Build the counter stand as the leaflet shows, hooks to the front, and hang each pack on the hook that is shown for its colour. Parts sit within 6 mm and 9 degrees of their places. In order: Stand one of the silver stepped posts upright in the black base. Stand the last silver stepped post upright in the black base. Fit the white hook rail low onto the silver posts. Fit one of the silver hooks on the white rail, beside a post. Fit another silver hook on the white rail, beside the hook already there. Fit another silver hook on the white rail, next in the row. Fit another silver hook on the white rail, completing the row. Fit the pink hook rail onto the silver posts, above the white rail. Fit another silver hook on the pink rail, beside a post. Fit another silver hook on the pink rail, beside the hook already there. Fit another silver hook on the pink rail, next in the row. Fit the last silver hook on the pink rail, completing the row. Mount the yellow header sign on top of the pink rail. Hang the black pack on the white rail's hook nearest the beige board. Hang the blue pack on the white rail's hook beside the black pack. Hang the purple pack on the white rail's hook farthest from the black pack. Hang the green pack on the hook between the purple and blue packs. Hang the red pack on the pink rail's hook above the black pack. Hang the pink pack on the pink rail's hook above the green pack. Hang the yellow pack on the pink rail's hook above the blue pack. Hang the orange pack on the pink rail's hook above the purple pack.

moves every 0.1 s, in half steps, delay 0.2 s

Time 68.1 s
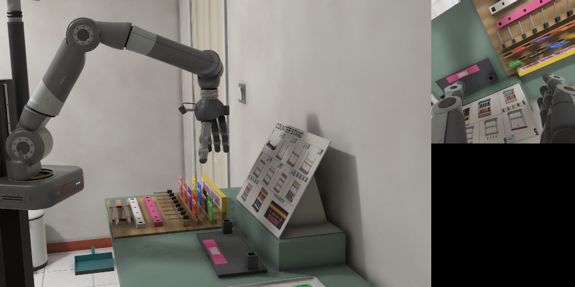C510 R495587704500600500526500597152t500408676i530590678m500590678r470590678e401490690

hold
B500500502
B500500508
B500500516
B500500524
R500500503 B500500532
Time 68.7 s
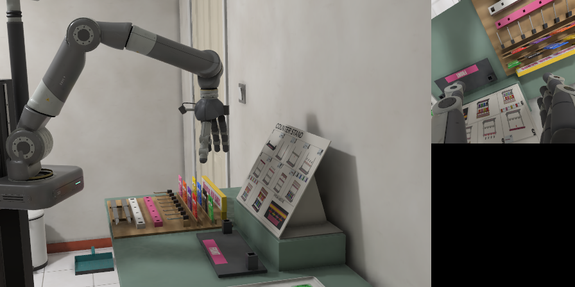C510 R495587707500600500524500597152t500408676i530590678m500590678r470590678e401490691

B500500539
B500500545
B500500551
R498500501 B500500558
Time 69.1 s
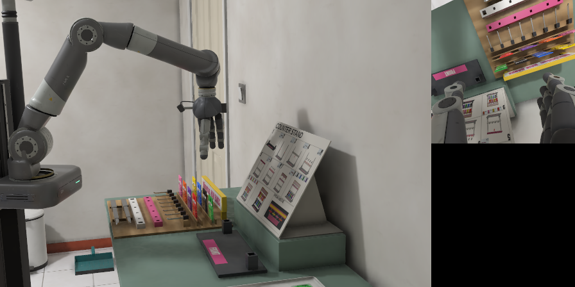C510 R493587723500600500514500599152t500408676i530590678m500590678r470590678e401490697

B500500563
B500500568
B500500572
B500500576
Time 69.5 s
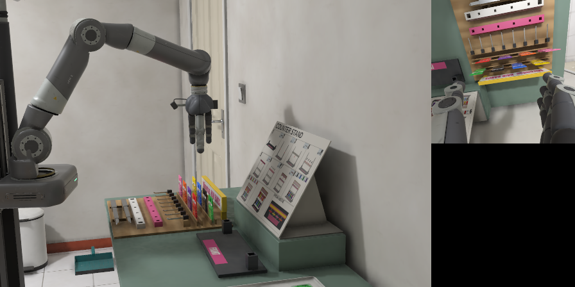C510 R485587751500600500496500600152t500408676i530590678m500590678r470590678e400490708

B500500578
R498498501 B500500580
B500500582
B500500582
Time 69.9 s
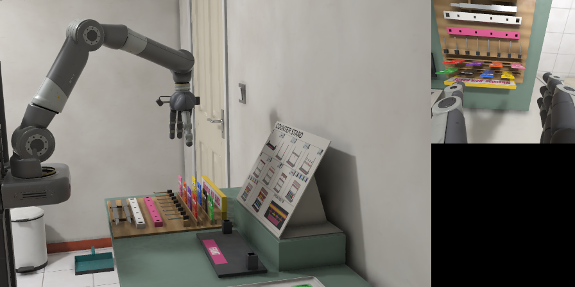C510 R467587784500600500473500596152t500408676i530590678m500590678r470590678e395490722

R500500500 B500500582
B500500581
B500500579
B500500576
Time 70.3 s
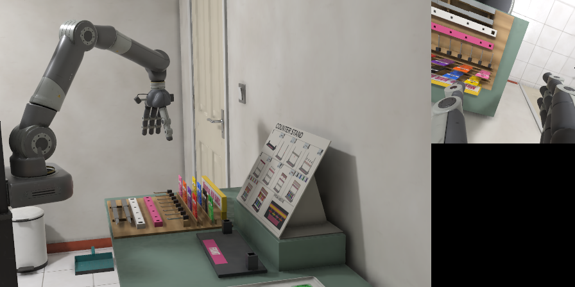C510 R437587816500600500447500585152t500408676i530590678m500590678r470590678e383490738

B500500573
B500500569
B500500564
R502500499 B500500559
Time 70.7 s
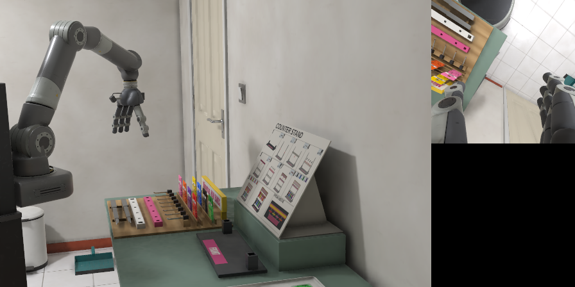C510 R410587834500600500431500572152t500408676i530590678m500590678r470590678e375490745

B500500553
B500500547
B500500540
R502500499 B500500534
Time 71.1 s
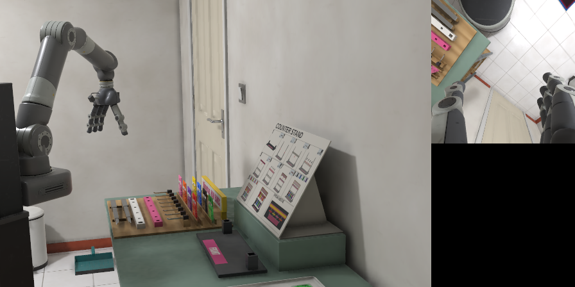C510 R382587845500600500418500558152t500408676i530590678m500590678r470590678e363490752

B500500526
B500500518
R504500499 B500500510
B497500504
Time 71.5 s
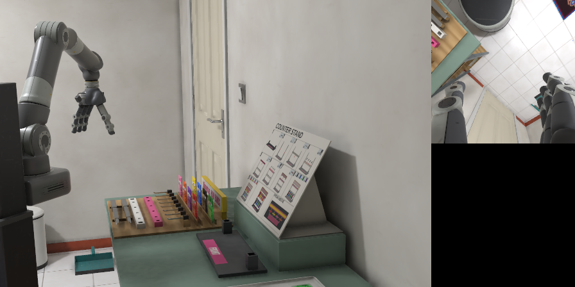C510 R370587847500600500414500551152t500408676i530590678m500590678r470590678e359490753

B488500500
R499498498 B473500499
B459500499
B450500500
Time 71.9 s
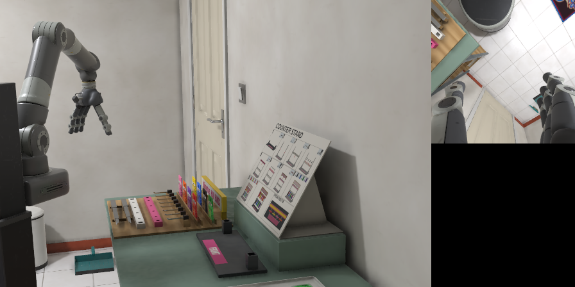C510 R366587843500600499413500550152t500408676i530590678m500590678r470590678e355490749

B447500500
B450500500
B458500500
B471500500
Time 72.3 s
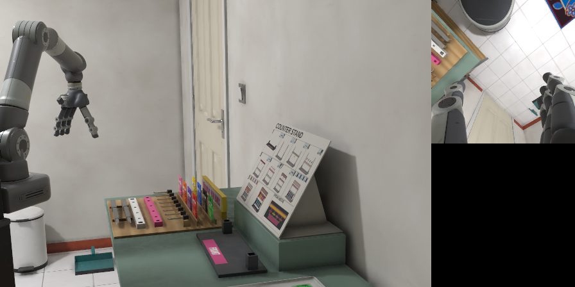C510 R356587826500600500413500550152t500408676i530590678m500590678r470590678e347490734

B487500499
B498500496
B501500489
B500500479
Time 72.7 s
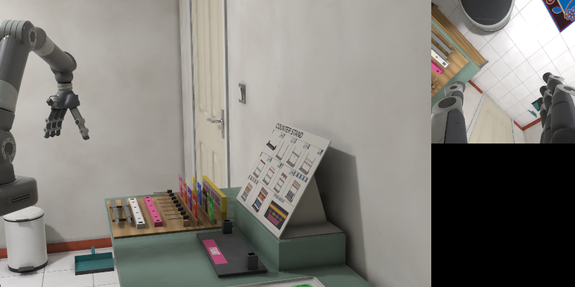C510 R351587817500600500414500550152t500408676i530590678m500590678r470590678e340490722

B500500470
B500500462
R503500500 B500500454
R503500498 B500500446
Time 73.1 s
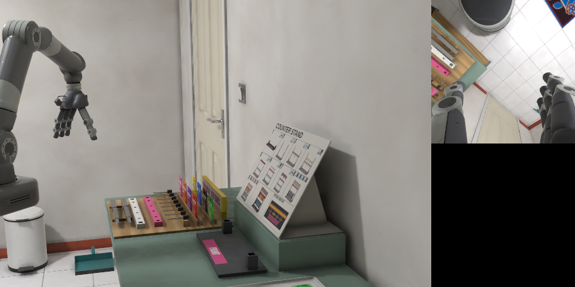C510 R362587814500600500417500556152t500408676i530590678m500590678r470590678e343490721

B500500440
B500500435
B500500430
B500500426
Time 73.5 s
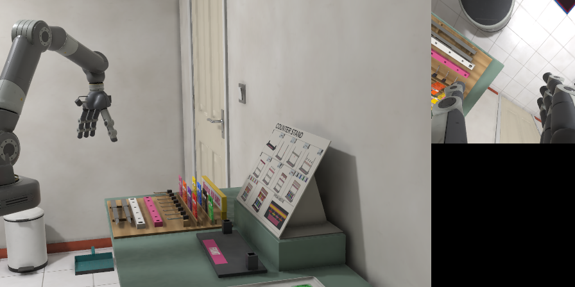C510 R392587803500600500430500571152t500408676i530590678m500590678r470590678e355490715

R502500499 B500500422
B500500420
B500500419
B500500420
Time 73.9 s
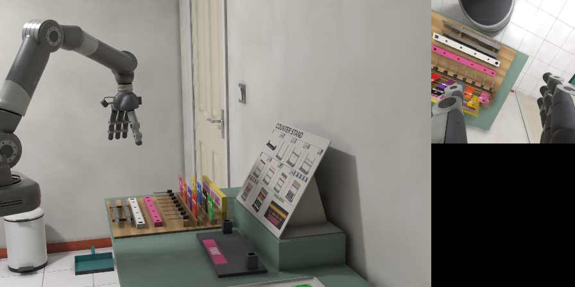C510 R419587786500600500446500584152t500408676i530590678m500590678r470590678e364490708

B500500421
B500500423
B500500425
B500500429
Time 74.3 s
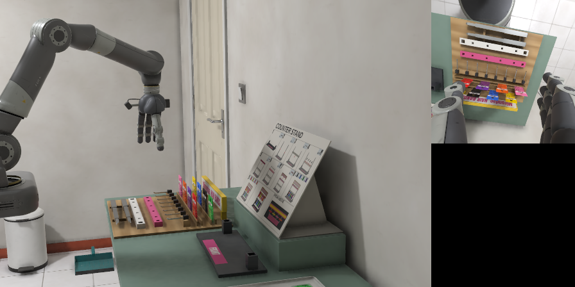C510 R446587758500600500468500595152t500408676i530590678m500590678r470590678e374490696

B500500435
B500500440
B500500446
B500500454
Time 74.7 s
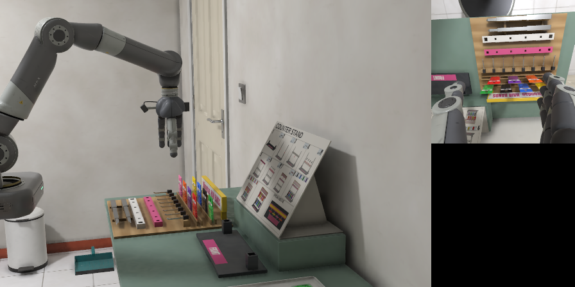C510 R463587729500600500489500599152t500408676i530590678m500590678r470590678e380490684

R500498503 B500500462
B500500470
R498500501 B500500478
R498500501 B500500487
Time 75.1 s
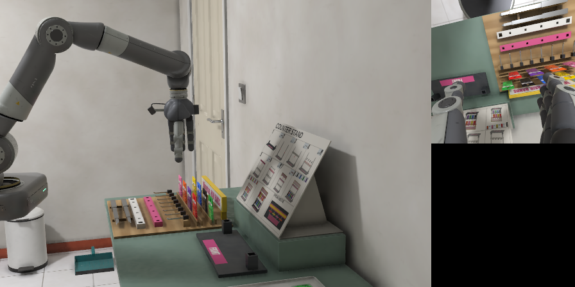C510 R471587708500600500503500600152t500408676i530590678m500590678r470590678e383490674

R500500503
hold
hold
hold
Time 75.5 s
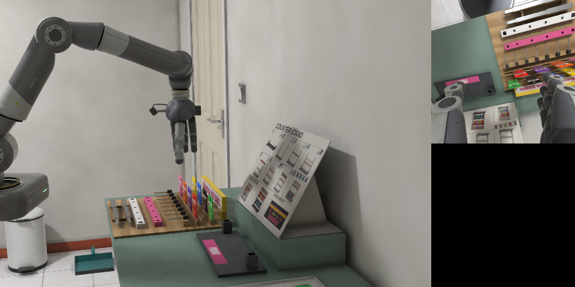C510 R472587705500600500506500600152t500408676i530590678m500590678r470590678e383490672

hold
R500494500
R500482500e500482500
R500466500e500464500
R500454500e500456500
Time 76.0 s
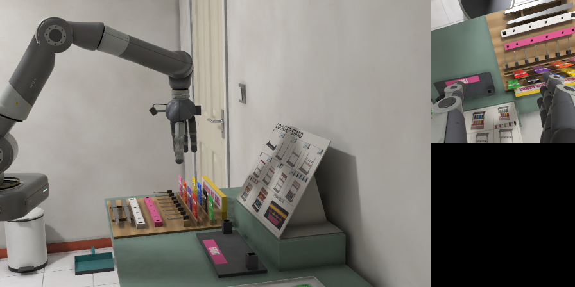C510 R472586705500600500506500600152t500408676i530590678m500590678r470590678e383490672

R500450500e497458500
R500454500e499460498
R500458500e500460500
R500460497e500460500
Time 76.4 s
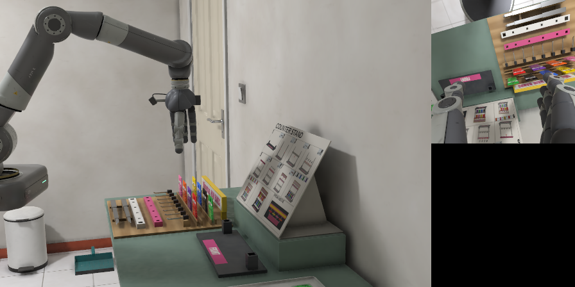C510 R472576705500600500506500600152t500408676i530590678m500590678r470590678e382480672

R500460497e500460500
R499462498e500460500
R500464500e500460500
R500472500e503462500
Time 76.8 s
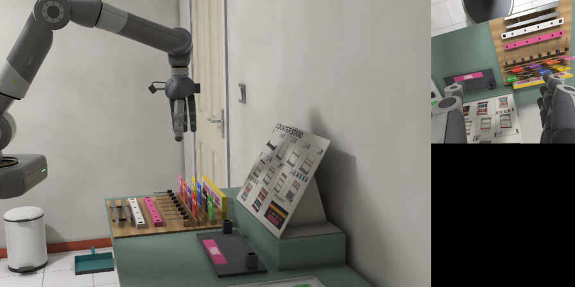C510 R472568705500600500506500600152t500408676i530590678m500590678r470590678e382473672

R500486500e503476500
R500496500
hold
hold
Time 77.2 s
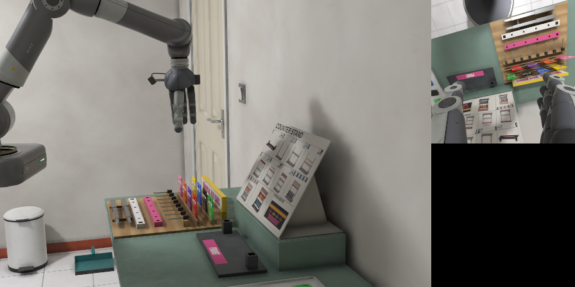C510 R472562705500600500506500600152t500408676i530590678m500590678r470590678e383465672

hold
R483516508504532505500t500502500i500498500m500498500r500498500
R470532516505564509500t500511500i500489500m500489500r500489500
R464538518504574512500t500512500i500488500m500488500r500488500
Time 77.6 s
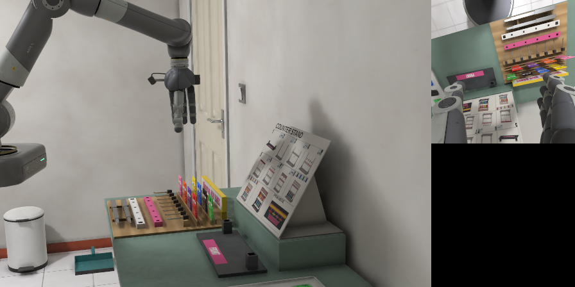C510 R472562705500600500509500600152t500408676i530590678m500590678r470590678e383465672

R464536518504574512500t500510499i500490499m500490499r500490499
R464538518501574512500t500508499i500490499m500490499r500490499
R462538520500574513500t500507500i500489500m500489500r500489500
R462538520498574514500t500506500i500488500m500488500r500488500
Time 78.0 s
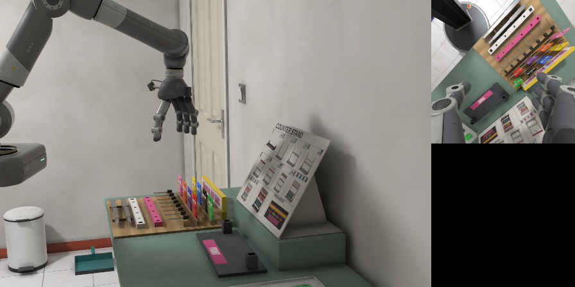C510 R462572710492599506567501574129t500422676i530574678m500574678r470574678e382465675

R464538518497574512500t500507500i500488500m500488500r500488500
R464538518496574511500t500507499i500488500m500488500r500488500
R462536520494574512500t500508499i500488500m500488500r500488500
R462536520493574513500t500509499i500488500m500488500r500488500
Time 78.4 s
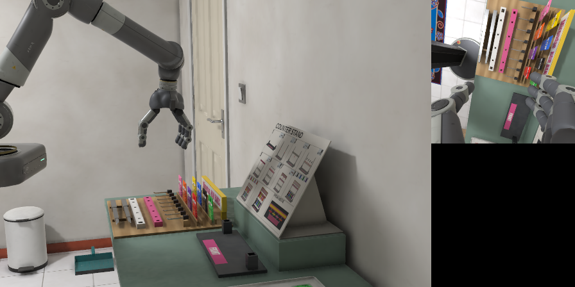C510 R455580714487599509594509533110t500428676i530561678m500561678r470561678e382465677

R462538520491574512500t500510500i500488500m500488500r500488500
R462538520490572510500t500511500i500488500m500488500r500488500
R462538520490572510500t500511500i500488500m500488500r500488500
R462538520489574511500t500511500i500488500m500488500r500488500
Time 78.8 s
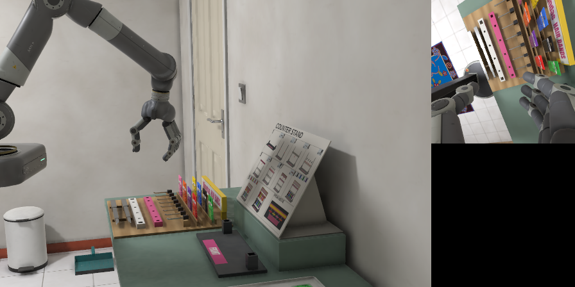C510 R446589719484598512593519469082t500440676i530545678m500545678r470545678e380466683

R462538520489574511500t500512500i500488500m500488500r500488500
R460538521487572510500t500512500i500488500m500488500r500488500
R460536521486572508500t500512500i500488500m500488500r500488500
R462536520485574507500t500512500i500494500m500494500r500494500
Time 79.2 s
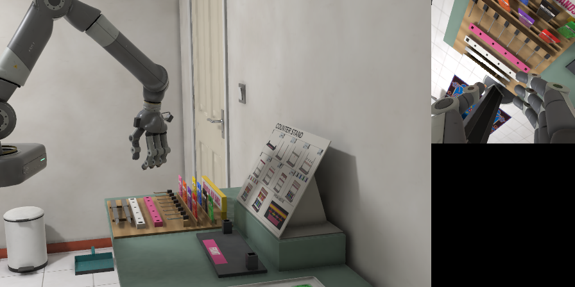C510 R438597723482598512565521427057t500451676i530532678m500532678r470532678e379466687

R462538520485574507500t500512500i500495500m500495500r500495500e480504539
R462538520485574504500t500512500i500496500m500496500r500496500
R460538521485574504500t500512500
R460536521485574504500t500501500i500499500m500499500r500499500
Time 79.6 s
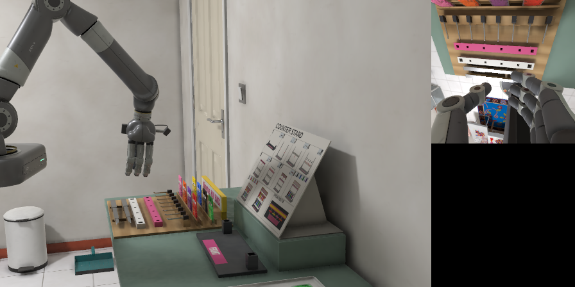C510 R430605727483598511514513402035t500465676i530523678m500523678r470523678e376467694

R462538520484574502500t500505498i500496499m500496499r500496499
R460538521484574500500t500503500i500499500m500499500r500499500
R460538521486574498500t500504500
R460536521486574498500t500503500i500501500m500501500r500501500
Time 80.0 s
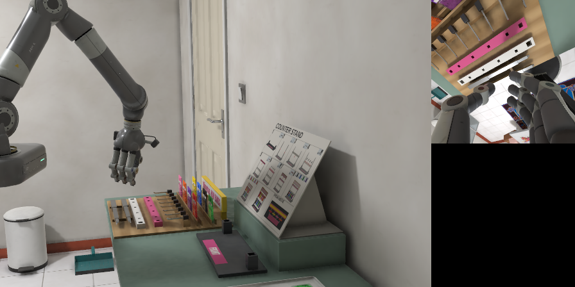C510 R420615733487599507452500412023t500473675i530519678m500519678r470519678e369470706

R462538520486572496500t500501500i500500499m500500499r500500499
R463538521487572493500t500507498i500496499m500496499r500496499
R464540518488568494500t500502500i500501500m500501500r500501500
R473544514492550496500t500503499i500499500m500499500r500499500e463536560
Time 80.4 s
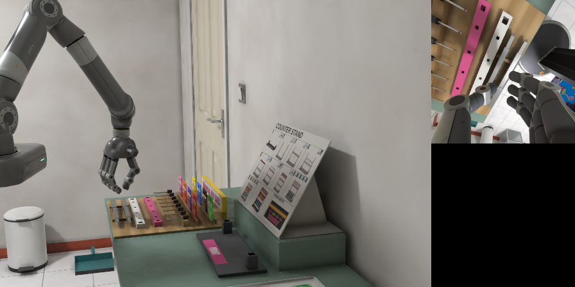C510 R413622736492600503416495446021t500475675i530519677m500519677r470519677e363473715

R483546508495530497500t500499501i500503501m500503501r500503501e473540557
R492530503498514497500i500502501m500502501r500502501e486526534
hold
R499500498
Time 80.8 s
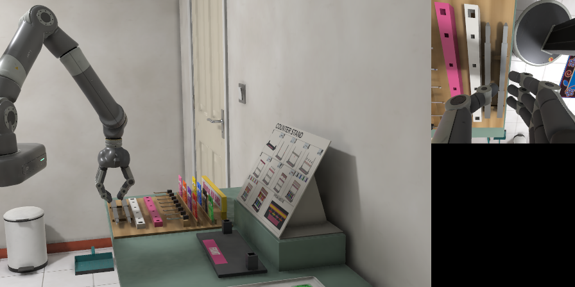C510 R408632739496600499403496477019t500477675i530520678m500520678r470520678e355482729

hold
hold
hold
R502518499e502518516
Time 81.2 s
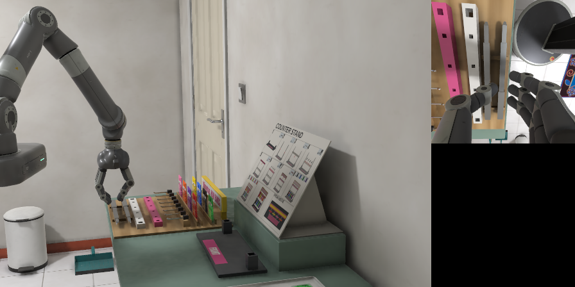C510 R407632739496600499403496477020t500477676i530520678m500520678r470520678e355482729

R502538499e505534529
R500544500e511534527
R500538500e516524518
R498528497
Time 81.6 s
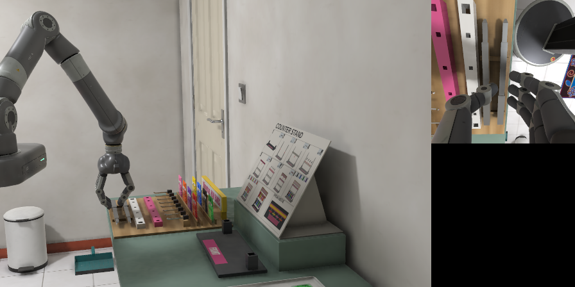C510 R408637739496600499403496477020t500477676i530520678m500520678r470520678e355485732

R496520498
R493514501
R493512498
R496508498
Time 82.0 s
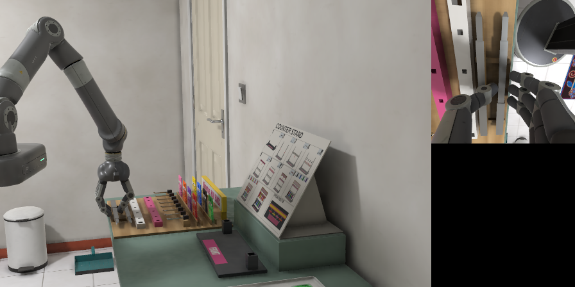C510 R407644739496600499403496477020t500477676i530520678m500520678r470520678e358490735

R499504498
hold
Rt500503501i500496500m500496500r500496500
Rt500504500i500495500m500495500r500495500
Rt500505500i500495500m500495500r500495500
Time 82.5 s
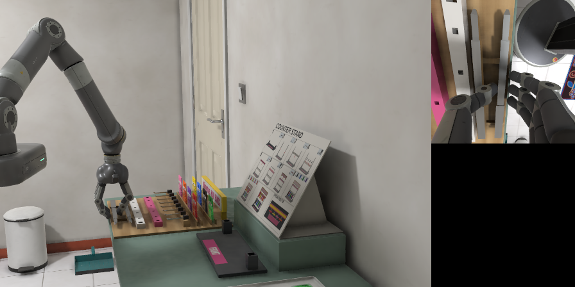C510 R406645739496600499403496477020t500477676i530520678m500520678r470520678e359490736

Rt500499500i500495500m500495500r500495500
Ri500499500m500495500r500495500
Rm500499500r500495500
Rr500498500
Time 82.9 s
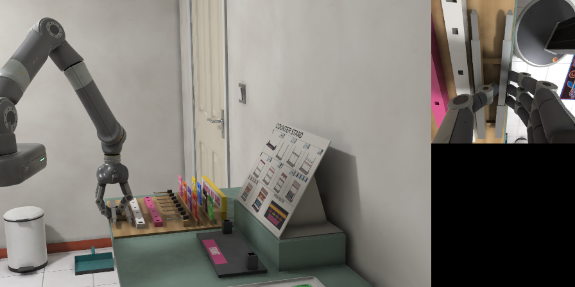C510 R406645739496600499403496477012t500479676i530515679m500515678r470514678e359490736

Rt500510496i500495498m500496498r500497498
Rt500517494i500491497m500491497r500494497
Rt500514495i500493497m500493497
Rt500514495i500492497m500492497r500493497
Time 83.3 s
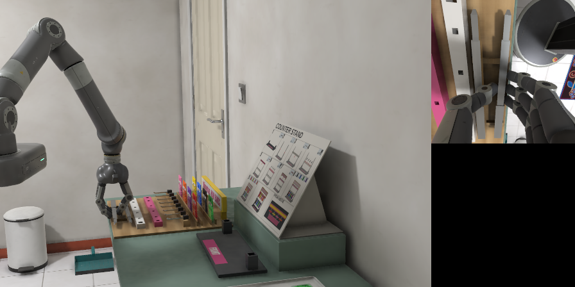C510 R406645739496600499403496477010t500480675i530514678m500513678r470512678e359490736

Rt500515494i500491497r500492497
R500494500
R500474500
R499452498i500492497
R499440498
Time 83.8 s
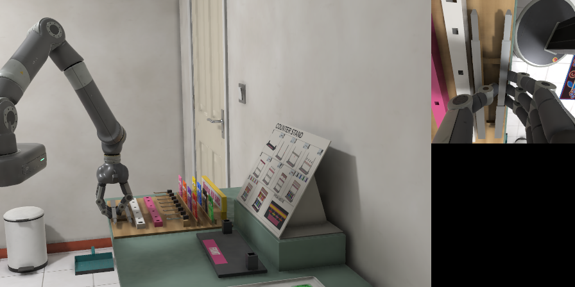C510 R406645739496600499403496477009t500481675i530514678m500513678r470512678e359490735

R499444498t500517493i500491496m500490496r500491496
R500466500t500519492i500489496m500489496r500490496
Rt500521490i500488495m500488495r500489495
R501500502
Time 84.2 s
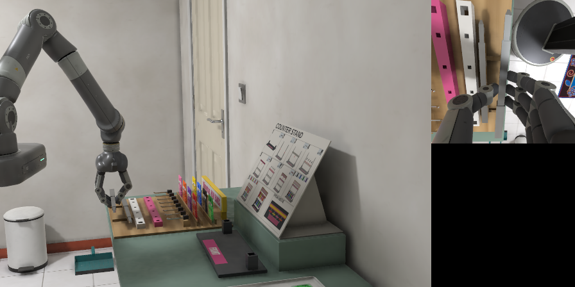C510 R406632738497600500403497477008t500481675i530513678m500513678r470512678e352482730

hold
R503498495t500521491
R523494461495494494500
R547488427491486489500
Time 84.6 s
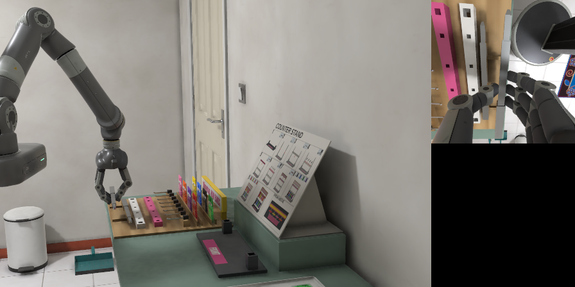C510 R406632739496600499403496477008t500481675i530513678m500512678r470512678e352482730

R556486413490482485500
R558488412489482483500
R559490413489482483500
R561490416489482483500
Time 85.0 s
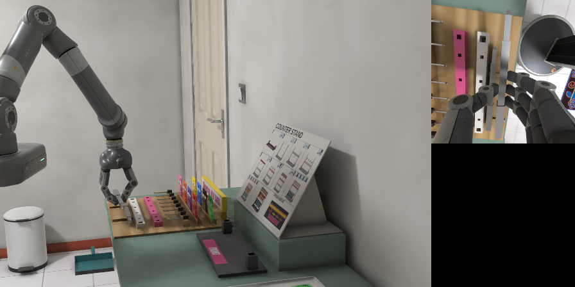C510 R415630726504600494405502469008t500481675i530513678m500512678r470512678e355480728

R564490417489482483500
R564492417488482481500
R565492418488484481500
R567492420490484480500
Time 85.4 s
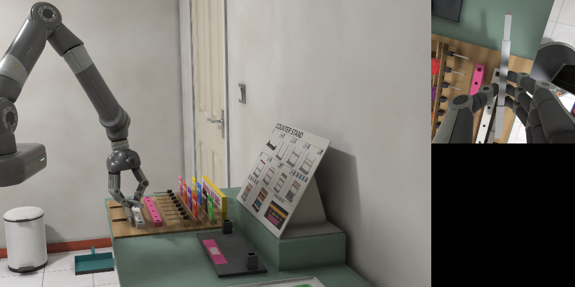C510 R431627705519597488412512454008t500481675i530513678m500512678r470512678e364478721

R568492421488482479500
R566490423488482479500
R566490428490484480500
R567490427490484480500e560494427
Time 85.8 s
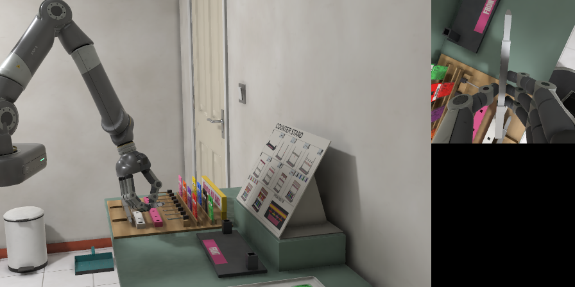C510 R444626689533593483420518443008t500481675i530513678m500512678r470512678e374476713

R570490427488482479500e557500430
R573488428489482476500e554506430
R573486428489480476500e552512434
R573486428489480476500e550516438
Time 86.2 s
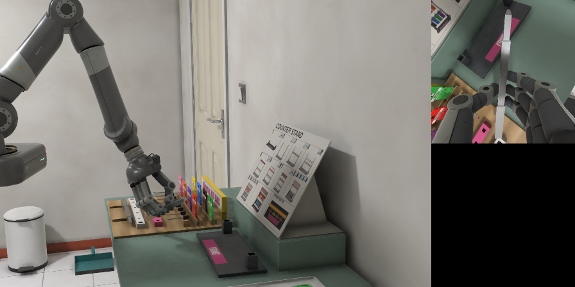C510 R462624671551584481433525430008t500481675i530513678m500512678r470512678e390475694

R573486428487480474500e550522443
R576484428486480473500e548526447
R574480429486480473500
R571478432486480473500
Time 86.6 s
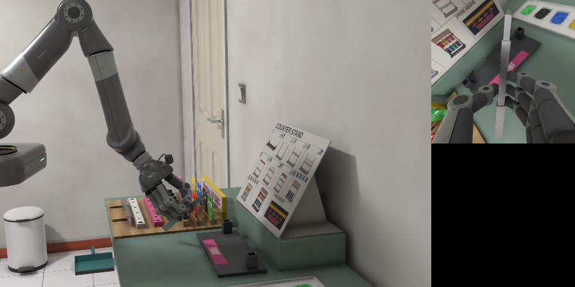C510 R476621656566573482447528420008t500481675i530513678m500512678r470512678e398478685

R568478434485480471500
R566478438485480471500
R561476442485480471500e542544459
R557474443483480472500
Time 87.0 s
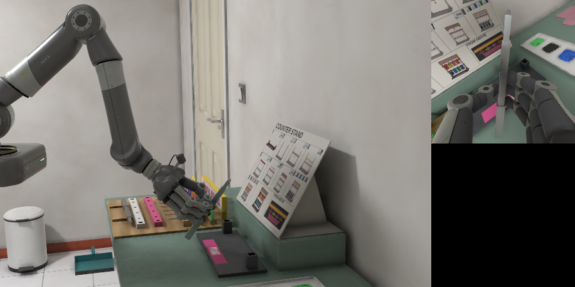C510 R493616641581556485465527410008t500481675i530513678m500512678r470512678e407485673

R552472446483482472500
R550472448485482471500
R545470450484480470500
R540470454482480471500
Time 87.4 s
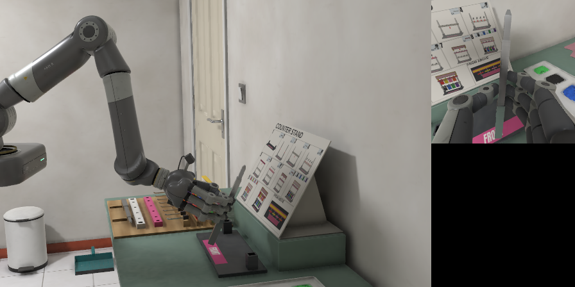C510 R507609627594534493486519403008t500481675i530513678m500512678r470512678e417496661

R535470457482482471500e521546453
R529470462483482472500e518546455
R522478467486484476500
R518488471487488480500
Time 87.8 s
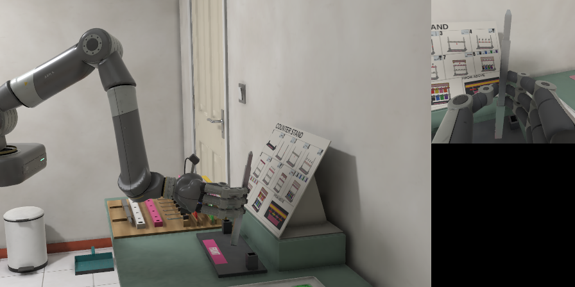C510 R515603619599516503501509400008t500481675i530513678m500512678r470512678e421503653

R511506481490492485500t500520492m500487495
R505522491495496491500
R502520496499498496500
hold
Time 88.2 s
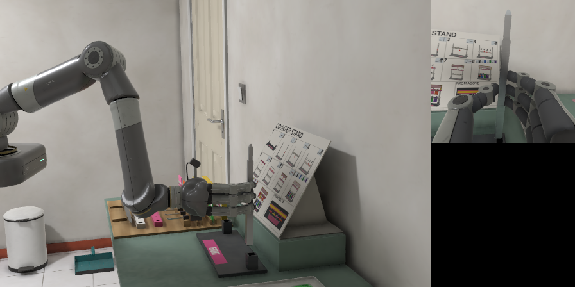C510 R519600613599502511512498401008t500481675i530513678m500512678r470512678e423512644

hold
hold
R501508502
R503516500
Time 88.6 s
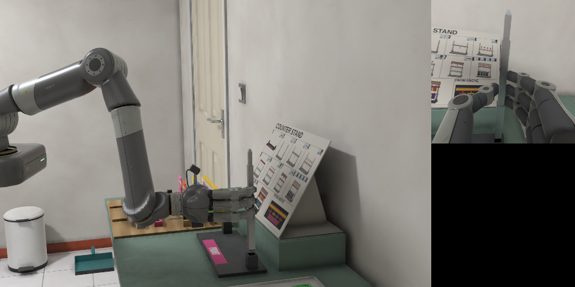C510 R519603612599500512512497401008t500481675i530513678m500512678r470512678e424515642

R502518499
R500516500498500501500
R500516500
R500516500
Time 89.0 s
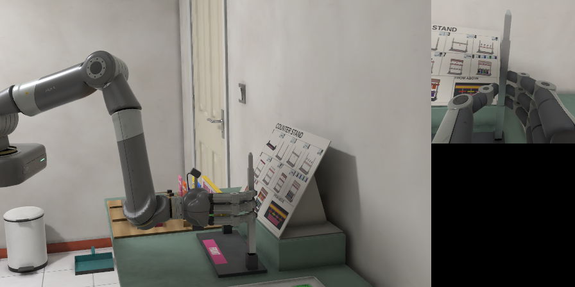C510 R520605612599500512512498401008t500481675i530513678m500512678r470512678e425518641

R500510500
R499502498
hold
hold
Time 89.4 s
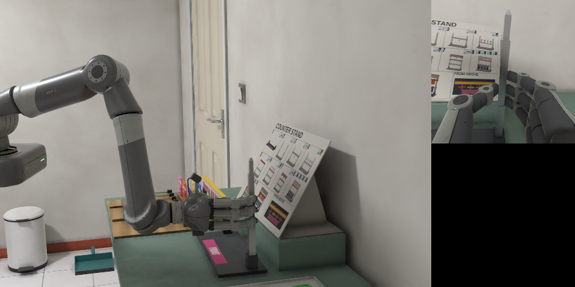C510 R520609612599501512512497401008t500481675i530513678m500512678r470512678e426520640

R500514500e505514503
R500528500e508526501
R501534502e508530494
R500528500e506526495
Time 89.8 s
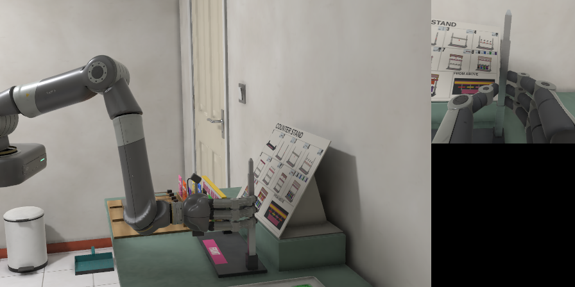C510 R520610612599501512512497401008t500481675i530513678m500512678r470512678e426521641

R497516500
R500504500
R500500500
hold
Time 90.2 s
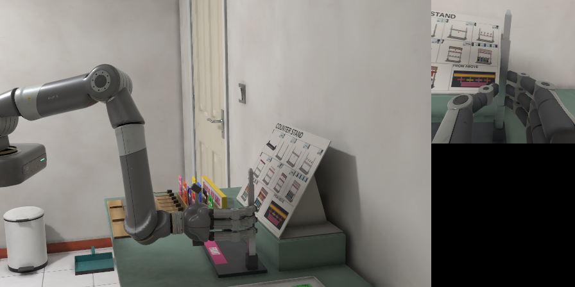C510 R520616612599500513513497401008t500481675i530513678m500512678r470512678e427526640

Rt500515494i500490496m500490496r500492497
Rt500505498i500497499m500497499r500497499
R500498500t500499500i500501500m500501500r500501500
Rt500498500i500502500m500502500r500502500
R496498501t500497500i500503500m500503500r500503500
R471494502501502502500t500496500i500504500m500504500r500504500
R445492505502504503500t500497500i500505500m500506500r500506500
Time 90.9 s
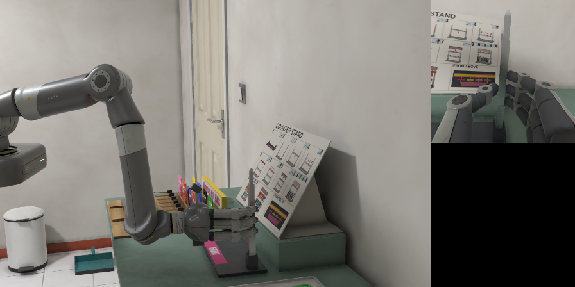C510 R520616612599501512512497401013t500478676i530515678m500514678r470514678e427526640

R435494523505506506500t500501500i500503500
R436498545507512509500i500502500e490454523
R439502568511516514500e491448547
R440504583515520519500e487442558
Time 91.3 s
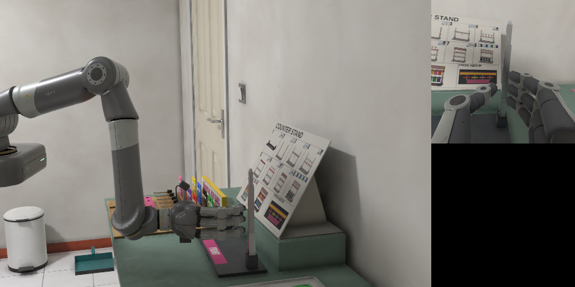C510 R508614615600504508508500400020t500476676i530520678m500520678r470519678e425517641

R441506590516524520500e484442564
R442508591516524520500e481444566
R440508593517524522500t500499500e476446570
R439508591517524522500e472446568
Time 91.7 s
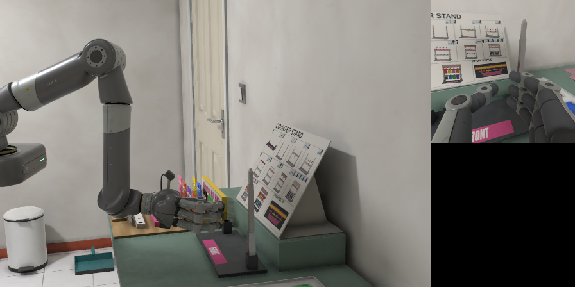C510 R494616633598518493491511401019t500478676i530520678m500521678r470520678e421504654

R441506590519524524500e465448566
R442508588520522522500e463448562
R442508588520522522500
R441506587519522524500
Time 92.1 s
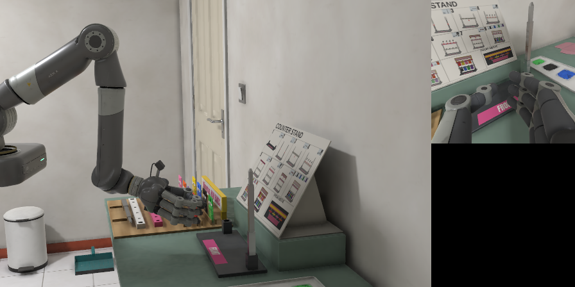C510 R481617651591536480471521407020t500477676i530520678m500521678r470520678e414493668

R444506587519522524500
R444508584519522524500
R445508586520522525500
R447506585521522524500
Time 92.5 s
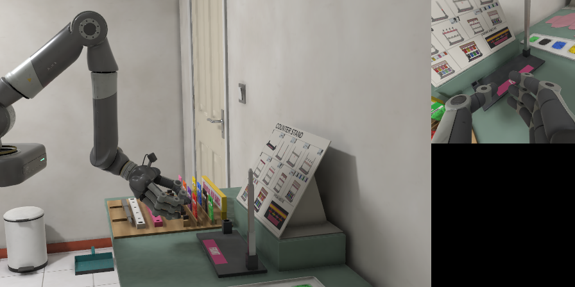C510 R468619670580553472453527416020t500477676i530520678m500521678r470520678e405483679

R446506583521522524500
R447506582520520525500
R449506584521520527500
R447508582521520527500
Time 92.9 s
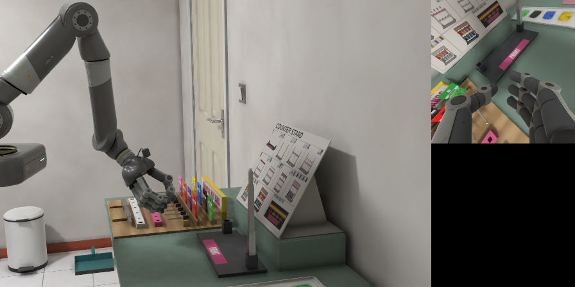C510 R456621687564570469435528430020t500477676i530520678m500521678r470520678e396477685

R449506578520520525500e489490499
R451506580521518527500
R451508577521518527500
R451508577523518526500
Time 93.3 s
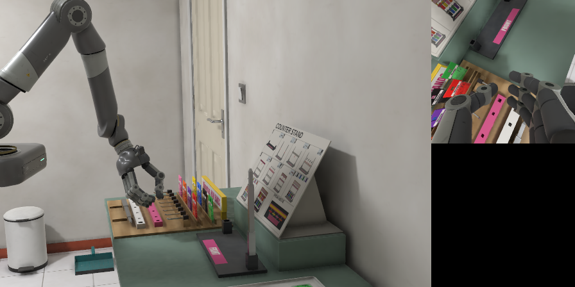C510 R445623702548583472422525442020t500477676i530520678m500521678r470520678e393475686

R451506577523518526500
R452506575521518527500
R454508574519518528500
R454510574519518528500
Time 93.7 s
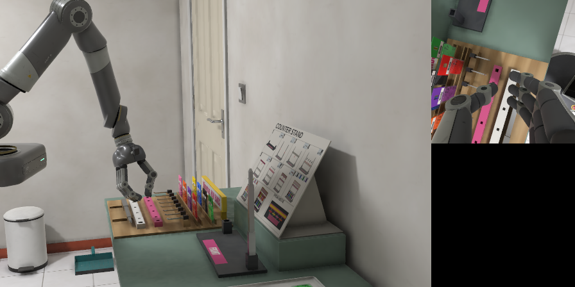C510 R432624721525595482410516459020t500477676i530520678m500521678r470520678e395476684

R454510571521518527500e540528479
R457512565520516525500
R469524548515512519500
R482536532510508513500
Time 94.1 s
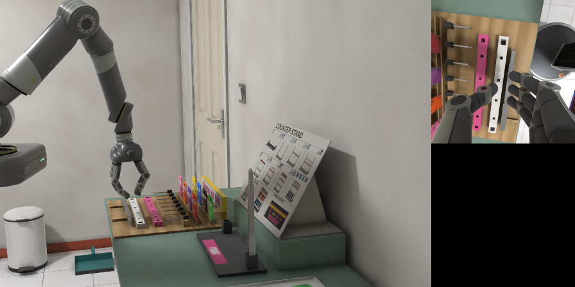C510 R421627736504600493404502473020t500477676i530520678m500521678r470520678e402481682

R491526517
R497508505
hold
hold
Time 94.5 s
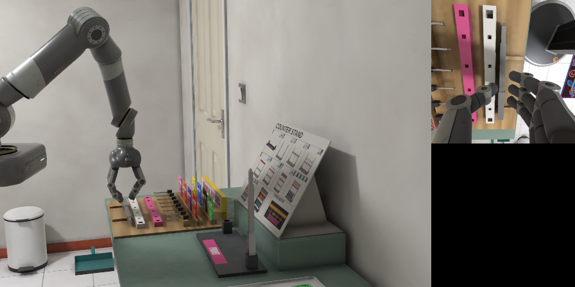C510 R418632742496600498403496478020t500477676i530520678m500521678r470520678e406486683

R503524500501500502500
R502546499501498502500
R498546497
R493534498
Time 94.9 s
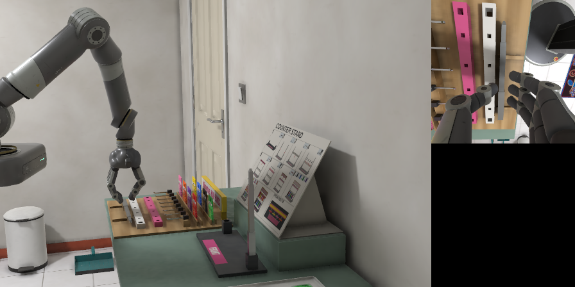C510 R417634742496600499403496477020t500477676i530520678m500521678r470520678e407487683

R485522497
R483516495
R486520496
R490520497t500498502
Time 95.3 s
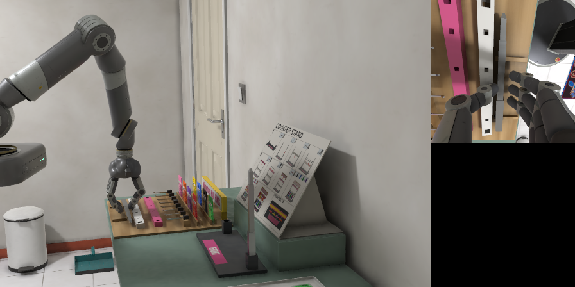C510 R415642742496600499403496477018t500479674i530520678m500521678r470520678e409491687

R493510498
R497502500t500499501
hold
R500500500t500505500i500496500m500495500r500496500
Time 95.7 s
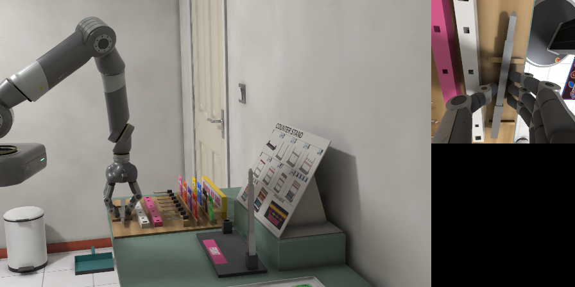C510 R414645741496600499403496477021t500477676i530520678m500521678r470520678e410493689

Rt500507499i500495500r500495500
Ri500495500m500495500r500495500
Rt500500499i500499500m500495500r500495500
Rm500494500r500495500
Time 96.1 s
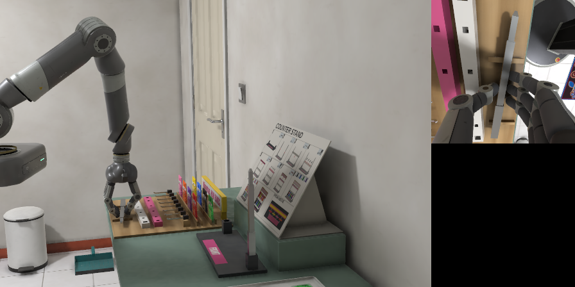C510 R414645741496600499403496477013t500480676i530518678m500517678r470517678e410493689

Rt500501500i500499500m500499500r500499500
Rt500511496i500495498m500497498r500498498
Rt500520492i500491496m500493496r500494497
Rt500524489i500488495m500489495r500490496
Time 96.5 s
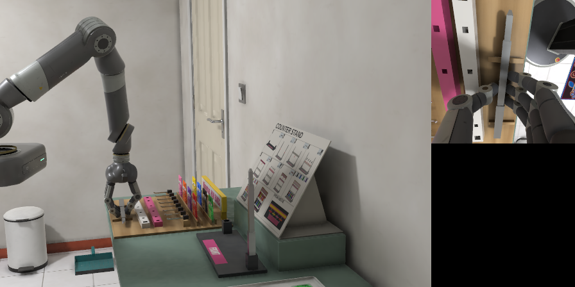C510 R413645741496600499403496477011t500479676i530516678m500514679r470513678e410493689

Rm500488495r500489496
R500496500
R500474500
R500450500
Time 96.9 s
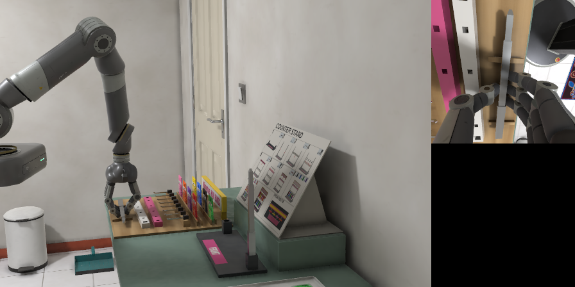C510 R414645741496600499403496477008t500483675i530515678m500514678r470514678e410493689

R499440498
R499446498
R502466499
hold
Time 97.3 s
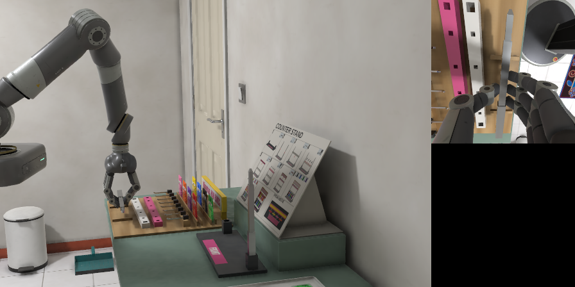C510 R413635741496600499403496477008t500483675i530515678m500514678r470514678e406487685

hold
hold
R534478481490486485500
R566458461479474470500
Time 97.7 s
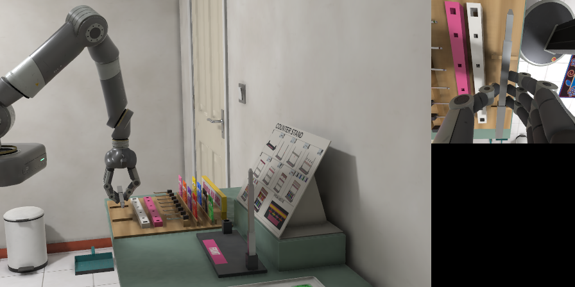C510 R414632741496600499403496477008t500483675i530515678m500514678r470514678e405484682

R575450454474470464500
R577454452475470461500
R580456453475468461500
R580458450473468463500
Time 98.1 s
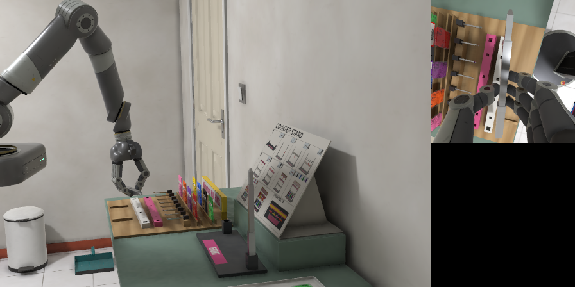C510 R430623732522596485411514456008t500483675i530515678m500514678r470514678e395476687

R582460449472470461500e476488514
R580462447474470460500e484494512
R582464449474468460500e493498513
R580466447474468460500e501506512
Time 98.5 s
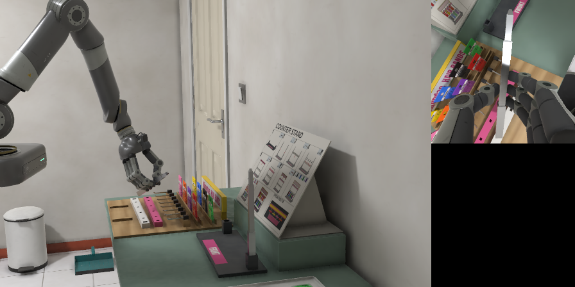C510 R448614720552582476430525433008t500483675i530515678m500514678r470514678e389473689

R580468447474468460500e512514509
R583470447472468461500t500520491r500488495e524520504
R583474447472468461500
R582476446474466460500
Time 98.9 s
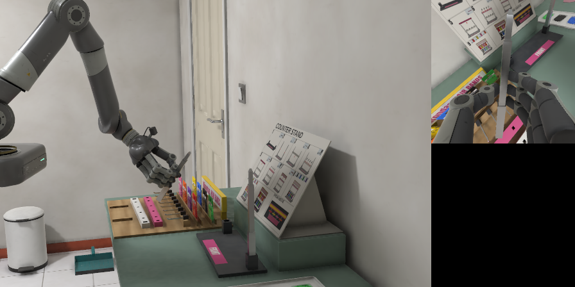C510 R465607710576561477453526416008t500483675i530515678m500514678r470514678e390474690

R581478444474466460500
R584480445474468460500
R584484445475468461500
R580486447476468463500
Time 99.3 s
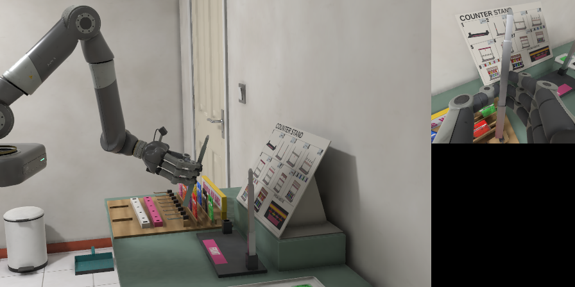C510 R484601699594533488482517403008t500483675i530515678m500514678r470514678e399481690

R570496453478472466500
R558506460481476472500
R537520473488484481500
R518528484494490489500
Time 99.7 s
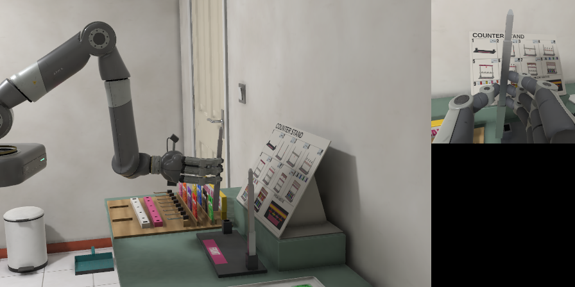C510 R502599688600505508508500400008t500483675i530515678m500514678r470514678e415498683

R507520492
hold
hold
hold
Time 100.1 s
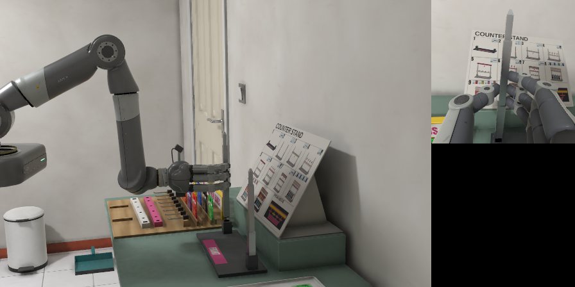C510 R505602686599501512512497401008t500483675i530515678m500514678r470514678e420505681

R500508500
R500514500
R500518500
R500516500
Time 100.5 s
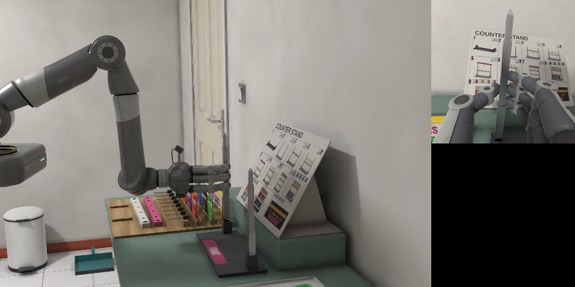C510 R504604686599501512512497401008t500483675i530515678m500514678r470514678e420506681

R500516500
R500516500
R500510500
hold
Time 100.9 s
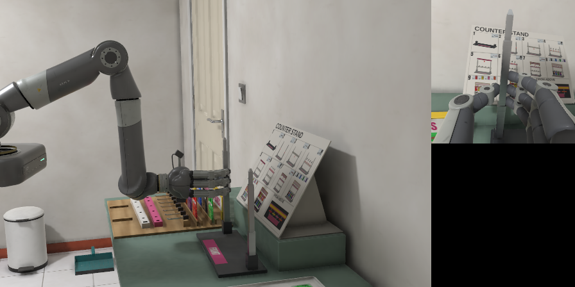C510 R505608686599501512512497401008t500483675i530515678m500514678r470514678e422509681

hold
R500514500
R500528500
R500534500
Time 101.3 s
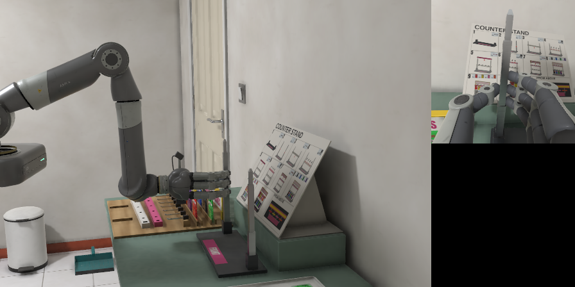C510 R505609686599501512512497401008t500483675i530515678m500514678r470514678e422510680

R500530500
R500518500e505516506
hold
hold
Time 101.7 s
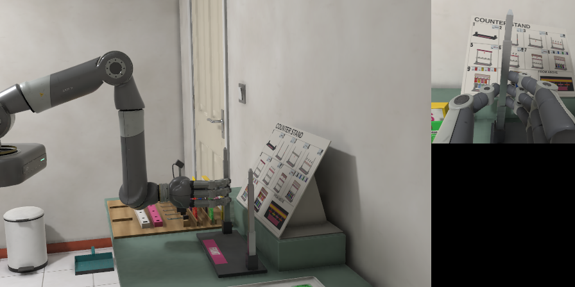C510 R505615686599501512512497401008t500483675i530515678m500514678r470514678e425516680

hold
Rt500515494i500491497m500490496r500491496
R498498501t500505498i500497499m500497499r500497499
Rt500499500i500501500m500501500r500501500
R494498499t500498500i500502500m500502500r500502500
R473494501498498501500t500497500i500503500m500503500r500503500
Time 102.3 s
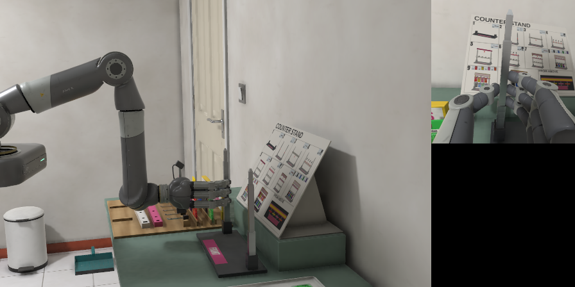C510 R505616687599501512512497401009t500482675i530516678m500515678r470514678e425517681

R452490507497496502500t500501500i500500499m500500499r500499500
R446488525492492506500t500496500i500504500m500505500r500505500
R452490545485488510500t500491500i500509500m500510500r500510500
R461494566480482513500e467456552
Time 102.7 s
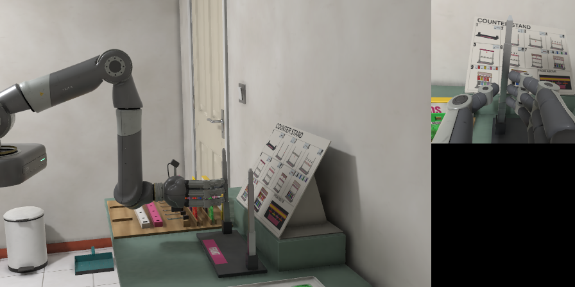C510 R497614688599503514514495401014t500480675i530518677m500517678r470516678e423512681

R463496582475478517500t500493500r500507500e455448566
R461500589470476521500e445442563
R458506589469474522500e440442557
R454510587470472523500e437444552
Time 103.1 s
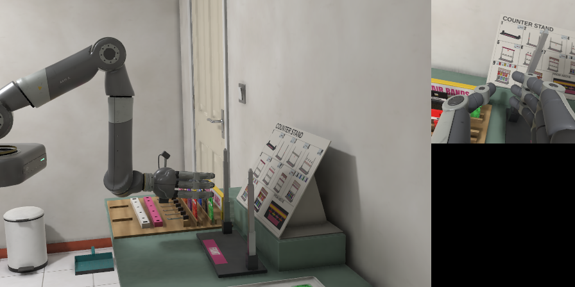C510 R488613704595517527530481406032t500471676i530527678m500527678r470527678e414502693

R449512584469472525500
R443516580466472524500
R440518575466470524500
R435522569465468527500
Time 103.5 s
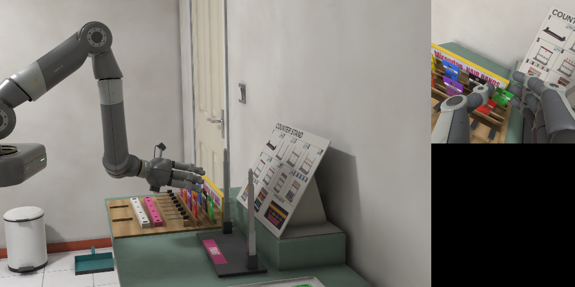C510 R479616721585537538550468419034t500470676i530527678m500527678r470527678e404493702

R431524562465468527500e439458520
R430522553464470526500
R429522546463470527500
R430522537464468528500
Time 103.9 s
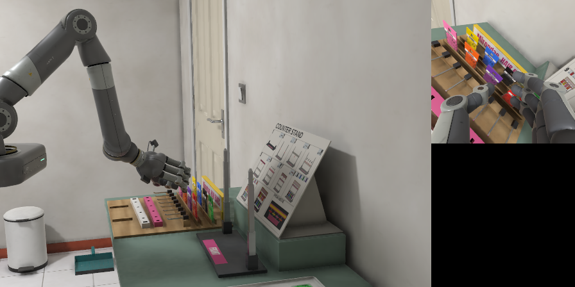C510 R462622738563565542575461447034t500470676i530527678m500527678r470528678e388482708

R432520530465468527500
R432518520465470527500
R436516515464470528500
R444510506466470524500
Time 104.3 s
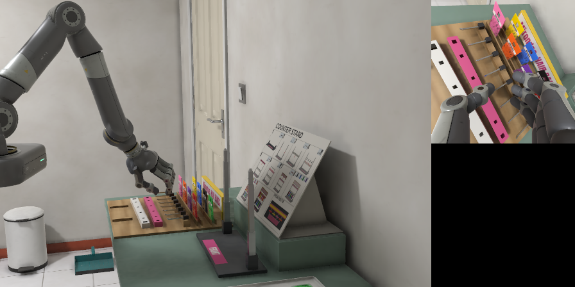C510 R448627745543583536590465473034t500470676i530527678m500527678r470528678e383478707

R450506501467472523500e550504440
R452506497469474525500e553514451
R455504495469472525500
R465514494476478521500
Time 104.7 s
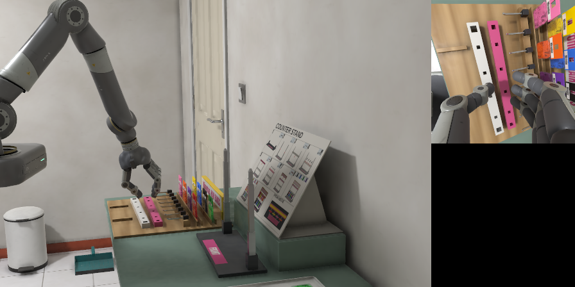C510 R433630746518597516598480506034t500470676i530527678m500527678r470528678e391477695

R478530497484486515500
R489528499492492509500
hold
hold
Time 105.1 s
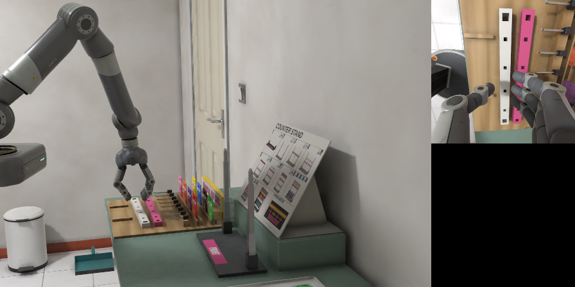C510 R426633744505600502597494522034t500470676i530527678m500527678r470528678e397481695

R500498500500502500500
hold
R501506502500500500500
R508524501500498500500
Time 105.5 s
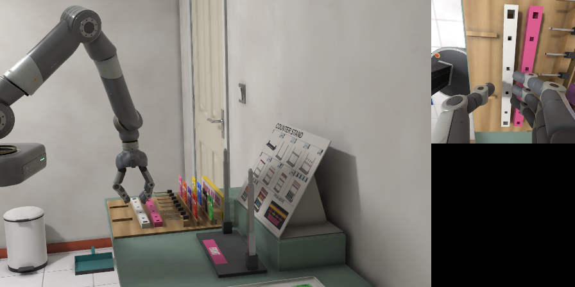C510 R426634744504600501597496523034t500470676i530527678m500527678r470528678e398483695

R514538502500496500500
R511538501
R504530499500498500500
R495520497
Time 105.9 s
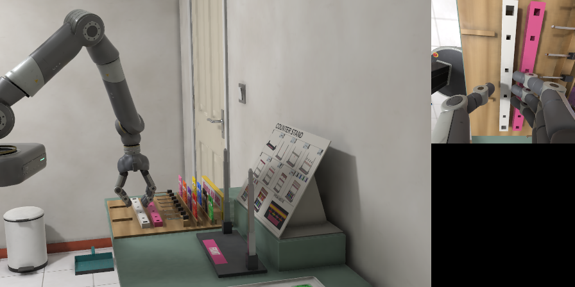C510 R428640745503600501597497524034t500470676i530527678m500527678r470528678e401488698

R490514497
R488512497
R488512497
hold
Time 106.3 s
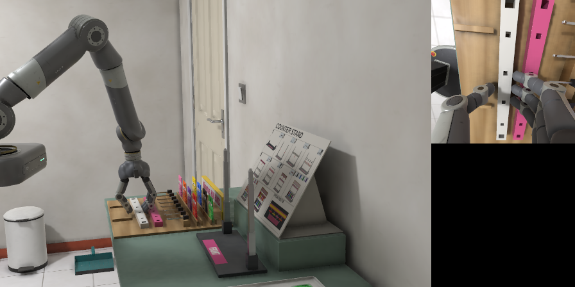C510 R426645744503600501597497525034t500470676i530527678m500528678r470527678e402490700

hold
Rt500500501i500499500m500498500r500498500
Rt500503501i500496500m500495500r500495500
Rm500495500
Rt500504500i500496500m500495500r500495500
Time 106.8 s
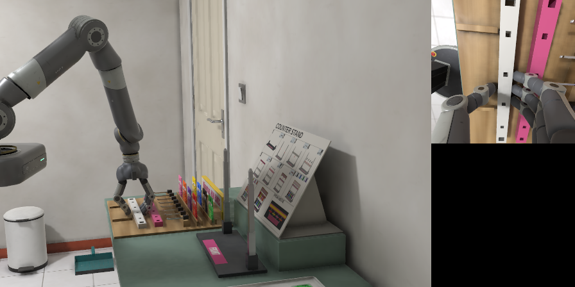C510 R425646744503600501597497525032t500472675i530527678m500527678r470527678e402490701

Rt500504500i500496500m500495500r500495500
Rt500499500i500496500m500499500r500495500
Rt500505499i500498500m500497499r500498499
Rt500514495i500495498m500493497r500495497
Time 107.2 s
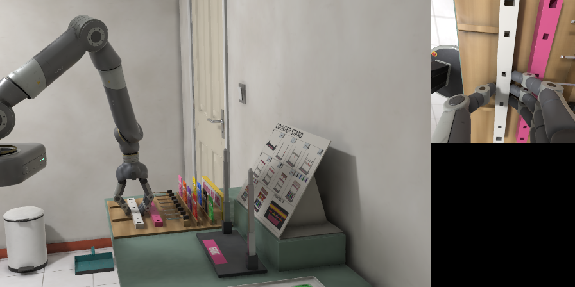C510 R425645744503600501597497525025t500474676i530523678m500522679r470522678e402490700

Rt500523491i500491496m500489496r500491496
Rt500523491i500490496m500489496r500490496
Rm500488496
Ri500490497r500489497
hold
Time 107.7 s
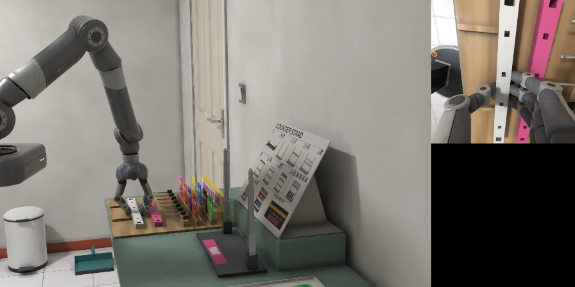C510 R425646744503600501597497525022t500476675i530522677m500521678r470521677e402490701

R502484499
R502460499
R500442500
R500438500
R500458500
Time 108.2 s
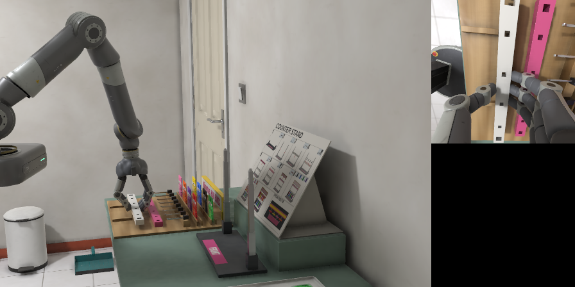C510 R425638744504600501597496525022t500476675i530522678m500521678r470521678e399485697

R500484500
hold
hold
R526474472
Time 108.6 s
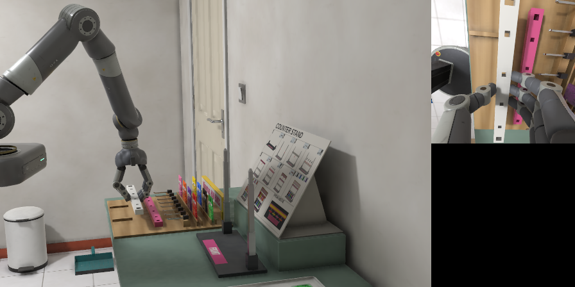C510 R425633744503600501597497525022t500476675i530522678m500521678r470521678e397481694

R554450442
R566440428
R565442431500502500500
R563444435
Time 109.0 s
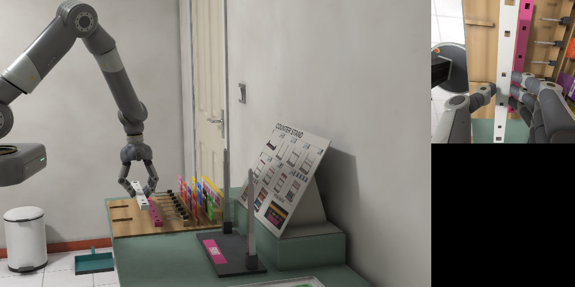C510 R434624734504600501597496525022t500476675i530522678m500521678r470521678e396477684

R562444433
R564444432e494488444
R565446431
R565448431
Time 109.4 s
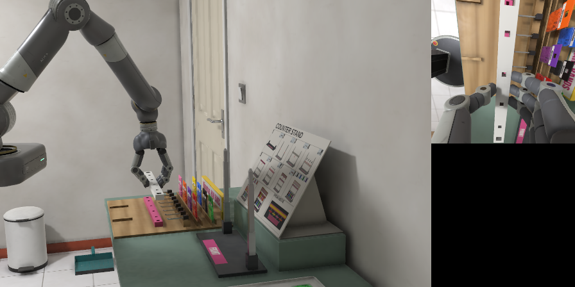C510 R449612719504600501597496524022t500476675i530522678m500521678r470521678e394473671

R565448431500502500500
R565450431
R567450430
R565452431
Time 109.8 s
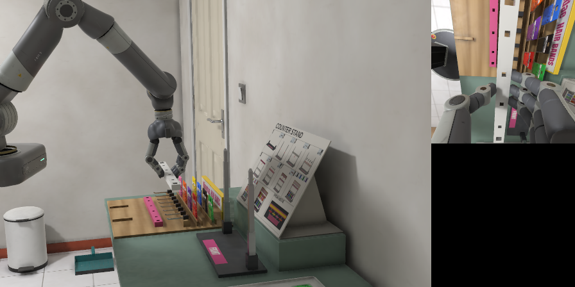C510 R463600704504600501597496524022t500476675i530522678m500521678r470521678e393471662

R564452429
R566454428
R568454428499502498500
R568456428
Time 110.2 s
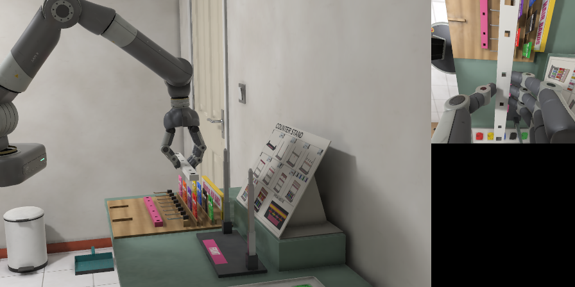C510 R478590688504600501597496524022t500476675i530522678m500521678r470521678e395473655

R567456430
R568458428
R569458426
R569460426
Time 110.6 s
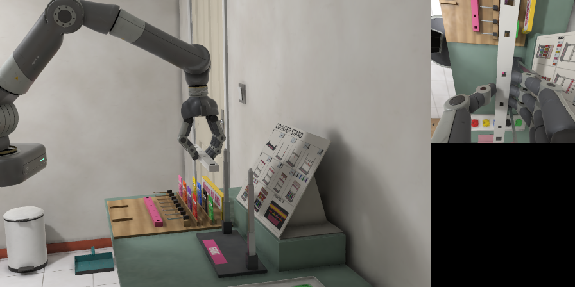C510 R491581675504600501597496523022t500476675i530522678m500521678r470521678e398476652

R568462428499502498500
R564468432
R556476441
R541496458
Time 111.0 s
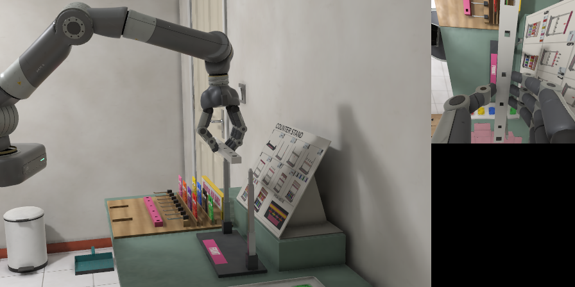C510 R508571657504600501597496522022t500476675i530522678m500521678r470521678e408486647

R524514476
R511514491
hold
hold
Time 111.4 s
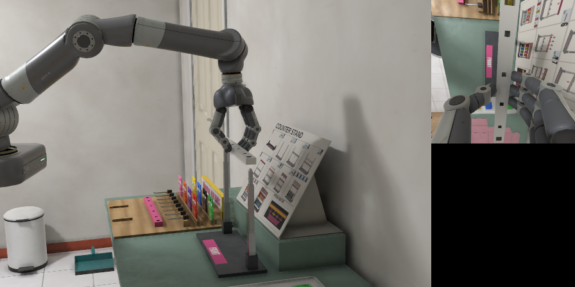C510 R514573650504600501597496522022t500476675i530522678m500521678r470521678e413492646

hold
R499510498
R498522497
R499530498e502506486
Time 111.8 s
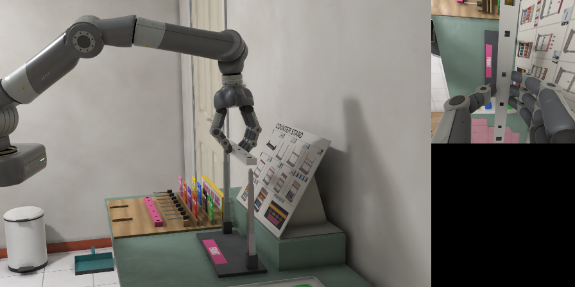C510 R514573650505600500597495522022t500476675i530522678m500521678r470521678e413493646

R502536499e503510488
R500542497t500520492i500489496r500488496
R500542500500498500500
R500524500
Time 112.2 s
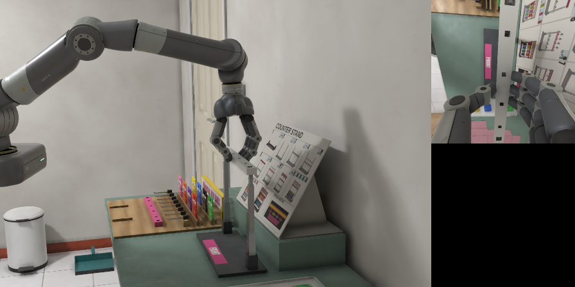C510 R514582650504600500597496522022t500476675i530522678m500521678r470521678e414495644

R498508501
hold
hold
R502500499
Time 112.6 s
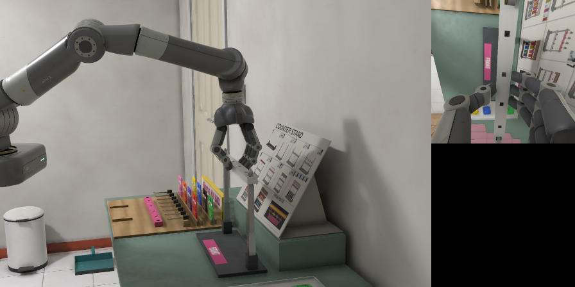C510 R514585650504600500597496523022t500476675i530522677m500521678r470521678e414496644

R502504499499502498500
R500512500
R500516503
R500512500
hold
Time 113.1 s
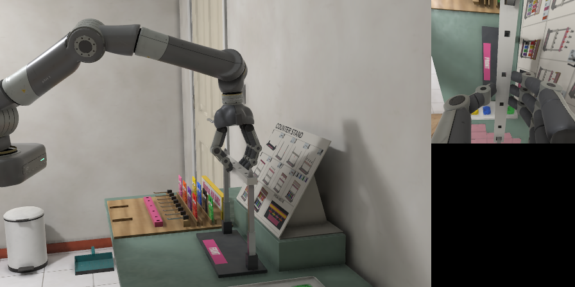C510 R514587650505600500597495522022t500476675i530522677m500521678r470521678e414496644

hold
R500498500
R500504500
R500536500
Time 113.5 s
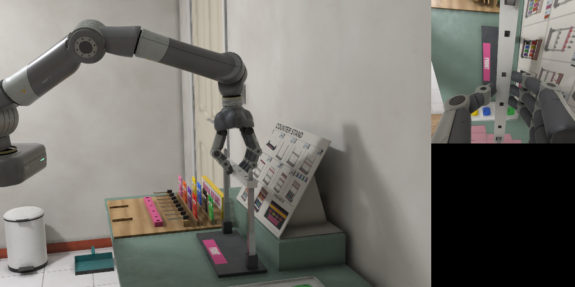C510 R514588650505600500597495522022t500476675i530522677m500521678r470521678e415496644

R500570500
R500586500
R500584500
R499578498
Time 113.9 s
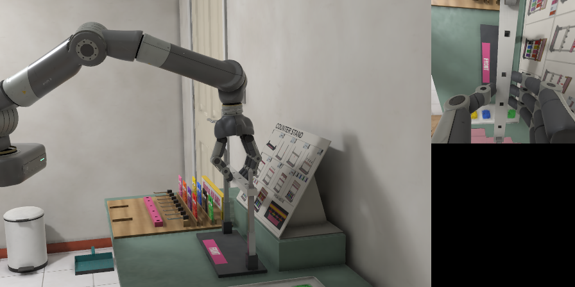C510 R514596650505600500597495522022t500476675i530522677m500521678r470521678e416499643

R500572500
R500556500
R500536500
R500516500
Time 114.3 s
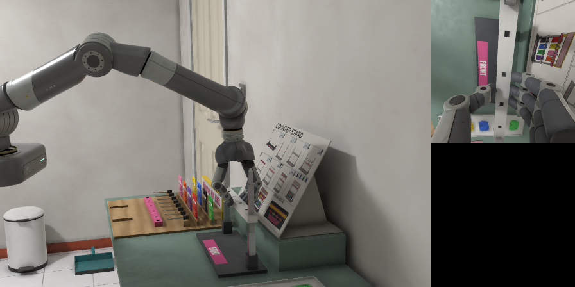C510 R514614650505600500597495522022t500476675i530522677m500521678r470521678e420506642

hold
hold
Rt500515495i500492497m500491497r500491497
Rt500505498i500497499m500497499r500497499
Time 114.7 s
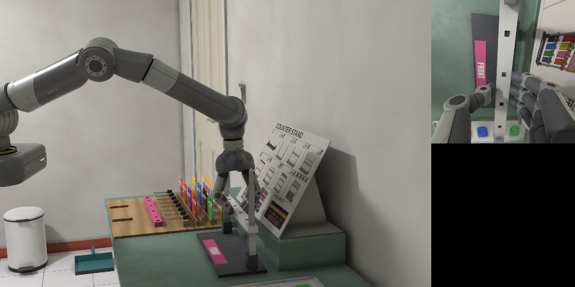C510 R514619650505600500597495522022t500476675i530522677m500521678r470521678e421508642

R500498500t500499500i500501500m500501500r500501500
R497494500t500498500i500502500m500502500r500502500
R492478499t500497500i500503500m500503500r500503500
R483460495t500496500i500504500m500504500r500504500
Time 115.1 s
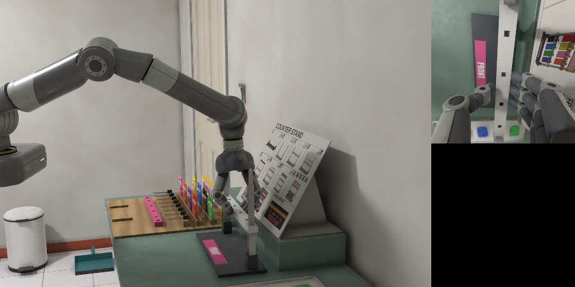C510 R514618650505600500597495522026t500473675i530523678m500523678r470522678e421508642

R464456493t500492500i500508500m500509500r500509500
R447464491t500494500r500508500e461444480
R430472486r500506500
R420478482
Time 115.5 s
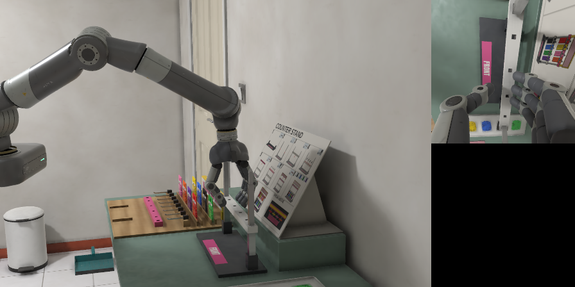C510 R509611649506600500597494522037t500468675i530529678m500529678r470528678e417501641

R415480483
R420482486
R451488490
hold
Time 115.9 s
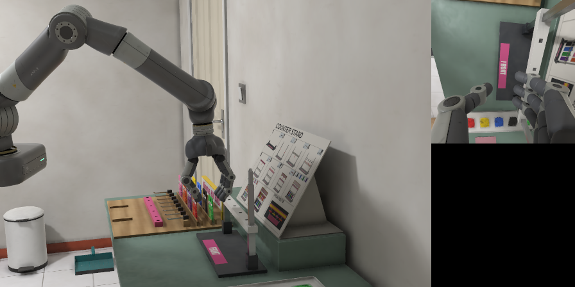C510 R489605645506600500597494522043t500466675i530532678m500532678r470532678e402483636

hold
hold
Rt500499501i500501501r500501500
Rt500491503i500514504m500508502r500513503
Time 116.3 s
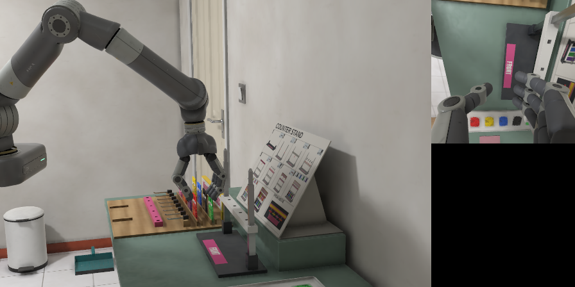C510 R488605644505600500597495522043t500466675i530532678m500532678r470532678e401482636

Rt500472507i500543503m500527505r500538503
Rt500455503i500564494m500540503r500573489
Rt500452497i500571478m500547497r500567483
Rt500468495i500551476m500533495r500550477
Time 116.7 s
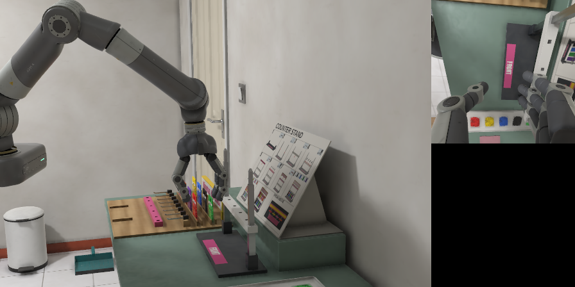C510 R487605644505600500597495522092t500442682i530573682m500557683r470572681e401482636

Ri500524485r500519488
Rt500490497i500510492r500511492
Rt500494498r500506495
R498500501500498500500t500501499i500503497m500497500r500505496
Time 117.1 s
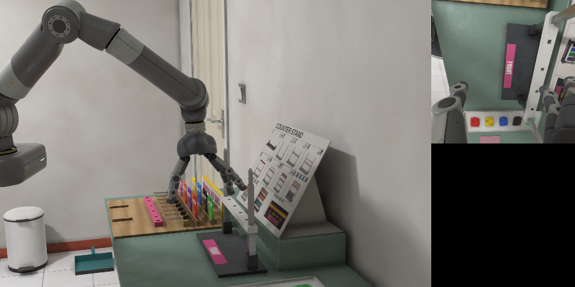C510 R487605644505600500597495522152t500410677i530621660m500590678r470620661e401482636

R494500502501486494500t500512500m500489500
R490500503502474486500i500501499m500489500
R487502505502470483500t500509499m500490499
R486502511501468482500t500508499m500490499
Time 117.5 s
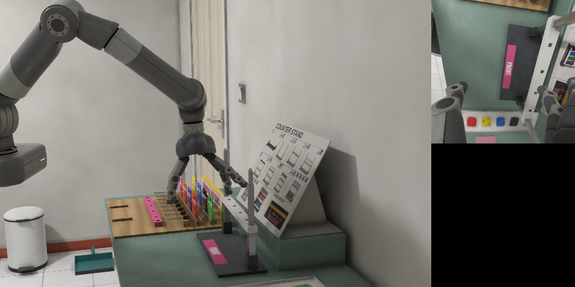C510 R487605645508600501595492529143t500416677i530624657m500582679r470625657e400482635

R486504518501468482500t500507499m500489499
R483504524502470480500t500506500m500488500
R482506529502472480500t500507499m500488500
R482508535502470480500t500507499m500487500
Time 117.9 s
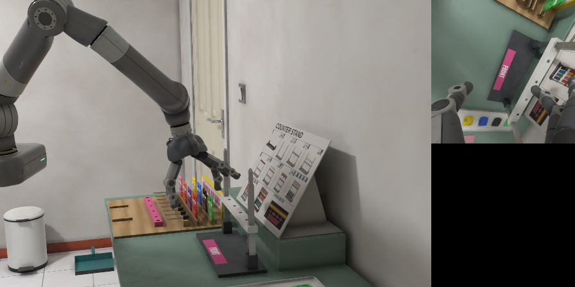C510 R484606648522598505583479551120t500425676i530625656m500568678r470625657e393477632

R479508542501470479500t500508500m500488500
R477510549503472478500t500508500m500488500
R476510554503472478500t500509500m500488500
R474512561501472479500t500510500m500488500
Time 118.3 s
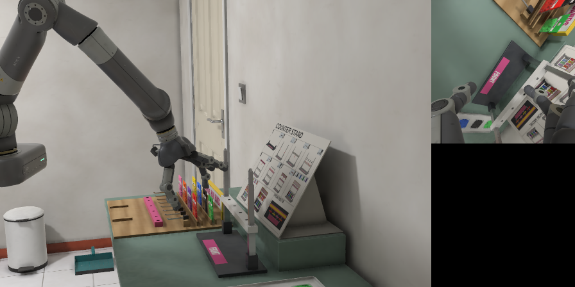C510 R479608658537592514563465569094t500434676i530625656m500552678r470625657e387474630

R473514569500472477500t500510500m500488500
R472516578501474476500t500510500m500488500
R473516582501476476500t500510500m500488500
R473516582500478477500t500511500m500488500e519494569
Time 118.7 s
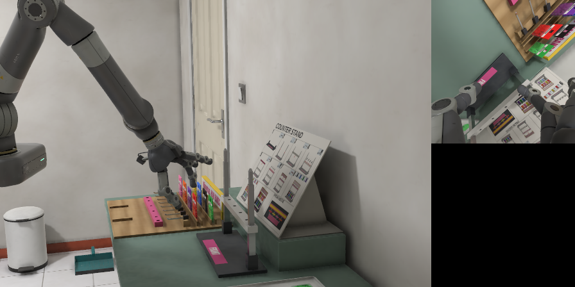C510 R475610671547586522542456579072t500443676i530625656m500539678r470625657e386472634

R472514588500478477500t500512500m500488500e522502564
R470516592499480476500t500512500m500495500e527508570
R470518597497480477500t500512500m500496500e531514572
R471520599496482478500t500512500m500498500e533520571
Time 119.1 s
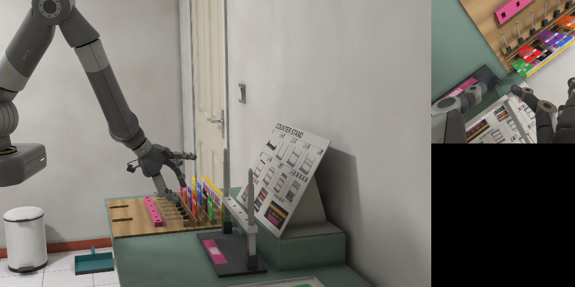C510 R468614693558575533517450585043t500458676i530625656m500524678r470625657e392471653

R471520599497484480500t500512500e533526571
R471518599497484480500
R472518601497486480500t500506498i500498502m500489497r500497503
R472518601495488481500t500504500i500500501m500499500r500500501
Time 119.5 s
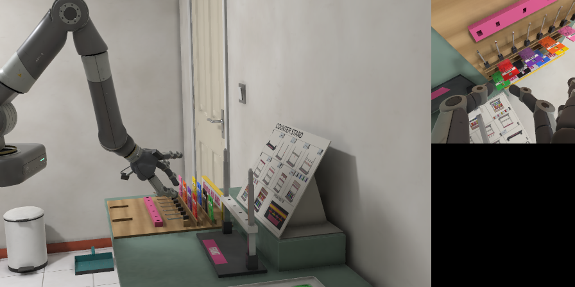C510 R461618715564566539498451587028t500471676i530625656m500522678r470625657e399476669

R474518599495488481500t500505499i500499501m500494498r500499501
R473518602494488482500t500499501i500501500m500505502r500501499
R473518602494490482500t500502500m500504501
R475516601493492485500
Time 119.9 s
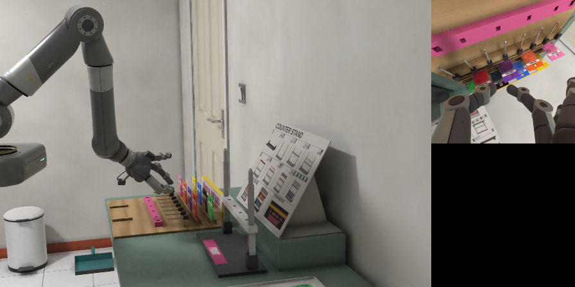C510 R456621735568560542484456588018t500475675i530624658m500517677r470623659e403482682

R476518603490492485500t500502500
R476518603490494485500e487542584
R477518604489496486500e480540582
R479516603486496486500e470538582
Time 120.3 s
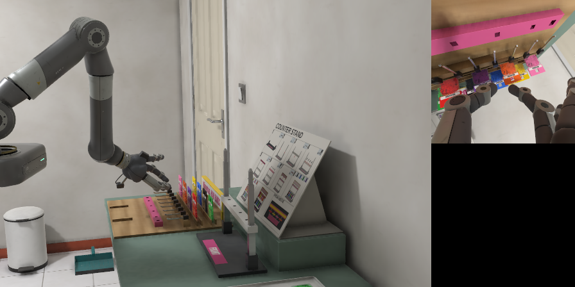C510 R451625758572554543474464589022t500476675i530625657m500521678r470623659e402491701

R482516603482498486500e462538581
R485516604479500486500e455538581
R492514590475504487500e453536573
R499512570471508489500e457532559
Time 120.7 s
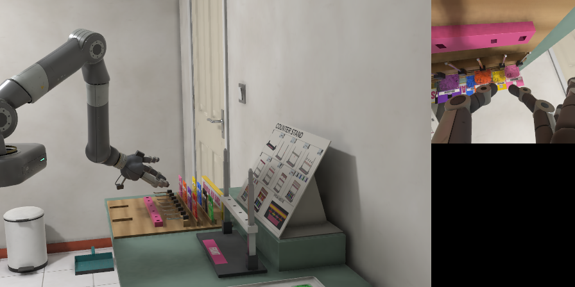C510 R447629783578550537468481593022t500476676i530625657m500521678r470623659e394502724

R507518545476508496500
R517528525485506497500
R517524509493504498500
R508510504
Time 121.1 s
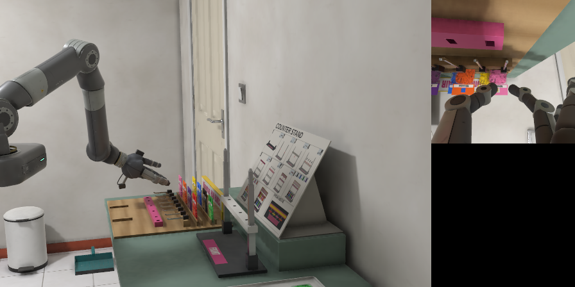C510 R447633794582551525472498596022t500476676i530625657m500521678r470623659e388507732

hold
hold
R502514499
R502526499
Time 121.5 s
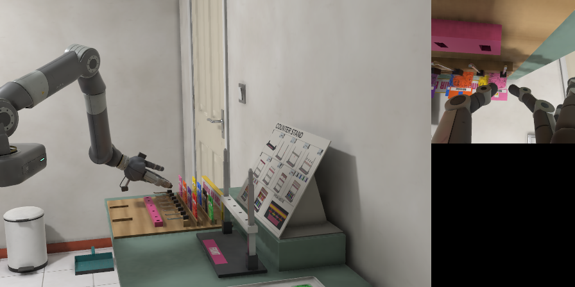C510 R449635795583551523473500596022t500476676i530625657m500521678r470623659e388512735

R500530497
R502524499
R500514500
hold
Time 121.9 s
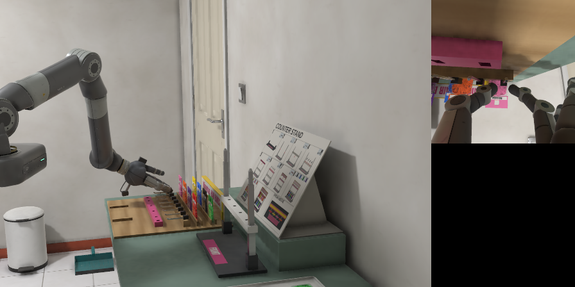C510 R449641794583551523473500596022t500476676i530625657m500521678r470623659e388515736

hold
Rt500503500m500496500
Rt500504500m500495500
Rt500504500
Rt500505500m500495500
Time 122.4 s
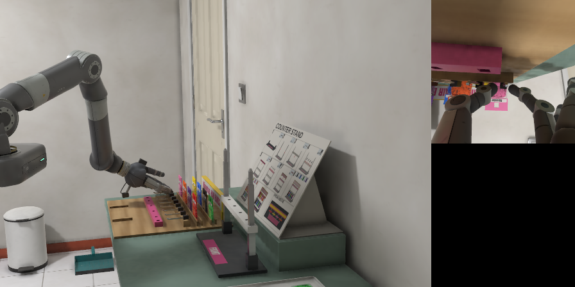C510 R450642794583551523473500596020t500477676i530625657m500520678r470623659e388517737

R498502501500498503500t500505500m500495500
Rt500506500m500499500
Rt500506500m500501500
Rt500502499m500498499
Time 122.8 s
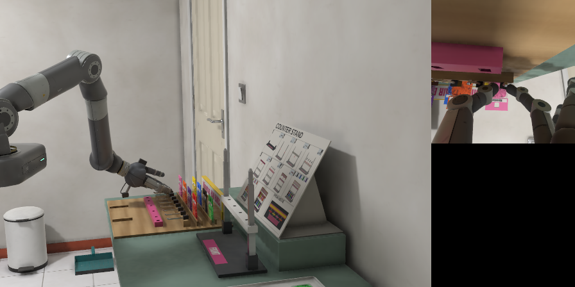C510 R449641794583551523473500596013t500479676i530625657m500516678r470623659e388516736

Rt500503498i500497503m500493497r500499500
Ri500493506r500497502
Rt500504498i500493506m500494498r500497503
Rm500495499r500499501
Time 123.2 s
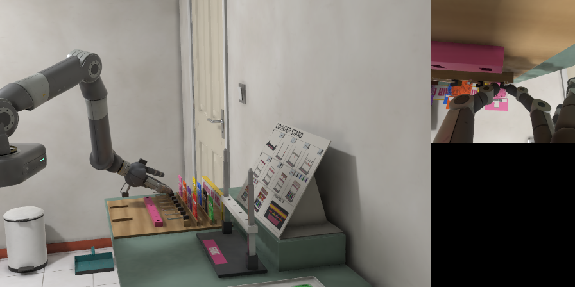C510 R449641794582552523473500596011t500481676i530624658m500515678r470620661e389516736

Ri500495504
hold
hold
R500482500
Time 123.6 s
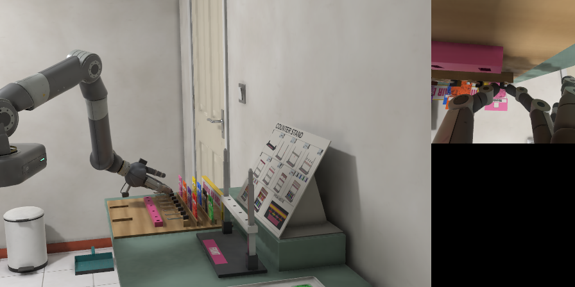C510 R449641794582552523473500596011t500481676i530617663m500515678r470618663e389516736

R500462497
R505448481
R509448460500502500500
R517458434e511446459
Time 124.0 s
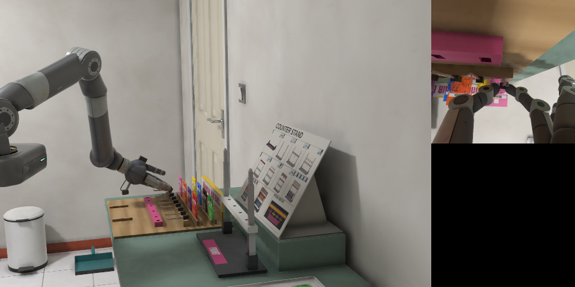C510 R449638794582552524473500596010t500481676i530614666m500515678r470618663e388513735

R522468409e519452452
R525474396e519456450
R525476396499500498500e519460450
R528476397
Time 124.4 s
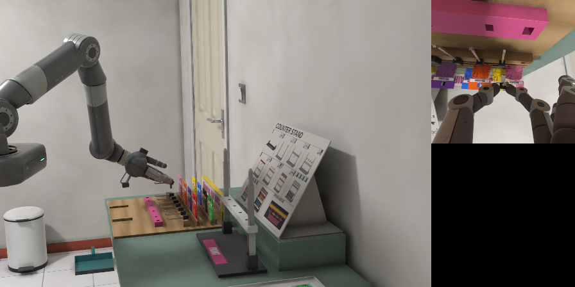C510 R453627778582552523473500596010t500481676i530614666m500515678r470618663e391499723

R529476398
R529478398
R531480397499502498500
R531480397e519474440
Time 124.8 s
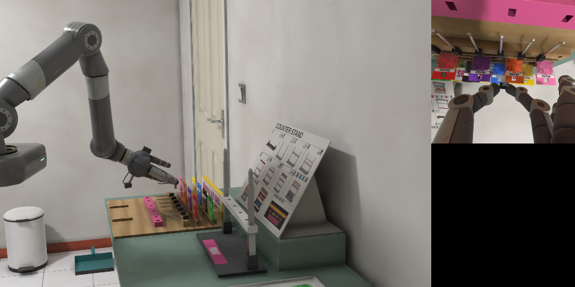C510 R459623758582552523473500596010t500481676i530614666m500515678r470618663e394492715

R532480398e519474434
R535480399e515476435
R535482399e513478436
R535482399498502501500e512480437
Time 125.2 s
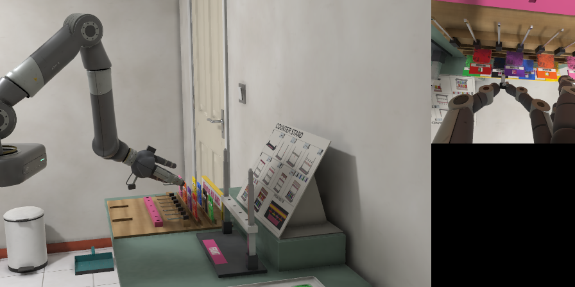C510 R466618735583551522474501596010t500481676i530614666m500515678r470618663e398486701

R535482399e511482436
R537484398e509486434
R537486398
R538484399
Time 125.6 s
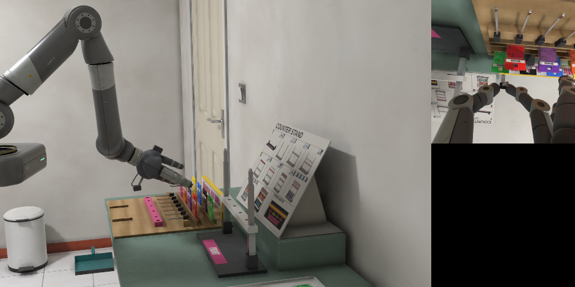C510 R473614713583552521474501597010t500481676i530614666m500515678r470618663e400481687

R539484398499500498500
R541486399
R542488401
R543488400500502500500
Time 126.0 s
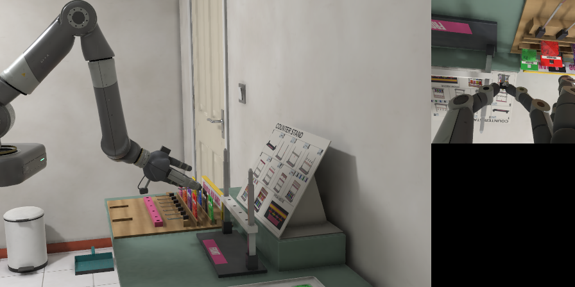C510 R483611687583551521474502597010t500481676i530614666m500515678r470618663e402479670

R543488400
R543490400
R542490401
R543492403
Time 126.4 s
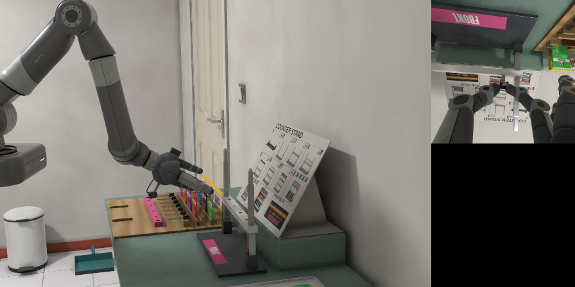C510 R492608668583551521475502597010t500481676i530614666m500515678r470618663e403479661

R546492403
R547492402
R547494405497502500500
R545498411
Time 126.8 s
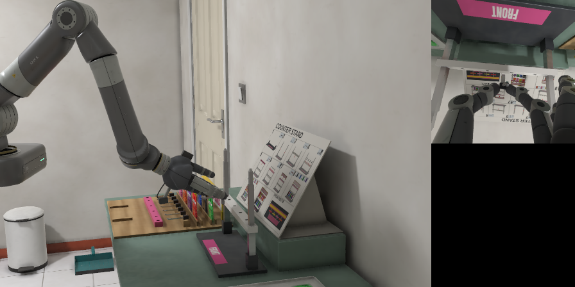C510 R502607647583551521475502597010t500481676i530614666m500515678r470618663e404482650

R543502425
R538512448
R529520472
R517516489
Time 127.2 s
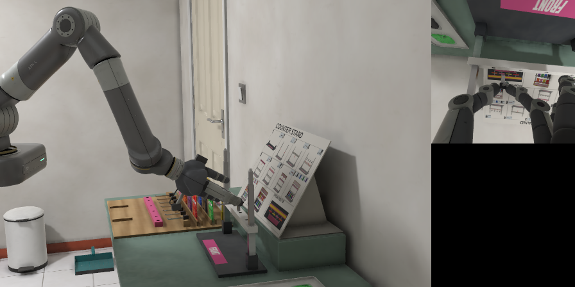C510 R512606627583552520475503597010t500481676i530614666m500515678r470618663e407488640

Ri500499500m500494498r500499501
hold
R498498501i500498501
Ri500497502
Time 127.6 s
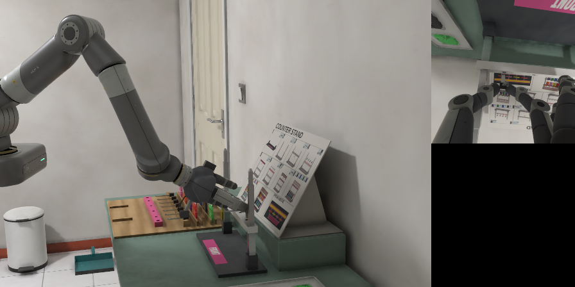C510 R516609623583551519476503597010t500481676i530613666m500515678r470617663e410492638

hold
R500502500502496499500
R501506502503492500500
R502512499503492500500
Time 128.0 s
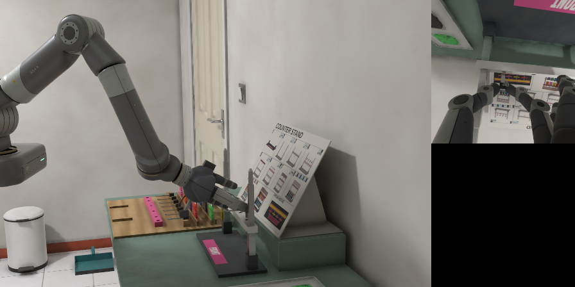C510 R516609623584551519476503597010t500481676i530611668m500514678r470617664e410492638

R500512500
R498510501500498500500
hold
R500502500
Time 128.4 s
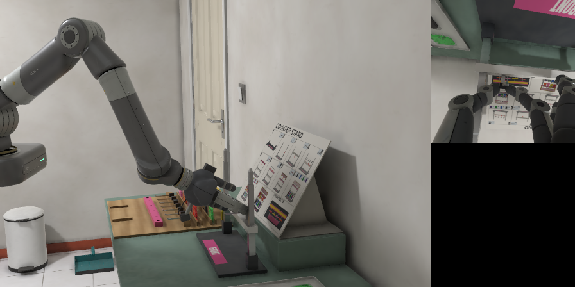C510 R516611623583551524471502596010t500481676i530610668m500514678r470617664e411494636

hold
hold
R500506500
R500512500
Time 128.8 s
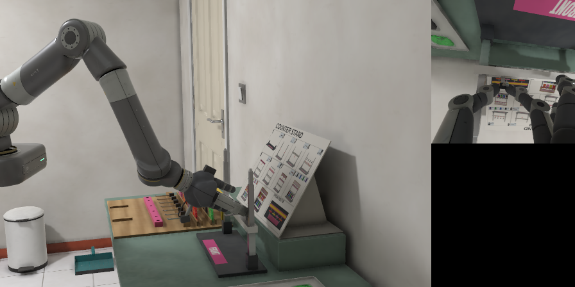C510 R516612624582551524471502596010t500481676i530610668m500514678r470617664e411495635

R500516500
R500514500t500502499m500496498
R500510500t500501500m500498500
Rt500499500m500501500
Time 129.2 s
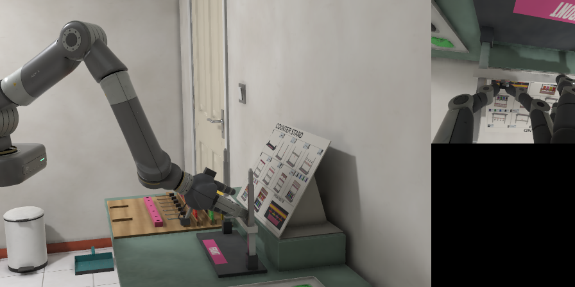C510 R516615624582551524471502596010t500481676i530610668m500514678r470617664e413497635

R500500500t500498500m500502500
Rt500497500m500503500
hold
Rt500498500
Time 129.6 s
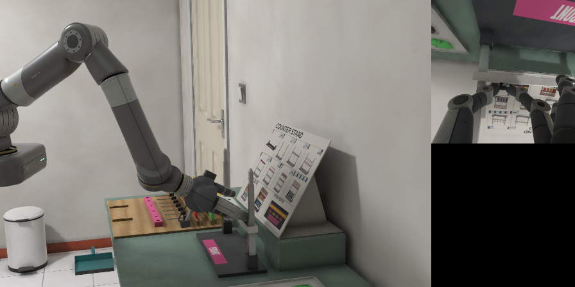C510 R516616624583551524471502596013t500480676i530610668m500516678r470617664e413497635

Rt500498500
Rt500498500
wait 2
R487482505
R474466515t500497500m500502500
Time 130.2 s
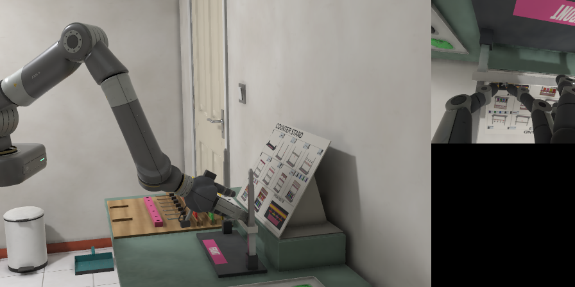C510 R516616624582551524471502596018t500477676i530610668m500518679r470617664e413497635

R467470539t500499500i500506496m500504499r500503497
R465486563i500510493r500505495
R464502584t500501500i500511492m500502500r500507494
R463510595i500508493
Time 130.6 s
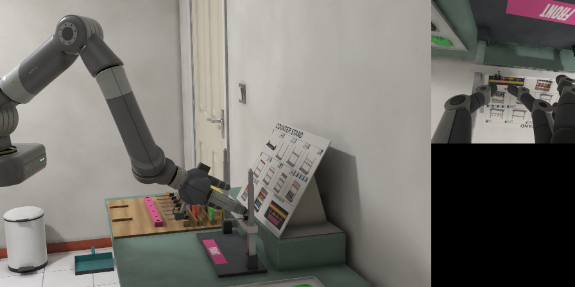C510 R510610630583551524471502596021t500475676i530613666m500520678r470617663e409489639

R461514602i500505496r500503497
R461514602i500503497r500501499
R461516602i500505496
R461514602501500502500
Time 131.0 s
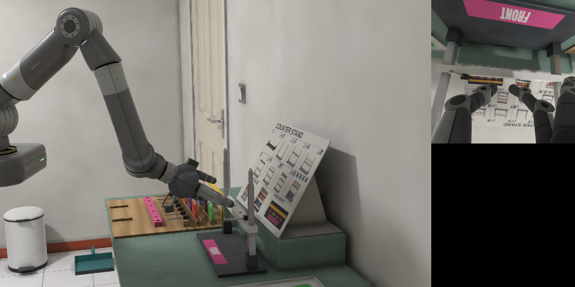C510 R502612651582551524471502596022t500476676i530621660m500522678r470623658e408486649

R461514602i500502498
R461514602
R461514602500498500500
R461514602
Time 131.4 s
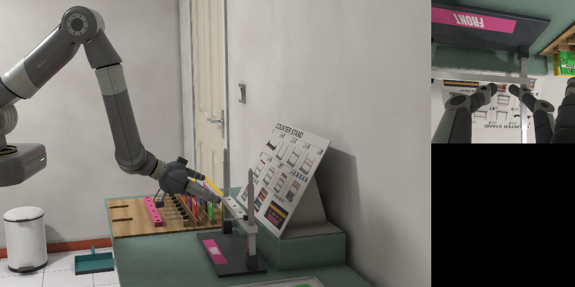C510 R494615670582552524471501596022t500476676i530625657m500522678r470625657e408485658

R461514602
R461514602
R461514602
R461514602
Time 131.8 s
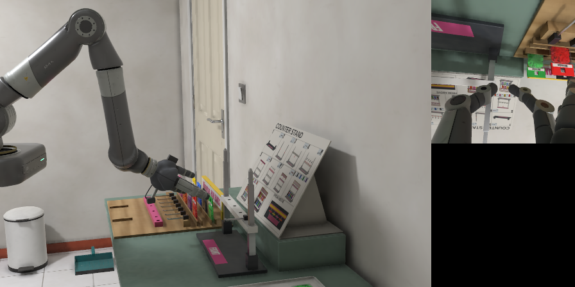C510 R485618693582552525470501595022t500476676i530624657m500522678r470625657e408486672

R461514602e496516559
R461514602502500499500e493516559
R461514599e489518567
R459514601e485518568
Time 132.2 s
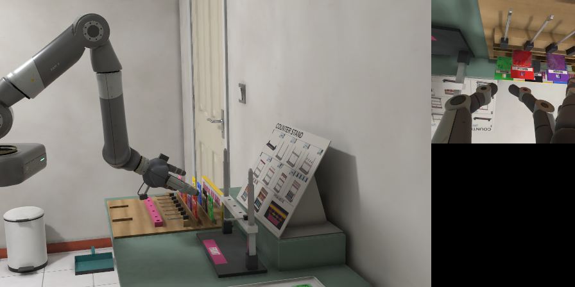C510 R476621716582552525470501595022t500476676i530624657m500522678r470625657e407488686

R459514603e483518566
R461514602
R461514602501500502500
R461514602
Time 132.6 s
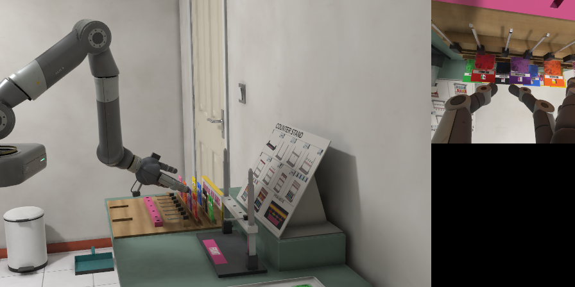C510 R466625741582551525470501595022t500476676i530624657m500522678r470625657e403494704

R459512601
R459512601e478526553
R461514599
R468518592
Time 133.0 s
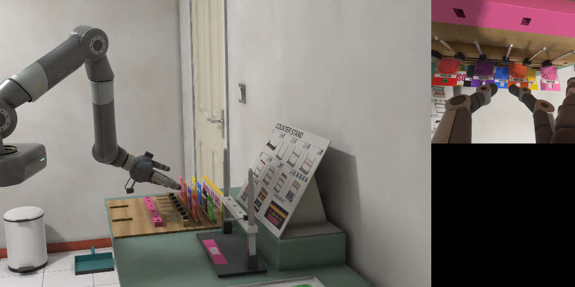C510 R457628763582552525470500595022t500476676i530624657m500522678r470625657e397499717

R482526570
R497534545
R506524521
hold
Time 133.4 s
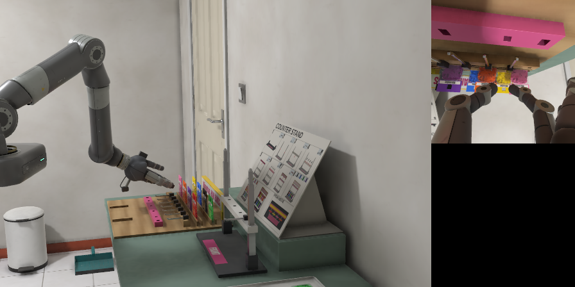C510 R452633781582552525471500596022t500476676i530624657m500522678r470625657e394507727

hold
hold
R499512498
R498526497
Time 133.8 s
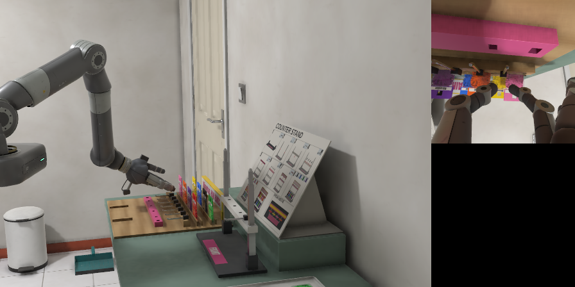C510 R452635783582552525470500596022t500476676i530624657m500522678r470625657e394508727

R498530497
R499526498e511524504
R500514500
hold
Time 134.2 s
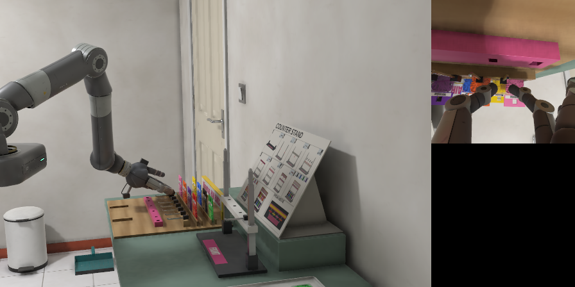C510 R452641782582552525470500595022t500476676i530624657m500522678r470625657e396513729

hold
Rt500504500m500495500
hold
Rt500505500m500494500
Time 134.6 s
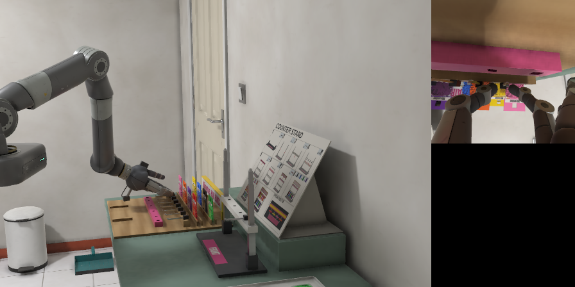C510 R452642782582551525470500595022t500476676i530624657m500521678r470625657e396514729

Rt500505500m500494500
Rt500505500m500494500
Rt500505500m500499500
R500502500t500502499i500498501m500495498r500498501
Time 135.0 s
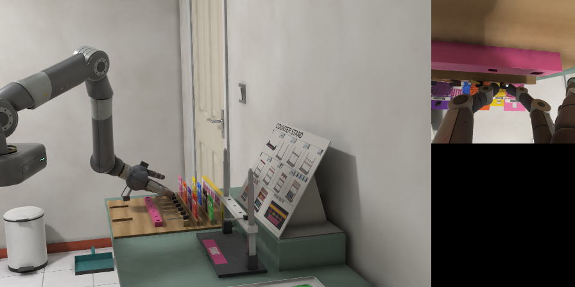C510 R452641782582551525470500595012t500480676i530624657m500515679r470625657e396514729

Rt500502498i500494505m500494497r500494505
Rt500504498i500493506m500492497r500493506
Ri500494505r500494505
Ri500492506r500493506
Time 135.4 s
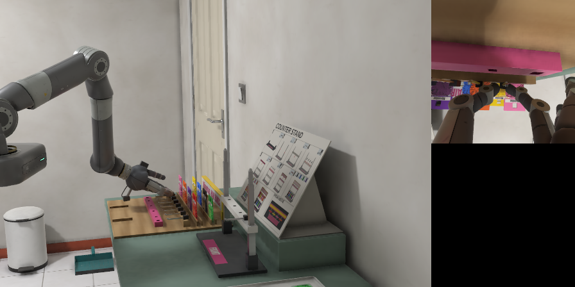C510 R452642782582551525470500595010t500481676i530620661m500514678r470620661e396514729

hold
hold
R499482498i500497502m500494498r500501499
R500460497
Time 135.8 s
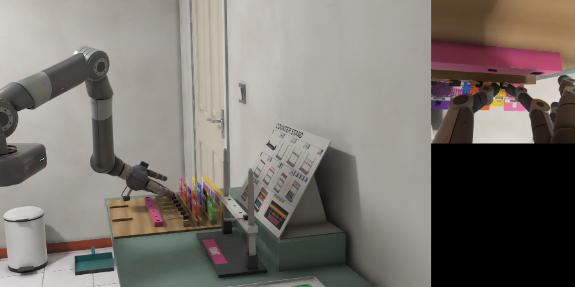C510 R452641782582551525470500595010t500481676i530612667m500514678r470614666e396514729

R505446483
R509446463r500499501
R516456436
R522466414e515456448
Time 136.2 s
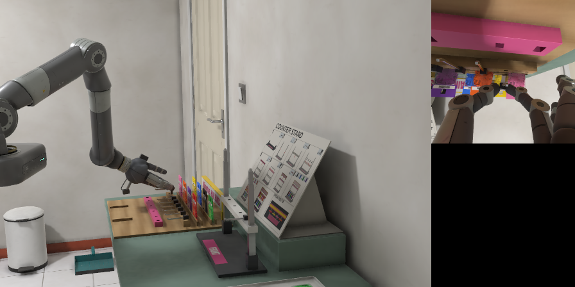C510 R453631778582552526470500595010t500481676i530611668m500514678r470615665e395504724

R526472401r500502498e520460441
R528472399e516462442
R527474402e513464442
R529474404e513468442
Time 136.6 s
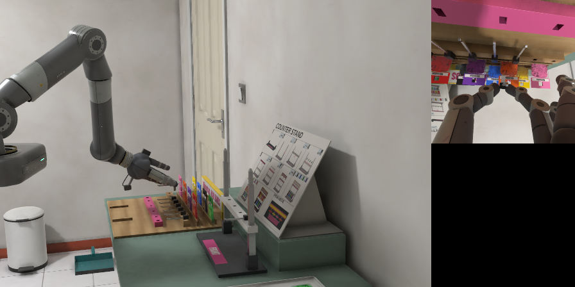C510 R458625758582552526470500595010t500481676i530611668m500514678r470613667e398494712

R532476401499502498500e510470441
R533476400e509472440
R533478403e509474437
R536478403e509474437
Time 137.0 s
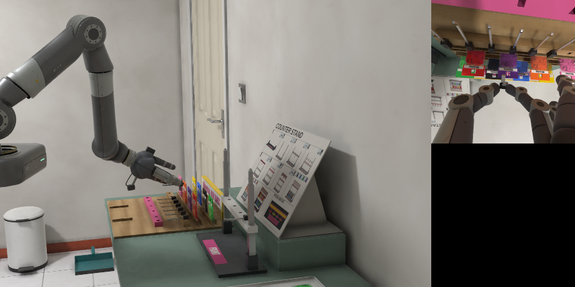C510 R464620739582551525471501596010t500481676i530611668m500514678r470612668e400489702

R536480403e506478437
R536480403497500500500e503480436
R537480405
R540482402
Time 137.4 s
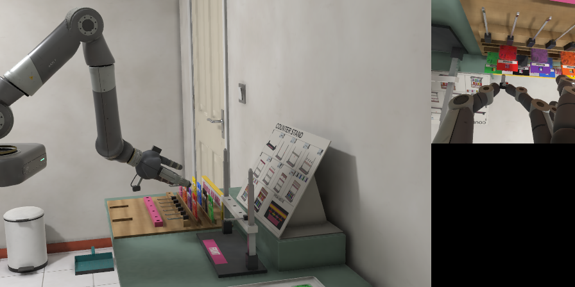C510 R473614715582551525471501596010t500481676i530611668m500514678r470612668e402482684

R540484402500502500500
R541484404
R543486405
R544486404
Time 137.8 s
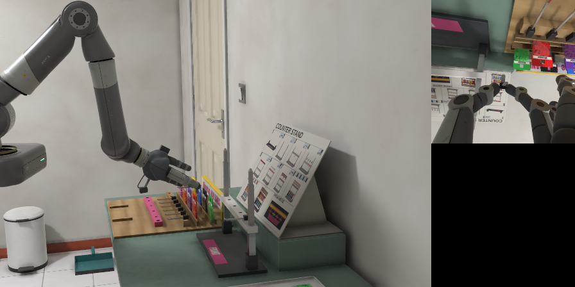C510 R481611696582552524471502596010t500481676i530611668m500514678r470612668e402480674

R546488403
R546488406499500498500
R547490407
R548488409
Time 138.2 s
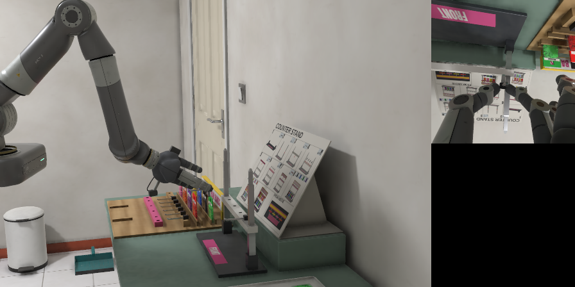C510 R491608675583551524471502596010t500481676i530611668m500514678r470612668e402479662

R548490406
R550494408498502501500
R549498416
R547502430
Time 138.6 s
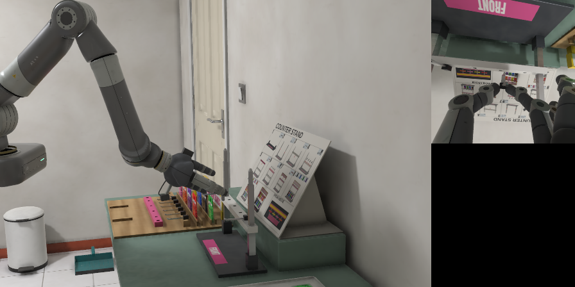C510 R503606652583551523472503596010t500481676i530611668m500514678r470612668e404482649

R539512452
R529520475
R517514492
R504504499
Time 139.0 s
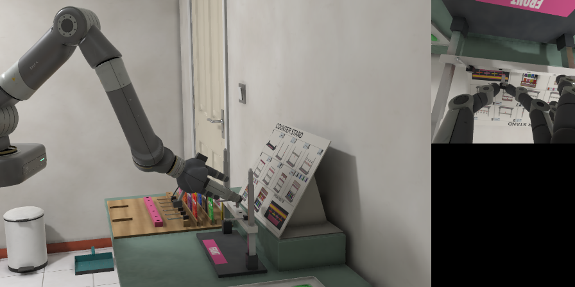C510 R512609641583552523472503596010t500481676i530611668m500514678r470612668e408488643

hold
hold
R501504502499500498500
R501508502
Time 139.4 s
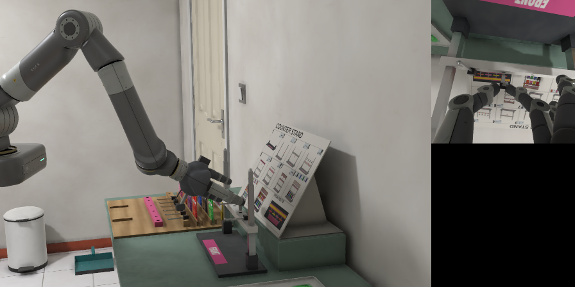C510 R512609641583552522472503596010t500481676i530611668m500514678r470612668e408488643

R500512500
R500512500
R500510500
R498504501
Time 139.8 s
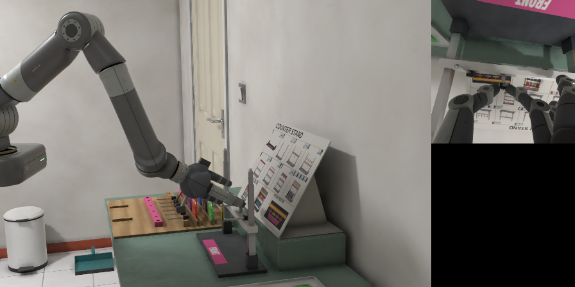C510 R513611641583551522472504596010t500481676i530611668m500514678r470612668e409489643

hold
hold
R500512500
R500522500t500503499m500495498r500504497
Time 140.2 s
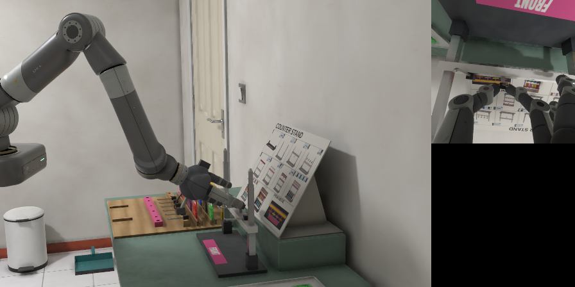C510 R512612641583551522472504596010t500481676i530611668m500514678r470612668e410490643

R500518500t500501500m500498500r500501499
Rt500499500m500501500r500501500
Rt500498500m500502500
Rt500496500m500503500
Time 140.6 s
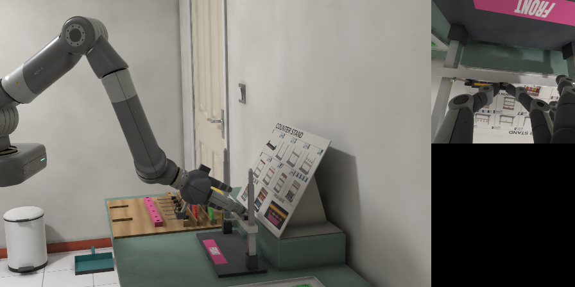C510 R512616641583551522472504596011t500480676i530611668m500515679r470611668e412493642

Rr500499500
Rm500502500r500501500
Rt500501500i500507495m500502500r500506496
Ri500510492m500502499r500510492
Ri500511492r500509493
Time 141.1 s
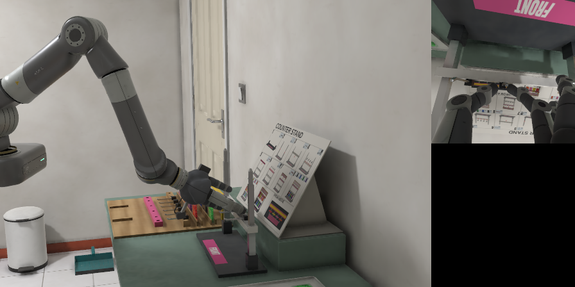C510 R512615641583551522472504596018t500477676i530611668m500518679r470612667e412492642

Ri500508494
hold
Ri500501499r500505496
R498498501i500501499r500504496
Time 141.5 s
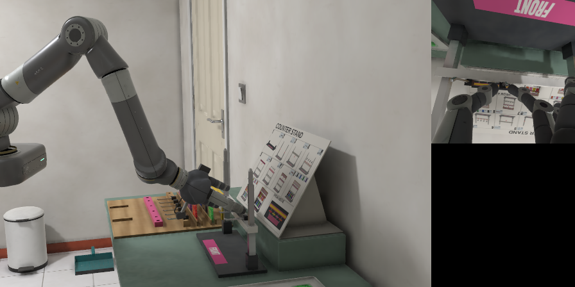C510 R512615641583551522472504596018t500478676i530624658m500520678r470620661e412492642

R487482505
R476468514t500498500i500502498m500502500
R466472534
R465488556500498500500
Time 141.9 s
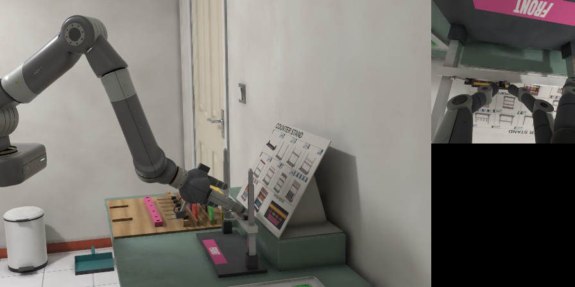C510 R510613642583551522472504596018t500478676i530623659m500520678r470624657e409489643

R464504577i500503497
R460512592
R458516599502498499500
R459518596
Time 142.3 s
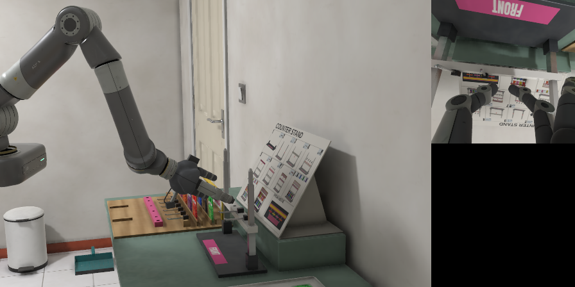C510 R502611655583551523471504596022t500477676i530622659m500522678r470625657e407485651

R459518593
R460518598500498500500
R458516599502496499500e506506543
R459516596e506508543
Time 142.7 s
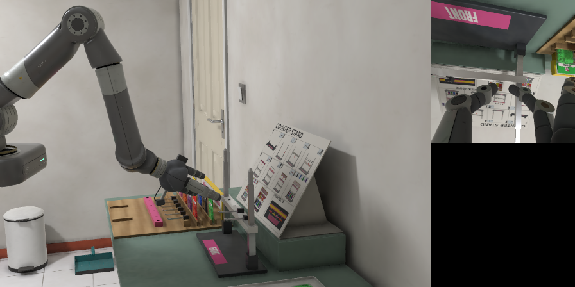C510 R494614674583551524471503596022t500477676i530622659m500522678r470625657e408485659

R457518595
R458518599501498502500
R460516598
R459516596502498499500
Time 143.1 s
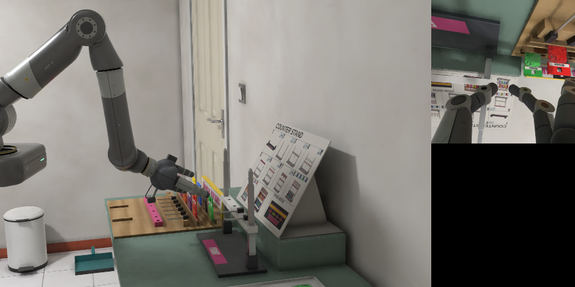C510 R485618696583550526469503595022t500477676i530622659m500522678r470625657e409486670

R457516597502498499500
R459516596502498499500
R459516596e498522555
R459516596500498500500
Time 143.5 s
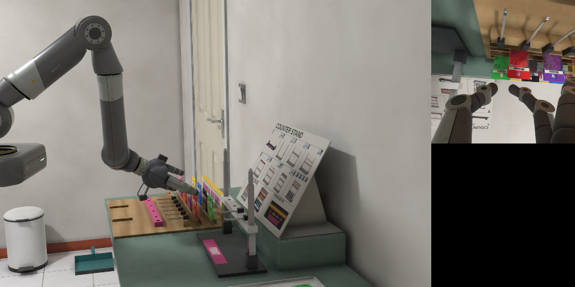C510 R474622720582550528467501595022t500477676i530622659m500522678r470625657e409491688

R459518596
R458516599502498499500
R457516597502498499500
R459516596e486526557
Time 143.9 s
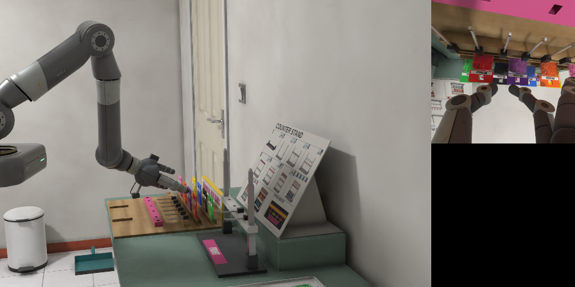C510 R466625738582550528467501594022t500477676i530622659m500522678r470625657e407494697

R460518592503498500500
R465520588503496500500
R482528568
R498534542
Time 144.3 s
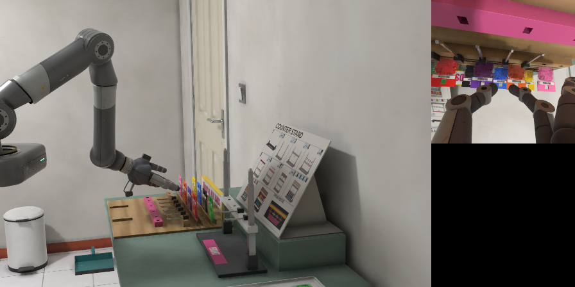C510 R457629760582549530466500594022t500477676i530622659m500522678r470625657e404501711

R504524518
R502506503
hold
hold
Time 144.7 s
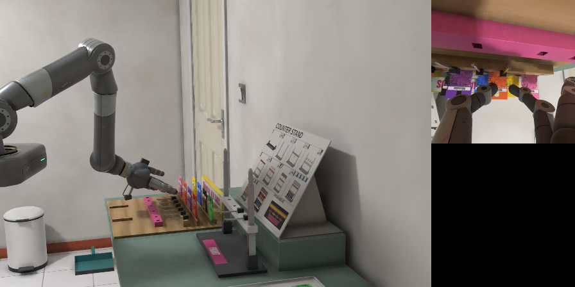C510 R455636770582549531465500594022t500477676i530622659m500522678r470625657e403508718

R500514497
R500528497
R499530498
R497526500
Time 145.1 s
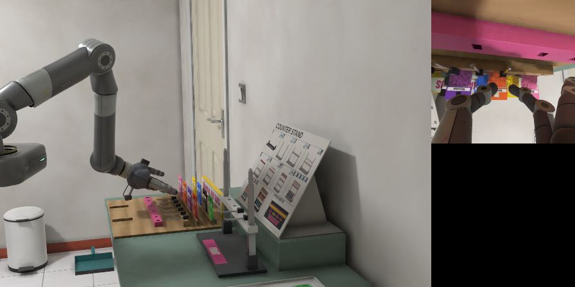C510 R455636770581549531464500593022t500477676i530622659m500522678r470625657e404509718

R499514498
hold
R500502500
Rt500504500i500502498m500496500e506502495
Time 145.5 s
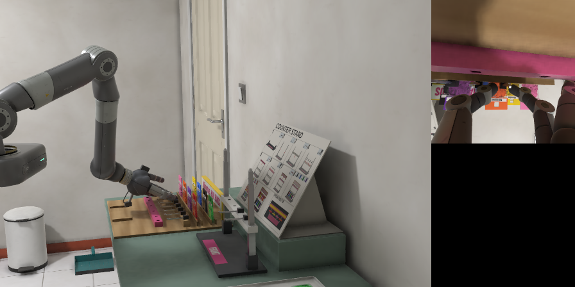C510 R455642770582549531464500593021t500477676i530622659m500522678r470625657e405513720

Rt500505500m500495500
Rm500495500
Rt500506500i500503497m500495500
Rt500506500m500495500
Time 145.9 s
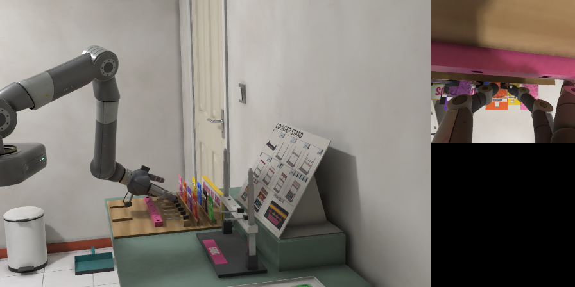C510 R455642770582549531464500593016t500479676i530621660m500518678r470625657e405514719

Rt500506500m500498500
Rt500503498i500503497m500496498r500499501
Rt500503498i500501499m500494498r500495505
Rt500505498i500499501m500493498r500493506
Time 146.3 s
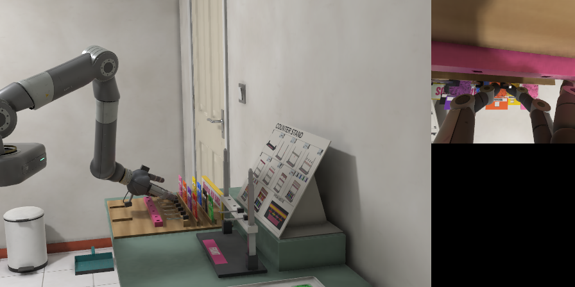C510 R455641770582549531464500593011t500482677i530621661m500516679r470625657e405514719

R498502501i500498501r500493506
Ri500499501
Ri500499501r500495503
Ri500496503
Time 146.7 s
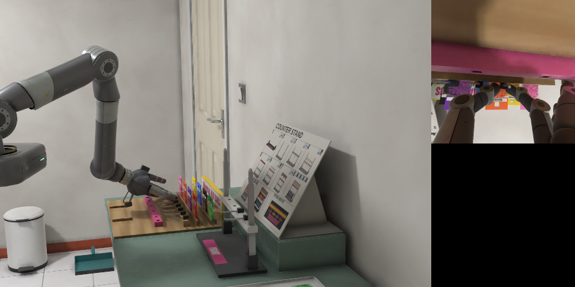C510 R455642770582549531464500593010t500482676i530618663m500515678r470618663e405514719

R500498500i500498501r500496503
R500482500r500497502
R500462497i500498501
R504450482i500495503
R510448461
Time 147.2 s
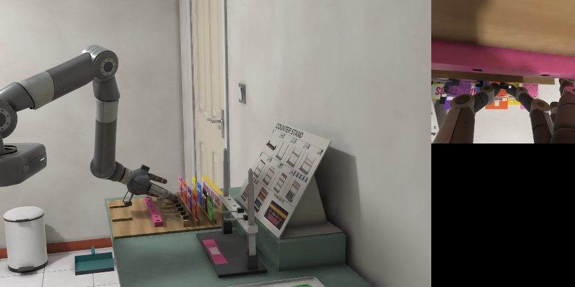C510 R455639770581549531464500593010t500482676i530616664m500515679r470612667e404510718

R518460430e506454449
R526472406e516462439
R531476397499498498500e518466435
R533476396e515468435
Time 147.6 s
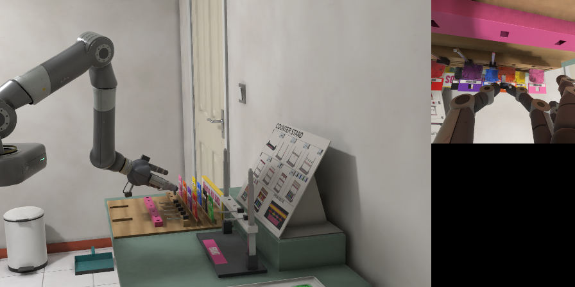C510 R458629758581549531464500593010t500482676i530611667m500515679r470611667e405499708

R533476396e511470433
R534478397e510470431
R538478399e507472431
R541476399499500498500e504474434
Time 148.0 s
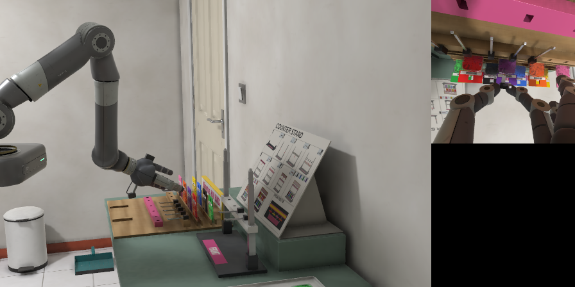C510 R464625738581549532463500593010t500482676i530611667m500515679r470611667e407494697

R542476401e501476433
R543478403e498476433
R545478401e495478435
R547476402497500500500e495480438
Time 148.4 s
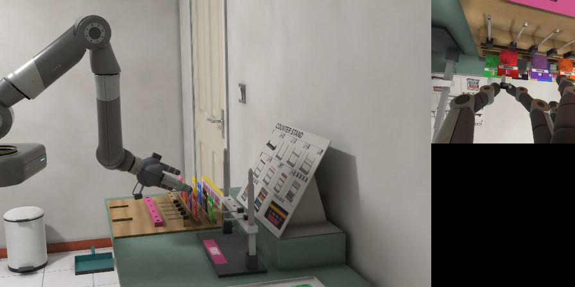C510 R473619716582548532463501593010t500482676i530611667m500515679r470611667e408488682

R549476403e491482441
R550478405e492488445
R553478405
R554476407
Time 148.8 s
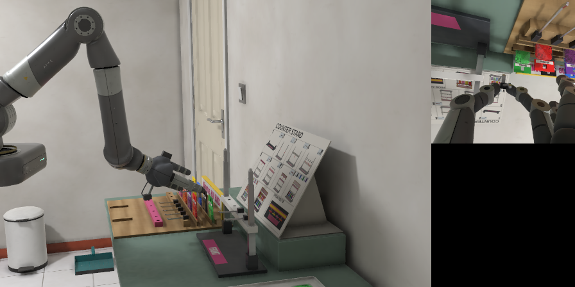C510 R483614695582549531463502593010t500482676i530611667m500515679r470611667e407484668

R554476407
R555478408
R556482416
R553490428499500498500
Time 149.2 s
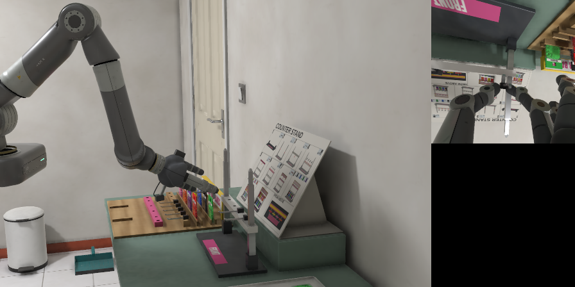C510 R495609674582549531463502593010t500482676i530611667m500515679r470611667e406483656

R544504453
R533514474500500500500
R518512491
hold
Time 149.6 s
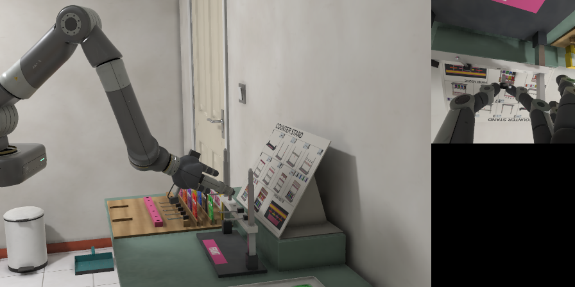C510 R507608658582549531463503593010t500482676i530611667m500515679r470611667e409487648

hold
hold
R502504499498500501500
R502510499
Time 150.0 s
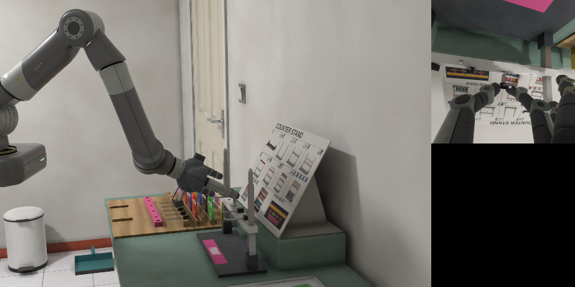C510 R509609657582549531463503593010t500482676i530611667m500515679r470611667e409487648

R501512502
R501512502
R500508500
hold
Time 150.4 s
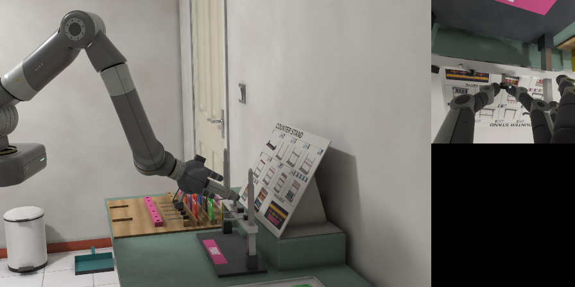C510 R509611657581549531463503593010t500482676i530611667m500515679r470611667e410489648

hold
R498508501
R498514501
R500516500
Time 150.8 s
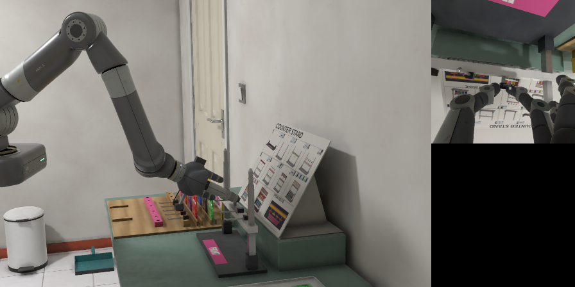C510 R509612657581549531463503593010t500482676i530611667m500515679r470611667e411489648

R500514500t500503499m500495498
R499508498t500501500m500498500
Rt500499500m500501500
R500500500t500498500m500502500
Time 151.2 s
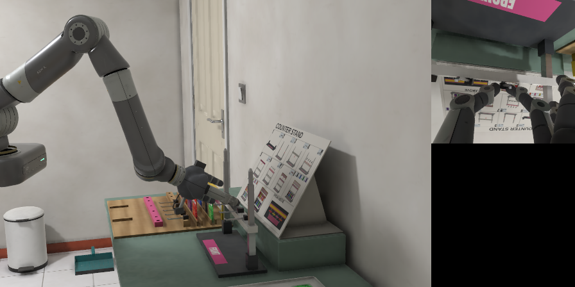C510 R509615658581549531463503593010t500482676i530611667m500515679r470611667e412492648

Rt500496500m500503500
Rt500496500m500504500
Ri500502499r500502499
Rt500499499i500508495m500501499r500508495
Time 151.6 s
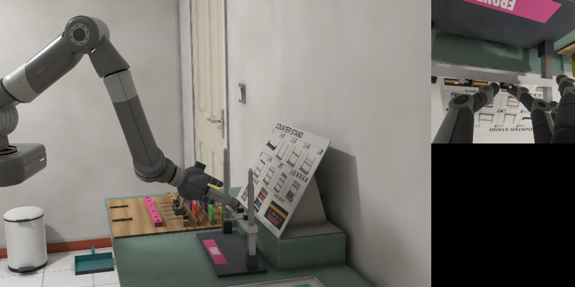C510 R509616657581549531463503593016t500479677i530611667m500518679r470611667e412492648

Ri500510493r500510493
Rt500501499i500509493r500509493
Ri500506495r500505495
Rr500504496
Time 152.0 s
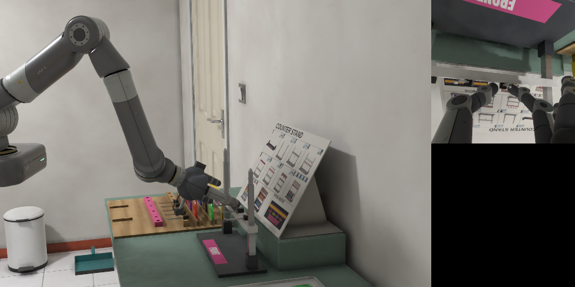C510 R509616657581549531463503593019t500478676i530620661m500520678r470620661e412492648

Ri500502498r500504496
hold
hold
R487482505i500501499
R473466514t500498500m500502500
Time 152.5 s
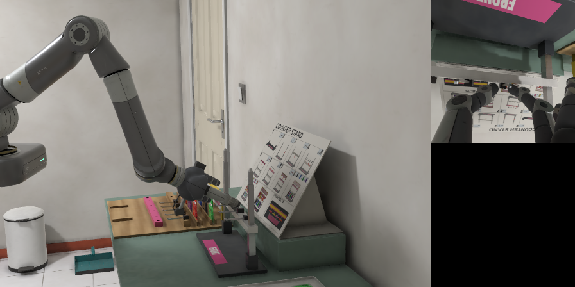C510 R509616657581549531463503593018t500478676i530624658m500520678r470621660e412492648

R465466533r500505496
R462480552
R461494574r500503497
R458502586
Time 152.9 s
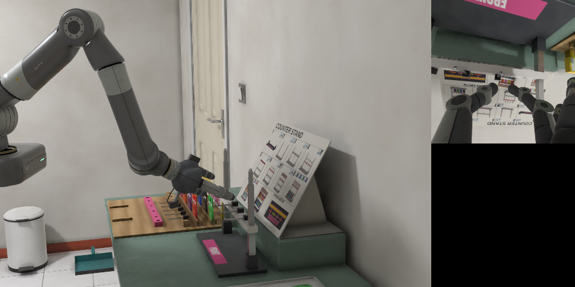C510 R504610661581549531463503593021t500477676i530624657m500521678r470622659e408486650

R455506591501502502500
R456510593
R456514593
R455514591
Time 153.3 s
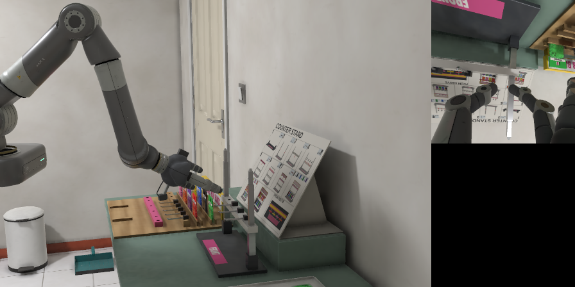C510 R493610681581550531463502593022t500476676i530624657m500522678r470625657e405482662

R453516593501502502500
R453518593
R456520593
R456522590
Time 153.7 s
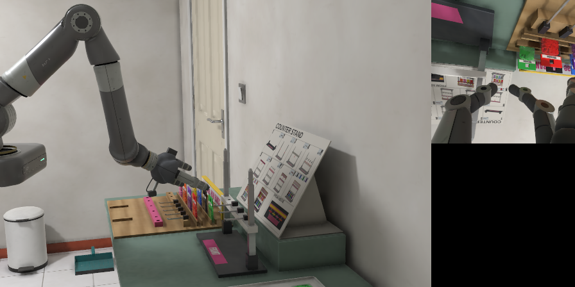C510 R484613699581550530464502593022t500476676i530624657m500522678r470625656e405482672

R456520590501500502500
R455524591
R455526591500502500500
R456528590500502500500
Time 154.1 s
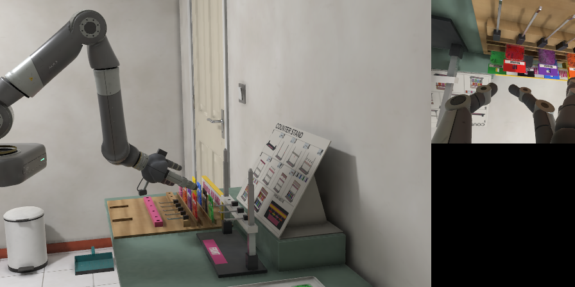C510 R475618719581551530464501593022t500476676i530624657m500522678r470625656e405486685

R456528590e496528559
R457530587501502502500
R460532585
R465534581
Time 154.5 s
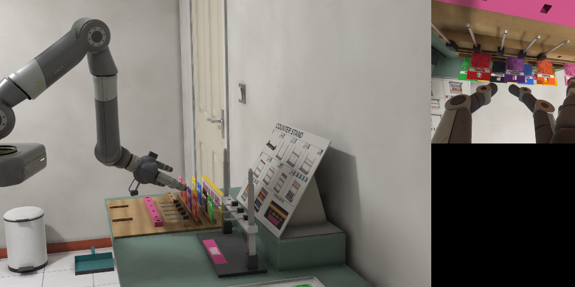C510 R465624739581551530465501594022t500476676i530624657m500522678r470625656e404492700

R480540559
R497542535
R504526515
R501508504
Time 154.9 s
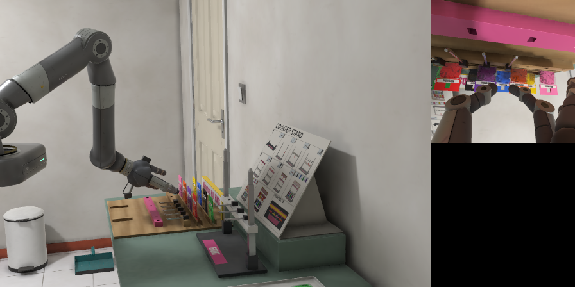C510 R458633757581551529466500594022t500476676i530625657m500522678r470625656e403503714

hold
hold
R500514500
R499528498501500502500e516524500
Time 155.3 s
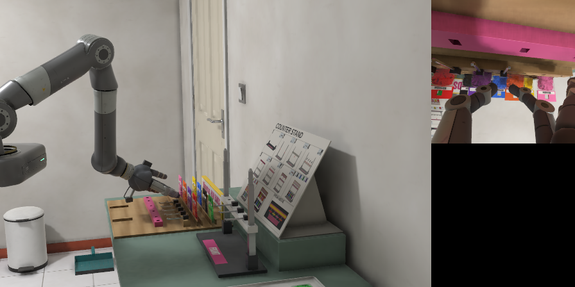C510 R458635758581551529466500594022t500476676i530625657m500522678r470625656e403504715

R498530497
R500524497
R500514500500498500500
hold
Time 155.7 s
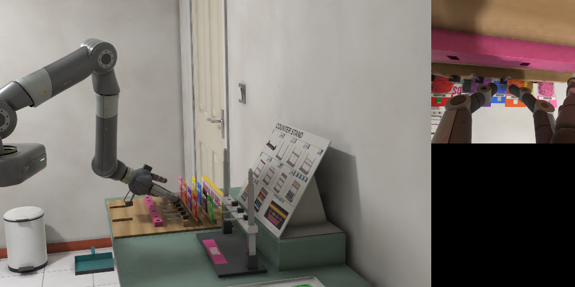C510 R458640758581551529466500594022t500476676i530625657m500522678r470625656e406508715

R499502498
Rt500504500m500496500
Rt500505500m500495500
Rm500495500
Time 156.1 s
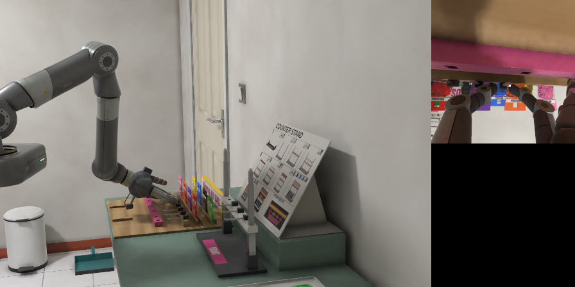C510 R458641758581551530465500594021t500476676i530625657m500521678r470625656e406510715

Rt500505500m500495500
Rt500505500m500495500
R498502501t500506500m500494500
Rt500502499m500498499
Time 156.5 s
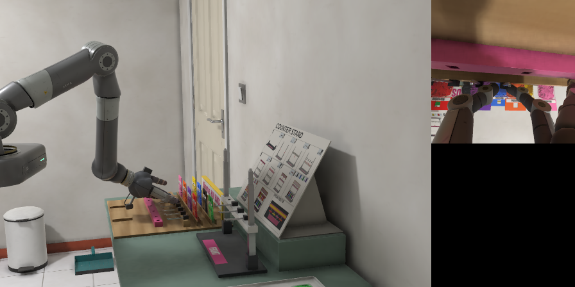C510 R458641758581551530465500594013t500480676i530625657m500516678r470625656e406510715

Rt500503498i500497503m500494497r500496503
Ri500493506r500493506
Rt500505498m500494498r500493506
Rr500494505
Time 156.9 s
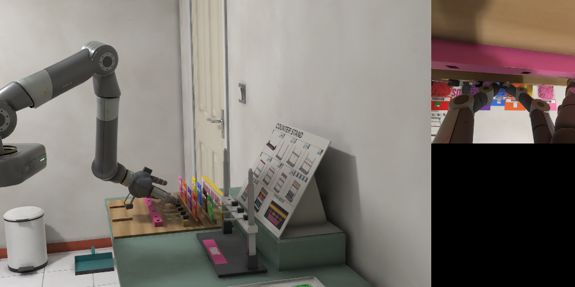C510 R458641758581551530465500594011t500480676i530622659m500514678r470622659e406510716

R500500500t500505499i500495504r500492506
R500482500
R500462497
R504448482
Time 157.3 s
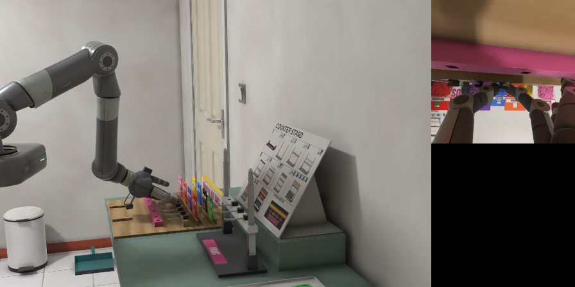C510 R458640758580552530465500594010t500481676i530615665m500515678r470613666e406508715

R509448463498502501500
R521456436e500452449
R530464413499502498500e510462439
R536470400e512466437
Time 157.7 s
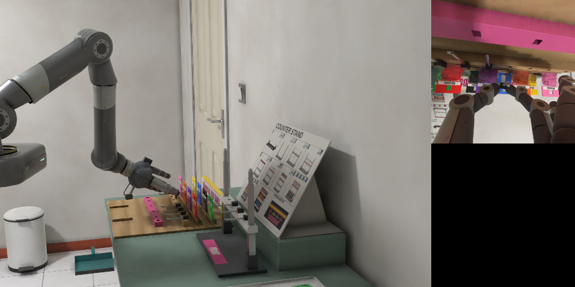C510 R459630752580552529466500594010t500481676i530614666m500515678r470612667e403500711

R537470402e509468434
R540470405e507468434
R541470404e504470434
R541470404497502500500e501472433
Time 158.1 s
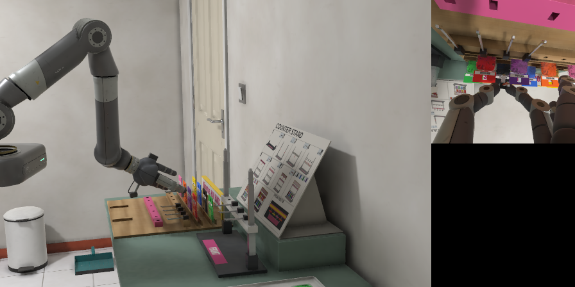C510 R468623728581552528467501594010t500481676i530614666m500515678r470612667e405490693

R543472405e498474436
R544472404
R546470406
R547470407
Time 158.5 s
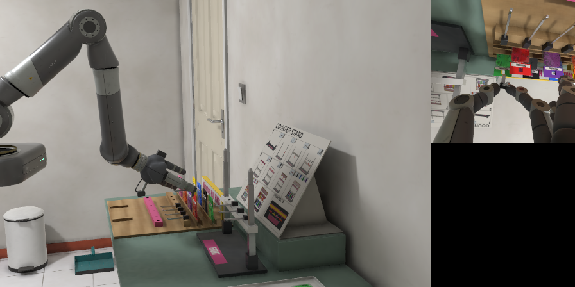C510 R477617710581552527467502595010t500481676i530614666m500515678r470612667e405485682

R551472409500502500500
R555472411
R557472414499502498500
R562478431
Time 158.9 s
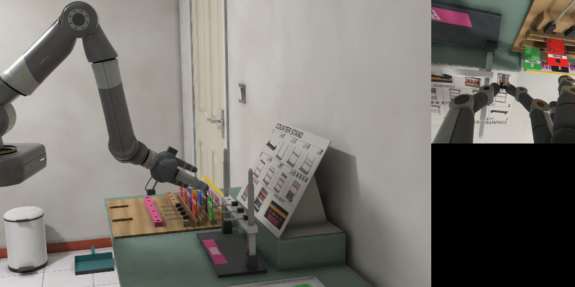C510 R489610687581552526468502595010t500481676i530614666m500515678r470612667e403480666

R566488448
R558506470
R542516485
R522512496
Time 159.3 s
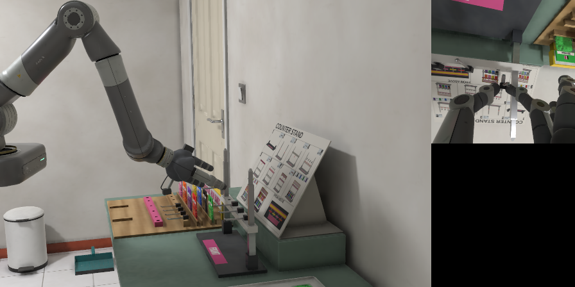C510 R501607676582551526469503595010t500481676i530614666m500515678r470612667e404481661

hold
hold
hold
hold
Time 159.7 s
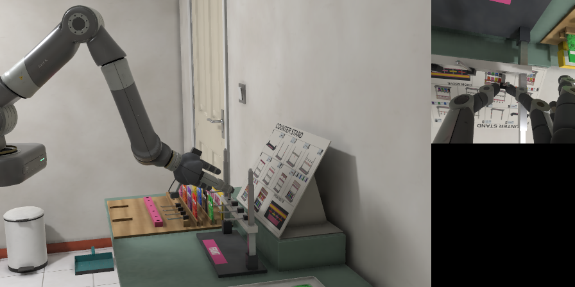C510 R506609675582551526469503595010t500481676i530614666m500515678r470612667e408484660

R498504501496502501500
R500506503493502501500
R500510503
R500514500
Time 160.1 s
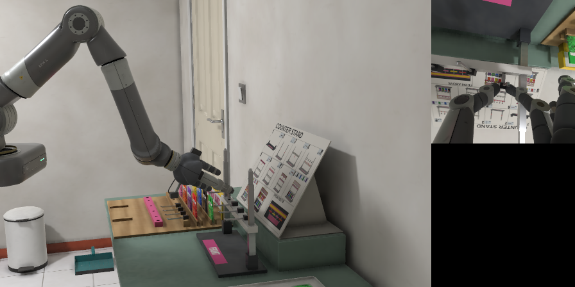C510 R505610675582552524469504595010t500481676i530614666m500515678r470612667e408484661

hold
hold
hold
hold
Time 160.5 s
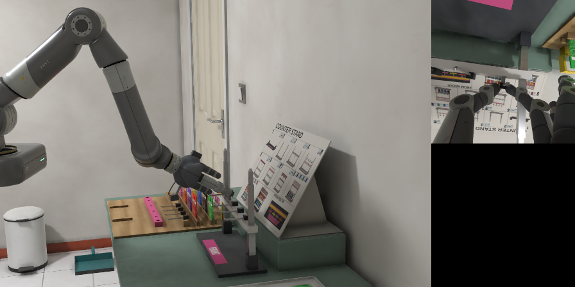C510 R506612675582552523469506595010t500481676i530614666m500515678r470612667e409485662

R500514500
R500524500t500503499m500496499r500499501
R500518500t500501500m500498500r500499500
Rt500499500m500501500r500500499
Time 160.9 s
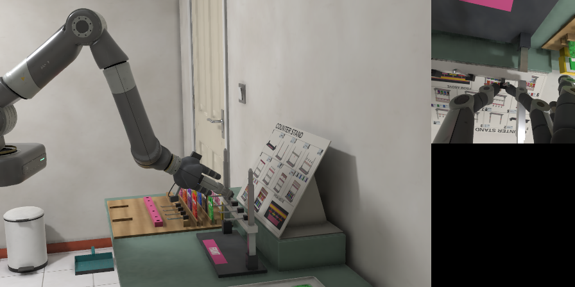C510 R505614675582552523470506595010t500481676i530614666m500515678r470612667e409486662

Rt500498500m500502500r500501499
Rt500496500m500503500
Rm500503500
Rm500503500
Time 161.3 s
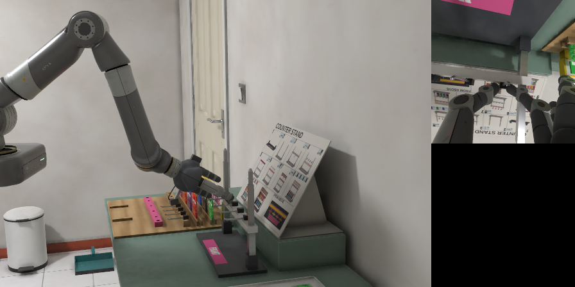C510 R505615675582552523469506595013t500480677i530614666m500517679r470612667e411488662

Rt500499500m500503500
hold
Rm500501500
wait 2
R489484499
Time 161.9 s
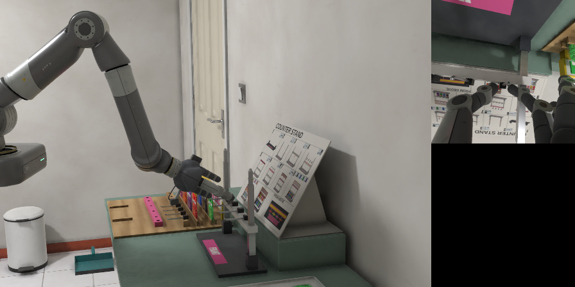C510 R505615675582552523469506595019t500477677i530614666m500520679r470612667e411488662

R477466500
R465458504t500501500i500505496r500505496
R457458511t500501499i500507494r500509494
R450460517i500508493r500509493
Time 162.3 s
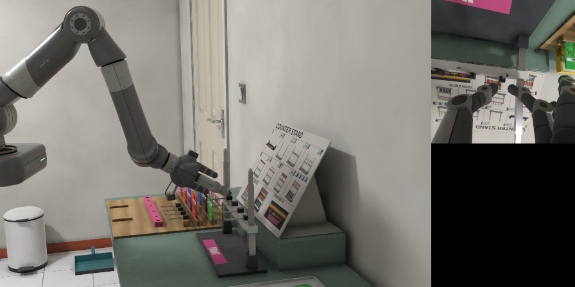C510 R501609675582552523470506595019t500477677i530615665m500520679r470613666e406482662

R448464518i500506495r500507495
R466478512r500503497
Ri500502498r500503497
R501502502i500501499r500505496
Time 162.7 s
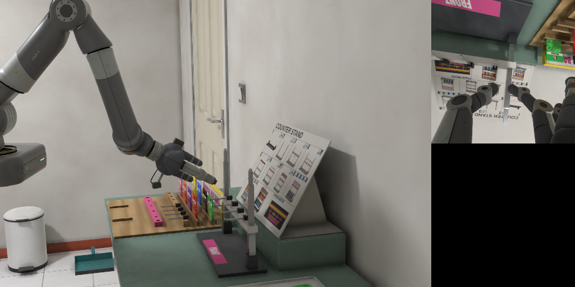C510 R491602678582552523470506595018t500478676i530623658m500520679r470620661e398475664

hold
hold
Rt500490504i500496504m500510503r500498501
Rt500469508i500485512m500532506r500487510
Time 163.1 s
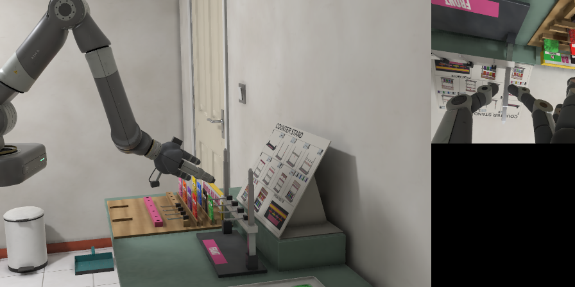C510 R491602679582552523469506595018t500478676i530625657m500520679r470622659e397474664

Rt500444504i500477516m500547505r500476515
Rt500440496i500472516m500547499r500481511
Rt500456493i500479510m500535495r500489505
Rt500478493m500526493
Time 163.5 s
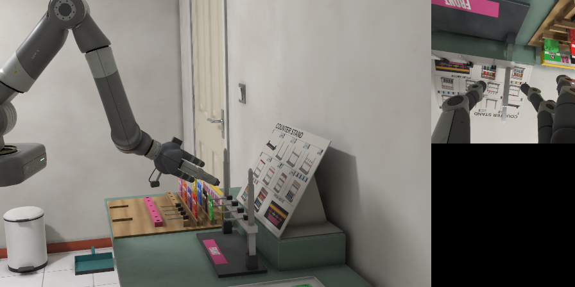C510 R491602679582552523469506595111t500431683i530602673m500565685r470597677e397474664

Rt500490496r500504497
Ri500499501r500504497
R499504498501502502500t500501499i500494501m500497499r500497498
R491518502507516512500t500511500i500487501m500488500r500489498
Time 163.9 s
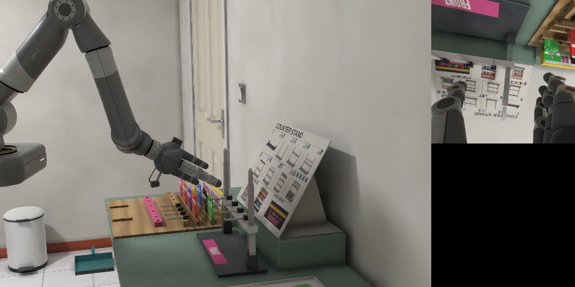C510 R491602679582552523469506595152t500409676i530591678m500590678r470589680e397474664

R484534505516530523500t500512500i500488500m500488500
R476540511519538528500t500510499i500490499m500489499r500495497
R471542515521540530500t500507499i500490499m500489499r500492498
R465542520519540531500t500506500i500489500m500488500r500490500
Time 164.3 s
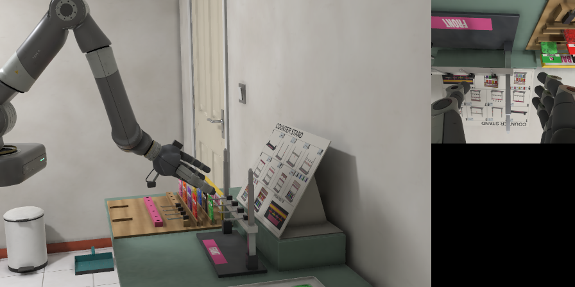C510 R488609679577562514488493599132t500420676i530576678m500576678r470578679e397474668

R459542525519538531500t500507500i500488500m500487500r500489500
R452540533519538531500t500507500i500488500m500487500r500488500
R448538538518538532500t500508500i500488500m500487500r500489500
R446536545518538532500t500508500i500488500m500487500r500489500
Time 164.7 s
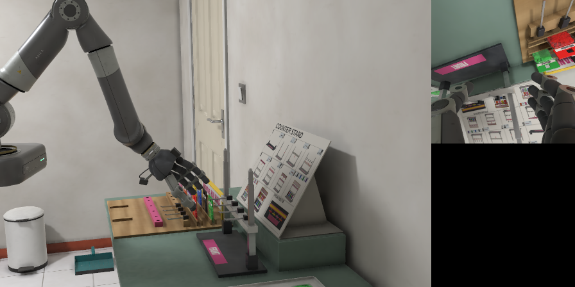C510 R478619685564577503521478595109t500428676i530562678m500560678r470565678e396474676

R444532552516538530500t500509499i500488500m500487500r500488500
R448526551514534527500t500510500i500488500m500488500r500488500
R455518550511530524500t500511500i500488500m500488500r500488500
R457516549510528523500t500511500i500488500m500488500r500488500
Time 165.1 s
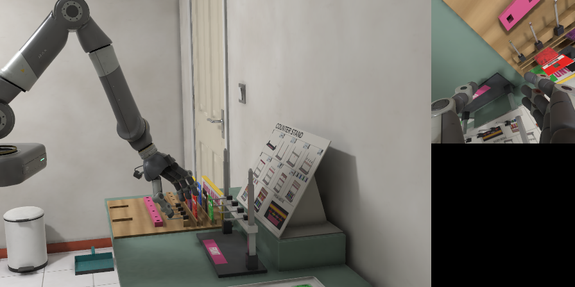C510 R466626695545589498552475582084t500437676i530547678m500544678r470550678e391475692

R454514559509528521500t500511500i500488500m500488500r500488500
R453512563509528521500t500511500i500488500m500490500r500488500
R452512571510530523500t500512500i500495500m500495500r500488500
R452510578510532523500t500512500i500495500m500497500r500494500
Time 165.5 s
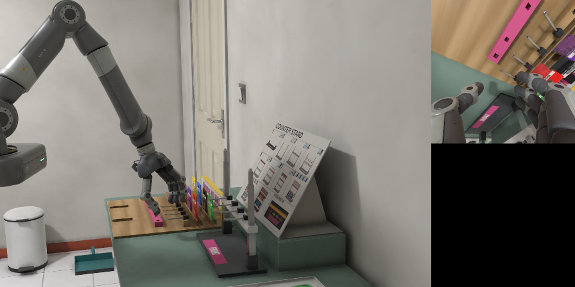C510 R455629708529596497572480566057t500450676i530533678m500530678r470536678e382480711

R454506587509532521500t500512500r500495500
R458502592509530521500t500512500
R464500594508528517500t500502500m500499500
R472498593507528515500t500502500
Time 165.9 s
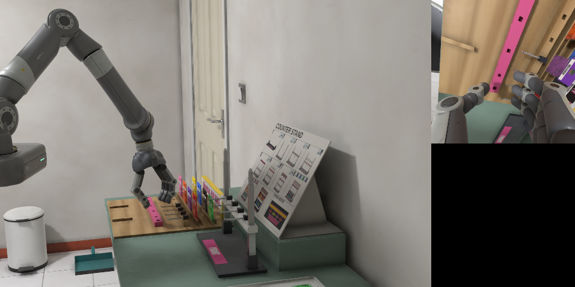C510 R445630727513599499589489545041t500463676i530528678m500528678r470528678e373486725

R477498594504524512500t500502499m500501500
R486500592502520509500t500505499i500498500m500499500r500498500
R493512572501516504500t500505500i500499500m500501500r500500499
R499526547501510502500t500502500i500499500m500499500r500499500
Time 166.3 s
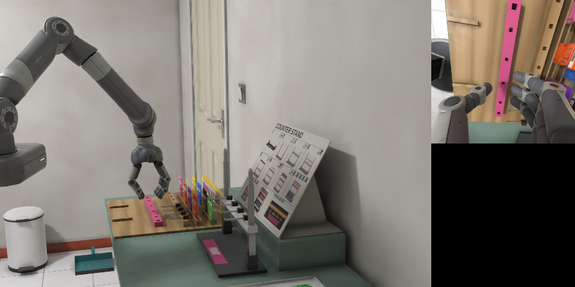C510 R440630745505600501596495529039t500465676i530528678m500527678r470527678e368490732

R500526523501504502500i500501500m500501500r500501500
R501510507t500502500
hold
R499498498502500499500
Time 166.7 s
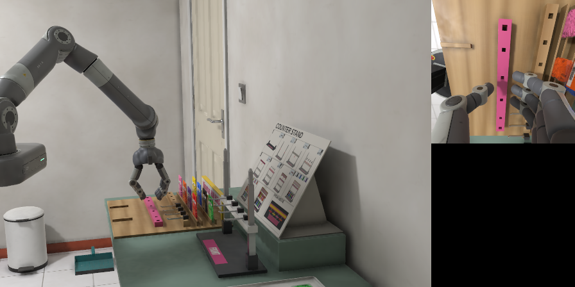C510 R439635754503600500597497522036t500469676i530527678m500527678r470527678e366498738

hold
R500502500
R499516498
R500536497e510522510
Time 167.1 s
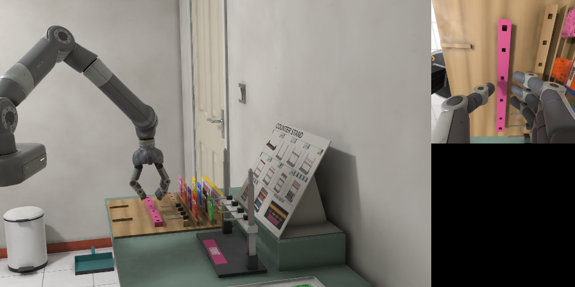C510 R439635754503600501597497522034t500470676i530528678m500528678r470527678e366497738

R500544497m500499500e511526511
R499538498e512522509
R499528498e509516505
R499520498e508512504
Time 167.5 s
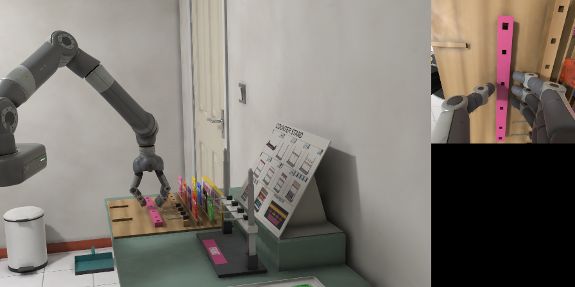C510 R439642754503600500597497522034t500471676i530528678m500528678r470527678e368501740

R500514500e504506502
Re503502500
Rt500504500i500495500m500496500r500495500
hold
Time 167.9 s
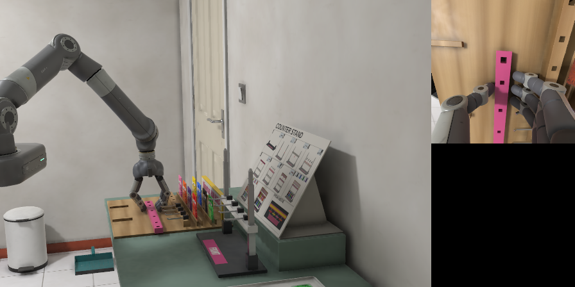C510 R439645753503600501597497522033t500471676i530528678m500527678r470527678e370504741

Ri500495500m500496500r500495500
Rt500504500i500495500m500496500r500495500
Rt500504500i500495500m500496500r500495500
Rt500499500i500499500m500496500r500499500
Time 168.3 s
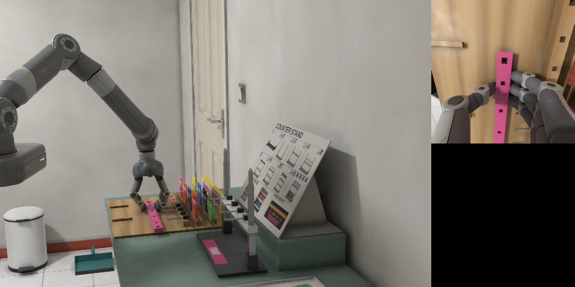C510 R438646753503600501597497522027t500472676i530523678m500523678r470522678e370504741

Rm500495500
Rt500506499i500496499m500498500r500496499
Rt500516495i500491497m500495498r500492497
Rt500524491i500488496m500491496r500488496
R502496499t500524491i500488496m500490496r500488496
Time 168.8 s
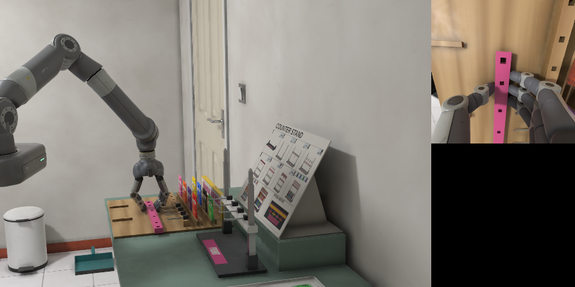C510 R438645753503600501597497522024t500473676i530520678m500520678r470519678e370504741

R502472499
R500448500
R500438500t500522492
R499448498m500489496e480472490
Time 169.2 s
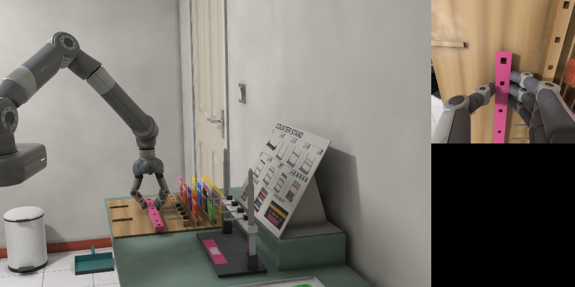C510 R439642753503600501597497522022t500474675i530520678m500520678r470520678e369502740

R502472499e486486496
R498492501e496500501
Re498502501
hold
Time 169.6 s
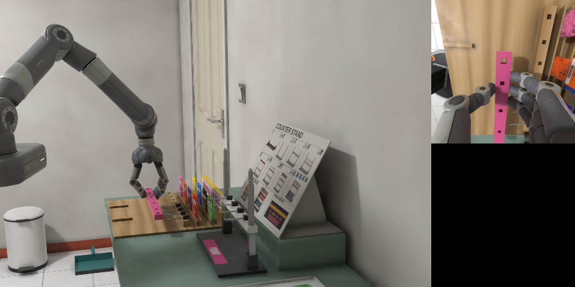C510 R439633753503600501597496522022t500474675i530520678m500520678r470520678e366496737

R507492489
R527468463
R544448440
R548440429
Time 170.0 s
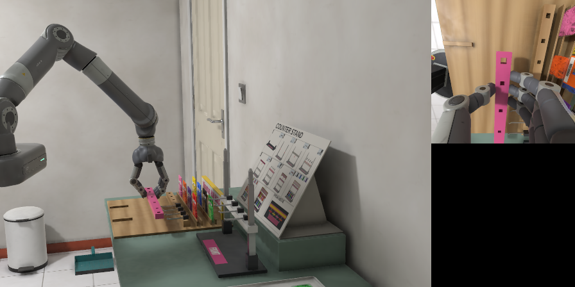C510 R440631752503600501597496522022t500474675i530520678m500520678r470520678e366496737

R548438429e518470465
R547436430
R545438431
R547438430
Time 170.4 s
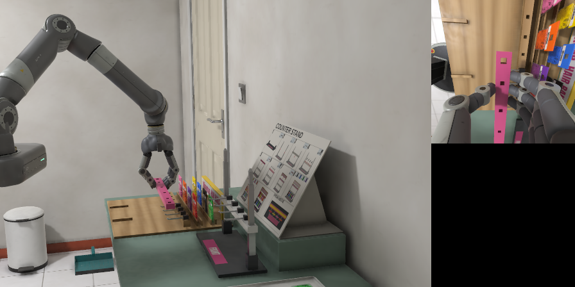C510 R451618737504600501597496522022t500474675i530520678m500520678r470520678e371488729

R548438429497502500500
R548438429
R550438430e522488470
R550440430498500501500
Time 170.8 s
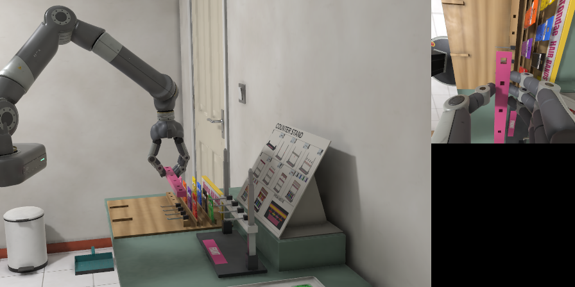C510 R462603719504600501598496521022t500474675i530520678m500520678r470520678e376481718

R551442432
R555444431
R558444431
R561446432497502500500
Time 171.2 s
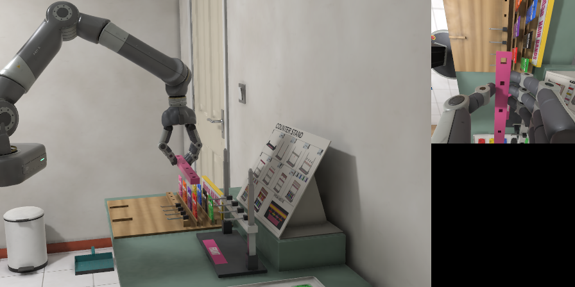C510 R472591706503600500598497522022t500474675i530520678m500520678r470520678e380479712

R562450433
R565454434e549522472
R568456434e555528470
R573460438
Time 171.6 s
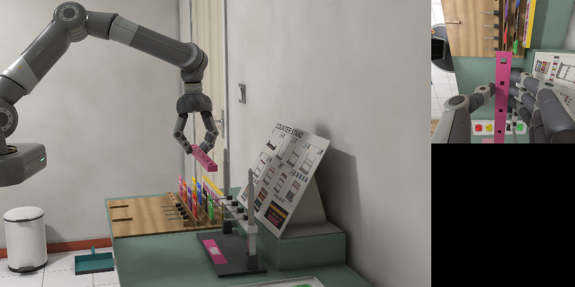C510 R488578689503600499598497521022t500474675i530520678m500520678r470520678e392482703

R574464439
R571474444
R562488456500502500500t500521492r500487495
R543508471
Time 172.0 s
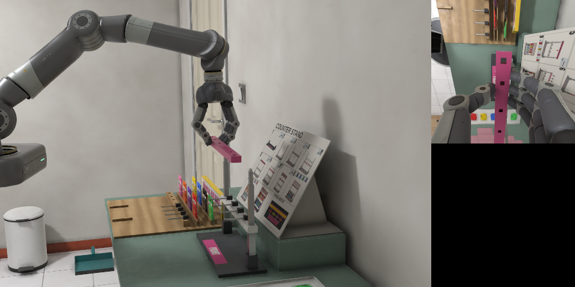C510 R502571677503600499598498521022t500474675i530520678m500520678r470520678e402488696

R523518484
R508512494
hold
hold
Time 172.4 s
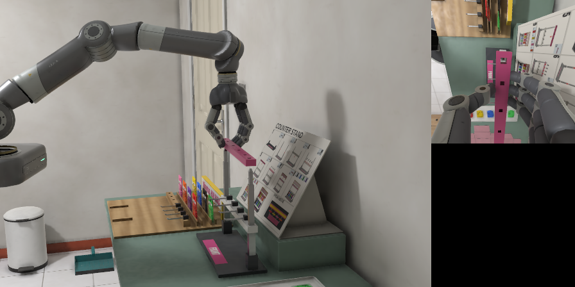C510 R510573672502600499598498520022t500474675i530520678m500520678r470520678e412496689

R500498500499500498500
hold
hold
R497508500
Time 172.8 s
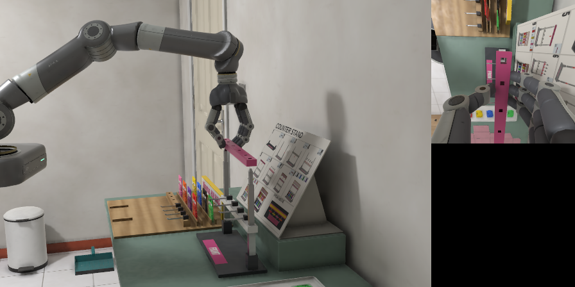C510 R510573672503600499598497520022t500474675i530520678m500520678r470520678e411496690

R496520501
R497526500499498498500
R500526500
R500528500
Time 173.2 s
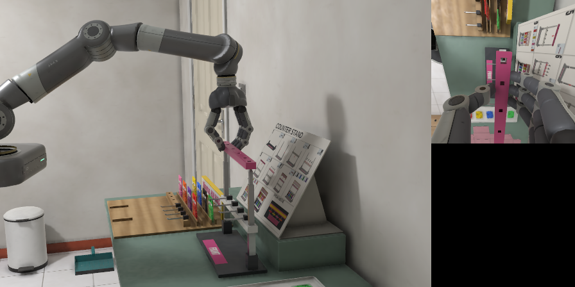C510 R510576672503600499598497520022t500474675i530520678m500520678r470520678e411496691

R500534500
R498536501e506512511
R498532501e506512511
R500520500e504508505
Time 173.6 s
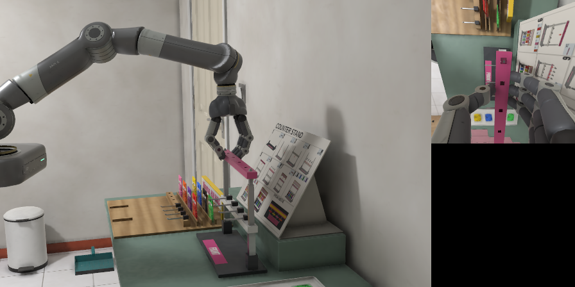C510 R510584672503600499598497521022t500474675i530520678m500520678r470520678e412498692

Re501502502
R499500498
hold
Rt500516495i500491497m500492497r500490497
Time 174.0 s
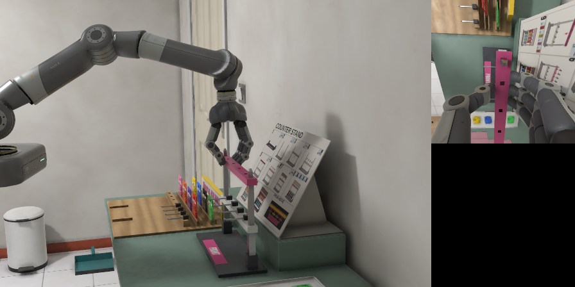C510 R510586672504600499598497521022t500474675i530520678m500520678r470519678e412499692

Rt500505498i500497499m500497499r500497499
Rt500499500i500501500m500501500r500501500
Rt500498500i500502500m500502500r500502500
R499496498t500497500i500503500m500503500r500503500
R494474499t500496500i500504500m500504500r500504500
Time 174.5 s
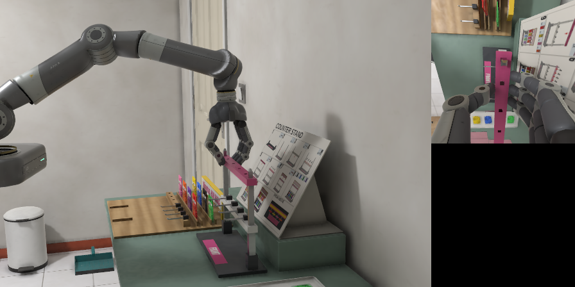C510 R510586672504600499598497521024t500473676i530520678m500520678r470520678e412498692

R488452497t500491500i500511500m500510500r500511500
R469442493t500495500i500509500
R455450492501500502500
R468470495m500503500
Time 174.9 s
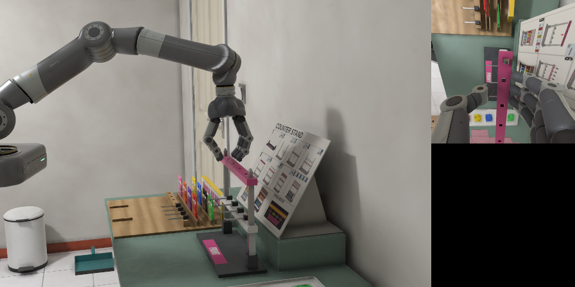C510 R509581672504600499598497521034t500468676i530526678m500526678r470526678e410495692

R489490499
hold
hold
Ri500501500
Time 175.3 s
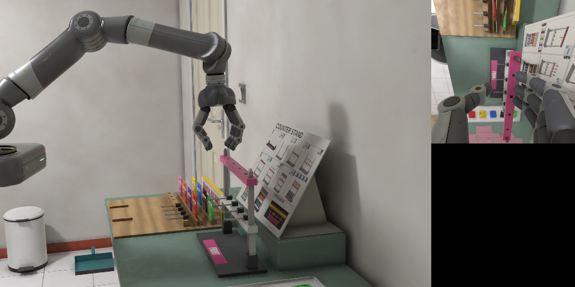C510 R502574670504600499598497521044t500465676i530532678m500532678r470533678e405488692

Rt500492503i500513503m500508502r500513502
Rt500473506i500540504m500527505r500539503
Rt500455503i500574489m500540503r500574489
Rt500452497i500567483m500547497r500567483
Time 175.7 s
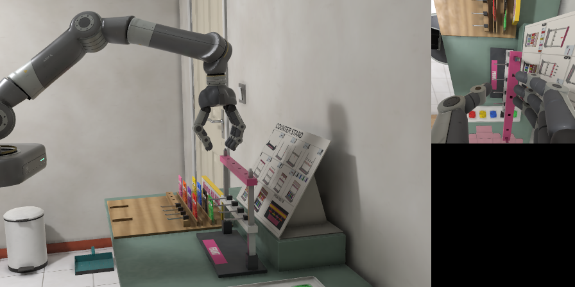C510 R502574671503600499598497521047t500464676i530535679m500534679r470536679e405489692

Rt500468496i500549477m500533495r500543482
Rr500519488
Rt500491497i500510492r500513490
Ri500505495
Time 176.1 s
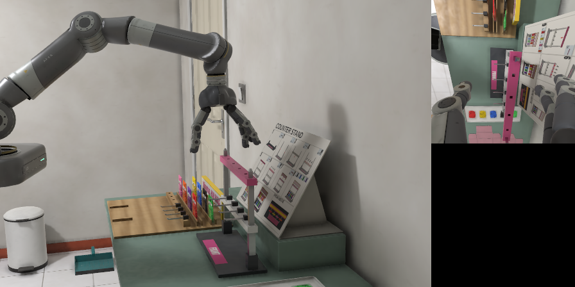C510 R503574671503600499598497521150t500414678i530617663m500587679r470614666e405489692

R504498499499498498500t500501499i500503497m500496500r500506495
R528490496495482487500t500510499m500488500
R550484496492464473500t500511500m500489500e490488503
R548492506491458469500t500510499m500490499
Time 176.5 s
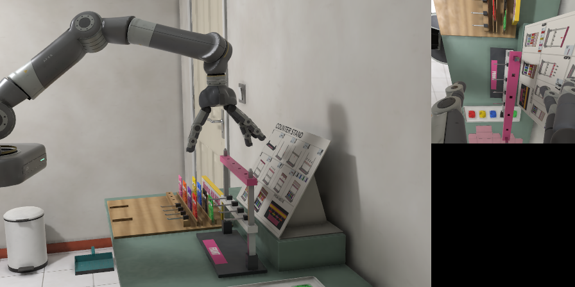C510 R503574670504600499598497521152t500409676i530622660m500589678r470623658e405489692

R532510518490458467500t500507499m500490499
R504532538487458467500t500507500m500489500e448464531
R480548552485460468500t500506500m500488500
R461558561488466471500t500507499m500487500
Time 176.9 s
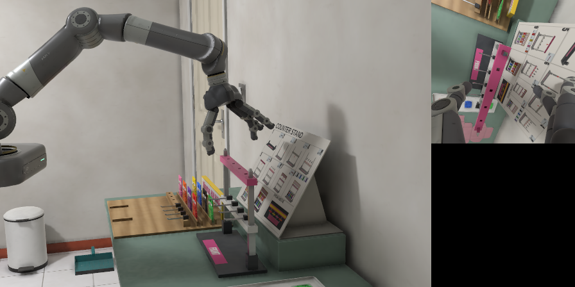C510 R513574673528596497582478553125t500423676i530621660m500571678r470625657e398483695

R451564564489470473500t500507499m500488500
R444568562490474477500t500508499m500488500
R440566563490476480500t500508500m500488500
R438566564489478483500t500509500m500488500
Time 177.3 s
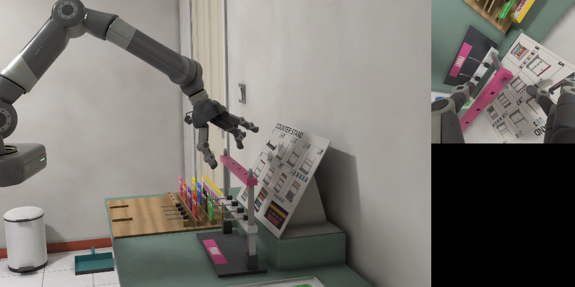C510 R505587686548588498560469574102t500431676i530621660m500556678r470625657e386475698

R439564561490480485500t500510500m500488500
R439564561490480485500t500510500m500488500
R439562561490480485500t500510500m500488500
R437560562492480486500t500510500m500488500
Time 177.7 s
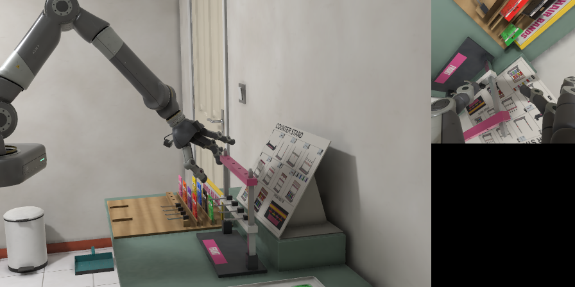C510 R493599698558582500545468583081t500440676i530621660m500544678r470625657e384473696

R435558563493480485500t500512500m500488500
R437556565492480483500t500512500m500489500
R438556564489478483500t500512500m500495500e519536546
R439556568486476483500t500512500m500496500e514544557
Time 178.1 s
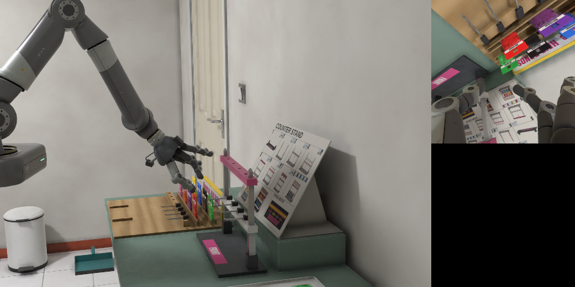C510 R480613712566575505528470591054t500451676i530621660m500529678r470625657e387475696

R440554570485474481500t500512500
R443548573483470478500t500512500
R450540572480466475500t500505500m500499500
R466530567477464474500t500504498i500502498m500491497r500498502
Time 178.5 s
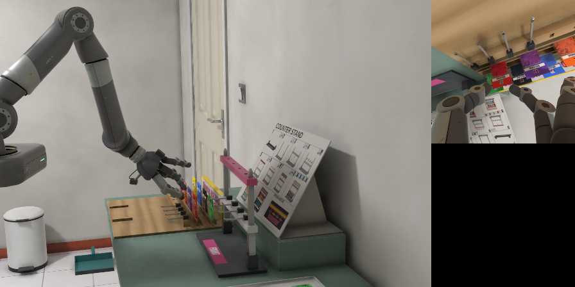C510 R465626729575565512504478597032t500467676i530621660m500522678r470625657e389487713

R486520557479464476500t500502500i500503497m500499500r500501500
R504522540484472482500t500504500
R514530524489482489500t500503501i500504496m500504501
R511522511t500501500m500500499r500499500
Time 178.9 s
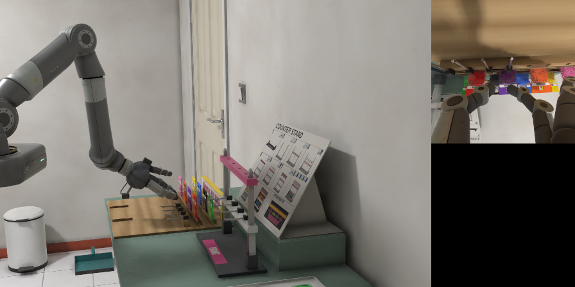C510 R459631742581554522478494597022t500472675i530620661m500517677r470624657e388496724

R502508503499496498500t500506498i500502498m500489496r500498502
Rt500502500i500505496m500501500r500501499
Rt500503500i500504496m500498500r500502498
R502500499t500499501i500505496m500507502r500503497
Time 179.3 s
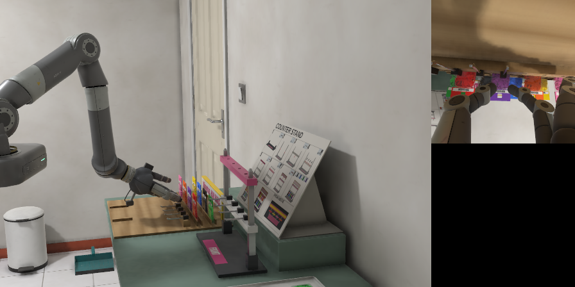C510 R461636746582551526470500595019t500475675i530620661m500518676r470622660e389502728

Ri500505496r500504496
Ri500503497
Ri500503497
hold
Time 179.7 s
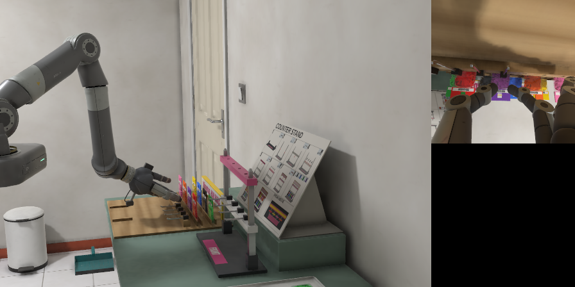C510 R461636746582551526469500595020t500477675i530622659m500520677r470621660e389502727

R502500499
R502510499500502500500
R502524499
R500530500
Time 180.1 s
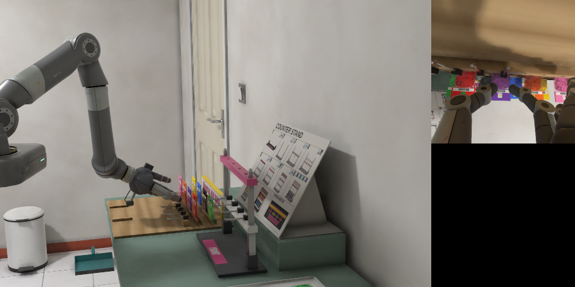C510 R461636745582551526470500595022t500476676i530625657m500522678r470622660e390503728

R500526500
R500516500
hold
hold
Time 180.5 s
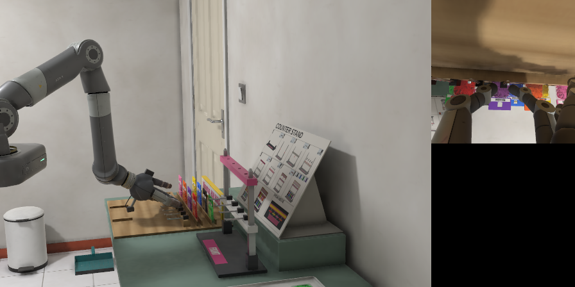C510 R461642746582551526470500595022t500476676i530625657m500522678r470622660e391508730

R499502498t500502500m500499500r500503497
Rt500504500m500496500
hold
Rt500505500m500496500
Rt500505500m500496501
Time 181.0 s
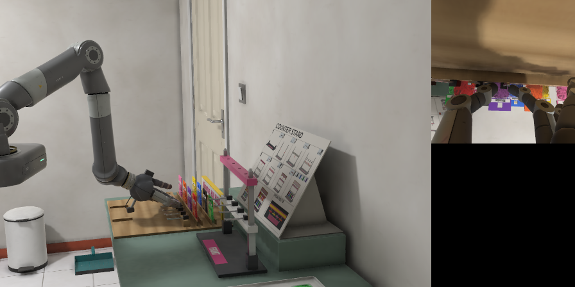C510 R461642745582551525470500595019t500477676i530625657m500520678r470621660e391508730

R497502502t500505500
R497502502501500502500t500506500m500495500
Rt500506500m500500499
Rt500503498i500499501m500495498r500503497
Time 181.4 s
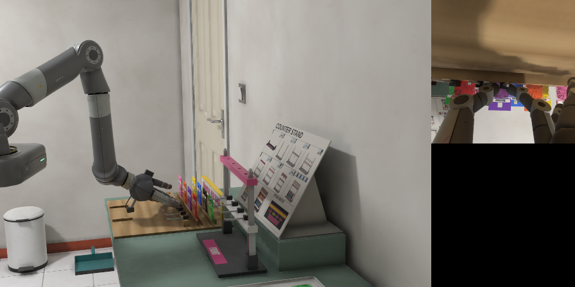C510 R461641746582551525470500595012t500481676i530625657m500516679r470621661e391508730

Rt500503498i500494505m500494498r500500499
Rt500504498i500493506m500492498r500499501
Ri500492506m500494498r500499501
R500504500i500492506
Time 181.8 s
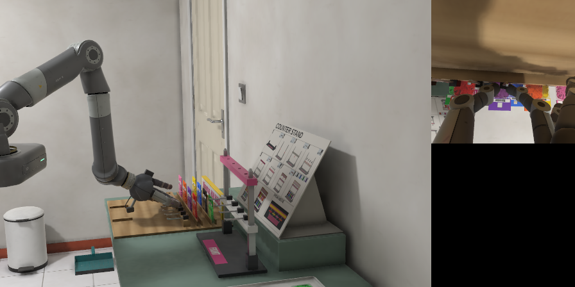C510 R461641746582551525470500596010t500481676i530620661m500515678r470617663e391508730

Ri500493505r500499500
hold
R500502500
R500486500r500495504
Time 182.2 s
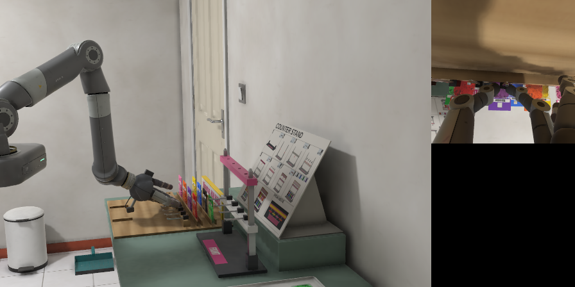C510 R461641746582551525470500595010t500482676i530613666m500515678r470616664e391508730

R500466497
R500450484e492450473
R501442469i500499501r500499501e494444464
R510444444500502500500e501446456
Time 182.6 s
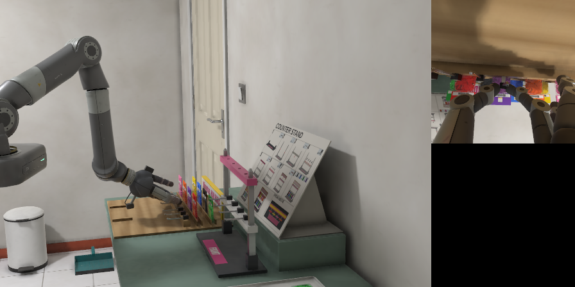C510 R461637745582551526470500595010t500482676i530611667m500515678r470613667e390505729

R518452420r500502499e512454447
R526456406r500503498e517460441
R530456405499500498500r500503497e517462438
R530456408
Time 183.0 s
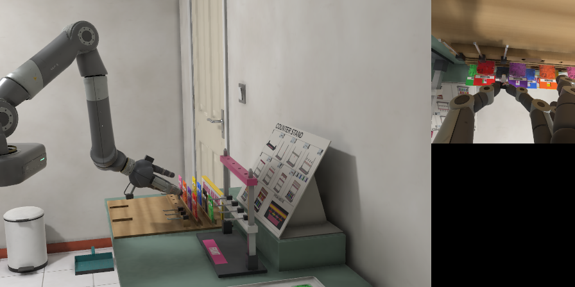C510 R464625731582552525471500596010t500482676i530611668m500515678r470614666e390493719

R531456407
R533456406
R534456407
R534456407
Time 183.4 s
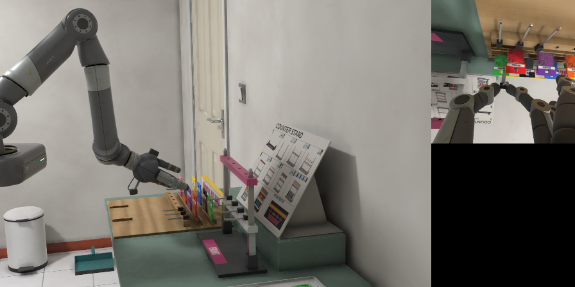C510 R470615710582551524471501596010t500482676i530610668m500515678r470611668e394484705

R535456409
R535456409
R535456409
R537456408497502500500
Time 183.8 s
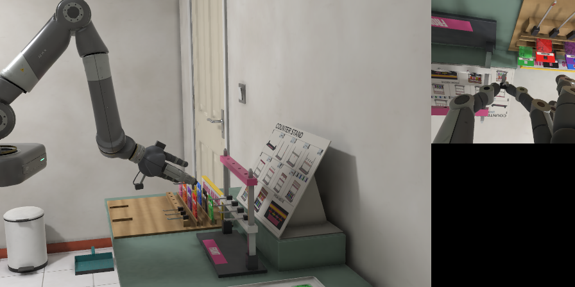C510 R478606690582551525471501596010t500482676i530610668m500515678r470611668e394477690

R537456408
R536456410
R538456409
R540456408
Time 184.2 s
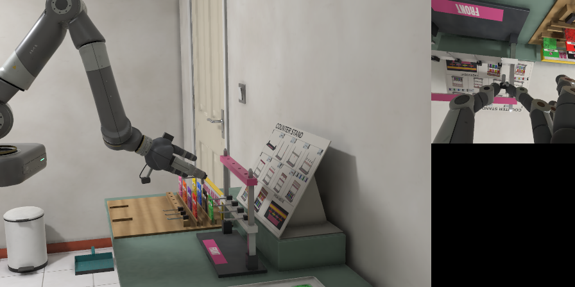C510 R487595667583551523472502596010t500482676i530610668m500515678r470610668e392471675

R541456409
R542456411
R542458411
R545458411
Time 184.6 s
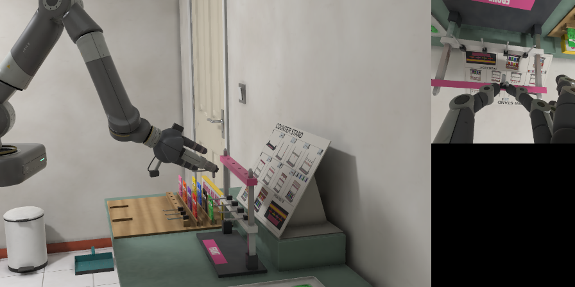C510 R495586650583551523472502596010t500482676i530610668m500515678r470610668e391470667

R547458415499502498500e515512473
R550462425e521516481
R554472440
R549492459
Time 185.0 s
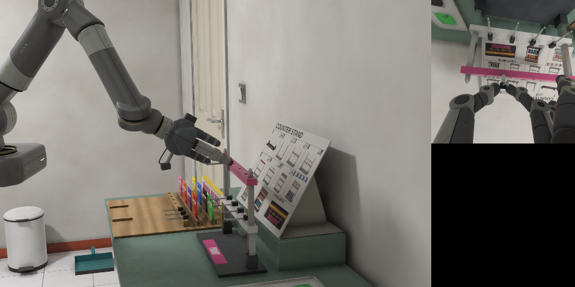C510 R507576629583551523472502596010t500482676i530610668m500515678r470610668e394472658

R540510479499502498500
R522512493
R507504499
hold
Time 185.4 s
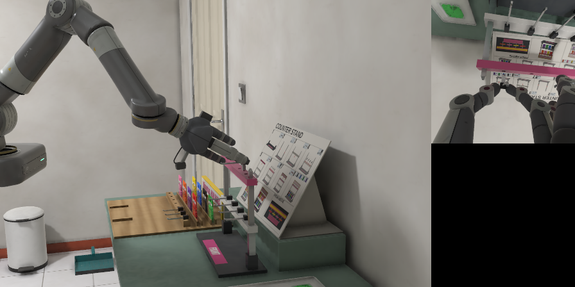C510 R515577623583551522473503596010t500482676i530610668m500515678r470610668e399476656

hold
R502506503497498500500
R504510505496498501500
R501514504
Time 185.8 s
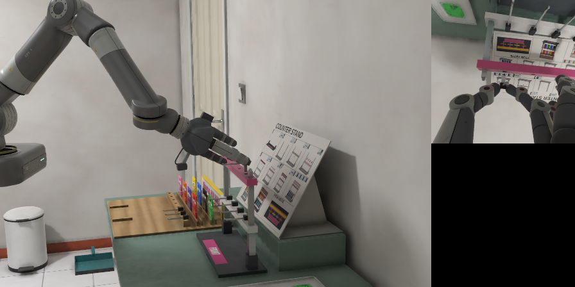C510 R516577623583551522472504596010t500482676i530610668m500515678r470610668e400477656

R498514501498500501500
hold
R502502499
R500500500
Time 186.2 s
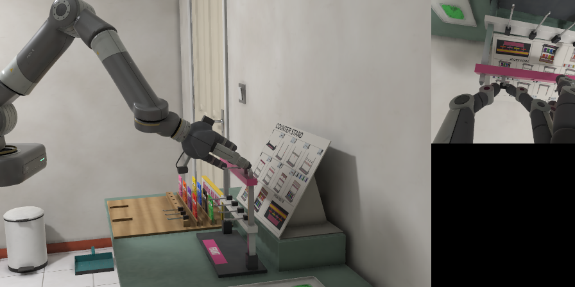C510 R516580624583552521472505596010t500482676i530610668m500515678r470610668e401478656

hold
R500500500
R500512500
R500522500t500503499m500496499r500505496
R500518500t500501500m500499500r500502499
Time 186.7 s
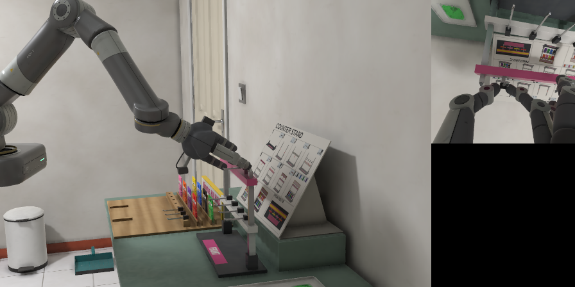C510 R516580624583552521472505596010t500482676i530610668m500515678r470610668e402479656

Rt500499500m500501500r500501500
Rt500498500m500502500
Rt500496500m500503500
hold
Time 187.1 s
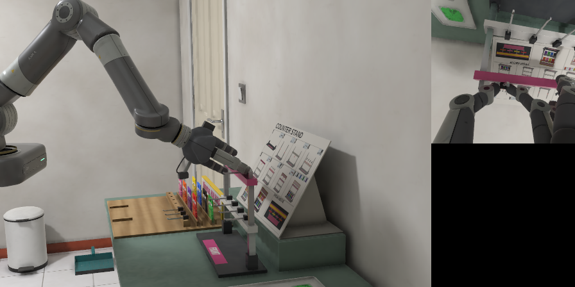C510 R516583624583552521472505596012t500481676i530610668m500516679r470611668e403480656

hold
Rm500502500
Ri500503498r500504497
Rt500500499i500508494r500508494
Ri500508494
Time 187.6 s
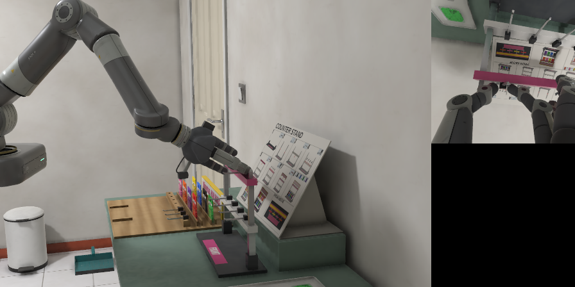C510 R516583624583552521472505596018t500478677i530611668m500519679r470610669e403480656

Rr500507495
Ri500505496r500506495
R498498501i500505496m500500499r500506495
R487482505
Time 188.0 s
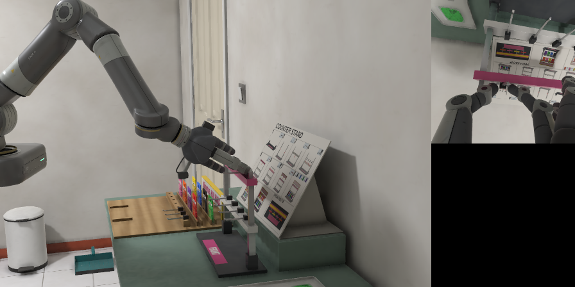C510 R516583624583552521472505596019t500478676i530618662m500520679r470617664e403480656

R474468515t500498500i500503498m500502499r500504496
R464474536500498500500i500502498m500502500r500503497
R462492555501498502500t500499500
R462512575i500502498r500505496
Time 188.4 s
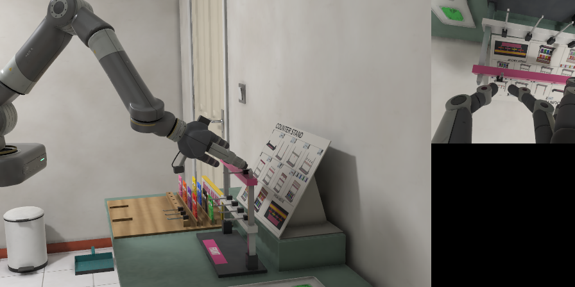C510 R511578628583552522472505596021t500477676i530623658m500521678r470621661e398475658

R460528588503500500500i500504496
R456536593r500503497
R458540592
R459542591e496502544
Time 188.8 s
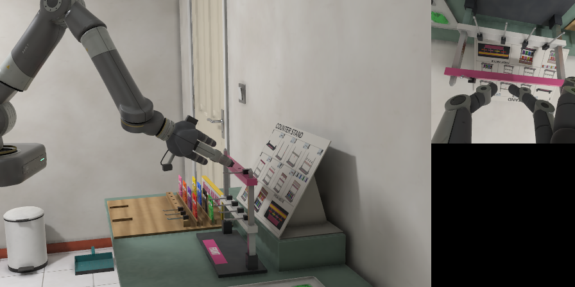C510 R502583646583552523471504596022t500476676i530622659m500521678r470624657e392471665

R460542592i500503497e500506546
R459542593503498500500e502508544
R458544592i500504496
R458546589
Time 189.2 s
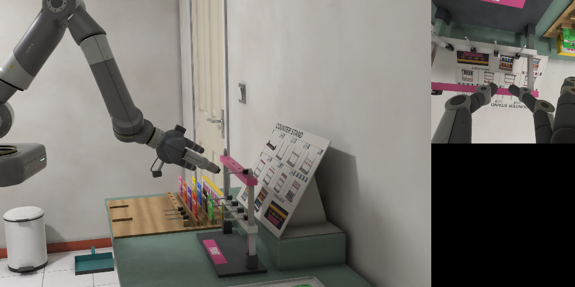C510 R493592666582552523471503596022t500476676i530621660m500521678r470624657e392471674

R458546589i500503497
R459544591
R459546591
R459546591
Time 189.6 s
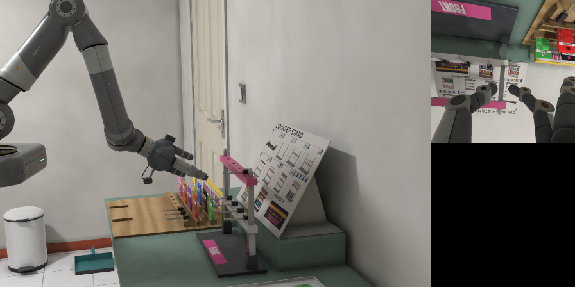C510 R483602686582552524471502596022t500476676i530621661m500521678r470624657e393475686

R458548589i500503497
R460548588503498500500
R460548588
R460548588i500503497
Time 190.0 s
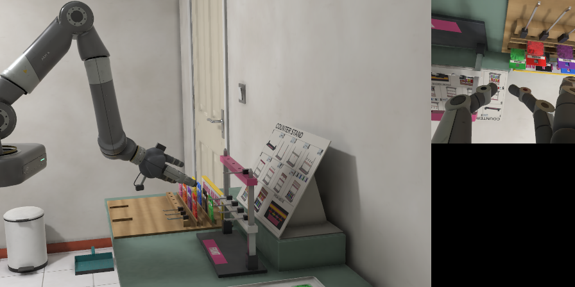C510 R474613706582552525470502595022t500476676i530619662m500521678r470624657e394482699

R460550588
R461554584i500503497
R468558576503500500500i500503497
R486560557i500503497
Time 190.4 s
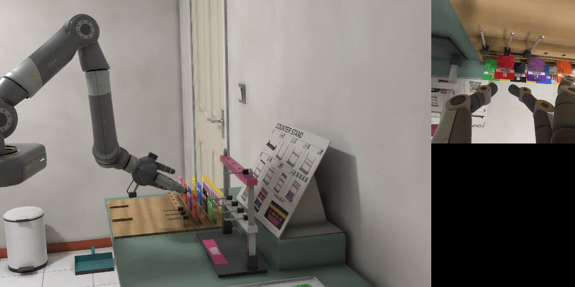C510 R465624725582552525470501595022t500476676i530618663m500521678r470625657e393491714

R502556534
R504534515i500505496
Ri500506495
Ri500505496
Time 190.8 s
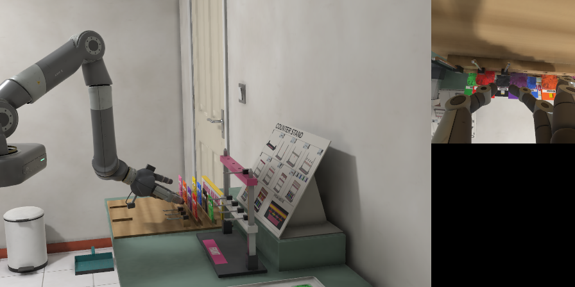C510 R464636734582551525470500596022t500476676i530616664m500521678r470625657e395502722

Ri500505496
R500502500i500505496
R500514500i500505496
R499526498
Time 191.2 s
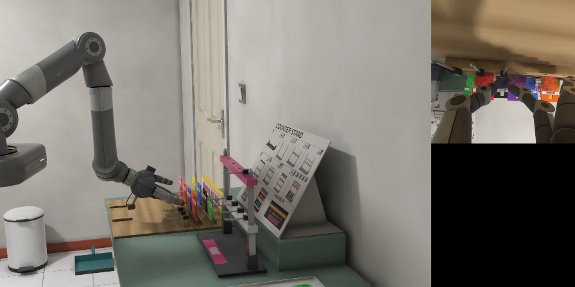C510 R464636734582551526470500595022t500476676i530622660m500521678r470625657e395502722

R500530497
R500526497i500502498
R500514500
hold
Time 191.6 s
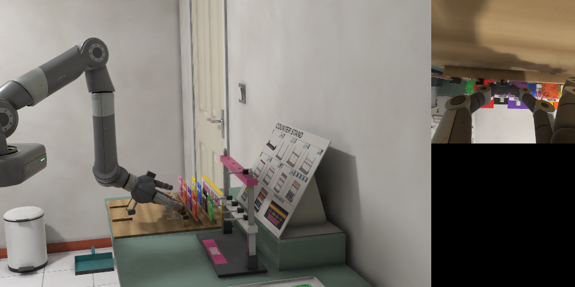C510 R464641733582551526470500595022t500476676i530623659m500521678r470625657e397508724

hold
Rt500503500i500502498m500496500
Rt500504500
Rm500496500
Rt500505500m500496500
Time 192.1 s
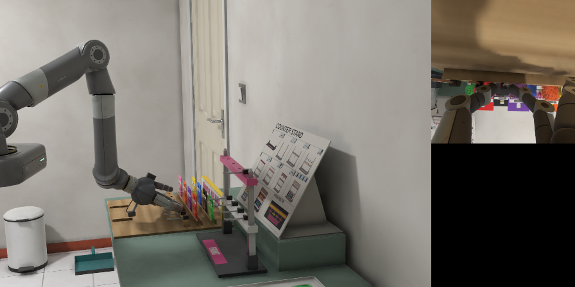C510 R464642733582551526470500595020t500477676i530623659m500520678r470625657e397508724

R498502501501498502500t500505500m500495500
Rt500505500m500495500
Rt500506500m500501500
R498504501t500502499m500498499
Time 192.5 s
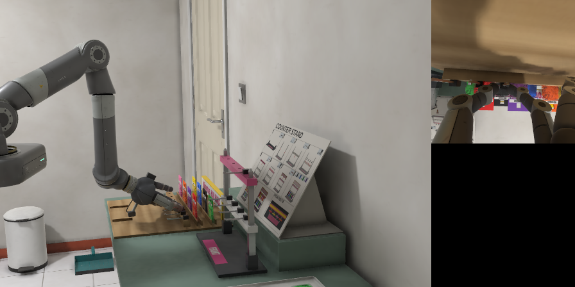C510 R464641733582551526470500595013t500480676i530622659m500516678r470625657e398508724

Rt500503498i500501499m500494497r500497503
Ri500498502m500493498r500493506
Ri500497503r500493506
Rt500504499i500497502m500495499r500495504
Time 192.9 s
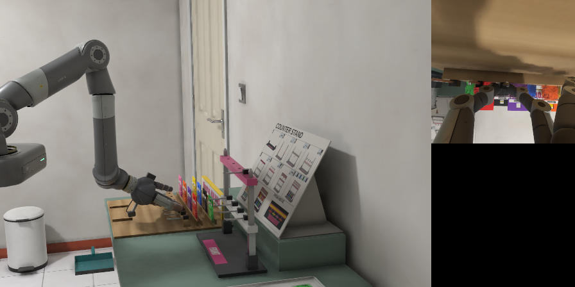C510 R464641733582551526469500595011t500481676i530622660m500516678r470624657e398508724

R499502498i500498502r500495504
Ri500497502
Ri500496503r500496503
R500500500
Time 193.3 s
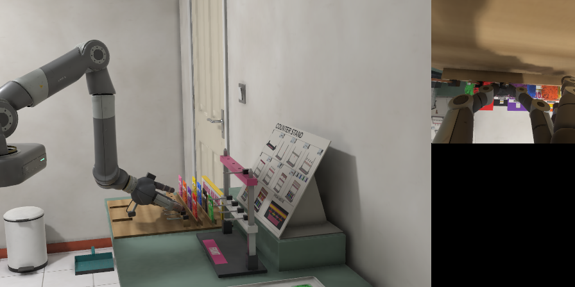C510 R464641734582551526469500595011t500481676i530618663m500515678r470616664e398508724

R500482500i500496502
R500462497
R500446484i500497502
R501440466
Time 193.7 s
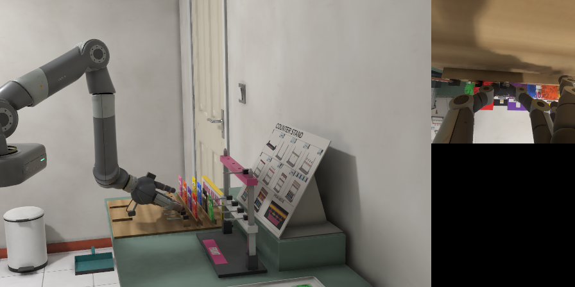C510 R464639734582551526469500595010t500481676i530612667m500515678r470613666e396504723

R511440443498502501500
R521444423
R529446414499500498500
R530448413
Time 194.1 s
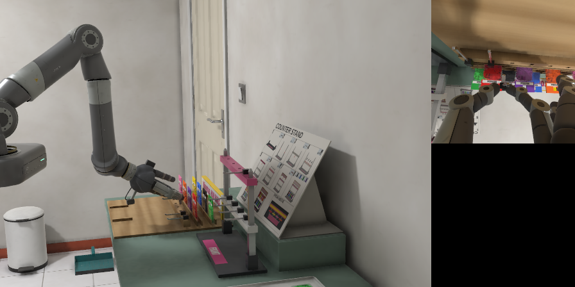C510 R465628726582552526470500595010t500481676i530611668m500515678r470613666e394494716

R532448414
R535448414
R536448413500502500500
R536446416
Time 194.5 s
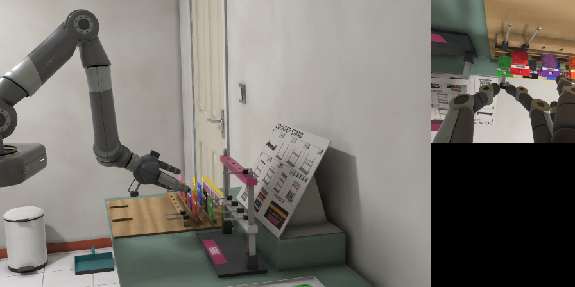C510 R471616707582551525470501595010t500481676i530610668m500515678r470613666e395484702

R537446418
R539448416
R540448415
R540448418
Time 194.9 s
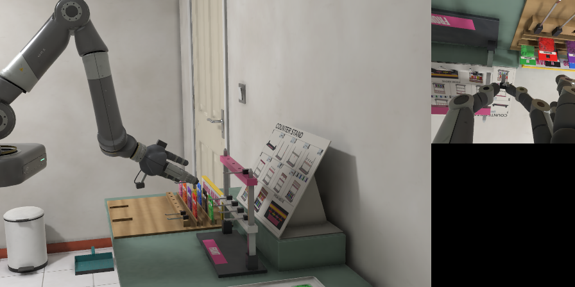C510 R479604689582551525470501596010t500481676i530610668m500515678r470613666e393476688

R540446418497502500500
R541446417
R544448420
R545450419
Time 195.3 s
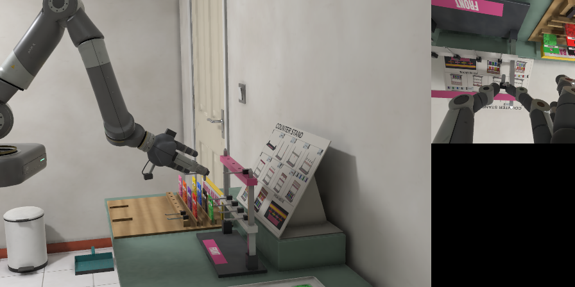C510 R489591668582551524471502596010t500481676i530610668m500515678r470613666e389469674

R548448419
R549450423
R555460437
R557472453499502498500
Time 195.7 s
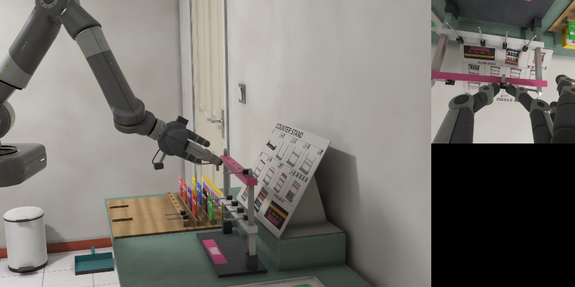C510 R498581652582552524471502596010t500481676i530610668m500515678r470613666e388468667

R551494470
R536508484
R519510495
hold
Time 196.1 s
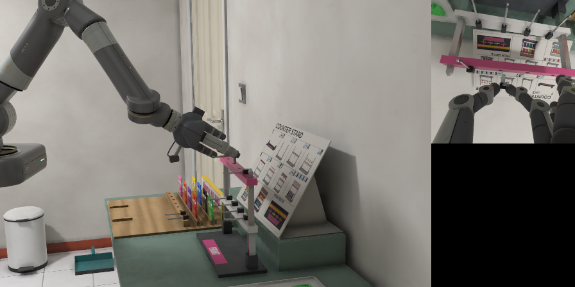C510 R510576641583552523472503596010t500481676i530610668m500515678r470613666e393471663

hold
hold
R500504500494498499500
R498508501490496500500
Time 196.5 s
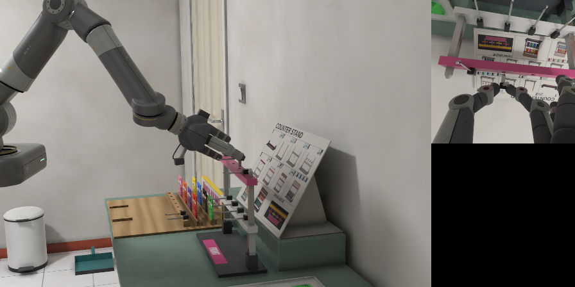C510 R513577641583551523472503596010t500481676i530610668m500515678r470613666e395473663

R498510501
R498512501497498500500
R500510500
hold
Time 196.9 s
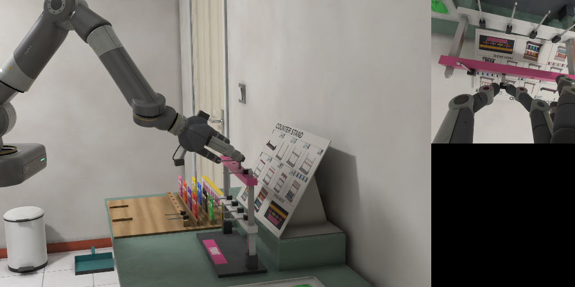C510 R512578641582552522470507595010t500481676i530610668m500515678r470613666e396473664

hold
hold
R500512500e511508507
R500524500t500502499m500496498
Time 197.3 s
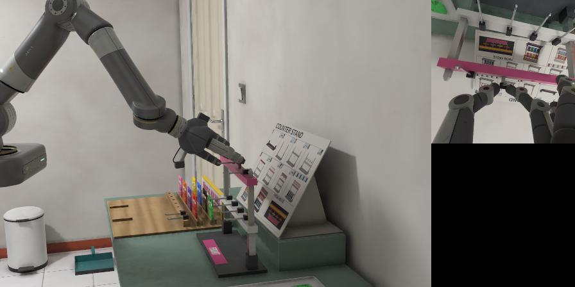C510 R513580641582552522470508595010t500481676i530610668m500515678r470613666e396474664

R500518500t500501500m500499500
Rt500499500m500501500
Rt500498500m500502500
R500500500t500496500m500503500
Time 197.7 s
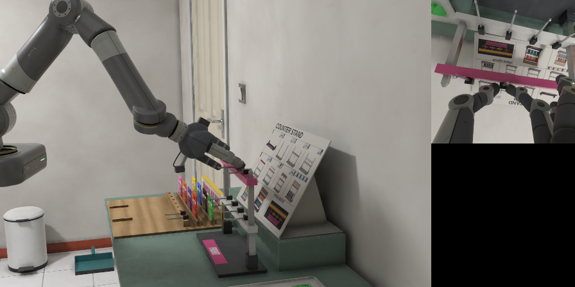C510 R513583641582552522470508595011t500481676i530610668m500515678r470613666e399476664

hold
Rt500499500i500505497m500503500r500504497
Ri500507495r500506495
Ri500507494r500507495
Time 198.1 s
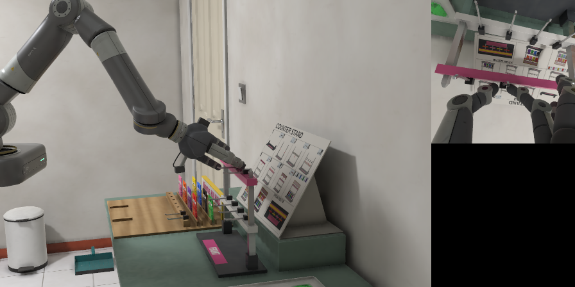C510 R513583641582552522470508595017t500478676i530610668m500518678r470613666e399476664

Ri500507494r500506495
Ri500507495r500505496
hold
Ri500502498r500502498
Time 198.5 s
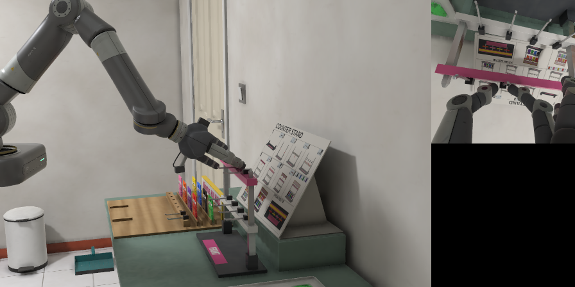C510 R513583641582552522470508595019t500478676i530618662m500520678r470620661e399476664

R498498501i500501499r500501499
R487484505
R473470514t500498500m500502500
R463476531503500500500i500501499
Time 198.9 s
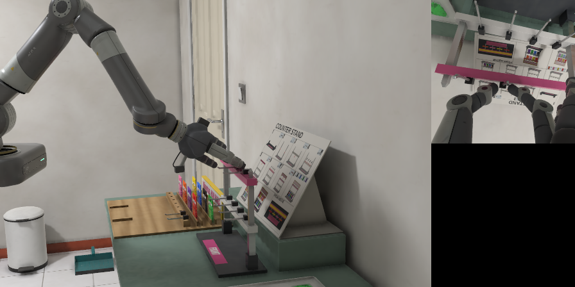C510 R511582641582552522470508595019t500478676i530623658m500520678r470624658e397474665

R460496552
R459520568503500500500
R456538580
R454548584503500500500
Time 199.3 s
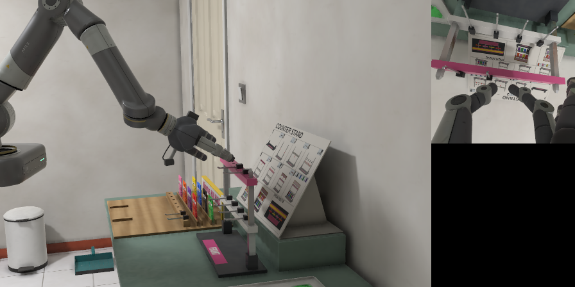C510 R503580652582552523470506595022t500476676i530624657m500522678r470624658e390469668

R454550584
R455552581
R455554581
R455556581503500500500e514522553
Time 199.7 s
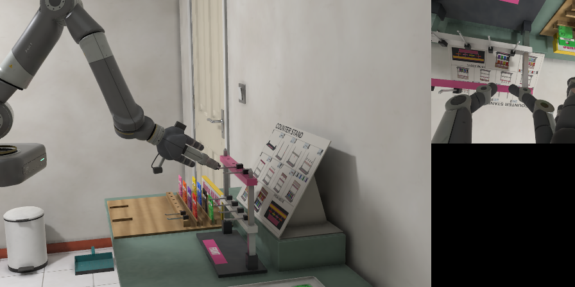C510 R494590668582552523470504595022t500476676i530624657m500522678r470624657e390470674

R455556581
R456556583
R456556580
R455558579
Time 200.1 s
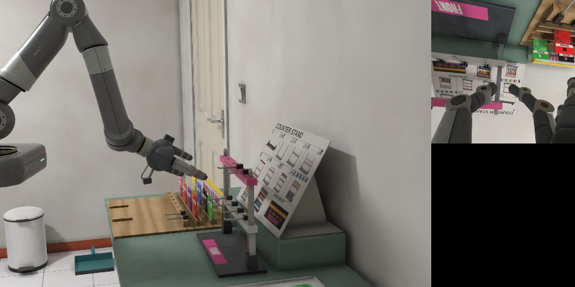C510 R484602686582552524470503595022t500476676i530624657m500522678r470624657e392474685

R456558580503500500500
R456558580
R458560576
R461564574503498500500
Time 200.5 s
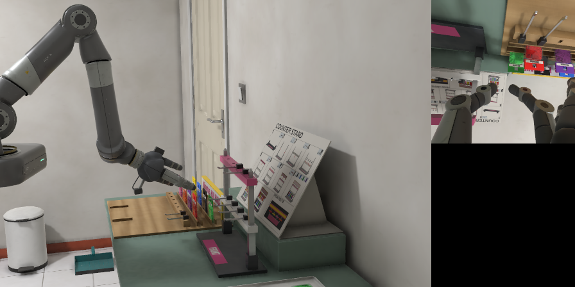C510 R474615704582552524470502595022t500476676i530624657m500522678r470624657e395482698

R466568567
R484566548503500500500
R499558531
R504534515
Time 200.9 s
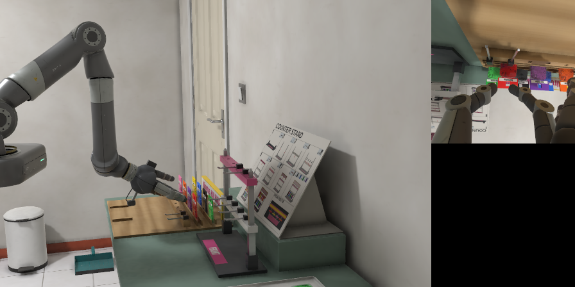C510 R466631720582551525470500595022t500476676i530624657m500522678r470624657e399498714

R502510503
hold
hold
R500514497
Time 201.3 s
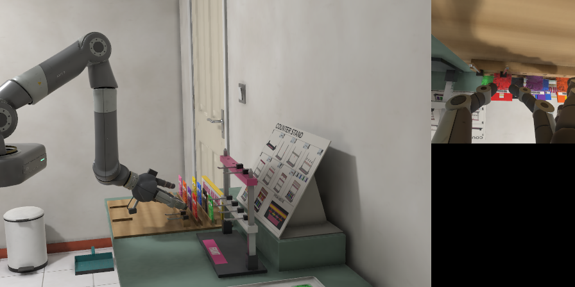C510 R466635722582551526470500595022t500476676i530624657m500522678r470624657e401502716

R500526497
R499528498
R499526498
R500514500
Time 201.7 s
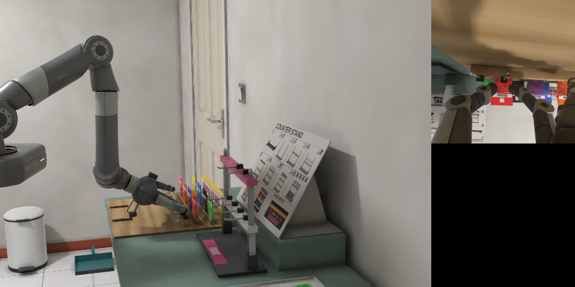C510 R467639721582551526470500595022t500476676i530624657m500522678r470624657e402505717

R500504500
hold
Rt500505500m500495500
Rm500494500
Rt500506500m500494500
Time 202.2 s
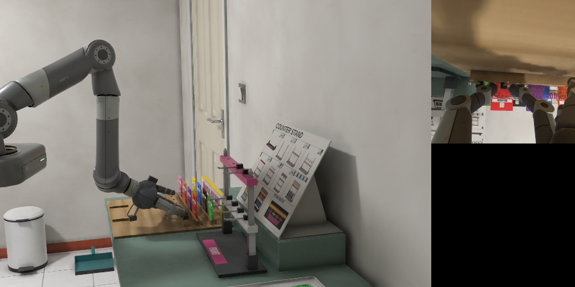C510 R467641721582551526470500595022t500476676i530624657m500522678r470624657e404508718

Rt500506499m500494499
Rt500506499m500499499
Rt500506499
R498502501t500502499m500496499
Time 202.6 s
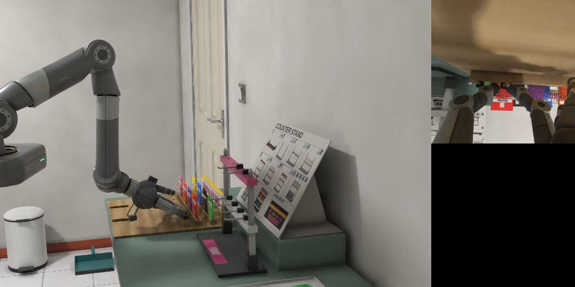C510 R467641721582551525470500595012t500481676i530624657m500516679r470624657e404508718

Rt500502499i500495504m500492498r500497503
Ri500493506r500494505
Rt500503499i500493506m500494498
R500502500i500494505m500495498r500496504
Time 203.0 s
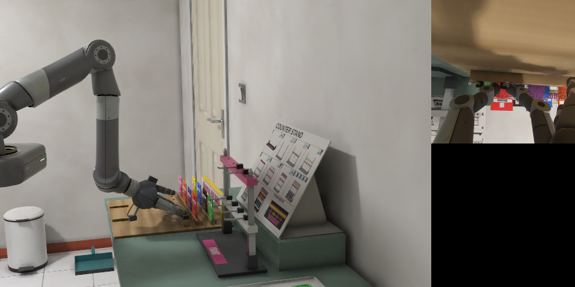C510 R467641721582551526470500595010t500481676i530622659m500515678r470623659e404508718

R500500500i500493505r500495504
R500482500r500496503
R500460497i500496503r500499500
R502442486
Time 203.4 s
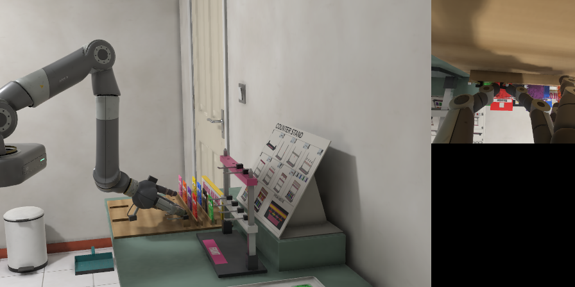C510 R467640721582551526470500595010t500481676i530613666m500515678r470613666e403507717

R505434471500502500500
R516434449
R524434433
R532432424497500500500
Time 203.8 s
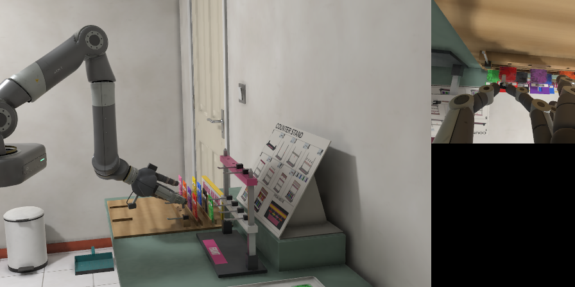C510 R468627715582551525471500596010t500481676i530611668m500515678r470611668e399494710

R534432423
R533434426
R533436426
R536434426
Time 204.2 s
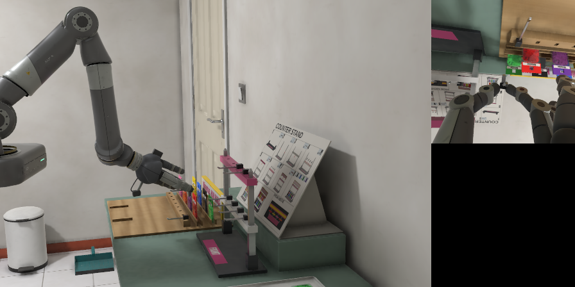C510 R475612698582552524471502596010t500481676i530611668m500515678r470611668e395481696

R539432426
R540432425
R542434427499502498500
R543434428
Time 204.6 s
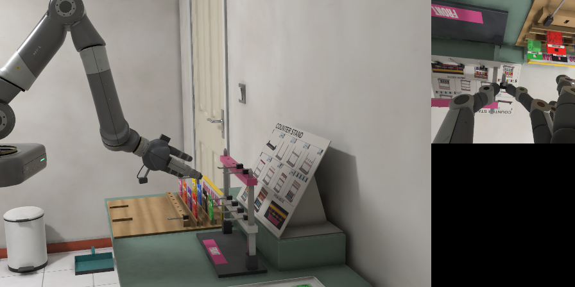C510 R484597682582552524471501596010t500481676i530611668m500515678r470611668e389471683

R544436430
R548436432498500501500
R552438436
R559450449
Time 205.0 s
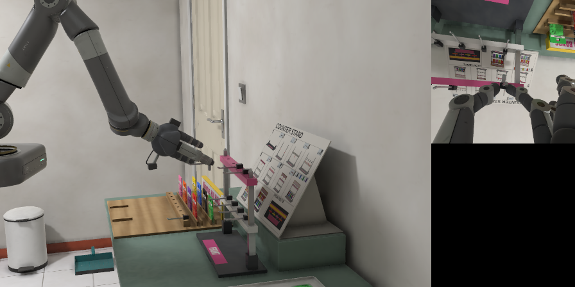C510 R492585668583551523472502596010t500481676i530611668m500515678r470611668e385467675

R563466463499502498500
R554492481
R539508492
R519510498
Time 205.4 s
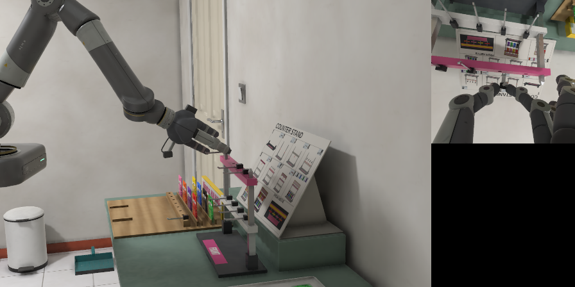C510 R505575658583551522472503596010t500481676i530611668m500515678r470611668e385467669

R504504499
hold
hold
R501504502498504501500
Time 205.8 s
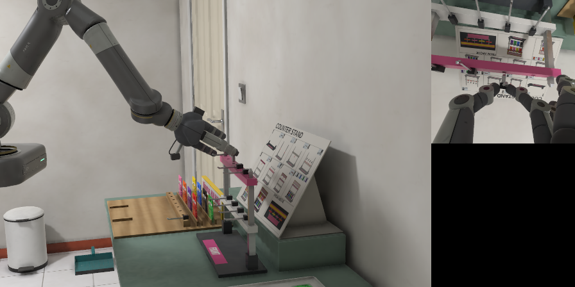C510 R509577658583551522472503596010t500481676i530611668m500515678r470611668e389469669

R500506503497506502500
R498510504
R500512500
R502510499
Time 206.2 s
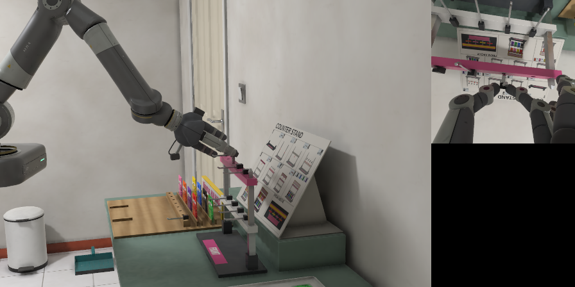C510 R509578658583552520474504597010t500481676i530611668m500515678r470611668e389469670

hold
hold
hold
hold
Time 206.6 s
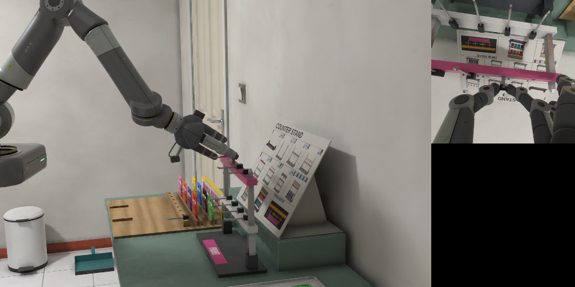C510 R509580658583552519475504597010t500481676i530611668m500515678r470611668e390470671

R499498498
R497498500
R497502500
R499506498
R500506500
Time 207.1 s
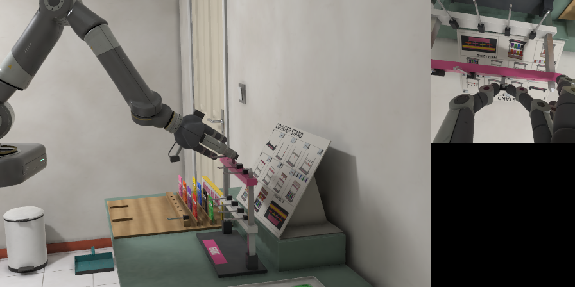C510 R509579658583552519475504597010t500481676i530611668m500515678r470611668e390470671

hold
hold
hold
R500512500t500504498m500496499
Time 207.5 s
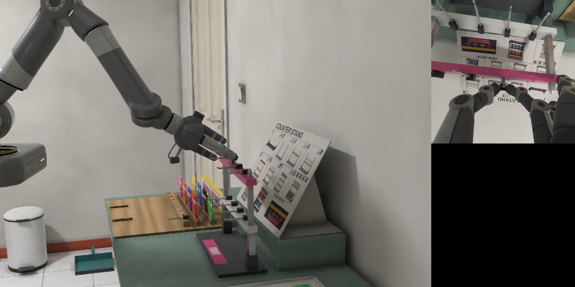C510 R509580658583552519475505597010t500481676i530611668m500515678r470611668e391470671

R499520498t500503499m500497499r500505497
R502516499t500501500m500499500r500502499
Rt500499500m500500499r500499500
Rt500497500m500502500
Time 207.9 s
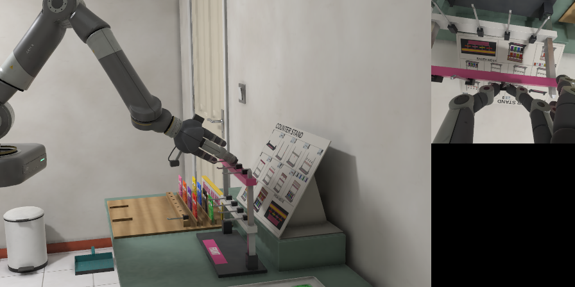C510 R509583658583552520474504597011t500481676i530611668m500515678r470613666e393472671

Rt500496500m500503500r500497502
Rm500503500r500497502
Rr500498502
Rt500498500m500503500r500498502
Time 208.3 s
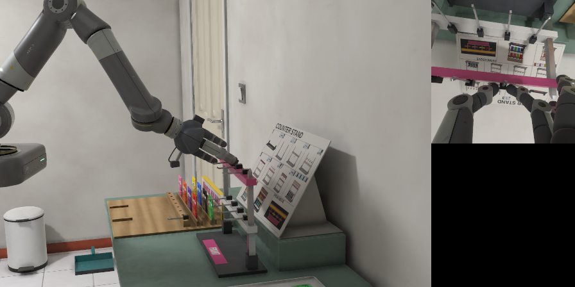C510 R509583658583552519475504597015t500478676i530611668m500517678r470610669e393472671

hold
Rm500503501r500502499
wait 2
R484482505t500501500
R468466515t500499500i500503498m500505501r500505496
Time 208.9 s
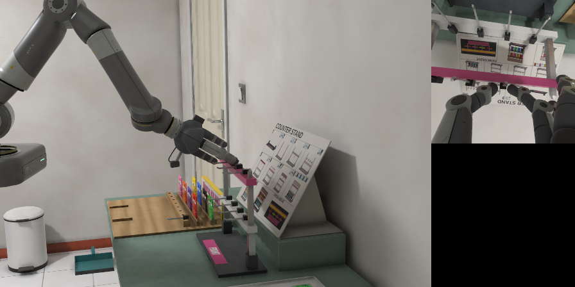C510 R509583658583552519475504597019t500477676i530611668m500519678r470609669e393472671

R455468533i500508494m500503500r500508494
R450488552502498499500t500499500i500510492m500501500r500510492
R449518565503498500500i500509493r500508494e477490529
R448542574i500506495
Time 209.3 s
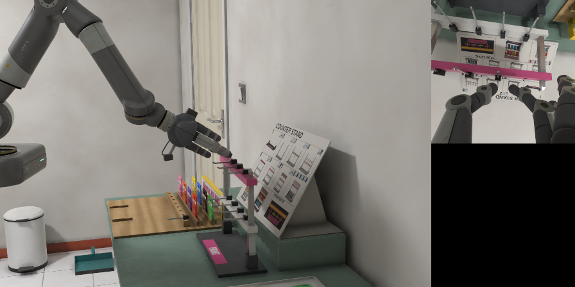C510 R502578661583552519475504597023t500476676i530614666m500522679r470611668e385467672

R448560574502498499500i500504497r500505496
R451572567502498499500r500505495
R456578560501498502500i500502498r500505495
R457580559501498502500r500505496
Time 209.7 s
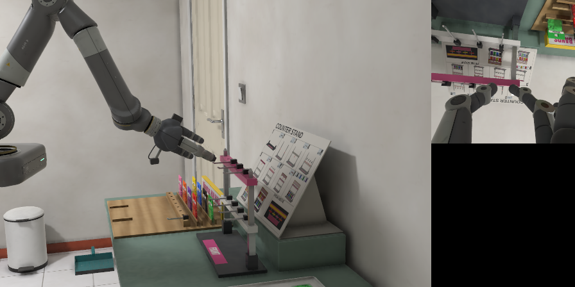C510 R489588679583552522473503596023t500476676i530623658m500522678r470619662e385468682

R456584560502498499500r500506494
R457586559502498499500
R460584556
R459584555503496500500r500503497
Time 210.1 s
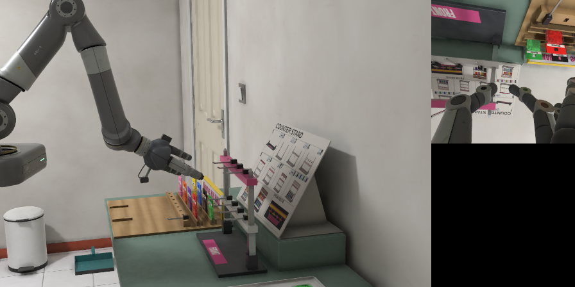C510 R481604690582552523472502596023t500476676i530624657m500522678r470620661e392476690

R458584556r500503497
R464580554r500503497
R481572543r500503497
R497562528r500503497
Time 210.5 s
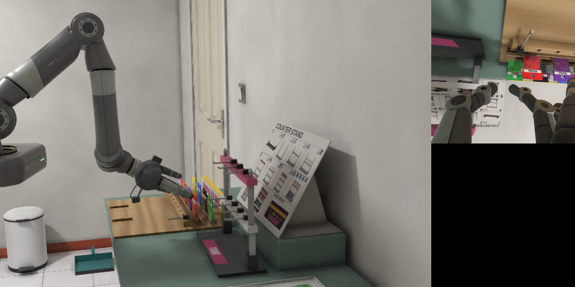C510 R472622703582552525470500595023t500476676i530625657m500522678r470618663e401490702

R501538512
Rr500505496
R500498500r500506495
hold
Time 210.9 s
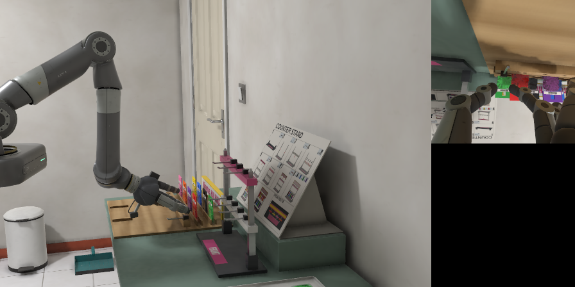C510 R469636709582551525470500596023t500476676i530625657m500522678r470615665e406503709

Rr500505496
Rr500505496
R500506500500498500500r500505496
R500520500r500503497
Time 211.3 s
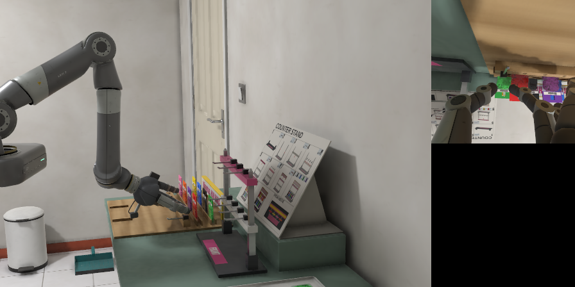C510 R470635709582552525470500595023t500476676i530625657m500522678r470620661e406503709

R500530497
R499530498
R499520498r500501499
hold
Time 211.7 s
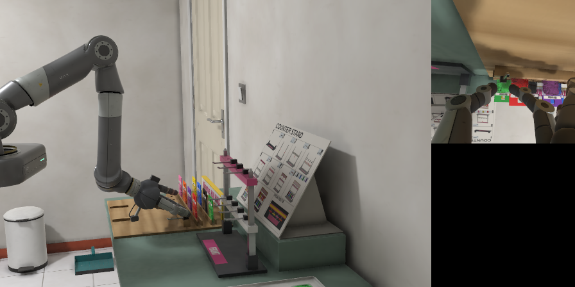C510 R470640709582552526469500595023t500476676i530625657m500522678r470624658e409508710

hold
Rt500505500m500495500
Rt500506500m500494500
Rt500506500m500494500
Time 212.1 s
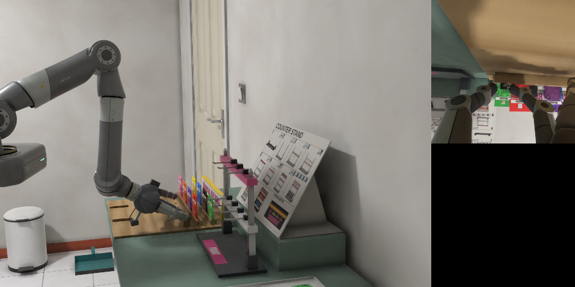C510 R469642709582551526469500595023t500476676i530625657m500522678r470624657e410509710

R500502500t500506500m500494500
Rt500506500m500494500
Rt500502499m500496498
Rt500503498i500495504m500494497r500495504
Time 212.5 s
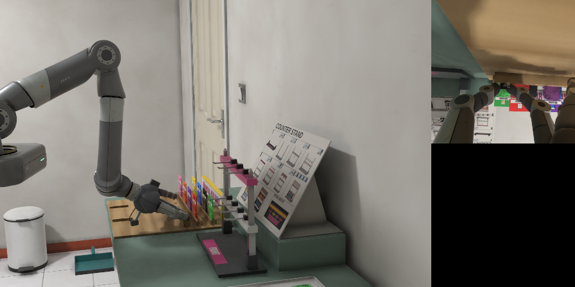C510 R469642709582551526469500595011t500482677i530625657m500517679r470624657e410509710

Ri500493506r500493506
Ri500493506r500492506
Ri500492506r500493506
Rr500493505
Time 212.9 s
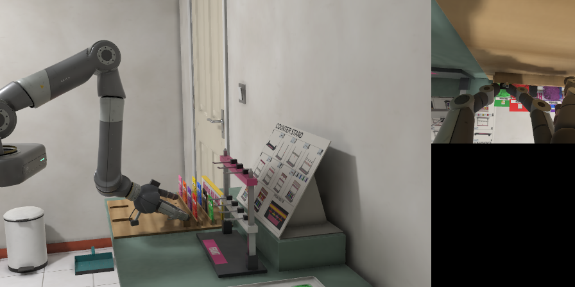C510 R469642709582551526469500595011t500482676i530619662m500516678r470618662e410509710

R500498500
R500480500i500497502
R502458499
R505436491
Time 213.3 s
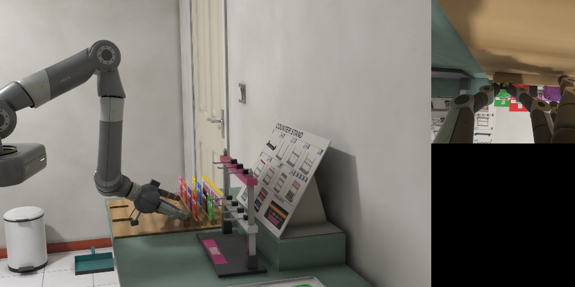C510 R469640709582552526469500595010t500482676i530613666m500516678r470611667e409507710

R511424479
R520414467
R525410455
R526408449500502500500
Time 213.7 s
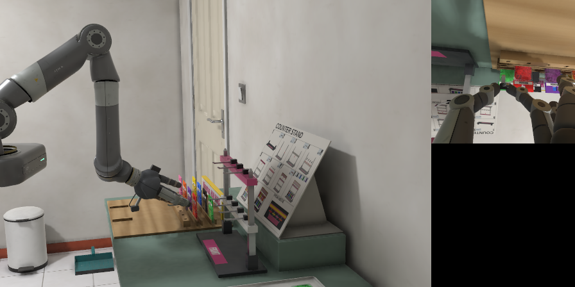C510 R471627706582552526469500595010t500482676i530611667m500516678r470611667e404497706

R528406448499502498500
R528406448
R530406448
R535408447499502498500
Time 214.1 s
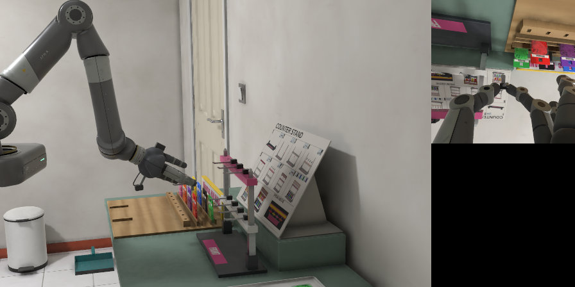C510 R477606695582551525470501595010t500482676i530611667m500516678r470611667e394479694

R542412449
R553418451
R563426451498502501500
R571444457497502500500
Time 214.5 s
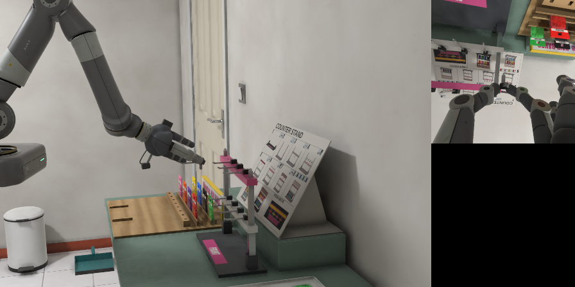C510 R487584682583551524471502596010t500482676i530611667m500516678r470611667e380465679

R571462467
R561490480
R544506488
R522508496
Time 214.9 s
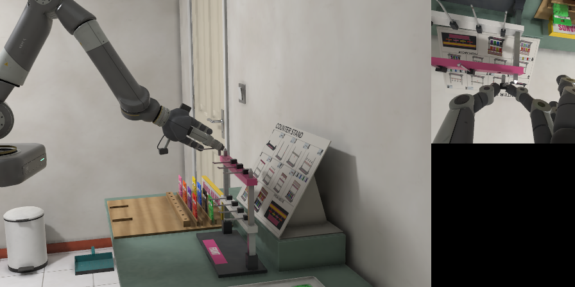C510 R501576675583551523471503596010t500482676i530611667m500516678r470611667e381465675

hold
R500500503
hold
hold
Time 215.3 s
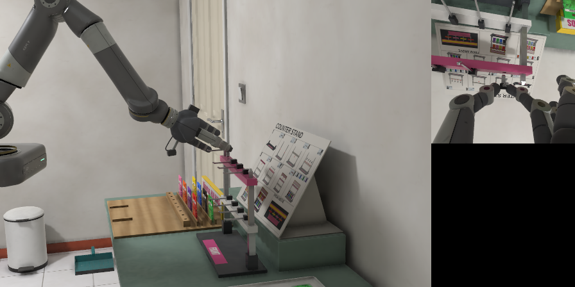C510 R505577674583551523472503596010t500482676i530611667m500516678r470611667e385467676

hold
R501504502
R502508503498500501500
R502512503
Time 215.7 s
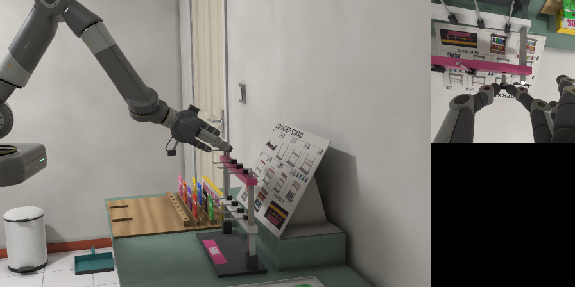C510 R505577675583551523472503596010t500482676i530611667m500516678r470611667e385467676

R501512502
R500508500
hold
hold
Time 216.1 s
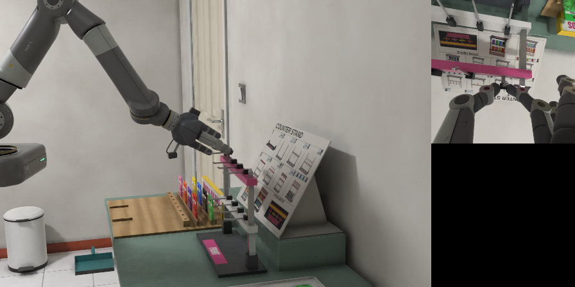C510 R506580675583551523472504596010t500482676i530611667m500516678r470611667e387468677

hold
R499514498
R500524500m500497499r500499500e517514515
R500518500t500501500m500499500r500499500
Rt500499500m500501500r500501500
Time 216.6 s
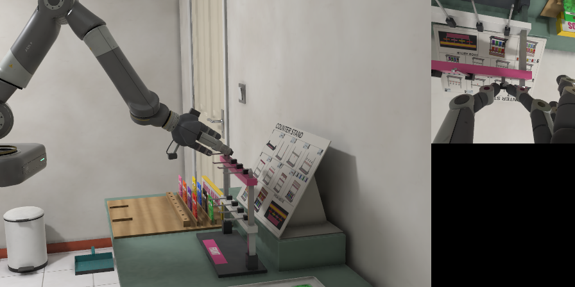C510 R505581675583551523472504596010t500482676i530611667m500516678r470611667e388469677

Rt500498500m500502500r500501500
Rt500496500m500503500
hold
Rm500503500
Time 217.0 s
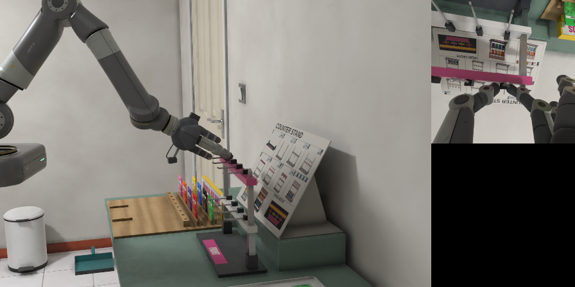C510 R505583675583551522472504596013t500481676i530611667m500517678r470612667e389470679

hold
Rm500502500
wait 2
R491476502
R481452508
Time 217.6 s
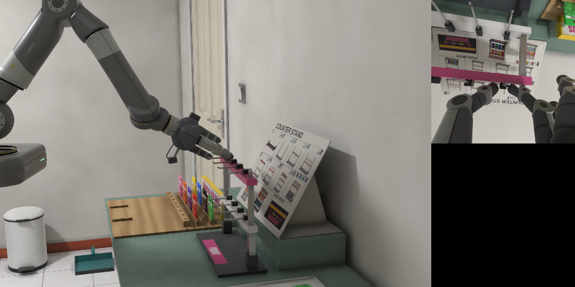C510 R505583675583551523472504596018t500478676i530611667m500520678r470611667e389470679

R480438526i500505496r500505496
R485442542i500509493m500499500r500509493
R495464532i500510492r500510492
R499488511i500508494r500508494
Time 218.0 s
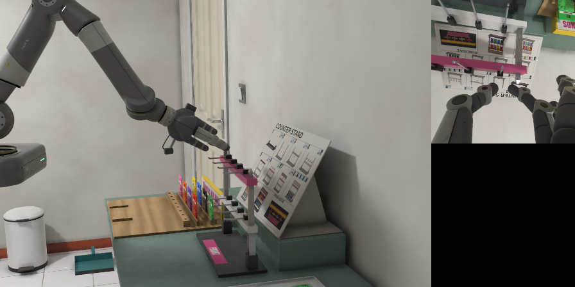C510 R502573679583551523471504596019t500478676i530614665m500520678r470613666e378464677

Ri500505496r500505496
R502500499i500503498r500503498
Rm500501500
Rt500490503i500496503m500510503r500496503
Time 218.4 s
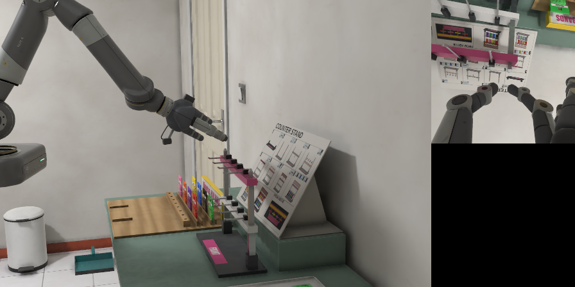C510 R501570682583552522472504596018t500478676i530623658m500519678r470623658e377463677

Rt500471507i500485511m500533506r500485511
Rt500445504i500475516m500544505r500475516
Rt500440497i500473516m500555498r500473516
Rt500455493i500480510m500540494r500480510
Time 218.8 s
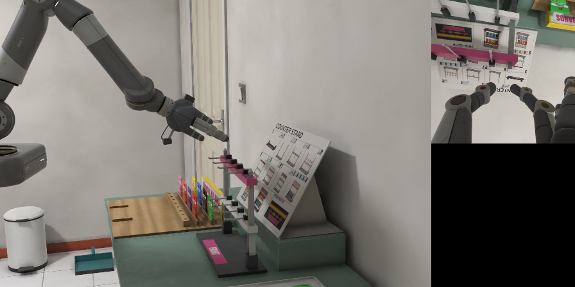C510 R502570682583551522472504596040t500468680i530619662m500532682r470618662e377463677

Rt500477493i500489505m500525494
Rt500490496
hold
R500498500501504502500t500501499i500494501m500497500r500495501
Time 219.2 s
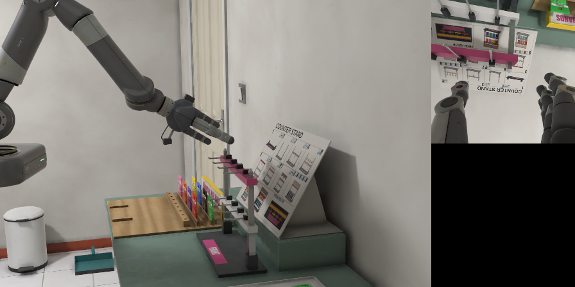C510 R502570682583551522472504596152t500411677i530591677m500588679r470591677e377463677

R501490504509520511500t500511500i500487501m500489500r500487501
R501484512517534522500i500488500m500489499r500488500
R498492530519540528500t500510499i500490499m500491499r500490499
R499506544519544528500t500507499i500490499m500490499r500490499
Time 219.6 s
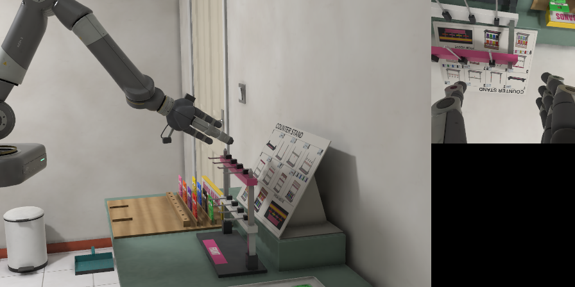C510 R502569682582555517481498598143t500415677i530581679m500581679r470581679e374462677

R498526568519542528500t500507499i500489500m500488500r500488500
R497540586518540526500t500506500i500488500m500488500r500488500
R496546592516538523500t500507500i500487500m500488500r500487500
R497550594516534520500t500508500i500488500m500488500r500488500
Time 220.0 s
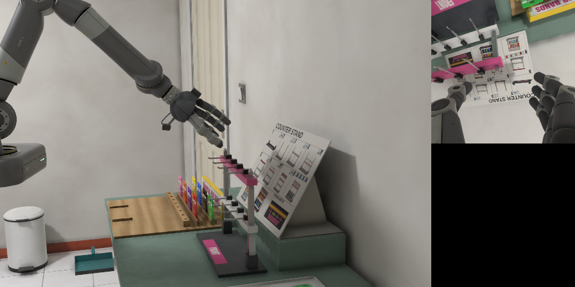C510 R501571691573568504511483598123t500424676i530569678m500570678r470569678e373463683

R497552594515530519500t500509500i500488500m500488500r500488500
R496552592514526517500t500510499i500488500m500488500r500488500
R494552593514526517500t500510500i500488500m500488500r500488500
R496552592514526517500t500511500i500488500m500488500r500488500
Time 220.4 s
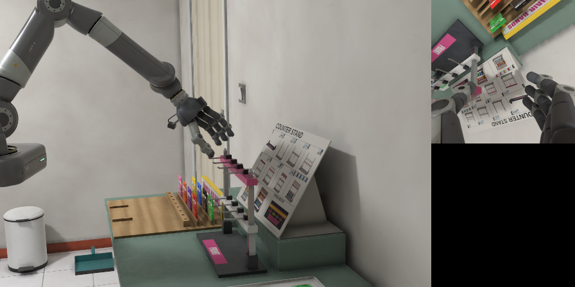C510 R500582711560580495540476589100t500432676i530554678m500555678r470554678e378471700

R498552591514526517500t500511500i500488500m500488500r500488500
R500552587515528519500t500511500i500488500m500488500r500488500
R500554587516532520500t500511500i500488500m500488500r500488500
R500554584517536522500t500512500i500488500m500488500r500488500
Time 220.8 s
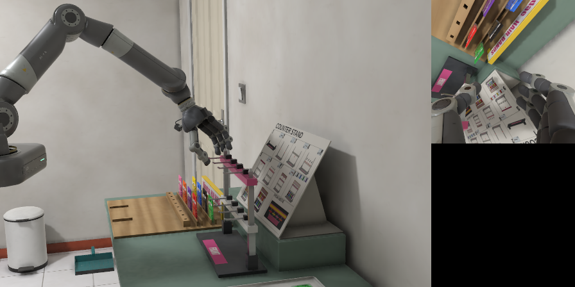C510 R499595734546589492563474574070t500445676i530538678m500539678r470538678e387486715

R500550574521538524500t500512500i500494500m500489500r500494500
R500544558523540526500t500512500i500495500m500495500r500495500
R502538534523540526500t500512500i500496500m500496500r500496500
R502536519521538524500t500513500
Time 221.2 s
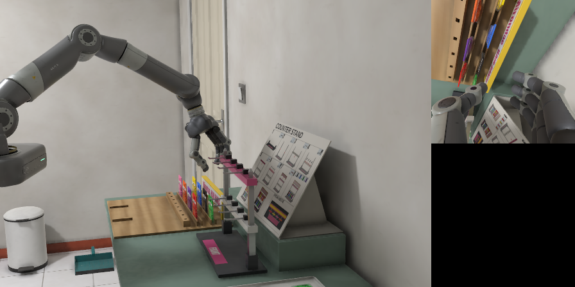C510 R498606750530595493582478553046t500457676i530526678m500526678r470526678e394499720

R502538506516528518500t500509500i500499500m500499500r500499500
R503542500510516510500t500503499i500498500m500498500r500498500
R502528499504508505500t500503500i500499500m500499500r500499500
R500508497501502502500t500503500
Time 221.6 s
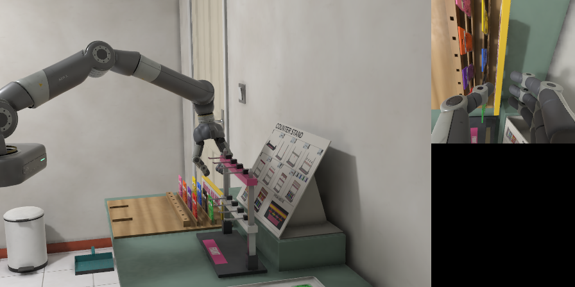C510 R498615756512599501596489525029t500470676i530523678m500523678r470523678e405511719

R500498497t500504500i500499500m500499500r500499500
Rt500501500i500500499m500501500r500501500
R500502500t500502500i500501500
R497520500i500501500m500501500r500501500
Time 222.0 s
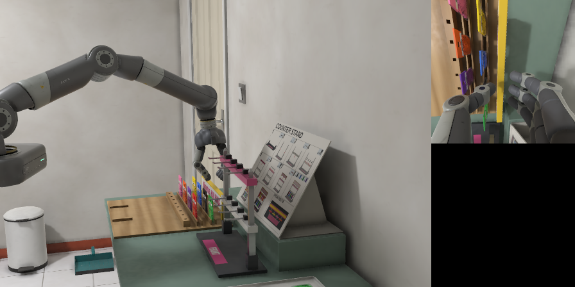C510 R498618756510600502597490522025t500473676i530522678m500522678r470522678e406514718

R493540498500498500500
R495542497
R498534497502498499500
R499526498
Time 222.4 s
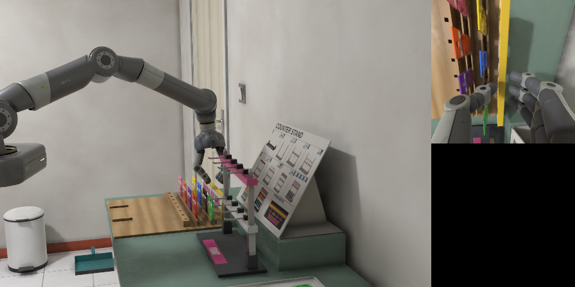C510 R497624756509600502597490523024t500475676i530522678m500523678r470523678e407516719

R499520498
R500510500
hold
hold
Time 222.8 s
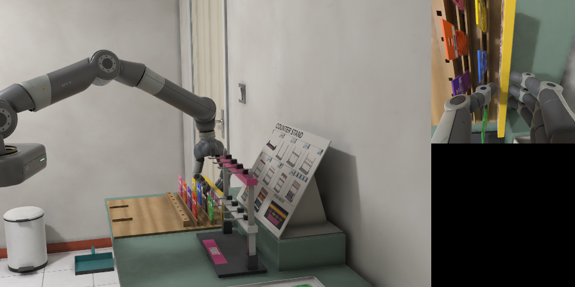C510 R497629756510599503597490523024t500475676i530522678m500523678r470523678e408518719

Rt500505500i500496500m500495500r500495500
hold
Rt500505500i500496500m500495500r500495500
Rt500505500i500496500m500495500r500495500
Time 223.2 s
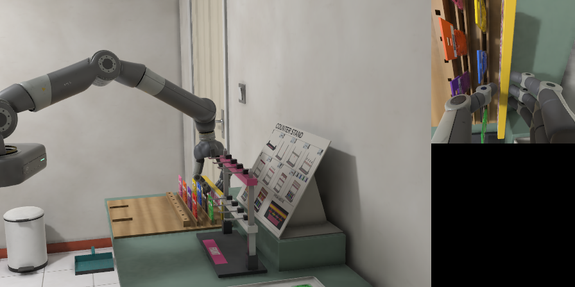C510 R497629756510599503597490523020t500477676i530521678m500520678r470520678e408518719

Rt500500499i500496500m500499500r500498500
Rt500504498i500499499m500498499r500498499
Rt500513495i500495498m500493497r500494497
Rt500521491i500492497m500489496r500490496
Rt500523490i500490497m500488496r500489496
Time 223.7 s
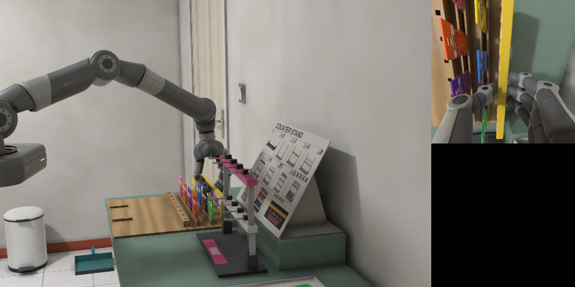C510 R497629756510599503597490523014t500480676i530517678m500517678r470517678e408518719

Ri500489496
Rm500488495r500488496
hold
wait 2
R500486500
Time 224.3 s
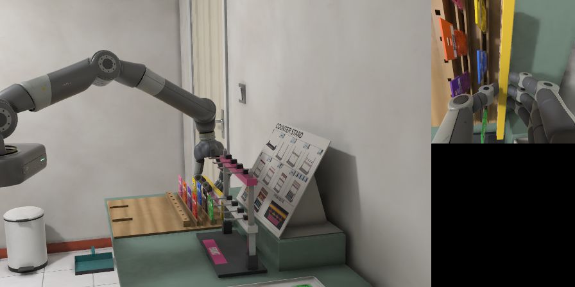C510 R497629756510599503597490523012t500481675i530517678m500517678r470517678e408518719

R500462500
R499444498
R499438498
R500454500
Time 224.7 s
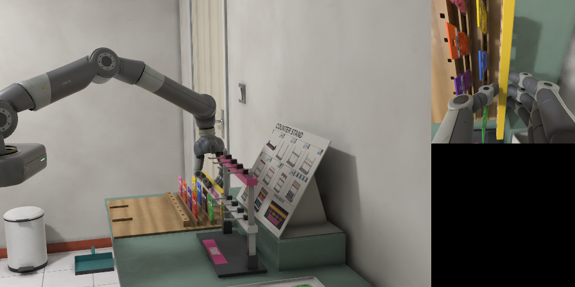C510 R497622756510599503597489523012t500481675i530517678m500517678r470517678e406514718

R500478500
hold
hold
R490462475e485466497
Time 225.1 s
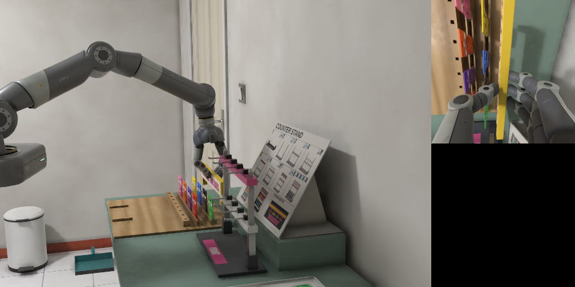C510 R497616756510599503597490523012t500481675i530517678m500517678r470517678e405511717

R482424451
R474406441
R476412440500500503500
R480414442
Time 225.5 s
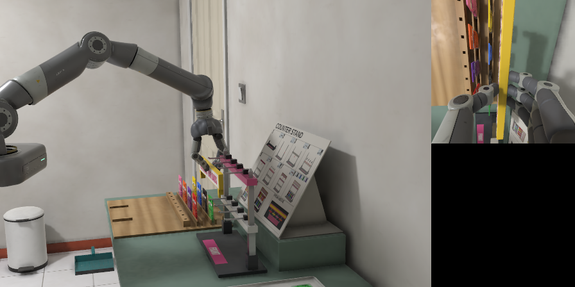C510 R493603747511599503597489523012t500481675i530517678m500517678r470517678e400498714

R480416439
R481414434
R484414431498502501500
R487418431
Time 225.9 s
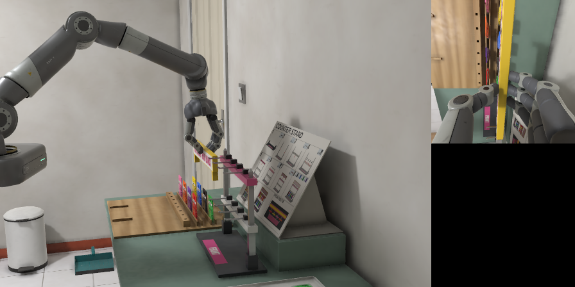C510 R490587736510599503597490523012t500481675i530517678m500517678r470517678e395487707

R488420430
R489422427
R494422424500500503500
R497426421
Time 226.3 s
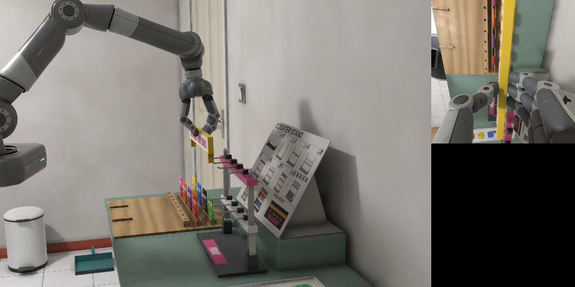C510 R487569721510599503597490522012t500481675i530517678m500517678r470517678e388476698

R501430418
R505436412498502504500
R511442410
R520450408e510498474
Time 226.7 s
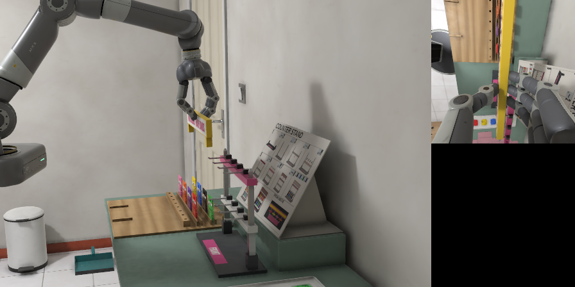C510 R487553703509600503597490522012t500481675i530517678m500517678r470517678e384470689

R523458406e519504475
R530472403e530514474
R537482402
R546496403
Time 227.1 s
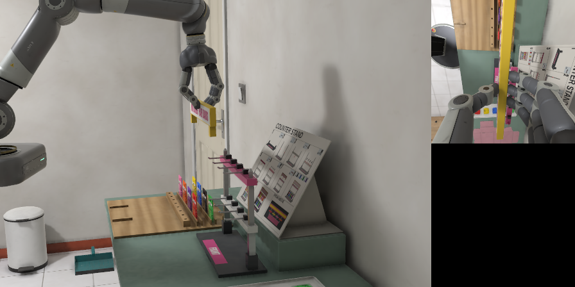C510 R492543680508600502597492522012t500481675i530517678m500517678r470517678e388470681

R551508406498502501500
R555520411
R558530419
R556538428
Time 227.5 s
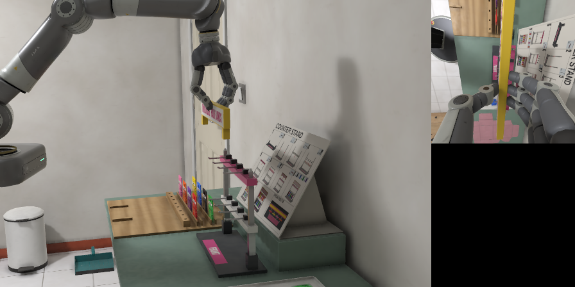C510 R503544659507600502598493521012t500481675i530517678m500517678r470517678e401478673

R550542440
R536544459
R521542478
R508522491
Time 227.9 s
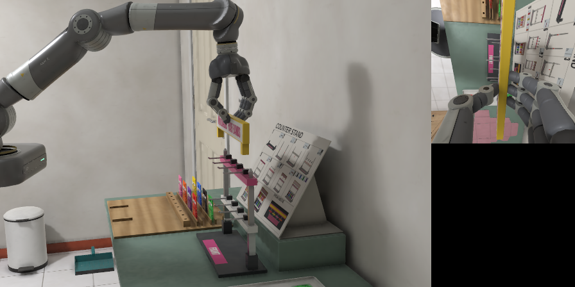C510 R514553646506600502598494521012t500481675i530517678m500517678r470517678e413490665

R502506499
hold
hold
hold
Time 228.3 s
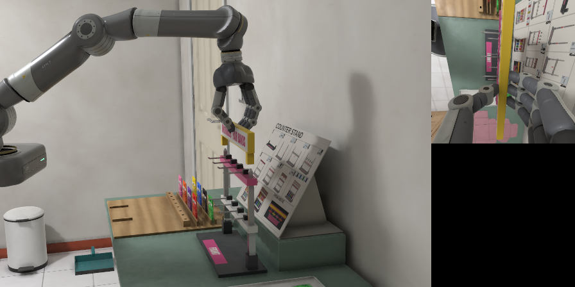C510 R515556645507600502598493521012t500481675i530517678m500517678r470517678e414492665

R498506501
R498514501503500500500
R500518503
R500520500
R500520500
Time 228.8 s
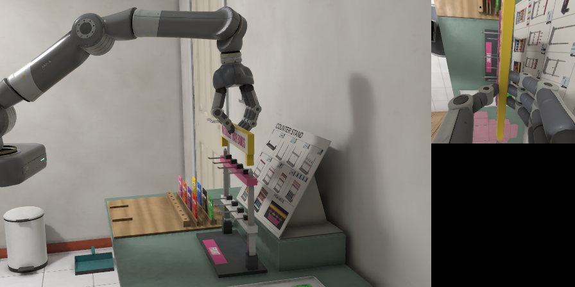C510 R515558645507600503598493521012t500481675i530517678m500517678r470517678e413491665

R500520500
R500524500
R500524500
R500516500
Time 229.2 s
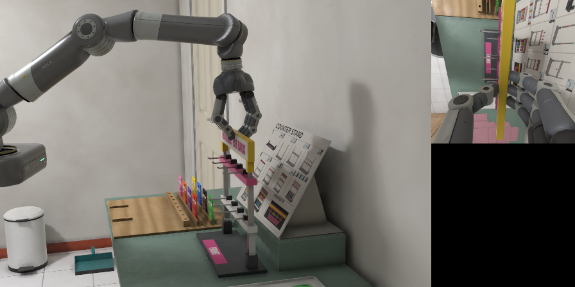C510 R515563645507600503598493521012t500481675i530517678m500517678r470517678e414492665

hold
hold
Rt500511496i500494498m500494498r500494498
R500500500t500499500i500499500m500499500r500499500
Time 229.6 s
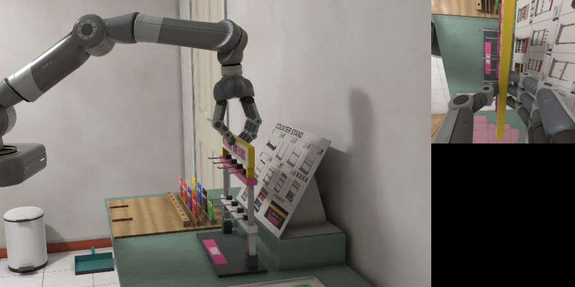C510 R515566645507600503598493521012t500481675i530517678m500517678r470517678e414492665

Rt500498500i500501500m500501500r500501500
R498496501t500498500i500503500m500503500r500503500
R499474506t500497500i500504500m500504500r500504500
R497450512t500493500i500508500m500508500r500509500
R491438530t500492500m500508500
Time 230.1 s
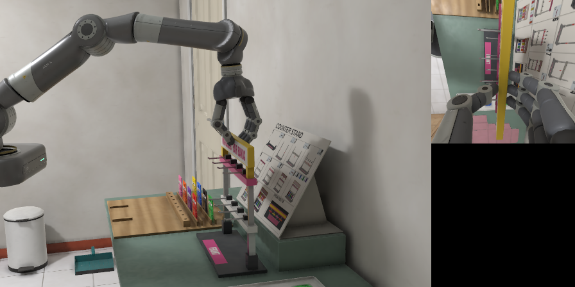C510 R515565645507600503598493521017t500479676i530519678m500519678r470518678e414492665

R488442543t500494500i500505500
R491464530
Rr500501500
Ri500501500
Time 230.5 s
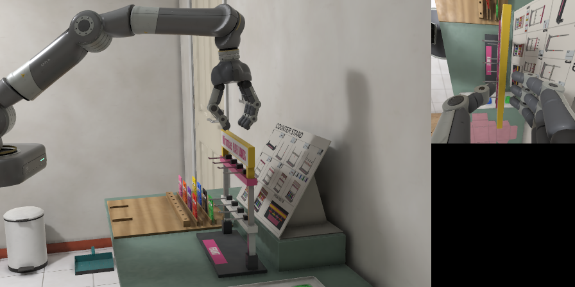C510 R513553651507600503598492521032t500472676i530526678m500527678r470526678e411489667

hold
Rt500499500i500501500r500501500
Rt500491504i500513503m500509503r500514503
R500500500t500472507i500546504m500529506r500545504
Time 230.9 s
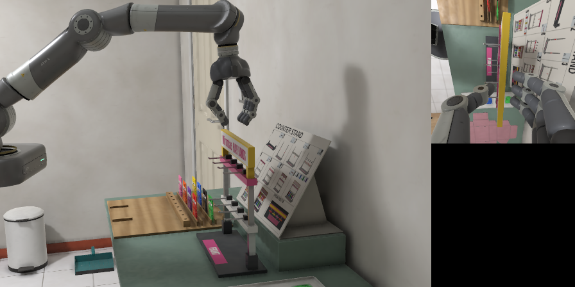C510 R513552652507600503598493521034t500470676i530528678m500528678r470527678e411488668

Rt500451503i500577491m500543503r500576491
Rt500447497i500571482m500551497r500571482
Rt500464494m500536494r500544481
Rt500482495
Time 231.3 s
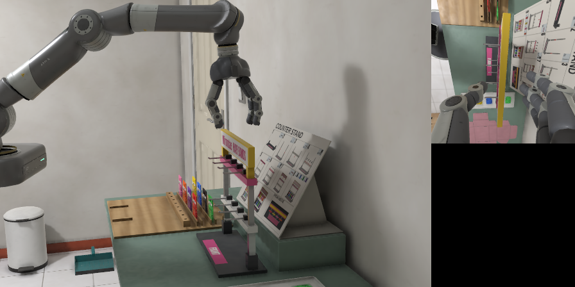C510 R513552652507600503598493521085t500446682i530573683m500554684r470572683e411488668

Rt500489496i500514489r500514489
Rt500494498r500510493
R501500502 B499500499
Rr500503498 B490500499
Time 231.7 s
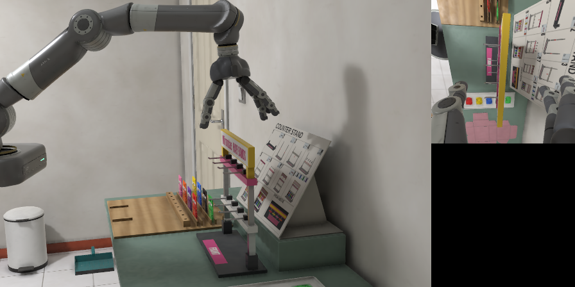C510 R513552652507600503598493521152t500409677i530620661m500590678r470620661e411488668

B475500500
B462500501
B458500501
B464500500
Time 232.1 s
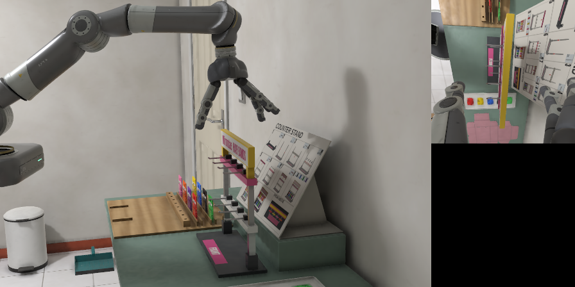C510 R506553653506600503598493521152t500407676i530624657m500590678r470624657e401489668

B478500500
hold
hold
hold
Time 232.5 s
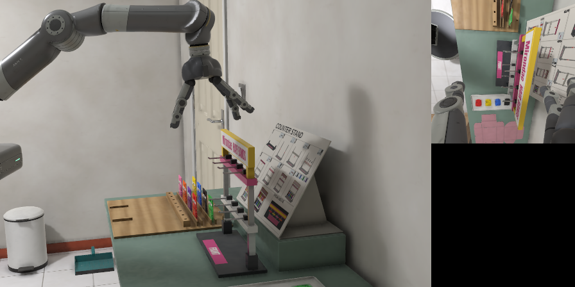C510 R492552654507600503598492521152t500407676i530624657m500590678r470624658e391488669

R497498500
hold
hold
hold
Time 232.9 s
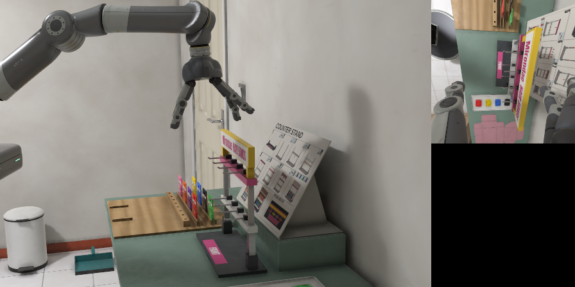C510 R493552654507600503598493521152t500407676i530624657m500590678r470624658e391488669

R488496504498486497500t500509500m500492500
R477496513497470492500t500512500m500488500
R474504528497464490500t500510499m500489500
R478518540494466489500t500508499m500489500
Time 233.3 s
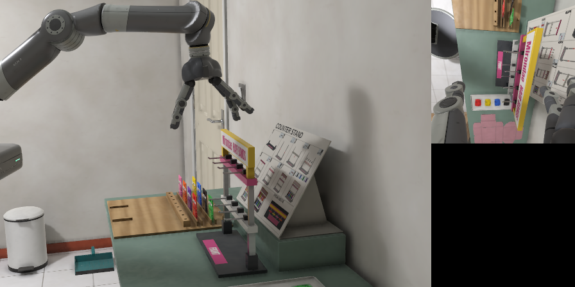C510 R492552654508600502596491528149t500412677i530624657m500585679r470624658e387484670

R481532553494466489500t500508499m500489499
R482540565495466491500t500508500m500489500
R481548573495466491500t500507500m500489500
R485558581495466491500t500507500m500488500
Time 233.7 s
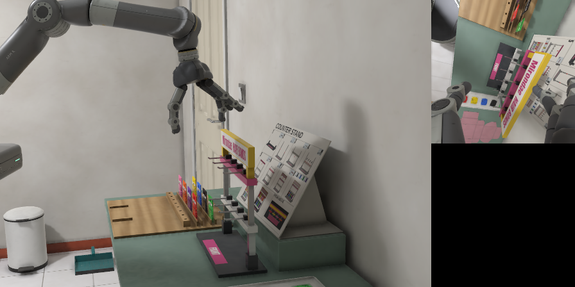C510 R487556662515599502585486550126t500422676i530624657m500572678r470624658e379477673

R488562585495468491500t500507500m500488500
R490562584495470491500t500508500m500488500
R491562583497470492500t500509500m500488500
R493564582497472492500t500509500m500495500
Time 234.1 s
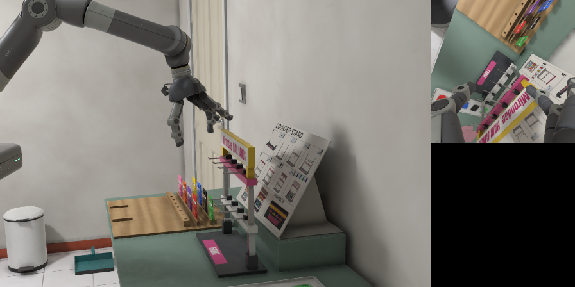C510 R484570682522598504566482573101t500431676i530624657m500556678r470624658e374474679

R496566582497472492500t500510500m500495500
R494566583497472492500t500510500m500496500
R496564582497472492500t500510500e512520534
R497564581497472490500t500509500
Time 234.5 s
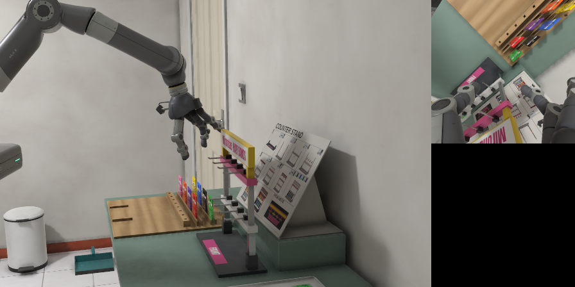C510 R483584701526596506547482586082t500442676i530624657m500547678r470624658e376477685

R499568582497470490500t500500499m500497500r500501499
R500568581495468491500t500502499i500497503m500492499r500499501
R502566577495468491500t500500499i500501500m500499500r500501499
R504562573497466490500t500505500i500499501m500497500r500501499
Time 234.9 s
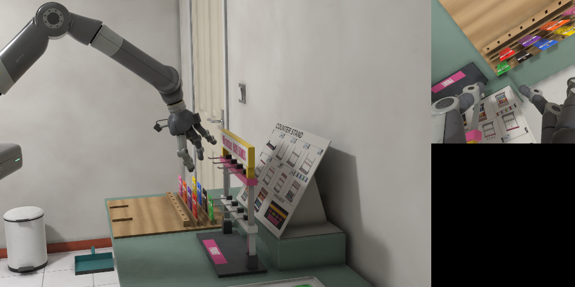C510 R482599719530595509526482595071t500449676i530624657m500543678r470623658e380483692

R505556565497466490500i500501499m500504500r500502498
R506550553497466490500
R509540541497466490500i500503497
R513534526498468491500r500503497
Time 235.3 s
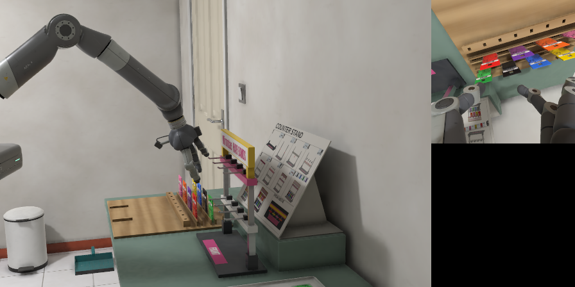C510 R483612735533593514499485599066t500452676i530622659m500542678r470623659e386491696

R517534515499478493500
R522536508499486496500i500504496
R512524506
R504508499
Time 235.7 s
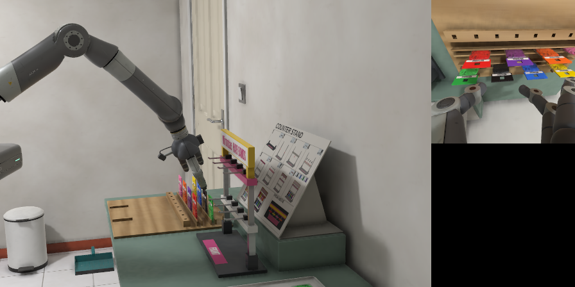C510 R485620740535592519480488597067t500453676i530622660m500544678r470622659e390496695

R499498498502500499500
hold
R501502502
R501514502
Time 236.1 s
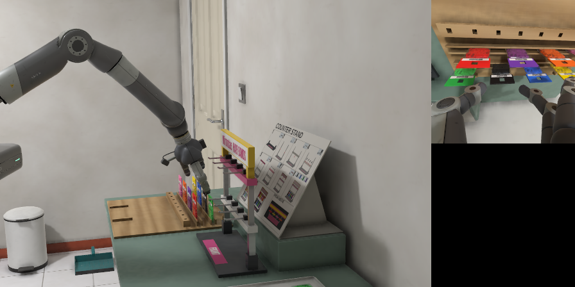C510 R487623741535592520476488596067t500453676i530622659m500544678r470622659e392498694

R500524500
R502530499
R502526499
R500514500502498499500
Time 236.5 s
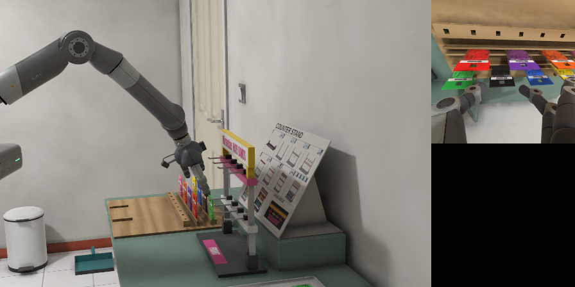C510 R487627741535592520476488596067t500453676i530622659m500544678r470622659e394501695

hold
hold
Rt500504500i500503497m500496500r500502498
Rt500505500m500495500
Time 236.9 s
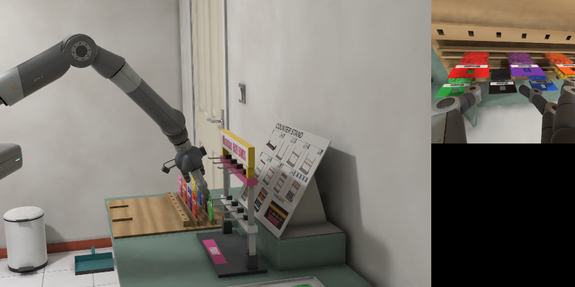C510 R487629741535591521476487596067t500453676i530622659m500544678r470622659e395502694

Rt500505500
Rt500505500m500495500r500503497
Rt500505500m500495500
Rt500505500m500495500
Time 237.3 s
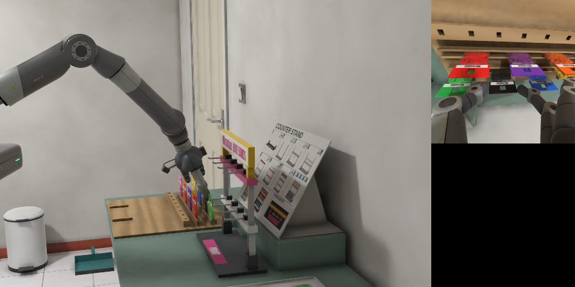C510 R487629741535591521476487596056t500459676i530621660m500538678r470621660e395502694

Rt500502500i500503497m500497500r500503497
Rt500502499i500499500m500496499r500500499
R500498500t500503499i500498501m500494499r500499501
R500484500i500499501r500499501
R500462500i500501499
R500434500
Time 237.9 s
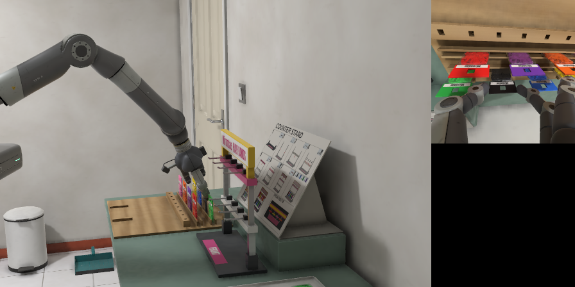C510 R487629741535591521476487596055t500459676i530615665m500538678r470617663e394501694

R499412498r500499501
R499402498i500497502e463450498
R500408500e466458502
R500444503i500495503e482478499
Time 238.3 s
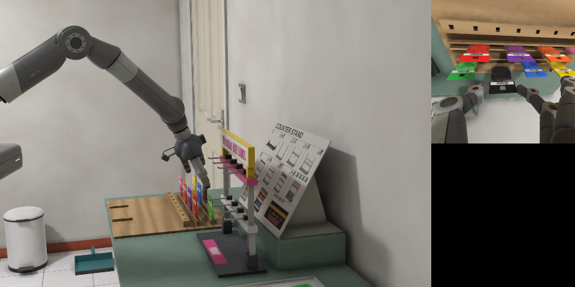C510 R487613741535591521475487596055t500459676i530617663m500538678r470618663e388492692

Re494494499
R502502499i500497502
hold
R499500493499500498500
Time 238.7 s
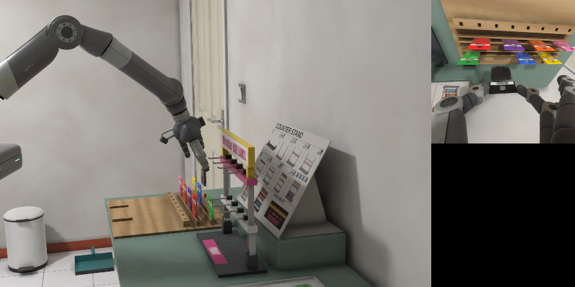C510 R487603741535591521475487596055t500459676i530612667m500538678r470617664e386489692

R496500460501502494500
R494500424503502490500
R490500403503502490500
R489504402501502492500
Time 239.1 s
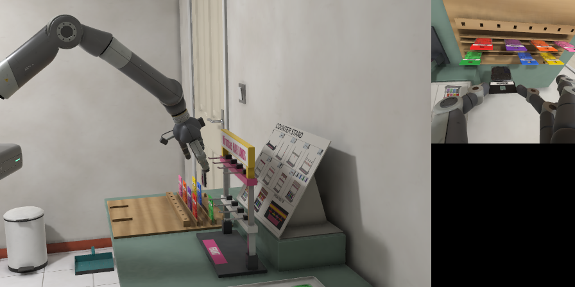C510 R487604735538590521476488596055t500459676i530610668m500538678r470617664e384485687

R490510403502500493500
R490512403501500494500
R491512401501502494500
R490514403502502496500
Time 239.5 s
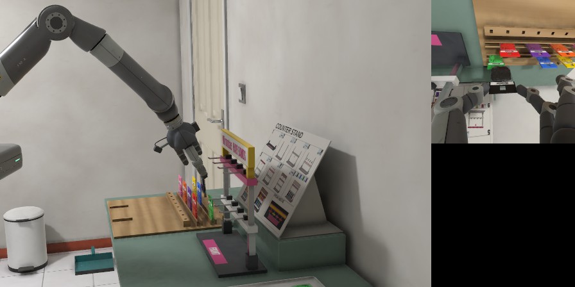C510 R485605717543588522476488596055t500459676i530610668m500537678r470617664e383481676

R491518405502500496500
R493520404501500494500
R491522405502500493500
R492526409502502493500
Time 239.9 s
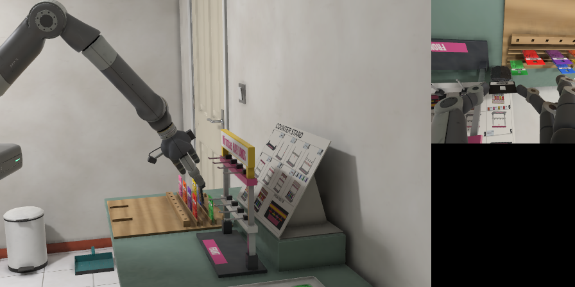C510 R484608695547586522476488596055t500459676i530610668m500537678r470617664e383480659

R498534423502502493500
R504540443501500492500
R517532466502500493500
R523518484502500496500
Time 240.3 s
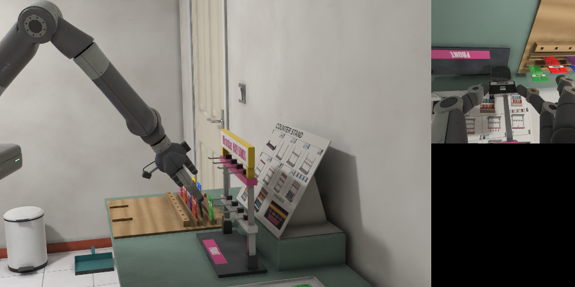C510 R482613676552583522477489597055t500459676i530610668m500537678r470617664e383483641

R518508494
hold
hold
R500498500499502498500
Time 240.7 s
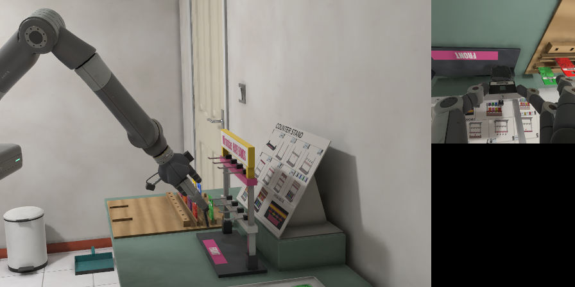C510 R486618671554581523476488596055t500459676i530610668m500537678r470617664e386489635

R500500500
R498500501500500500500
hold
hold
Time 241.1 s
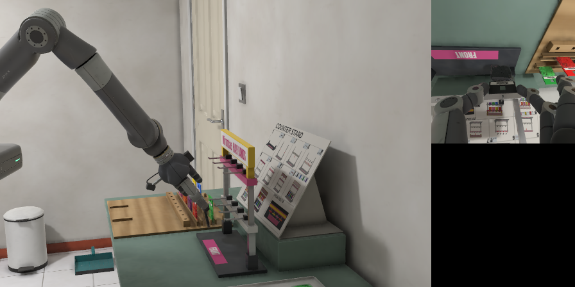C510 R486618671555580522477489597055t500459676i530610668m500537678r470617664e386488636

R511490504500500497500
R522482506501502494500
R525484506
R525492506
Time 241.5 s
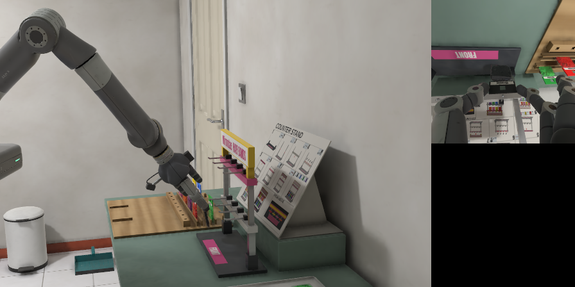C510 R488617671556580523477489597055t500459676i530610668m500537678r470617664e386488636

R527500505
R529506505
R529508505
R527508505t500503500m500496499
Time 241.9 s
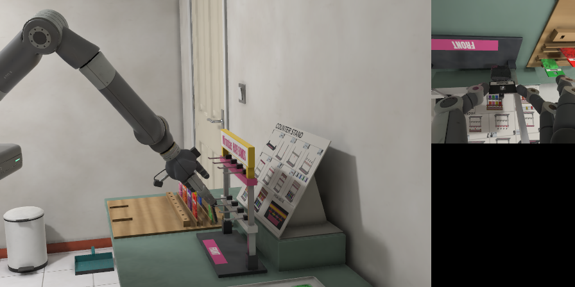C510 R493615672557579522477489597055t500459676i530610668m500537678r470617664e388490638

R514506502t500501500m500499500
Rt500499500m500501500
Rt500498500m500502500
Rt500496500m500503500
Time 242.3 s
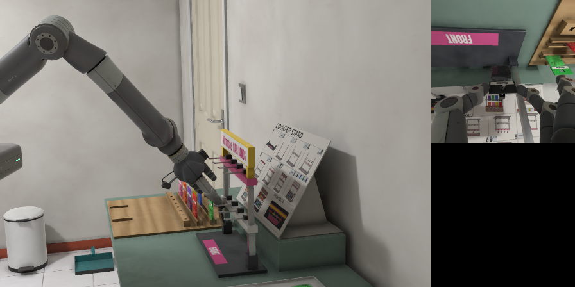C510 R498617673557579522477489597056t500459676i530610668m500538678r470617664e391493639

Rt500495500m500504500
Rt500495500i500507495m500505500r500504497
Ri500510492r500505495
Ri500511492r500506495
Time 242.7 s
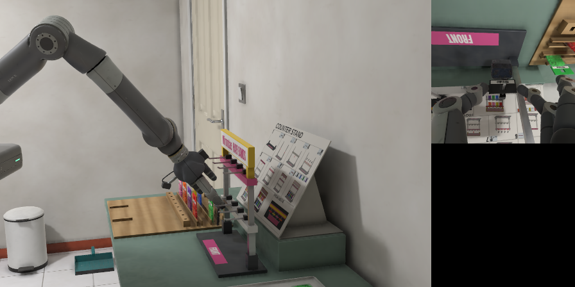C510 R498617673557579522477489597063t500455676i530611668m500542678r470617664e391493639

Ri500508494
Ri500504496
Rr500503497
Ri500502498r500502498
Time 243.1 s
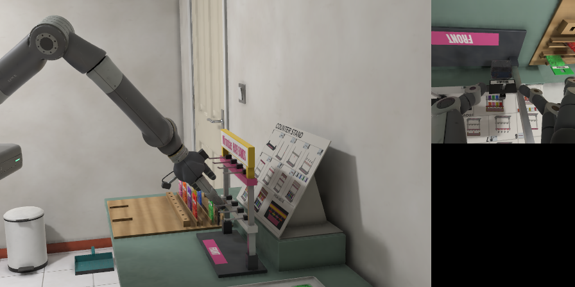C510 R498617673557579522477489597068t500453676i530624658m500544678r470622659e391493639

hold
Rr500504497
hold
Rr500502498
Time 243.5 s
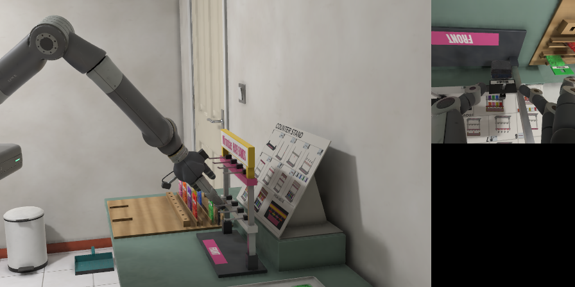C510 R498617673557579522477489597068t500453676i530622660m500544678r470622659e391493639

hold
hold
R468496502
R437494507500500503500t500501500
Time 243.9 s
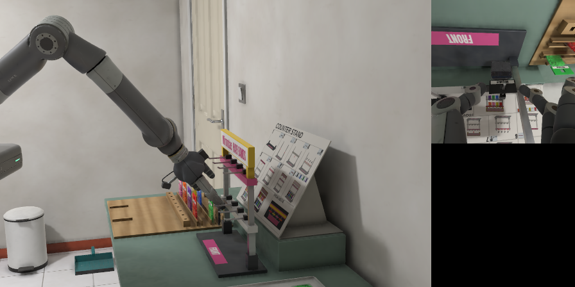C510 R498617673557579522477489597068t500453676i530623659m500544678r470625657e391493639

R428492521498498507500
R437496542497498510500
R458502573497498510500
R478504599499498508500
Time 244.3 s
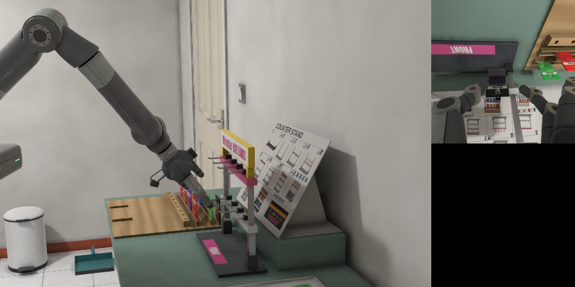C510 R487616675555581522477489597068t500453676i530623659m500544678r470625657e386487640

R487502610499500508500
R490502610498500507500
R491500609498498504500
R491502609498498504500
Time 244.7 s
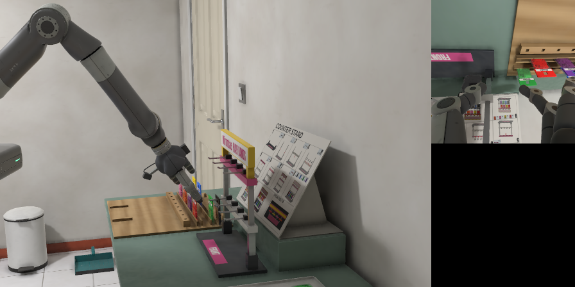C510 R480617694549584522477488597067t500454676i530623659m500544678r470625657e386483657

R493502607499500506500
R491502609499500506500e486510602
R491500609498500504500e483514602
R492500610498498504500e483520595
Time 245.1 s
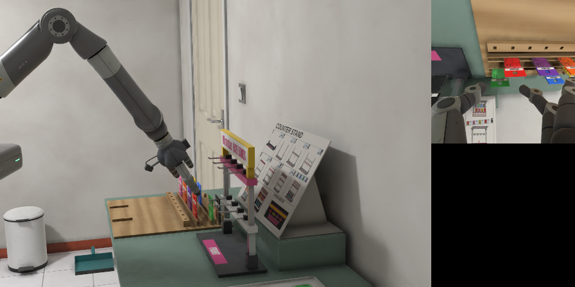C510 R479617718546586522477488596067t500454676i530623659m500544678r470625657e386484678

R494502606498498504500e482526588
R497502606499500506500e485532581
R506504602499500508500e494542571
R517508593497498510500e506552559
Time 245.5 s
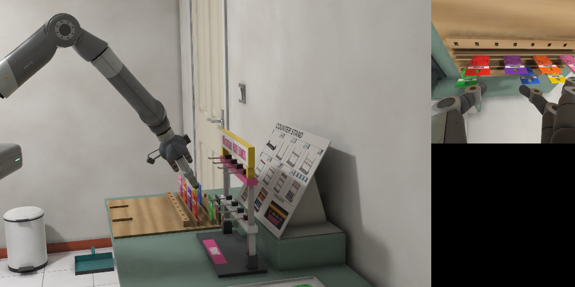C510 R477618745542588521476488596067t500454676i530623659m500544678r470625657e381490703

R526520566498498507500
R529528541499498506500
R520520515
R507506502
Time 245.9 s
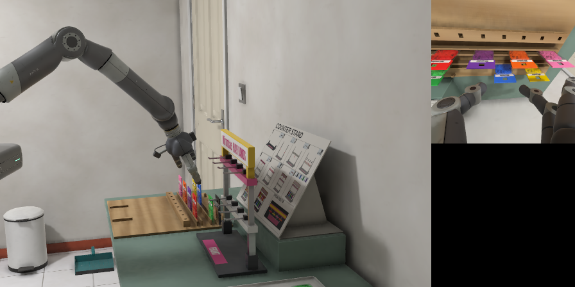C510 R481621763536591520476488596067t500454676i530623659m500544678r470625657e384502713

hold
hold
R502514499
R502526499
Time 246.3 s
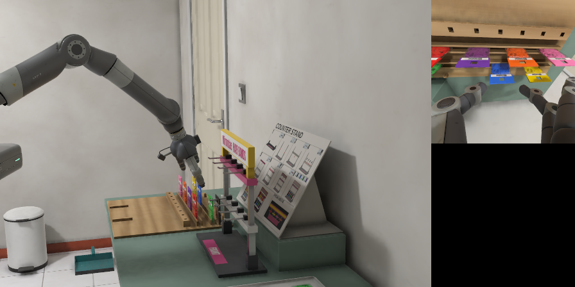C510 R482623764535591520476488596067t500454676i530623659m500544678r470625657e385503713

R500530500
R500526500
R499516498
hold
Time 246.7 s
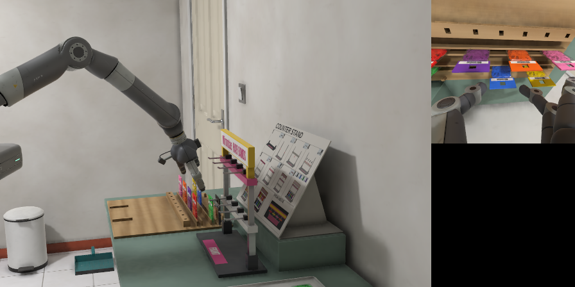C510 R482627764535591520476488596067t500454676i530623659m500544678r470625657e386506714

hold
Rt500504500i500502498m500496500
Rt500505500m500495500
Rt500505500m500495500
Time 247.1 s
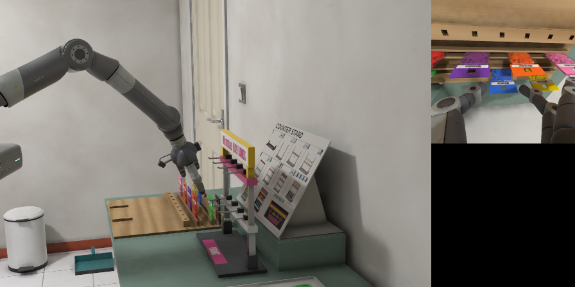C510 R482629764535591520476488596066t500454676i530623659m500544678r470625657e387507714

R500500500t500505500m500495500
Rt500505500m500495500
Rt500505500m500495500
Rt500502499i500502498m500496499r500498501
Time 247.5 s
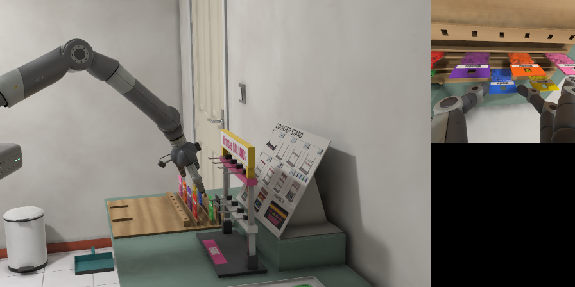C510 R482629764535591520476488596057t500459676i530622659m500539678r470625657e387507714

Rt500502499i500499501m500495499r500494505
R500496500i500497502r500493506
R500482500i500497502r500494505
R500462500i500497502r500493505
R500434500i500494504r500493505
R500412500i500493505
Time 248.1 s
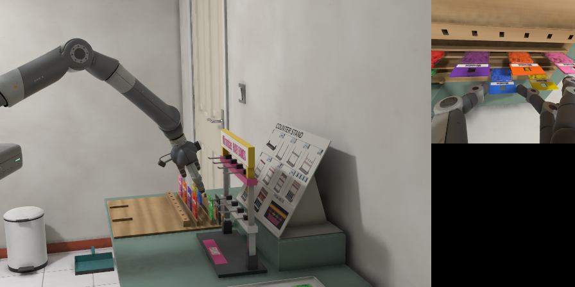C510 R482628764535591520476488596055t500459676i530618662m500538678r470618662e387506714

R500402500
R499410498
R499444498
hold
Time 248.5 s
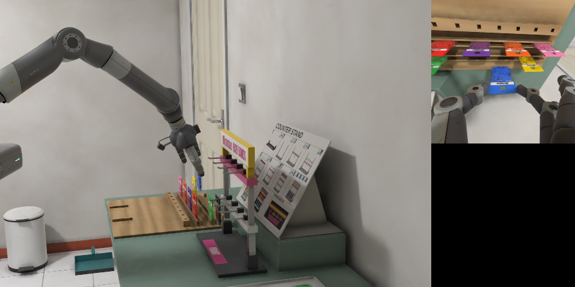C510 R482610764536591521476488596055t500459676i530612667m500538678r470612667e382497711

hold
hold
R501490456
R504482411500500497500e494460454
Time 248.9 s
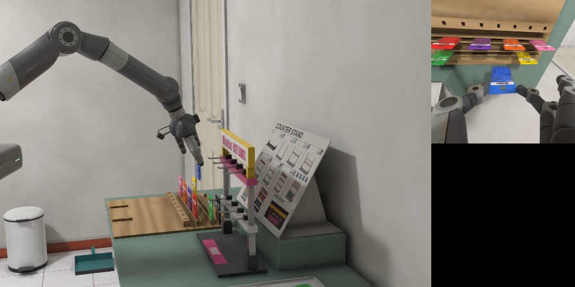C510 R482603764535591520476488596055t500460676i530611667m500538678r470611667e380494710

R506482391
R503486394500500497500
R502492399500500497500
R503494396502502499500
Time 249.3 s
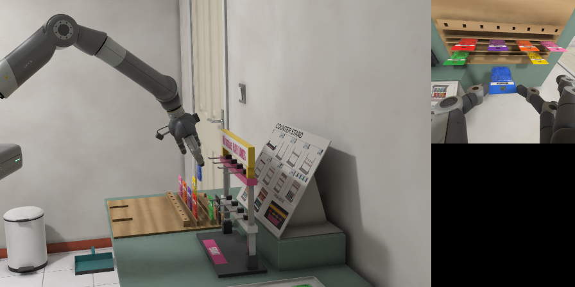C510 R483601748537591521476488596055t500460676i530611667m500538678r470611667e379487702

R503498394502502499500
R501502395500500497500
R501506398500500497500
R504508398500502497500
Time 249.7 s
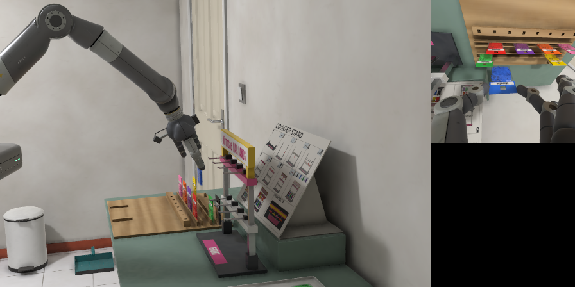C510 R484600723539590521476488596055t500460676i530611667m500538678r470611667e380479683

R504514398e506494437
R504518398502500499500e507498434
R503522396502500496500
R503524396
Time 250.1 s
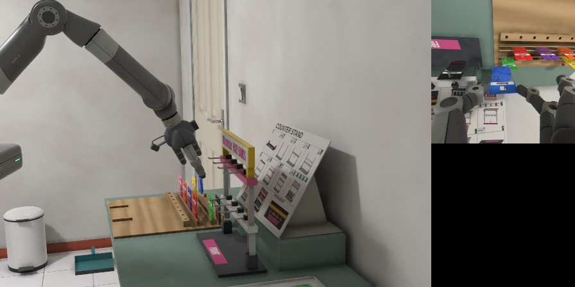C510 R484602700541589521477488596055t500460676i530611667m500538678r470611667e381478668

R502526399500502497500
R502530402
R502534402502500496500
R503536404502500496500
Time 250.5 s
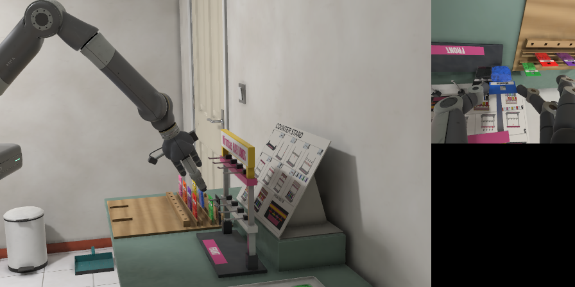C510 R485607678544587521477488597055t500460676i530611667m500538678r470611667e383480651

R506534411
R512532427500500497500
R521524453
R527514476
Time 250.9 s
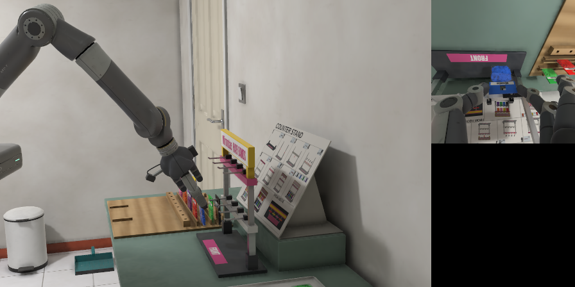C510 R486614660545587522477488596055t500459676i530611667m500538678r470611667e384485638

R519504492
R507502499
hold
hold
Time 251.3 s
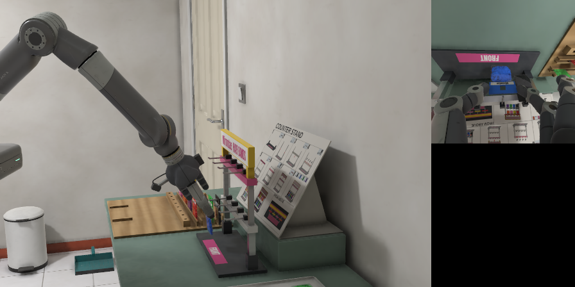C510 R491618653546586522477488596055t500459676i530611667m500538678r470611667e387491633

R509490505500502497500
R519484508499504496500
R522486508
R523494507e512506519
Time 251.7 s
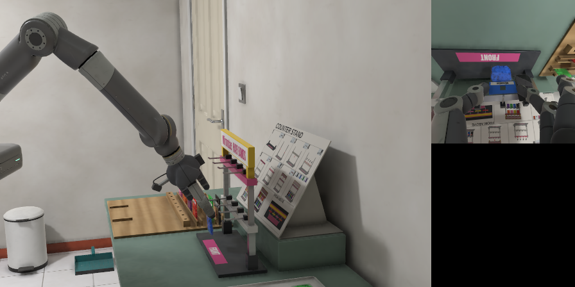C510 R492617653547586522477488597055t500459676i530611667m500538678r470611667e387490633

R522506506e515512516
R519512505t500502500m500497499e515516509
R511510504t500501500m500499500e510510503
Rt500499500m500501500e503502500
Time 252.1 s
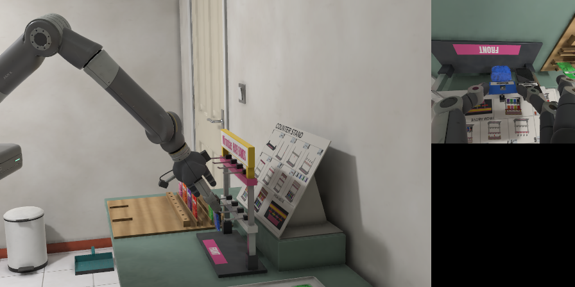C510 R497616655548585521478488597055t500459676i530611667m500538678r470611667e390493638

Rt500498500m500502500
Rt500496500m500503500
Rt500495500m500504500
Rt500495500i500507495m500505500r500506495
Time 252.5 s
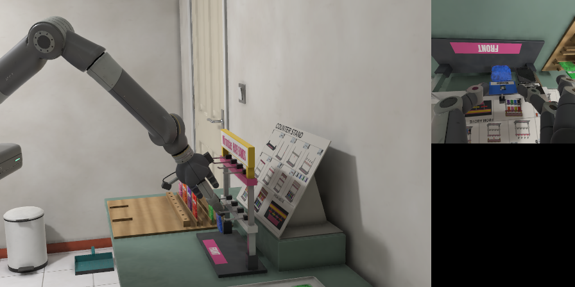C510 R498617655548585521478488597058t500458676i530611667m500540678r470611667e391493638

Ri500510493r500510493
Ri500510492r500510492
Ri500507494r500507494
R496500498
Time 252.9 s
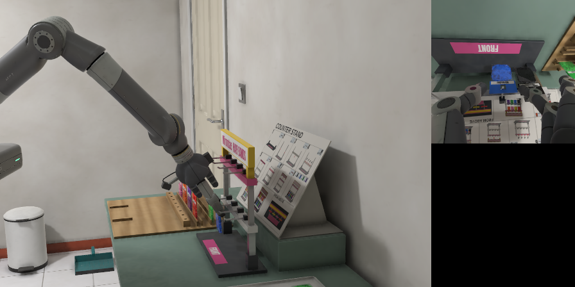C510 R498617655548585521478488597067t500454676i530617663m500544678r470617663e391493638

R482500496i500505496r500505496
R469500493t500504500m500496500
R476498496t500512500m500488500
R490500497t500512500m500488500
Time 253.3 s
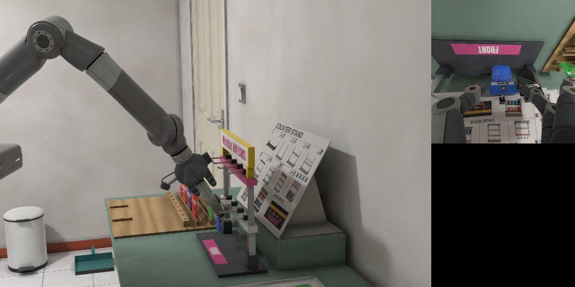C510 R497617655548585521478488597068t500453676i530621660m500545678r470619662e390492637

Rt500512500m500488500
Rt500512500m500488500
Rt500512500m500489500
Rt500503500i500499501m500496499r500501499
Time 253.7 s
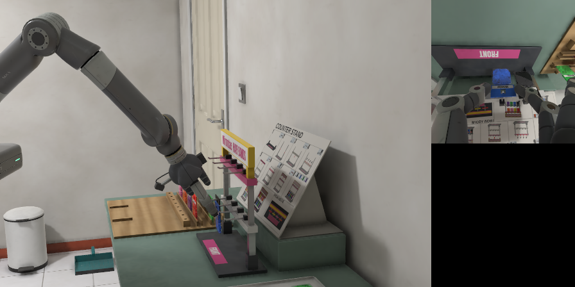C510 R493617654548585521478488597042t500466676i530624657m500531678r470623659e388491635

Rt500503500i500500499m500497500r500502498
R501500502i500499500m500497499r500501499
R509500505t500504500i500501499m500498500r500502498
R517500509t500503499i500500501m500497499r500501499
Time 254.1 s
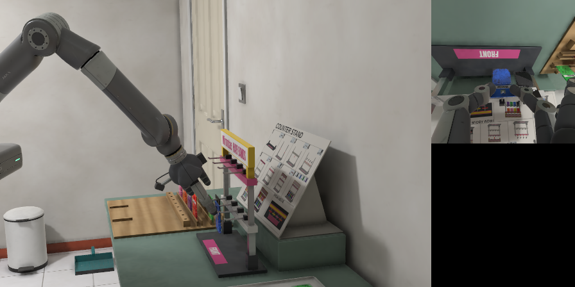C510 R493617654548585521478488597028t500472676i530624658m500524678r470623659e388491635

R522502508t500502500i500501500m500500501r500503497
R522502506t500502499i500497502m500496499r500502498
R515500503t500499500i500500499m500501500r500503497
Rt500503500i500498501m500496499r500502498
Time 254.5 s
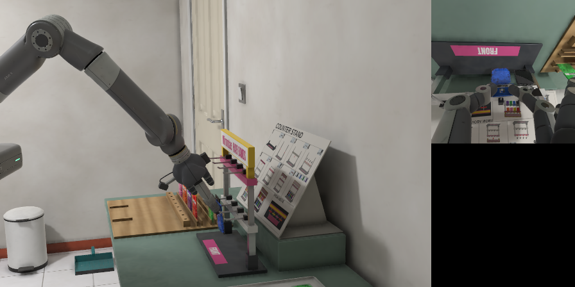C510 R497617656548585521478489597022t500476676i530625657m500521678r470621660e390492637

Ri500496504r500499500
Rt500500501i500502499m500502501r500505496
Rr500505496
Rr500505496
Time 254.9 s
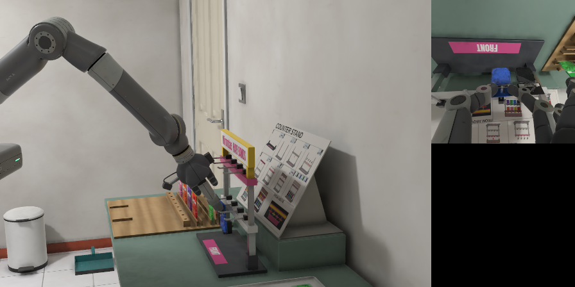C510 R499618656548585521478488597017t500478675i530622659m500518677r470619662e391493638

Rt500499500m500501500r500504496
R494498499r500502498
R470496503r500502498
R446494512t500496500m500504500r500504496
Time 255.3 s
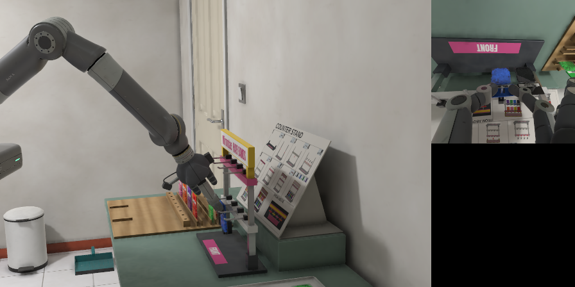C510 R499618656548585521478488597021t500477676i530624657m500521678r470623659e391493638

R439494535499500498500t500488500m500512500
R446498560498500497500t500480500m500520500
R454502584t500481500m500519500
R460502595497498500500m500512500
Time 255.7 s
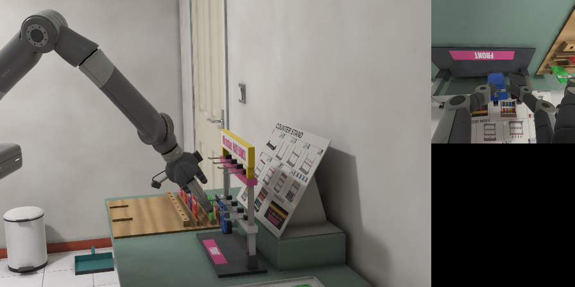C510 R487616661549585520478489597035t500470676i530624657m500528678r470622659e385486639

R464500600496498498500
R468502602496500498500
R471502602496500498500
R475500604496500498500
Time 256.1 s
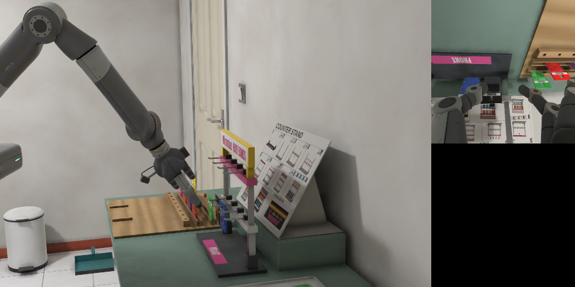C510 R480617679550584519477491597065t500455676i530624657m500543678r470622659e384482650

R476500603496500498500
R479502600496498498500
R486502595498498497500
R489500593498500497500
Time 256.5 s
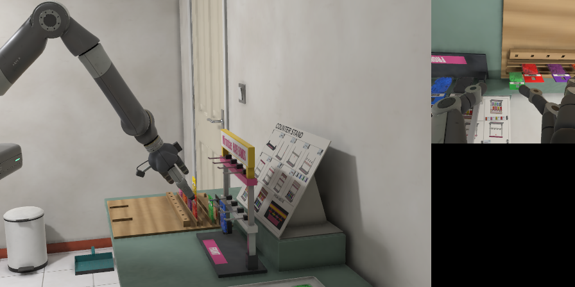C510 R474617702551584517477494597066t500454676i530625657m500544678r470622659e383479671

R492500593496500498500
R493500595496500498500
R496502592498500497500
R500504591498500497500
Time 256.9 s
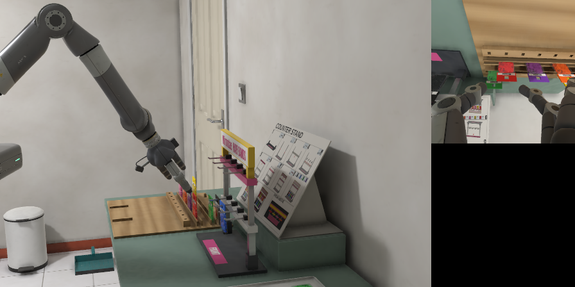C510 R471617725553583516476497597066t500454676i530625657m500544678r470622659e376482698

R504510586496500498500e462540601
R511522565e479546580
R514528540e497540548
R511518514e505522519
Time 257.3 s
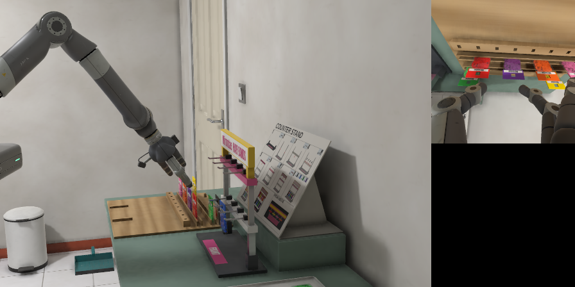C510 R471619743554583514476499597066t500454676i530625657m500544678r470622659e371487714

R504504502500498497500e504506502
Re502498496
R499500498500500500500e502498496
Re500500497
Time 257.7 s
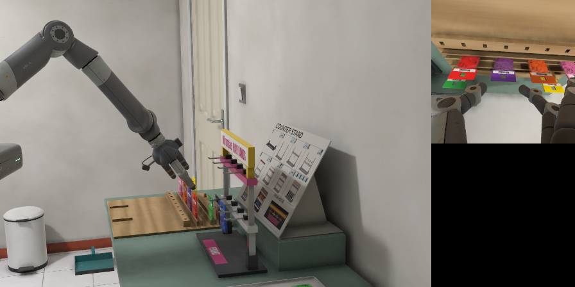C510 R473622748555583514476500597066t500454676i530625657m500544678r470622659e370493721

hold
hold
hold
R500514500
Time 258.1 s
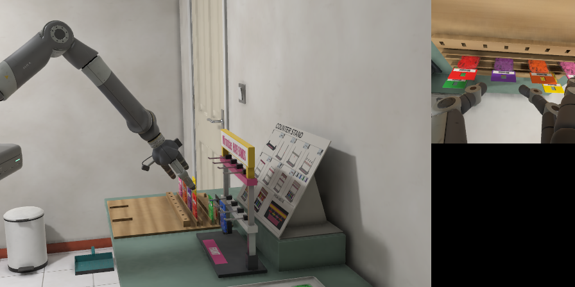C510 R473622748555583514476500597066t500454676i530625657m500544678r470622659e370493720

R500528500
R500530500
R500526500
R499514498
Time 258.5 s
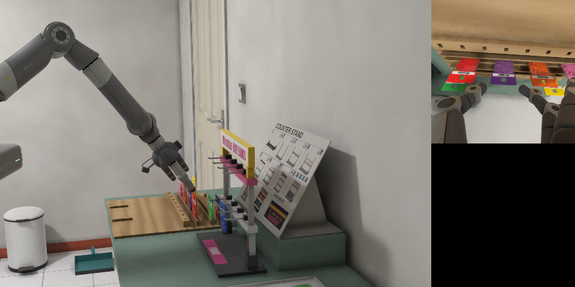C510 R473626748555583514476500597066t500454676i530625657m500544678r470622659e373495720

hold
hold
Rt500504500m500496500r500502498
Rt500505500m500495500
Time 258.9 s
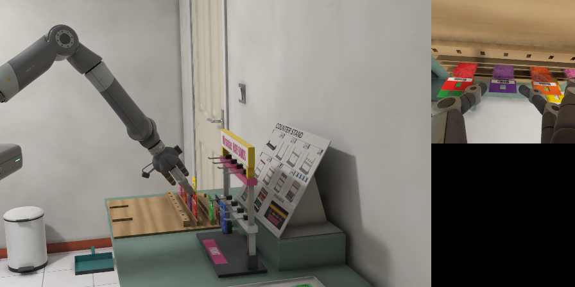C510 R473629748555583514476500597066t500454676i530625657m500544678r470622659e374496719

Rt500505500m500495500
Rt500505500m500495500r500503497
Rt500506500m500495500
Rt500501500m500499500
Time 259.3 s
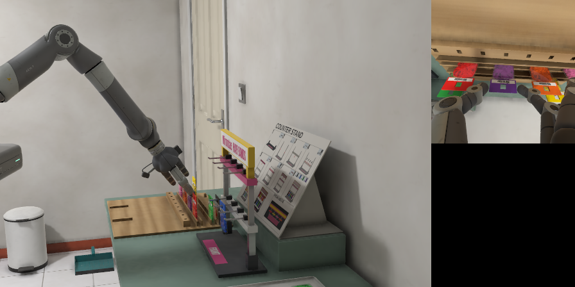C510 R473629748555583514476500597059t500458676i530625657m500540678r470621660e374496719

Rt500503499i500499501m500495499r500503498
Ri500496503r500500499
R500498500t500504499i500494505m500494499r500498502
R500482500i500495504r500494505
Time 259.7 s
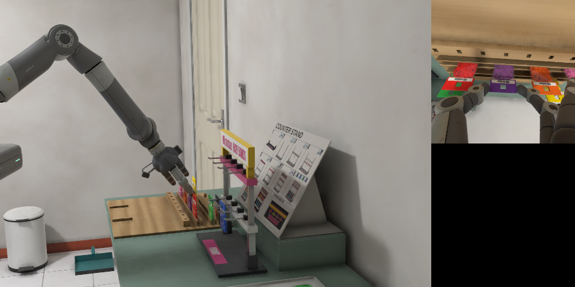C510 R473629748555583514476500597055t500460676i530623659m500538678r470621660e374496719

R500466500i500493505r500492506
R500454500i500493505r500496503
R500454500i500494504r500497502
R500472500i500496503r500497502
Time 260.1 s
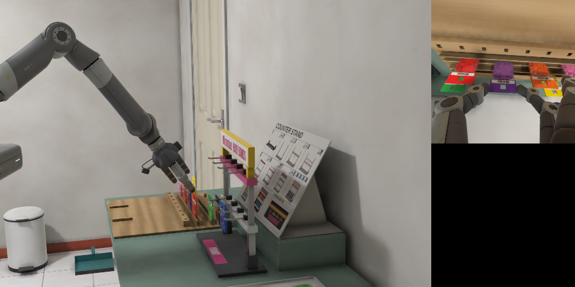C510 R473622748555583514476500597054t500460676i530615665m500538678r470614666e370493720

hold
hold
hold
R481498466
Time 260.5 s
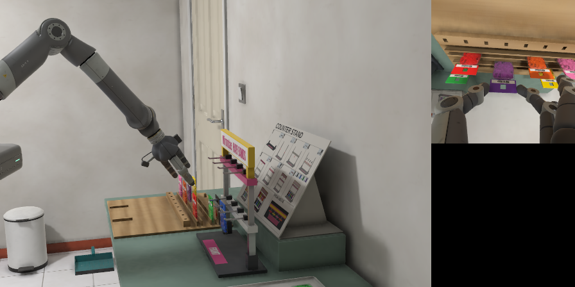C510 R473619748555583514476500597054t500460676i530611667m500538678r470612667e368491720

R467498429500502500500
R479496405
R499498399
R512500399
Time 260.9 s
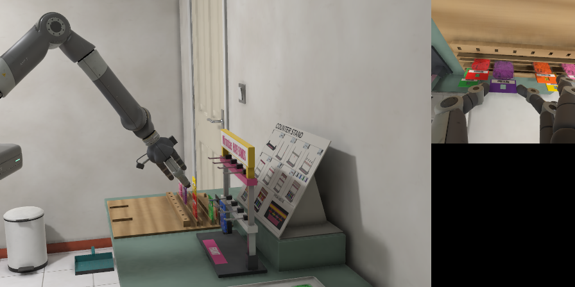C510 R469619738555582513477500597054t500460676i530611668m500538678r470611667e370487713

R514500398
R513498396500502500500
R515498399
R515500399
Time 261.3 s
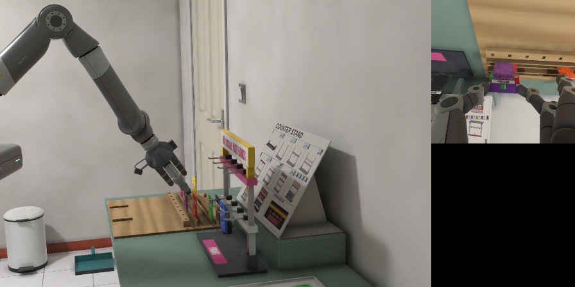C510 R472618713555582513477500597054t500460676i530611668m500538678r470611667e380480686

R517498398
R517498398
R515498399
R515500399
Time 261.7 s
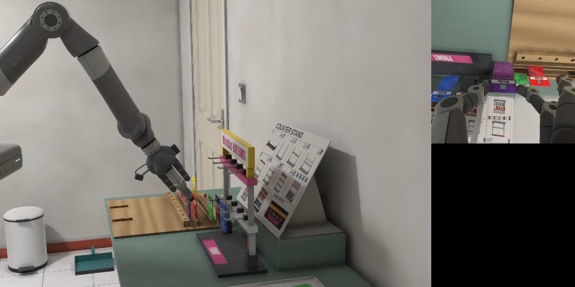C510 R475618693555582512478500597054t500460676i530611668m500538678r470611667e383480671

R517500398
R517500398
R518498400
R518498400
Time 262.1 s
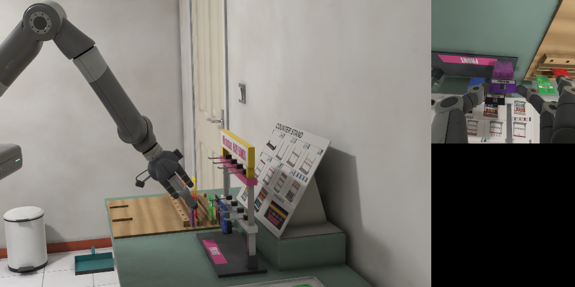C510 R479618668555583513478500597054t500460676i530611668m500538678r470611667e383482647

R518498400501502502500
R518498400
R518498400
R519500398e489524437
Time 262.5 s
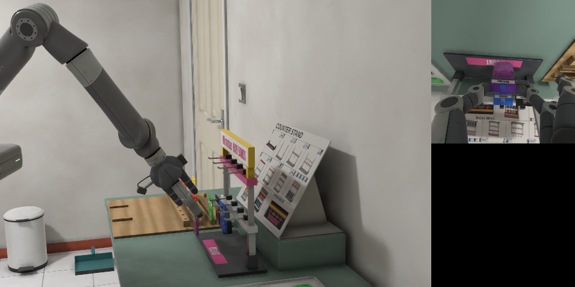C510 R483618646554583512478500598054t500460676i530611668m500538678r470611667e381486630

R523500403
R533498418500502497500
R542498437
R546500461500502500500
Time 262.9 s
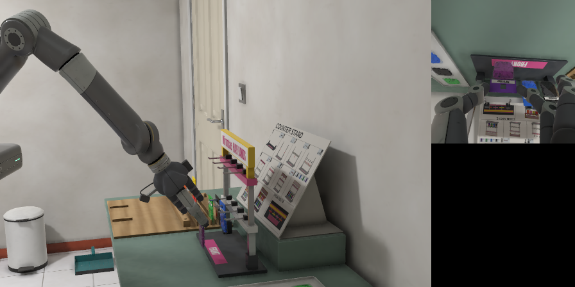C510 R489618625555583512479499598054t500460676i530611668m500538678r470611667e379492618

R544500481
R528498496
hold
hold
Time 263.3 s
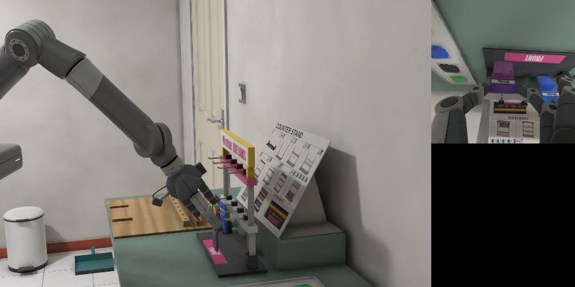C510 R497618620555583512479499598054t500460676i530611668m500538678r470611667e383496617

hold
R511492501502498499500
R521484504503496498500
R524488504502496499500
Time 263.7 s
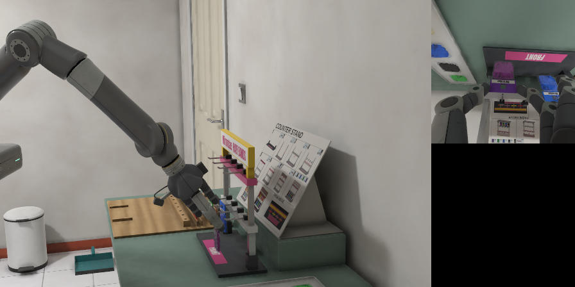C510 R497617620555583512479499598054t500460676i530611668m500538678r470611667e383497618

R524496504
R526502507
R527506505
R528506503
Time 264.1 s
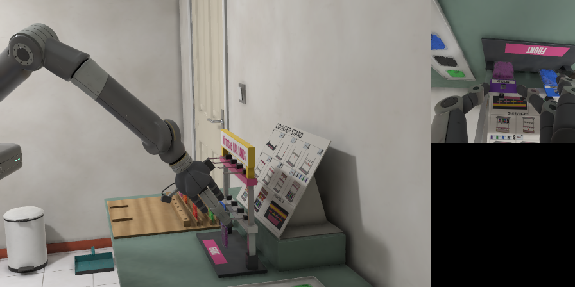C510 R504615621555582514477498597054t500460676i530611668m500538678r470611667e386500618

R525506503t500502499m500496499
R515504506t500501500m500499500
Rt500499500m500501500
Rt500498500m500502500
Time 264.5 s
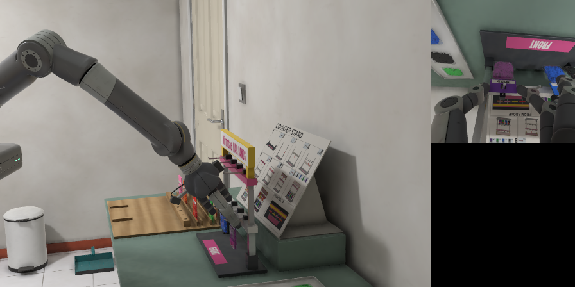C510 R509617622555582514477498597055t500460676i530611668m500538678r470611667e389503620

R499500498t500496500m500503500
Rt500495500m500504500
Rt500495500i500507495m500505500r500506495
R500500500t500496500i500510493r500510493
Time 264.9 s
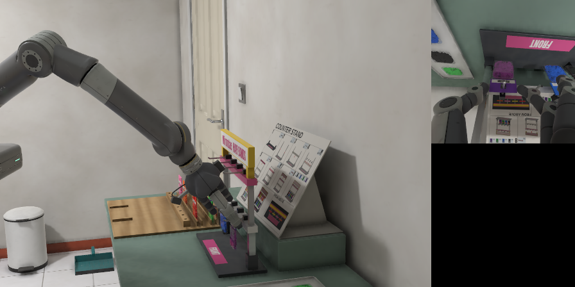C510 R509617622555582514477498597061t500457676i530611668m500541678r470611667e389503620

Ri500510492r500510492
Ri500507494r500507494
Rr500503497
Ri500503497
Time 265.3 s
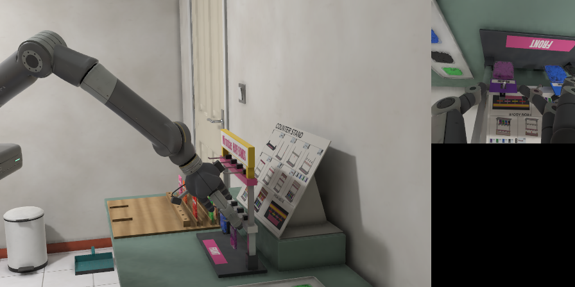C510 R509617622555582514477498597068t500453676i530620661m500544678r470620661e389503620

Ri500503497
Rr500505496
Ri500503497
R494498499i500503497
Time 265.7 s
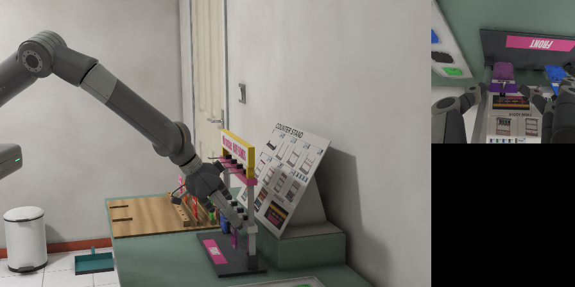C510 R509617622555582514477498597068t500453676i530619662m500545678r470620661e389503620

R467496500i500503497
R440494504501500502500t500501500i500504497m500499500
R426494520
R428498538501498504500
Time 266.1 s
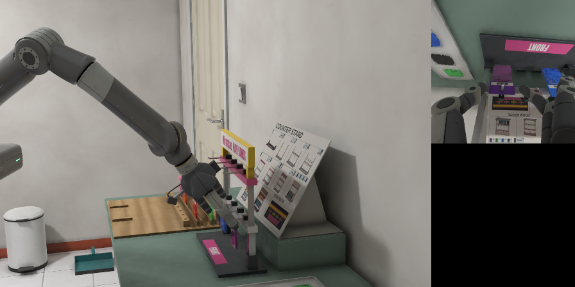C510 R504616622555582514477498597068t500453676i530616664m500545678r470624657e388501619

R443502567i500505496
R460502588501500504500i500505496
R469502600501500504500i500504496
R476502603
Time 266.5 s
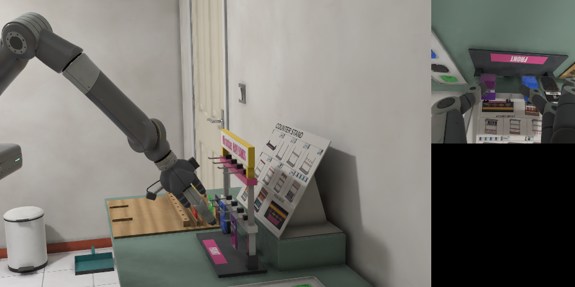C510 R489616636553583515477497597067t500454676i530622659m500544678r470625657e381490622

R481504602501500504500i500503497
R485502601i500503497
R487502604500498503500
R489502605500498503500
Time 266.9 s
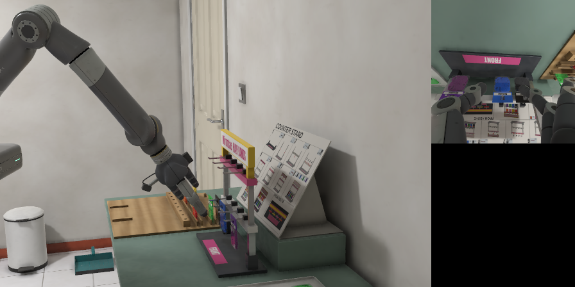C510 R484617658551584516477496597067t500454676i530622660m500544678r470625657e383485637

R492502603500500503500
R496502602500500503500i500503497
R497502604500500503500
R502502603500500503500
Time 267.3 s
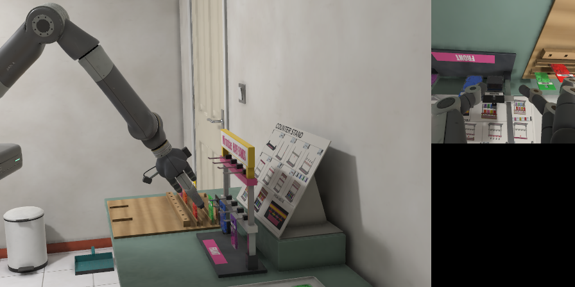C510 R482617681550585516477495597067t500454676i530620661m500544678r470625657e386483656

R507500603500498503500i500503497e502508600
R513502601500498503500e501514598
R527504596501500504500i500503497e507526586
R537508583501500504500i500503497
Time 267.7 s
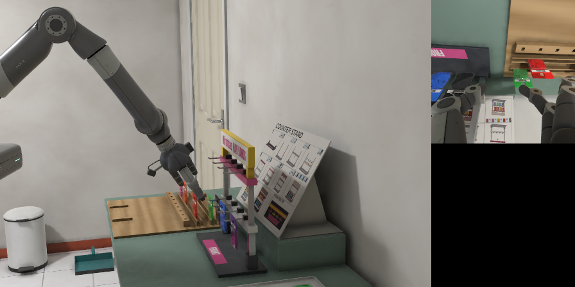C510 R484618704548586517476495597067t500454676i530619662m500544678r470625657e386484677

R541518559500500503500i500503497
R537528534i500503497
R521520514
R507506502i500505496
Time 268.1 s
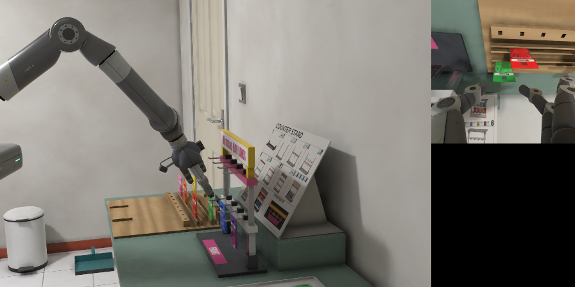C510 R491621717545588516476494597067t500454676i530616664m500544678r470625657e389491688

Ri500506495
hold
R502502499i500505496
R500514497i500505496
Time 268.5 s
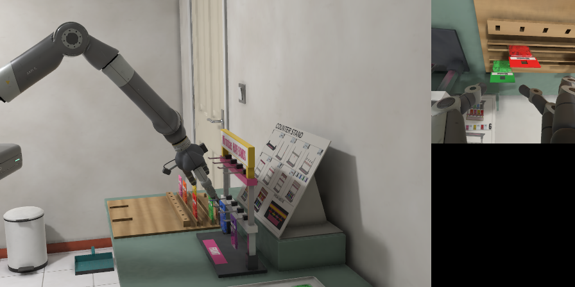C510 R493623718546588516476494597067t500454676i530619662m500544678r470625657e391494689

R499526498i500505496
R499530498i500503497
R500524500
R499514498
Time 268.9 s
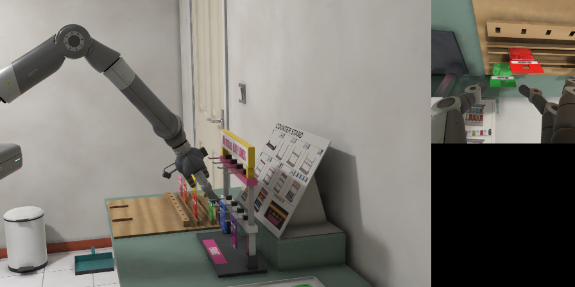C510 R493627718545588516476494597067t500454676i530623658m500544678r470625657e393497689

hold
R500500500
Rt500504500m500496500
Rt500505500m500495500
Rt500505500m500495500
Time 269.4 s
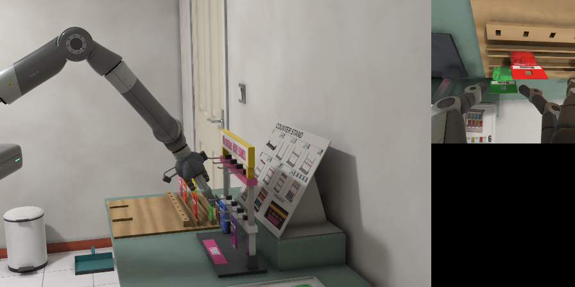C510 R493629718546587517476494597067t500454676i530624657m500544678r470625657e394498689

Rt500505500m500495500
Rt500505500m500495500
Rt500505500m500495500
Rt500502499i500498501m500496499r500499501
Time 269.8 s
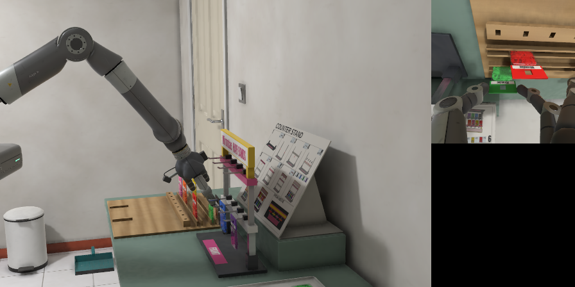C510 R493629718546587517476494597056t500459676i530625657m500538678r470625657e394498689

Rt500502499i500494505m500495498r500496504
R500496500i500493506r500494505
R500482500m500496499
R500462500i500493505r500495504
R499436498i500493505r500495504
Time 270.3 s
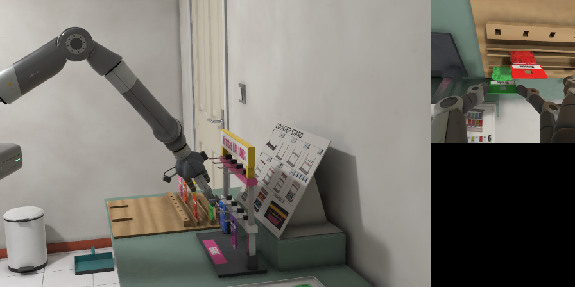C510 R493628718546587517476494597055t500459676i530619662m500537678r470620661e394498689

R499414498
R500402500
R498408501
R500444500
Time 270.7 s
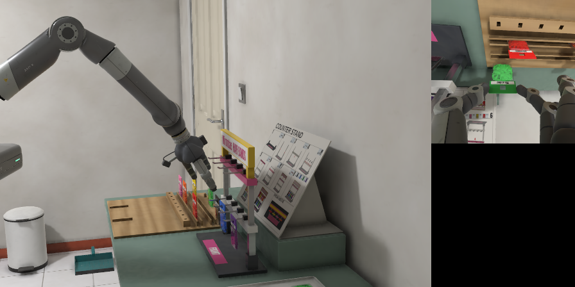C510 R493613718546587517476494597055t500459676i530612667m500537678r470615665e388490688

hold
hold
hold
R498498501
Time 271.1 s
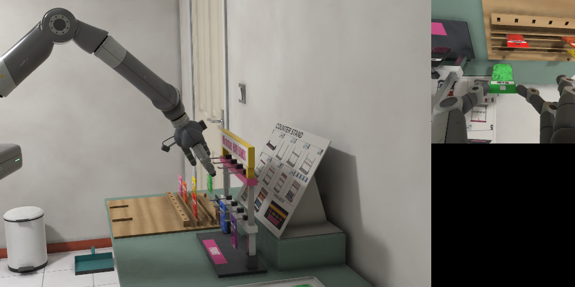C510 R493603718546587517476494597055t500459676i530611667m500537678r470614666e383484688

hold
hold
R498500501
hold
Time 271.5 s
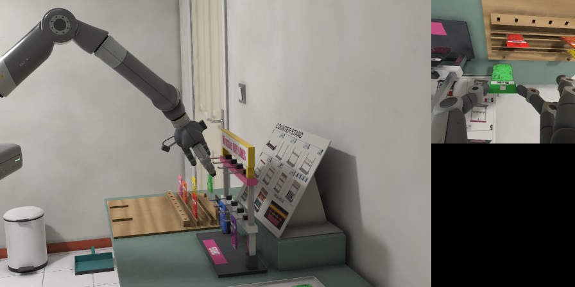C510 R493603718546587517476494597055t500459676i530611667m500537678r470614666e383484688

hold
hold
R488506456e499488476
R474514411e497478444
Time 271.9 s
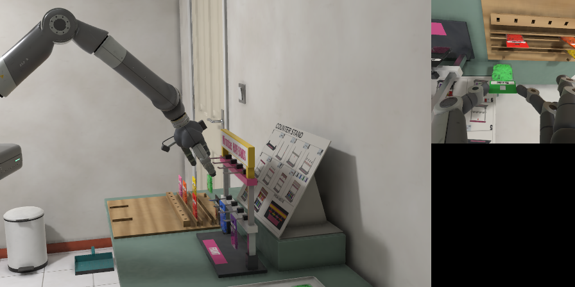C510 R492603718546587517476494597055t500459676i530611667m500537678r470614666e383484688

R472514390
R476516392500502500500
R483516397
R485518397
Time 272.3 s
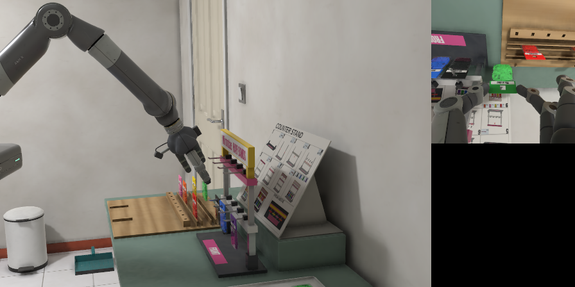C510 R488606699546587516477494597055t500459676i530611667m500537678r470614666e382481678

R489518392500502500500
R492518392
R496518394500502500500
R500518393
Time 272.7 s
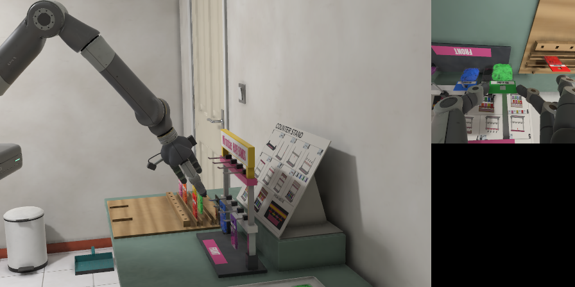C510 R485610674546587515478495597055t500459676i530611667m500537678r470614666e383480656

R506520394502502499500
R511520397e502524432
R519518404e506528447
R525514419499502498500e509530453
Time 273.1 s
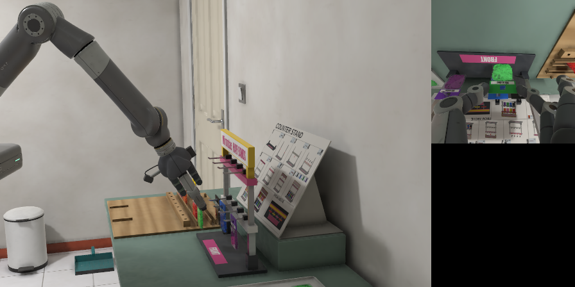C510 R485614653547587515479494598055t500459676i530611667m500537678r470614666e383483643

R532510444e513528472
R535506470e519524492
R524502491
hold
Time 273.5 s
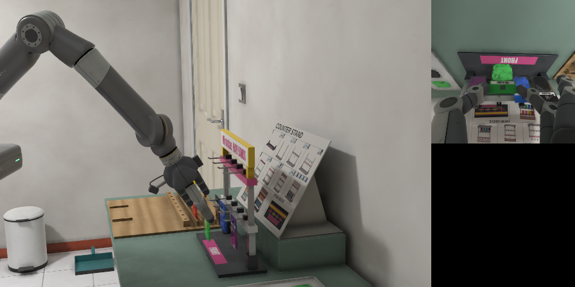C510 R492617638547587515480495598055t500459676i530611667m500537678r470614666e385489633

hold
hold
hold
R500500500
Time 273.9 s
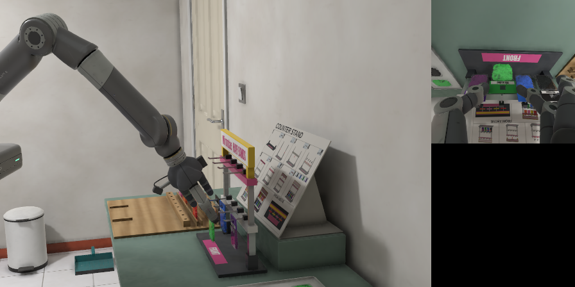C510 R494617637548587514480495598055t500459676i530611667m500537678r470614666e387491633

R500500500
R502502499
hold
hold
hold
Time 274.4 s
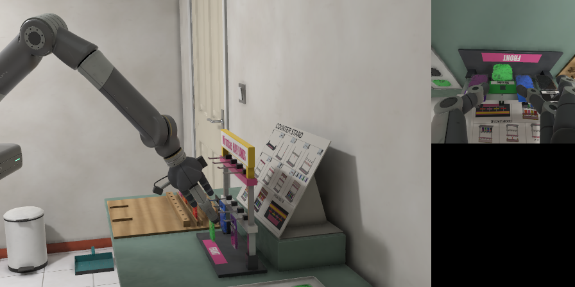C510 R494617637548587514480495598055t500459676i530611667m500537678r470614666e387491633

R510492503
R521486504
R524490504
R521498504
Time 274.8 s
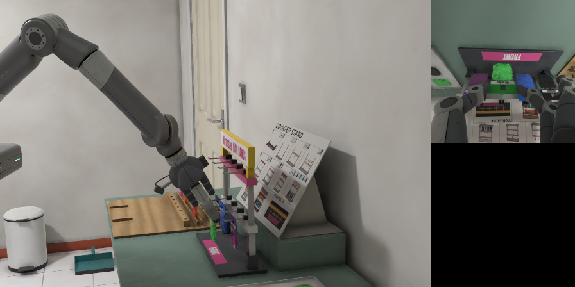C510 R496616637548587514480495598055t500459676i530611667m500537678r470614666e388491634

R522506503500498497500
R520510502m500497500r500499500
R511508501500500500500t500501500m500499500r500499500
Rt500499500m500501500r500501500
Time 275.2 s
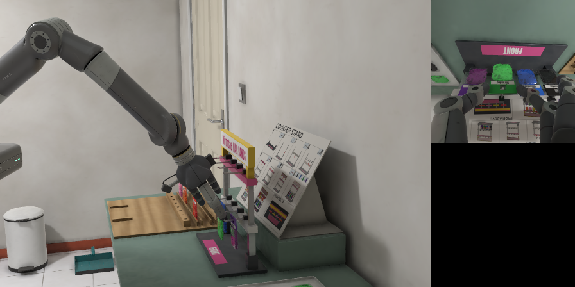C510 R500616638548586515479495598055t500459676i530611667m500537678r470614666e390494635

Rt500497500m500502500
Rt500496500m500503500
Rt500495500m500504500
Ri500507495m500505500r500504496
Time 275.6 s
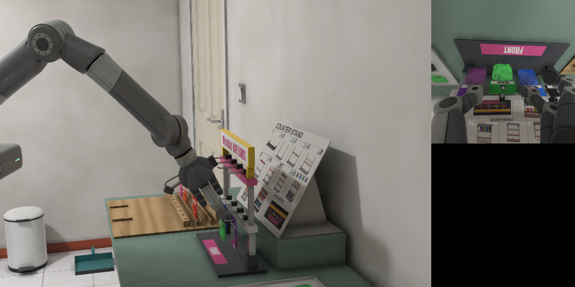C510 R501617638548587515479495598058t500458676i530611667m500539678r470615665e391495635

Rt500497500i500510493r500507494
Ri500510492r500508493
Ri500507494r500506495
R497500500m500501500r500504497
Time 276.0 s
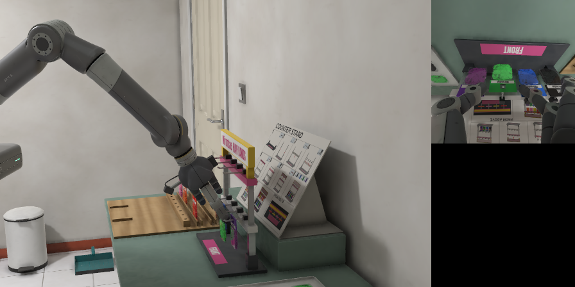C510 R501617638548587515479495598067t500454676i530619662m500544678r470619662e391495635

R483500495i500505496
R471500492t500504500m500496500r500501499
R475500494t500512500m500488500
R489500499
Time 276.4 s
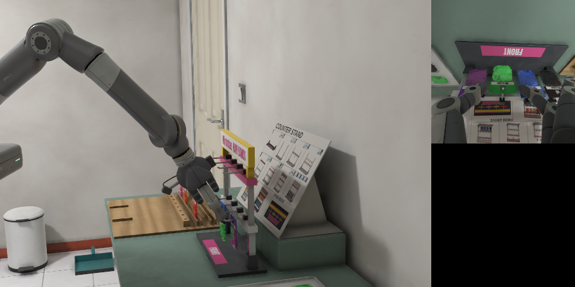C510 R499617638548587515479495598068t500453676i530622659m500544678r470625657e390494635

Rt500512500m500488500
Rt500512500m500488500
Rt500512500m500489500
Rt500503499i500499501m500496499r500502498
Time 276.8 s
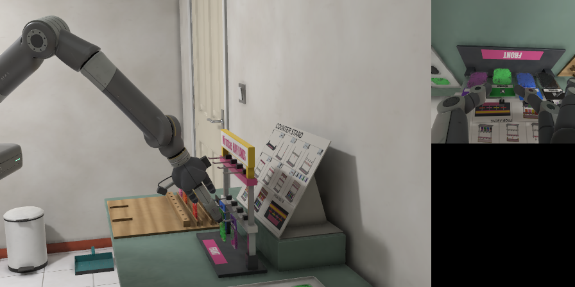C510 R497617637548586515479495598042t500466676i530624657m500531678r470621660e388493633

Rt500503500i500500499m500497500r500503497
Ri500499500m500498500
Rt500503499i500497503m500496499r500501499
Rt500501500i500501499m500499500r500504496
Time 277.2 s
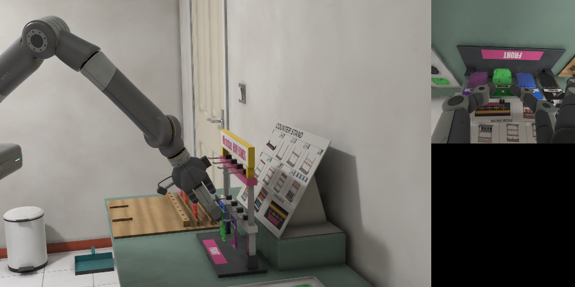C510 R497617637548587515479495598027t500473675i530623658m500523678r470620661e389493633

Rt500502499i500497502m500497499r500502498
R504502502t500499500i500501499m500500501r500505495
R511504504t500502500i500502498m500497500r500503497
R517504505i500501499r500501499
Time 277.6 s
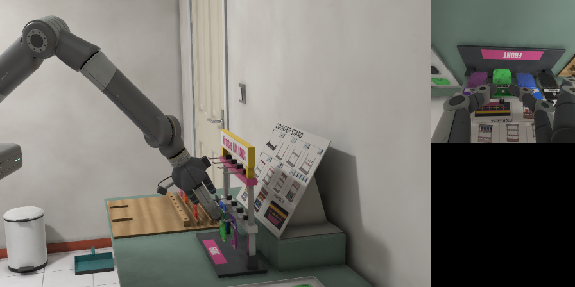C510 R497617637548586515479495598022t500475675i530619662m500520677r470619662e389493633

R518502504t500501501i500505496m500501501r500506495
R518500504t500501500i500505495m500498499r500506495
R518498504t500501500i500503498r500503497
Rt500500501i500505496m500502500r500503497
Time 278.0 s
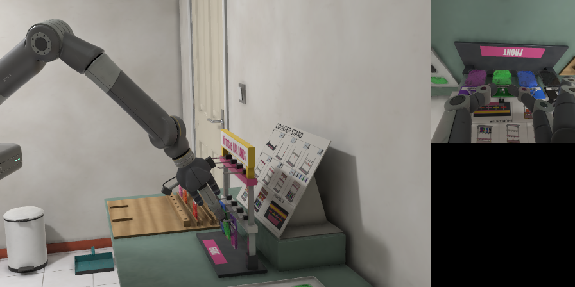C510 R500618638548587515479495598020t500476675i530619662m500520678r470620661e391495634

hold
hold
R500500500
hold
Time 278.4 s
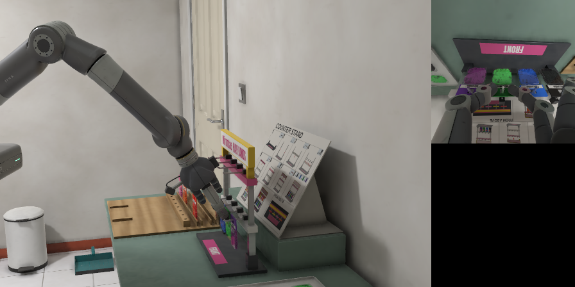C510 R502618639548587515479495598022t500476676i530623659m500521678r470624657e392496635

Rt500500499
hold
hold
hold
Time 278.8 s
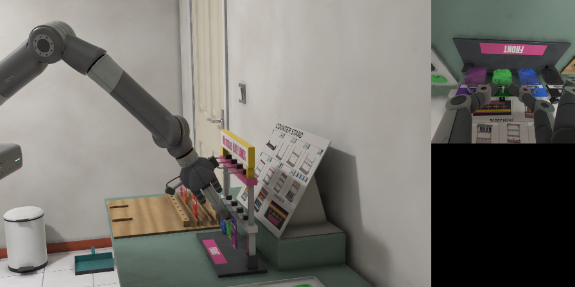C510 R502618639548587515479495598022t500476676i530623659m500521678r470624657e392496635

R472498504
R445494510t500495500m500505500
R439492530500500497500t500487500m500514500
R445498553499500496500t500479500m500521500
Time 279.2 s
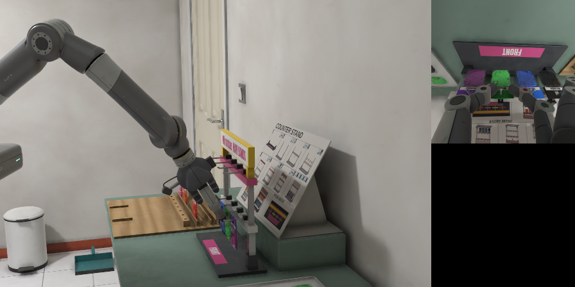C510 R496617640548586515479495598024t500475675i530623659m500522678r470624657e389492634

R455502576t500482500m500518500
R461502589500498497500
R466502593499498496500
R469502593499498496500
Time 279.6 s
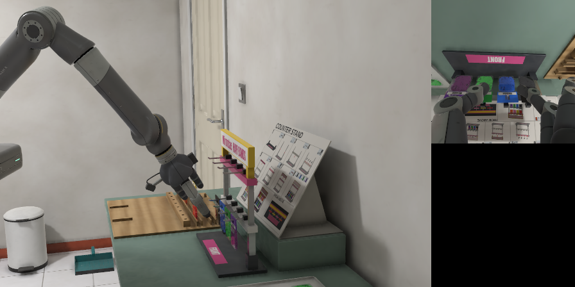C510 R487617653550585514479496598061t500457676i530623659m500541678r470624657e385486637

R473500598
R475500598499498496500
R478502599
R481502599499500496500
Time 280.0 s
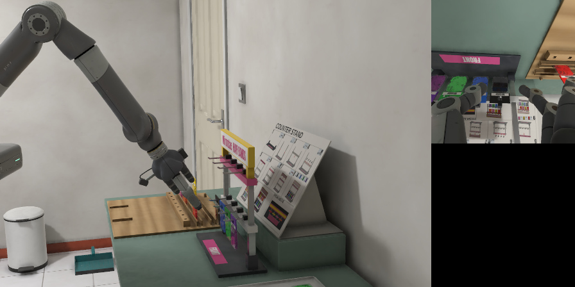C510 R480617673553584515478497597066t500454676i530623659m500544678r470624657e384482647

R487500600499500496500e501496576
R489502600499498496500e499500577
R492502600499498496500e497504584
R495502601e494508589
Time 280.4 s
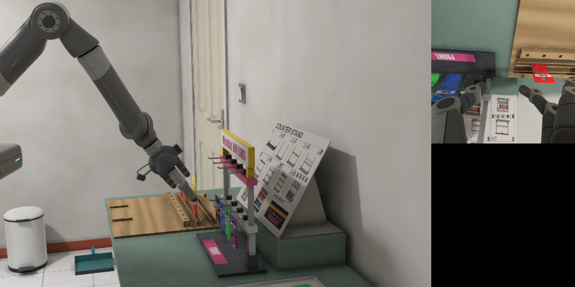C510 R476617698556582515477498597067t500454676i530623659m500544678r470624657e384480668

R500502597498500497500e492512587
R504506589499498496500e493516582
R512518567e504526563
R516528543499500498500e515532539
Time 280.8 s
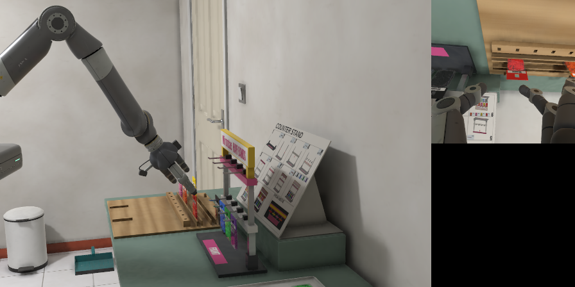C510 R476618717558580515476499597067t500454676i530623659m500544678r470624657e383482682

R512522519e514520517
Re507506502
hold
hold
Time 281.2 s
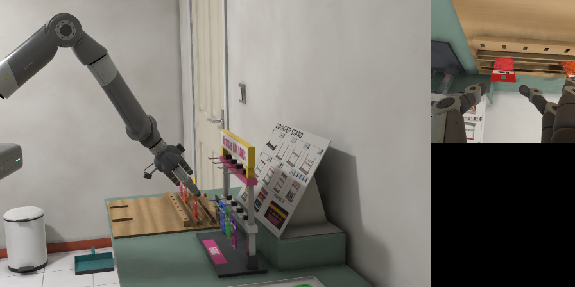C510 R478623725558580514476500597067t500454676i530623659m500544678r470624657e384487692

R502514499
R502526499502500499500
R502530499
R502526499
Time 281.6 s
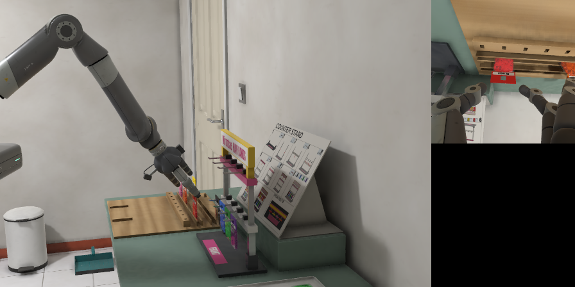C510 R478625725559580515476500597067t500454676i530623659m500544678r470624657e387489690

R500516500
hold
hold
Rt500504500m500496500
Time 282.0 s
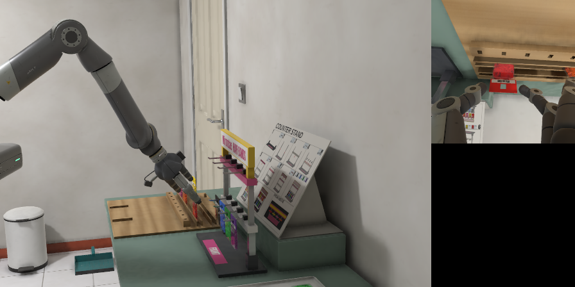C510 R479629725559579515476500597067t500454676i530623659m500544678r470624657e389492689

Rt500505500m500495500
hold
Rt500505500m500495500
Rt500505500m500495500
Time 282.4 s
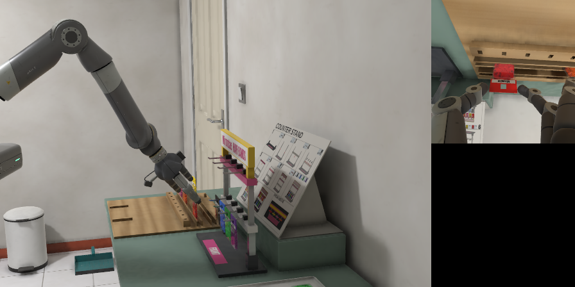C510 R479629725559579515476500597060t500457676i530623659m500541678r470624657e389492689

Rt500505500m500495500
Rt500501500m500497500r500499501
Rt500502499i500499501m500496499r500495505
R499496498t500503500i500497503m500494499r500493506
R499482498i500496503r500493506
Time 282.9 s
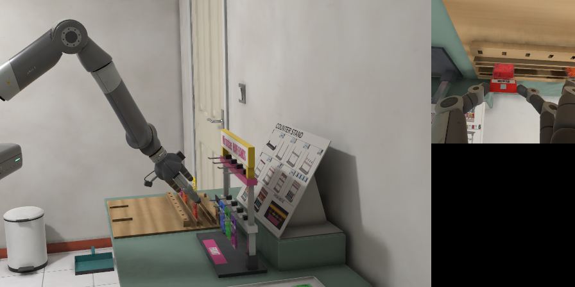C510 R479629725559579515476500597055t500460676i530623659m500538678r470624658e389492689

R500466500i500496503
R500454500i500497503m500495499r500496503
R498454501i500495504r500498501
R500472500
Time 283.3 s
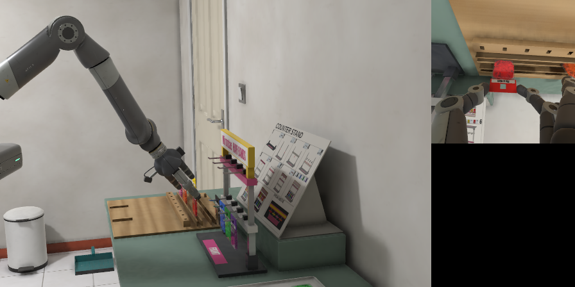C510 R478623725559579515476500597054t500460676i530618663m500538678r470616664e385487690

R500492500i500498501r500498502
Rr500496503
Ri500499500r500497502
R501496494i500497502r500502498
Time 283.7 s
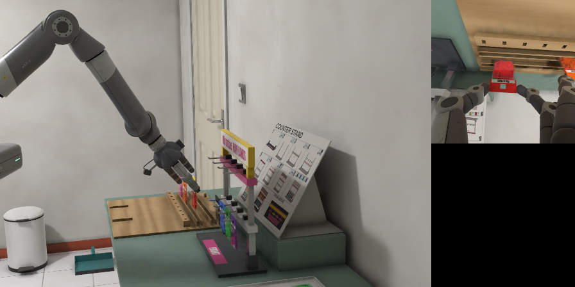C510 R478619725559580515476499597054t500460676i530614666m500537678r470614666e383485691

R503478465
R504458431499500498500
R503448416499502498500
R503448416
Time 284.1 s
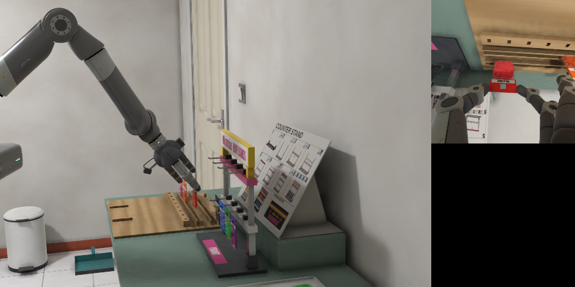C510 R479616720559579514476500597054t500460676i530611667m500537678r470610669e382483689

R505450419500502500500
R506450417
R505448415500502500500
R504450418500502500500
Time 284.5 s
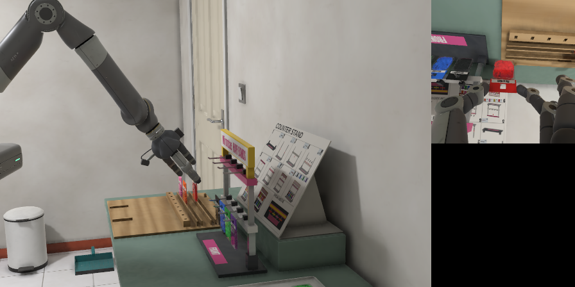C510 R480603699560579513478501597054t500460676i530611668m500537678r470611668e376474673

R507450418
R508450420500502500500
R509454427
R513462439499502498500
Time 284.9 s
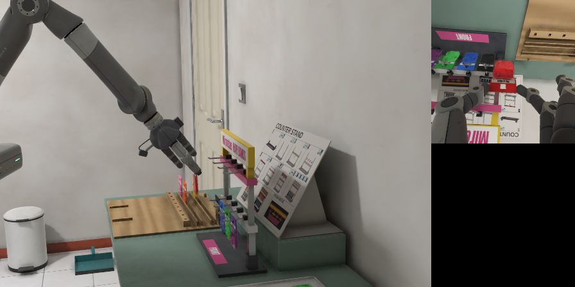C510 R481593683560579513479501598054t500460676i530611668m500537678r470611668e371469664

R523474461
R529486482e508506504
R521494494e508506507
R507498499e502502503
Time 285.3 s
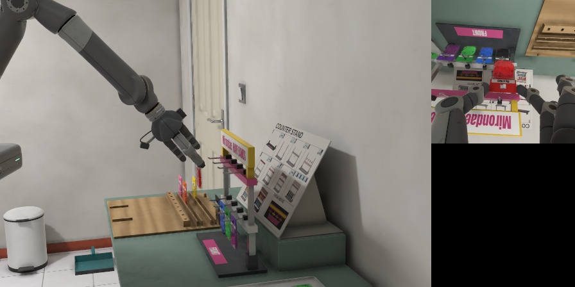C510 R485586672561578512479501598054t500460676i530611668m500537678r470611668e367467658

Re501500502
hold
hold
R510490503
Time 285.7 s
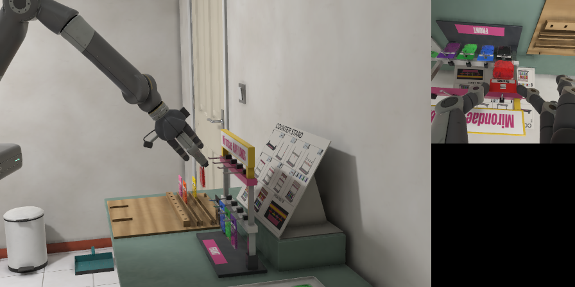C510 R487585671561578512480501598054t500460676i530611668m500537678r470611668e368468658

R519480505502502499500
R522484506
R524494504
R527502505
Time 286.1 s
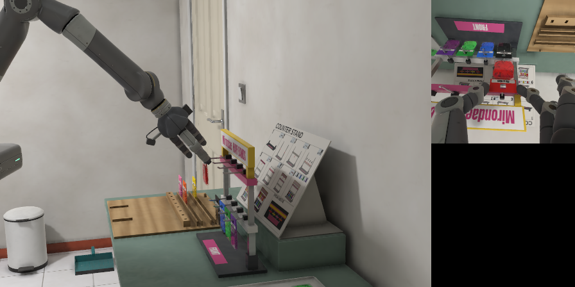C510 R490583672561578512480501598054t500460676i530611668m500537678r470611668e369468660

R528506506
R528506506
R524508504t500503499m500497499r500504497
R515504503500500500500t500501500m500499500r500502499
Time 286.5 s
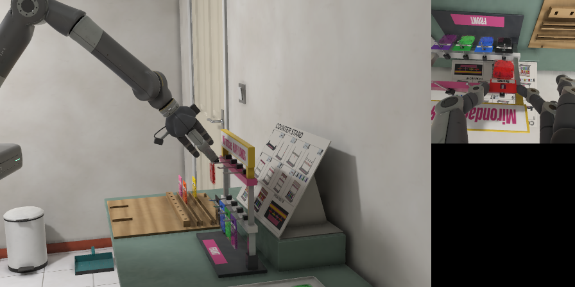C510 R495583673561578512481501598054t500460676i530611668m500537678r470611668e372471662

R506500501t500499500m500501500r500501500
Rt500497500m500502500
Rt500496500m500503500
Rt500495500m500504500
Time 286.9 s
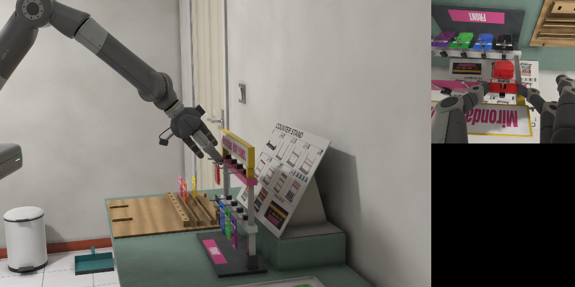C510 R498584674561578512480501598057t500459676i530611668m500539678r470612668e375473663

Rt500495500i500507495m500505500r500507495
Ri500510492r500510492
Ri500511492r500510492
Ri500508494r500509492
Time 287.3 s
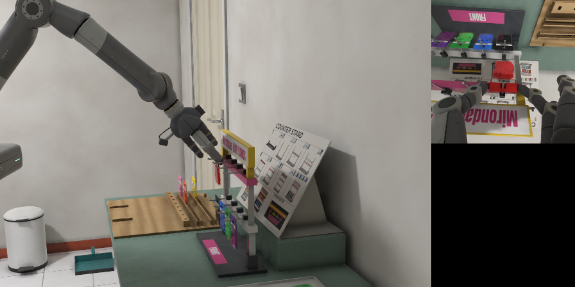C510 R498584674561578512481501598066t500454676i530614665m500543678r470613667e375473663

Rr500505496
Ri500501499r500505496
Ri500501499r500505496
hold
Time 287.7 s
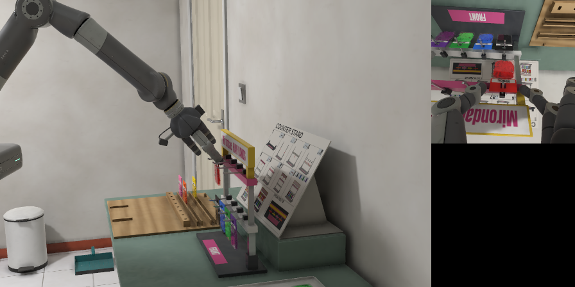C510 R498584674561578512481501598068t500453676i530624658m500545678r470621660e375473663

hold
R468496502
R438494508t500501500m500499500
R427490527
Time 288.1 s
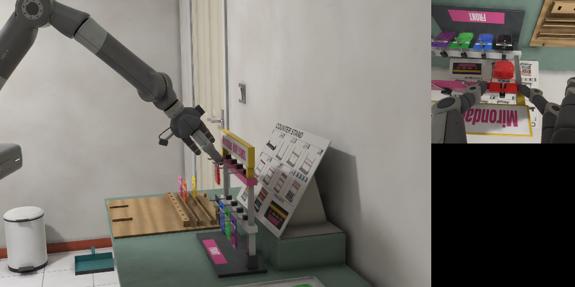C510 R496584674561578512480501598068t500453676i530625657m500545678r470624657e373471662

R436494551500498503500
R451506577500498503500
R462516594
R467522600
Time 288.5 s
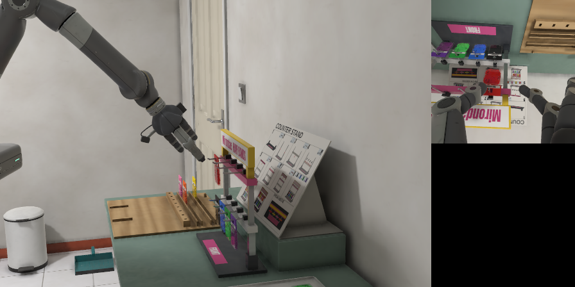C510 R482583684561578512480500598067t500454676i530625657m500544678r470625657e364465667

R469524603498498501500
R472526601
R474528599
R475528601
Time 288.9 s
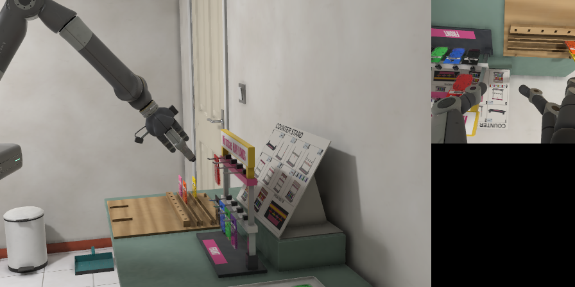C510 R475589707560579513479501598067t500454676i530625657m500544678r470625657e362467684

R475528601500498500500
R477528600
R478530599
R478532601e473540592
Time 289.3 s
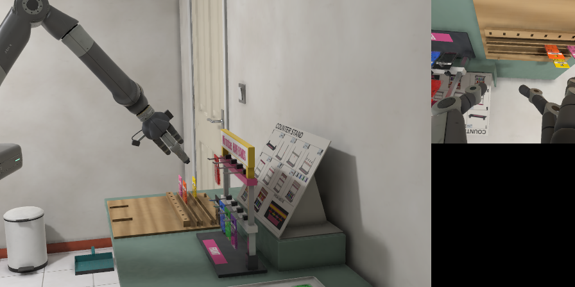C510 R470594726560579513478500598067t500454676i530625657m500544678r470625657e360470697

R481530602e469544590
R481530602500498500500e468548586
R481532599
R482534600
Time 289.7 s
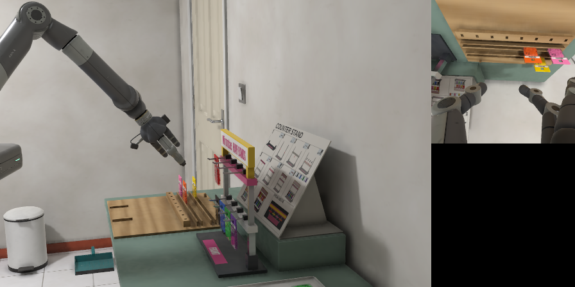C510 R465602751560579513478500598067t500454676i530625657m500544678r470625657e352481722

R482534600
R484534599500498500500
R487536597
R493540595e479578557
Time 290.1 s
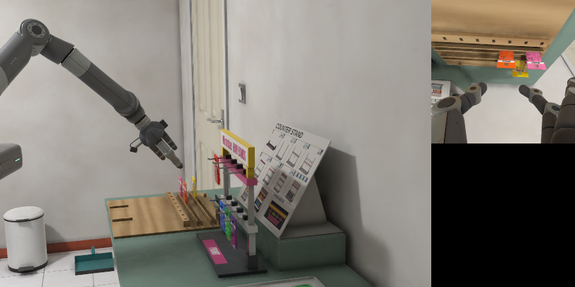C510 R461608771559579513477501597067t500454676i530625657m500544678r470625657e346491735

R498542588501498502500e487580548
R509546567e505570532
R518546539
R515528516502498499500
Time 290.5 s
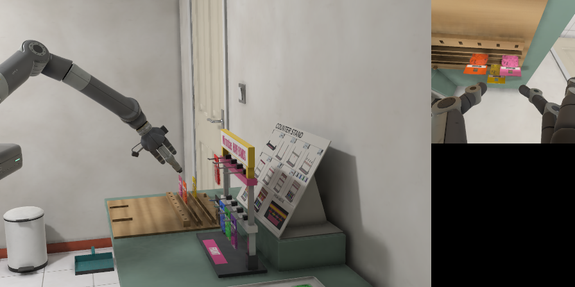C510 R460619792558580514477500597067t500454676i530625657m500544678r470625657e342513749

R505508503
hold
hold
hold
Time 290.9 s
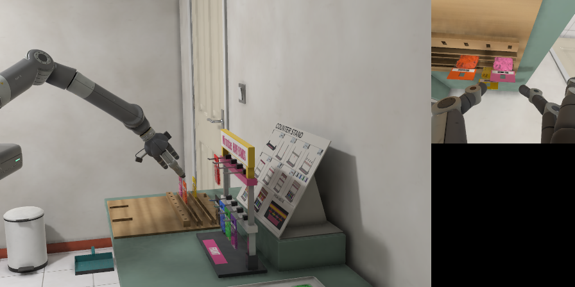C510 R462622794559580515476500597067t500454676i530625657m500544678r470625657e344516750

hold
R499514498
R502528499
R502532499
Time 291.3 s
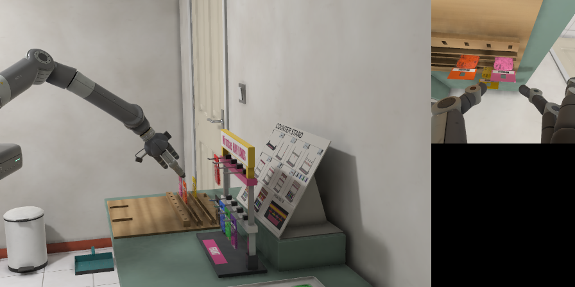C510 R462623794559580515476500597067t500454676i530625657m500544678r470625657e344516750

R500524500
R499514498
hold
hold
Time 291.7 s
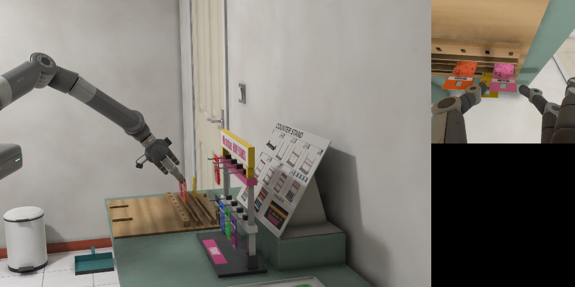C510 R462629794559580515476500597067t500454676i530625657m500544678r470625657e346520751

Rt500505500m500496500
Rm500495500
Rt500505500m500495500
Rt500505500m500495500
Rt500506500m500495500
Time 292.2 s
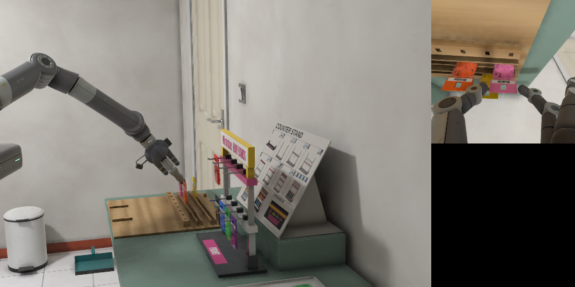C510 R462629794559580515476500597061t500457676i530625657m500541678r470625657e346520750

Rt500502500m500499500
Rt500503499i500498502m500495499r500498502
Ri500495504r500495504
R500496500t500503499i500495505m500494499r500494505
R500482500i500495504r500495504
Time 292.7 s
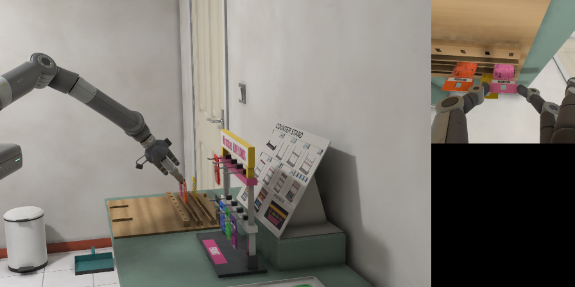C510 R462629794559580515476500597055t500460676i530624658m500538678r470624658e346520750

R500466500i500494505r500493505
R499454498
R499454498i500496503r500494504
R500472500
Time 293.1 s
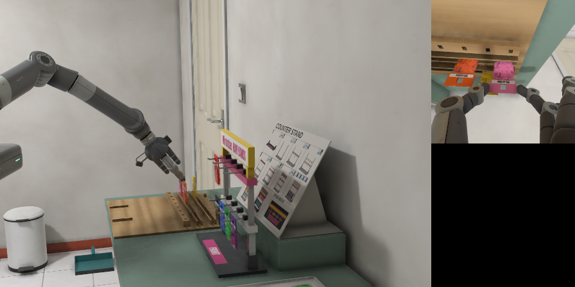C510 R462626794559580515476500597054t500460676i530618663m500538678r470617663e345518750

R500490500
Ri500499501r500498501
hold
R498498494
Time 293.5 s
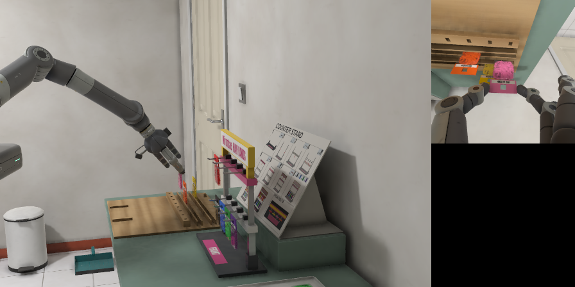C510 R462619794559580515476500597054t500460676i530614666m500538678r470612667e344514749

R484494464i500502498
R472486428500502500500
R483478404
R501478395i500497502
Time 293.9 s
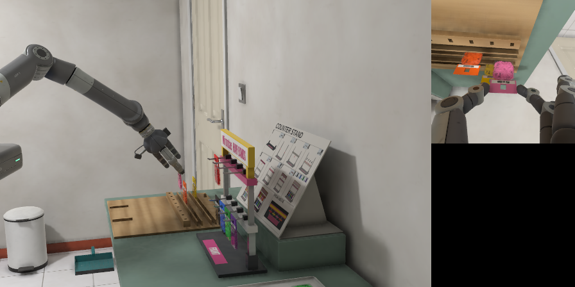C510 R461619791559580515476500597054t500460676i530613667m500538678r470610668e344510748

R514480392
R516478394500502500500
R516476394
R517478395
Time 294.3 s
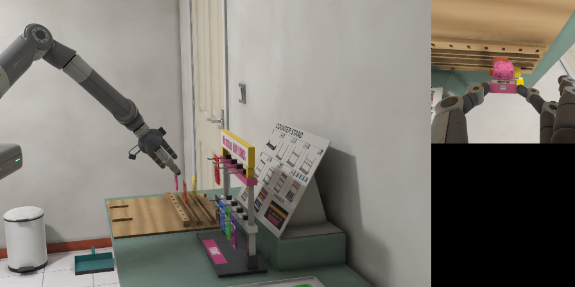C510 R460614766559579514477500597054t500460676i530612667m500538678r470610668e352490731

R518478394
R518478394
R517478395
R518478397
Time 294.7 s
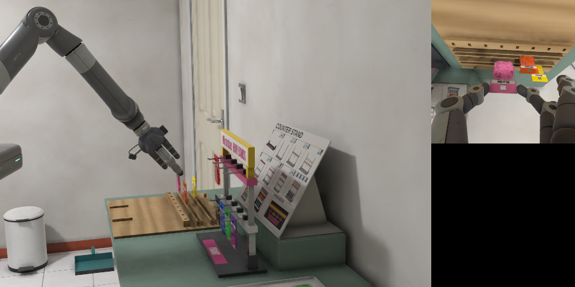C510 R464609743560579514477500597054t500460676i530612667m500538678r470610668e361478711

R520478396
R520478396501502502500
R519478398
R516480404
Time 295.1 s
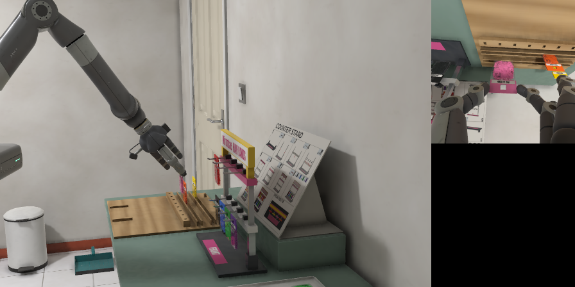C510 R468604720559579514477500597054t500460676i530611667m500538678r470610668e367472690

R516480406
R517480408
R517480408
R517480408
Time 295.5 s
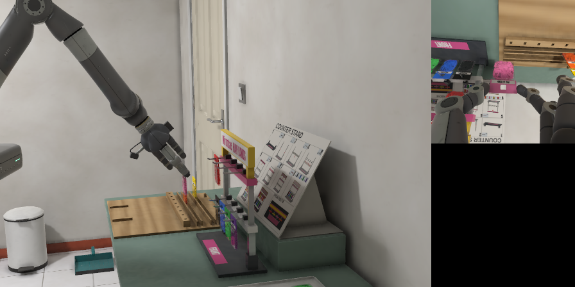C510 R472599699559579514478500598054t500460676i530611667m500538678r470610668e369469671

R517480408
R518480407
R518480407
R519480401
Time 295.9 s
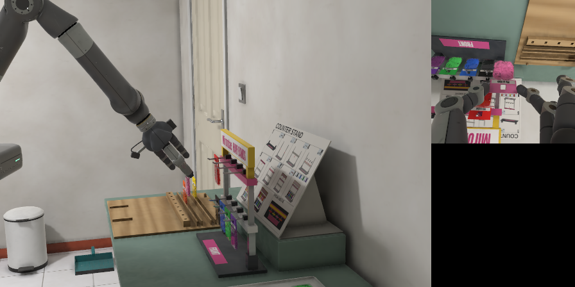C510 R476595678559579514478499598054t500460676i530611667m500538678r470610668e368468653

R521480397500502500500e488510430
R524478395e488512436
R526478401e491514436
R534480410e501518446
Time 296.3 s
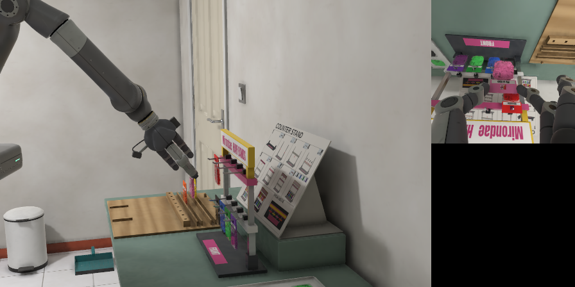C510 R480591659559580513479500598054t500460676i530611667m500538678r470610668e366470641

R542484427502502499500e510522461
R548490457
R545494480
R528496493
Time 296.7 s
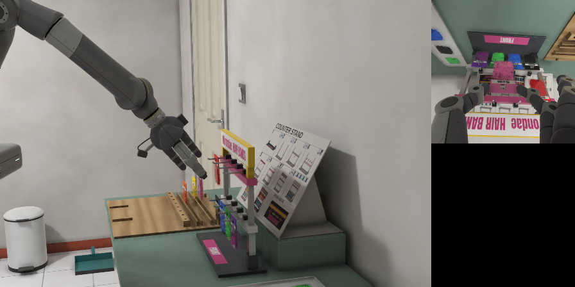C510 R487586639559579513479499598054t500460676i530611667m500538678r470610668e366474629

R509500498
hold
hold
R510488500503498500500
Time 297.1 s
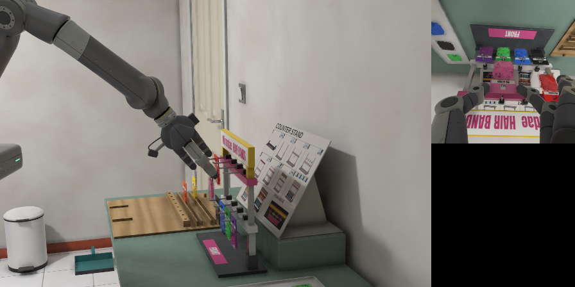C510 R494586637559579513479499598054t500460676i530611667m500538678r470610668e370477628

R520478500506496501500
R524484501503496500500
R525494506
R526500507500498500500
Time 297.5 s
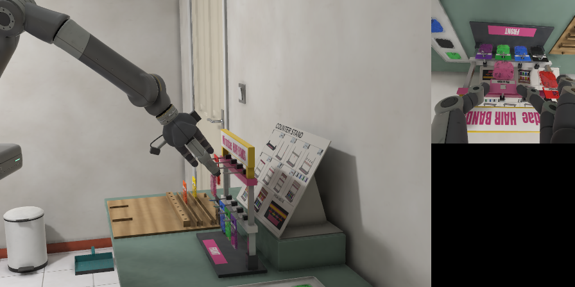C510 R496583637559579516478497598054t500460676i530611667m500538678r470610668e370478627

R528504506
R527508505
R525508506i500499500m500496499
R515506503t500501500m500499500
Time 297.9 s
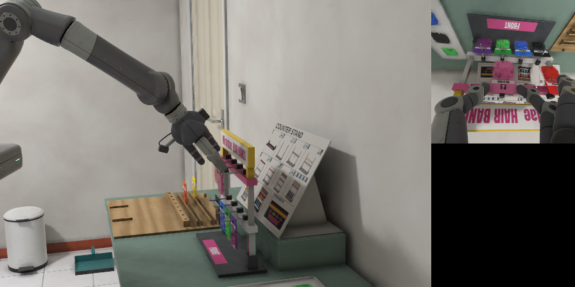C510 R501583638559579517476497597054t500460676i530611667m500538678r470610668e374481627

R504502502t500499500i500501500m500501500
Rt500497500m500502500
Rt500496500m500503500
Rt500495500m500504500
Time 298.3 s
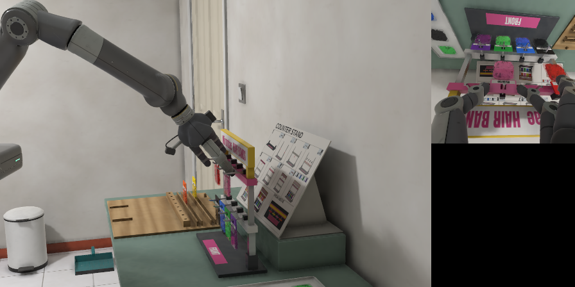C510 R505584639559579517476497597056t500459676i530612667m500539678r470610668e377483628

Rt500495500i500505496m500505500r500507495
Ri500509493r500510493
Ri500510492r500510493
Ri500507494r500507495
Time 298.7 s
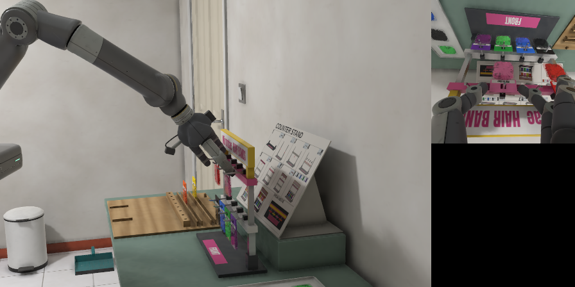C510 R505584639559579517476497597064t500455676i530613667m500543678r470611667e377483628

Ri500504496r500505496
Ri500503497
Ri500504496r500502498
Ri500503497
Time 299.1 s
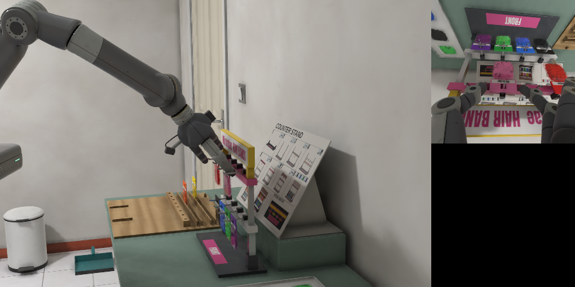C510 R505584639559579517476497597068t500453676i530622660m500545678r470623659e377483628

Ri500503497
R496498501
R469494499i500503497
R440486499500500503500t500501500m500499500
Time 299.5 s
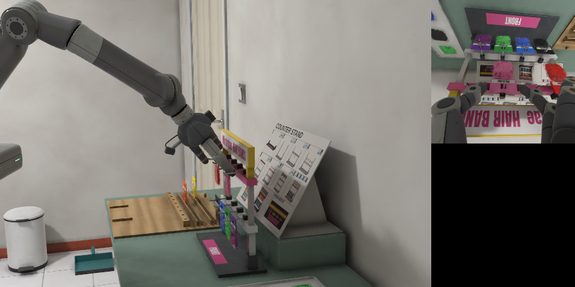C510 R505584639559579517476497597068t500453676i530620661m500545678r470624657e377483628

R429476510499500506500i500503497
R433476527498500507500i500503497
R451492561496498508500i500506494
R469508590497498510500
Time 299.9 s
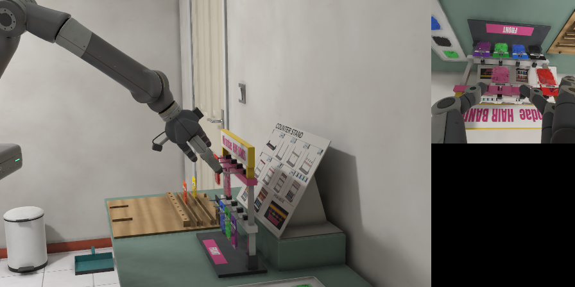C510 R492581640557580516477497597067t500454676i530618663m500544678r470624657e367474630

R483520602
R486524602498500504500
R485522601498500504500
R486522602498500504500
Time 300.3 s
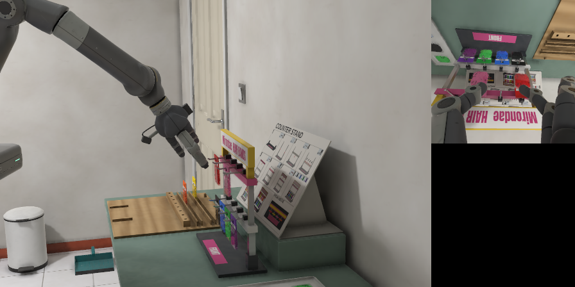C510 R486583659553583515476497597067t500454676i530619662m500544678r470624657e368470643

R488524601498500504500
R489524600
R488524601500500503500
R488524601500500503500e510508581
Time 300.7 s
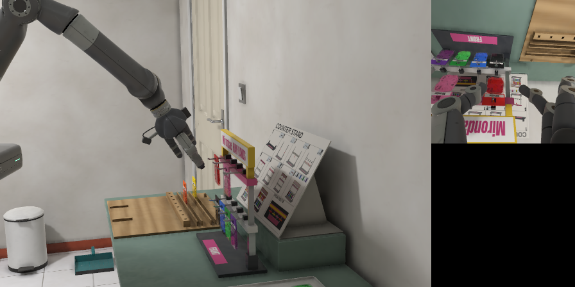C510 R483588679551585514476498597067t500454676i530619662m500544678r470624657e370469655

R489524600497500502500e509510582
R488524601e508514578
R488524598500500503500e506516576
R489524600500500503500
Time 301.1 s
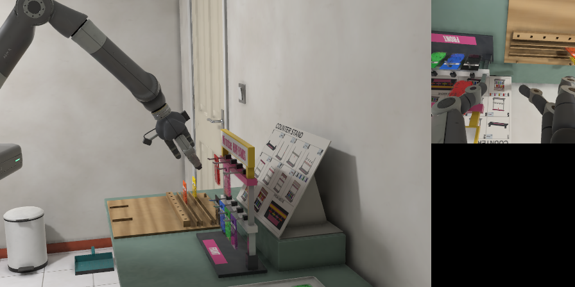C510 R480594704549586513476498597067t500454676i530619662m500544678r470625657e373472675

R489526600
R488526601498500501500
R488524601500500503500
R489524600500498503500
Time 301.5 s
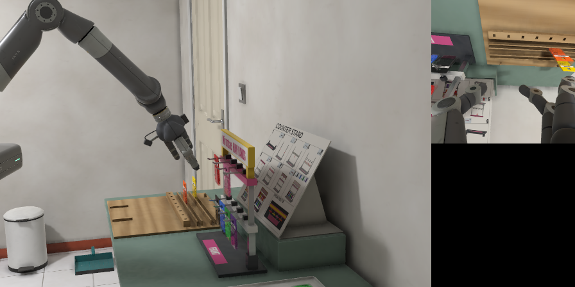C510 R478599723548587513477498597067t500454676i530619662m500544678r470625657e373475688

R491526599498498501500
R491526599498500501500
R489526600498500504500
R489526600
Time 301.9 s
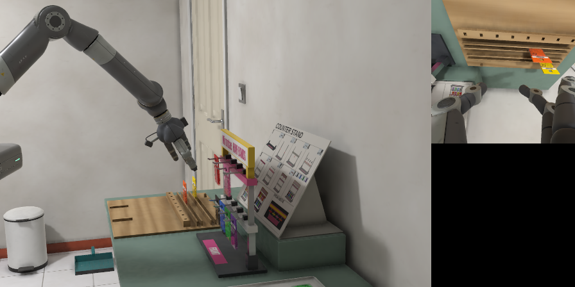C510 R475605748546588512476499597067t500454676i530619662m500544678r470625657e374485707

R494528599500500503500
R495530598498500504500
R500532594498500507500
R508536585498498507500
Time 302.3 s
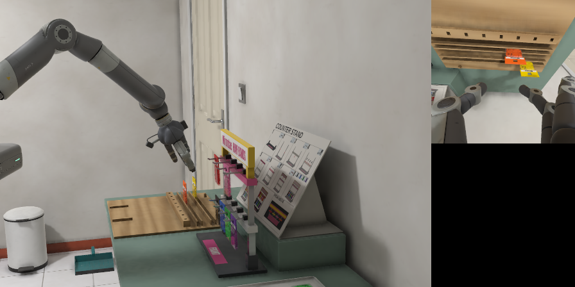C510 R473611770543590511477499597067t500454676i530619662m500544678r470625657e375497719

R517542560499498506500
R521544537501500504500
R517526515
hold
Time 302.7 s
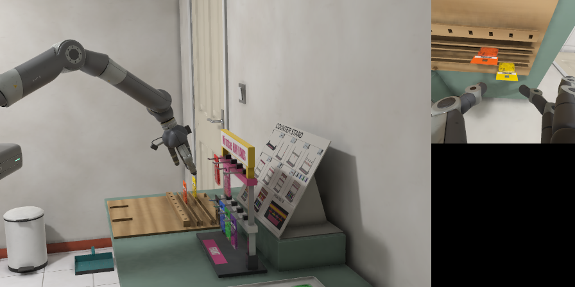C510 R475619785538592509476500597067t500454676i530619662m500544678r470625657e378510726

hold
hold
R500514500
R500528500
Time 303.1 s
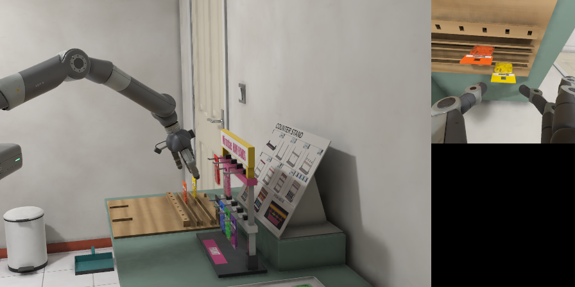C510 R477622787538592509476500597067t500454676i530619662m500544678r470625657e381515727

R497532500
R497526500
R500514500
hold
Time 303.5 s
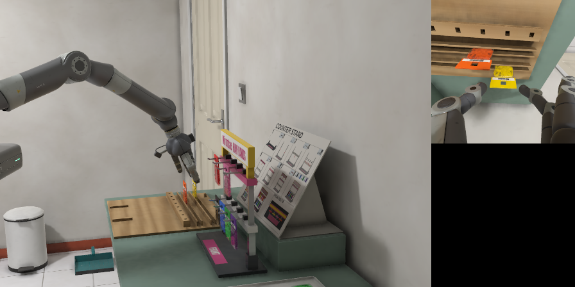C510 R477628787538592510476500597067t500454676i530619662m500544678r470625657e381518727

hold
Rt500504500m500496500
Rt500505500m500495500
Rt500505500m500495500
Rt500505500m500495500
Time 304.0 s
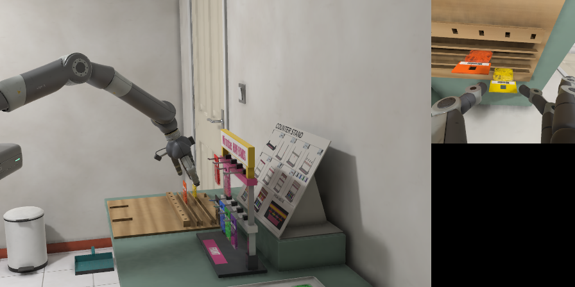C510 R477629787538592510476499597063t500456676i530619662m500542678r470625657e382518727

Rt500505500m500495500
Rt500501500m500499500
Rt500503499i500505496m500495499r500498502
Ri500502498r500494505
R499498498i500499500m500494499r500493506
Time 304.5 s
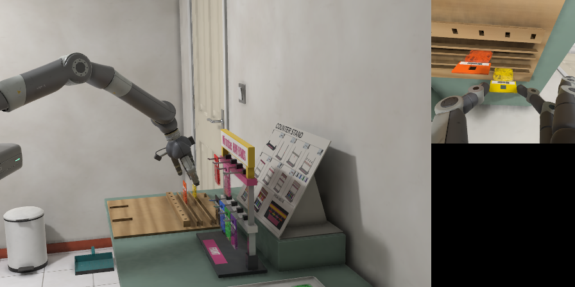C510 R477629787538592510476499597055t500460676i530619662m500539678r470624657e382518727

R499482498i500498502r500492506
R500462500r500493506e488480501
R500434500t500503500i500502498r500494505
R500412500
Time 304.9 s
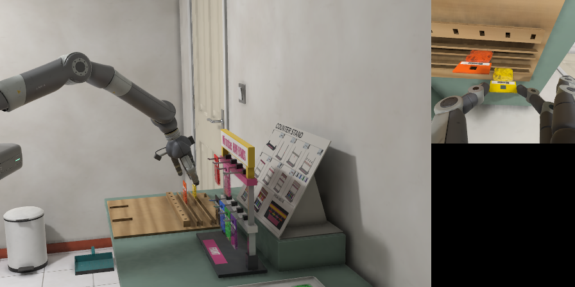C510 R477626787538592510476499597054t500460676i530615665m500538678r470616664e380516727

R500402497i500501499r500500499
R499408498498500501500
R500444500r500500499
Rr500498502
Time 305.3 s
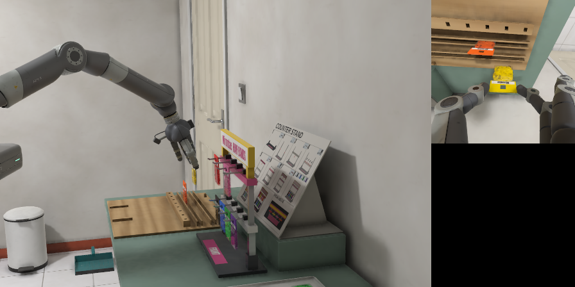C510 R477607787538592510476499597054t500460676i530613667m500538678r470612667e377506724

hold
hold
R503492452
R506484407r500501499
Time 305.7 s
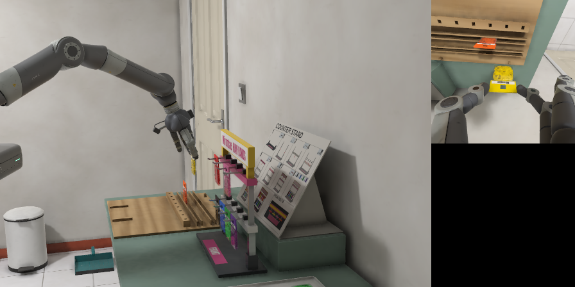C510 R477603787537592509476500597054t500460676i530613667m500538678r470612667e377505724

R507480385502502499500
R505484387
R506486391r500499500
R506484391500500500500
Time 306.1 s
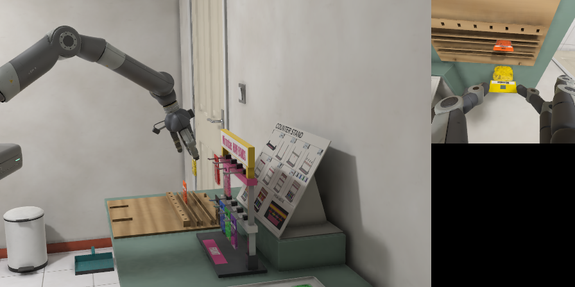C510 R478600771538592510476500597054t500460676i530613667m500538678r470611667e376495716

R506482388
R506484388500502500500
R506486391e494468447
R508486390500502500500
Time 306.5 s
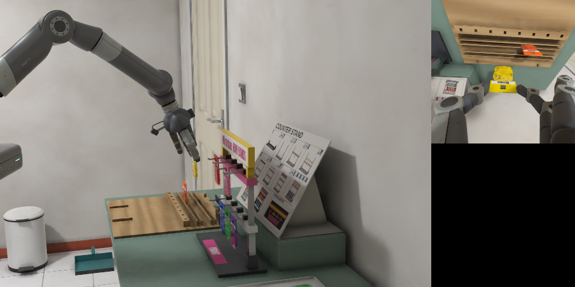C510 R479596744539591510476499597054t500460676i530613667m500538678r470610668e376482698

R508484390
R508482390
R506484391500502500500
R506486391
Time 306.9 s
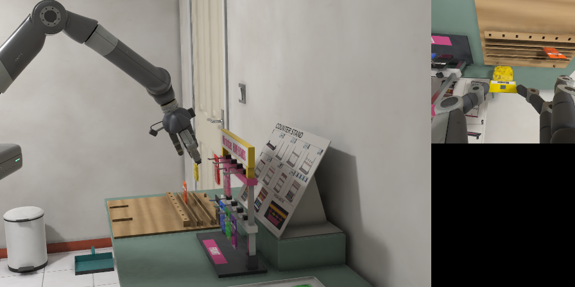C510 R481594723540591510477499597054t500460676i530613667m500538678r470610668e375477689

R506484391
R508484390500502500500
R508484390
R506486391
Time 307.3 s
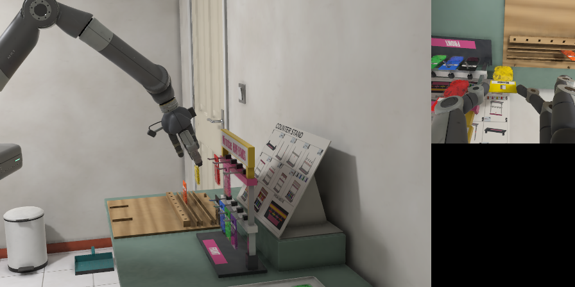C510 R483590695540591510478499598054t500460676i530613667m500538678r470610667e373472671

R507484393502500499500
R507484393
R509484399500502500500e497500457
R514488410e502504468
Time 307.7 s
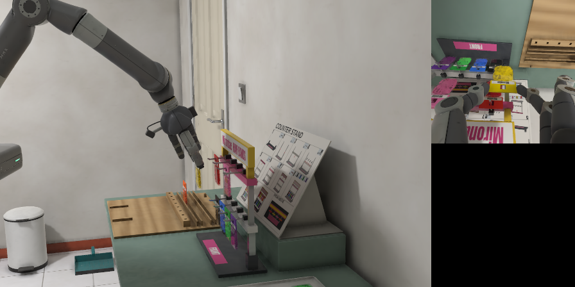C510 R484587675541591510479499598054t500460676i530613667m500538678r470610667e372471661

R524492440
R532494467
R521498488499500498500
hold
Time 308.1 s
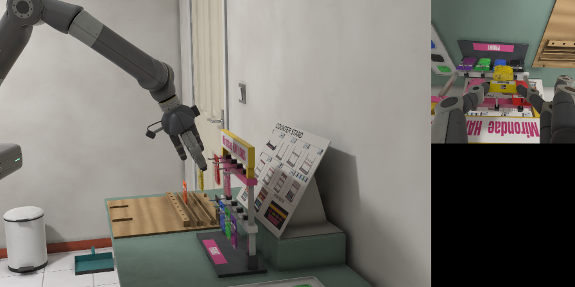C510 R488584656541591510479499598054t500460676i530613667m500538678r470610667e373472653

hold
hold
R513496500500502497500
R522490503
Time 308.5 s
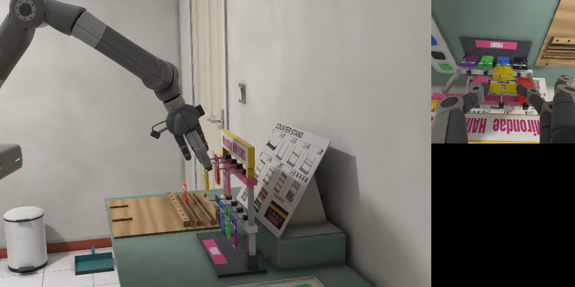C510 R490584654541591509479499598054t500460676i530613667m500538678r470610667e375473652

R524492504500502497500
R524498504
R522508506
R518512506i500503498m500496499
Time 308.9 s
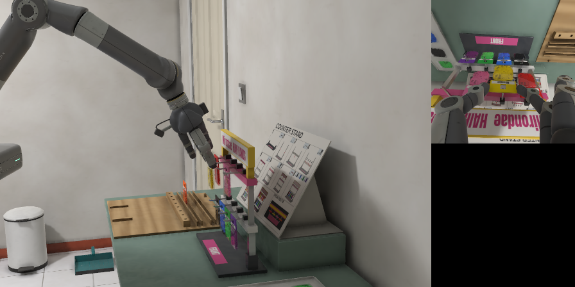C510 R494582655543590509481499598054t500460676i530613667m500538678r470610667e377474653

R510510503t500501500i500501499m500499500
R503502500t500499500i500501500m500501500
Rt500498500m500502500
Rt500496500i500501499m500503500
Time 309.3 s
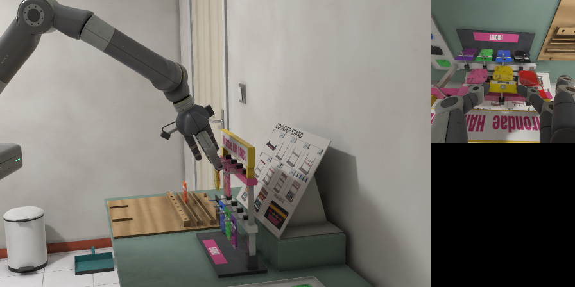C510 R498584656543590509481499598055t500460676i530613667m500538678r470610667e380477653

Rt500495500m500504500
Rt500494500i500506496m500505500r500507495
Rt500496500i500508494r500510493
Ri500509493r500510493
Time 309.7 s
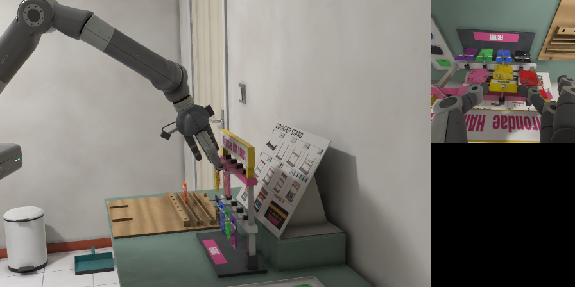C510 R498584656543590509481499598063t500456676i530613666m500542678r470611667e380477653

Ri500506495r500508494
R497500500i500504497
R482500496r500502498
R469498493t500504500i500502498m500496500r500501499
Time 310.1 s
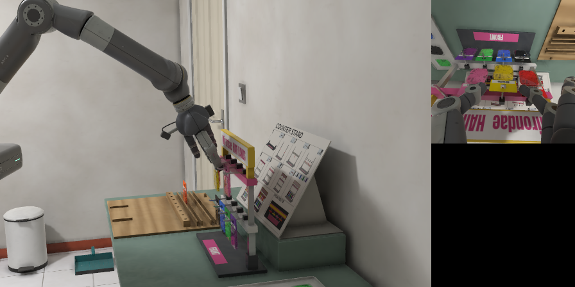C510 R498584656543590509481499598068t500453676i530622659m500544678r470623658e380477653

R475498494t500512500m500488500
Rt500512500m500488500
Rt500512500m500488500
Rt500513500m500487500
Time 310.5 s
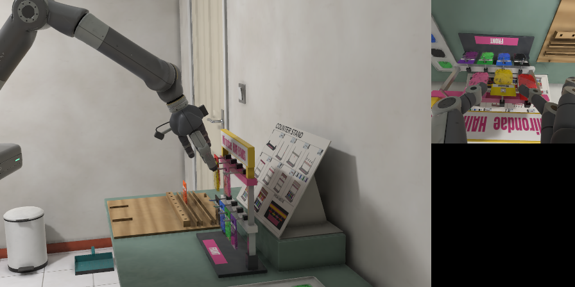C510 R493584655544590509481500598055t500459676i530622659m500538678r470625657e376474652

Rt500506500m500497500
Rt500504499i500501499m500494499r500497503
R500500500t500505500i500503497m500495500r500500499
Rt500503499i500502498m500496499r500499500
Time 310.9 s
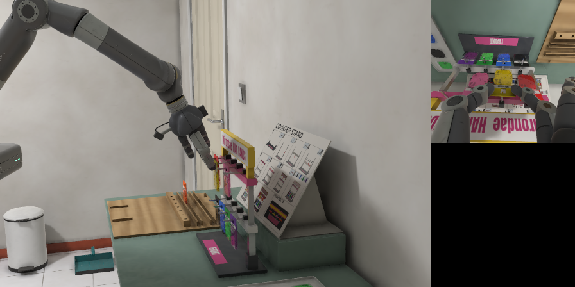C510 R493584655543590509481499598033t500471676i530622659m500527678r470625657e376474653

Rt500504499i500500499m500496499r500498502
Rt500501500i500503497m500498500r500503497
R504502502t500502499i500502498m500496499r500503498
R508506504t500500501i500506495m500500501r500504496
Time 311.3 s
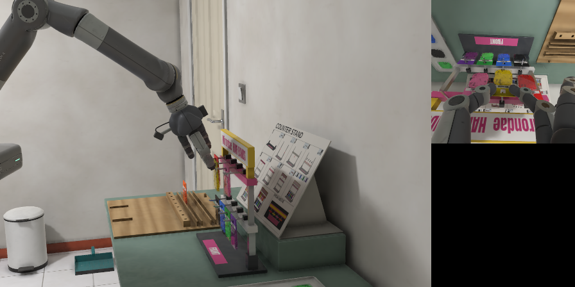C510 R493584655543590509481499598024t500474675i530619662m500522677r470620662e376474653

R512504506t500502499i500503497m500497499r500501499
R517502505t500500501i500505495m500500501r500503497
R518500504t500501500m500502500
R520500502
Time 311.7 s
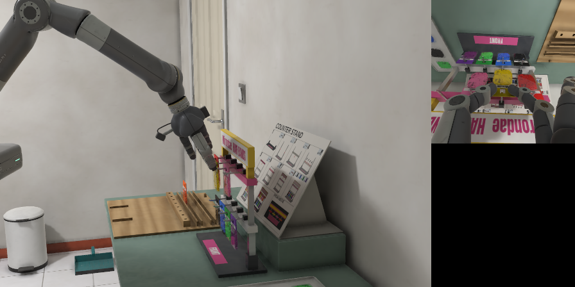C510 R495585655543590509481499598022t500475675i530622660m500520678r470622659e378476653

Rm500502500
hold
Rm500499500
Rt500502499i500497503m500496499r500496503
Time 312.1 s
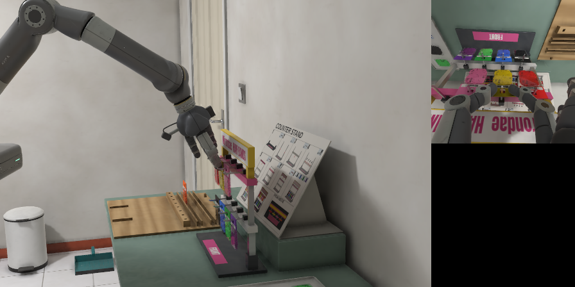C510 R498585656543590509481499598023t500476676i530624657m500522678r470624657e380478653

Ri500495504r500494505
Rt500500501i500501500m500501500r500501499
Rt500500501m500503501
Rr500504497
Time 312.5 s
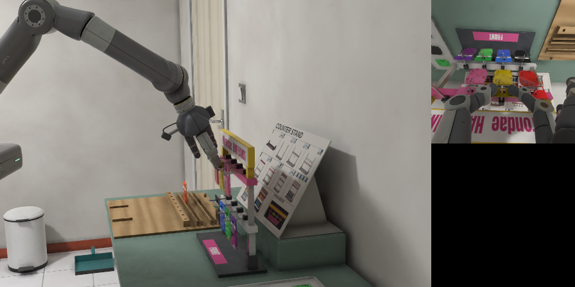C510 R498585656543590509481499598018t500477675i530621660m500519677r470620660e380478653

hold
R488500501t500493500m500507500
R461500505t500485500m500515500
R442502520t500478500m500521500
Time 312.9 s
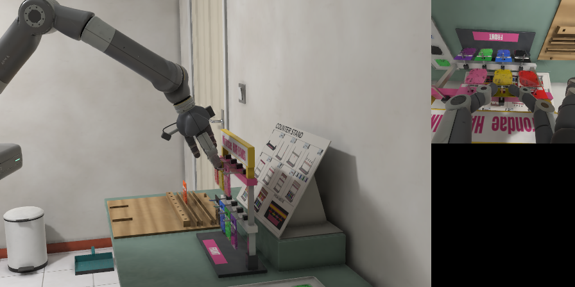C510 R498585656543590509481499598022t500476676i530625657m500522678r470625657e380477653

R442510546500500497500t500483500
R452520571502498496500
R460528588503498498500
R463530595503500498500
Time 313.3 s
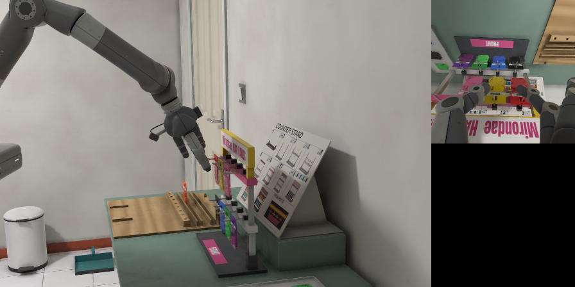C510 R487586663545589509481499598062t500457676i530625657m500542678r470625657e372471656

R464530600502500496500
R468530602502498496500
R471530602502498496500
R472530601502498496500
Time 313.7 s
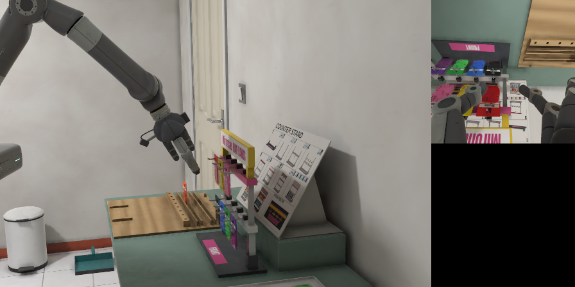C510 R479592682547588511480498598066t500454676i530625657m500543678r470625657e371469664

R473530602503498495500
R475530601
R478530601502500496500
R480530604503498495500
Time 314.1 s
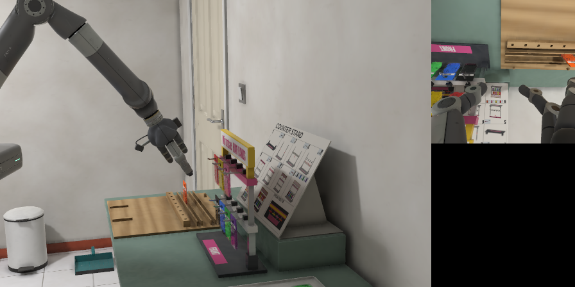C510 R473599704550586514479497598066t500454676i530625657m500544678r470625657e370470677

R480530604503498495500
R483530602501498494500
R487530604501498494500
R489530605502500496500
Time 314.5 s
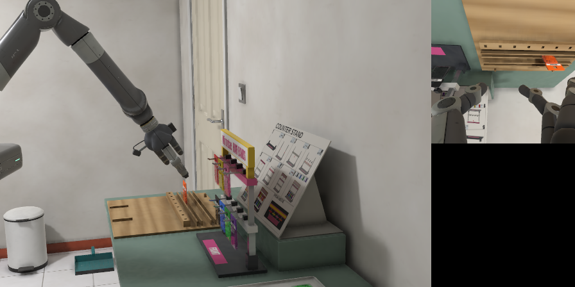C510 R468607730553584516478495597066t500454676i530625657m500544678r470625657e368476700

R490530604502500496500
R492530603502498493500
R495530601502498493500
R501534588
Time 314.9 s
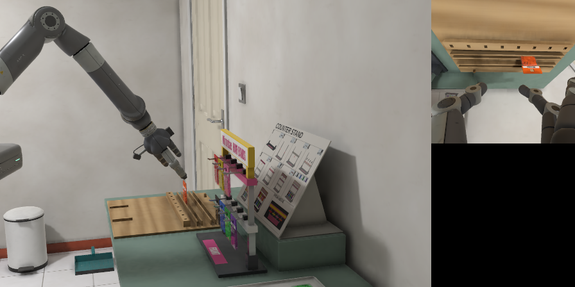C510 R466612750555582517477495597066t500454676i530625657m500544678r470625657e365483714

R509540564502500496500
R514538537
R510520513502498499500
R503504500
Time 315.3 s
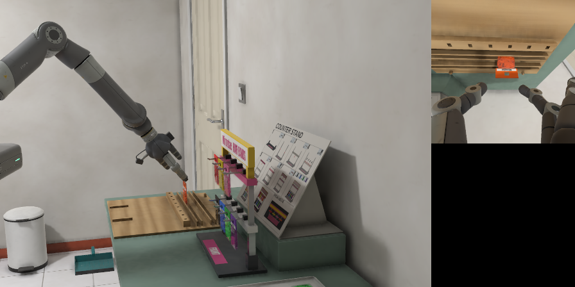C510 R467621770557580518477495597066t500454676i530625657m500544678r470625657e363497730

hold
hold
R500514500
R499526498
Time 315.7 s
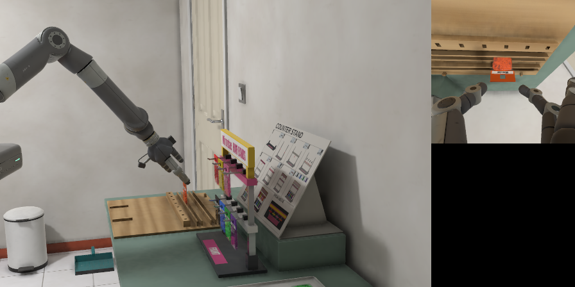C510 R468623771558580519476494597066t500454676i530625657m500544678r470625657e364498730

R499530498
R500526500
R502514499
hold
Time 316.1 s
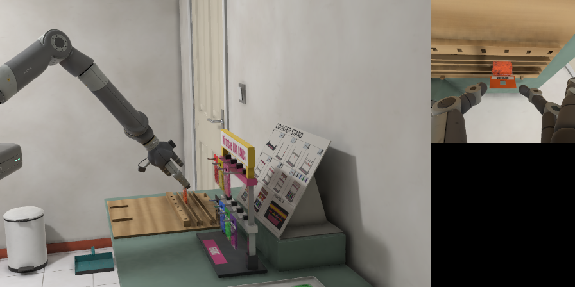C510 R467627771557580519476494597066t500454676i530625657m500544678r470625657e365501731

hold
Rt500504500m500496500
Rt500505500m500495500
Rt500505500m500495500
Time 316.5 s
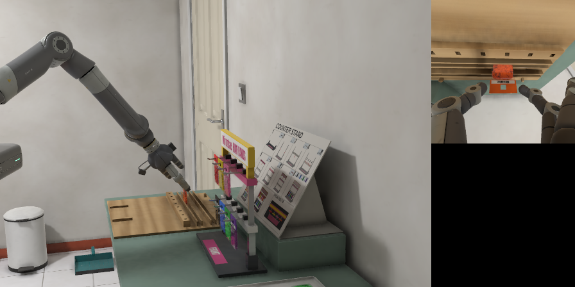C510 R468629771557580519476494597065t500455676i530625657m500543678r470625657e366502731

Rt500505500m500495500
Rt500505500m500495500
Rt500501500m500499500
Rt500503499i500497502m500495499r500498502
Ri500495504r500495504
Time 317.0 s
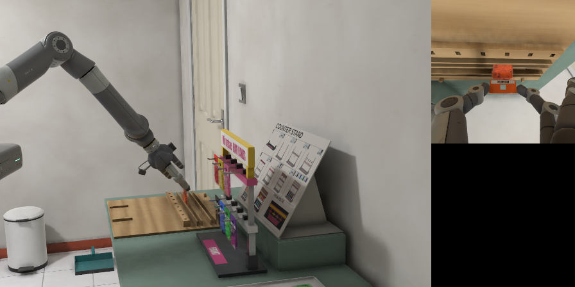C510 R468629771557580519476494597055t500460676i530625657m500538678r470625657e366502731

R499498498t500504499i500493506r500494505
R499482498i500493505m500495499r500495504
R500466500i500492506r500493505
R500454500i500494504
R500454500i500496503r500494504
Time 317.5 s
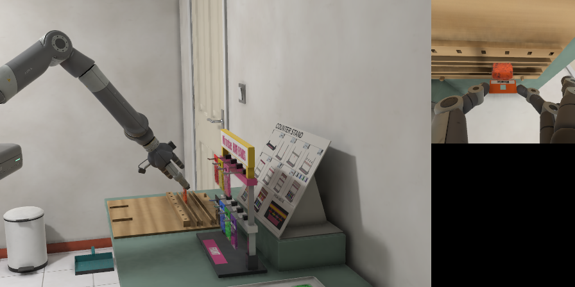C510 R468627771558579519476494597054t500460676i530616664m500538678r470619662e365501731

R500472500
R499492498
hold
hold
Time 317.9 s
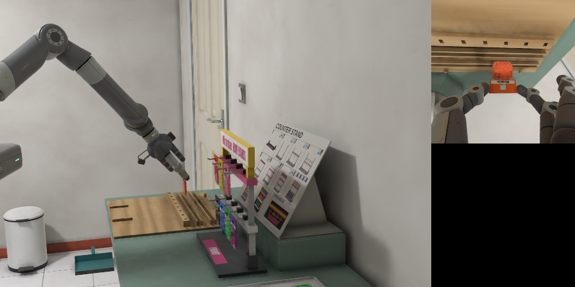C510 R467619771557580519476494597054t500460676i530611667m500538678r470612667e363495729

R507484457
R515468412500502500500
R519462391
R516468394
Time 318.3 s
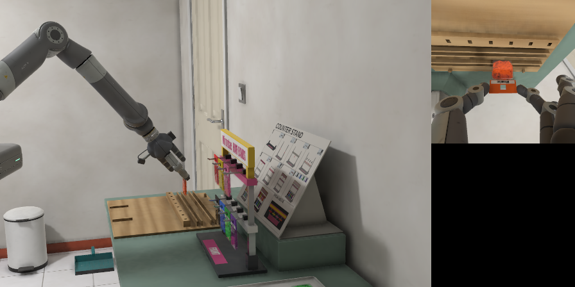C510 R469616762558579519477494597054t500460676i530611667m500538678r470612667e365490722

R515470396
R517470395
R517470392500502500500
R517470395
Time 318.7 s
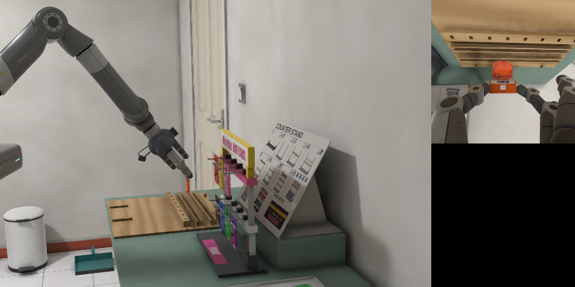C510 R472610742558579519477494597054t500460676i530611668m500538678r470612667e369482709

R515472396
R517472395
R517474398
R516474404
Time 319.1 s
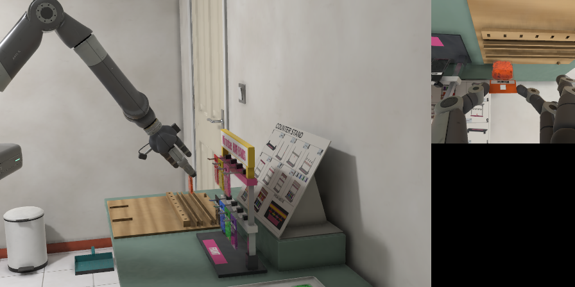C510 R476603715558579518478494597054t500460676i530611668m500538678r470612667e373474684

R516476406
R514476408
R514478405
R514476405500502500500
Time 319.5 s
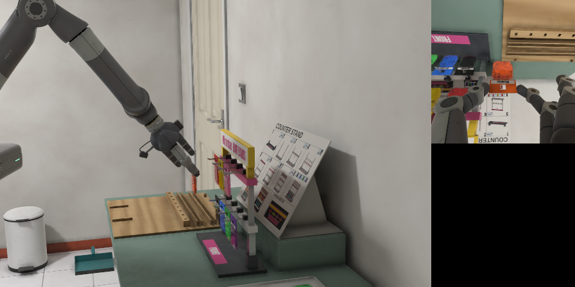C510 R480597694558579518478494597054t500460676i530611668m500538678r470612667e373471663

R515476402e488500423
R515476399e485504420
R518476397e485510416
R517478392e483514417
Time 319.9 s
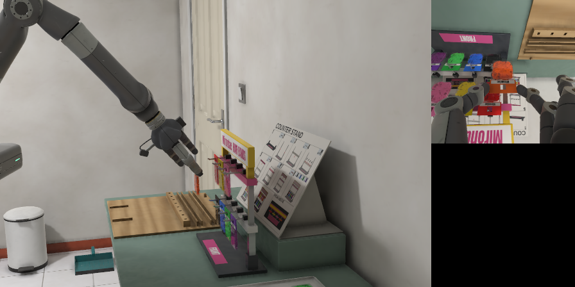C510 R483593676558579517478495598054t500460676i530611668m500538678r470612667e371471650

R517478392
R517478395
R517482395
R517484392500502500500
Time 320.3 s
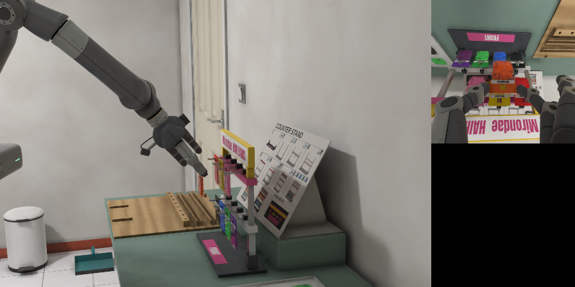C510 R487587652558579517478495597054t500460676i530611668m500538678r470612667e368473632

R517488395
R520498406
R525506425502502499500
R533506454
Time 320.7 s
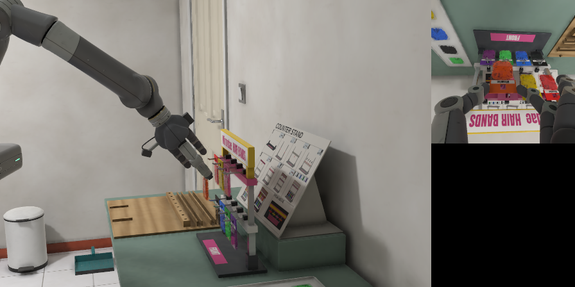C510 R491585627558580517479494598054t500460676i530611668m500538678r470612667e365481615

R532504480
R518502494
hold
hold
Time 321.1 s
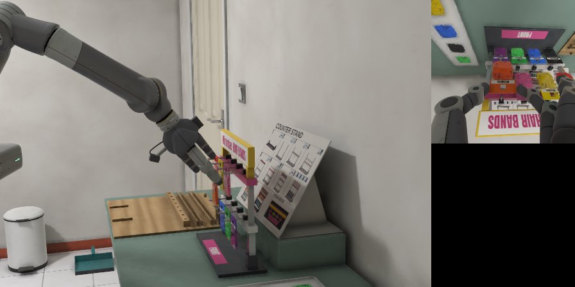C510 R497586620558579517479494598054t500460676i530611668m500538678r470612667e368486611

hold
R510490503497502500500
R521480504
R525484506
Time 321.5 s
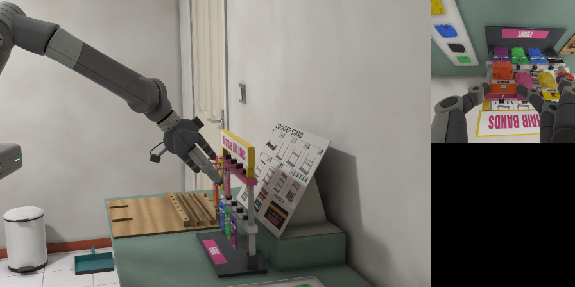C510 R498585620559579516480495598054t500460676i530611668m500538678r470612667e369486612

R524494504
R522504503499500498500
R521512504t500502500m500496500r500499501
R512510503t500501500m500499500
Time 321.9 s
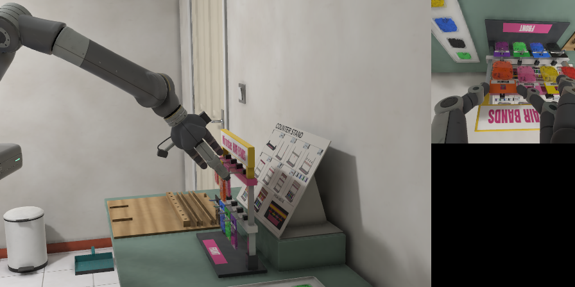C510 R503583621559579516480495598054t500460676i530611668m500538678r470612667e372487614

Rt500499500m500501500r500500499
Rt500498500m500502500r500500499
Rt500496500m500503500r500501499
Rt500495500m500504500
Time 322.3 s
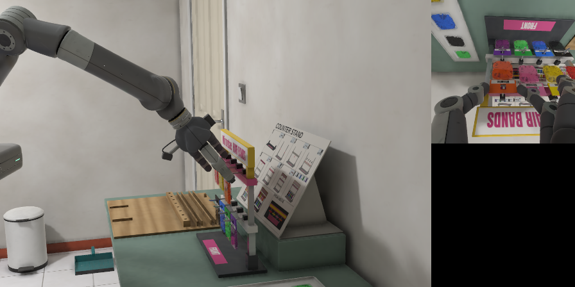C510 R504584621559579515480496598057t500459676i530611668m500539678r470610667e374488615

Rt500495500i500507495m500505500r500506496
Rt500496500i500510493r500508495
Ri500510492r500510493
Ri500507494r500507494
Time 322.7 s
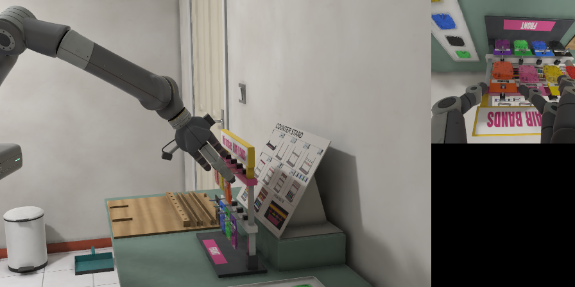C510 R505584621559579515480496598065t500455676i530614665m500543678r470614665e374488615

R497500500r500504496
R483500495i500505496
R469498493t500504500m500496500r500502498
R475498494t500512500i500504496m500488500
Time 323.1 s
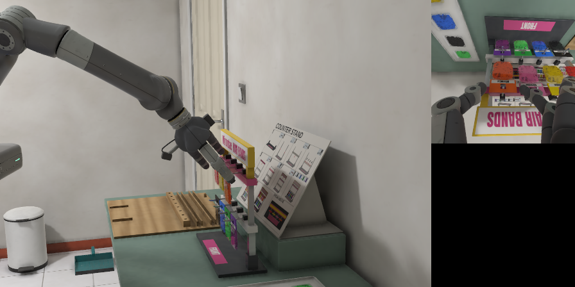C510 R503585621559579515480496598068t500453676i530621661m500545678r470623658e372488614

R490500497t500512500m500488500
R498502501t500512500m500488500
Rt500512500m500488500
Rm500493500
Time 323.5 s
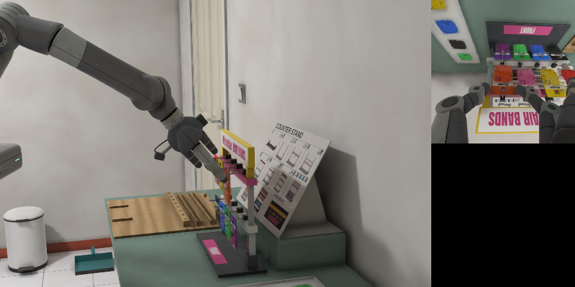C510 R500584620560579515480496598048t500463676i530624657m500534678r470624657e370486613

Rt500504499i500497503m500495499r500498502
Rt500504500i500501500m500496500r500501500
Rt500502499i500500501m500496499r500500501
Rt500503499i500497503m500496499r500495505
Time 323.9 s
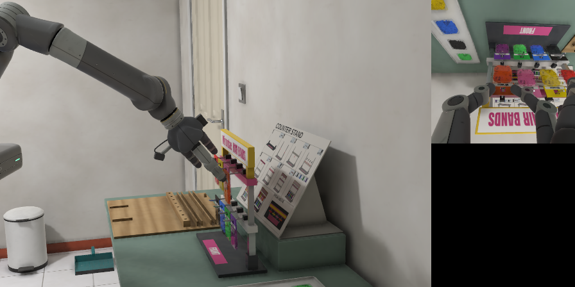C510 R500584620559579515480496598030t500472676i530624658m500525678r470624657e370486613

R502500499t500501500i500500499m500499500r500499501
R507504502t500502500i500498502m500497500r500499501
R512506506t500499500i500502498m500501500r500503497
R517504505t500502500i500498502m500497499r500499500
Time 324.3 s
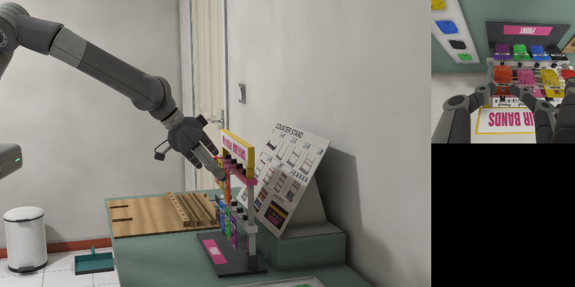C510 R500585620559579515480496598023t500475675i530623658m500521678r470623659e370487613

R517502505t500501501i500501499m500501501r500502498
R517500505t500501500i500502498m500498500r500503498
R518500504t500502499i500500499m500497499r500502499
Rt500501500i500504496m500501500r500504496
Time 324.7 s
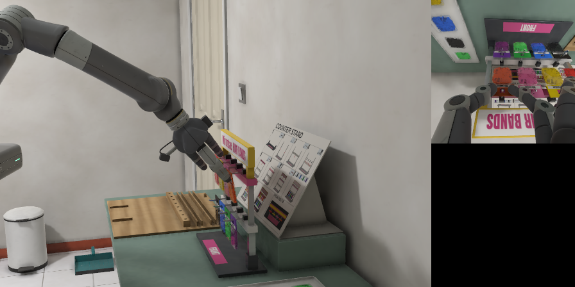C510 R503585621559579515480496598022t500475676i530621660m500521678r470620661e373488614

Ri500505496
Ri500508493r500503497
R500498500i500505496r500505496
Ri500501499
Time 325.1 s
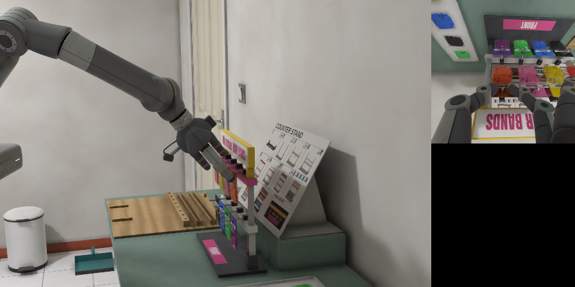C510 R505585622559579515480496598021t500476676i530624658m500521678r470621660e374489615

Rr500502498
hold
hold
hold
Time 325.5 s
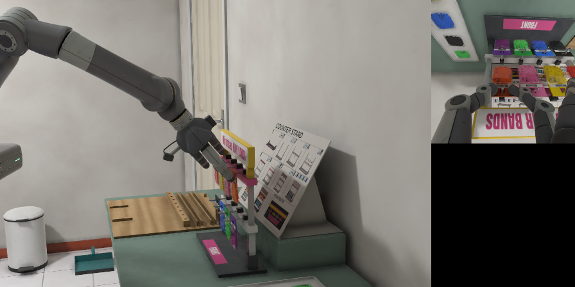C510 R505585622559579515480496598021t500476676i530625657m500521678r470625657e375489615

R467494493
R432488485t500495500m500505500
R414482481500500500500t500487500m500513500
R414482484t500479500m500521500e431456493
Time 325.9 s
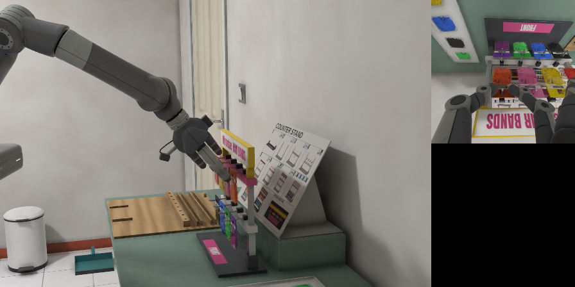C510 R498584620560579515481496598023t500476676i530625657m500522678r470625657e369485613

R414482484t500474500m500525500
R416480484t500472500m500527500
R446486489t500472500m500527500
Rt500471500m500527500
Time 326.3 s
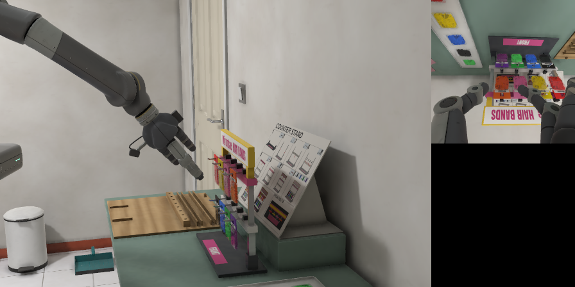C510 R479580616560579515481496598076t500450676i530625657m500550678r470625657e352476612

Rt500471499m500525500
Rt500477500m500519500
Rm500515499
Rt500494501
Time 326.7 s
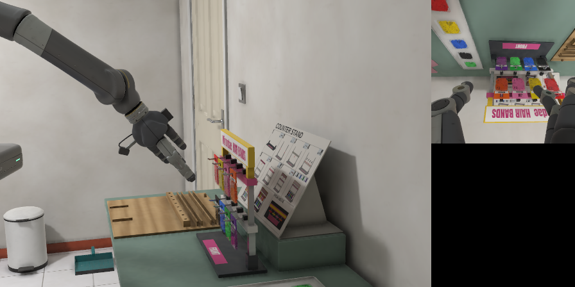C510 R477579616559579515480496598143t500416676i530625657m500582679r470625657e351475611

Rt500497500m500504500
R500500500t500497499
Rt500497499
hold
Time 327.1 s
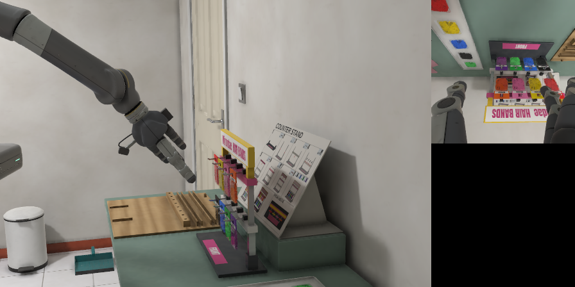C510 R477579616559579515480496598152t500410677i530625657m500591678r470625657e351475611

hold
hold
hold
hold
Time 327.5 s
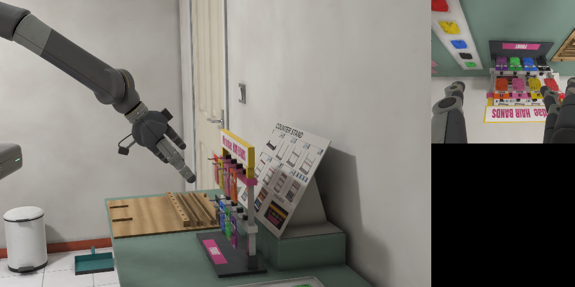C510 R477579616559579515480496598152t500407676i530625657m500591678r470625657e351475611

hold
hold
hold
hold
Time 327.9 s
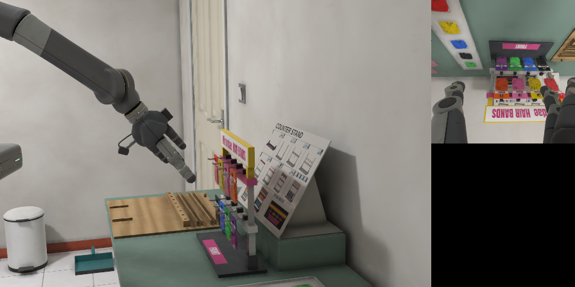C510 R477579616559579515480496598152t500407676i530625657m500591678r470625657e351475611

done
